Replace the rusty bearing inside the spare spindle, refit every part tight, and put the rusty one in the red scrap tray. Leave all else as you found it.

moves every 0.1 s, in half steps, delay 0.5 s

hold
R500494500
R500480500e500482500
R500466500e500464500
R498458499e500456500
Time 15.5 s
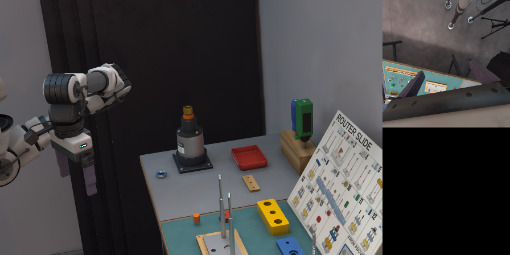C524 R426678570500600500436500576110e437649654

R500462500e500460500
R500474500e502472501
R500490500
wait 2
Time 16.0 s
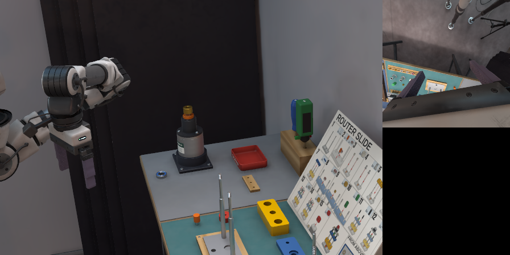C524 R426672570500600500436500576110e437645654

hold
hold
B504499496
B514496488
B526492477
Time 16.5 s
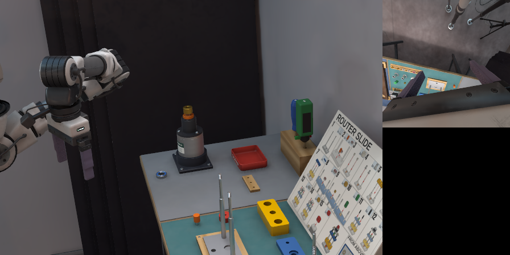C524 R426668570500600500436500576110e437639654

B538488466
B547485458
B554483452
B559481448
B560480446
B559480446
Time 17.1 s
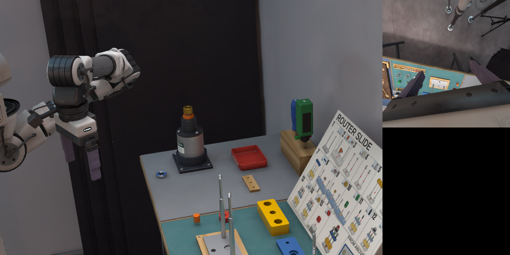C524 R432667568501600500439500580110e445639652

B555481450
B549484456
B541487463
B530491472
B518494483
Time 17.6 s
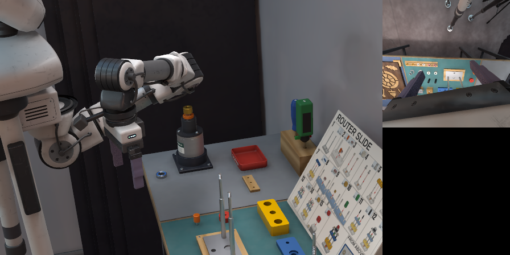C524 R460668557500600500456500590110e486639637

hold
hold
hold
hold
hold
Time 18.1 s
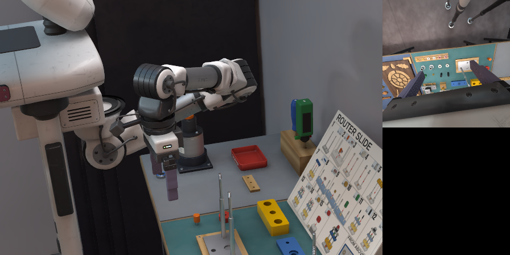C524 R478668545500600500469500595110e519639619

hold
hold
R501502514500500500460
R502504534500498500460e491492545
R503504564500496500460e480488581
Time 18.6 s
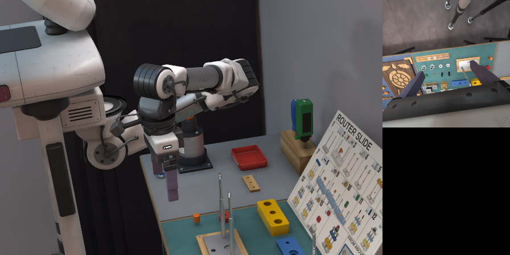C524 R478668544500600500469500595110e520639617

R505506589500496500500e476506604
R506510603502496501460e462508623
R507510609502494501462e443506636
R505508610500494500500e420502645
R505510613500494500500e396504648
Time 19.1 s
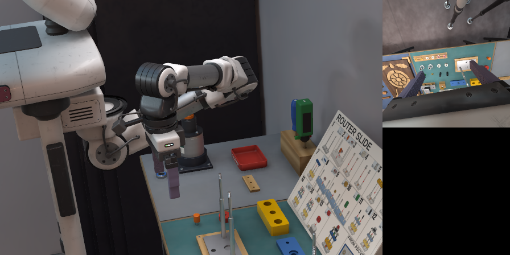C524 R479668549500600500468500595102e520639622

R505510613502496501500e377508639
R507510612502496501500e362516626
R507510612502494501500e349522610
R507508612502494501500e342526591
R507508612501494498500e337532573
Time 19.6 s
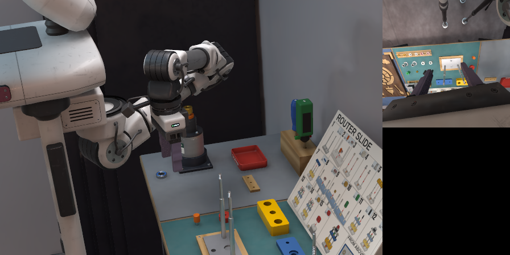C524 R480671578501600499464501593062e507640656

R507510612501494498500e336532552
R507510612e342526530
R508510613502496501500e346518513
R508510613502494501500e358508496
R508510613501494498500e370500483
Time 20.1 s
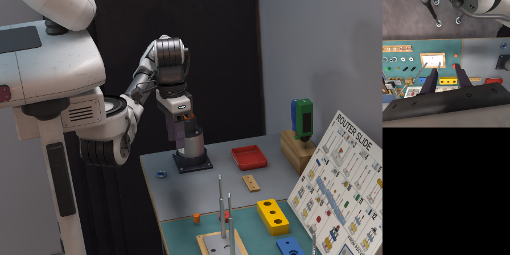C524 R481673608500600499459501591042e468646689

R508508613501494498500e386488473
R508510613503494500500e401470465
R508510613503494500500e418460461
R508510613501494498500e433452458
R508510616501494498500e458466469
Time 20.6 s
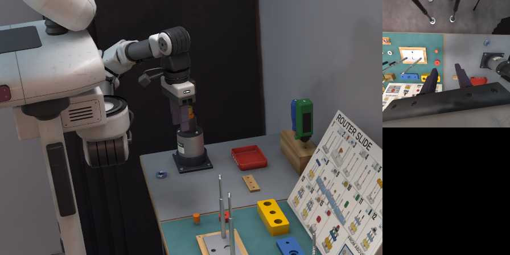C524 R483676638500600499455501589042e426653696

R508510616503494500500e484492488
R510510614503494500500e502512504
R508510613503494500500e509516511
R508510613503494500500e514514512
R508512610e518514513
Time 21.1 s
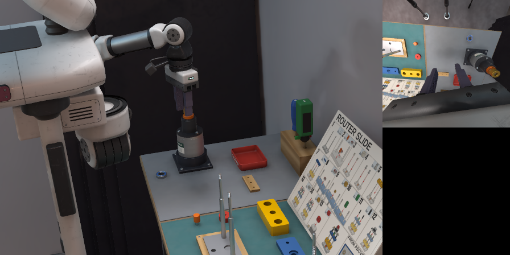C524 R484679668500600499450501587042e401645687

R508518592500496500500
R506526569
R506532542503498500500
R504532517
R503520505
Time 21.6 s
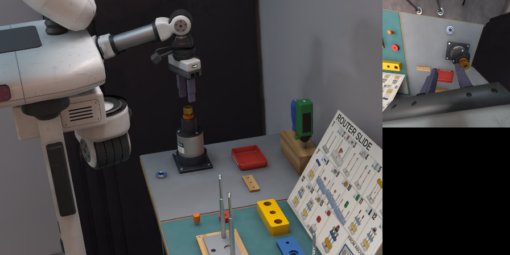C524 R485681699500600500446500584042e400647687

hold
hold
hold
R494510500500508500500
R490520502500518500500
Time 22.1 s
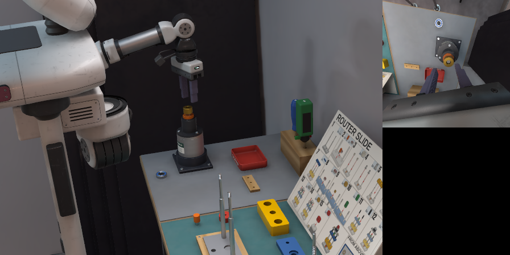C524 R486689711500600500444500583042e402652689

R489530504500520500500
R492536503500516500500
R496534502
R498528499500502500500
R500516500
hold
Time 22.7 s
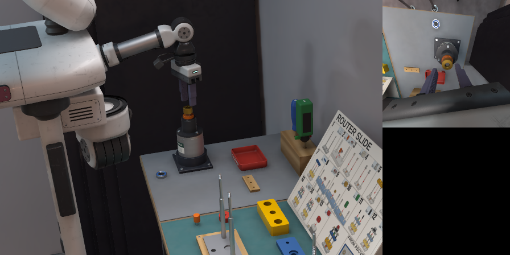C524 R485692712500600500451500587042e401654689

hold
R498500499500500500460
R498500499500500500460
R500500500500500500460
hold
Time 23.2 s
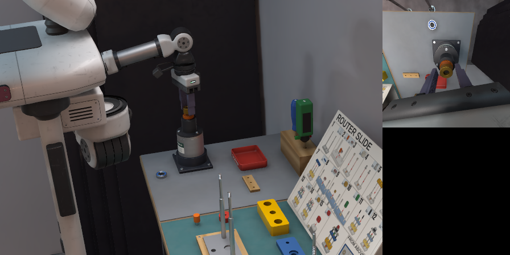C524 R484699712500600500456500590042e399658689

hold
hold
R500500500500500500471
hold
hold
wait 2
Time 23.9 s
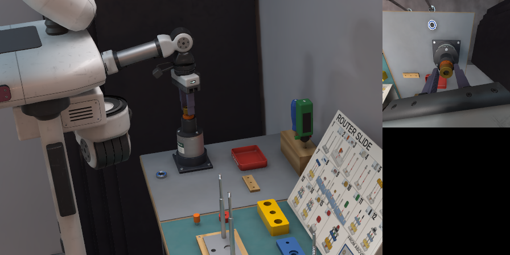C524 R484699712500600500456500590029e399658689

hold
R500500500500478500500
R500500500500452500500
R500498500500424500500
R500498500500402500500
R500498500500390500500
R500498500500388500500
R500498500500390500500e499466492
R500498500500392500500
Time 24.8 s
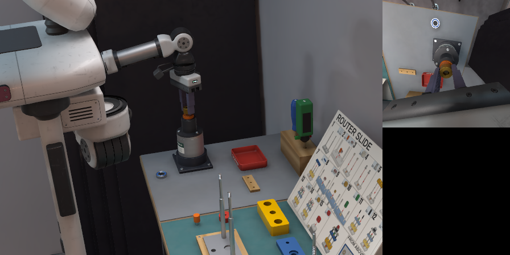C524 R484699712500600500446500584026e399657689

R500498500500392500500
R500498500500390500500
R500498500500390500500
R500498500500390500500
R500498500500390500500e501482493
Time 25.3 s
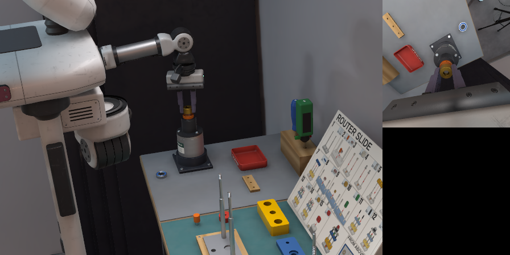C524 R484699712500600500400500496026e399651688

R500498500500392500500e497498497
R500498500500392500500e500500500
R500498500500390500500e500506503
R500498500500390500500
R500498500500390500500e500500500
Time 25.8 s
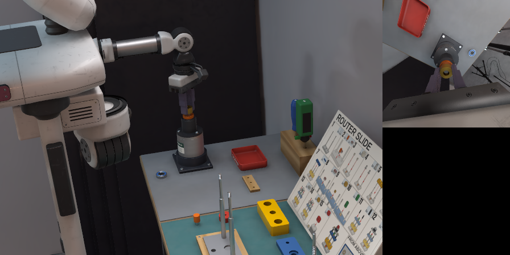C524 R484699712500600500452500412026e399643685

R500498500500390500500e499504502
R500498500500392500500
R500498500500392500500e500500500
R500498500500390500500e500504500
R500498500500390500500e502504501
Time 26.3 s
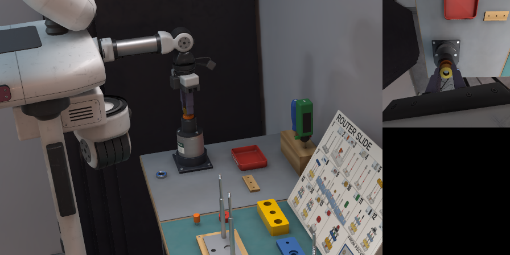C524 R484699712500600500550500413026e399642685

R500498500500390500500e499504502
R500498500500392500500
R500498500500392500500e502500501
R500498500500390500500e502502501
R500498500500394500500
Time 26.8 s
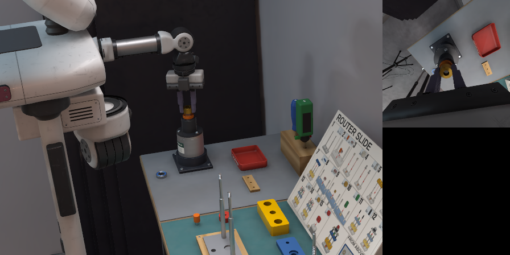C524 R484699712500600500600500498026e399642685

R499498502500414500500
R499498502500438500510
R500498500500466500509
R500498500500488500500
hold
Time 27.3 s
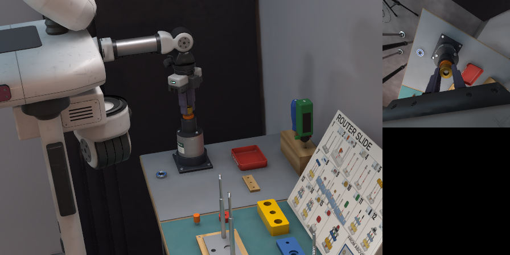C524 R484699712500600500553500585026e399642685

hold
R500500500
R500500500500504500500
R500500500500522500500
R500500500500546500500
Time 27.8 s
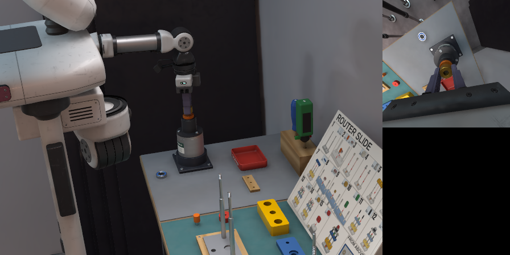C524 R484699712500600500507500600026e399637683

R500502500500572500500e498530511
R500502500500592500500
R500500500500602500500
R500500500500604500500
R500500500500604500500
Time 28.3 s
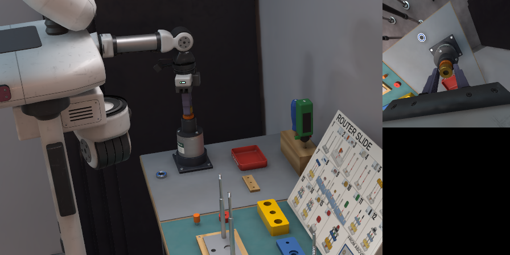C524 R484698712500600500514500599035e399638683

R500500500500604500500
R500500500500604500500
R500500500500604500500
R500500500500604500500
R501502498500604500500
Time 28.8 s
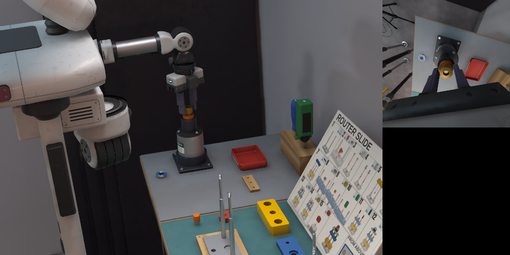C524 R484698712500600500577500564035e399646686

R500500500500604500500e500510503
R500500500500604500500e498496499
R500500500500604500500
R500500500500604500500
R500500500500604500500e497494497
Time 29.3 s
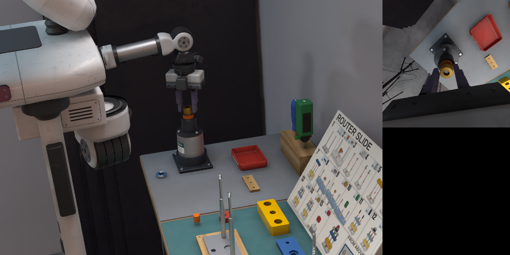C524 R484698712500600500593500462035e399653688

R500500500500604500500e498486496
R500500500500604500500
R500500500498604499500e500512503
R500500500500604500500e500490497
R500500500500604500500
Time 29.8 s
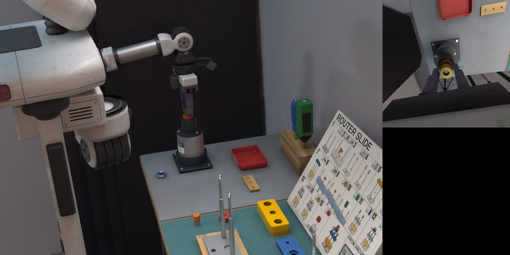C524 R484698712500600500520500402035e399655689

R500500500500604500500
R500500500500604500500e500498500
R500500500500604500500e498482496
R500500500500604500500
R500500500500604500500
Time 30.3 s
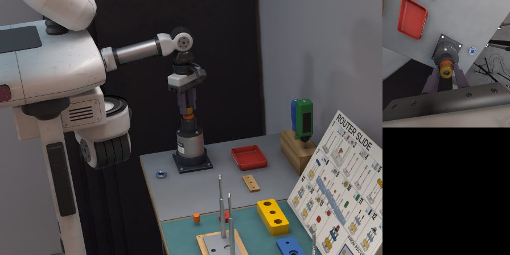C524 R484698712500600500430500429035e399654688

R500500500500602500500e500490497
R500500500500584500500
R498500499500560500500
R500500500500532500500
hold
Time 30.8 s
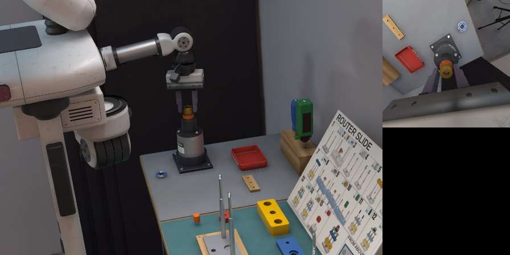C524 R484698712500600500402500519035e399654689

hold
R500500500500498500465
hold
R500500500500500500500
R500500500
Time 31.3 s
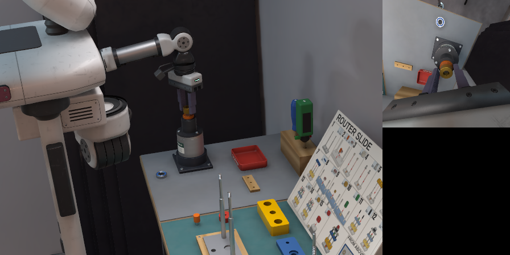C524 R484698712500600500434500575035e399655689

hold
hold
hold
hold
R500500500500478500500
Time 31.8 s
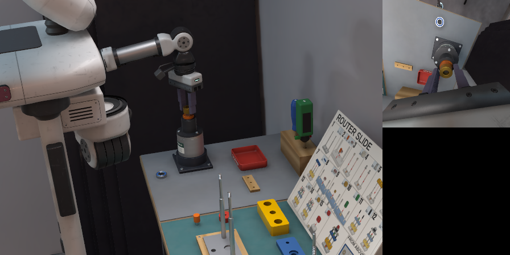C524 R484698712500600500434500575035e399655689

R500500500500452500500e497482495
R500500500500426500500
R500500500500408500500
R500500500500398500500
R500500500500396500500
R500500500500396500500
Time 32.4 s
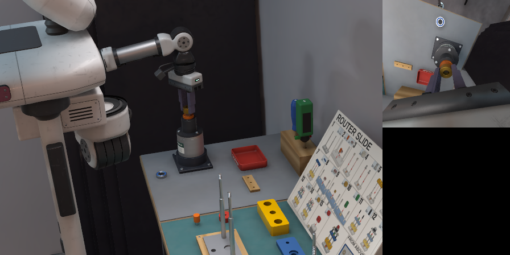C524 R484698712500600500430500571026e399654688

R500500500500396500500
R500500500500396500500
R500500500500396500500e502482494
R500500500500396500500e501496498
R500500500500396500500
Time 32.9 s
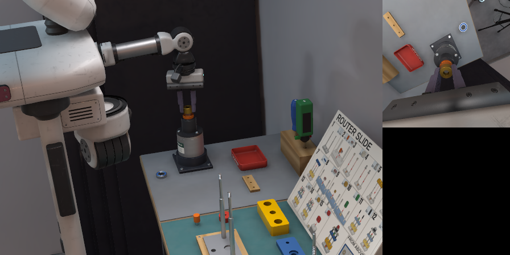C524 R484698712500600500400500505026e399647687

R500500500500396500500e499504502
R500500500500396500500e500506503
R500500500500396500500e501496498
R500500500500394500500e502504501
R500500500500394500500
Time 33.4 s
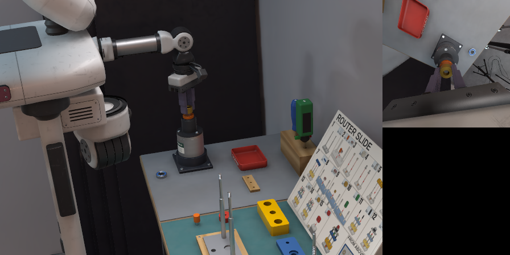C524 R484698712500600500440500420026e399642685

R500500500500396500500e500500500
R500500500500396500500e500506503
R500500500500396500500
R500500500500396500500e499502502
R500500500500396500500e499506502
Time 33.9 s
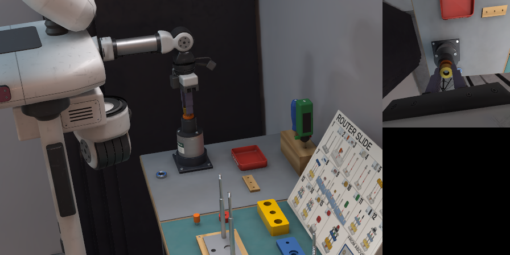C524 R484698712500600500543500410026e399642685

R500500500500396500500e501496498
R500500500500396500500e499504502
R500500500500396500500
R500500500500396500500e500500500
R500500500500394500500e499506502
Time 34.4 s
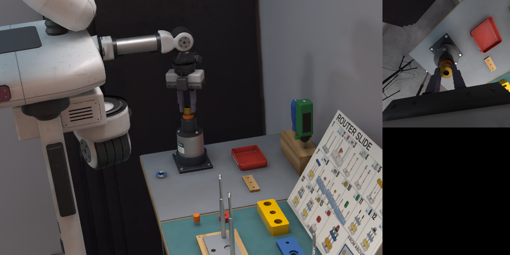C524 R484698712500600500599500485026e399642685

R500500500500398500500
R500500500500418500500
R500500500500442500510
R500500500500468500509
hold
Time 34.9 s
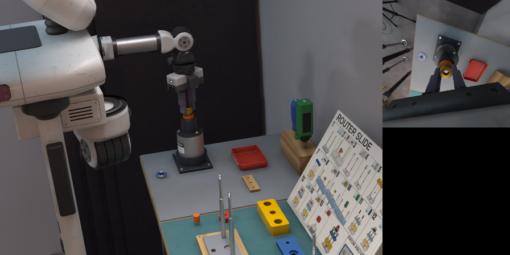C524 R484698712500600500567500574026e399641685

hold
hold
hold
R500500500500504500500
R500500500500522500500e499512504
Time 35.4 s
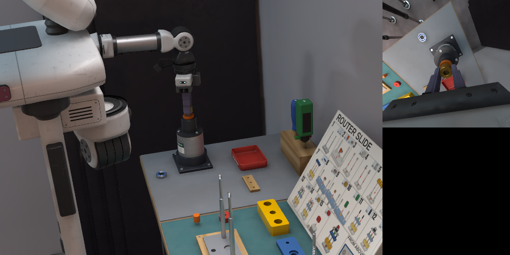C524 R484698712500600500508500600026e399638683

R500500500500544500500
R500500500500572500500
R500500500500594500500
R500500500500602500500
R500500500500604500500
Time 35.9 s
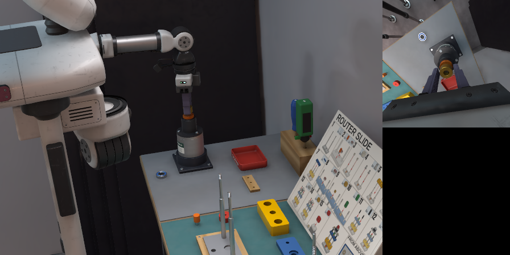C524 R484698712500600500508500600035e399638683

R500500500500604500500
R500502500500604500500e501534511
R500500500500604500500
R500500500500604500500
R500500500500604500500
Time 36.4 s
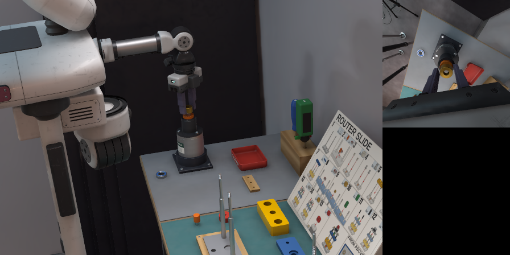C524 R484698712500600500571500571035e399644686

R500500500500604500500
R500502500500604500500e501494498
R500500500500604500500
R500498500500604500500
R502500501498604499500e500500500
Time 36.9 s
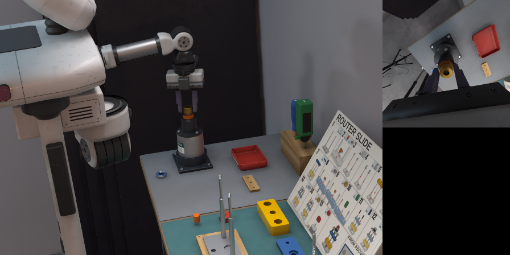C524 R484698712500600500598500481035e399652688

R500502500500604500500e498486496
R498500499500604500500
R500500500500604500500
R502500501500604500500e498494499
R500500500500604500500e498486496
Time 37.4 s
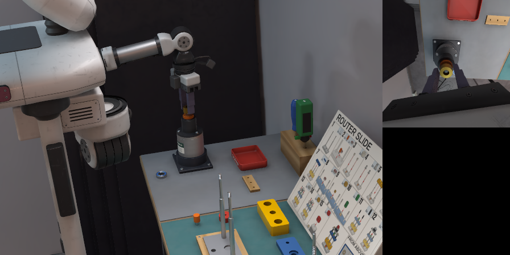C524 R484698712500600500538500408035e399655689

R498498499500604500500
R500500500500604500500e500512503
R502500501500604500500e501490498
R500500500500604500500
R500500500500604500500
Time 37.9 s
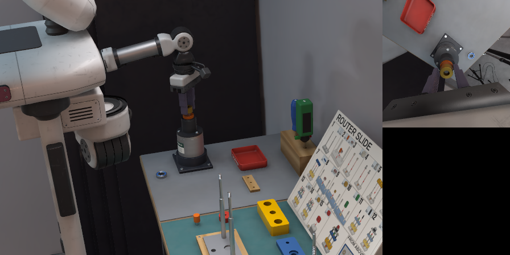C524 R484698712500600500445500417035e399654689

R500502500500604500500e504498501
R500500500500600500500e498484496
R498498499500582500500
R500500500500560500500
R502502501500532500500
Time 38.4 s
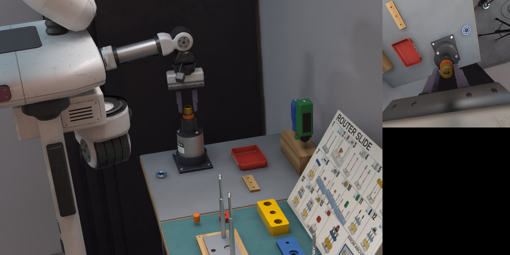C524 R484698712500600500400500500035e399654688

R500500500
hold
R500500500500500500465
R500500500
hold
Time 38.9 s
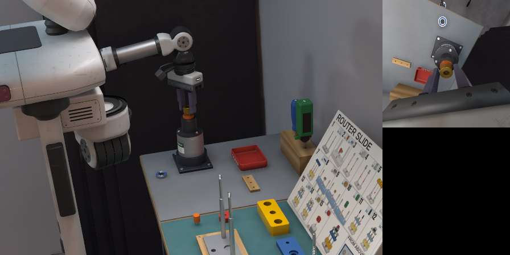C524 R484698712500600500431500572035e399655689

hold
hold
hold
hold
hold
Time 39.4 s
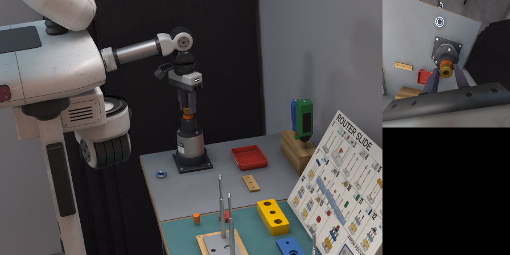C524 R484698712500600500435500576031e399655689

R500500500500478500500
R500500500500452500500
R500500500500426500500
R500500500500408500500
R500500500500398500500e499468492
R500500500500396500500
R500500500500396500500
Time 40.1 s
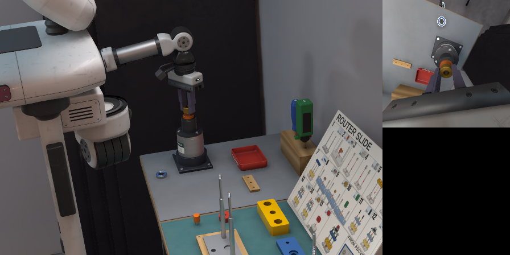C524 R484698712500600500430500571026e399655689

R500500500500396500500
R500500500500396500500
R500500500500396500500
R500500500500396500500e503492497
R500500500500396500500
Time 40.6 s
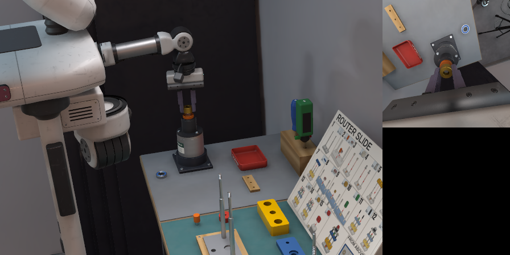C524 R484698712500600500401500485026e399648687

R500500500500396500500e501494498
R500500500500396500500e497508503
R500500500500396500500
R500500500500394500500e502502501
R502500501500394500500e500506503
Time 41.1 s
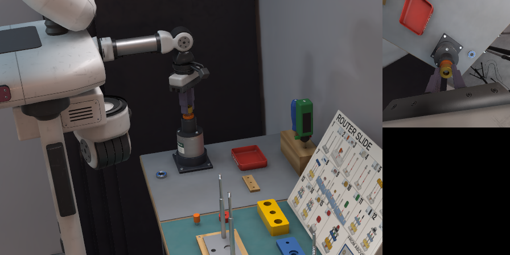C524 R484698712500600500457500410026e399642685

R502500501500396500500
R502500501500396500500e500500500
R502500501500396500500e499506502
R502500501501396498500e498498499
R500500500501396498500e497504500
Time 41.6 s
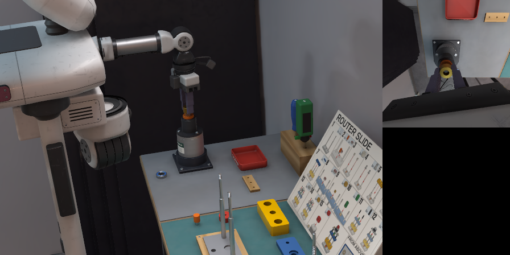C524 R484698712500600500543500410026e399642685

R500500500500396500500
R500500500500396500500e500500500
R499500502501396498500e499506502
R499500502500396500500
R500500500500394500500e500502500
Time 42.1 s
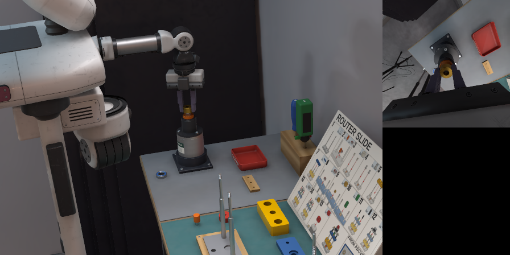C524 R484698712500600500600500495026e399641685

R500500500500398500500e499506502
R500500500500418500500
R499500502500440500510
R499500502500468500509
hold
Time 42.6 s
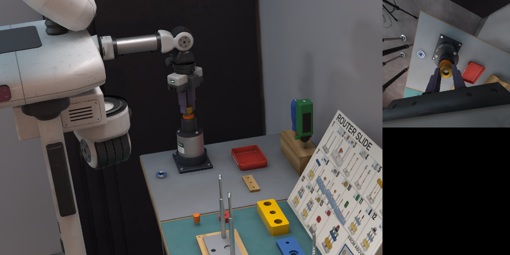C524 R484698712500600499567500574026e399640684

R500500500
R501500498500504500500
R501500498500522500500
R500500500500544500500
R500500500500572500500e496528510
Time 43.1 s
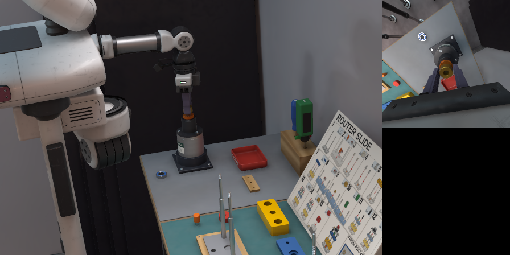C524 R484698712500600500507500600036e399639684

R500500500500594500500
R500500500500602500500
R500500500500604500500
R500500500500604500500
R500500500500604500500
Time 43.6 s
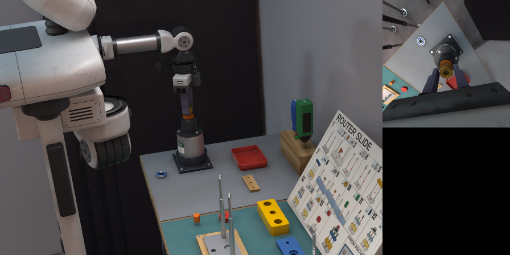C524 R484698712500600500530500595035e399640684

R500500500500604500500
R500500500500604500500
R501500498500604500500
R500500500500604500500e500510503
R500502500500604500500e498498499
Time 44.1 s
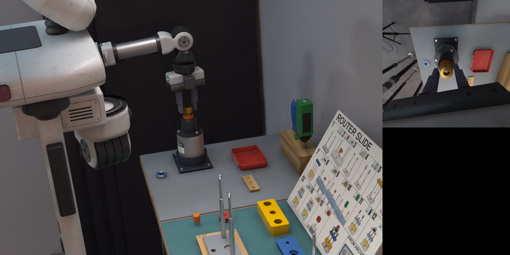C524 R484698712500600500596500529035e399648687

R500500500500604500500
R500500500500604500500e499508502
R500500500498604499500e500490497
R500500500500604500500
R500500500500604500500
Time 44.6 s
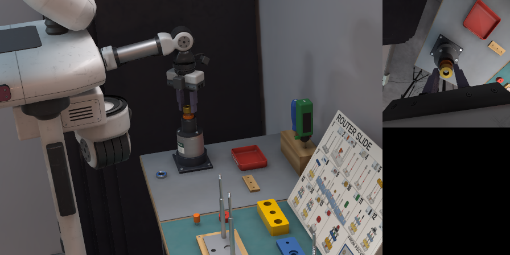C524 R484698712500600500578500437035e399654689

R500500500500604500500e500500500
R500500500500604500500e498486496
R500500500500604500500
R500500500500604500500
R502500501500604500500e501490498
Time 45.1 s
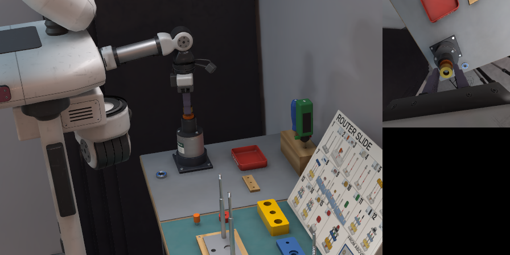C524 R484698712500600500501500400035e399653688

R500500500500604500500
R498500499500604500500
R500502500500604500500e503508503
R502500501500604500500e498484496
R500498500500602500500
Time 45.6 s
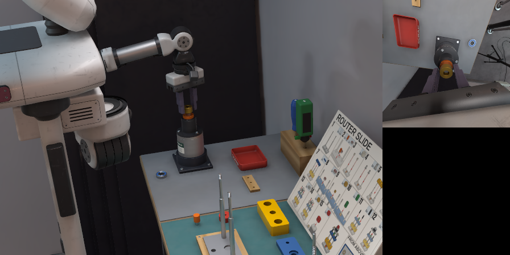C524 R484698712500600500412500452035e399655689

R498498499500584500500
R500502500500560500500
R500500500500532500500
R500500500
hold
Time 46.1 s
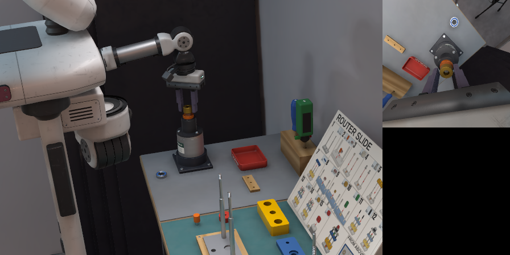C524 R484698712500600500411500546035e399654688

R500500500500498500465
R500500500
hold
hold
hold
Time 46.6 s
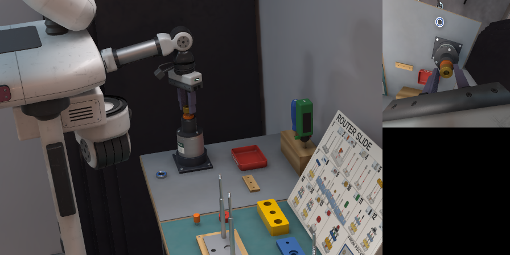C524 R484698712500600500435500576035e399656689

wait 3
R500500500500478500500
R500500500500454500500
R500500500500428500500
R500500500500406500500e501470493
R500500500500398500500
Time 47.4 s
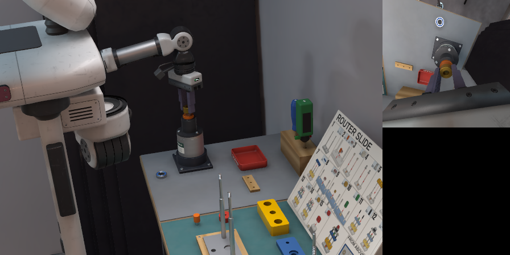C524 R484698712500600500434500575026e399656689

R500500500500396500500
R500500500499396502500
R500500500500396500500
R500500500500396500500
R500500500499396502500
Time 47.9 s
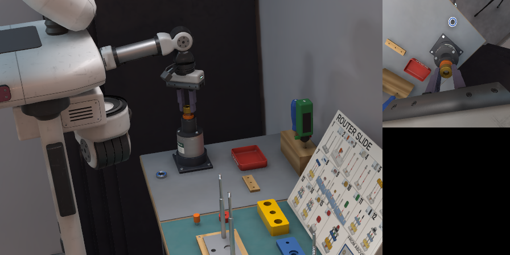C524 R484698712500600500410500543026e399652688

R500500500500396500500
R500500500500394500500e501496498
R500500500500394500500
R500500500500396500500e502502501
R500500500500396500500e500506503
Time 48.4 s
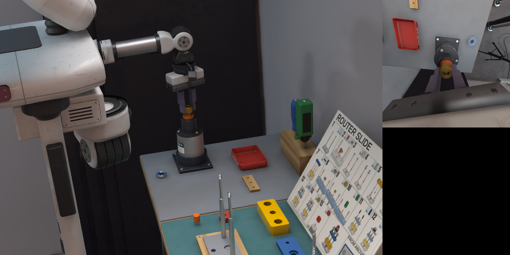C524 R484698712500600500420500441026e399645686

R500500500500396500500
R500500500500396500500e499504502
R500500500500396500500
R500500500500396500500e501494498
R500500500500396500500e497510503
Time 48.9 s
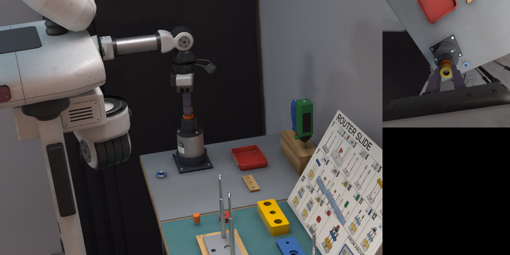C524 R484698712500600500505500400026e399641684

R500500500500396500500
R500500500500396500500e499506502
R500500500500396500500e499506502
R500500500500396500500e498498499
R500500500500396500500e499504502
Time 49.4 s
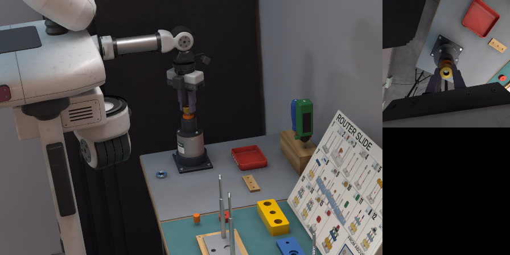C524 R484698712500600500586500449026e399641684

R500500500500396500500
R500500500500394500500
R500500500500398500500e502476491
R500500500500418500500e499504502
R500500500500442500510e499514504
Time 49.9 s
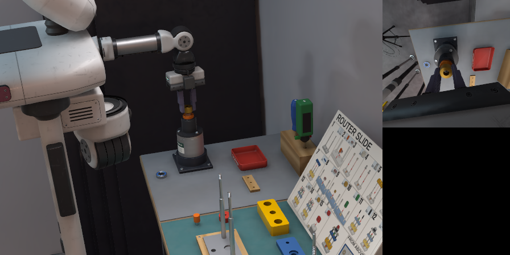C524 R484698712500600500591500543026e399642685

R500500500500468500509
hold
hold
hold
hold
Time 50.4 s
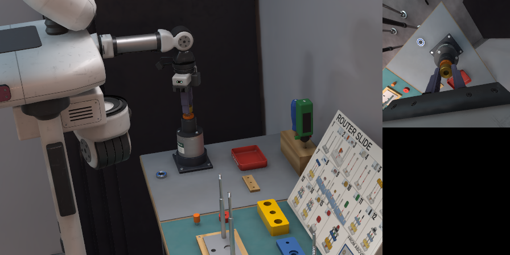C524 R484698712500600500521500598026e399639684

R500500500500504500500
R500500500500522500500
R500500500500544500500
R502500501500572500500
R500500500500594500500
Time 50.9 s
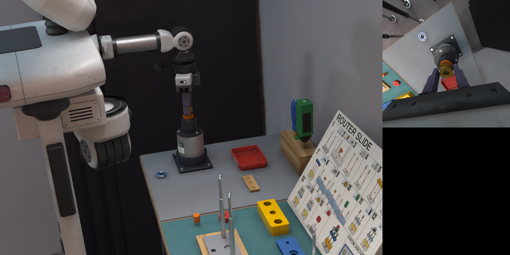C524 R484698712500600500507500600035e399640684

R500500500500602500500e498534511
R500500500500604500500
R500502500500604500500
R500500500500604500500
R500500500500604500500
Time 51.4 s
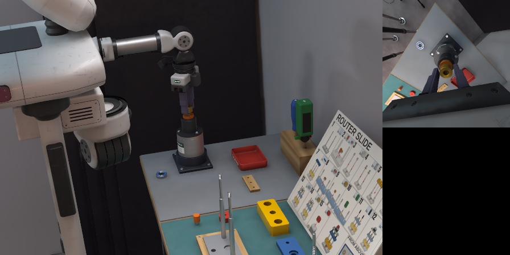C524 R484698712500600500547500588035e399643685

R501500498500604500500
R501500498500604500500
R500500500500604500500e498496499
R499500502500604500500
R500500500500604500500
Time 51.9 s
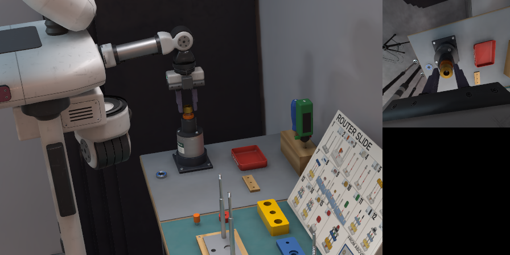C524 R484698712500600500598500520035e399651688

R500502500498604499500e501494498
R500500500500604500500
R498498499500604500500
R500500500500604500500e499508502
R500500503500604500500e498484496
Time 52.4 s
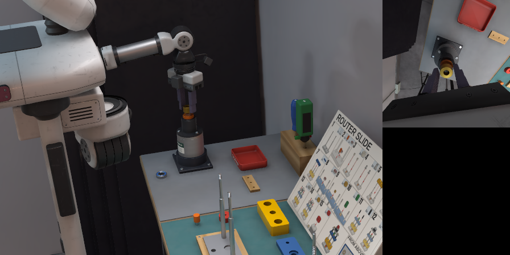C524 R484698712500600500564500423035e399653688

R500500500500604500500
R501500498500604500500
R500502500500604500500e500500500
R500500500500604500500e498486496
R498498499500604500500
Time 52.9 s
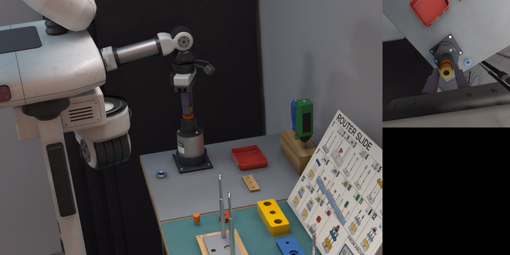C524 R484698712500600500471500404035e399655689

R500500500500604500500e503508503
R502502501500604500500e500488497
R500500500500604500500
R498500499500600500500
R500500500499582502500
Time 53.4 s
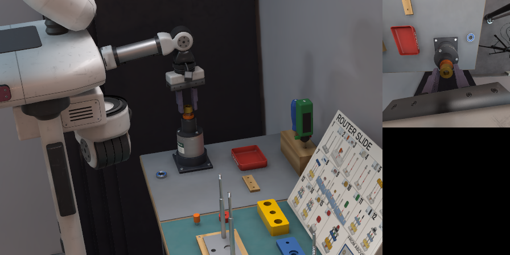C524 R484698712500600500408500461035e399653688

R502500501499560502500
R500500500500532500500
hold
hold
R500500500500500500465
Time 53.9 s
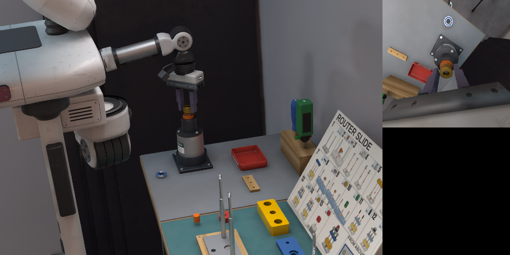C524 R484698712500600500420500561035e399655689

hold
hold
hold
hold
hold
hold
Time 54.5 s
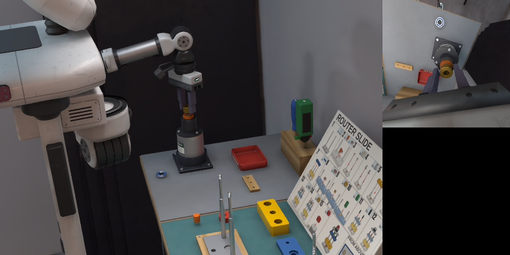C524 R484698712500600500435500576035e399657689

hold
R500500500500478500500
R500500500500452500500
R500500500500426500500
R500500500500408500500
R500500500500398500500
R500500500500396500500e498466490
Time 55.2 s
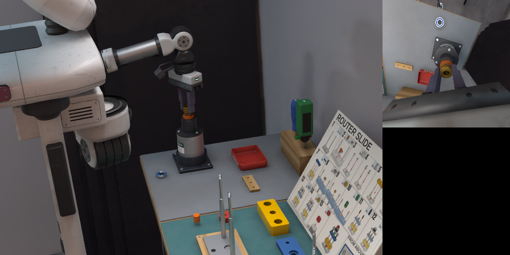C524 R484698712500600500435500576026e399657689

R500500500500396500500
R500500500500396500500
R500500500500396500500
R500500500500396500500
R500500500500396500500
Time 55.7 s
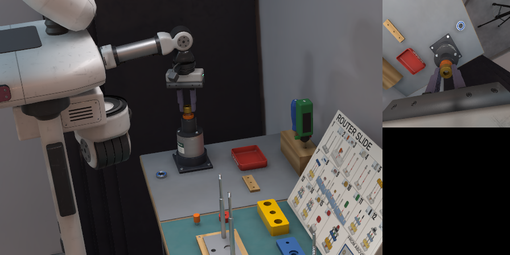C524 R484698712500600500400500505026e399652688

R500500500500396500500e501488496
R500500500500396500500e503498500
R500500500500396500500
R500500500500394500500e502502501
R500500500500394500500e500506503
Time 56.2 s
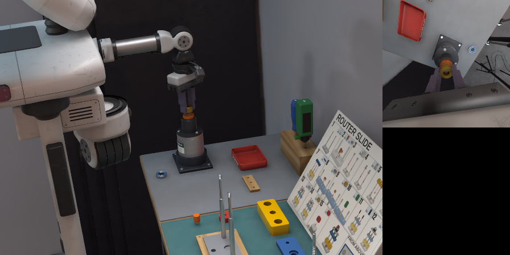C524 R484698712500600500440500420026e399644685

R500500500500396500500e501496498
R500500500500396500500e502502501
R500500500500396500500
R500500500500396500500e499510504
R500500500500396500500
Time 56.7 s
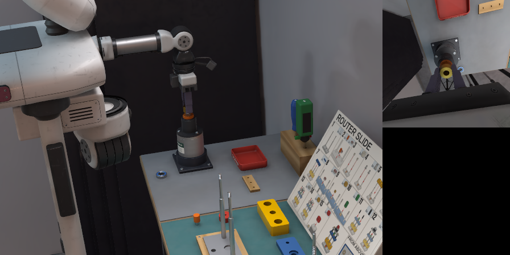C524 R484698712500600500534500406026e399641684

R500500500500396500500e501496498
R500500500500396500500e500508503
R500500500500396500500
R500500500500396500500e500500500
R500500500500396500500e499506502
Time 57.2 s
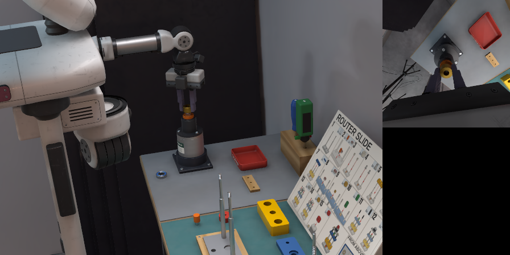C524 R484698712500600500597500476026e399642685

R500500500500396500500
R500500500500398500500
R500500500500416500500
R500500500500440500510e500500500
R500500500500468500509
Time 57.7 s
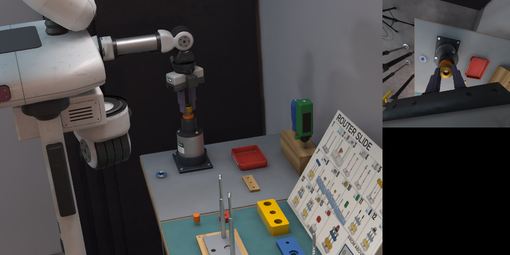C524 R484698712500600500580500559026e399641685

hold
hold
hold
hold
R500500500500504500500
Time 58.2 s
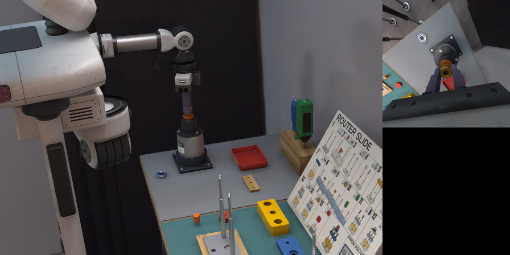C524 R484698712500600500511500599026e399638683

R500500500500522500500
R500500500500544500500
R500500500500572500500
R502500501500594500500
R500500500500602500500e497538513
R500500500500604500500
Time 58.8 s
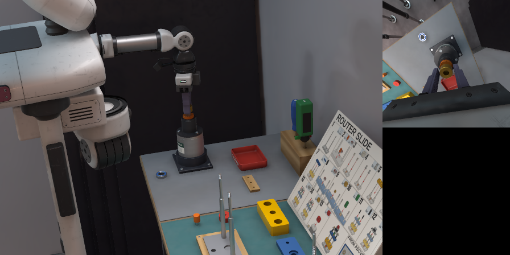C524 R484698712500600500508500600035e399639683

R500500500500604500500
R500500500500604500500
R500500500500604500500
R500500500500604500500
R501500498500604500500
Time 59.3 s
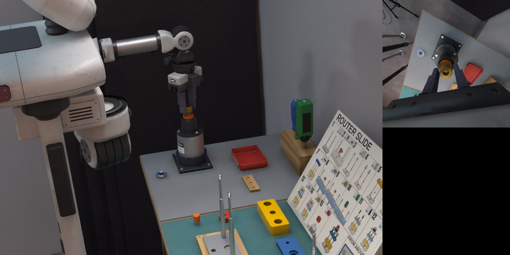C524 R484697712500600500570500571035e399645686

R500500500500604500500e500500500
R500502500500604500500
R500500500500604500500
R500500500500604500500e503508503
R500500500500604500500e498486496
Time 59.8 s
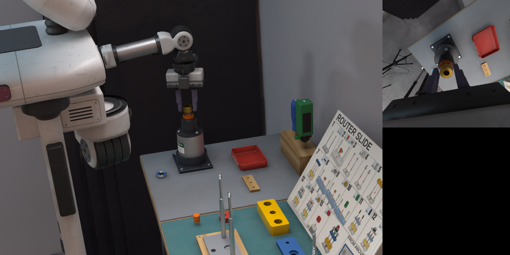C524 R484697712500600500598500481035e399652688

R500500500500604500500
R500500500500604500500
R500500500500604500500e500490497
R500500500500604500500
R500500500500604500500e502504501
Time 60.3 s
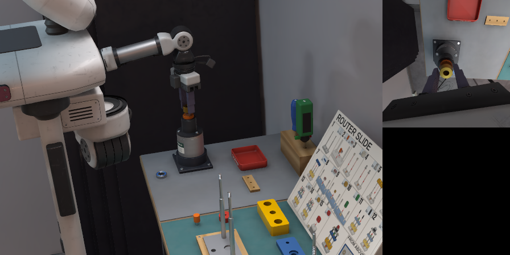C524 R484698712500600500547500412035e399655689

R500500500499604502500e505508504
R500500500500604500500e500488497
R500500500500600500500
R500500500500582500500
R502500501500560500500
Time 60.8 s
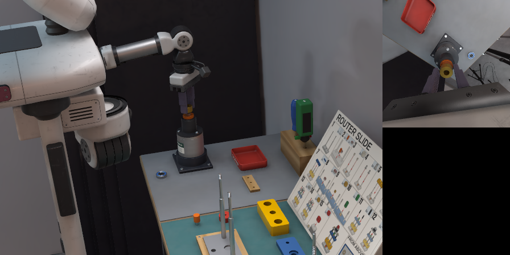C524 R484697712500600500445500417035e399653688

R500500500500532500500
R498500499500510500500
hold
R500500500500500500465
hold
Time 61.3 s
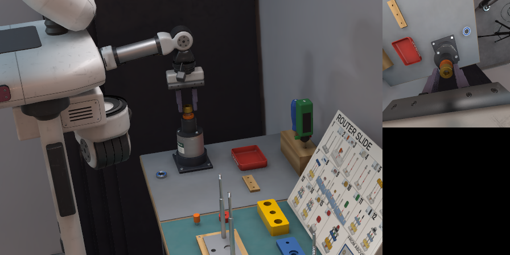C524 R484697712500600500401500486035e399654689

hold
hold
hold
hold
R500500500500478500500
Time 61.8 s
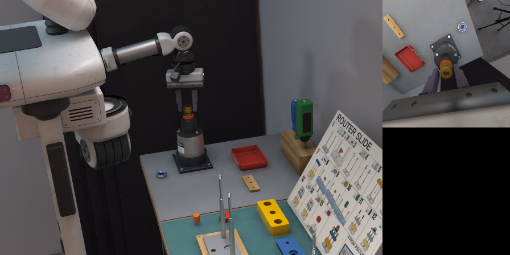C524 R484698712500600500400500507035e399655689

R500500500500452500500
R500500500500424500500
R500500500500404500500
R500498500500394500500
R500498500500392500500
R500498500500392500500
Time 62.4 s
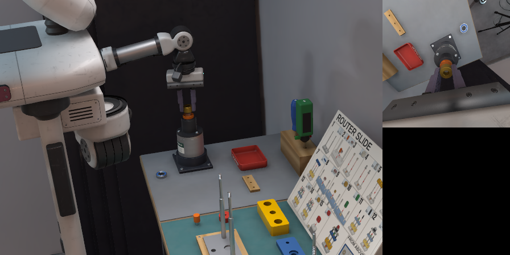C524 R484698712500600500400500496026e399655689

R500498500500392500500e502462489
R500498500500392500500
R500498500500394500500
R500498500500394500500e500494497
R500496500500392500500e500500500
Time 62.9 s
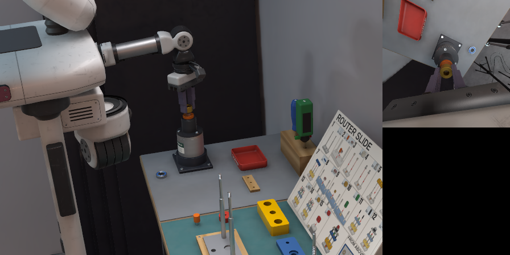C524 R484697712500600500443500418026e399649687

R500496500500392500500e502502501
R500496500500392500500e502502501
R500496500500392500500
R500496500500392500500e500500500
R500496500500392500500e500504503
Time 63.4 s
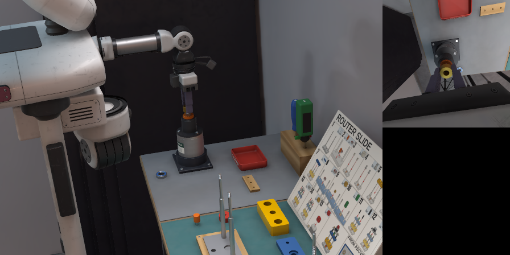C524 R484697712500600500530500404026e399642685

R500496500500394500500e501494498
R500496500500394500500e500500500
R500494500500392500500
R500494500500392500500e502502501
R500494500500396500500e500506503
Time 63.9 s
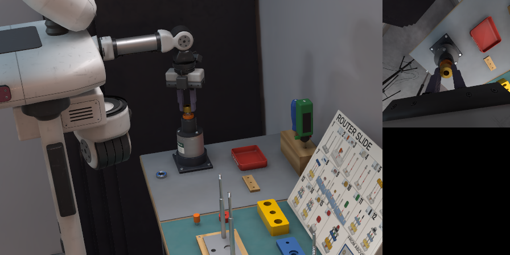C524 R484697712500600500599500485026e399641685

R500498500500416500500
R500500500500438500500
R500500500500466500500
R500500500
hold
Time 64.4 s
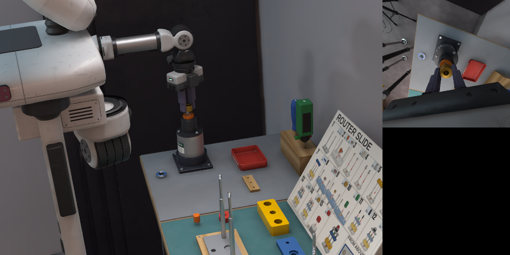C524 R484697712500600500566500575026e399641684

hold
R500488500500518500500
R500474500500540500500
R503460497500566500500
R506452490500586500500
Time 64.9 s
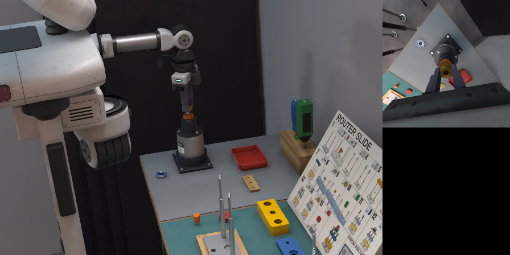C524 R484697712500600500532500595026e399639684

R515466473500596500500
R525488458500600500500e516528519
R532504448499602502500
R534514445500604500500
R534522445500606500500
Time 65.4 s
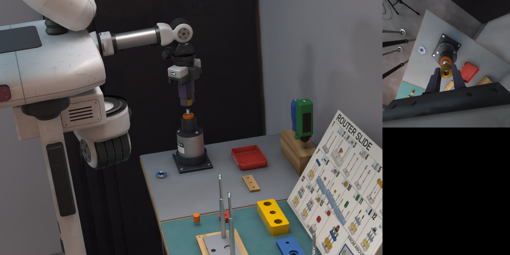C524 R485692712500600500558500581026e399639684

R530532450500606500500
R527542457500604500500e521520513
R524550460498604499500e518518510
R523556461498604499500
R523564461500600500500
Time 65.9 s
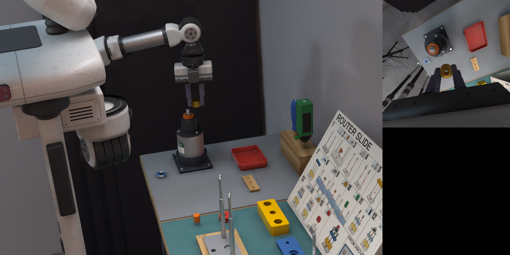C524 R492689699500600500600500490026e404646688

R527574457500572500500
R529584451500540500500
R530588450500518500500
R532588448
R532586448
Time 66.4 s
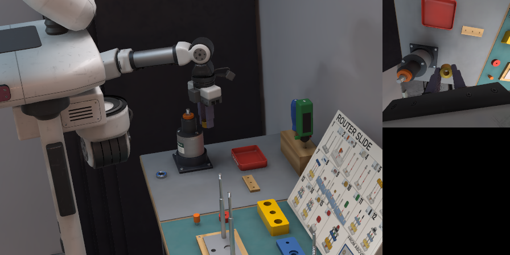C524 R499701689500600500555500416026e410654693

R529584451
R521576463
R514566478
R505544491e511532499
R500524497500500500516e500520500
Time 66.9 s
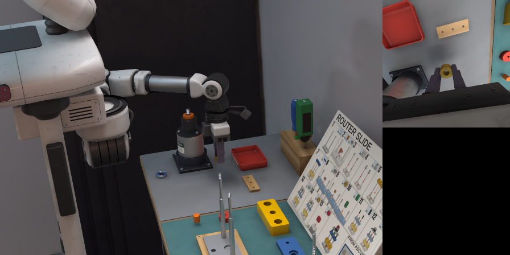C524 R508726674500600500520500402026e420666697

R500510500
hold
hold
hold
hold
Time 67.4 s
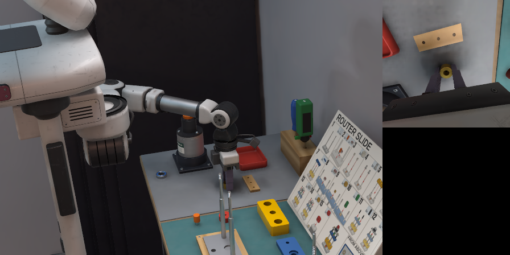C524 R512743667500600500520500402026e428675698

hold
hold
hold
hold
R500484500
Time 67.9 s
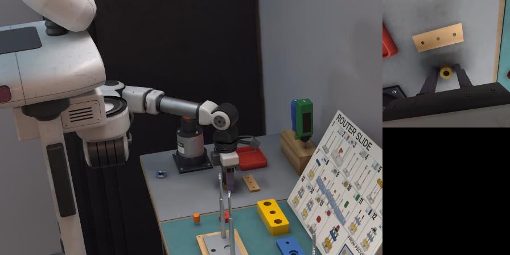C524 R512743667500600500520500402042e428676698

R499464502500500500506
R496436507
R491416516
R480408533
R470410550
R464412556
R465414559e455472488
R465414559e459470486
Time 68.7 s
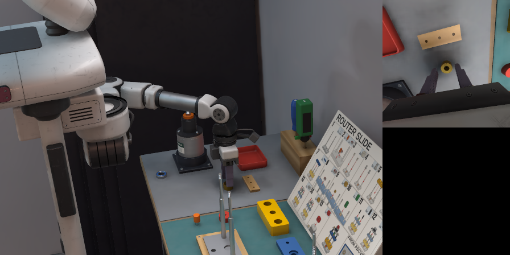C524 R512736668500600500520500402042e427672698

R466416558e462468486
R464416556e464448480
R465422559e464434474
R461446567e466460478
R454472574e468492485
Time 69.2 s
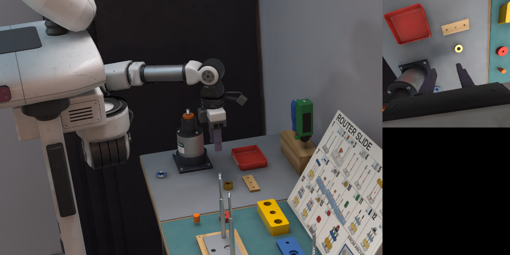C524 R504711681500600500520500402048e416661695

R453494576e469508489
R458506570e474498488
R471516546e479488487
R486518522e485486490
R495512509e494492495
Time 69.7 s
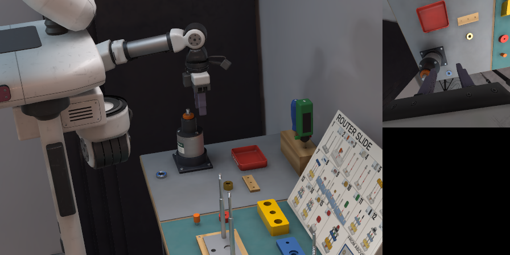C524 R494691697500600500520500402048e406649690

hold
hold
hold
R500510500
R500524500
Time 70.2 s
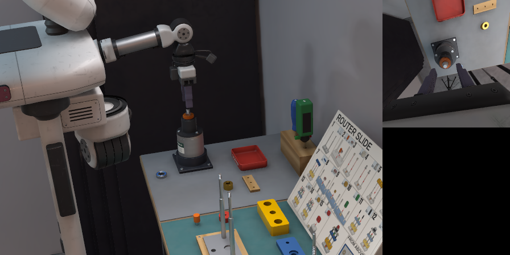C524 R484692712500600500520500402048e400648687

R500536500
R500542500
R500536500
R500524500
R500512500
hold
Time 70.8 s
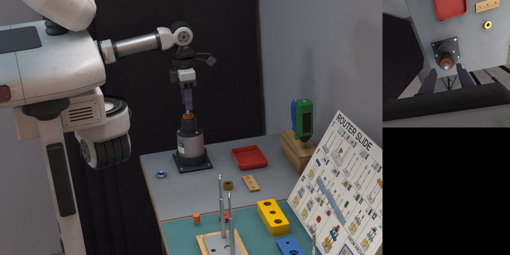C524 R484695712500600500520500402048e399648687

hold
R500498500500500500474
hold
R500500500
hold
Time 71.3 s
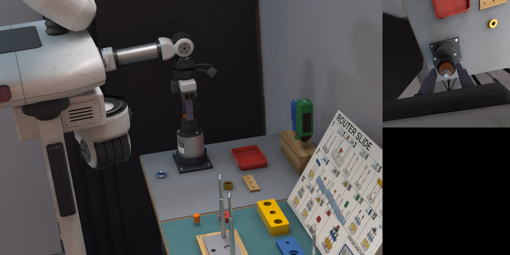C524 R484703712500600500520500402048e399652688

hold
hold
hold
hold
R500486500
R500468500
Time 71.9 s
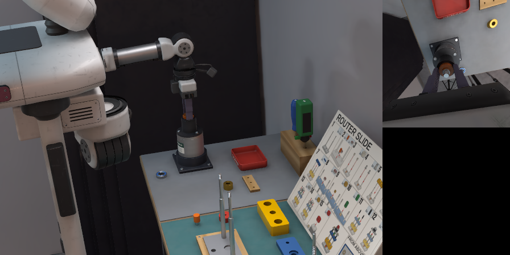C524 R484703712500600500520500402035e398652688

R501440498
R501424496
R504438483
R510466467
R518492442
R521514420
R522538413
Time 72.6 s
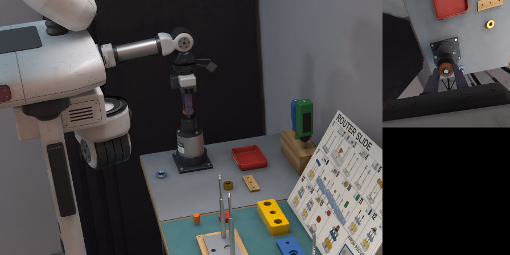C524 R484696712500600500521500402033e399649687

R522556419
R519574429
R517584438
R516588442
R516588445
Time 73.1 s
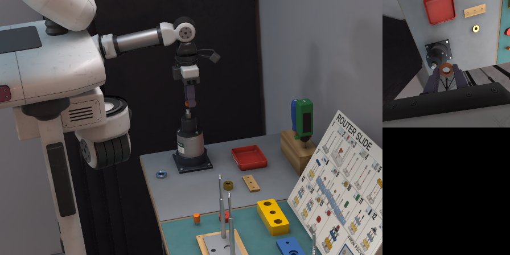C524 R488689700500600500520500402033e400644686

R515588446
R515588446
R514588444
R515586446
R510576461e531544516
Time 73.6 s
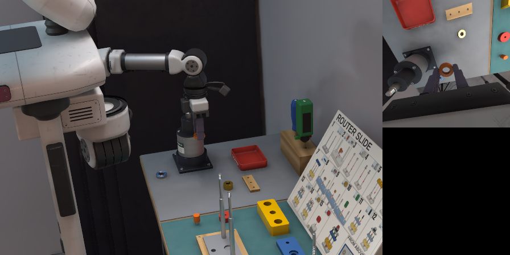C524 R493709681499600500520500402033e404649689

R506562478
R502544491
R501526498500500500515
R500510500
hold
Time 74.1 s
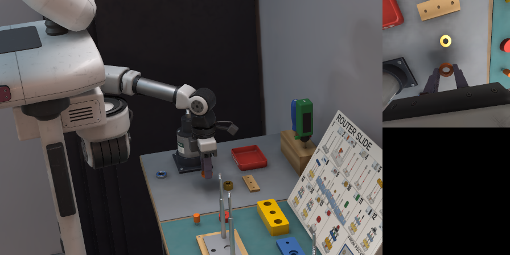C524 R497733666500600500520500402033e414658695

hold
hold
hold
R502488501
R502470501500500500514
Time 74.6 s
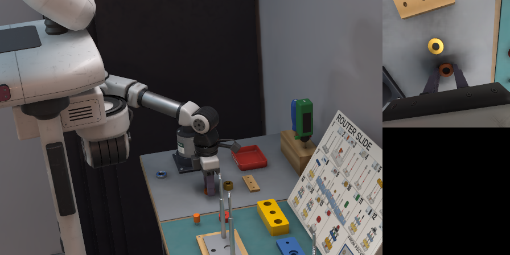C524 R498743663500600500520500402037e417664696

R506446502
R512428505
R532428512
R554434520
R570438526
R577438527
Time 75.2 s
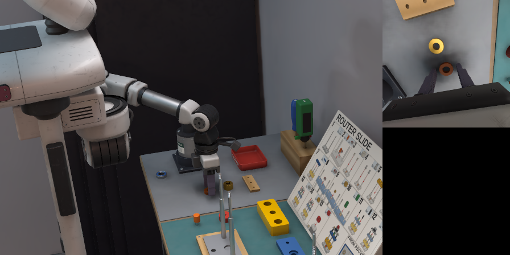C524 R498741663500600500520500402048e417663696

R577436527
R576436528501498498500
R579438528501486498500
R579438528500470500500
R579438528500448500500
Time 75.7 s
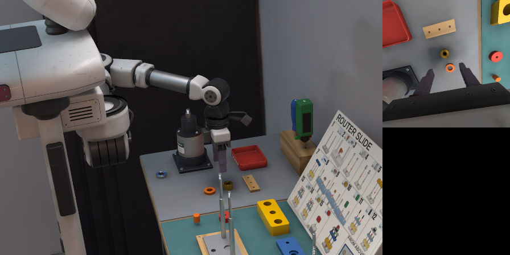C524 R509722667500600500520500402062e424654696

R576438528501428498500
R576436528501418498500
R576436528501416498500
R576438528501418498500e573492476
R574444527500420500500e576504476
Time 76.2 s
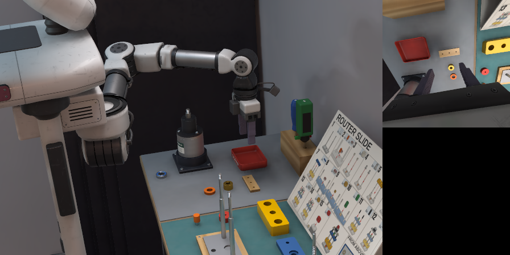C524 R528707674500600500528500404062e443646695

R574460527500424500500e579498470
R576476528501428498500
R570492526501436498500
R561502524503448500500
R541512517503466500500
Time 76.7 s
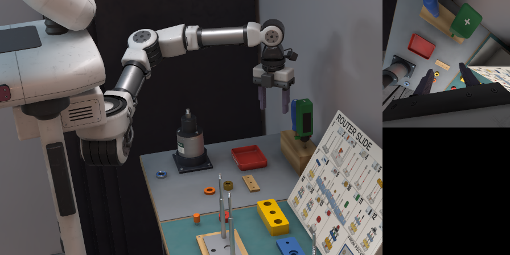C524 R549689682500600500583500444062e462638688

R519516509501482498500
R505512504
hold
hold
hold
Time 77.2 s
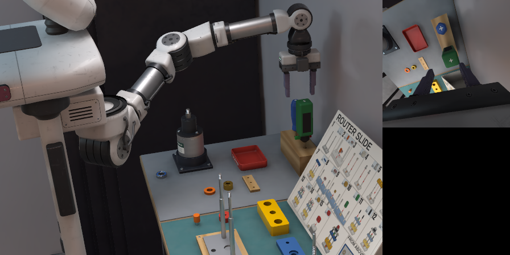C524 R568681689500600499600500508062e482638679

R500512506
R499528510
R499552507
R499568502
R497574500
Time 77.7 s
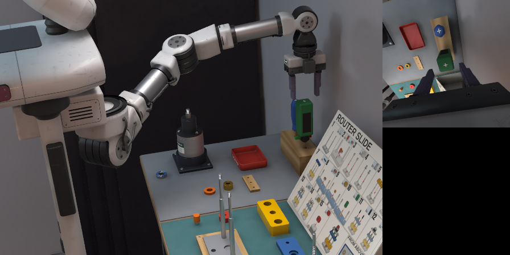C524 R572684691500600500598500520062e484640678

R500570500
R500554500
R500534500
R500514500
hold
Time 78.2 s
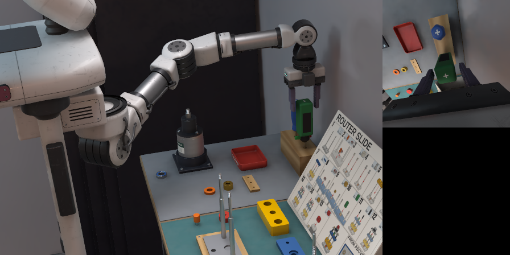C524 R572696692500600500598500520062e483644681

hold
R500500500500500500460
R500500500500500500460
R500500500500500500460
hold
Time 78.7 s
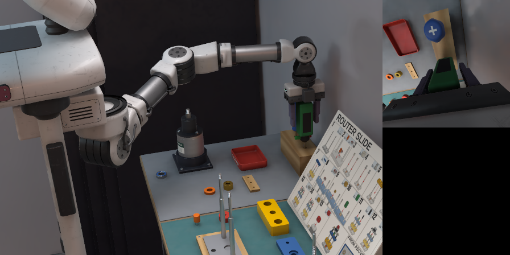C524 R572706692500600500598500520062e483649683

R500500500500500500460
R500500500500500500490
R500500500500500500490
R500500500500500500490
hold
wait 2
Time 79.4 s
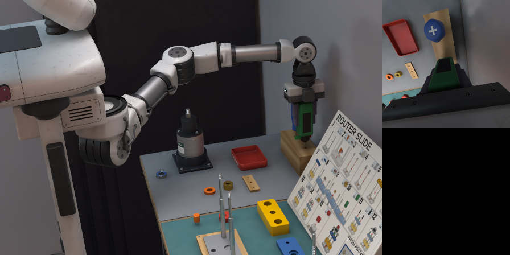C524 R572706692500600500598500520042e483649683

hold
R500484500
R502466501
R502434501
R500412500
R497404500
R490418502
R472444511
R449468522
R424480532
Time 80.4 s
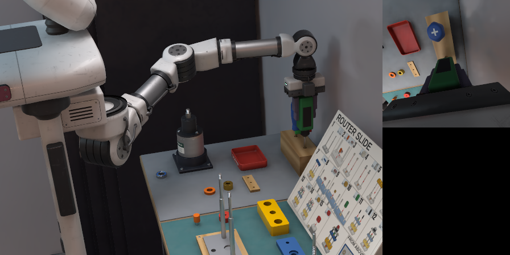C524 R572699692500600500598500520042e483646682

R409484538
R401486541499500502500
R401486541
R401486541
R401486541
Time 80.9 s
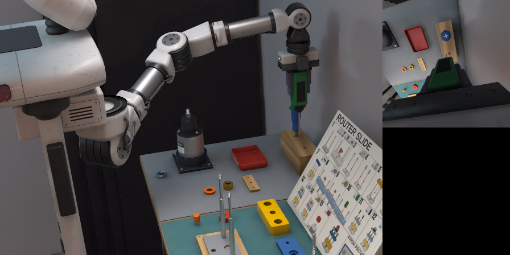C524 R566681695500600500598500520042e478638681

R401486541
R401486541e415502506
R401486541e419524512
R401488541e421526509
R399488540
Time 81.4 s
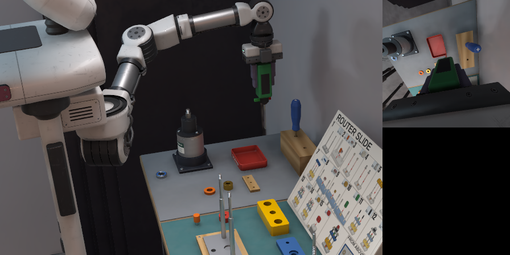C524 R540678706500600500598500520042e453633689

R401488536
R405494524
R413500512
R433502501
R458500493
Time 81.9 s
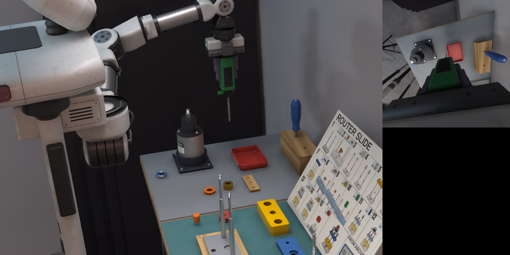C524 R516675716501600500598499520042e429636691

R482500493
hold
R500498500
hold
hold
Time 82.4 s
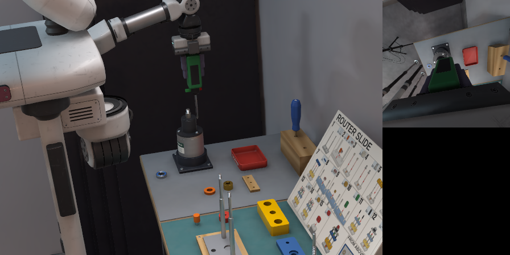C524 R491673722500600500598499520042e409637687

hold
R498502499
R498508499
R498510499
R500510500
R500510500
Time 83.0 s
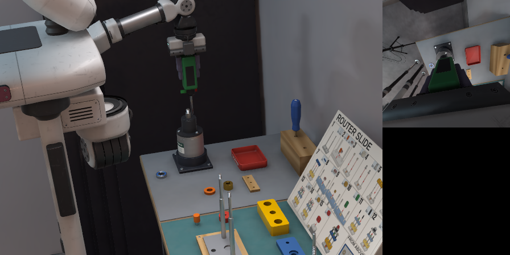C524 R487674721500600500598500520042e407637686

R500510500
R500510500
R500508500
R500508500
R500508500
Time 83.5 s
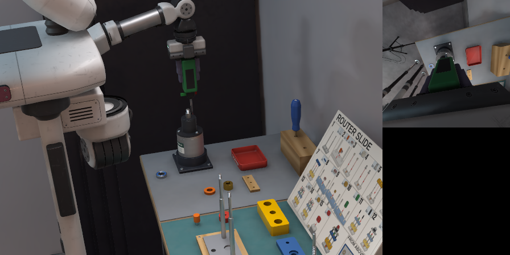C524 R487676721500600500598500520042e406638686

hold
hold
hold
hold
hold
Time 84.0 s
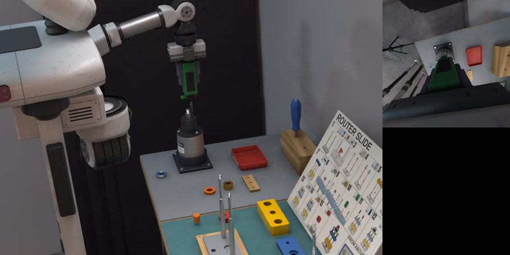C524 R487678721500600500598500520042e406639687

hold
hold
hold
hold
hold
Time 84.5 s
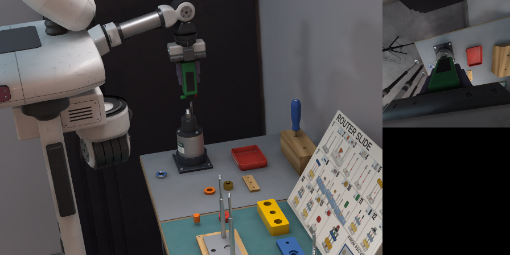C524 R487678721500600500598500520042e406639687

R500508500
hold
hold
hold
hold
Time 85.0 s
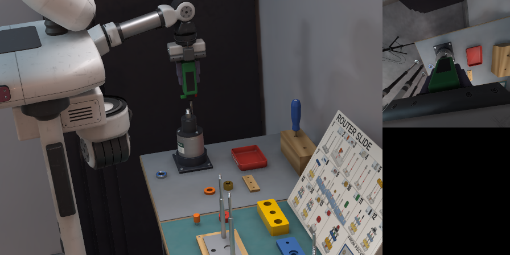C524 R487678721500600500598500520042e406639687

hold
R502508501
hold
hold
hold
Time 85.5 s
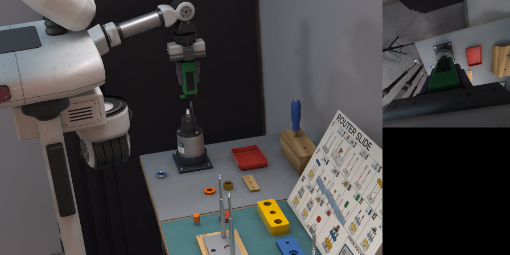C524 R487678721500600500598500520042e406639687

hold
hold
R500508500
hold
hold
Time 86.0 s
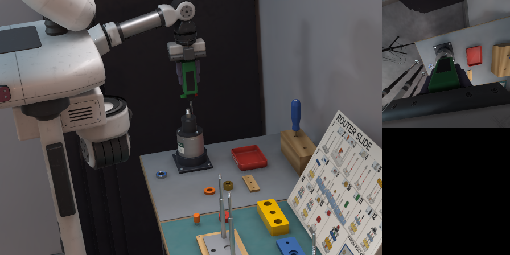C524 R487678721500600500598500520042e406639687

hold
hold
hold
R502508501
hold
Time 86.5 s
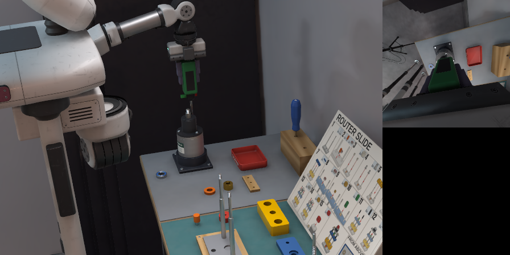C524 R487678721500600500598500520042e406639687

hold
hold
R499508502
hold
hold
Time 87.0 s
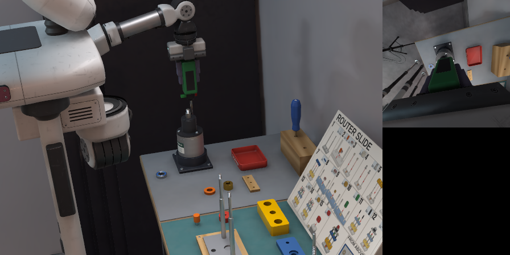C524 R487677721500600500598500520042e406639687

hold
hold
hold
hold
R500496500
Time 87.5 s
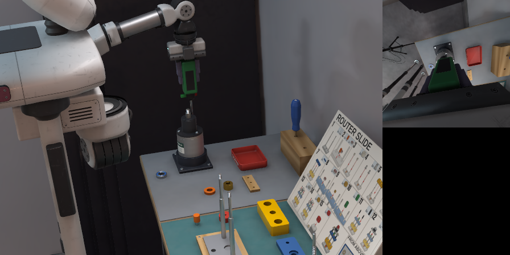C524 R487677721500600500598499520042e406639687

R499482502
R492474503
R480476501
R463486497
R451494489
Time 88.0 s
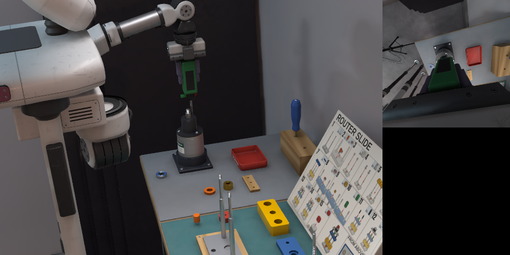C524 R487677721501600500598499520042e406639687

R455498472
R470500455
R487502457
R498502466
R502500483
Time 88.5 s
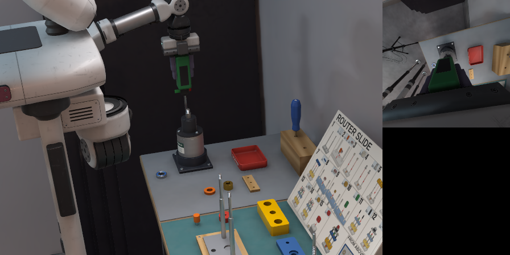C524 R481673721500600500598500520042e403637685

R502498494
hold
R500498500
hold
R498504499
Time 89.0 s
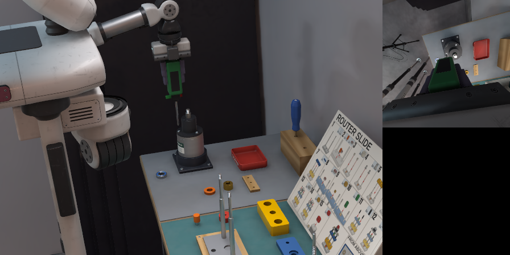C524 R475674712500600500598500520042e394637680

R498510499
R500510500
R500508500
R500510500
R500510500
R500508500
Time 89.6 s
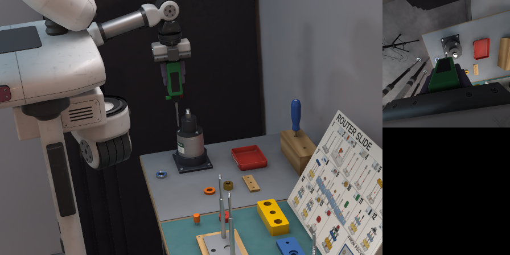C524 R476674711500600500598500520042e394637680

R498508499
R500508500
R499508502
hold
hold
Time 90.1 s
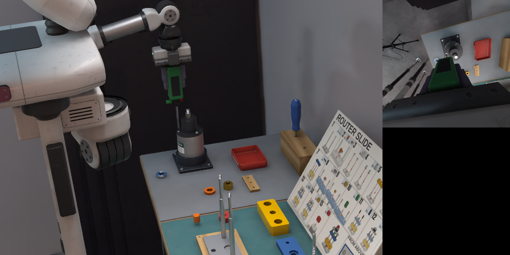C524 R476678711500600500598500520042e394638680

hold
hold
hold
hold
hold
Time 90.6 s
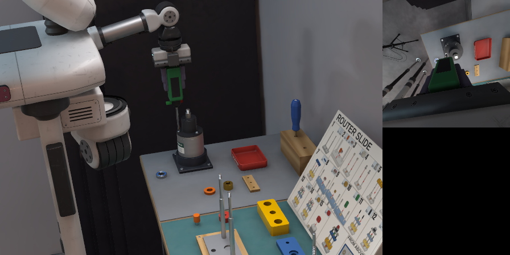C524 R475678711501600500598499520042e393639680

hold
hold
hold
hold
hold
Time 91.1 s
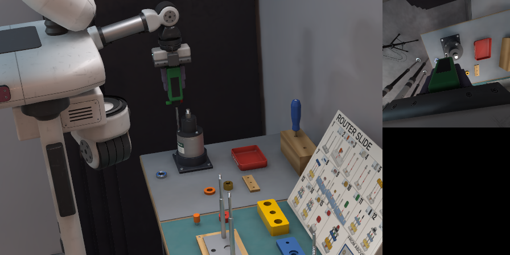C524 R475678711501600500598499520042e393639680

hold
hold
R500510500
hold
R500510503
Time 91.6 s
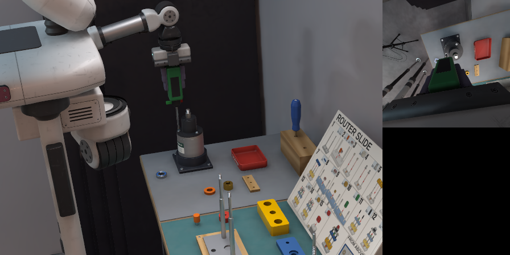C524 R475678711501600500598499520042e393639680

R500510503
hold
R500510500
hold
hold
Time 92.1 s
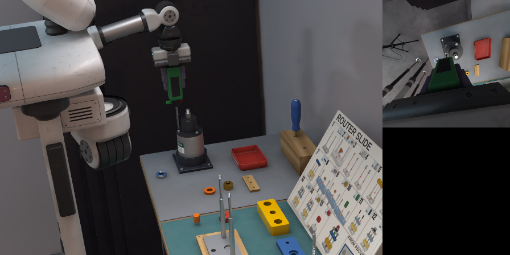C524 R475678711501600500598499520042e393639680

R500510503
hold
hold
R500510500
hold
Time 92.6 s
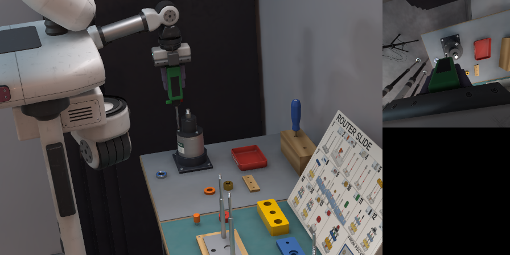C524 R476677711501600500598499520042e393639680

hold
R499510502
hold
hold
hold
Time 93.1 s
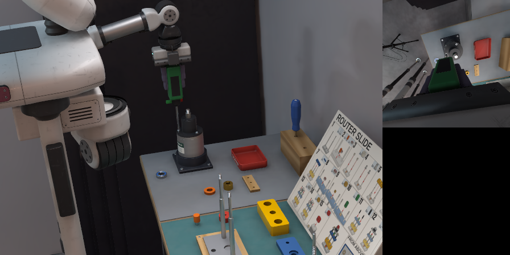C524 R476677711501600500598499520042e394639680

R502508501
hold
hold
hold
hold
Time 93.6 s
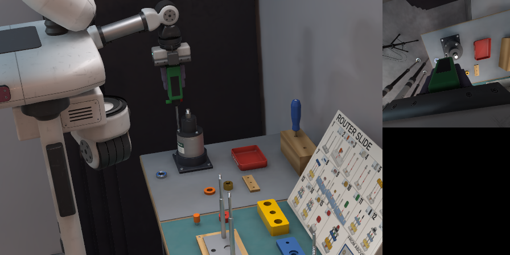C524 R475677711501600500598499520042e393639680

hold
hold
R499496502
R500484500
R502474491
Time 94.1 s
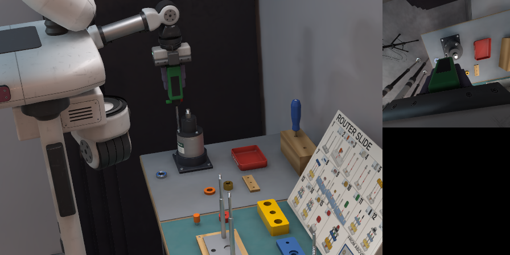C524 R476677711500600500598500520042e394638680

R507474480e506492500
R520486467
R535496462e522502514
R548498475e536506523
R554500496
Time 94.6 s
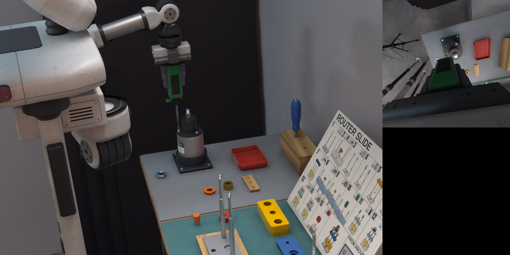C524 R476675711500600500598500520042e394638680

R543502511
R529500515
R513498509
R505498504
hold
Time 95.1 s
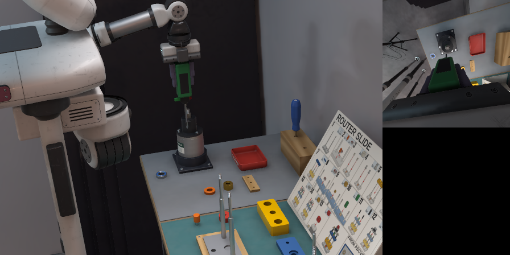C524 R484673704500600500598500520042e399637683

hold
R498504499
R498510499
R500512500
R500510500
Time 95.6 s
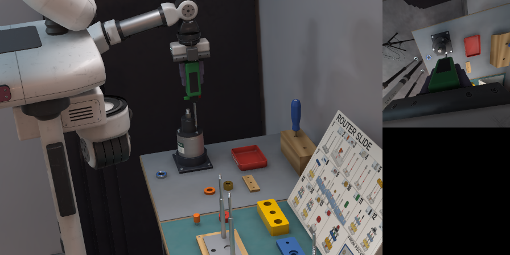C524 R490673706500600500598500520042e405637685

R500508500
R498510499
R498510499
R500510500
R500508500
R500510500
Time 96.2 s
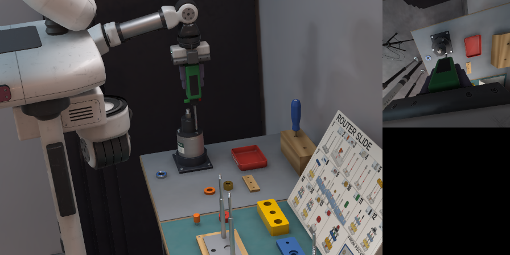C524 R490676706500600500598500520042e405638686

hold
hold
hold
hold
hold
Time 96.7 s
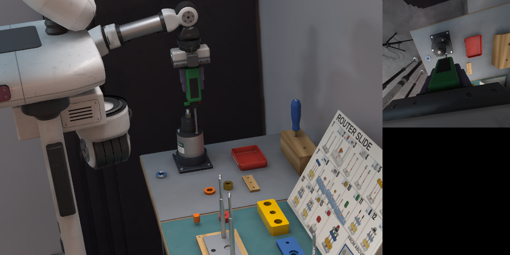C524 R490678706500600500598500520042e404639686

hold
hold
hold
hold
R500508500
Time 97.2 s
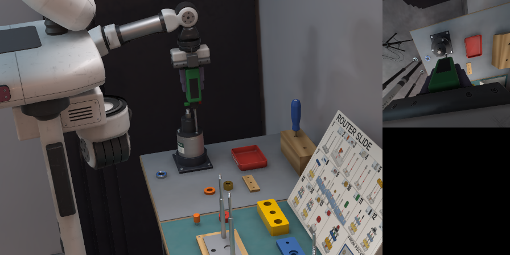C524 R490678706500600500598499520042e404639686

hold
hold
hold
hold
R499508502
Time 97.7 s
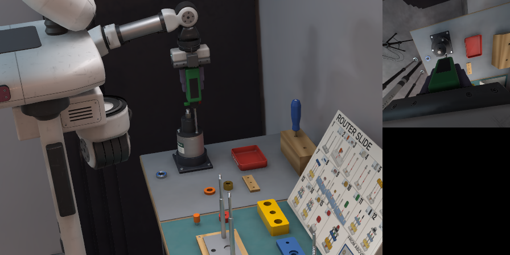C524 R490678706500600500598499520042e404639686

hold
hold
R500508500
hold
hold
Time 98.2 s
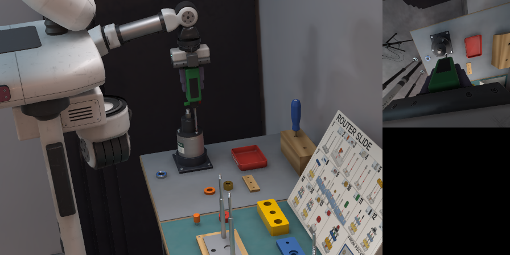C524 R490678706501600501598499520042e404639686

hold
R502508501
hold
R500508500
hold
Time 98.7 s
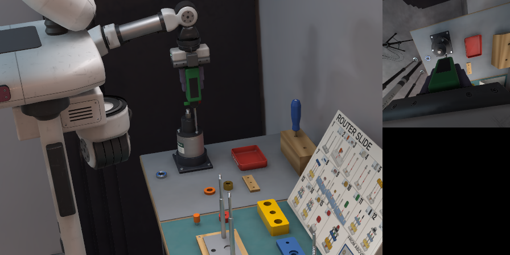C524 R490678706501600500598499520042e404639686

hold
hold
hold
R500508500
hold
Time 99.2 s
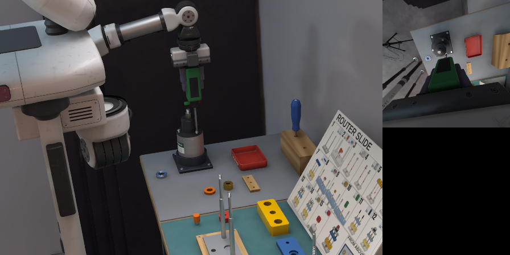C524 R490678706500600500598500520042e405639686

hold
hold
R499508502
hold
R500508500
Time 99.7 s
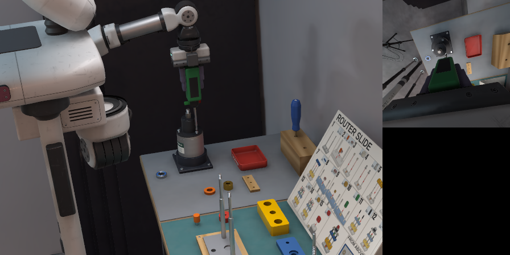C524 R490677706501600500598499520042e404639686

hold
hold
hold
hold
hold
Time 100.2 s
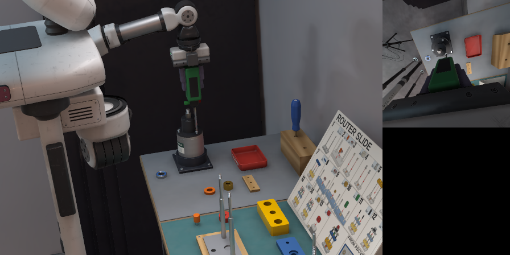C524 R490677706501600500598499520042e404639686

hold
hold
hold
hold
hold
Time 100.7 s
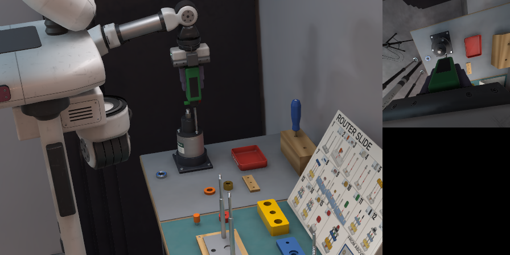C524 R490677706501600501598499520042e404639686

hold
hold
hold
hold
hold
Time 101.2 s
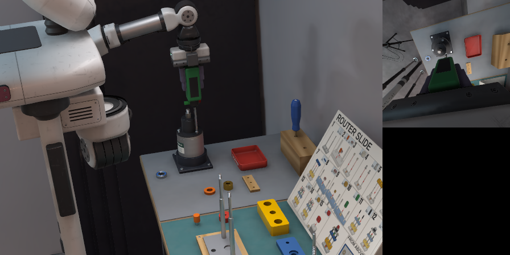C524 R490677706501600501598499520042e404639686

hold
R500510500
R500512500
hold
hold
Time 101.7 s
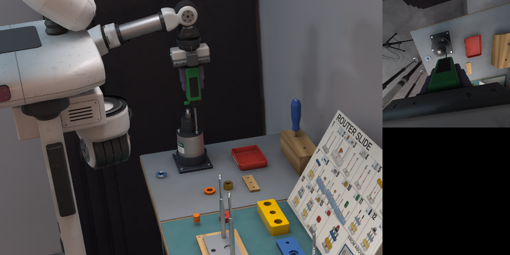C524 R490677706501600501598499520042e404639686

hold
hold
hold
hold
hold
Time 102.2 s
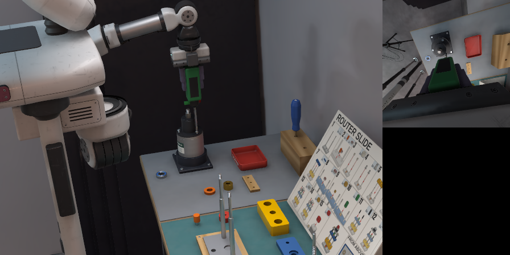C524 R490677706501600501598499520042e404639686

hold
hold
hold
hold
hold
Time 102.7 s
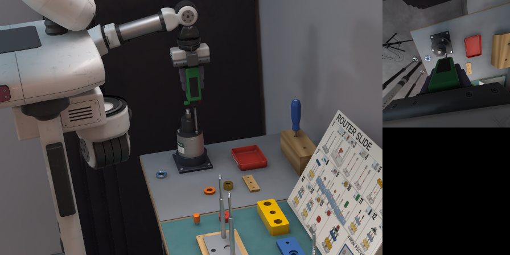C524 R490677706501600501598499520042e404639686

hold
hold
hold
hold
hold
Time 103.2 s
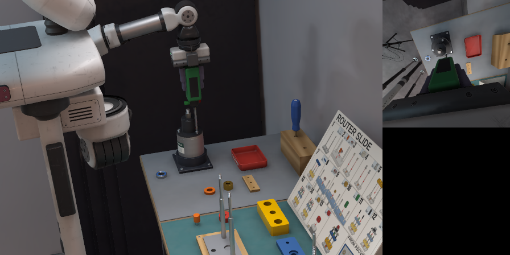C524 R490677706501600501598499520042e404639686

hold
hold
hold
hold
hold
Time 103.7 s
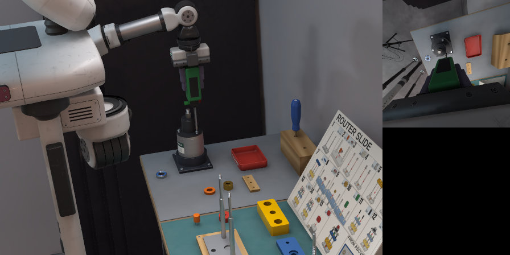C524 R490677706501600501598499520042e404639686

hold
hold
hold
hold
hold
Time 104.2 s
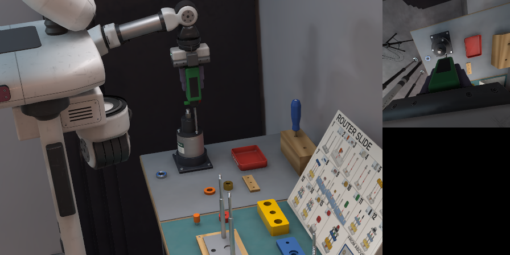C524 R490677706501600501598499520042e404639686

hold
hold
hold
hold
hold
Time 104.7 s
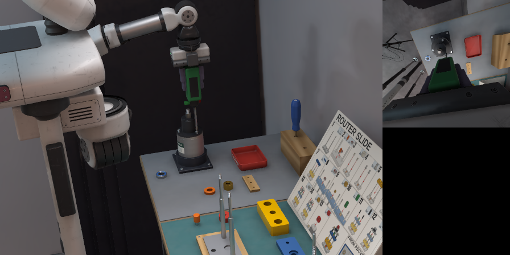C524 R490677706501600501598499520042e404639686

hold
hold
R500498500
R502486501
R507474501
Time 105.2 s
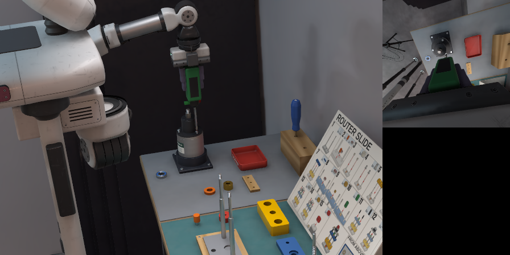C524 R490677706501600501598499520042e404639686

R516470500
R540482503
R566498507
R585508502
R597508494
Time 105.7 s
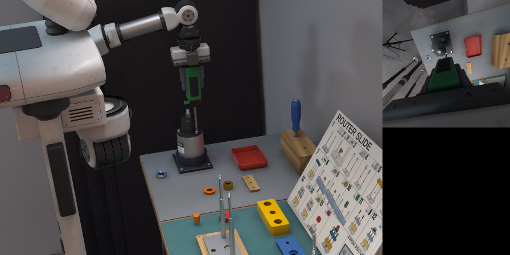C524 R490676706500600500598500520042e405638686

R601508484
R601510478
R600510476
R599510474
R599510474
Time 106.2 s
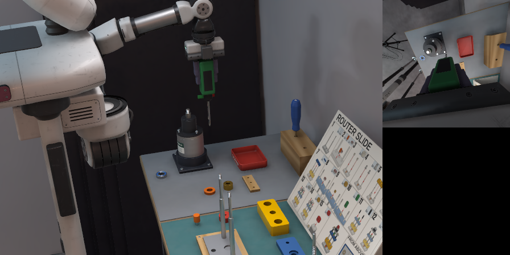C524 R500673707500600500598500520042e418635689

R600510476
R600510476
R597510476
R597510476
R596510477
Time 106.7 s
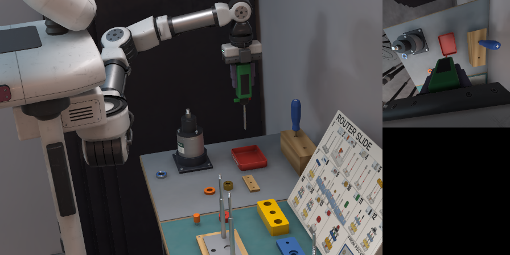C524 R531677702500600500598500520042e443635691

R581512480
R561514484
R536518492
R515522497
R504514501
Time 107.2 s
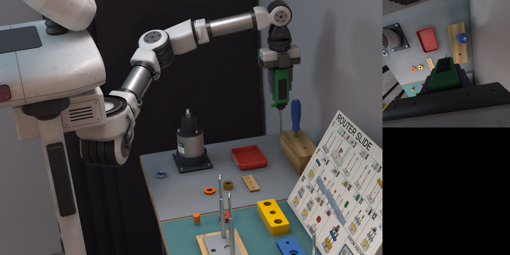C524 R558680696500600500598501520042e470638685

R500504500
hold
hold
hold
hold
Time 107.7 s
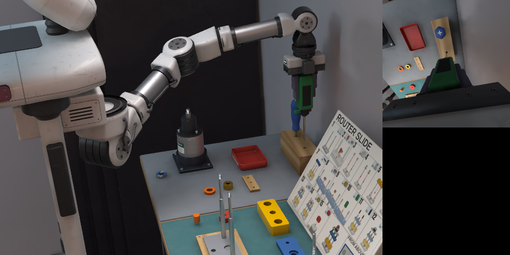C524 R572685692500600500598500520042e485642679

hold
R497496500
hold
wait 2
R502508501
R503518500
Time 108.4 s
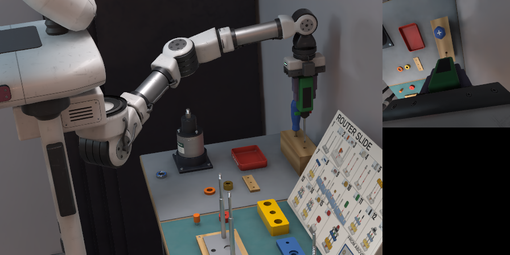C524 R572686692500600500598500520042e485642679

R503526500
R502530501
R499540502
R498548499
R500552500
R500552500
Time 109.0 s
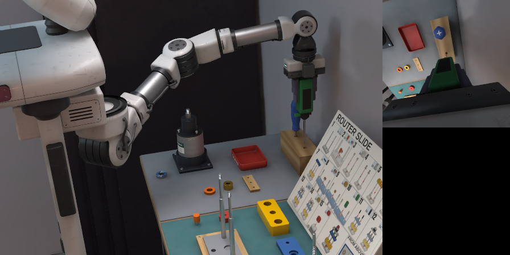C524 R572688692500600500598500520042e484643680

R500540500
R500524500500500500518
R500510500
hold
hold
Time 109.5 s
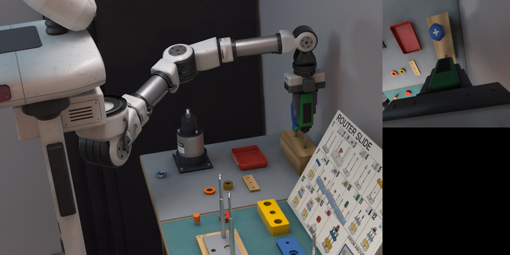C524 R572698692500600500598500520042e483648682

hold
hold
hold
hold
R500486500
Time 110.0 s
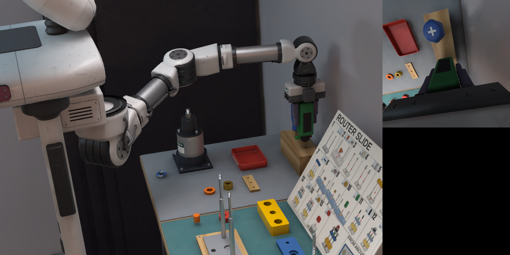C524 R573706692500600500598500520053e483651683

R500466500
R498438499
R498416499
R498408499
R494414500500502500504
R480438504500510500500
R462464510500520500500
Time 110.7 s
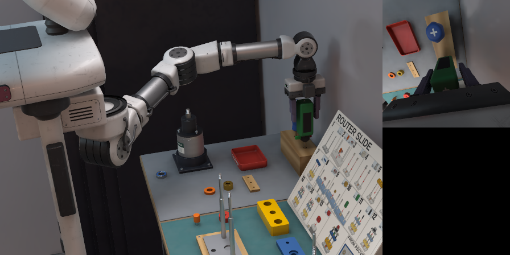C524 R572701693500600500598500520060e483650682

R437488515500532500500e437496536
R416504520500542500500
R403510524500548500500
R397510525499552502500
R397510525499554502500
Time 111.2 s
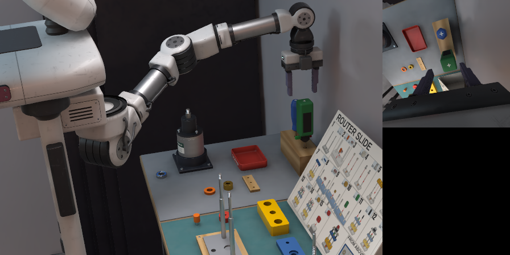C524 R569681693500600500599500515064e483640679

R398512523499552502500
R398512523499552502500
R397512525500552500500
R397510525500552500500
R397510525499552502500
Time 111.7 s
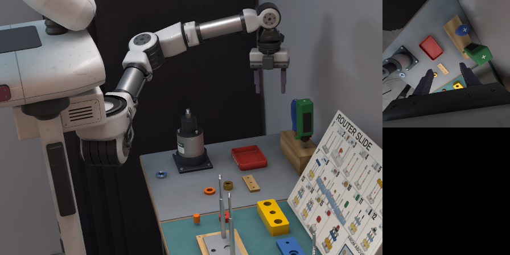C524 R548681698500600500597500477064e460640690

R397510525499554502500
R398510523499552502500e405506484
R398510523500552500500e407496476
R404512523502550501500
R423518518500540503500e432502475
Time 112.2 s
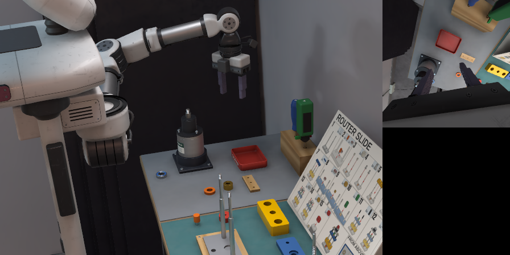C524 R517684705501600500571500430064e432644694

R443530514499528502500e450498478
R468554507500516500500e467516490
R486574504500508500500
R497582503
R500576500
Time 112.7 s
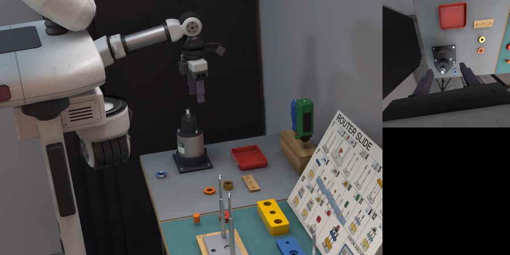C524 R490687711501600501531500405064e407647690

R500554500
R500532500500500500472
R500514500
hold
R500500500
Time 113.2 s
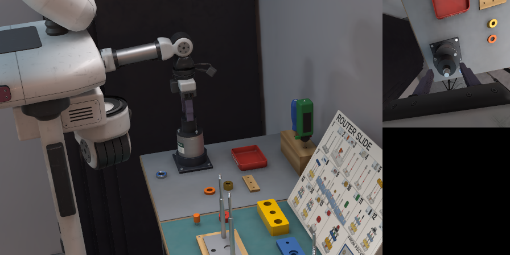C524 R484705712500600500520500402064e398653688

hold
hold
hold
hold
R500490500
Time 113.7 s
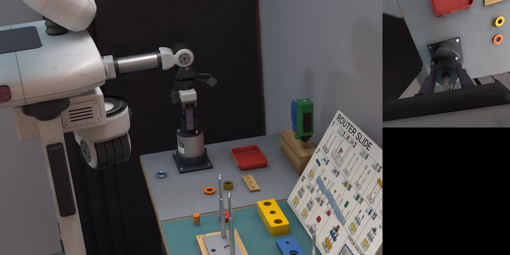C524 R484711712500600500520500402047e398657688

R500480500
R500468500
R500458500
R500452500
R500438500
R500418500
R500406500
R500426494
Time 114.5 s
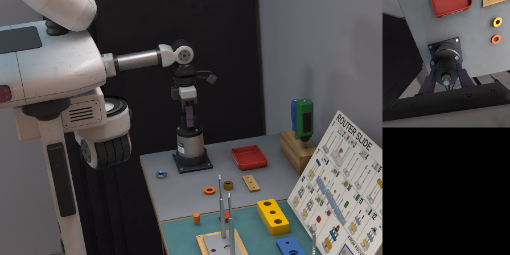C524 R484708712500600500520500402047e398656688

R499442492
R496458478
R493478459
R487500439
R485518426
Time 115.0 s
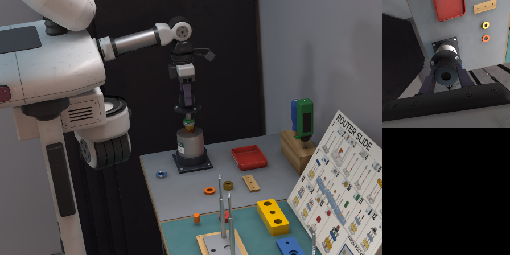C524 R484688712501600500520500402047e399647687

R486540427
R487560436
R488580447
R491592455
R493598459
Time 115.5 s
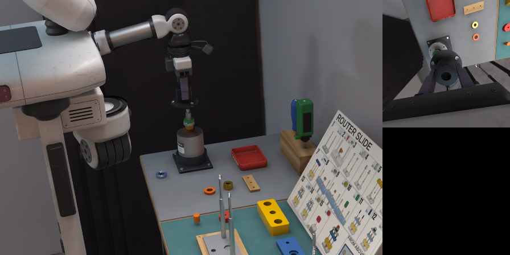C524 R482682701500600500520500402047e397642684

R493600462
R492600464
R492598467
R494586476
R498570487
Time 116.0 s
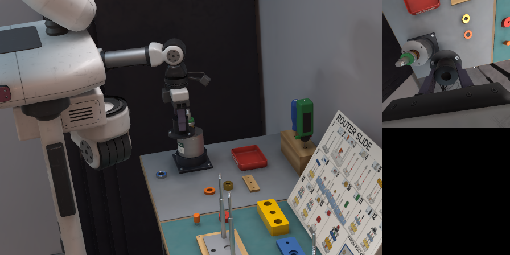C524 R479699687500600500520500402047e390649682

R500552494
R500536497
R500524500
R500518500
R500514500
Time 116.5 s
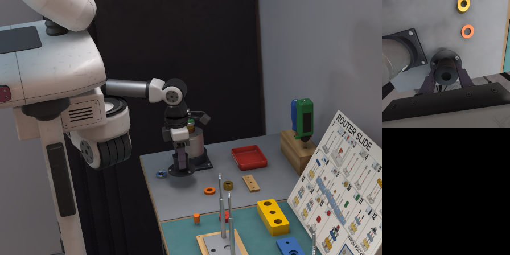C524 R477728678500600500520500402047e388660683

R500510500
R499506502
R499506502500498500518
hold
R500504500
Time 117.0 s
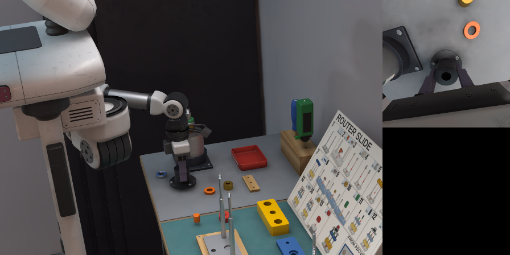C524 R477737677500600500520500402047e389665684

hold
hold
hold
hold
hold
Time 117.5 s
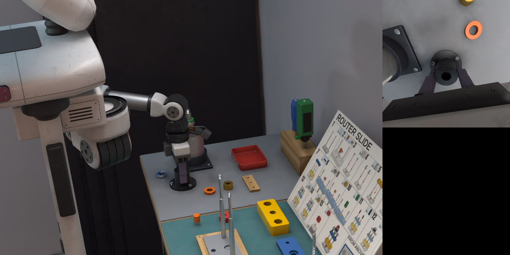C524 R477738677500600500521500402051e389666685

R500486500
R500470500e497492497
R500444500
R500424503500502500486
R504410514
R506406526
R508408536
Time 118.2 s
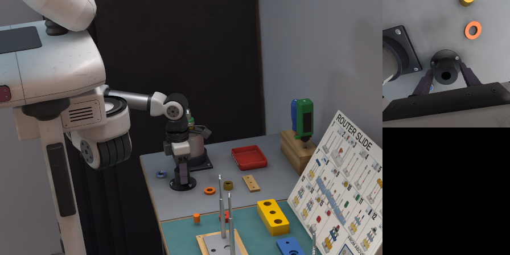C524 R477738677500600500521500402065e389665685

R509410542
R510412546
R509414550
R511424560
R514440573
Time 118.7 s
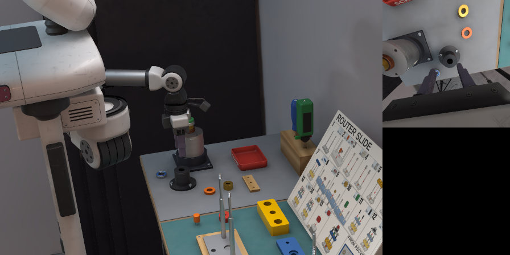C524 R478714681501600500520500402051e388656683

R516462580
R516482580
R512508563
R507526541
R504532520
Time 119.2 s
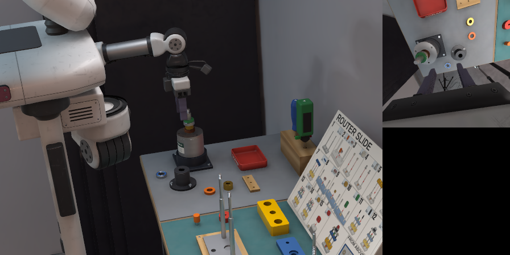C524 R481692696500600500520500402051e392646683

R502530507
R499518502
R500506500
hold
hold
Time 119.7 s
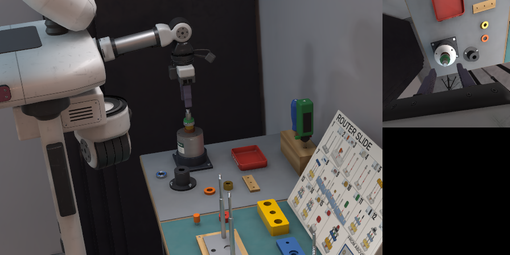C524 R484692712500600500520500402051e399646686

R500514500
R500532500
R500550500
R498558499
R500548500
R500532500
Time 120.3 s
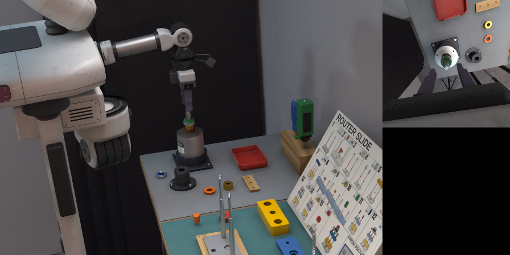C524 R484695712500600500520500402051e399648687

R500516500
hold
hold
R500498500500500500472
hold
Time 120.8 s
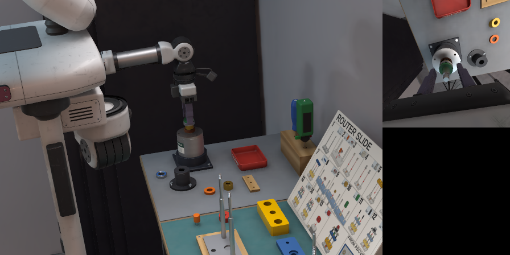C524 R484706712500600500520500402051e398654688

R500500500
hold
hold
hold
hold
hold
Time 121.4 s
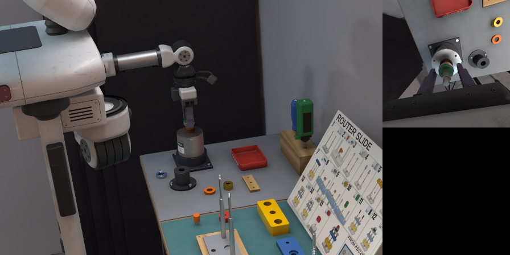C524 R484709712500600500520500402051e398655688

R500490500
R500480500
R500468500
R500454500
R500440500
R500434500
R500414500
R501418496
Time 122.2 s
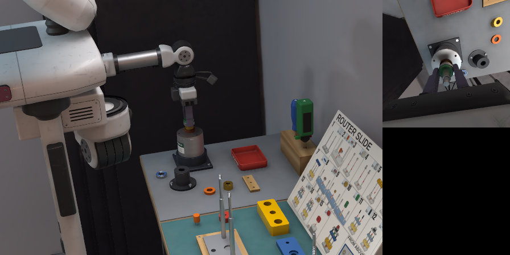C524 R484709712500600500520500402034e398655688

R505450485
R511484472
R519502453
R525510437
R526522430
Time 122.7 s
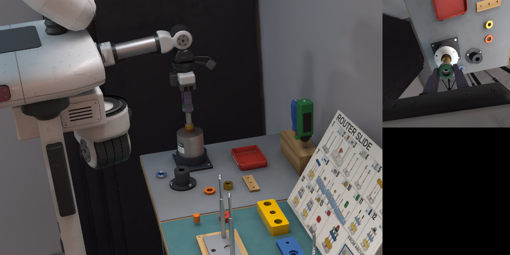C524 R484694712501600500520500402034e399648687

R525538434
R522562447e512524513
R517580459e510536516
R513594466
R512600471
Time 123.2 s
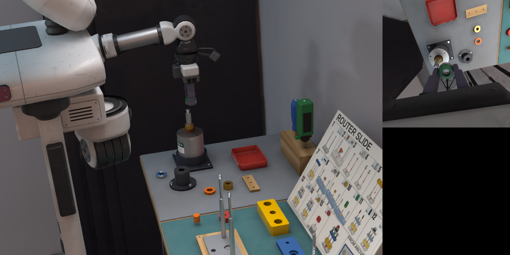C524 R488688703500600500520500402034e401643686

R509604474
R508604475
R510600477
R508594478
R505578485
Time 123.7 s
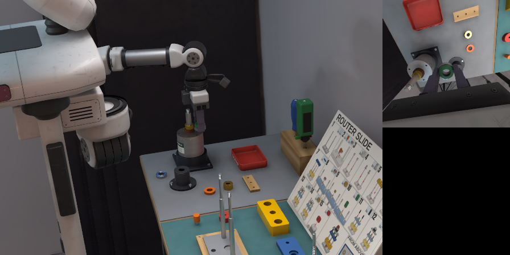C524 R493706689500600500520500402034e404650690

R502560491
R501538498
R500522500500500500517
hold
hold
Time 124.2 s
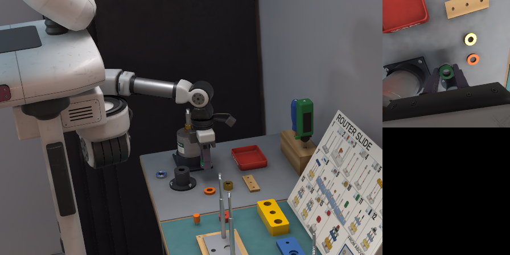C524 R496731683500600500520500402034e408662693

hold
hold
hold
hold
hold
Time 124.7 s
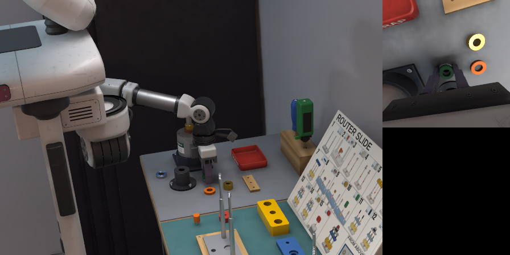C524 R497743681500600500520500402034e409667694

R500486500
R502468501500498500494
R500440503e494472495
R498416506e491464492
R493402515e486456488
R490398523e483452486
R489400528e482454484
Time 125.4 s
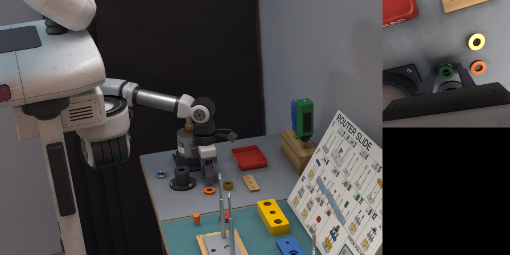C524 R497742681500600500520500402051e409666694

R489400531e486458485
R488400532
R487402534
R483416544
R479434555
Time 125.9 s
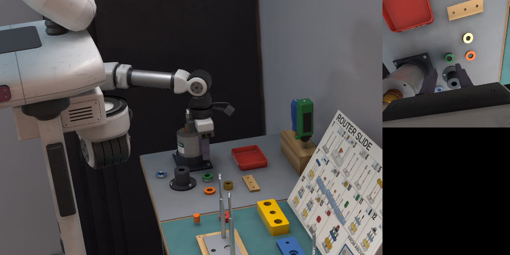C524 R495720684500600500521500402045e406656692

R473458571
R469482579
R474506567
R481526547
R491554526
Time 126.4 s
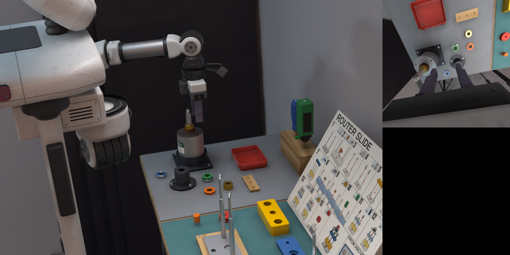C524 R492696692500600500521500402045e402645687

R496578510
R499586502
R500578500
R500554500
R500532500
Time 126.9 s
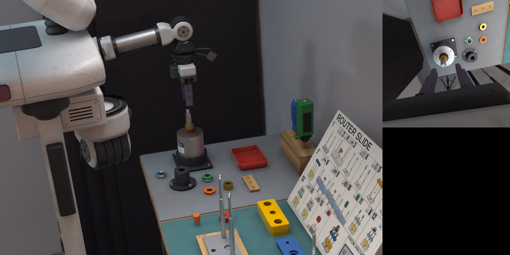C524 R485690710500600500521499402045e399647687

R500514500
hold
hold
R500500500500502500470
hold
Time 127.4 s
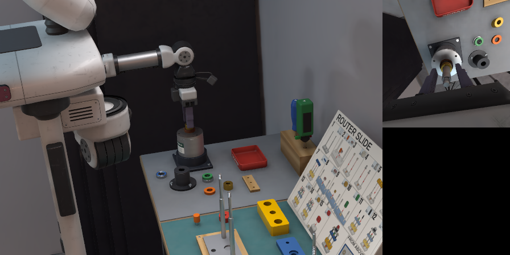C524 R484710712500600500521500402045e398656688

R500500500500500500500
hold
hold
hold
hold
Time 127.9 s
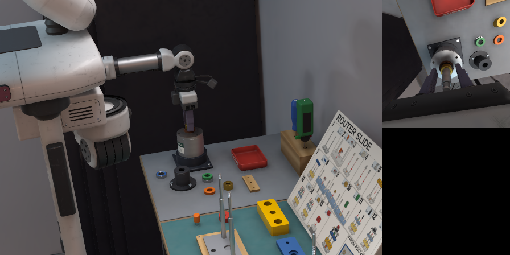C524 R484712712500600500520500402045e398657688

hold
R500484500
R500464500
R500436500
R500414500
R503410497
R507420492
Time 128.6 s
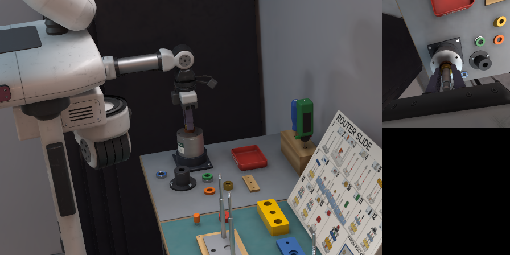C524 R484712712500600500520500402026e398657688

R520448480
R534478466
R552508449
R564532439
R559558440
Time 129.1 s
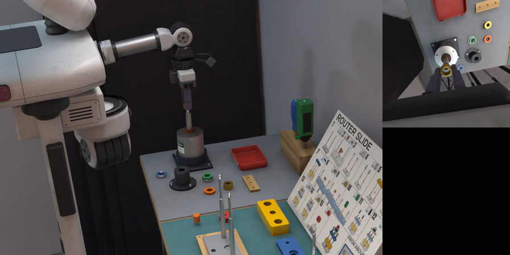C524 R484692712500600500520500402026e399648687

R552578449
R541590459
R536594465
R530598471
R525602474
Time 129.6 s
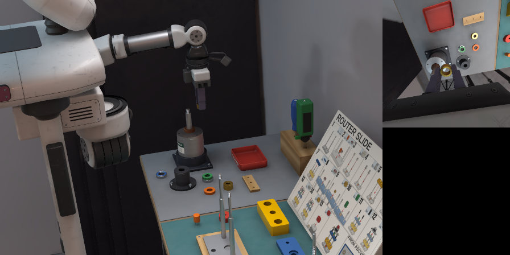C524 R497692700500600500520500402026e407644689

R521604479e527554515
R520600480e528558514
R515588486
R507570492
R503546497
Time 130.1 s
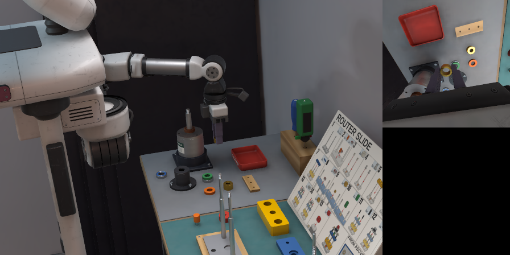C524 R507718690500600500520500402026e417653694

R501526498500500500518
hold
R500504500
hold
hold
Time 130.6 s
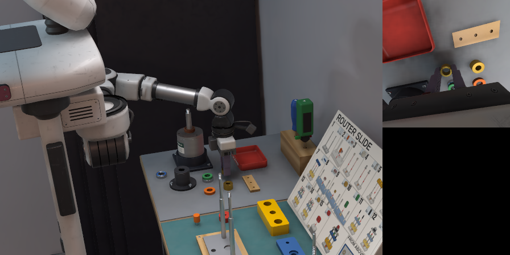C524 R511741686500600500520500402026e423666697

hold
hold
hold
hold
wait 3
R499486502
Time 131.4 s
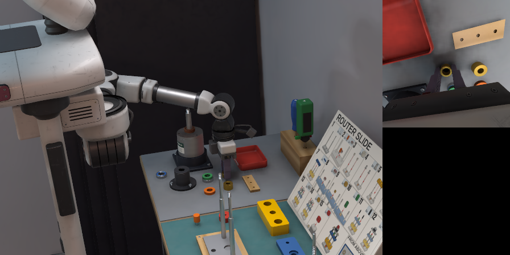C524 R511743686500600500520500402030e424667698

R499466502500500500507
R499436502
R495412506
R485402514
R479400521
R474400527
R470402529
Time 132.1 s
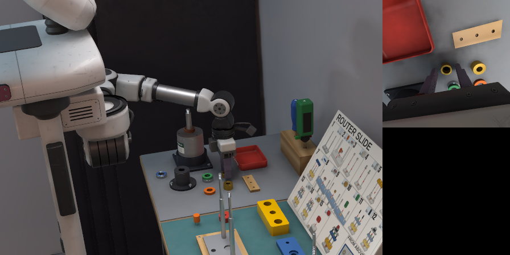C524 R511740686500600500520500402044e423666697

R467404532
R463408537
R454418547
R444432555e459486480
R439458561
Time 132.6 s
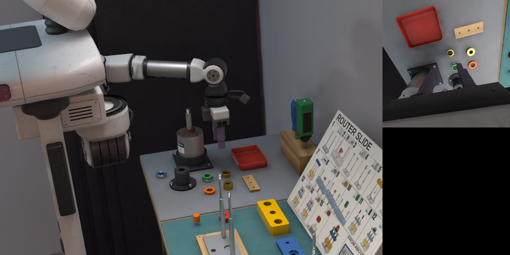C524 R506714690500600500520500402051e417652694

R439484561
R454512547
R472538529
R488568514
R496588505
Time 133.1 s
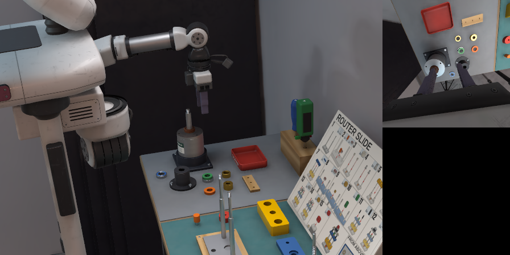C524 R495691702500600500520500402051e407644689

R500592500
R500582500
R498558499
R498534499
R500514500
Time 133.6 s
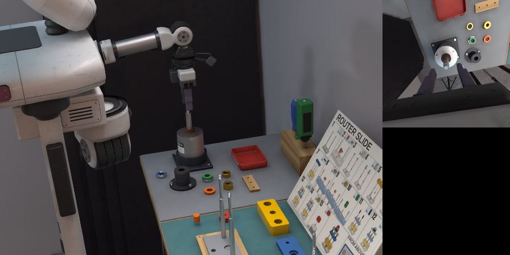C524 R484696712500600500520500402051e399649687

hold
hold
R500500500500500500472
hold
hold
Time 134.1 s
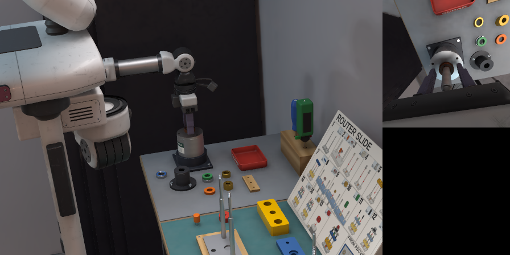C524 R484714712500600500520500402051e398658688

hold
R500500500
hold
R500496500
R500492500
R500486500
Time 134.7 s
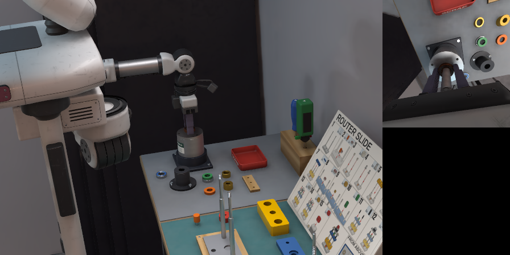C524 R484716712500600500520500402034e398658689

R500480500
R500476500
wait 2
R500476500513500500500
R501478498521500503500
R500478500506500500500
R500478500484500497500
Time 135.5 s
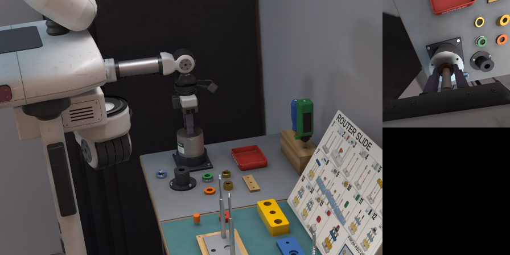C524 R484716712500600499520500402034e397658688

R500478500474500493500
R500478500477500493500
R500478503497500497500
R500478503517500502500
R500478500529500504500
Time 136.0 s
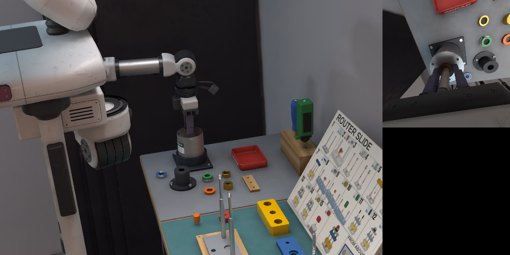C524 R484715712498600508520508402034e397656688

R500478500526500504500
R500478500504500501500
R500478500483498496500
R500478500475500492500
R499478502477500493500
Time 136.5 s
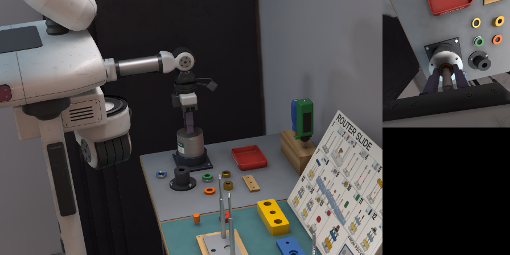C524 R484715712500600497520497402034e398658689

R500478503497500497500
R500478503517500502500
R500478500527500505500
R500478500524500505500
R500478500506500500500
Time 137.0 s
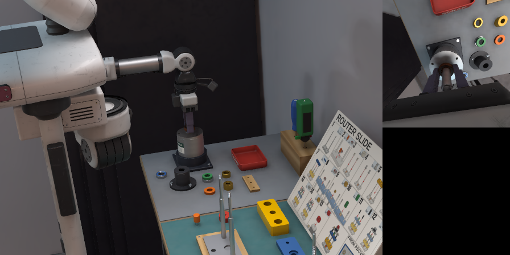C524 R484714712500600496520496402034e398657688

R500478500484500494500
R500478500474500493500
R500478500477500493500
R500480503497500497500
R500480503517500502500
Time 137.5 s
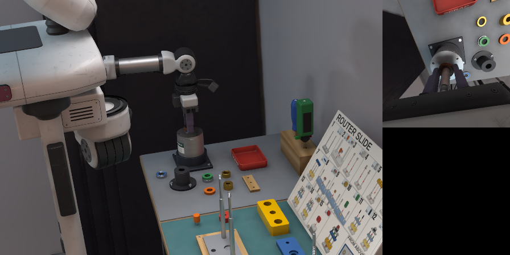C524 R484714712498600505520506402034e398654688

R500478500526500504500
R500478500523500504500
R500478500506500500500
R500478500485500495500
R500478500474500493500
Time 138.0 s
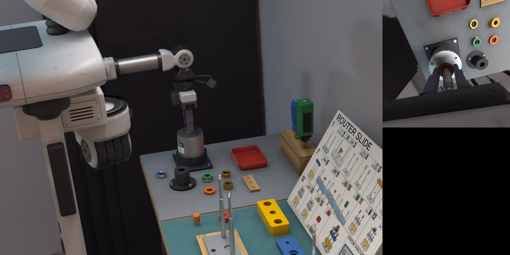C524 R484713712501600493520493402034e398657689

R500478500477500493500
R500478503497500497500
R500480503517500502500
R500478500527500505500
R500478500524500505500
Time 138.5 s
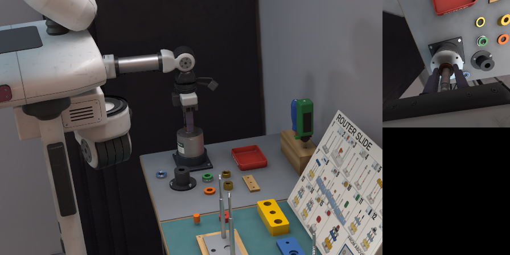C524 R484713712499600502520502402034e398655688

R500478500503500500500
R500486500483500496500
R500502500473500495500
R499504502476500495500
R499502502496500499500
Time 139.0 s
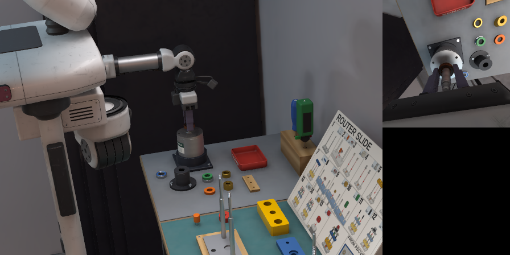C524 R484712712500600501520501402034e398654688

R500502503514500502500
R500502500514500502500
hold
hold
R500490500499500502500
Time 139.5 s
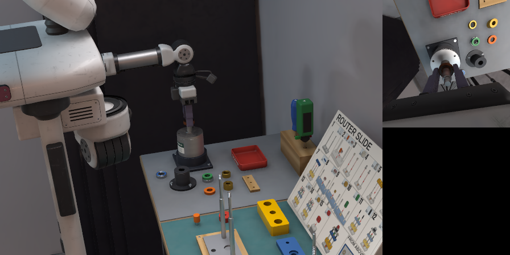C524 R484709712502600492520492402034e398655688

R500472500
R500440500
R500416500
R503414500
R510428498
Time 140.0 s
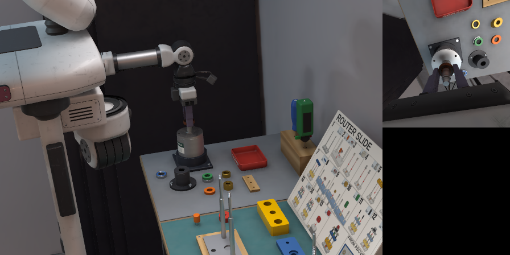C524 R484709712501600500520500402034e398653688

R527460497
R548490494
R567524492
R582550491
R580570493
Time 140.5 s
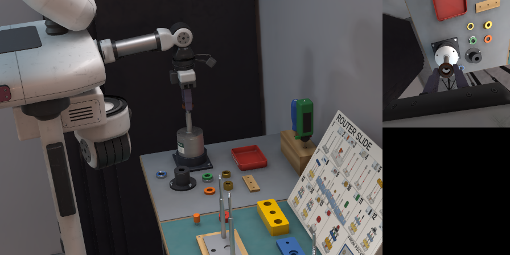C524 R484695712500600500520500402034e399646686

R570582492
R566586494
R566586494
R567586492
R566586494e559550514
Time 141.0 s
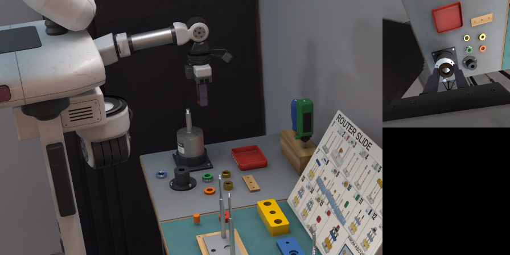C524 R496691711500600499520500402034e412644691

R562582493e562552511
R556574493
R538556496
R518538497
R506520500
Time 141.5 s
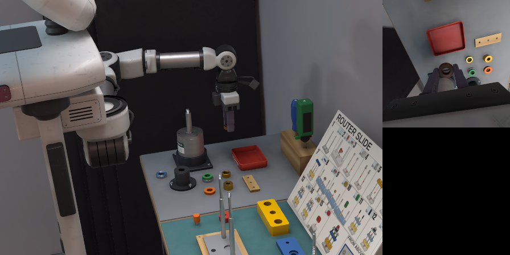C524 R516714709500600499520499402034e429655697

hold
hold
hold
R500508500
R500518500
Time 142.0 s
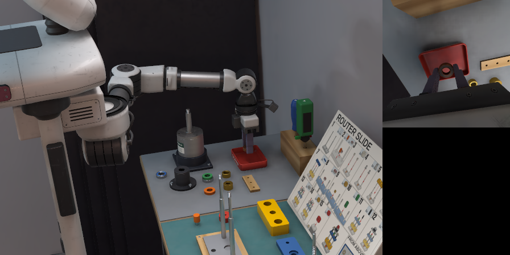C524 R530734707500600500520500402034e441665698

R500526500
R499530502
R500526500
R500516500500500500512
R500506500
hold
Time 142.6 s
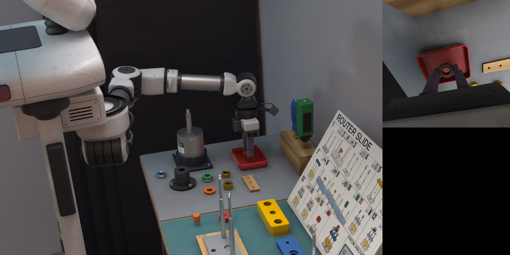C524 R530736707500600499520499402034e442667698

hold
hold
hold
hold
hold
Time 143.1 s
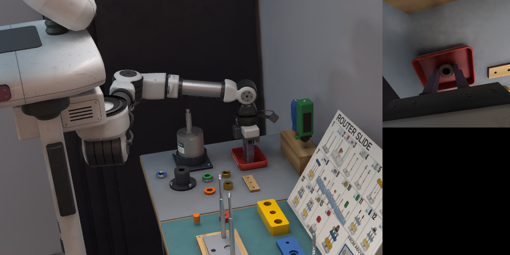C524 R530742708500600499520499402034e442669699

R500486500
R500474500
R500478500
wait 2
R501502498
hold
R498500499500500500505
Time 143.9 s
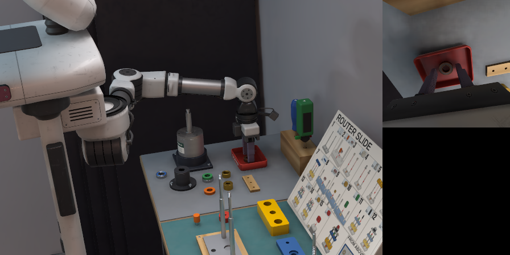C524 R530739708500600500520500402046e442668698

R496472499
R490434499
R471414494500502500500
R449414488500504500500
R438416486500504500500
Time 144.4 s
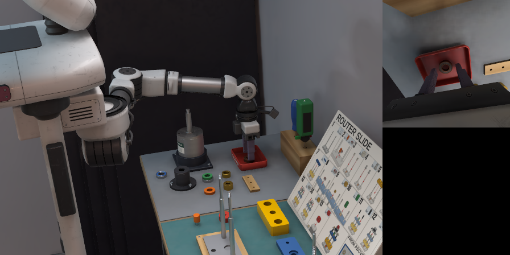C524 R530739707500600500520500402046e442667698

R434418485500504500500e445602505
R431418485499506502500e469666508
R423420489499504502500
R424420487499504502500
R427418484500504500500
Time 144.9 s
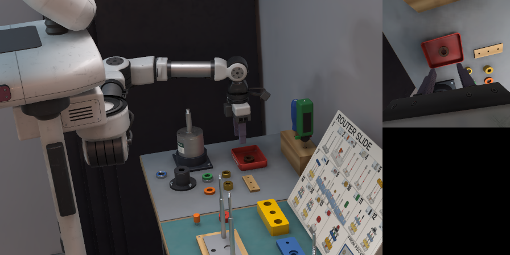C524 R522720706500600500518500402051e435658698

R419434483499506502500
R411454481499506502500
R405480479499506502500
R405506479499506502500e414512468
R418536482499506502500
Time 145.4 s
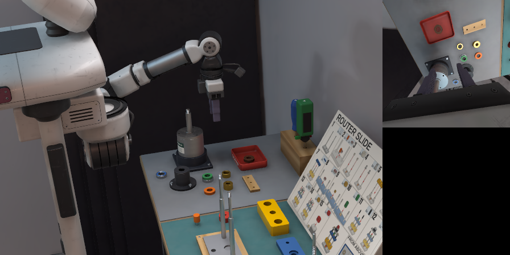C524 R505700702501600500514500401051e421674697

R435566486499506502500
R449586488
R458596490500502500500
R463600491500502500500
R464600493499504502500
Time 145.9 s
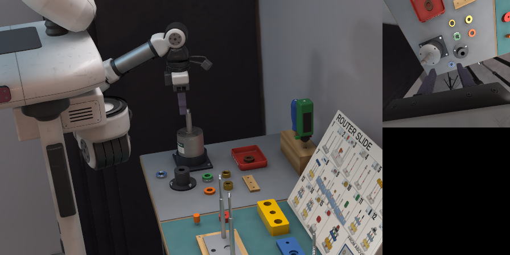C524 R479691696500600500508500400051e401672691

R473574495
R487534497500500500500
hold
hold
hold
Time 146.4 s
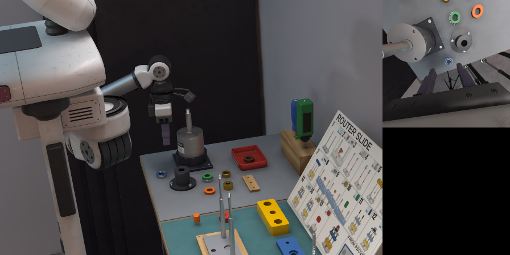C524 R466716693500600500505500400051e385688681

hold
R500506503e504516498
R500516503e510532495
R500526500e511544491
R500530500e506538490
R500524500e504530490
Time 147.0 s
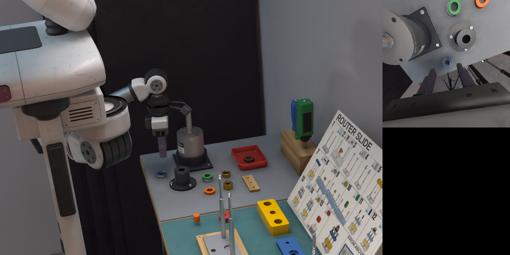C524 R464723692500600500504500400051e381694676

R500516500e507526492
R500508500e505518494
hold
hold
R500500500500500500460
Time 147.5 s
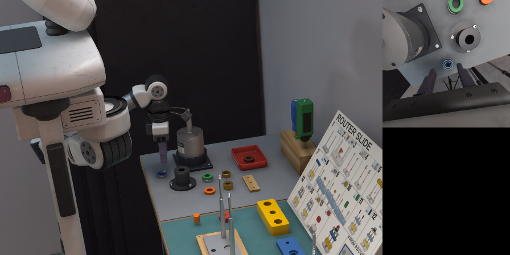C524 R464728693500600500504500400051e382702674

R500500500500500500460
R500500500500500500460
hold
R500500500500500500460
R500500500500500500468
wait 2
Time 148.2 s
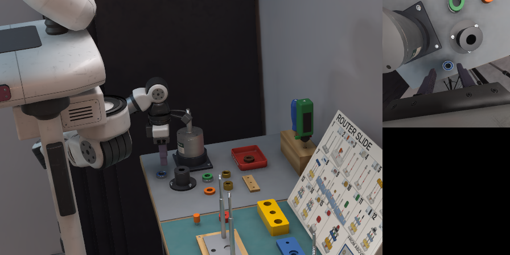C524 R464730693500600500504500400051e383706673

hold
hold
R503500500 B499500501
R505500497500502500500 B499499504
R511500494500504500500 B500498507
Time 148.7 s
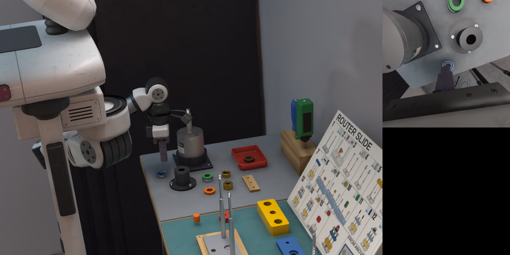C524 R464730693500600500504500400000e383706673

R516500490500506500500 B500498511
R520500489500506500500 B500497515
R523500488500506500500 B499496517
R527500484500508500500 B499496519
R528500482500508500500 B499496521
R529500485500508500500 B499495522
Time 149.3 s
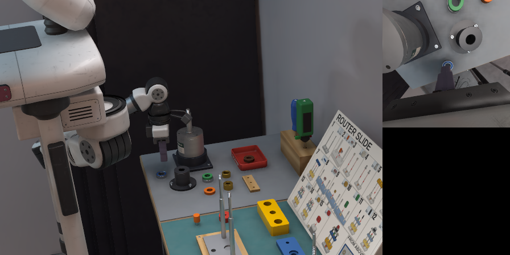C524 R464730692500600500503500400000e383706673

R529500485500508500500 B499495521
R528500482500508500500 B500496520
R524500484500508500500 B500496518
R520500489500508500500 B499497516
R519500490500506500500 B499497514
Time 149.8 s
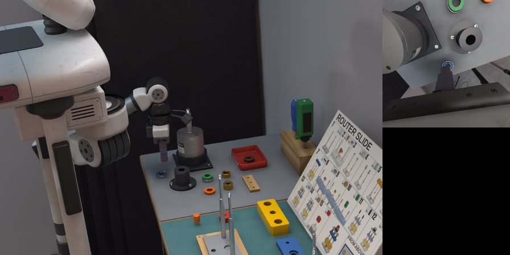C524 R464730693500600500504500400000e383705676

R514500493 B500498510
R508500497500502500500 B500498506
R504500498
hold
hold
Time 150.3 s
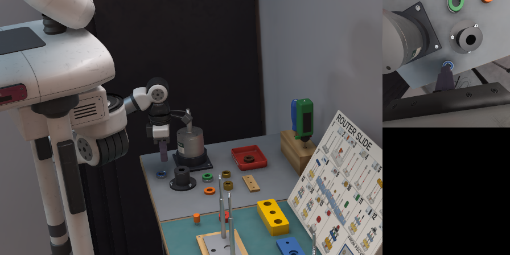C524 R464730693500600500503500400000e382705678

hold
R493512499500500500540e484488494
R486526498500500500540e469474487
R483530498500500500540e463468484
R484528497498500499540e466470484
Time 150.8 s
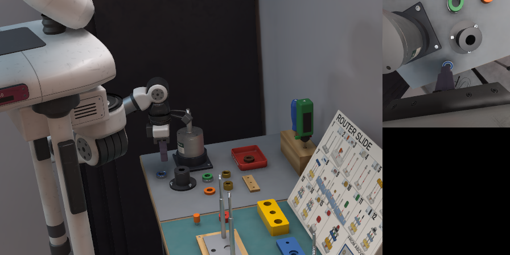C524 R464730693500600500504500400000e382704679

R491516498498500499540e481482491
R497504500500500500530
hold
hold
hold
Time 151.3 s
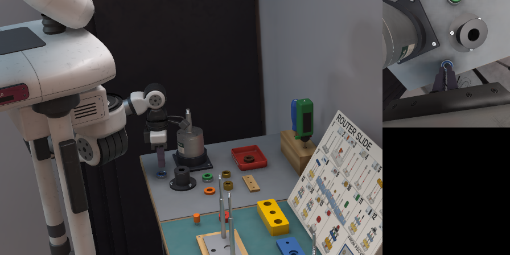C524 R462734692500600500504500400006e377700677

hold
hold
hold
R501500498
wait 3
R500508500e496494499
R500516500e493486499
R499524502e490476499
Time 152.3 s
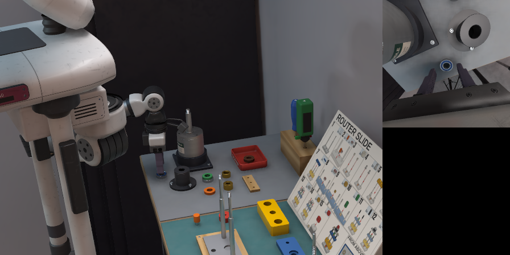C524 R460736692500600500504500400051e375698676

R497530500e492470501
R498526499e492472501
R500516500e492480501
R500508500e497492500
Re502496501
hold
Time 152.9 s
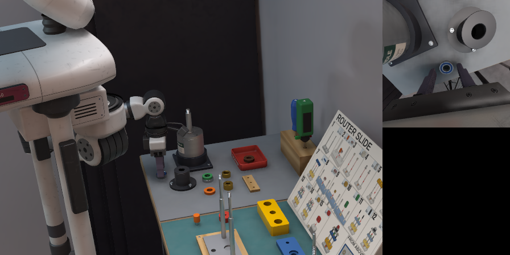C524 R460740692500600500504500400051e373695676

R500502500500500500460
R500502500500500500460
R500502500500500500460
hold
hold
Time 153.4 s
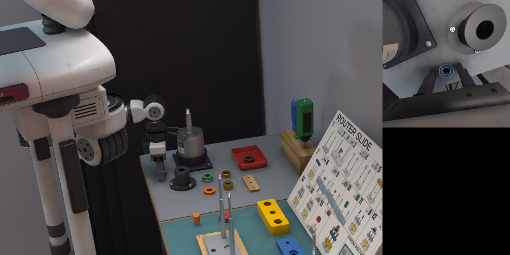C524 R460743692500600500503500400051e372690676

R500502500500500500465
hold
hold
R502486501
R503468503
R509438505
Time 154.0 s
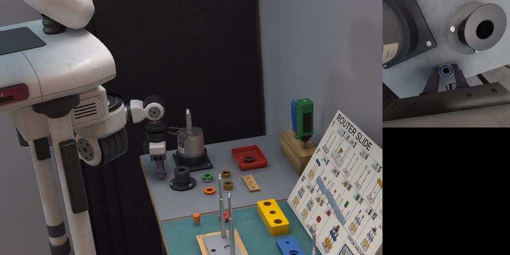C524 R460743692500600500503500400033e372690676

R513414509e513438525
R517402514e515412526
R520398517
R520402517e520416517
R518410516e516410509
R520420517500498500500
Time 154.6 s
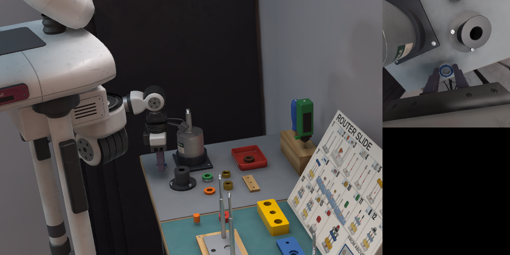C524 R462734693500600500503500400033e373686678

R526430519500494500500
R529428525500490500500e532436509
R530424526500486500500e533420502
R527440524500488500500e531442503
R527464524500492500500e529470509
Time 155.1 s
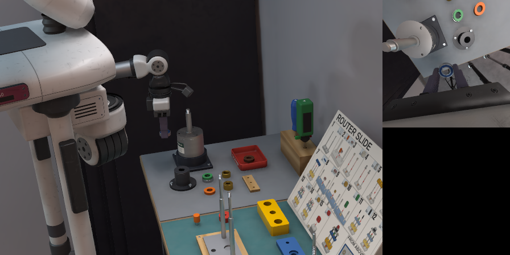C524 R466708697500600500504500400033e378663683

R538482533500492500500
R548490542501490498500
R544506538501492498500
R532518527500494500500
R517528514500496500500
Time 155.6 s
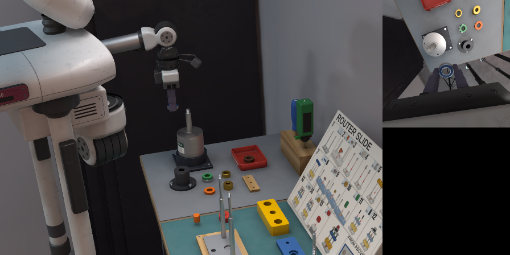C524 R474690703500600500513500401033e387646685

R506530505
R500520500
hold
hold
hold
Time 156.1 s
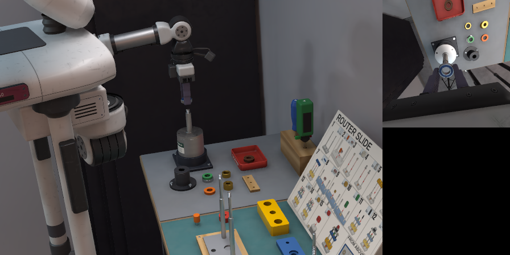C524 R484691712500600499520499402033e398644691

R500508500
R501516498
R500522497
R498524499
R499528502
R500532500
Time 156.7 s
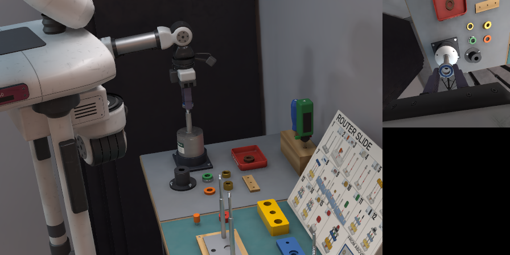C524 R484694712500600500520500402033e398646691

R500534500
R500538500
R500536500
R500532500
R502540501
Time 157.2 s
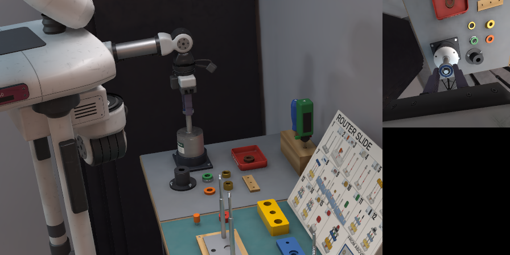C524 R484700712500600500520500402033e397649692

R502554501
R500556500
R500554500
R500552500
R500550500
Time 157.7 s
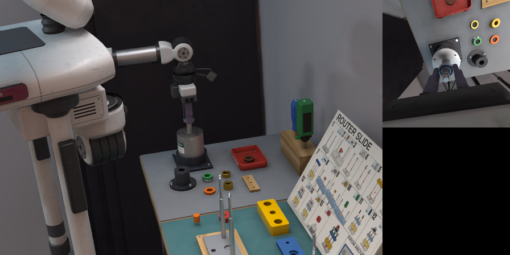C524 R484706712501600500520500402033e397652693

hold
R500530500
hold
hold
R500512500
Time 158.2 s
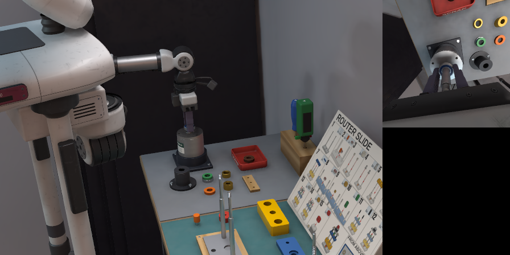C524 R484714712501600500520500402033e397656693

R500500500499500502517
R500498500
hold
hold
hold
R500498500
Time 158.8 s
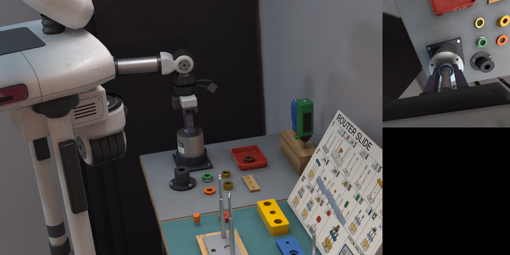C524 R484716712500600500520500402033e396656693

R500496500
R500484500
R500466500
R500438500
R500412500
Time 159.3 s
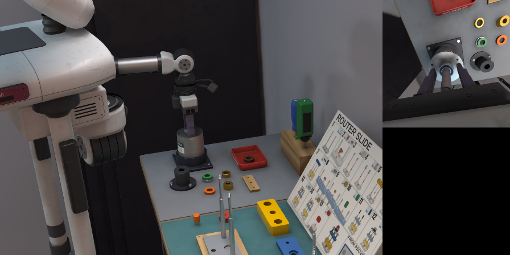C524 R484715712500600500520500402050e396656693

R501404498
R504410495500500500494
R515436486
R529466472
R549498452
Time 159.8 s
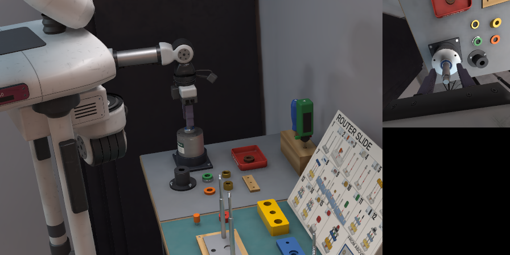C524 R484705712500600500520500402050e397652692

R561524439
R561552439
R556572445
R546586453
R538594462
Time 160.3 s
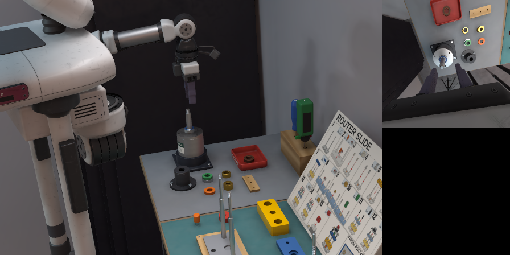C524 R489688708500600500521500402044e400642691

R532598466
R529600470
R525598474
R521592479e531548513
R513570485e521542510
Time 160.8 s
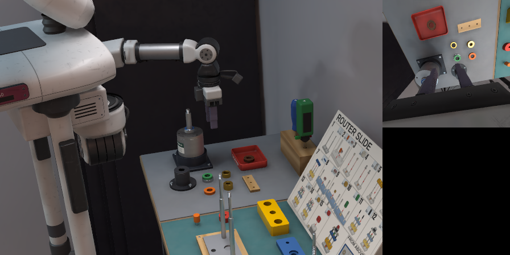C524 R504705693500600500521500402044e413645696

R505544494
R501520498
R500506500
hold
hold
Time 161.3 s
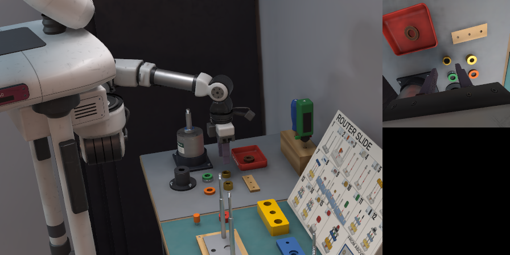C524 R511731686500600500521500402044e423656701

R502508501
R500518503
R500528503
R500532500
R500528500
R500518500
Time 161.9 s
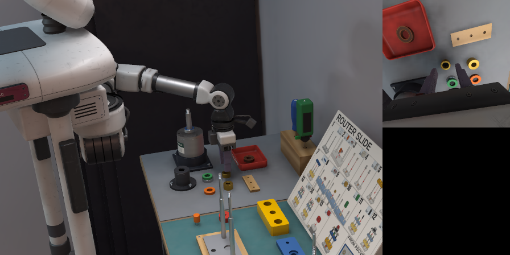C524 R511735685500600500521500402044e424660702

R500508500
hold
hold
R499500502500500500460
R499500502500500500460
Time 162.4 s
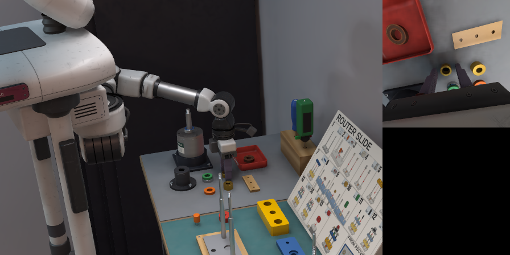C524 R511742685500600500520500402044e425664702

R500500500500500500460
hold
R500500500500500500460
hold
hold
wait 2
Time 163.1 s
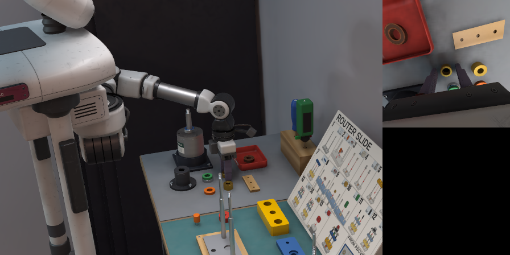C524 R511743686500600500520500402044e425664702

hold
R500488500
R499470502
R493442508
R490420512
R485408514
R483402517
R479402521
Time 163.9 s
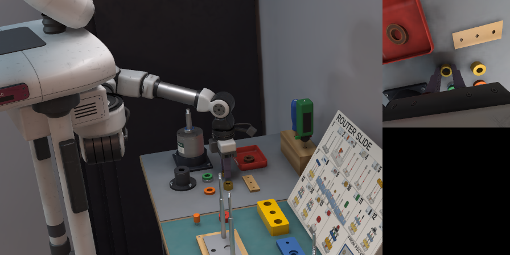C524 R511741686500600500520500402026e425664702

R475404523
R471406528
R470410532e469472484
R470418532
R468428531
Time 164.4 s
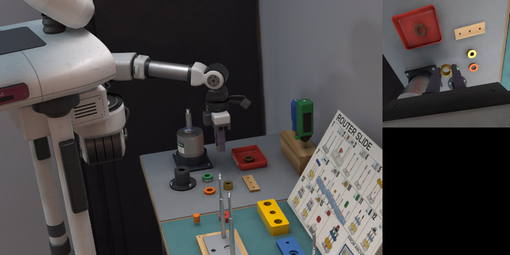C524 R507718690500600500520500402026e419652700

R467450532
R463472537
R453484549
R447492555
R455506546
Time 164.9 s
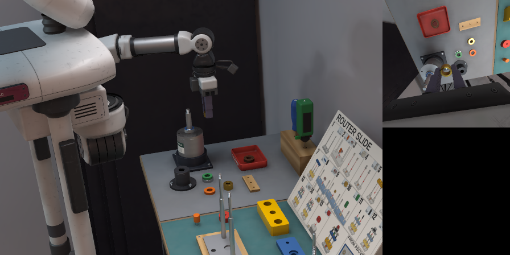C524 R499694698500600500520500402026e410643695

R471520530
R484528515
R496530505
R500518500
R500506500
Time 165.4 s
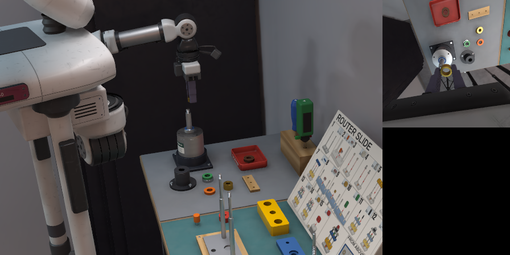C524 R488687708500600500520500402026e401642691

hold
hold
R500508500
R501516498
R501520498
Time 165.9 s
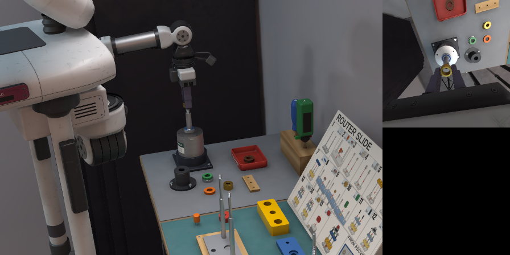C524 R484693712500600500520500402026e398645691

R500522500
R500526500
R498528499
R500538500
R500548500
R500546500
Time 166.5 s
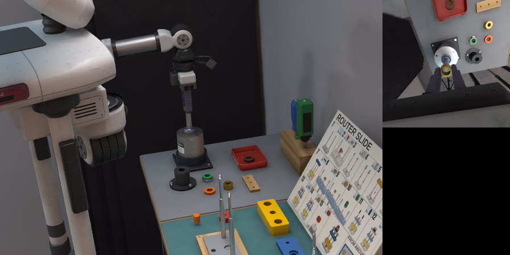C524 R484697712500600500520500402026e397647691

R499536502
R500526500
R500518500
R500510500
hold
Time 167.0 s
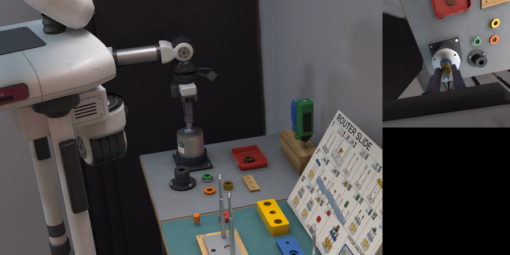C524 R484707712500600500520500402026e397651692

hold
R500506500500500500518
hold
hold
hold
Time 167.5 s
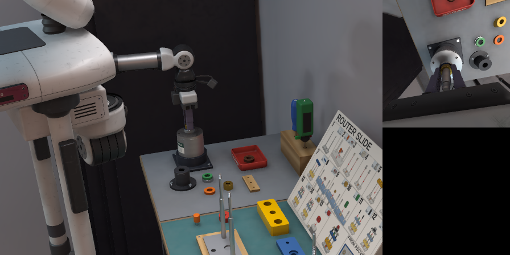C524 R484712712500600500520500402026e397654693

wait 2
R500490500
R500476500
R500452500
R500426500
R501412498
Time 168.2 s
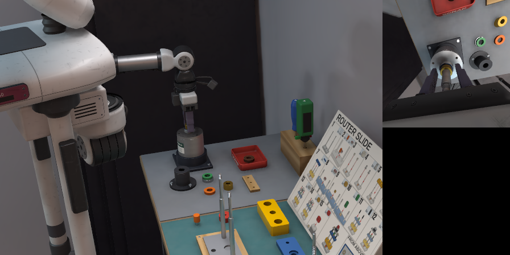C524 R484713712500600500520500402044e397654693

R501412496
R506430484499500502506
R512458468
R522488447
R530510425
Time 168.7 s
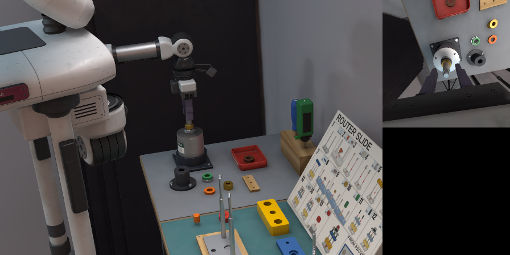C524 R484700712500600500521500402044e397649692

R531532421
R526556433
R520578449
R514592462
R512600468
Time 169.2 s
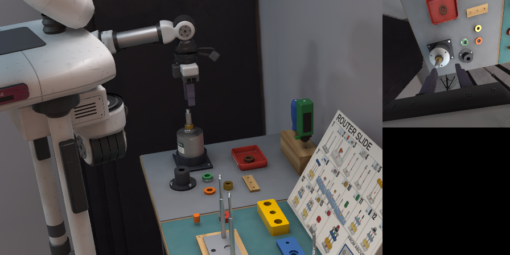C524 R488688703500600500521500402049e399641690

R513602469
R512600471
R511596472
R507578480
R503554487
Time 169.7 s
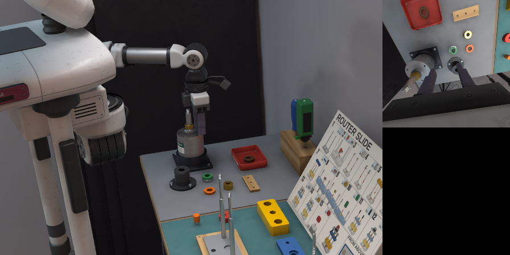C524 R494707688499600500521500402050e404645693

R501530496
R500512500
hold
hold
R499508502e496514502
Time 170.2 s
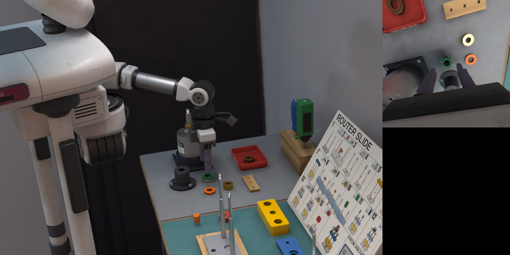C524 R496730681499600500520500402050e410656698

R497520500e499516502
R498532499e500516503
R500538500e505522504
R500530500e503516503
R499520502
R498510499
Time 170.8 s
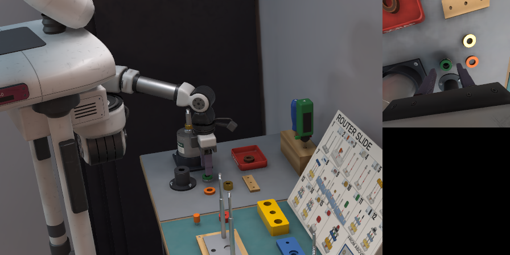C524 R497735681500600500520500402050e410659699

hold
R500500500
R500500500500500500460
R500500500500500500460
R500500500500500500460
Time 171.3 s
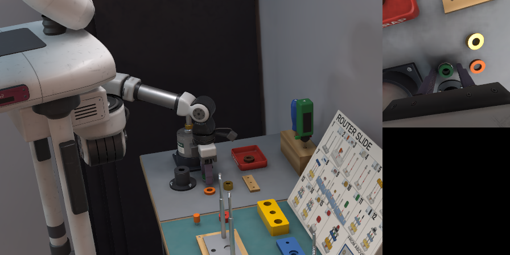C524 R496742681500600500521500402050e411663699

hold
R500500500500500500460
R500500500500500500465
hold
hold
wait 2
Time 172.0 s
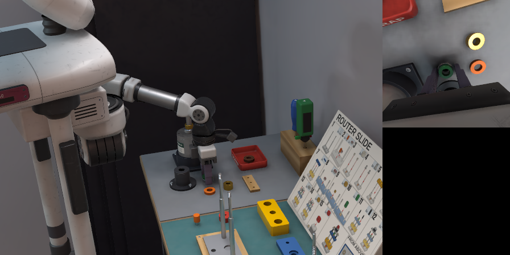C524 R496743681500600500521500402035e411663699

hold
R500490500
R500476503
R498454506
R496434510
R494416516
R493404520
R492400522
R492400522
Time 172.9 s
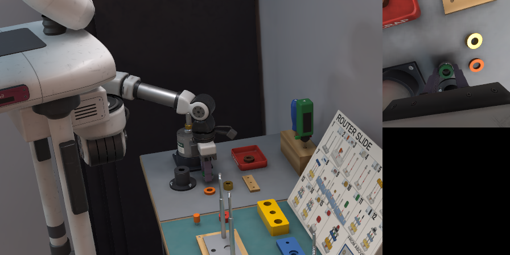C524 R496741681500600500520500402034e411662699

R491400526500500500500
R489402528
R488412532
R486424538
R480444551
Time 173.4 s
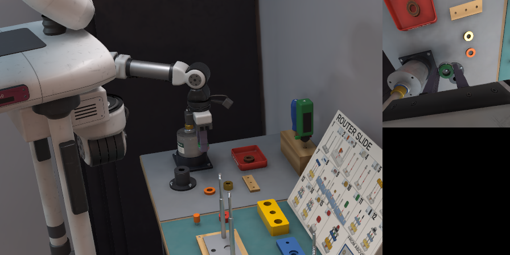C524 R494715686500600500520500402034e406650695

R478464563
R475482568
R475494566
R481510550
R488524532
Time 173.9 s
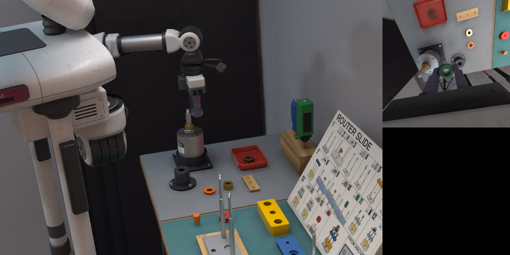C524 R491691695500600500520500402034e402640691

R494528516
R498524506
R499514502
hold
hold
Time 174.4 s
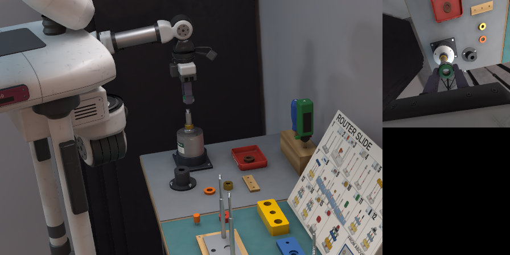C524 R485689710500600499521500402034e399642690

hold
R501508498
R501516498
R500522500
R498524499
R498522499
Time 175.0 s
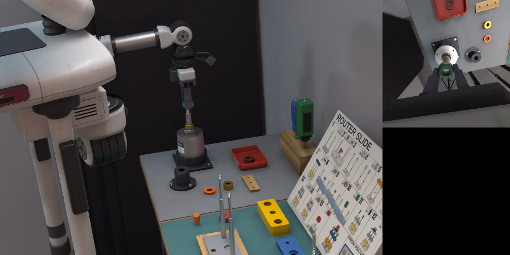C524 R484694712500600500521500402034e398644690

R500522500
R502526501
R502532501
R502530501
R502530501
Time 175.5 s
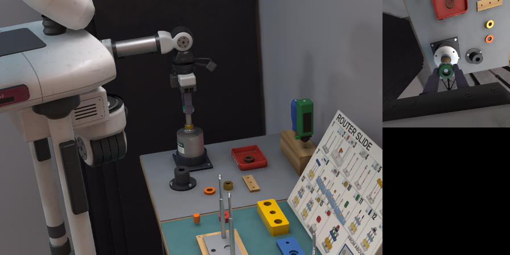C524 R484699712500600500520500402034e397646691

R503532500
R503534500
R502544501
R502546501
R502536501
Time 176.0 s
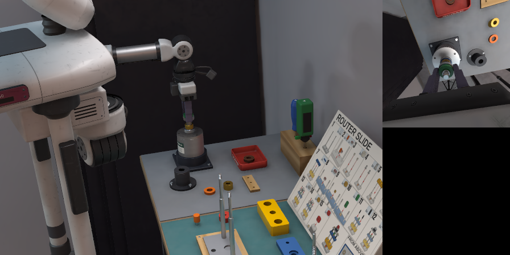C524 R484705712500600500521500402034e397649692

hold
hold
R502514501
R503500500499500502516
R503498500
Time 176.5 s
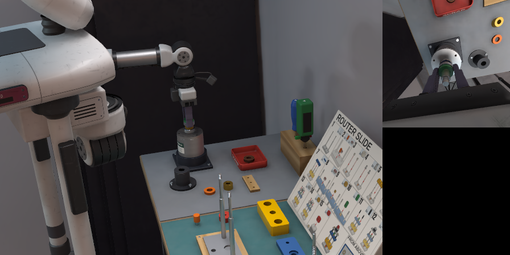C524 R484709712500600501521500402034e397651692

hold
R500498500
R499496502
R499486502
R500468500
R500440500e503480497
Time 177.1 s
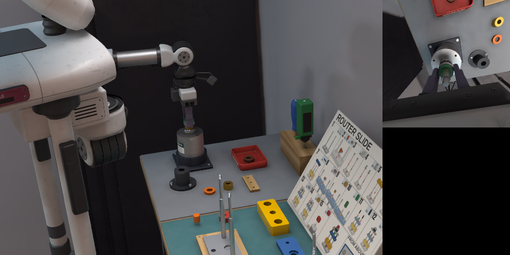C524 R484709712500600500521500402035e397651692

R500418497500500500514
R498422493
R497436485
R494462464
R489490443
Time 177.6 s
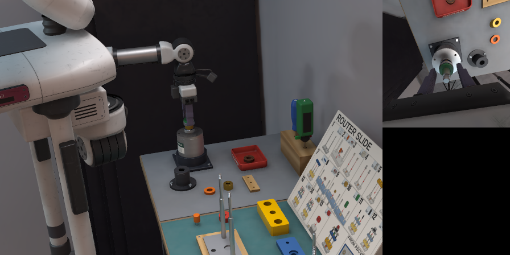C524 R484707712500600500521500402050e397649692

R485518426
R485540416
R486564424
R488582437
R490590447
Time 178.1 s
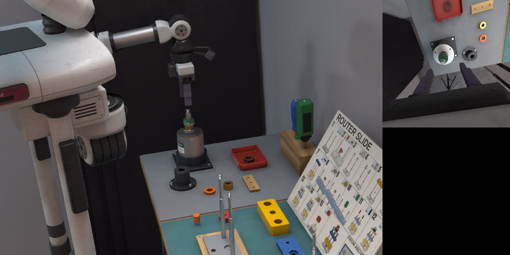C524 R483688708500600500521500402064e397642689

R491592452
R490590457
R491584461
R495562475
R498540487
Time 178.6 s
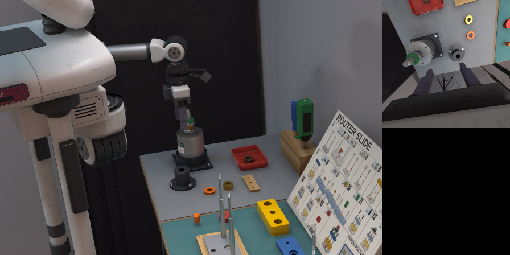C524 R480698690500600501521501402064e390645687

R498520496
hold
hold
hold
R502514501
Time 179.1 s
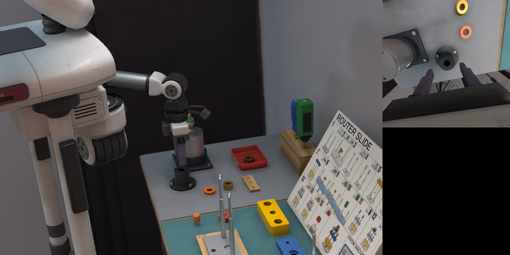C524 R478723678500600500521500402064e389653689

R500530503
R500544500
R500550500
R500542500
R499528502
R499514502
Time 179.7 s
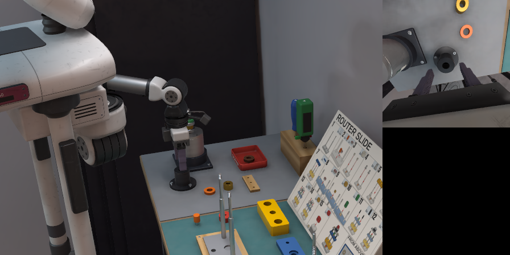C524 R477726677500600500521500402064e390655689

R500504500
hold
R500498500500500500460
R500498500500500500460
R500500500500500500460
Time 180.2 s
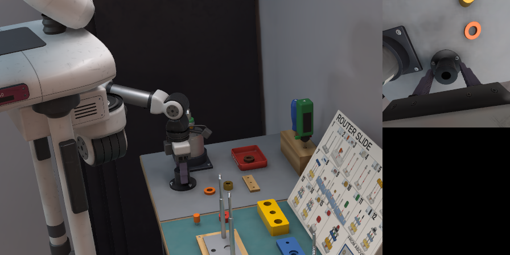C524 R478738677500600500521500402064e391660691

R500500500500500500460
R500500500500500500460
R500500500500500500490
R500500500500500500490
R500500500500500500490
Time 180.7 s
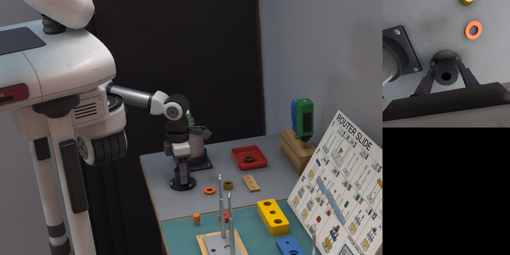C524 R478738677500600500521500402052e391660691

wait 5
R500494500
R500486500
R500474500
R500460503
R502436510
R504414517e494466489
R506402524
R506396529
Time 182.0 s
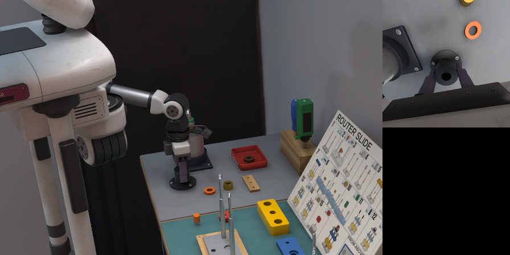C524 R478737677500600500521500402047e391660691

R507394535
R508396536
R509398539
R510404543
R510422553
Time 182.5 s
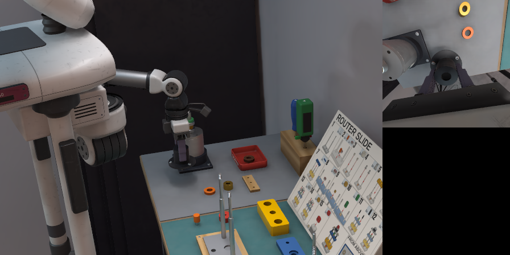C524 R478718681500600500521500402047e389651688

R512442563500500500500
R514464573
R516486577
R513508561
R509522542
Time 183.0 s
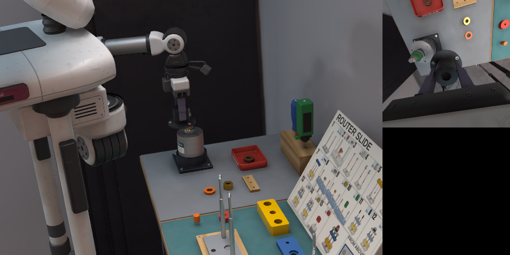C524 R480690691500600500521500402047e391640686

R504528522
R502526510
R500516500
hold
R500500500
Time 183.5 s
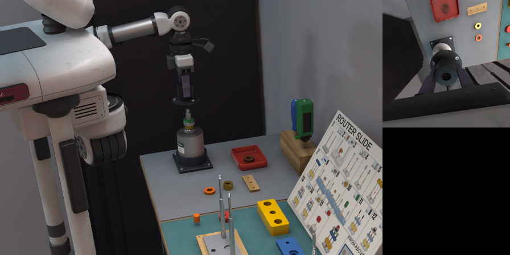C524 R484682709500600499521499402047e398639689

hold
R500500500
R500508500500498500500
R500522500500496500500
R500540500500488500500
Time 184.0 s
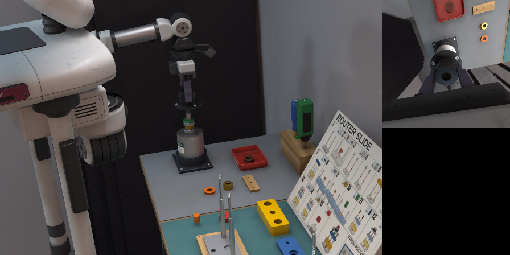C524 R484687712500600500521500402047e398642690

R500552500500482500500
R500556500500480500500
R500554500500480500500
R500546500500486500500
R497540500500492500500
R497550500
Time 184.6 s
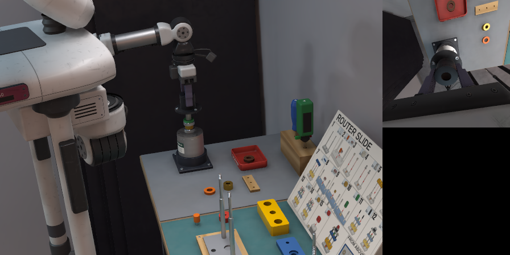C524 R484693712500600500525500403047e398644691

R499546502
R500532500
R500530500
R502528501
R500524503
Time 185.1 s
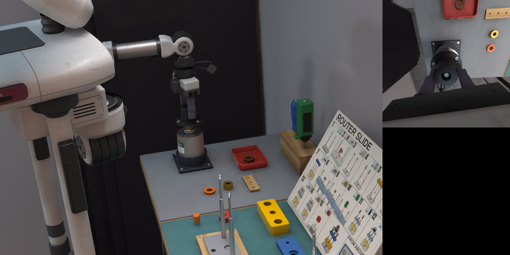C524 R484702712500600500538500407047e398647692

R500522503499502502500
R500520503499506502500
R502516501497512503500
R502514501499518502500
R502510501499520502500
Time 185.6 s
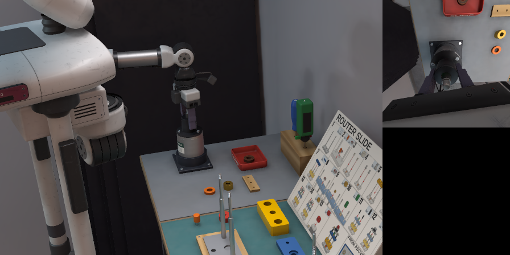C524 R484711712500600500539500408047e397651692

R500508500499520502500
R500508500499518502500
R502506501500516500500
hold
hold
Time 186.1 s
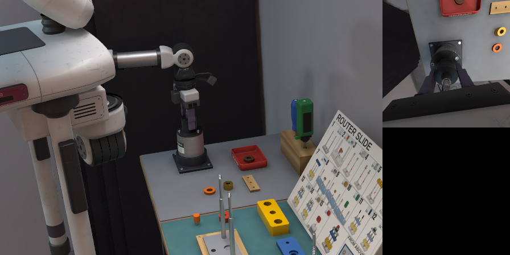C524 R484711712501600500533500406047e397651692

R502508501500502500518
hold
hold
hold
R498496499500500500500
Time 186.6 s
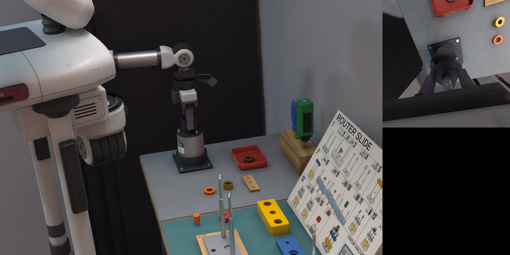C524 R484711712500600500520500402047e397652692

R498482499500494500500
R499466502500488500500
R502438501500476500500
R500414500500466500500
R504410498500464500500
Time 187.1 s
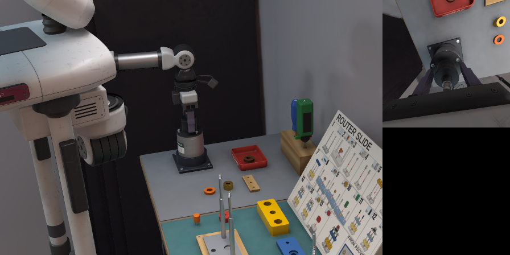C524 R485712712500600500519500402065e397652693

R513420498500464500497
R533444492500466500500
R557468486500466500500e553478512
R582484481500464500500e576504528
R599492477500460500500e591504529
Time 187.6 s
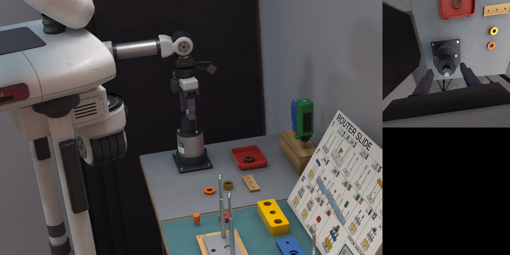C524 R484699712500600500536500407065e397645691

R606494475500458500500e599488517
R607492474500456500500e600484510
R607492474500456500500e603506512
R607494474501458498500e604512508
R606494475501458498500
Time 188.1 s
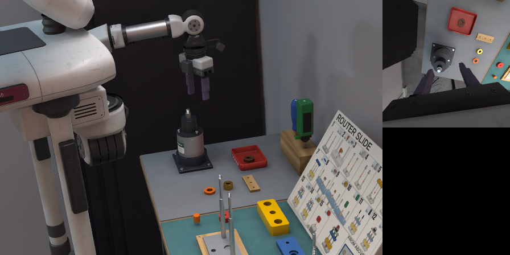C524 R496685710500600500565500424062e409638692

R604492474501458498500
R604492474500458500500
R607492474500456500500
R609496475501456498500
R603498475501458498500
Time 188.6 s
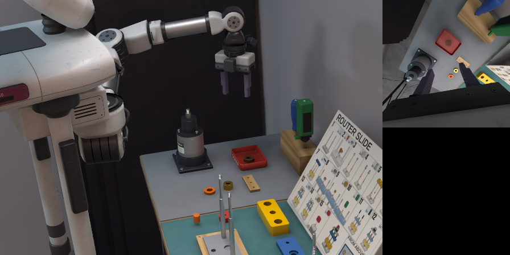C524 R525683703500600500590500456062e437637696

R592500479501462498500
R578502483501468498500
R552510489501480498500
R525516495501490498500
hold
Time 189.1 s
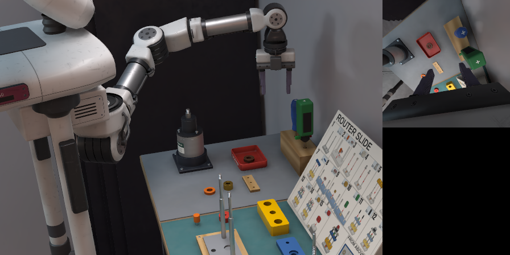C524 R552682697499600499600501491062e467636689

R502502501
R500500500
hold
R499502502
R499512504
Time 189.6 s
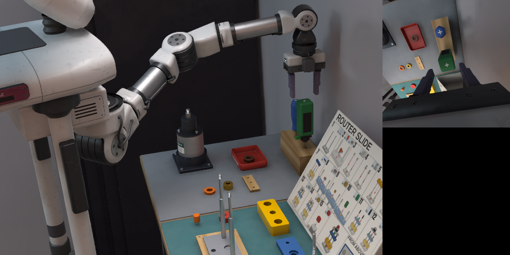C524 R572683692500600500598500520062e484639680

R500528506
R500552503
R500570500
R498574499
R500570497
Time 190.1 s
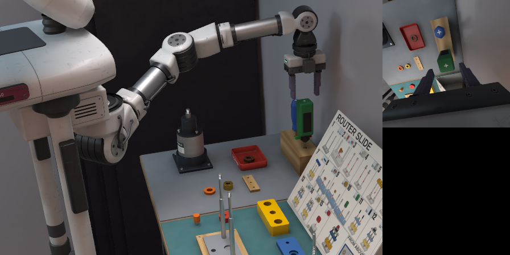C524 R572684692500600500598500520062e484639680

R501552498
R500534500
hold
R500504500
hold
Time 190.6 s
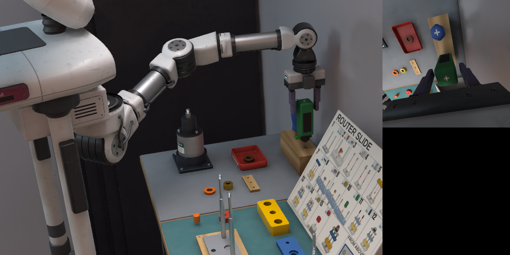C524 R572696692500600500598500520062e483645683

R500500500500500500460
R500500500500500500460
R500500500500500500460
R500500500500500500460
R500500500500500500460
R500500500500500500490
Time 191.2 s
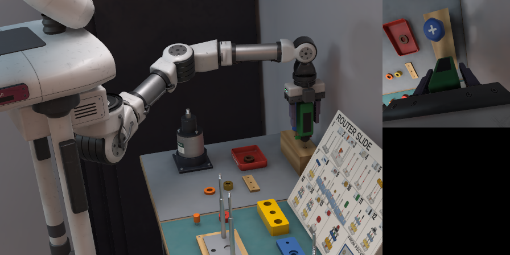C524 R572706692500600500598500520062e483648685

R500500500500500500490
R500500500500500500490
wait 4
R500486500
R500466500
R500434500
R500410500
R497408500
R493422502
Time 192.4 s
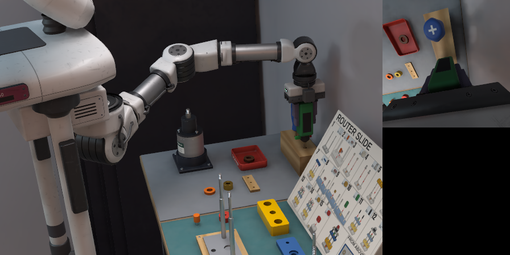C524 R572706692500600500598500520042e483648685

R478450507
R457478513
R431500525
R413510530
R403516533
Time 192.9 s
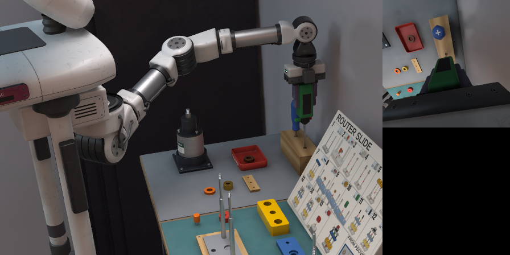C524 R572689692500600500598500520042e483641682

R400516533499500502500e401512541
R399516534e402528540
R400516533e403522530
R400516533
R400516533
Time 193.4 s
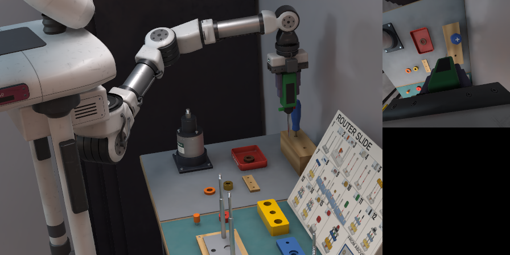C524 R558684697500600500598499520042e469636688

R400516533
R402516534
R403516533
R410514528
R429508518
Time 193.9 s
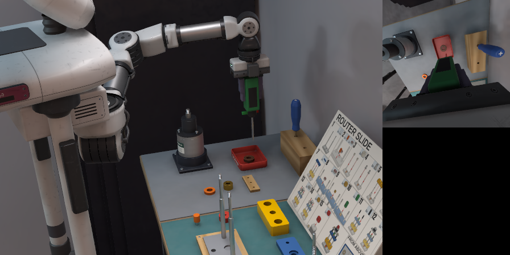C524 R534688705500600500598500520042e442640697

R449502507
R469500499
R481500497
R489498498
R496498499
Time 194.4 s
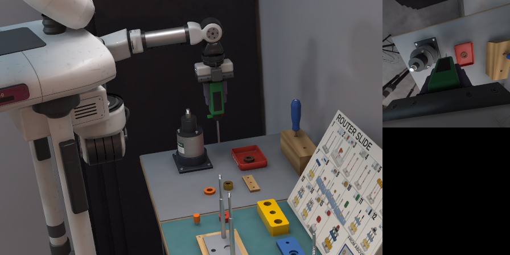C524 R504694714500600500598500520042e417642696

hold
hold
R511494502
R521490503
R526480504
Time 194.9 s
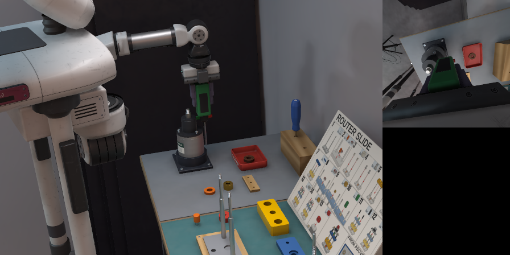C524 R496694715500600500598500520042e409642694

R520468504
R510446501
R500428500
R497422500
R493430499
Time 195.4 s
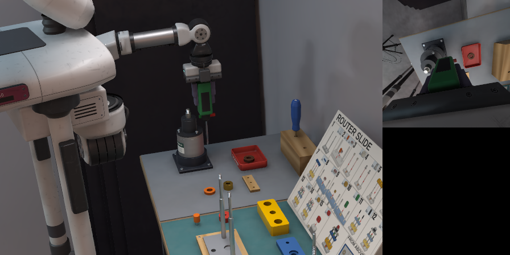C524 R498694715500600500598500520042e411642695

R482450506e497488495
R470472514e483510501
R455490519e469518499
R446500522e458514493
R453502518e464506493
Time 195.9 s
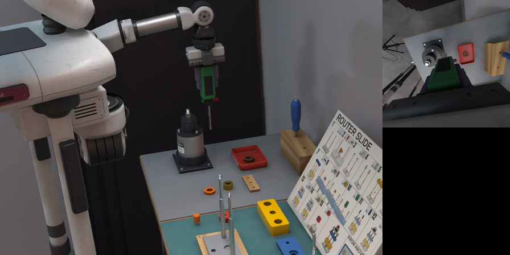C524 R501679716500600500598500520042e415635693

R468502509
R483500504
hold
hold
hold
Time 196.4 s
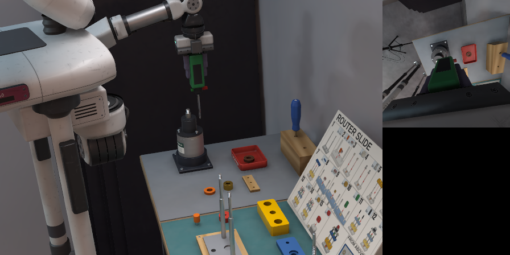C524 R491672720500600500598500520042e409636692

R501504498
R501510498
R500510500
R500508500
R498510499
R498510499
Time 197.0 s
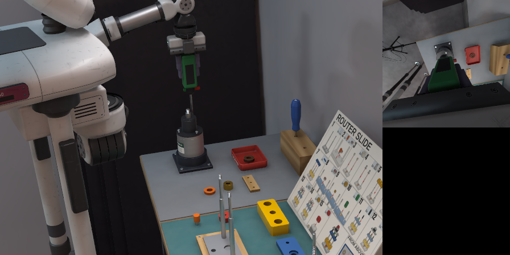C524 R487672721500600500598500520042e406637691

R500508500
R500508500
R500508500
R500506500
hold
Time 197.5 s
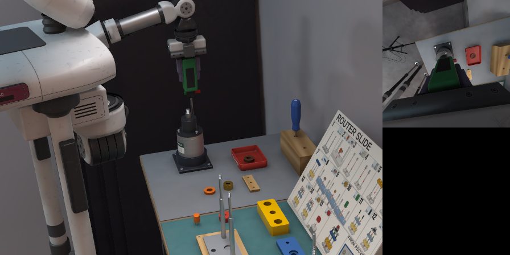C524 R487675721500600500598500520042e405638691

R502508501
hold
hold
hold
hold
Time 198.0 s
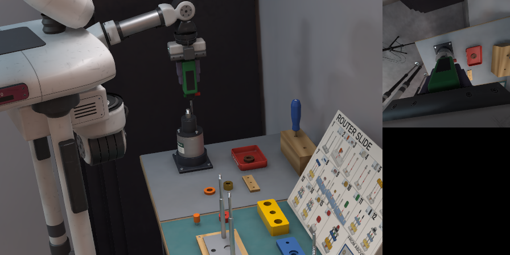C524 R487677721500600500598500520042e405639691

hold
hold
R500510500
R500512500
R502514501
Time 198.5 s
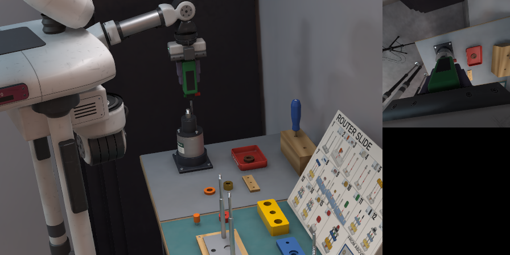C524 R487677721500600500598500520042e405639691

hold
hold
hold
hold
hold
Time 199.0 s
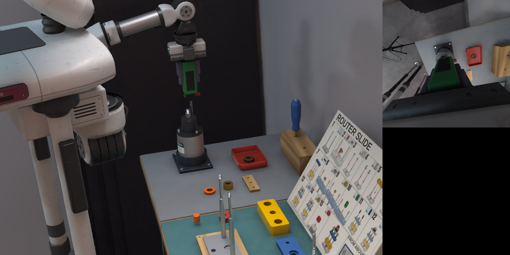C524 R487678720500600500598500520042e404639691

hold
hold
hold
hold
hold
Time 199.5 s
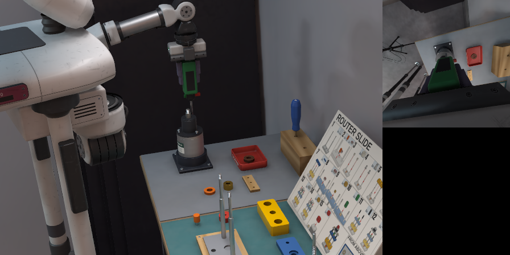C524 R487678721500600500598500520042e405639692

hold
hold
hold
hold
hold
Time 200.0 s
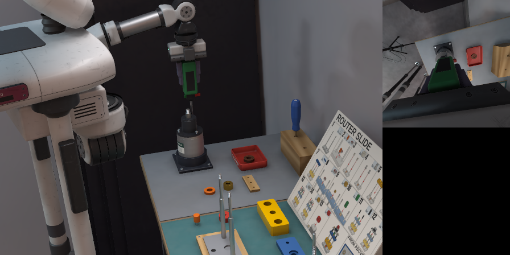C524 R487678721500600500598500520042e405639692

hold
hold
hold
hold
hold
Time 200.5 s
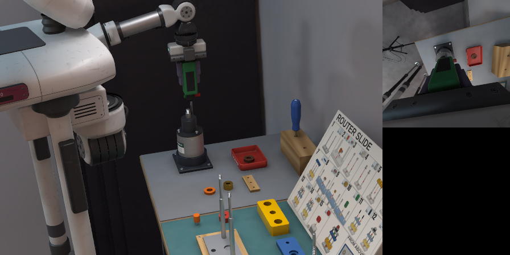C524 R487678721500600500598500520042e405639692

hold
hold
hold
hold
hold
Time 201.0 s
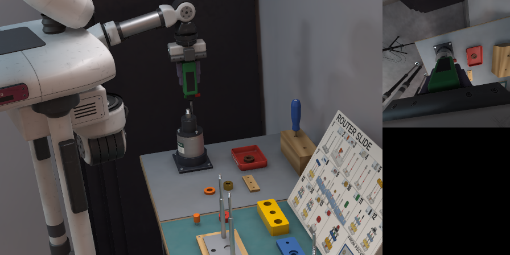C524 R487678721500600500598500520042e405639692

hold
hold
hold
hold
hold
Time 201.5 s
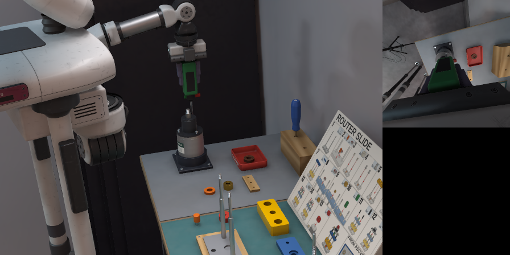C524 R487678721500600500598500520042e405639692

hold
hold
hold
hold
hold
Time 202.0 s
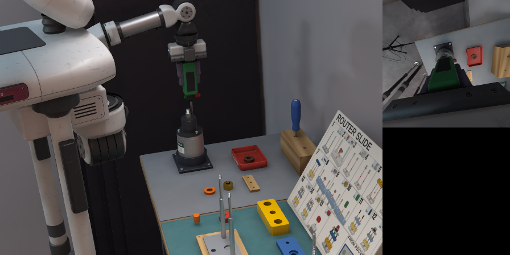C524 R487678721499600500598501521042e405639692

hold
hold
hold
hold
R500492500
R503478500
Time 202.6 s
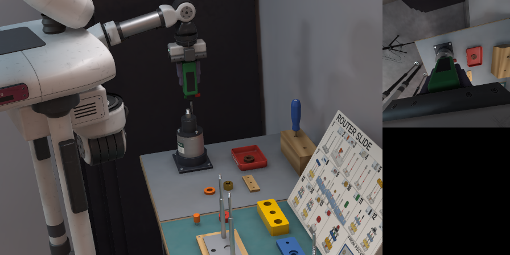C524 R487678721500600500598500522042e405639692

R507464498
R512450492
R528448477
R537464460
R525500453
R503506447
R484500452
R478498465
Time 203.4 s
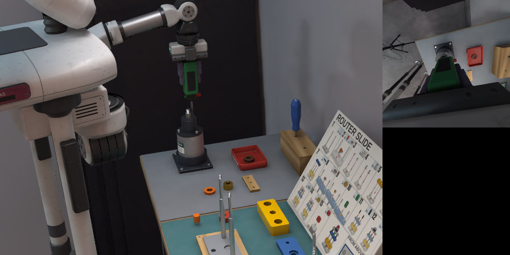C524 R487678721498600499598502522042e406637691

R485500484
hold
R500498500
hold
R500500500
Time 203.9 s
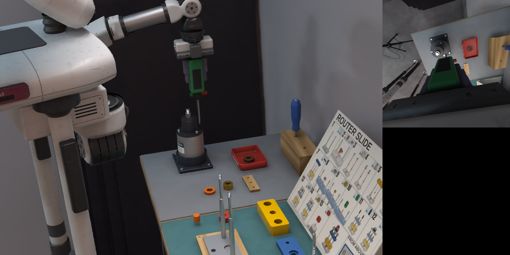C524 R492672708500600501598500520042e406634690

R500504500
R500508497
R500510497
R500510500
R499510502
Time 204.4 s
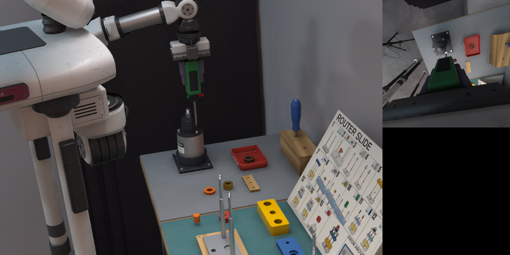C524 R490672706500600500598500520042e404634689

R500510500
R500510500
R500508500
R500508500
R500508500
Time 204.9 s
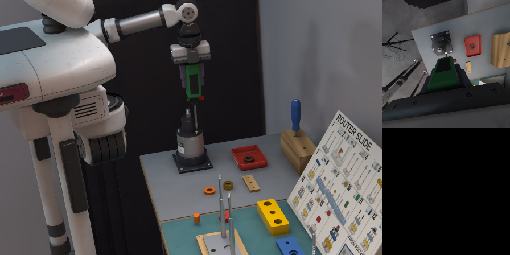C524 R490675706500600500598500520042e404635689

hold
hold
hold
R500508500
hold
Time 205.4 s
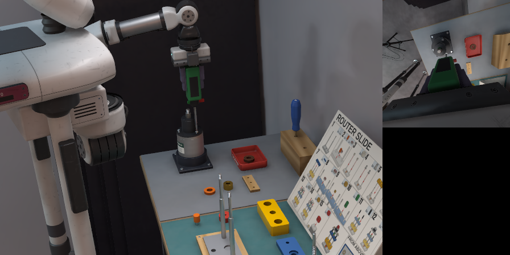C524 R490677706500600500598500520042e404636690

hold
R500508500
hold
hold
R500508500
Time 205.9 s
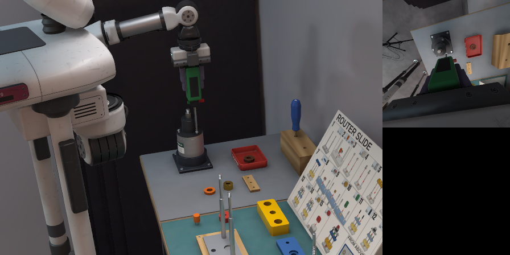C524 R490677706500600500598500520042e404636690

R500510500
hold
hold
hold
hold
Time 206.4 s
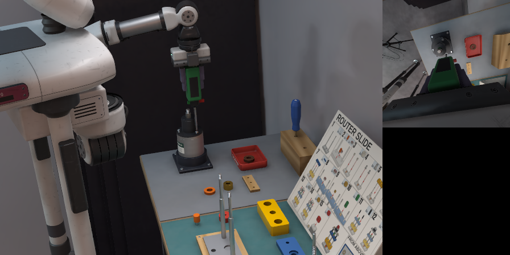C524 R490677706500600501598500520042e403636690

hold
R500510500
hold
hold
hold
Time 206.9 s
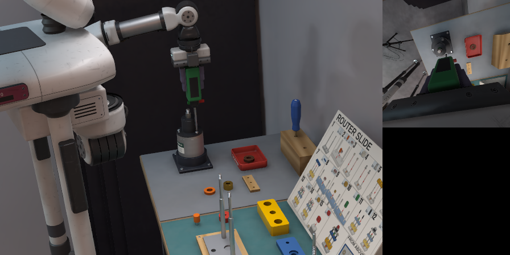C524 R490677706500600501598500520042e403636690

R500510500
hold
hold
R502510501
hold
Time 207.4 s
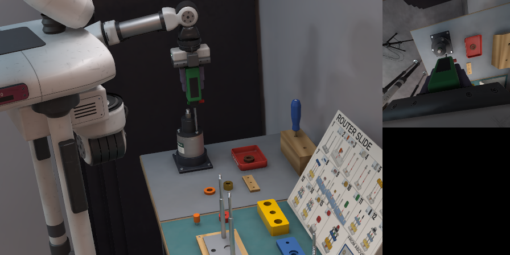C524 R490678706500600501598500520042e403636690

R500512500
hold
hold
hold
hold
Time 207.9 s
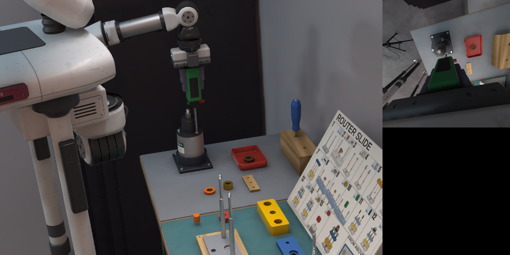C524 R490678706500600501598500520042e403636690

hold
hold
hold
hold
hold
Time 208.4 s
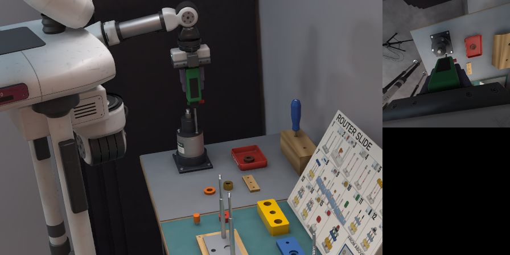C524 R490678706500600501598500520042e403636690

hold
hold
hold
hold
hold
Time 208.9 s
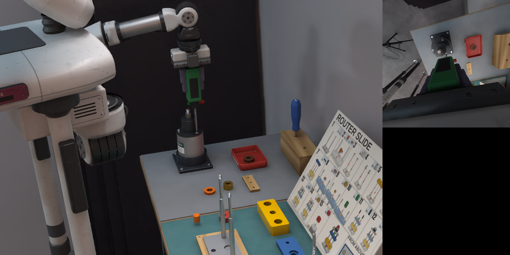C524 R490678706500600501598500520042e403636690

hold
hold
hold
hold
hold
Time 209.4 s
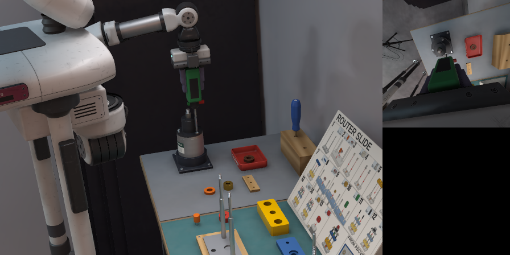C524 R490678706500600501598500521042e403636690

hold
hold
hold
hold
hold
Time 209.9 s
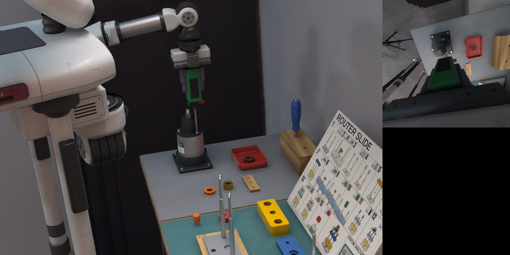C524 R490678706500600500597500522042e403636690

R500492500
R500478500
R495464496
R487450491500504500500
R468448483
R451484484
R447506507e454518486
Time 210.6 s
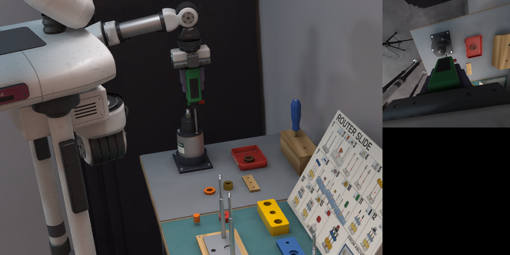C524 R490678706500600500598500521042e403636690

R451504529
R466502537
R483502532
R493502520
hold
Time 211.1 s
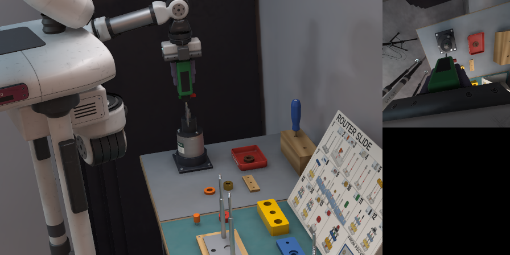C524 R482672703500600500598500519042e398634686

hold
hold
R500502500
R501508498
R500510497
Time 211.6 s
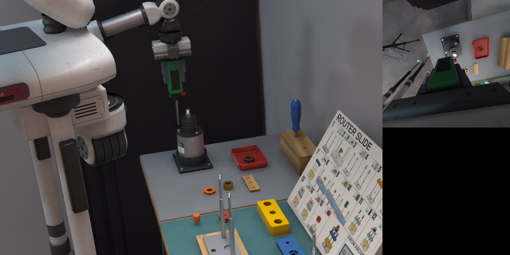C524 R476673711500600500598500519042e393637686

R498510499
R499510502
R500510500
R500508500
R500508500
R500508500
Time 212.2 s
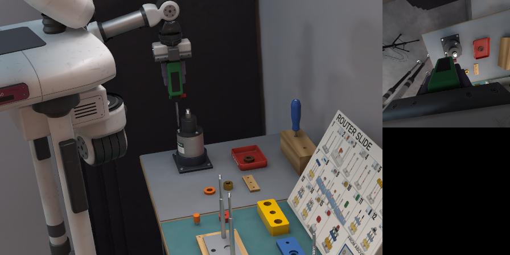C524 R476674711500600500598500519042e393638686

R500508500
hold
hold
hold
hold
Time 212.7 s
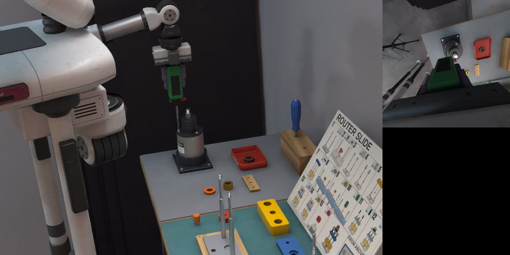C524 R476677711500600500598500519042e392639686

hold
hold
hold
hold
R500508500
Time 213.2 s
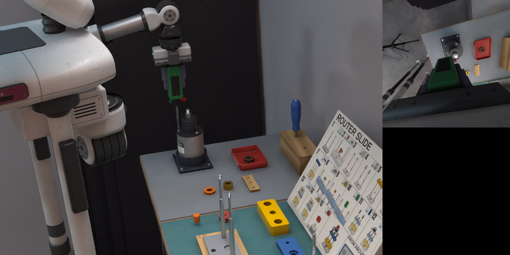C524 R476677711500600500598500520042e392639686

hold
hold
hold
hold
R500508500
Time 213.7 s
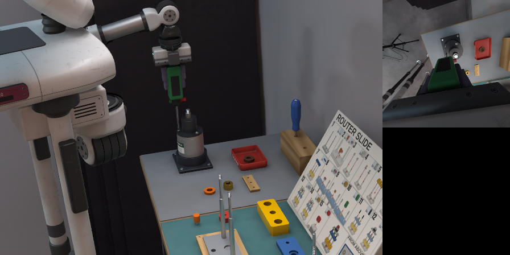C524 R476677711500600500598500520042e392640686

hold
R502510501
hold
hold
hold
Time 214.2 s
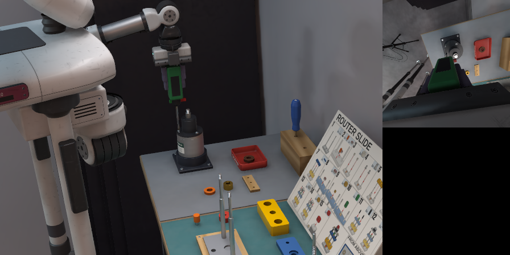C524 R476677711500600500598500520042e392640686

R500510500
hold
hold
hold
hold
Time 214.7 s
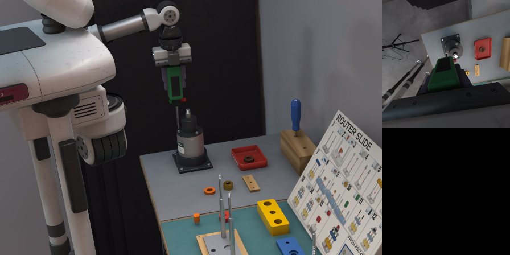C524 R476677711500600500598500520042e392640686

R500510500
hold
hold
hold
R502510501
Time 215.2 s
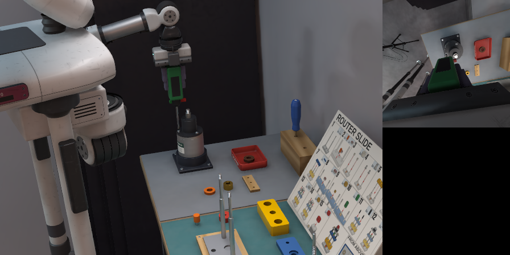C524 R476678711500600500598500520042e392640686

hold
hold
hold
hold
hold
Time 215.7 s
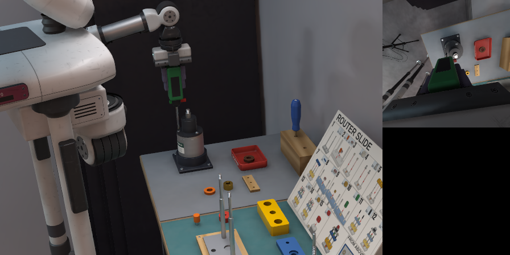C524 R476678711500600500598500520042e392640686

hold
hold
hold
R500508500
hold
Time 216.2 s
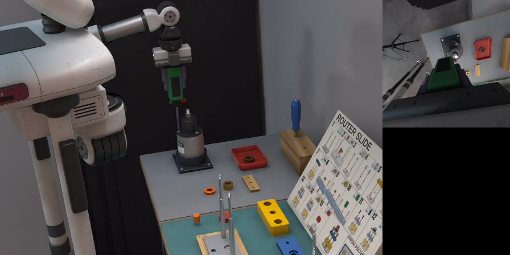C524 R476678711500600500598500520042e392640686

hold
hold
hold
R500506500500500500500
hold
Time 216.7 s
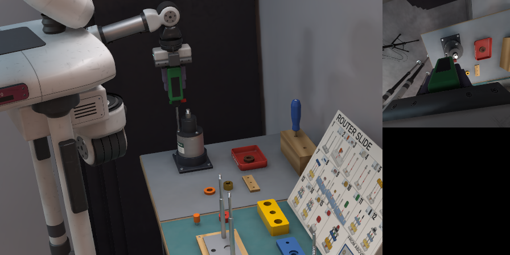C524 R476678711500600500598500520042e392640686

hold
hold
hold
hold
hold
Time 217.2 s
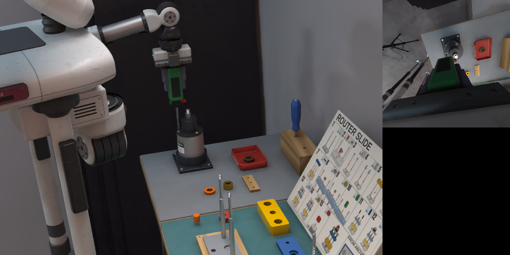C524 R476678711500600500598500520042e392640686

hold
hold
hold
hold
hold
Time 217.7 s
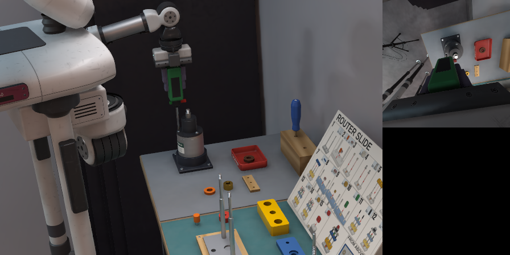C524 R476678711500600500598500521042e392640686

hold
hold
hold
R502492501
R500478500
R491466498500502500500
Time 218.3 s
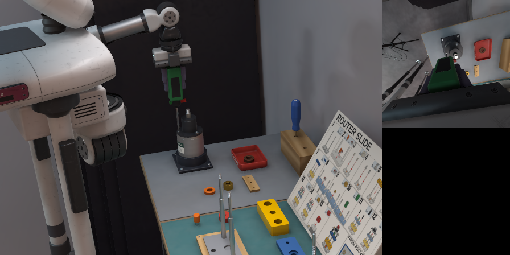C524 R476678711500600500598500521042e392640686

R481460494
R464466490
R458512490
R471550496
R487570500
R496576499
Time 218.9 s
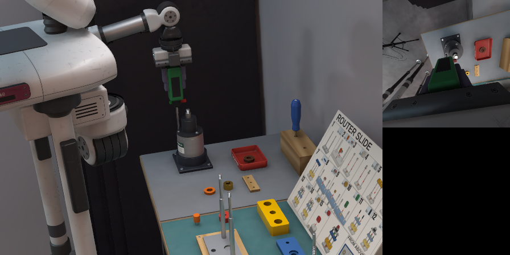C524 R476678711500600499598501521042e391640686

R498570499
R510548501
R520522504
R522506506
R519500503
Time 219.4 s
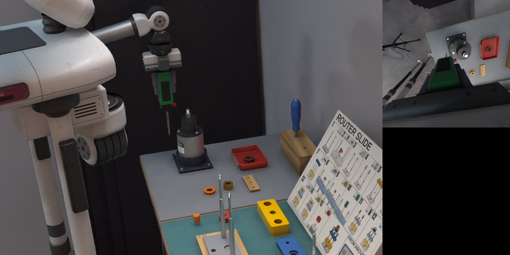C524 R468683709500600500598500520042e385643683

hold
hold
hold
R488498492
R479498482e481508489
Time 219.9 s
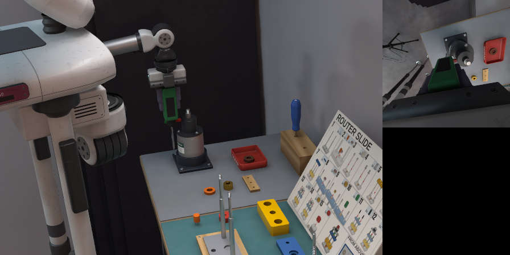C524 R471694710500600500598500520042e386648685

R483498467
R501496456
R529496445
R555498442
R579498457
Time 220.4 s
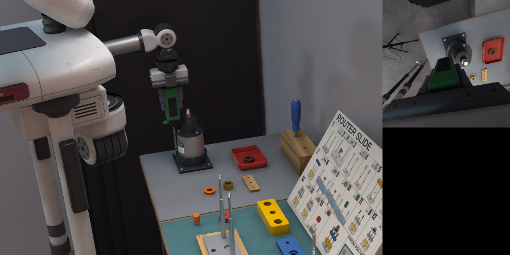C524 R472694709500600500598500520042e386648685

R594498480
R597498513
R589498540
R567498566
R544498580
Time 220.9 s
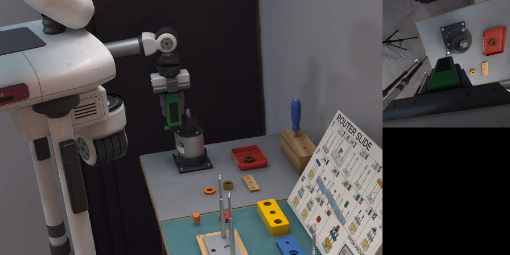C524 R474694699500600500598500520042e387646686

R520498575
R502498559
R484498534
R471498512
R473496501
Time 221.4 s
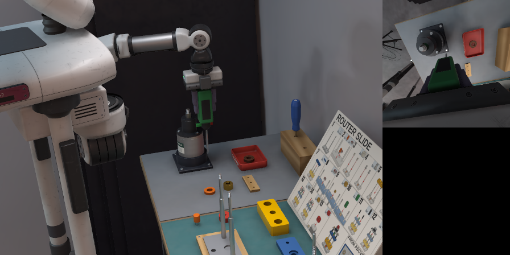C524 R498694700499600499598501520042e410643695

R480496499e481508497
R489498498e490508499
Re496500499
hold
hold
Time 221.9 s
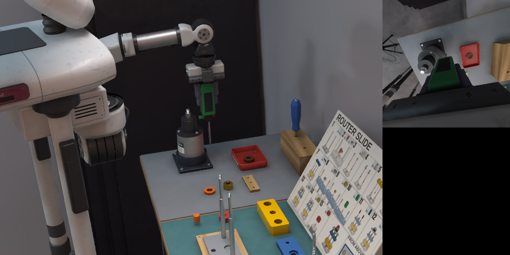C524 R499694715500600500598500520042e412645696

R511496502
R523490504
R526480504
R521468503
R510446501
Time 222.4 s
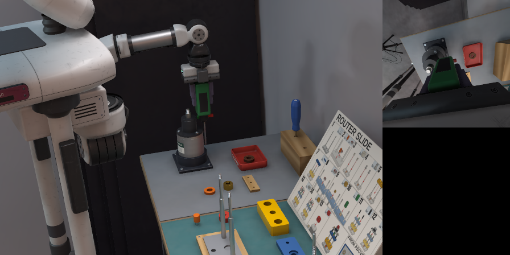C524 R496694715500600500598500520042e409645695

R500426500
R494424498
R492434493
R485456487
R476476479
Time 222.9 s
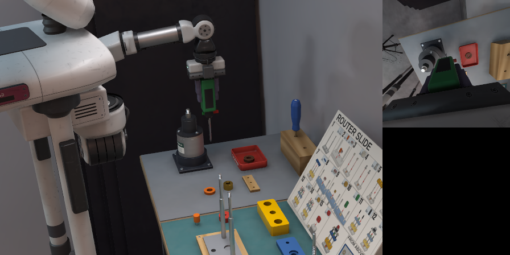C524 R501690716500600500598500520042e414644696

R466492468
R460500463
R465502470
R474500481
R486500488
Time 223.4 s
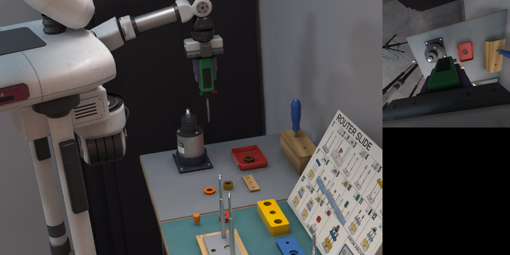C524 R499674714500600500598500520042e415636693

hold
hold
hold
R499504502
R499510502
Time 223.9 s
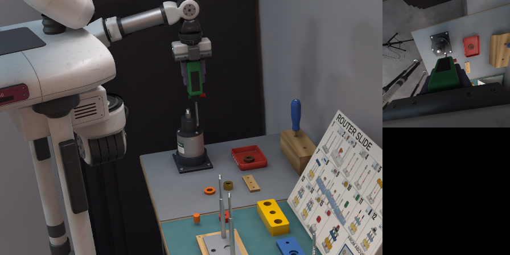C524 R491673707500600500598500520042e405635690

R500512500
R500510500
R500508500
R500508500
R500510500
R500510500
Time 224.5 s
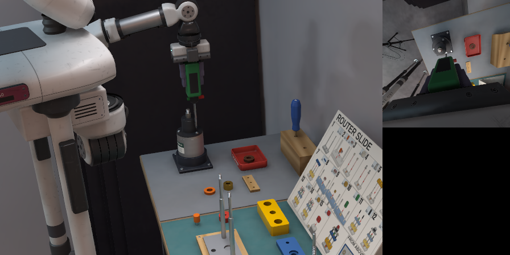C524 R490675706500600500598500520042e404636690

R500510500
R500510500
hold
hold
hold
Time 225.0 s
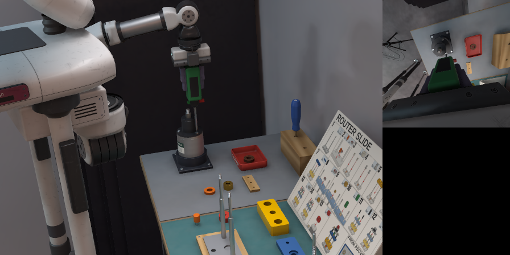C524 R490678706500600500598500520042e404637690

hold
hold
hold
hold
hold
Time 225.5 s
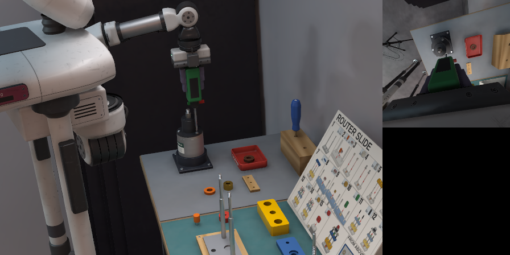C524 R490678706500600500598500520042e404637690

hold
hold
R500510500
hold
hold
R500496500e502508504
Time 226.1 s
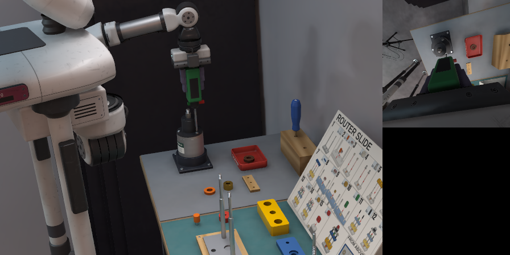C524 R490678706500600500598500521042e404637690

R500484500e503502503
R498470496
R491458489
R477454475
R459454465
R440460472
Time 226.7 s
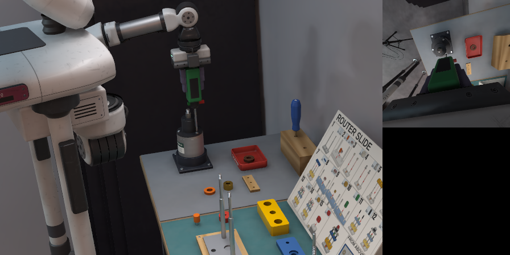C524 R490678706500600500598500522042e404638690

R439498503
R438508529
R436506537
R450514531
R469530524
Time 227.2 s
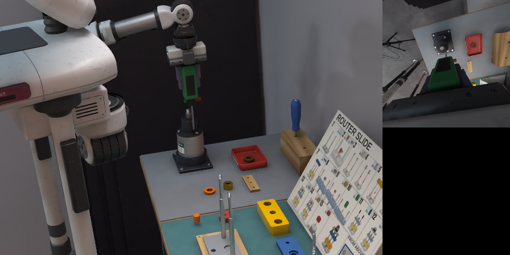C524 R486673702501600501598499520042e399636688

R485556514
R493572505
R497572497
R501560498
R511536502
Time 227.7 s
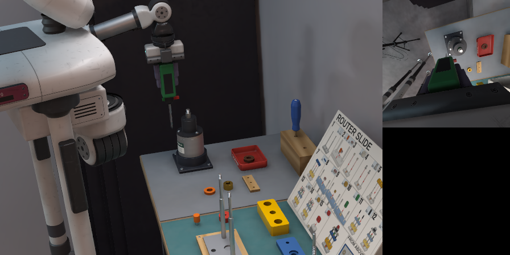C524 R470674707500600500598500520042e387640683

R520514504
R521504503
R516498503
R509496502
hold
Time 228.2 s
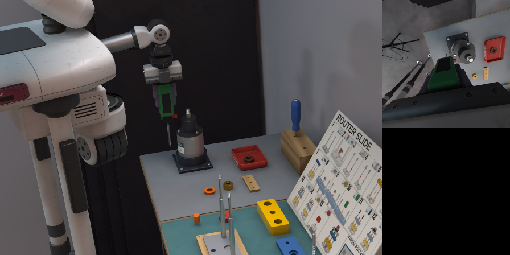C524 R468692709500600500598500520042e383648684

hold
R500498500
R498496499
R488492495
R478484492
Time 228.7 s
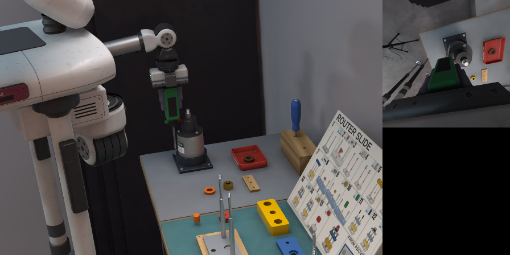C524 R472694710500600500598500520042e387649686

R481474479e485494487
R494464464e492490491
R511460451e502478494
R526460443
R549472447
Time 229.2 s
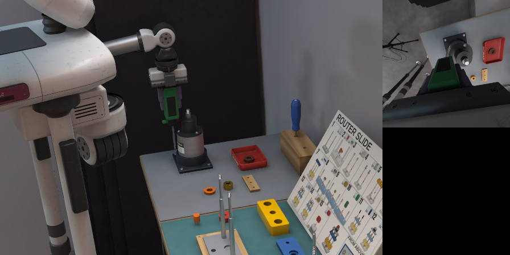C524 R471693709500600500598500520042e386649686

R571486458
R591496478
R603498494
R609496499
R609496499
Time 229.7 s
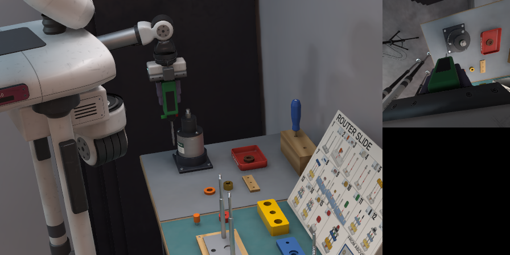C524 R473684698500600500598500520042e385644683

R609496499
R610496498e606498518
R610496498
R609496499
R608496498
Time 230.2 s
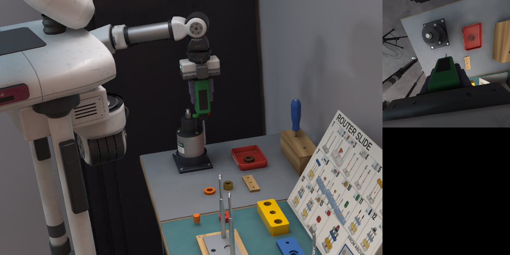C524 R499683694499600499598501520042e408637692

R609496496
R610496498
R609496499
R609496499
R606496499
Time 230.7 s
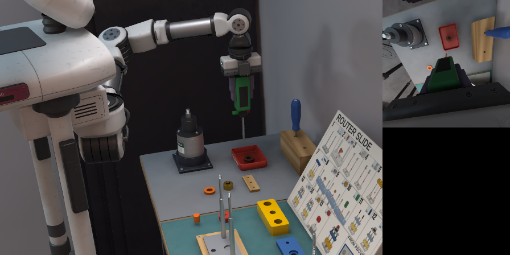C524 R529683693499600499598501520042e438636695

R591500499
R569506499
R541514501
R520520501501500498500
R505514504
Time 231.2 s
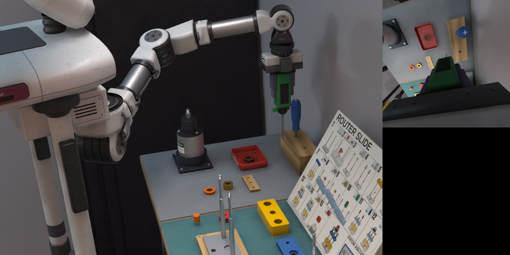C524 R559682692499600499598501520042e468638689

R500504503
hold
hold
R499508502
R499518502
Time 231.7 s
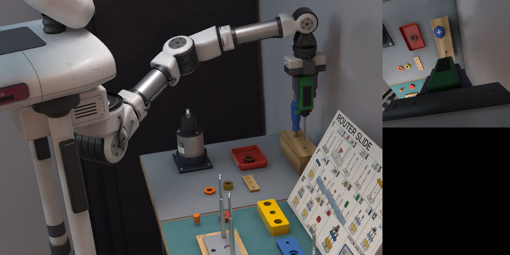C524 R573686692500600500598500520042e485642681

R500526500
R500528500
R500538500
R500548500
R500556500
R500554500
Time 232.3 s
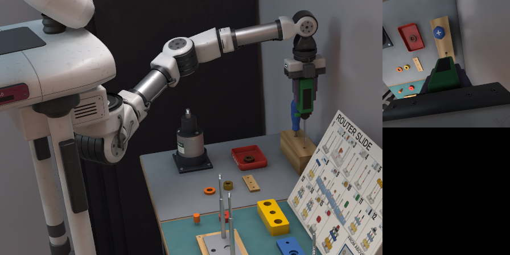C524 R572687692500600500598500520042e484643682

R500538500
R500522500500500500518
R500510500
hold
hold
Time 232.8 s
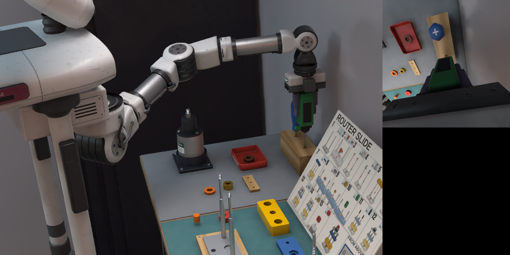C524 R573700692500600500598500520042e484648684

hold
hold
R499486502
R500466500
R498436499
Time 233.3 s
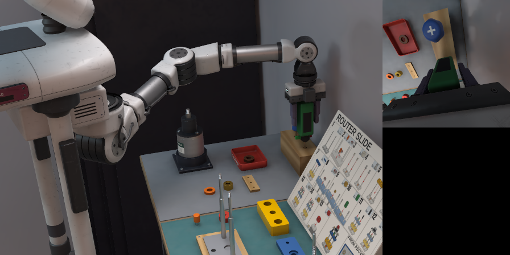C524 R573706692500600500598500520058e483651685

R498414499
R498406499
R495414496500504500488
R481440491500518500500
R464470487500534500500
R440500480500554500500
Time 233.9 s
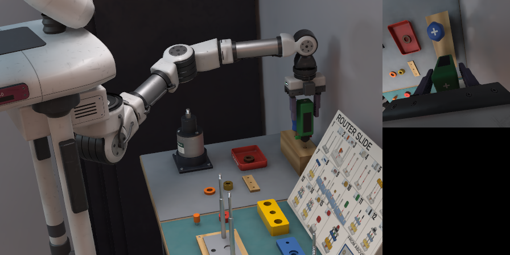C524 R573699692500600500598500520060e483648684

R423524470500574500500
R414544465500586500500e413524552
R415556467499590502500e420538547
R417566468499590502500
R418568469499590502500
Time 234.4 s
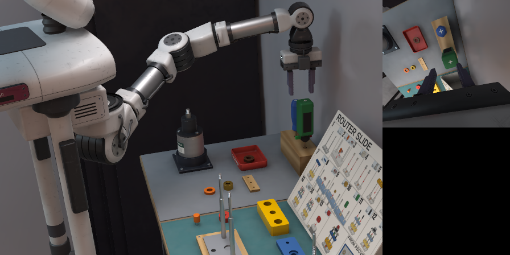C524 R568680690500600500600500507048e480639683

R420570468499588502500
R421570469499582502500
R421568469499560502500
R421568469499536502500
R420568470
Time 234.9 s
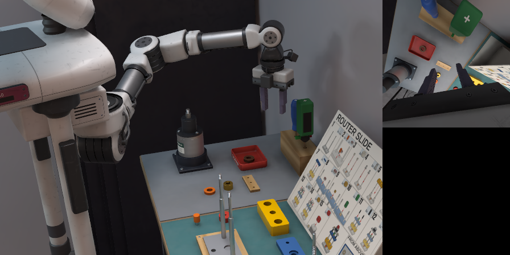C524 R549690683500600500581500441048e458645695

R420568470
R421568469500500500500
R423566470e436540500
R429562473499500502500e444538497
R437558475
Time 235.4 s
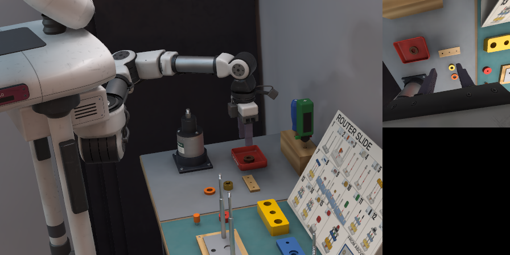C524 R527709674500600500524500403048e439656701

R459546483
R480534493
R494518498
R500506500
hold
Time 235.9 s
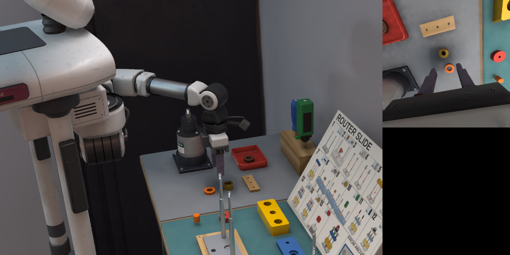C524 R504729665500600500520500402048e422665702

hold
R499514502
R500530503
R500534503
R500526500
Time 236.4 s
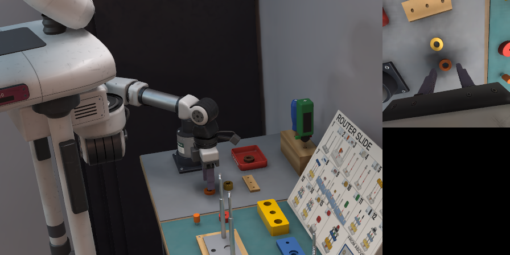C524 R498736663500600500520500402048e417669701

R500514500
hold
hold
R500500500500500500460
R500500500500500500460
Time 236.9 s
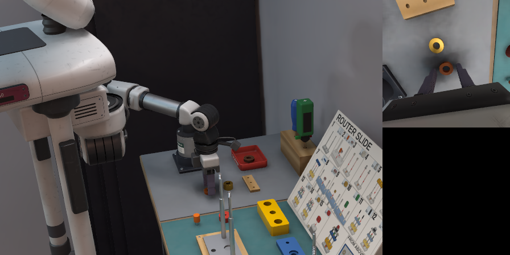C524 R498741663500600500520500402048e417671701

R500500500500500500460
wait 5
R500500500500500500466
hold
hold
hold
R499484502
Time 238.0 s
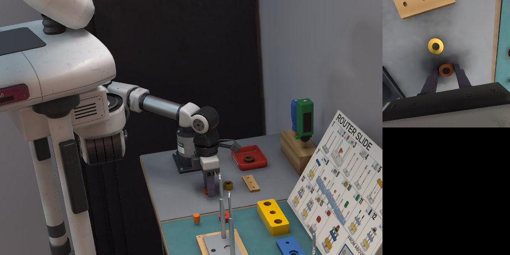C524 R498743663500600500520500402039e418672701

R499466507
R494442522
R490422539
R485410551
R484406555e459464486
R484406558
R484408558
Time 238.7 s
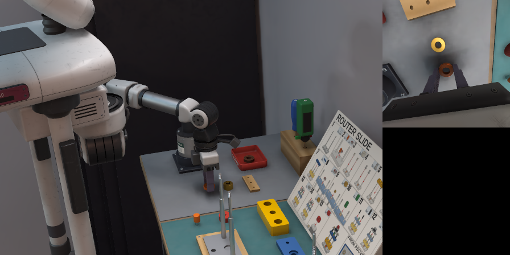C524 R498738664500600500520500402033e417670701

R486408556
R484408558
R483414565
R478426574
R476446585e480458480
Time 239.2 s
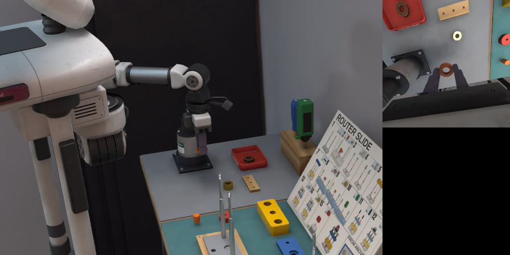C524 R494713678500600500520500402033e407659698

R474468591e482464481
R479492577e488492492
R486514556e492512501
R493528533
R497532513
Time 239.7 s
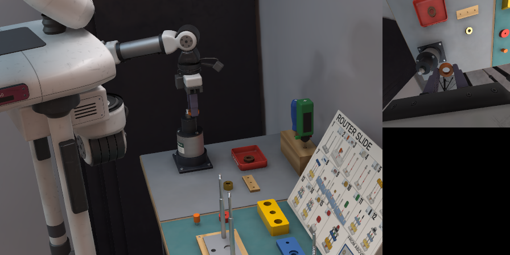C524 R488691696500600499520499402033e401650694

R497520503
R500508500
hold
hold
R500506500
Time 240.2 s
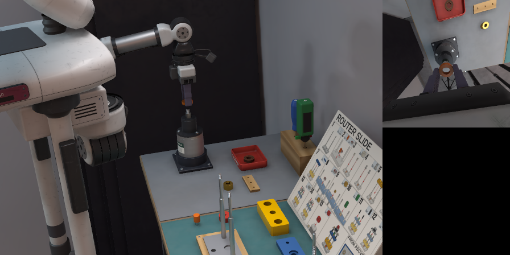C524 R484692712500600500520500402033e398648692

R500514500
R500520500
R500522500
R500524500
R500526500
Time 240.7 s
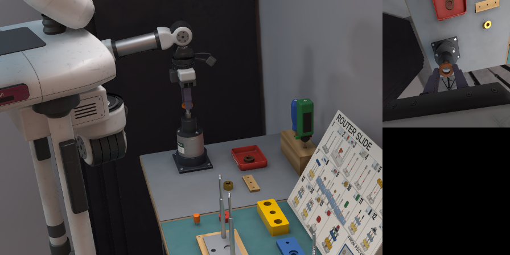C524 R484694712500600500520500402033e398649692

R500526500
R500530500
R500532500
R500528500
R500528500
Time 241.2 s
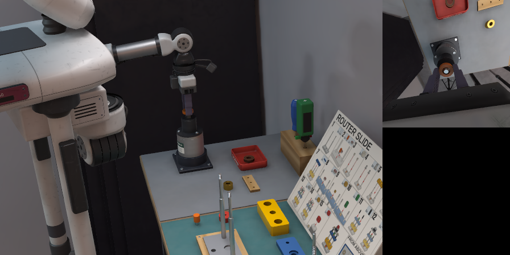C524 R484699712500600500520500402033e398651693

hold
hold
R500512500
R500500500499500502515
R500498500
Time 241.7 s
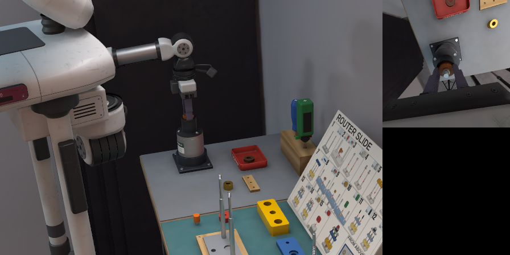C524 R484703712500600500520500402033e397654693

hold
hold
hold
hold
R500496500
R500484500
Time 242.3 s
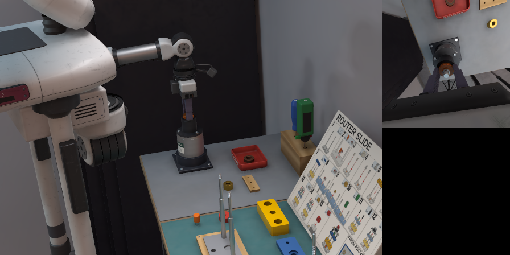C524 R484703712500600500520500402033e397653693

R500470500
R501448498
R504432495500500500494
R509442484
R519466469
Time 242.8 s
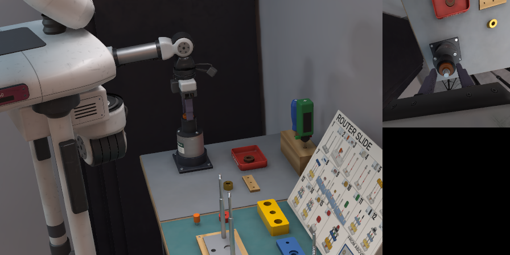C524 R484702712500600500520500402048e397653693

R533492447
R545512430
R548536423
R546554426
R539568433
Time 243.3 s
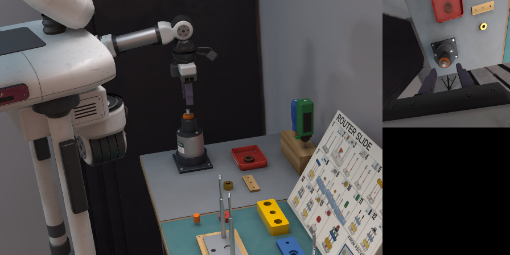C524 R486688710500600500520500402048e399646692

R535578441
R536582444
R536582444
R534582445
R533582447
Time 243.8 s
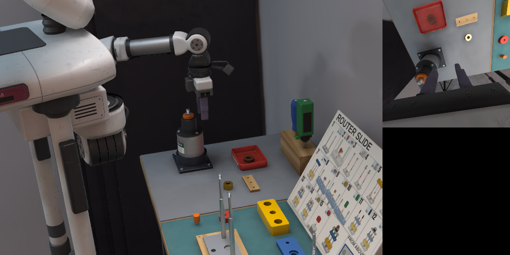C524 R497696691499600500520500402042e407645695

R532578448
R526570454e552538510
R518556470
R508538488
R503518497
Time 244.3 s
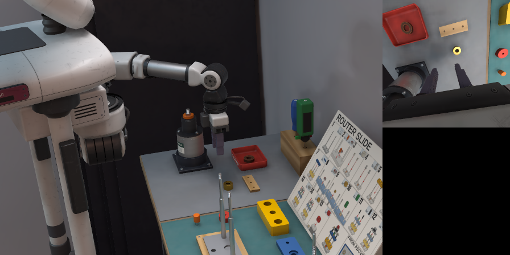C524 R506716677499600500520500402042e420652699

hold
hold
R499508502
R497520500
R499532502
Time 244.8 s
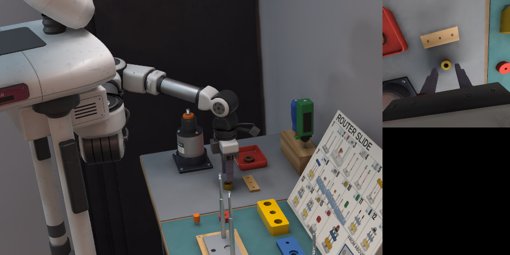C524 R512734667500600500520500402042e431660702

R500536500
R500530500
R500520500
R500510500
hold
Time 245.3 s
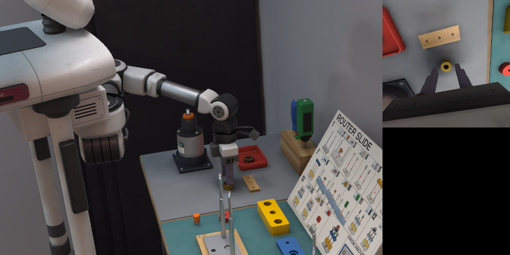C524 R512737667500600500520500402042e431661702

hold
R500500500500500500460
R500500500500500500460
R500500500500500500460
hold
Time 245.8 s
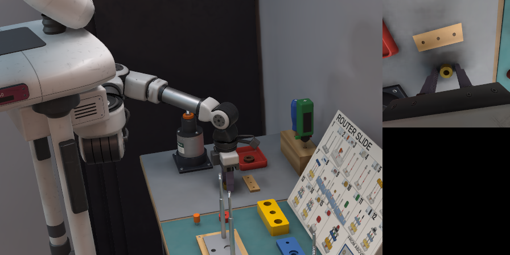C524 R512743667500600500520500402042e432665703

R500500500500500500468
hold
hold
hold
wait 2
R499484502
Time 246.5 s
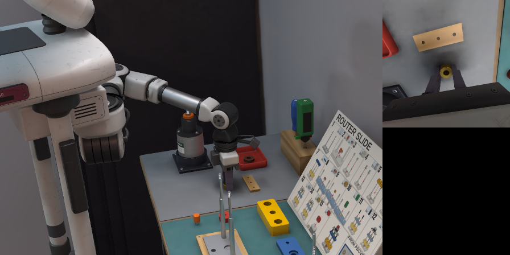C524 R512743667500600500520500402026e432665702

R496466505
R489444519
R478426534
R473414543
R471412549
R470412550e446468485
R470412550500494500500
R472416547500470500500
R473424543500442500500
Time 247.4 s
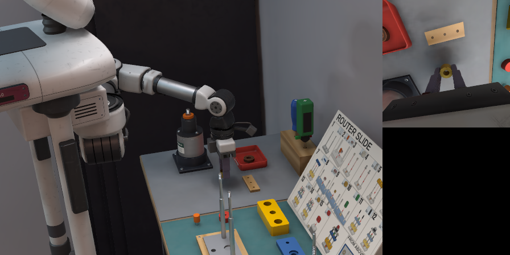C524 R509732671500600500520500402026e426658701

R477436536502418501500
R481446531502402501500e480468483
R482450530500398500500e484484488
R482452530500396500500e483478486
R480460536500396500500e485490490
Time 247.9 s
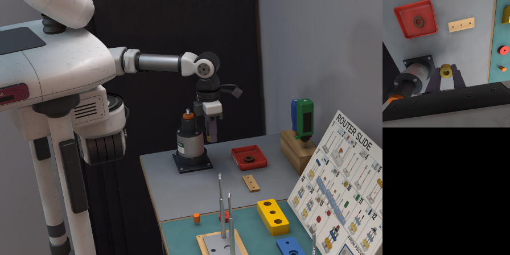C524 R501708685500600500530500405026e412648697

R476472540500396500500e479488487
R474482546500396500500e479494490
R471490549500396500500e478500492
R468494549500396500500e479492487
R469498548502396501500e481506494
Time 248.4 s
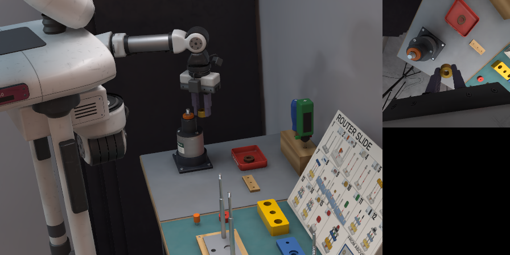C524 R496692694500600500593500463026e406639692

R476510540502396501500e487506497
R484524528500402500500e490496494
R491528513500422500500
R497524503500446500500
R500514500500472500500
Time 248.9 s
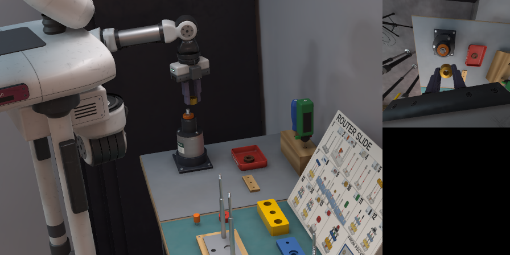C524 R489688705501600500587500549026e400638689

hold
hold
R501498498500500500500
hold
R500500500
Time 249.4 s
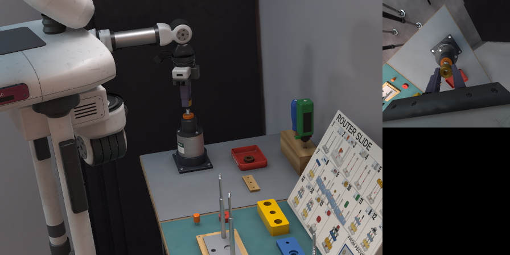C524 R484692712500600500521500598026e398637688

R500506500
R500510500
R501514498
R501514498
R500512500
R499510502
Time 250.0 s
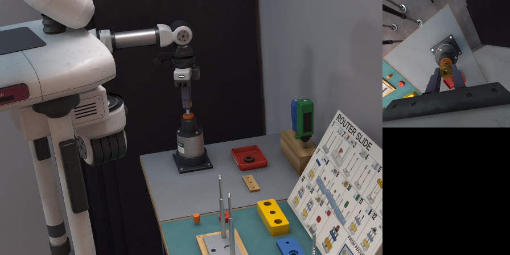C524 R484694712500600500513500599026e398637688

R500506500
hold
hold
R500502500500522500500
R500502500500548500500
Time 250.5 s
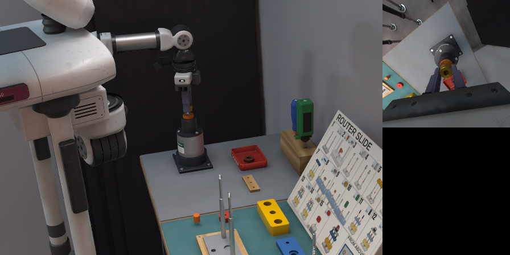C524 R484697712500600500514500599026e398638688

R500502500500578500500
R500502500500600500500
R500502500500608500500e501540514
R500502500500610500500
R500502500500610500500
R500502500500610500500
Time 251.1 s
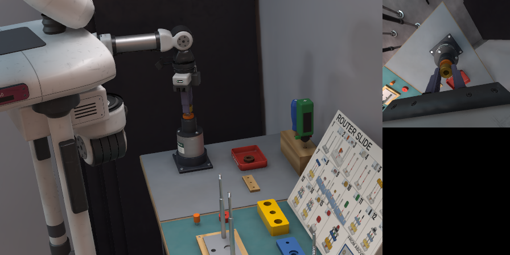C524 R484697712500600500525500597026e398640689

R500502500500610500500
R500502500500610500500
R500502500500610500500e500510503
R500502500500610500500e498498499
R500502500500610500500
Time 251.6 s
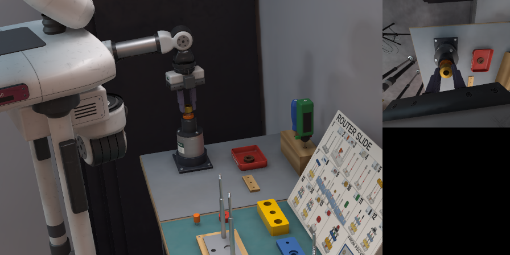C524 R484697712500600500596500528026e397649692

R500502500500610500500e500500500
R500502500500610500500e497492497
R500502500500608500500
R500502500500608500500e500512503
R500502500500610500500e497494497
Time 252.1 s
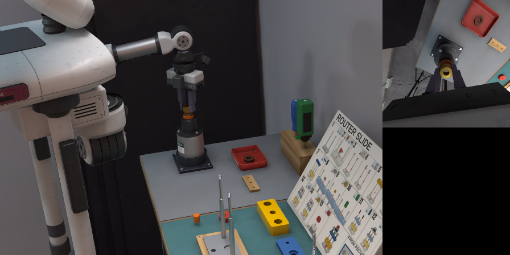C524 R484697712500600500573500432026e398653693

R500502500500610500500
R500502500500610500500
R500502500500610500500e497494497
R500502500500608500500e498486496
R500502500500608500500
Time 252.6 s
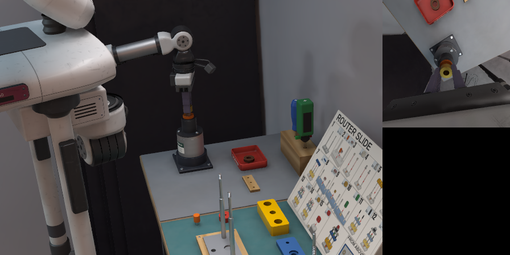C524 R484697712500600500480500402026e398654693

R500502500500610500500e502504501
R500502500500610500500e497492497
R500502500500610500500
R500502500499610502500
R500502500499606502500
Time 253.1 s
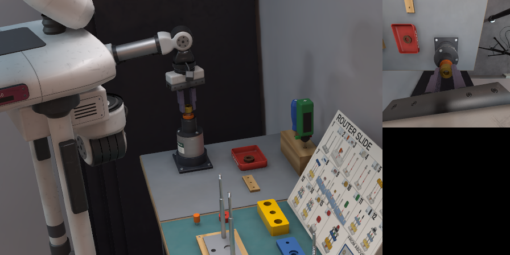C524 R484697712500600500406500467026e398653693

R498502499500586500500
R498504499500562500510
R498502499499534502509
hold
R500502500
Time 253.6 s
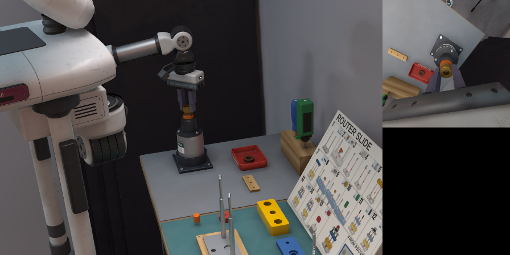C524 R484698712500600500423500564026e398655694

R502500501500496500500
R502500501500478500500
R500500500500454500500
R500500500500428500500
R500498500500408500500
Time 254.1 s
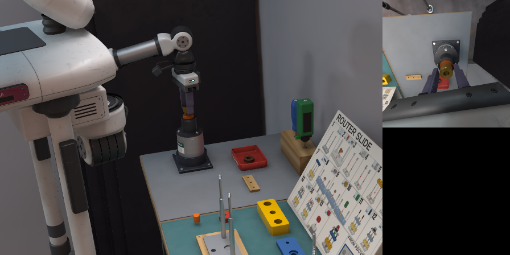C524 R484698712500600500462500593036e399659695

R500498500502398501500
R500500500500396500500
R500500500500396500500
R500500500500396500500e496464489
R498500499500396500500
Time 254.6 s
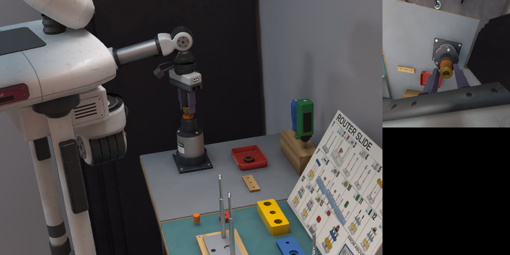C524 R484698712500600499434500575035e398657694

R500498500500396500500
R500500500500396500500
R500500500500396500500
R500500500500396500500e499478492
R500498500500396500500e500500500
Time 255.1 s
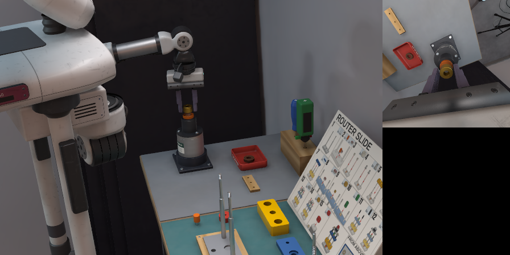C524 R484698712500600499401500488035e398649692

R500498500500396500500
R500500500502396501500e500500500
R500500500502394501500e499506502
R500500500500396500500
R499500502500396500500e497502500
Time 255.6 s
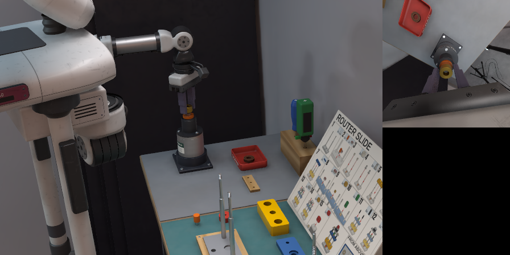C524 R484698712500600499454500411035e398641689

R500500500500396500500e499504502
R500500500500396500500e500494497
R500498500500396500500e500502500
R500500500500396500500
R500500500500396500500e500506503
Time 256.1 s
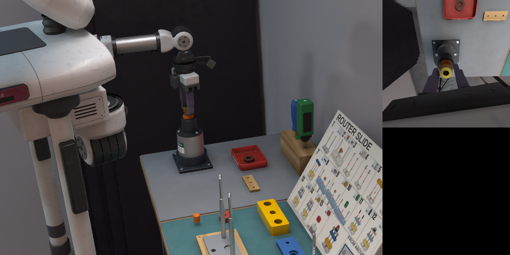C524 R484698712500600500549500413035e398641689

R500500500502396501500e500506503
R500502500500396500500e501496498
R500500500500396500500e497502500
R500498500500398500500
R500500500500418500500e501486496
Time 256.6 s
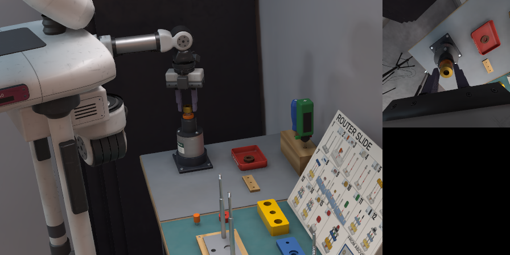C524 R484697712500600499598500482035e398641689

R500500500500440500500
R500500500500468500500
hold
hold
R500500500500500500465
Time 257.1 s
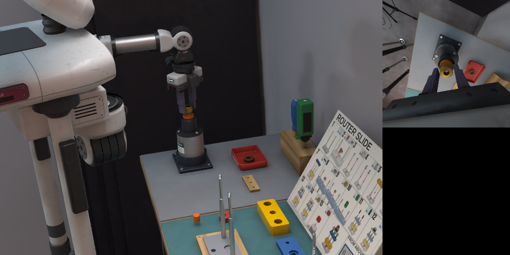C524 R484697712500600500563500578035e397641689

hold
hold
hold
hold
hold
R500500500500522500500
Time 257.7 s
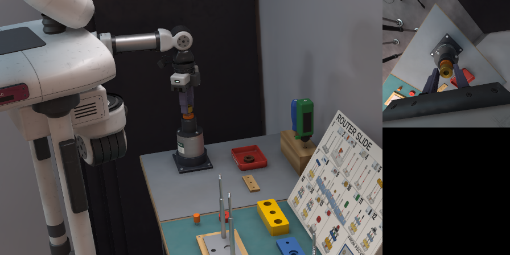C524 R484697712500600500538500592035e398638688

R500500500500548500500
R500500500500574500500
R500500500500594500500
R501500498500602500500
R501500498500604500500
R500500500500604500500e501536511
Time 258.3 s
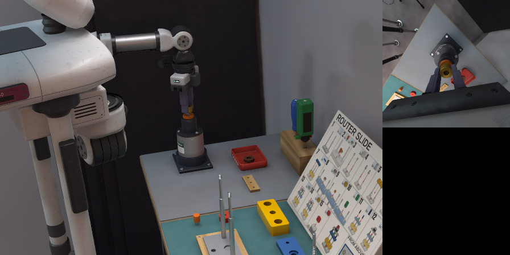C524 R484697712500600500544500590026e398639689

R498500499500604500500
R498500499500604500500
R500500497500604500500
R500500497500604500500
R498500499500604500500e498498499
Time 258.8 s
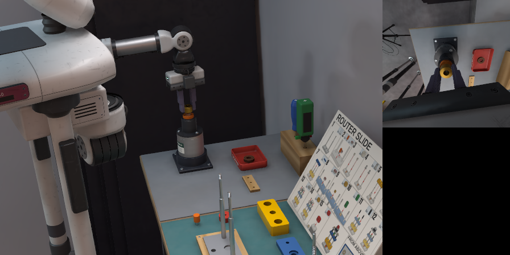C524 R484697712500600500596500526026e397646691

R498500499500604500500
R498500499500604500500
R498500499500604500500e500490497
R498500499500604500500e498484496
R498500499500604500500
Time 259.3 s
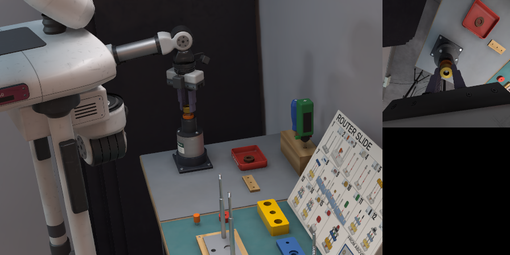C524 R484697712500600500576500435026e398654693

R498500499500606500500e500500500
R498500499500606500500e500490497
R498500499500604500500
R499500502500604500500
R500500500500604500500e498496499
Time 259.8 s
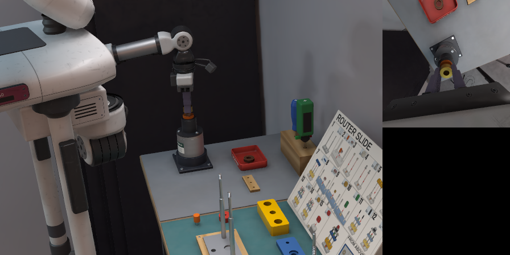C524 R484697712500600500488500401026e398653693

R500500500500604500500e498486496
R500500500500604500500
R500500500500604500500e500500500
R500500500500604500500e501490498
R500500500500604500500
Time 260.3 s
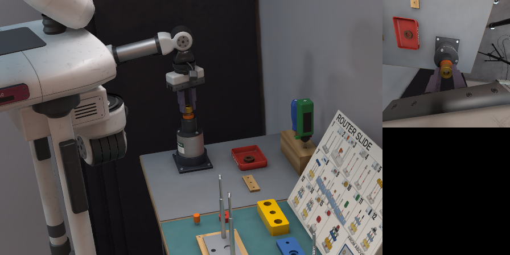C524 R484698712500600500410500455026e398655694

R500500500500600500500
R500500500500582500500
R500500500500560500510
R500500500500532500509
R500500500500510500500
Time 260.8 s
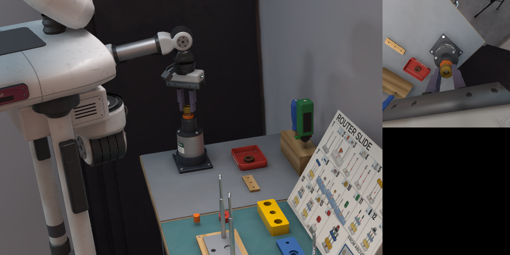C524 R484698712500600500413500549026e398653693

R500500500500502500500
R500500500500496500500
R500500500500478500500
R500500500500456500500
R500500500500428500500
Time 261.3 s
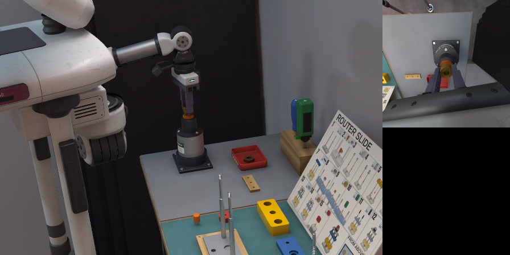C524 R484698712500600500461500592026e398657694

R500500500500406500500e498472493
R500500500500398500500
R500500500500396500500
R500500500500396500500
R500500500500396500500
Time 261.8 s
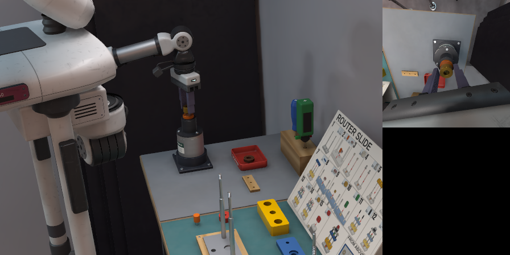C524 R484698712500600500447500585035e398656694

R500500500500396500500
R500500500500396500500
R500498500500396500500
R500500500501396498500e498482493
R500500500501396498500e497496497
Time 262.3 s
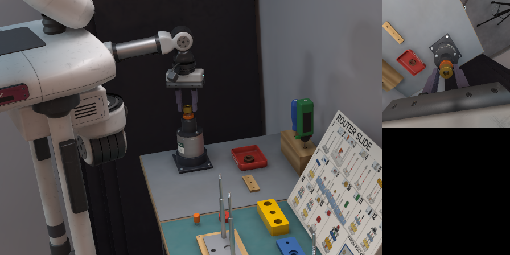C524 R484698712500600500400500508035e398649692

R500500500500396500500
R500500500500396500500e502504501
R500500500500396500500
R500500500500396500500e500494497
R499498502500396500500e499504502
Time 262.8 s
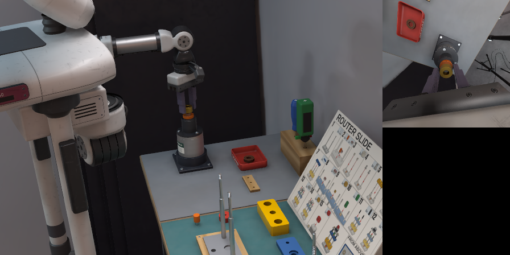C524 R484698712500600500438500422035e398642690

R500500500500396500500
R500502500500396500500e500500500
R500500500500396500500e499506502
R500500500500396500500e500502500
R500500500502396501500e499506502
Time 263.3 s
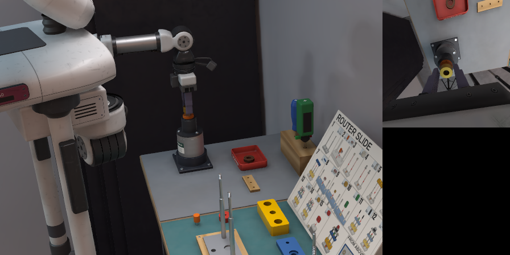C524 R484698712500600500531500405035e398641689

R500500500500396500500
R500500500500396500500e500498500
R500498500500394500500e499504502
R501500498500396500500
R500500500500400500500e500502500
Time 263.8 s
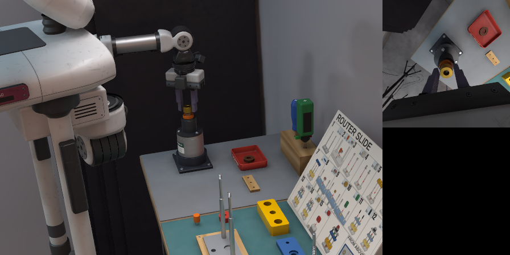C524 R484698712500600500596500473035e398641689

R500500500500418500500e499512504
R500502500500440500500
R500500500500468500500
R500500500500490500500
R500500500
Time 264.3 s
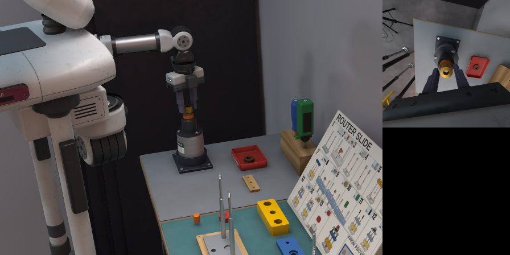C524 R484698712500600500582500557035e398640689

R500500500500500500465
hold
hold
hold
hold
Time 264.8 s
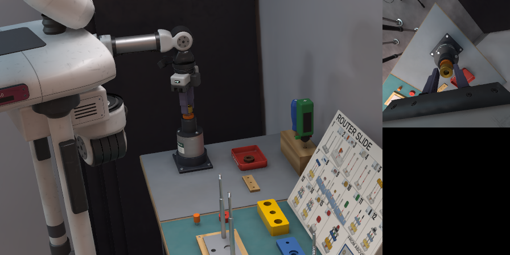C524 R484698712500600500539500592035e397641689

hold
hold
hold
R500500500500522500500
R500500500500548500500
R500500500500574500500
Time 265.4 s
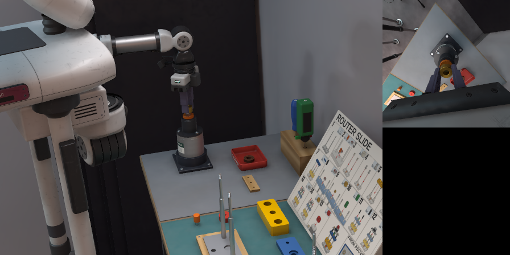C524 R484698712500600500538500592026e397641689

R500500500500594500500
R500500500500602500500
R500500500500604500500e501536511
R500500500500604500500
R500500500500604500500
R500500500500604500500
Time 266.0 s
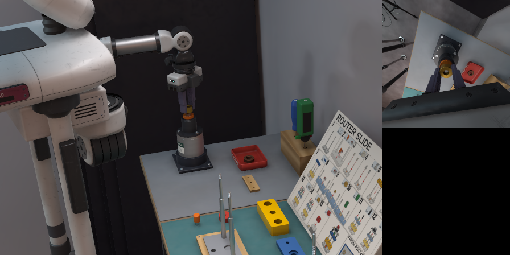C524 R484698712500600500573500568026e397643690

R500500500500604500500
R500500500500604500500e498494499
R500500500500604500500
R500500500500604500500
R500500500500604500500e497494497
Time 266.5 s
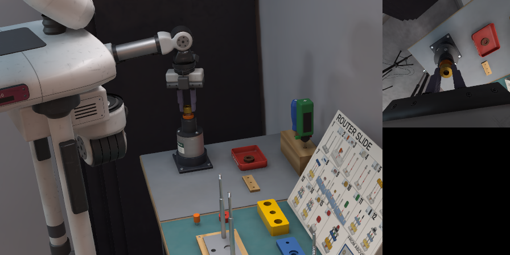C524 R484698712500600500598500478026e398652693

R500500500500604500500
R500500500500604500500e502504501
R500500500500604500500e498498499
R500500500500604500500e500488497
R500500500500604500500
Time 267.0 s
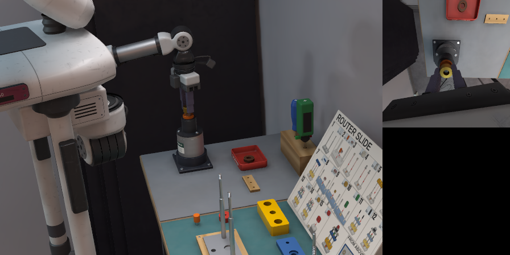C524 R484698712500600500536500407026e398655694

R500500500500606500500
R500500500500606500500e498496499
R500500500500604500500e498486496
R500500500500604500500
R500500500500604500500e500502500
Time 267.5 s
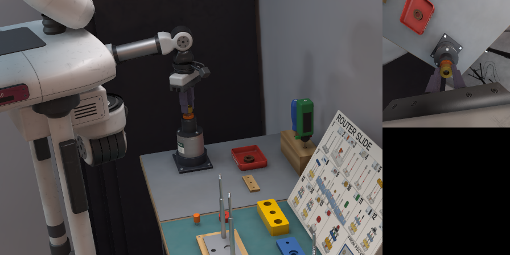C524 R484698712500600500443500418026e398653693

R500500500500604500500e500488497
R500500500500604500500
R500500500500604500500
R500500500500600500500
R500500500500582500500
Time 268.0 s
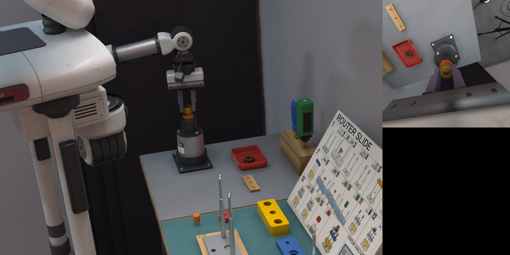C524 R484698712500600500400500493026e398654693

R500500500500560500510
R500500500500532500509
hold
R500500500500502500500
hold
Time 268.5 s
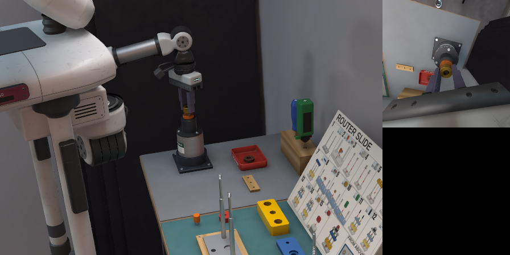C524 R484698712500600500444500583026e398656694

hold
R500500500499496502500
R500500500500478500500
R500500500500456500500
R498500499500428500500
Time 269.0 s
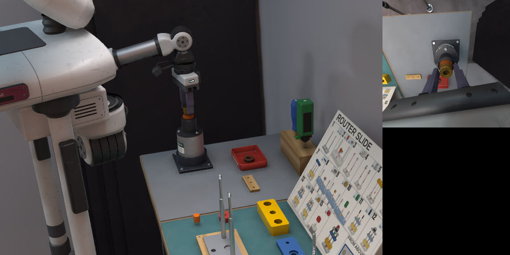C524 R484698712500600500462500592035e398658694

R500500500500406500500
R500500500500398500500
R500500500500396500500
R500500500500396500500
R500500500500396500500
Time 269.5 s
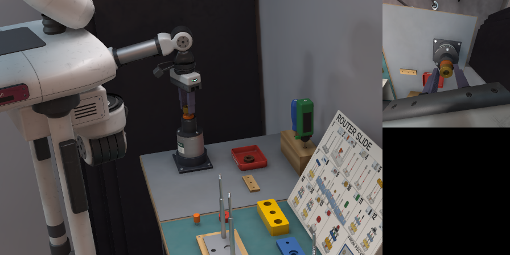C524 R484698712500600500441500581035e398657694

R500500500500396500500e496466489
R500500500500396500500
R500500500500396500500
R500500500500396500500
R500500500500396500500
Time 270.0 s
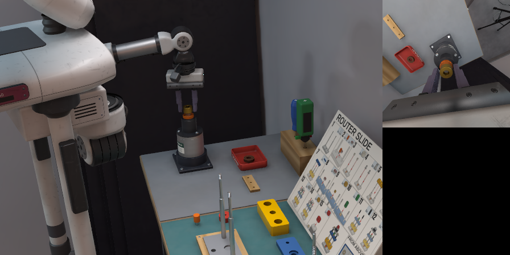C524 R484698712500600500400500498035e398651693

R500498500500396500500e498498499
R500500500500396500500
R500502500500396500500e497510503
R500500500500396500500e499506502
R500500500500396500500e497496497
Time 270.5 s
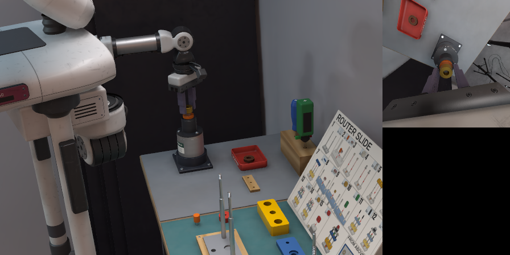C524 R484698712500600500446500416035e398642690

R499498502502396501500e497502500
R500500500502396501500
R500500500500396500500e500500500
R500500500500396500500e499506502
R500500500500394500500
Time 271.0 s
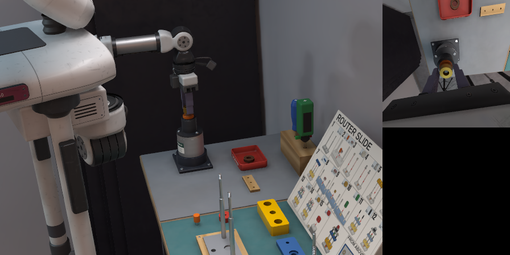C524 R484698712500600499531499405035e398642690

R500500500500396500500e500502500
R500500500500396500500e499506502
R500502500500396500500e500506503
R500500500502396501500e499502502
R500500500500400500500
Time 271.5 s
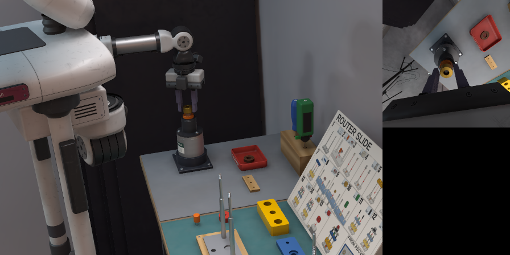C524 R484698712500600500598500482035e398642690

R500498500500418500500
R500498500500440500500
R500500500500468500500
R500500500500490500500
hold
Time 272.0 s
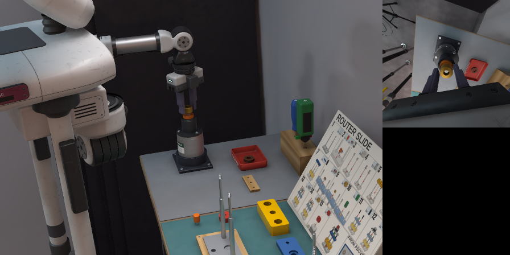C524 R484698712500600500570500572035e397642690

R500500500500500500465
hold
hold
hold
hold
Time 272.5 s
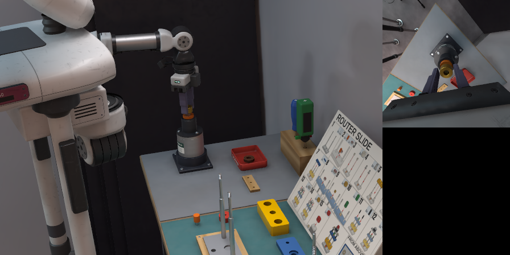C524 R484698712500600500538500592035e398638688

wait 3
R500500500500522500500
R500500500500548500500e498522509
R500500500500574500500
R500500500500592500500
R500500500500602500500
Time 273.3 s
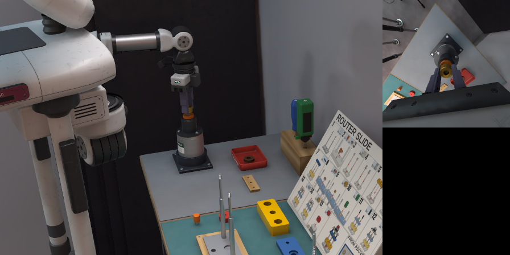C524 R484698712500600500538500592026e398638688

R500502500500604500500
R500502500500604500500
R498502499500604500500
R498502499500604500500e502534510
R498502499500604500500
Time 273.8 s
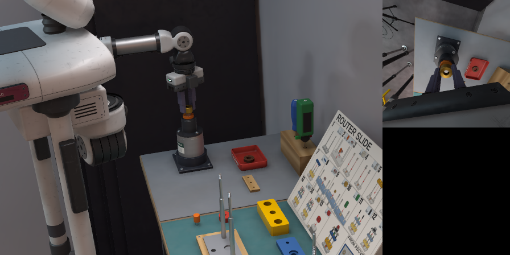C524 R484698712500600500584500554026e397643690

R498502499500604500500
R498502499500606500500e503498500
R498502499500606500500
R498502499500604500500
R498502499499604502500e503506503
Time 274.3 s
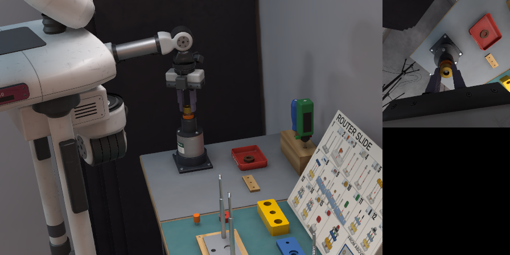C524 R484698712500600500592500460026e398651693

R498502499500604500500e498484496
R498502499500604500500
R498502499499604502500
R498502499500604500500e500492497
R498502499500604500500
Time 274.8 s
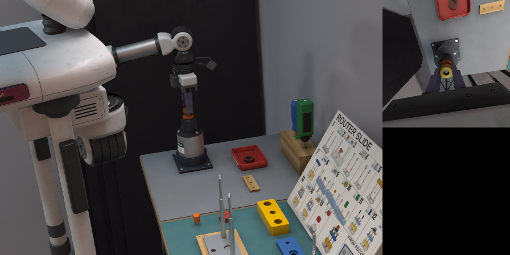C524 R484698712500600500517500401026e398655694

R500502500500604500500
R500502500500604500500e500498500
R500502500500604500500e498484496
R500502500500604500500
R500502500500604500500
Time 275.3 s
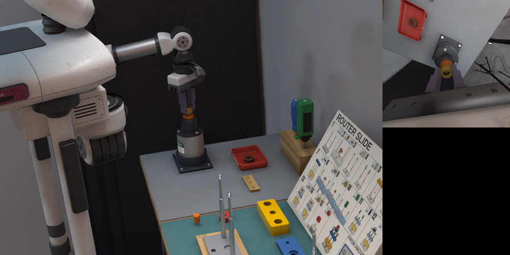C524 R484698712500600500428500431026e398654693

R500502500500606500500e498496499
R500502500500606500500e498484496
R500502500500600500500
R500502500500582500500
R500502500500560500510
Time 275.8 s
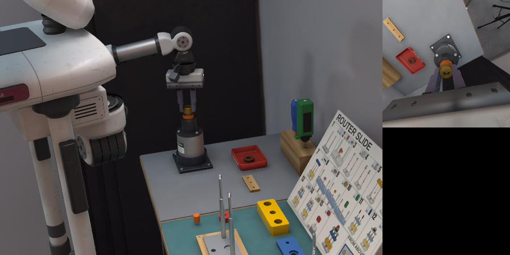C524 R484698712500600500402500522026e398654693

R500502500500532500509
hold
hold
R500502500500500500500
hold
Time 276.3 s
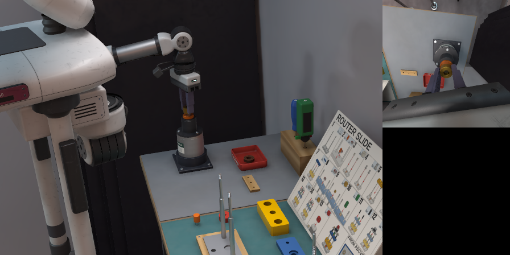C524 R484698712500600500454500589026e398655694

R500498500500496500500
R500498500500478500500
R500500500500454500500
R500500500500428500500
R500500500500408500500
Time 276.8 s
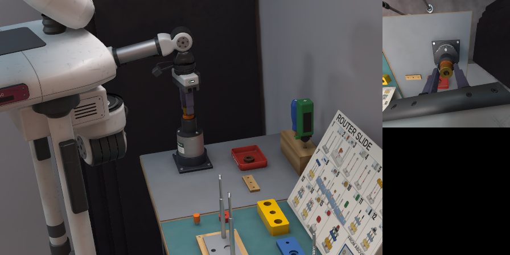C524 R484698712500600500462500593035e398656694

R500500500500398500500
R500500500500396500500
R500500500500396500500
R500500500500396500500
R500500500500396500500
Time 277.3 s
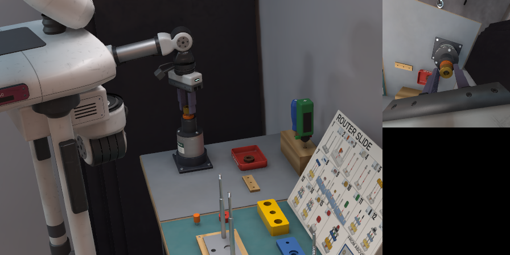C524 R484698712500600500428500569035e398654693

R500498500500396500500
R500498500500396500500
R500500500500396500500e501488496
R500500500500396500500e497496497
R500500500500396500500e500492497
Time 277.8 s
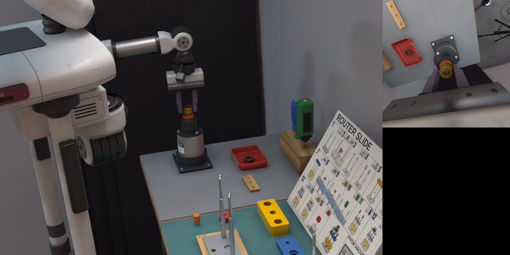C524 R484698712500600500402500479035e397647691

R500500500500396500500e499504502
R500500500500396500500
R500500500500396500500e500500500
R500500500502396501500e499504502
R500502500500396500500e500502500
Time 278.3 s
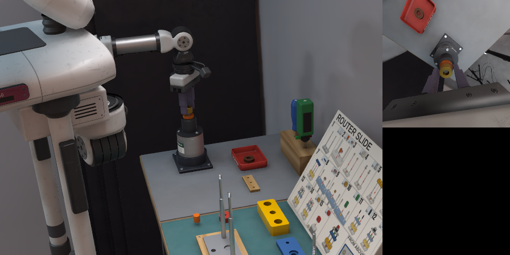C524 R484698712500600500454500411035e397642690

R500500500500396500500e499506502
R500500500500394500500
R500500500500396500500e500500500
R499500502500396500500e499506502
R500500500500396500500
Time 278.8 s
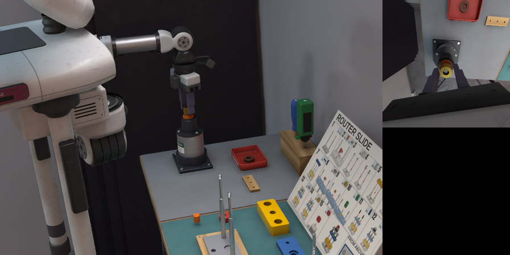C524 R484698712500600500549500413035e397642690

R500500500502396501500e502502501
R500500500500396500500
R502500501500396500500e501496498
R500498500500398500500e500506503
R501500498500418500500
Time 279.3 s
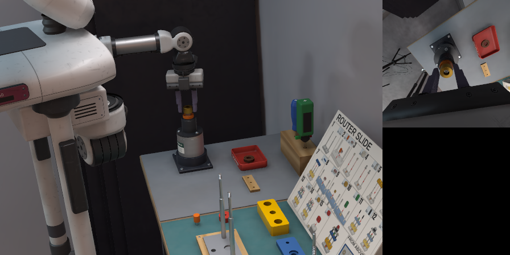C524 R484698712500600500600500502035e397642690

R500502500500442500500
R500500500500468500500
hold
hold
R499500502500500500465
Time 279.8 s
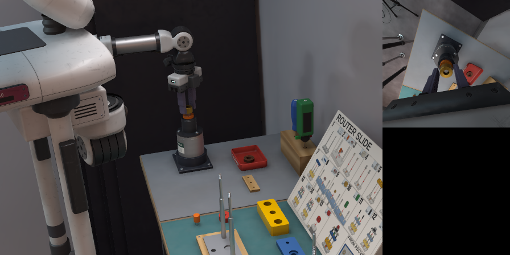C524 R484698712500600500556500583035e397642689

hold
R500500500
hold
hold
hold
hold
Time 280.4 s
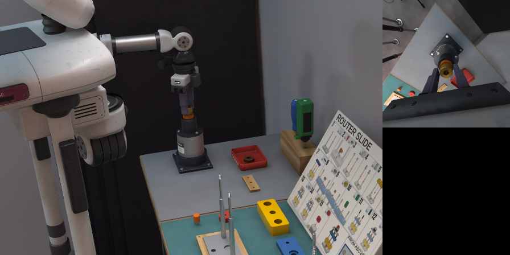C524 R484698712500600500538500592035e398640689

hold
R500500500500522500500
R500500500500548500500e501522508
R500500500500574500500
R500500500500594500500
R501500498500602500500
R501500498500604500500
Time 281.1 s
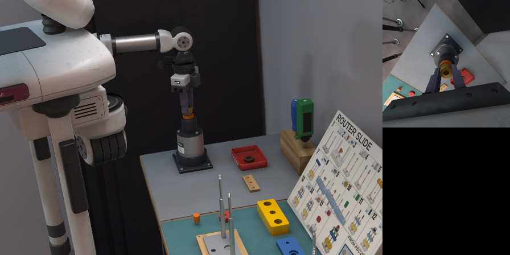C524 R484698712500600500538500592026e398640689

R501500498500604500500
R498500499500604500500
R498500499500604500500
R498500499500604500500e503530508
R500500497500604500500e502514504
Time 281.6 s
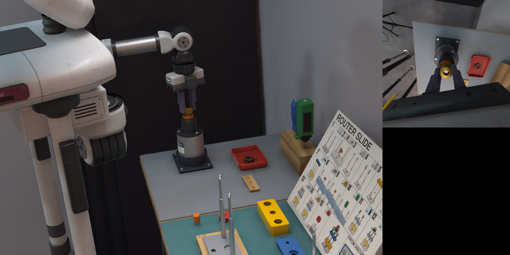C524 R484698712500600500589500545026e397647691

R498500499500604500500e501494498
R498500499500604500500
R498500499500604500500e502506501
R498500499500606500500e500488497
R498500499500604500500
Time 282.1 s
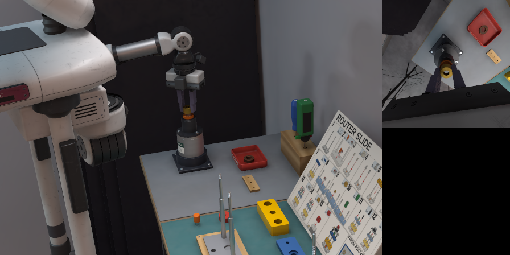C524 R484698712500600500587500451026e398654693

R498500499500604500500
R498500499500604500500e497494497
R498500499500604500500e498486496
R497500500500604500500
R499500502500604500500e500512503
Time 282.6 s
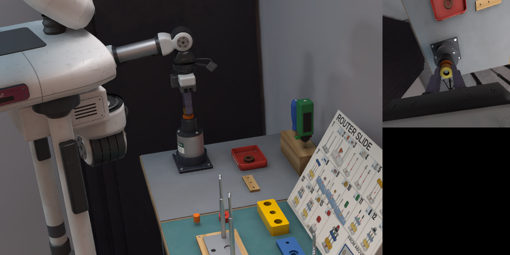C524 R484698712500600500507500400026e398653693

R500500500500604500500e501490498
R500500500500604500500
R500500500500604500500
R500500500500604500500e501492498
R500500500500606500500e498484496
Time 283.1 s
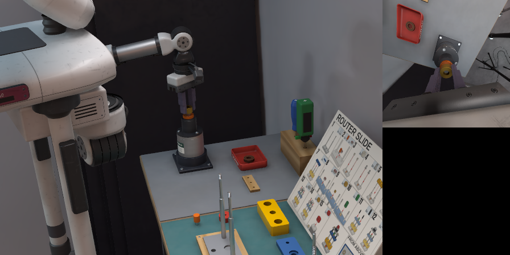C524 R484698712500600500428500431026e398654693

R500500500500606500500
R500500500500600500500
R500500500500582500500
R500500500500560500510
R500500500500532500509
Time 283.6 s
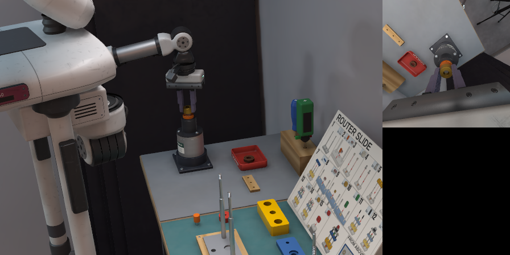C524 R484698712500600500405500531026e398654693

hold
hold
R500500500500496500500
R500500500500478500500
R500500500500456500500
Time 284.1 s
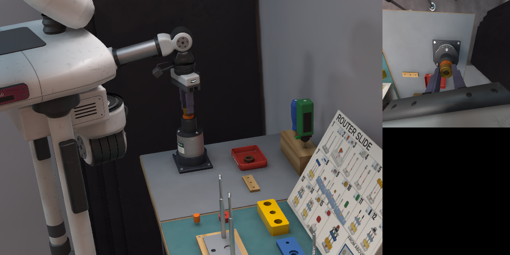C524 R484698712500600500458500591026e398657694

R500500500500428500500
R500500500500406500500
R500500500500398500500
R500500500500396500500
R500500500500396500500
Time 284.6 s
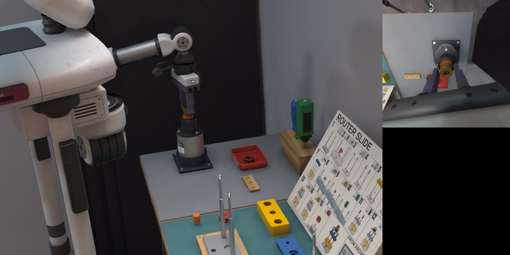C524 R484698712500600500459500591035e398657694

R500500500500396500500e498468490
R500500500500396500500
R500500500500396500500
R500500500500396500500
R500500500501396498500
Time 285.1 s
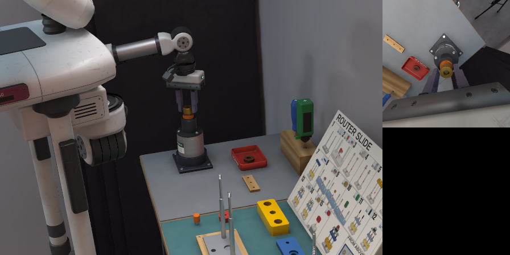C524 R484698712500600500407500537035e398652693

R500498500501396498500e498492496
R499500502500396500500
R499500502500396500500e501494498
R500500500500396500500e500508503
R501500498500396500500
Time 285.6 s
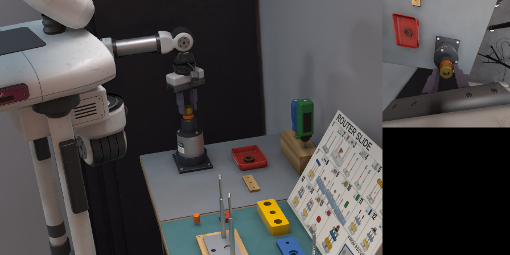C524 R484698712499600500424499435035e398643690

R500500500500396500500e500508503
R500500500500396500500e496506502
R500502500500396500500e498496499
R500500500500396500500e500502500
R500500500500396500500
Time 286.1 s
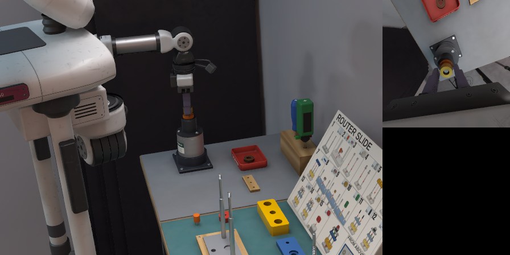C524 R484698712500600500502500400035e397642690

R500500500500396500500e500500500
R500498500500398500500e497508503
R500500500500416500500
R499500502502440501500
R500500500500468500500
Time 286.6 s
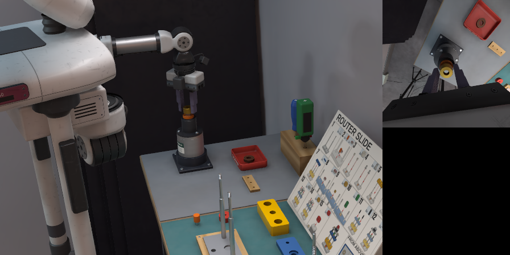C524 R484698712500600500589500454035e397642690

hold
R500500500500500500500
R500500500500502500465
hold
R500500500500500500500
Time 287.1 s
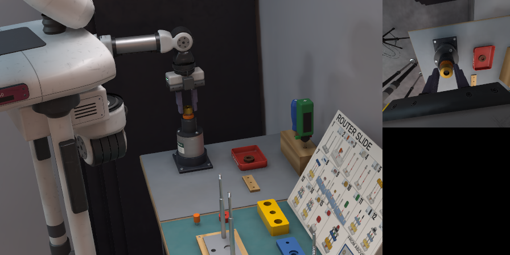C524 R484698712500600500594500534035e398640689

hold
hold
hold
hold
hold
hold
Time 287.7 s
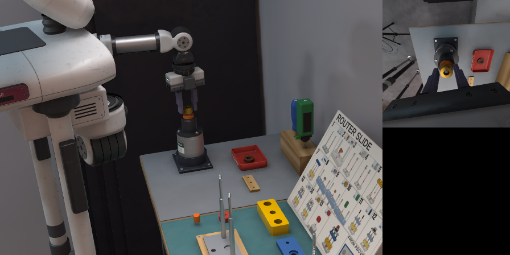C524 R484698712500600500592500538035e397640689

hold
R500500500500522500500
R500500500500550500500
R500500500500578500500
R500500500500598500500
R500500500500608500500
R498500499500610500500
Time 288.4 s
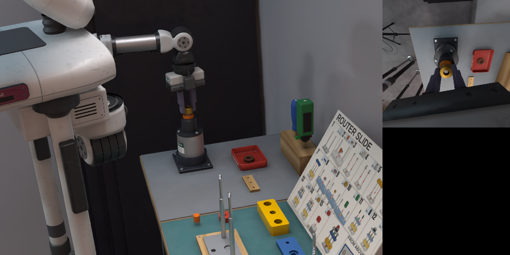C524 R484698712500600500592500538026e398640689

R498500499500610500500
R498500499500610500500e502534510
R498500499500610500500
R498500499500610500500
R498500499500610500500e500500500
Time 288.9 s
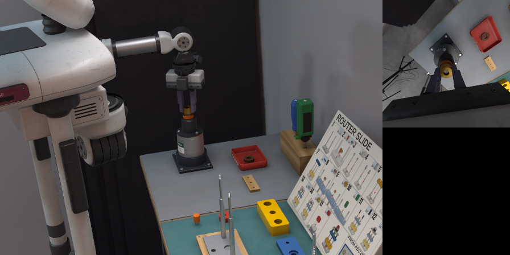C524 R484698712500600500597500475026e397646691

R500500500500610500500e497492497
R498500499500610500500
R500500500500610500500e500500500
R500500500500610500500e501492498
R500500500500608500500
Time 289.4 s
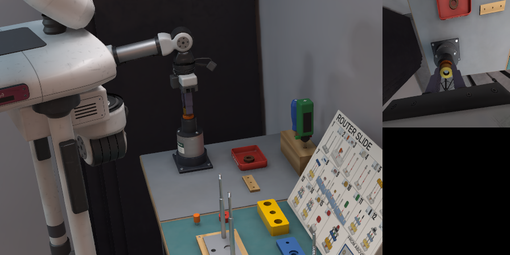C524 R484698712500600500518500402026e398655694

R500500500500596500500
R500500500500582500500e498496499
R500500500500566500500e497480495
R500500500500554500500
R500500500500544500500
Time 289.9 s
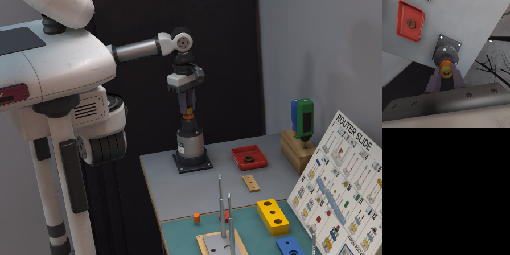C524 R484698712500600500424500435026e398654693

R500500500500536500500
R500500500500530500500
R500500500500524500500
R500500500500516500500
hold
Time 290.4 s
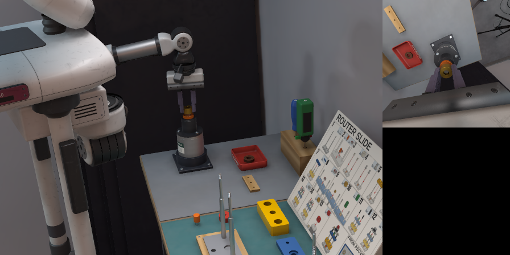C524 R484698712500600500400500496026e398654693

hold
R498500499500508500516
hold
hold
hold
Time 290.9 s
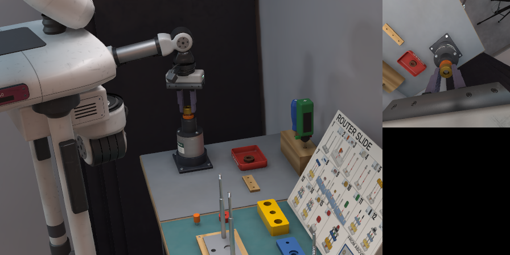C524 R484698712500600500402500522026e398655694

R500500500
hold
R500498500
R500486500
R500468500e504472495
R498444499e503436484
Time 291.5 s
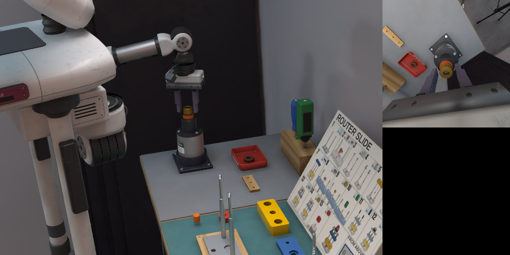C524 R484698712500600500403500524042e398655694

R493424499500500500518e500430479
R476420495e486450477
R455426491
R438434489
R434442488
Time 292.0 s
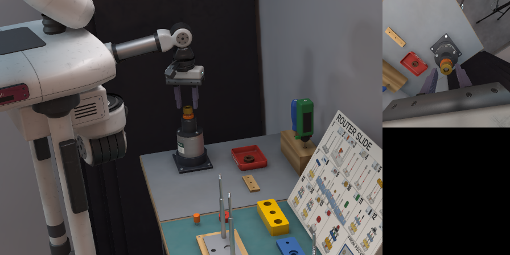C524 R484695712500600500403500525042e398653693

R448458490
R467474493
R484488497
hold
hold
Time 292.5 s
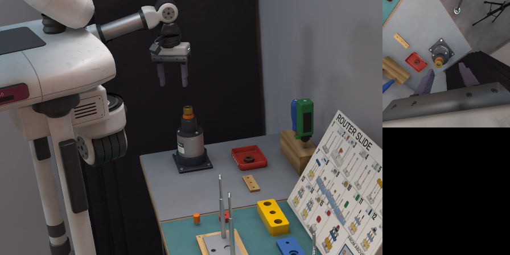C524 R473674710500600500403500525060e392640686

hold
hold
hold
hold
hold
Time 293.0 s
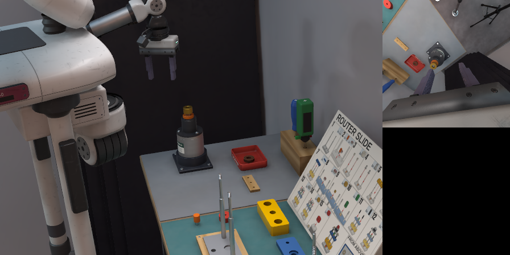C524 R467669709500600500403500525060e386639682

hold
hold
hold
hold
hold
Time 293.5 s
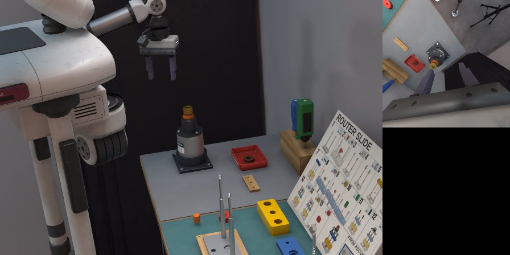C524 R467669709500600500403500525060e386639682

hold
hold
hold
hold
hold
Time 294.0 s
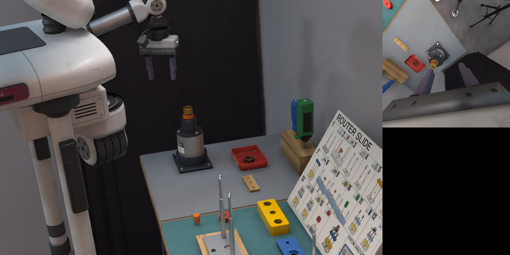C524 R467669709500600500403500525060e386639682

done
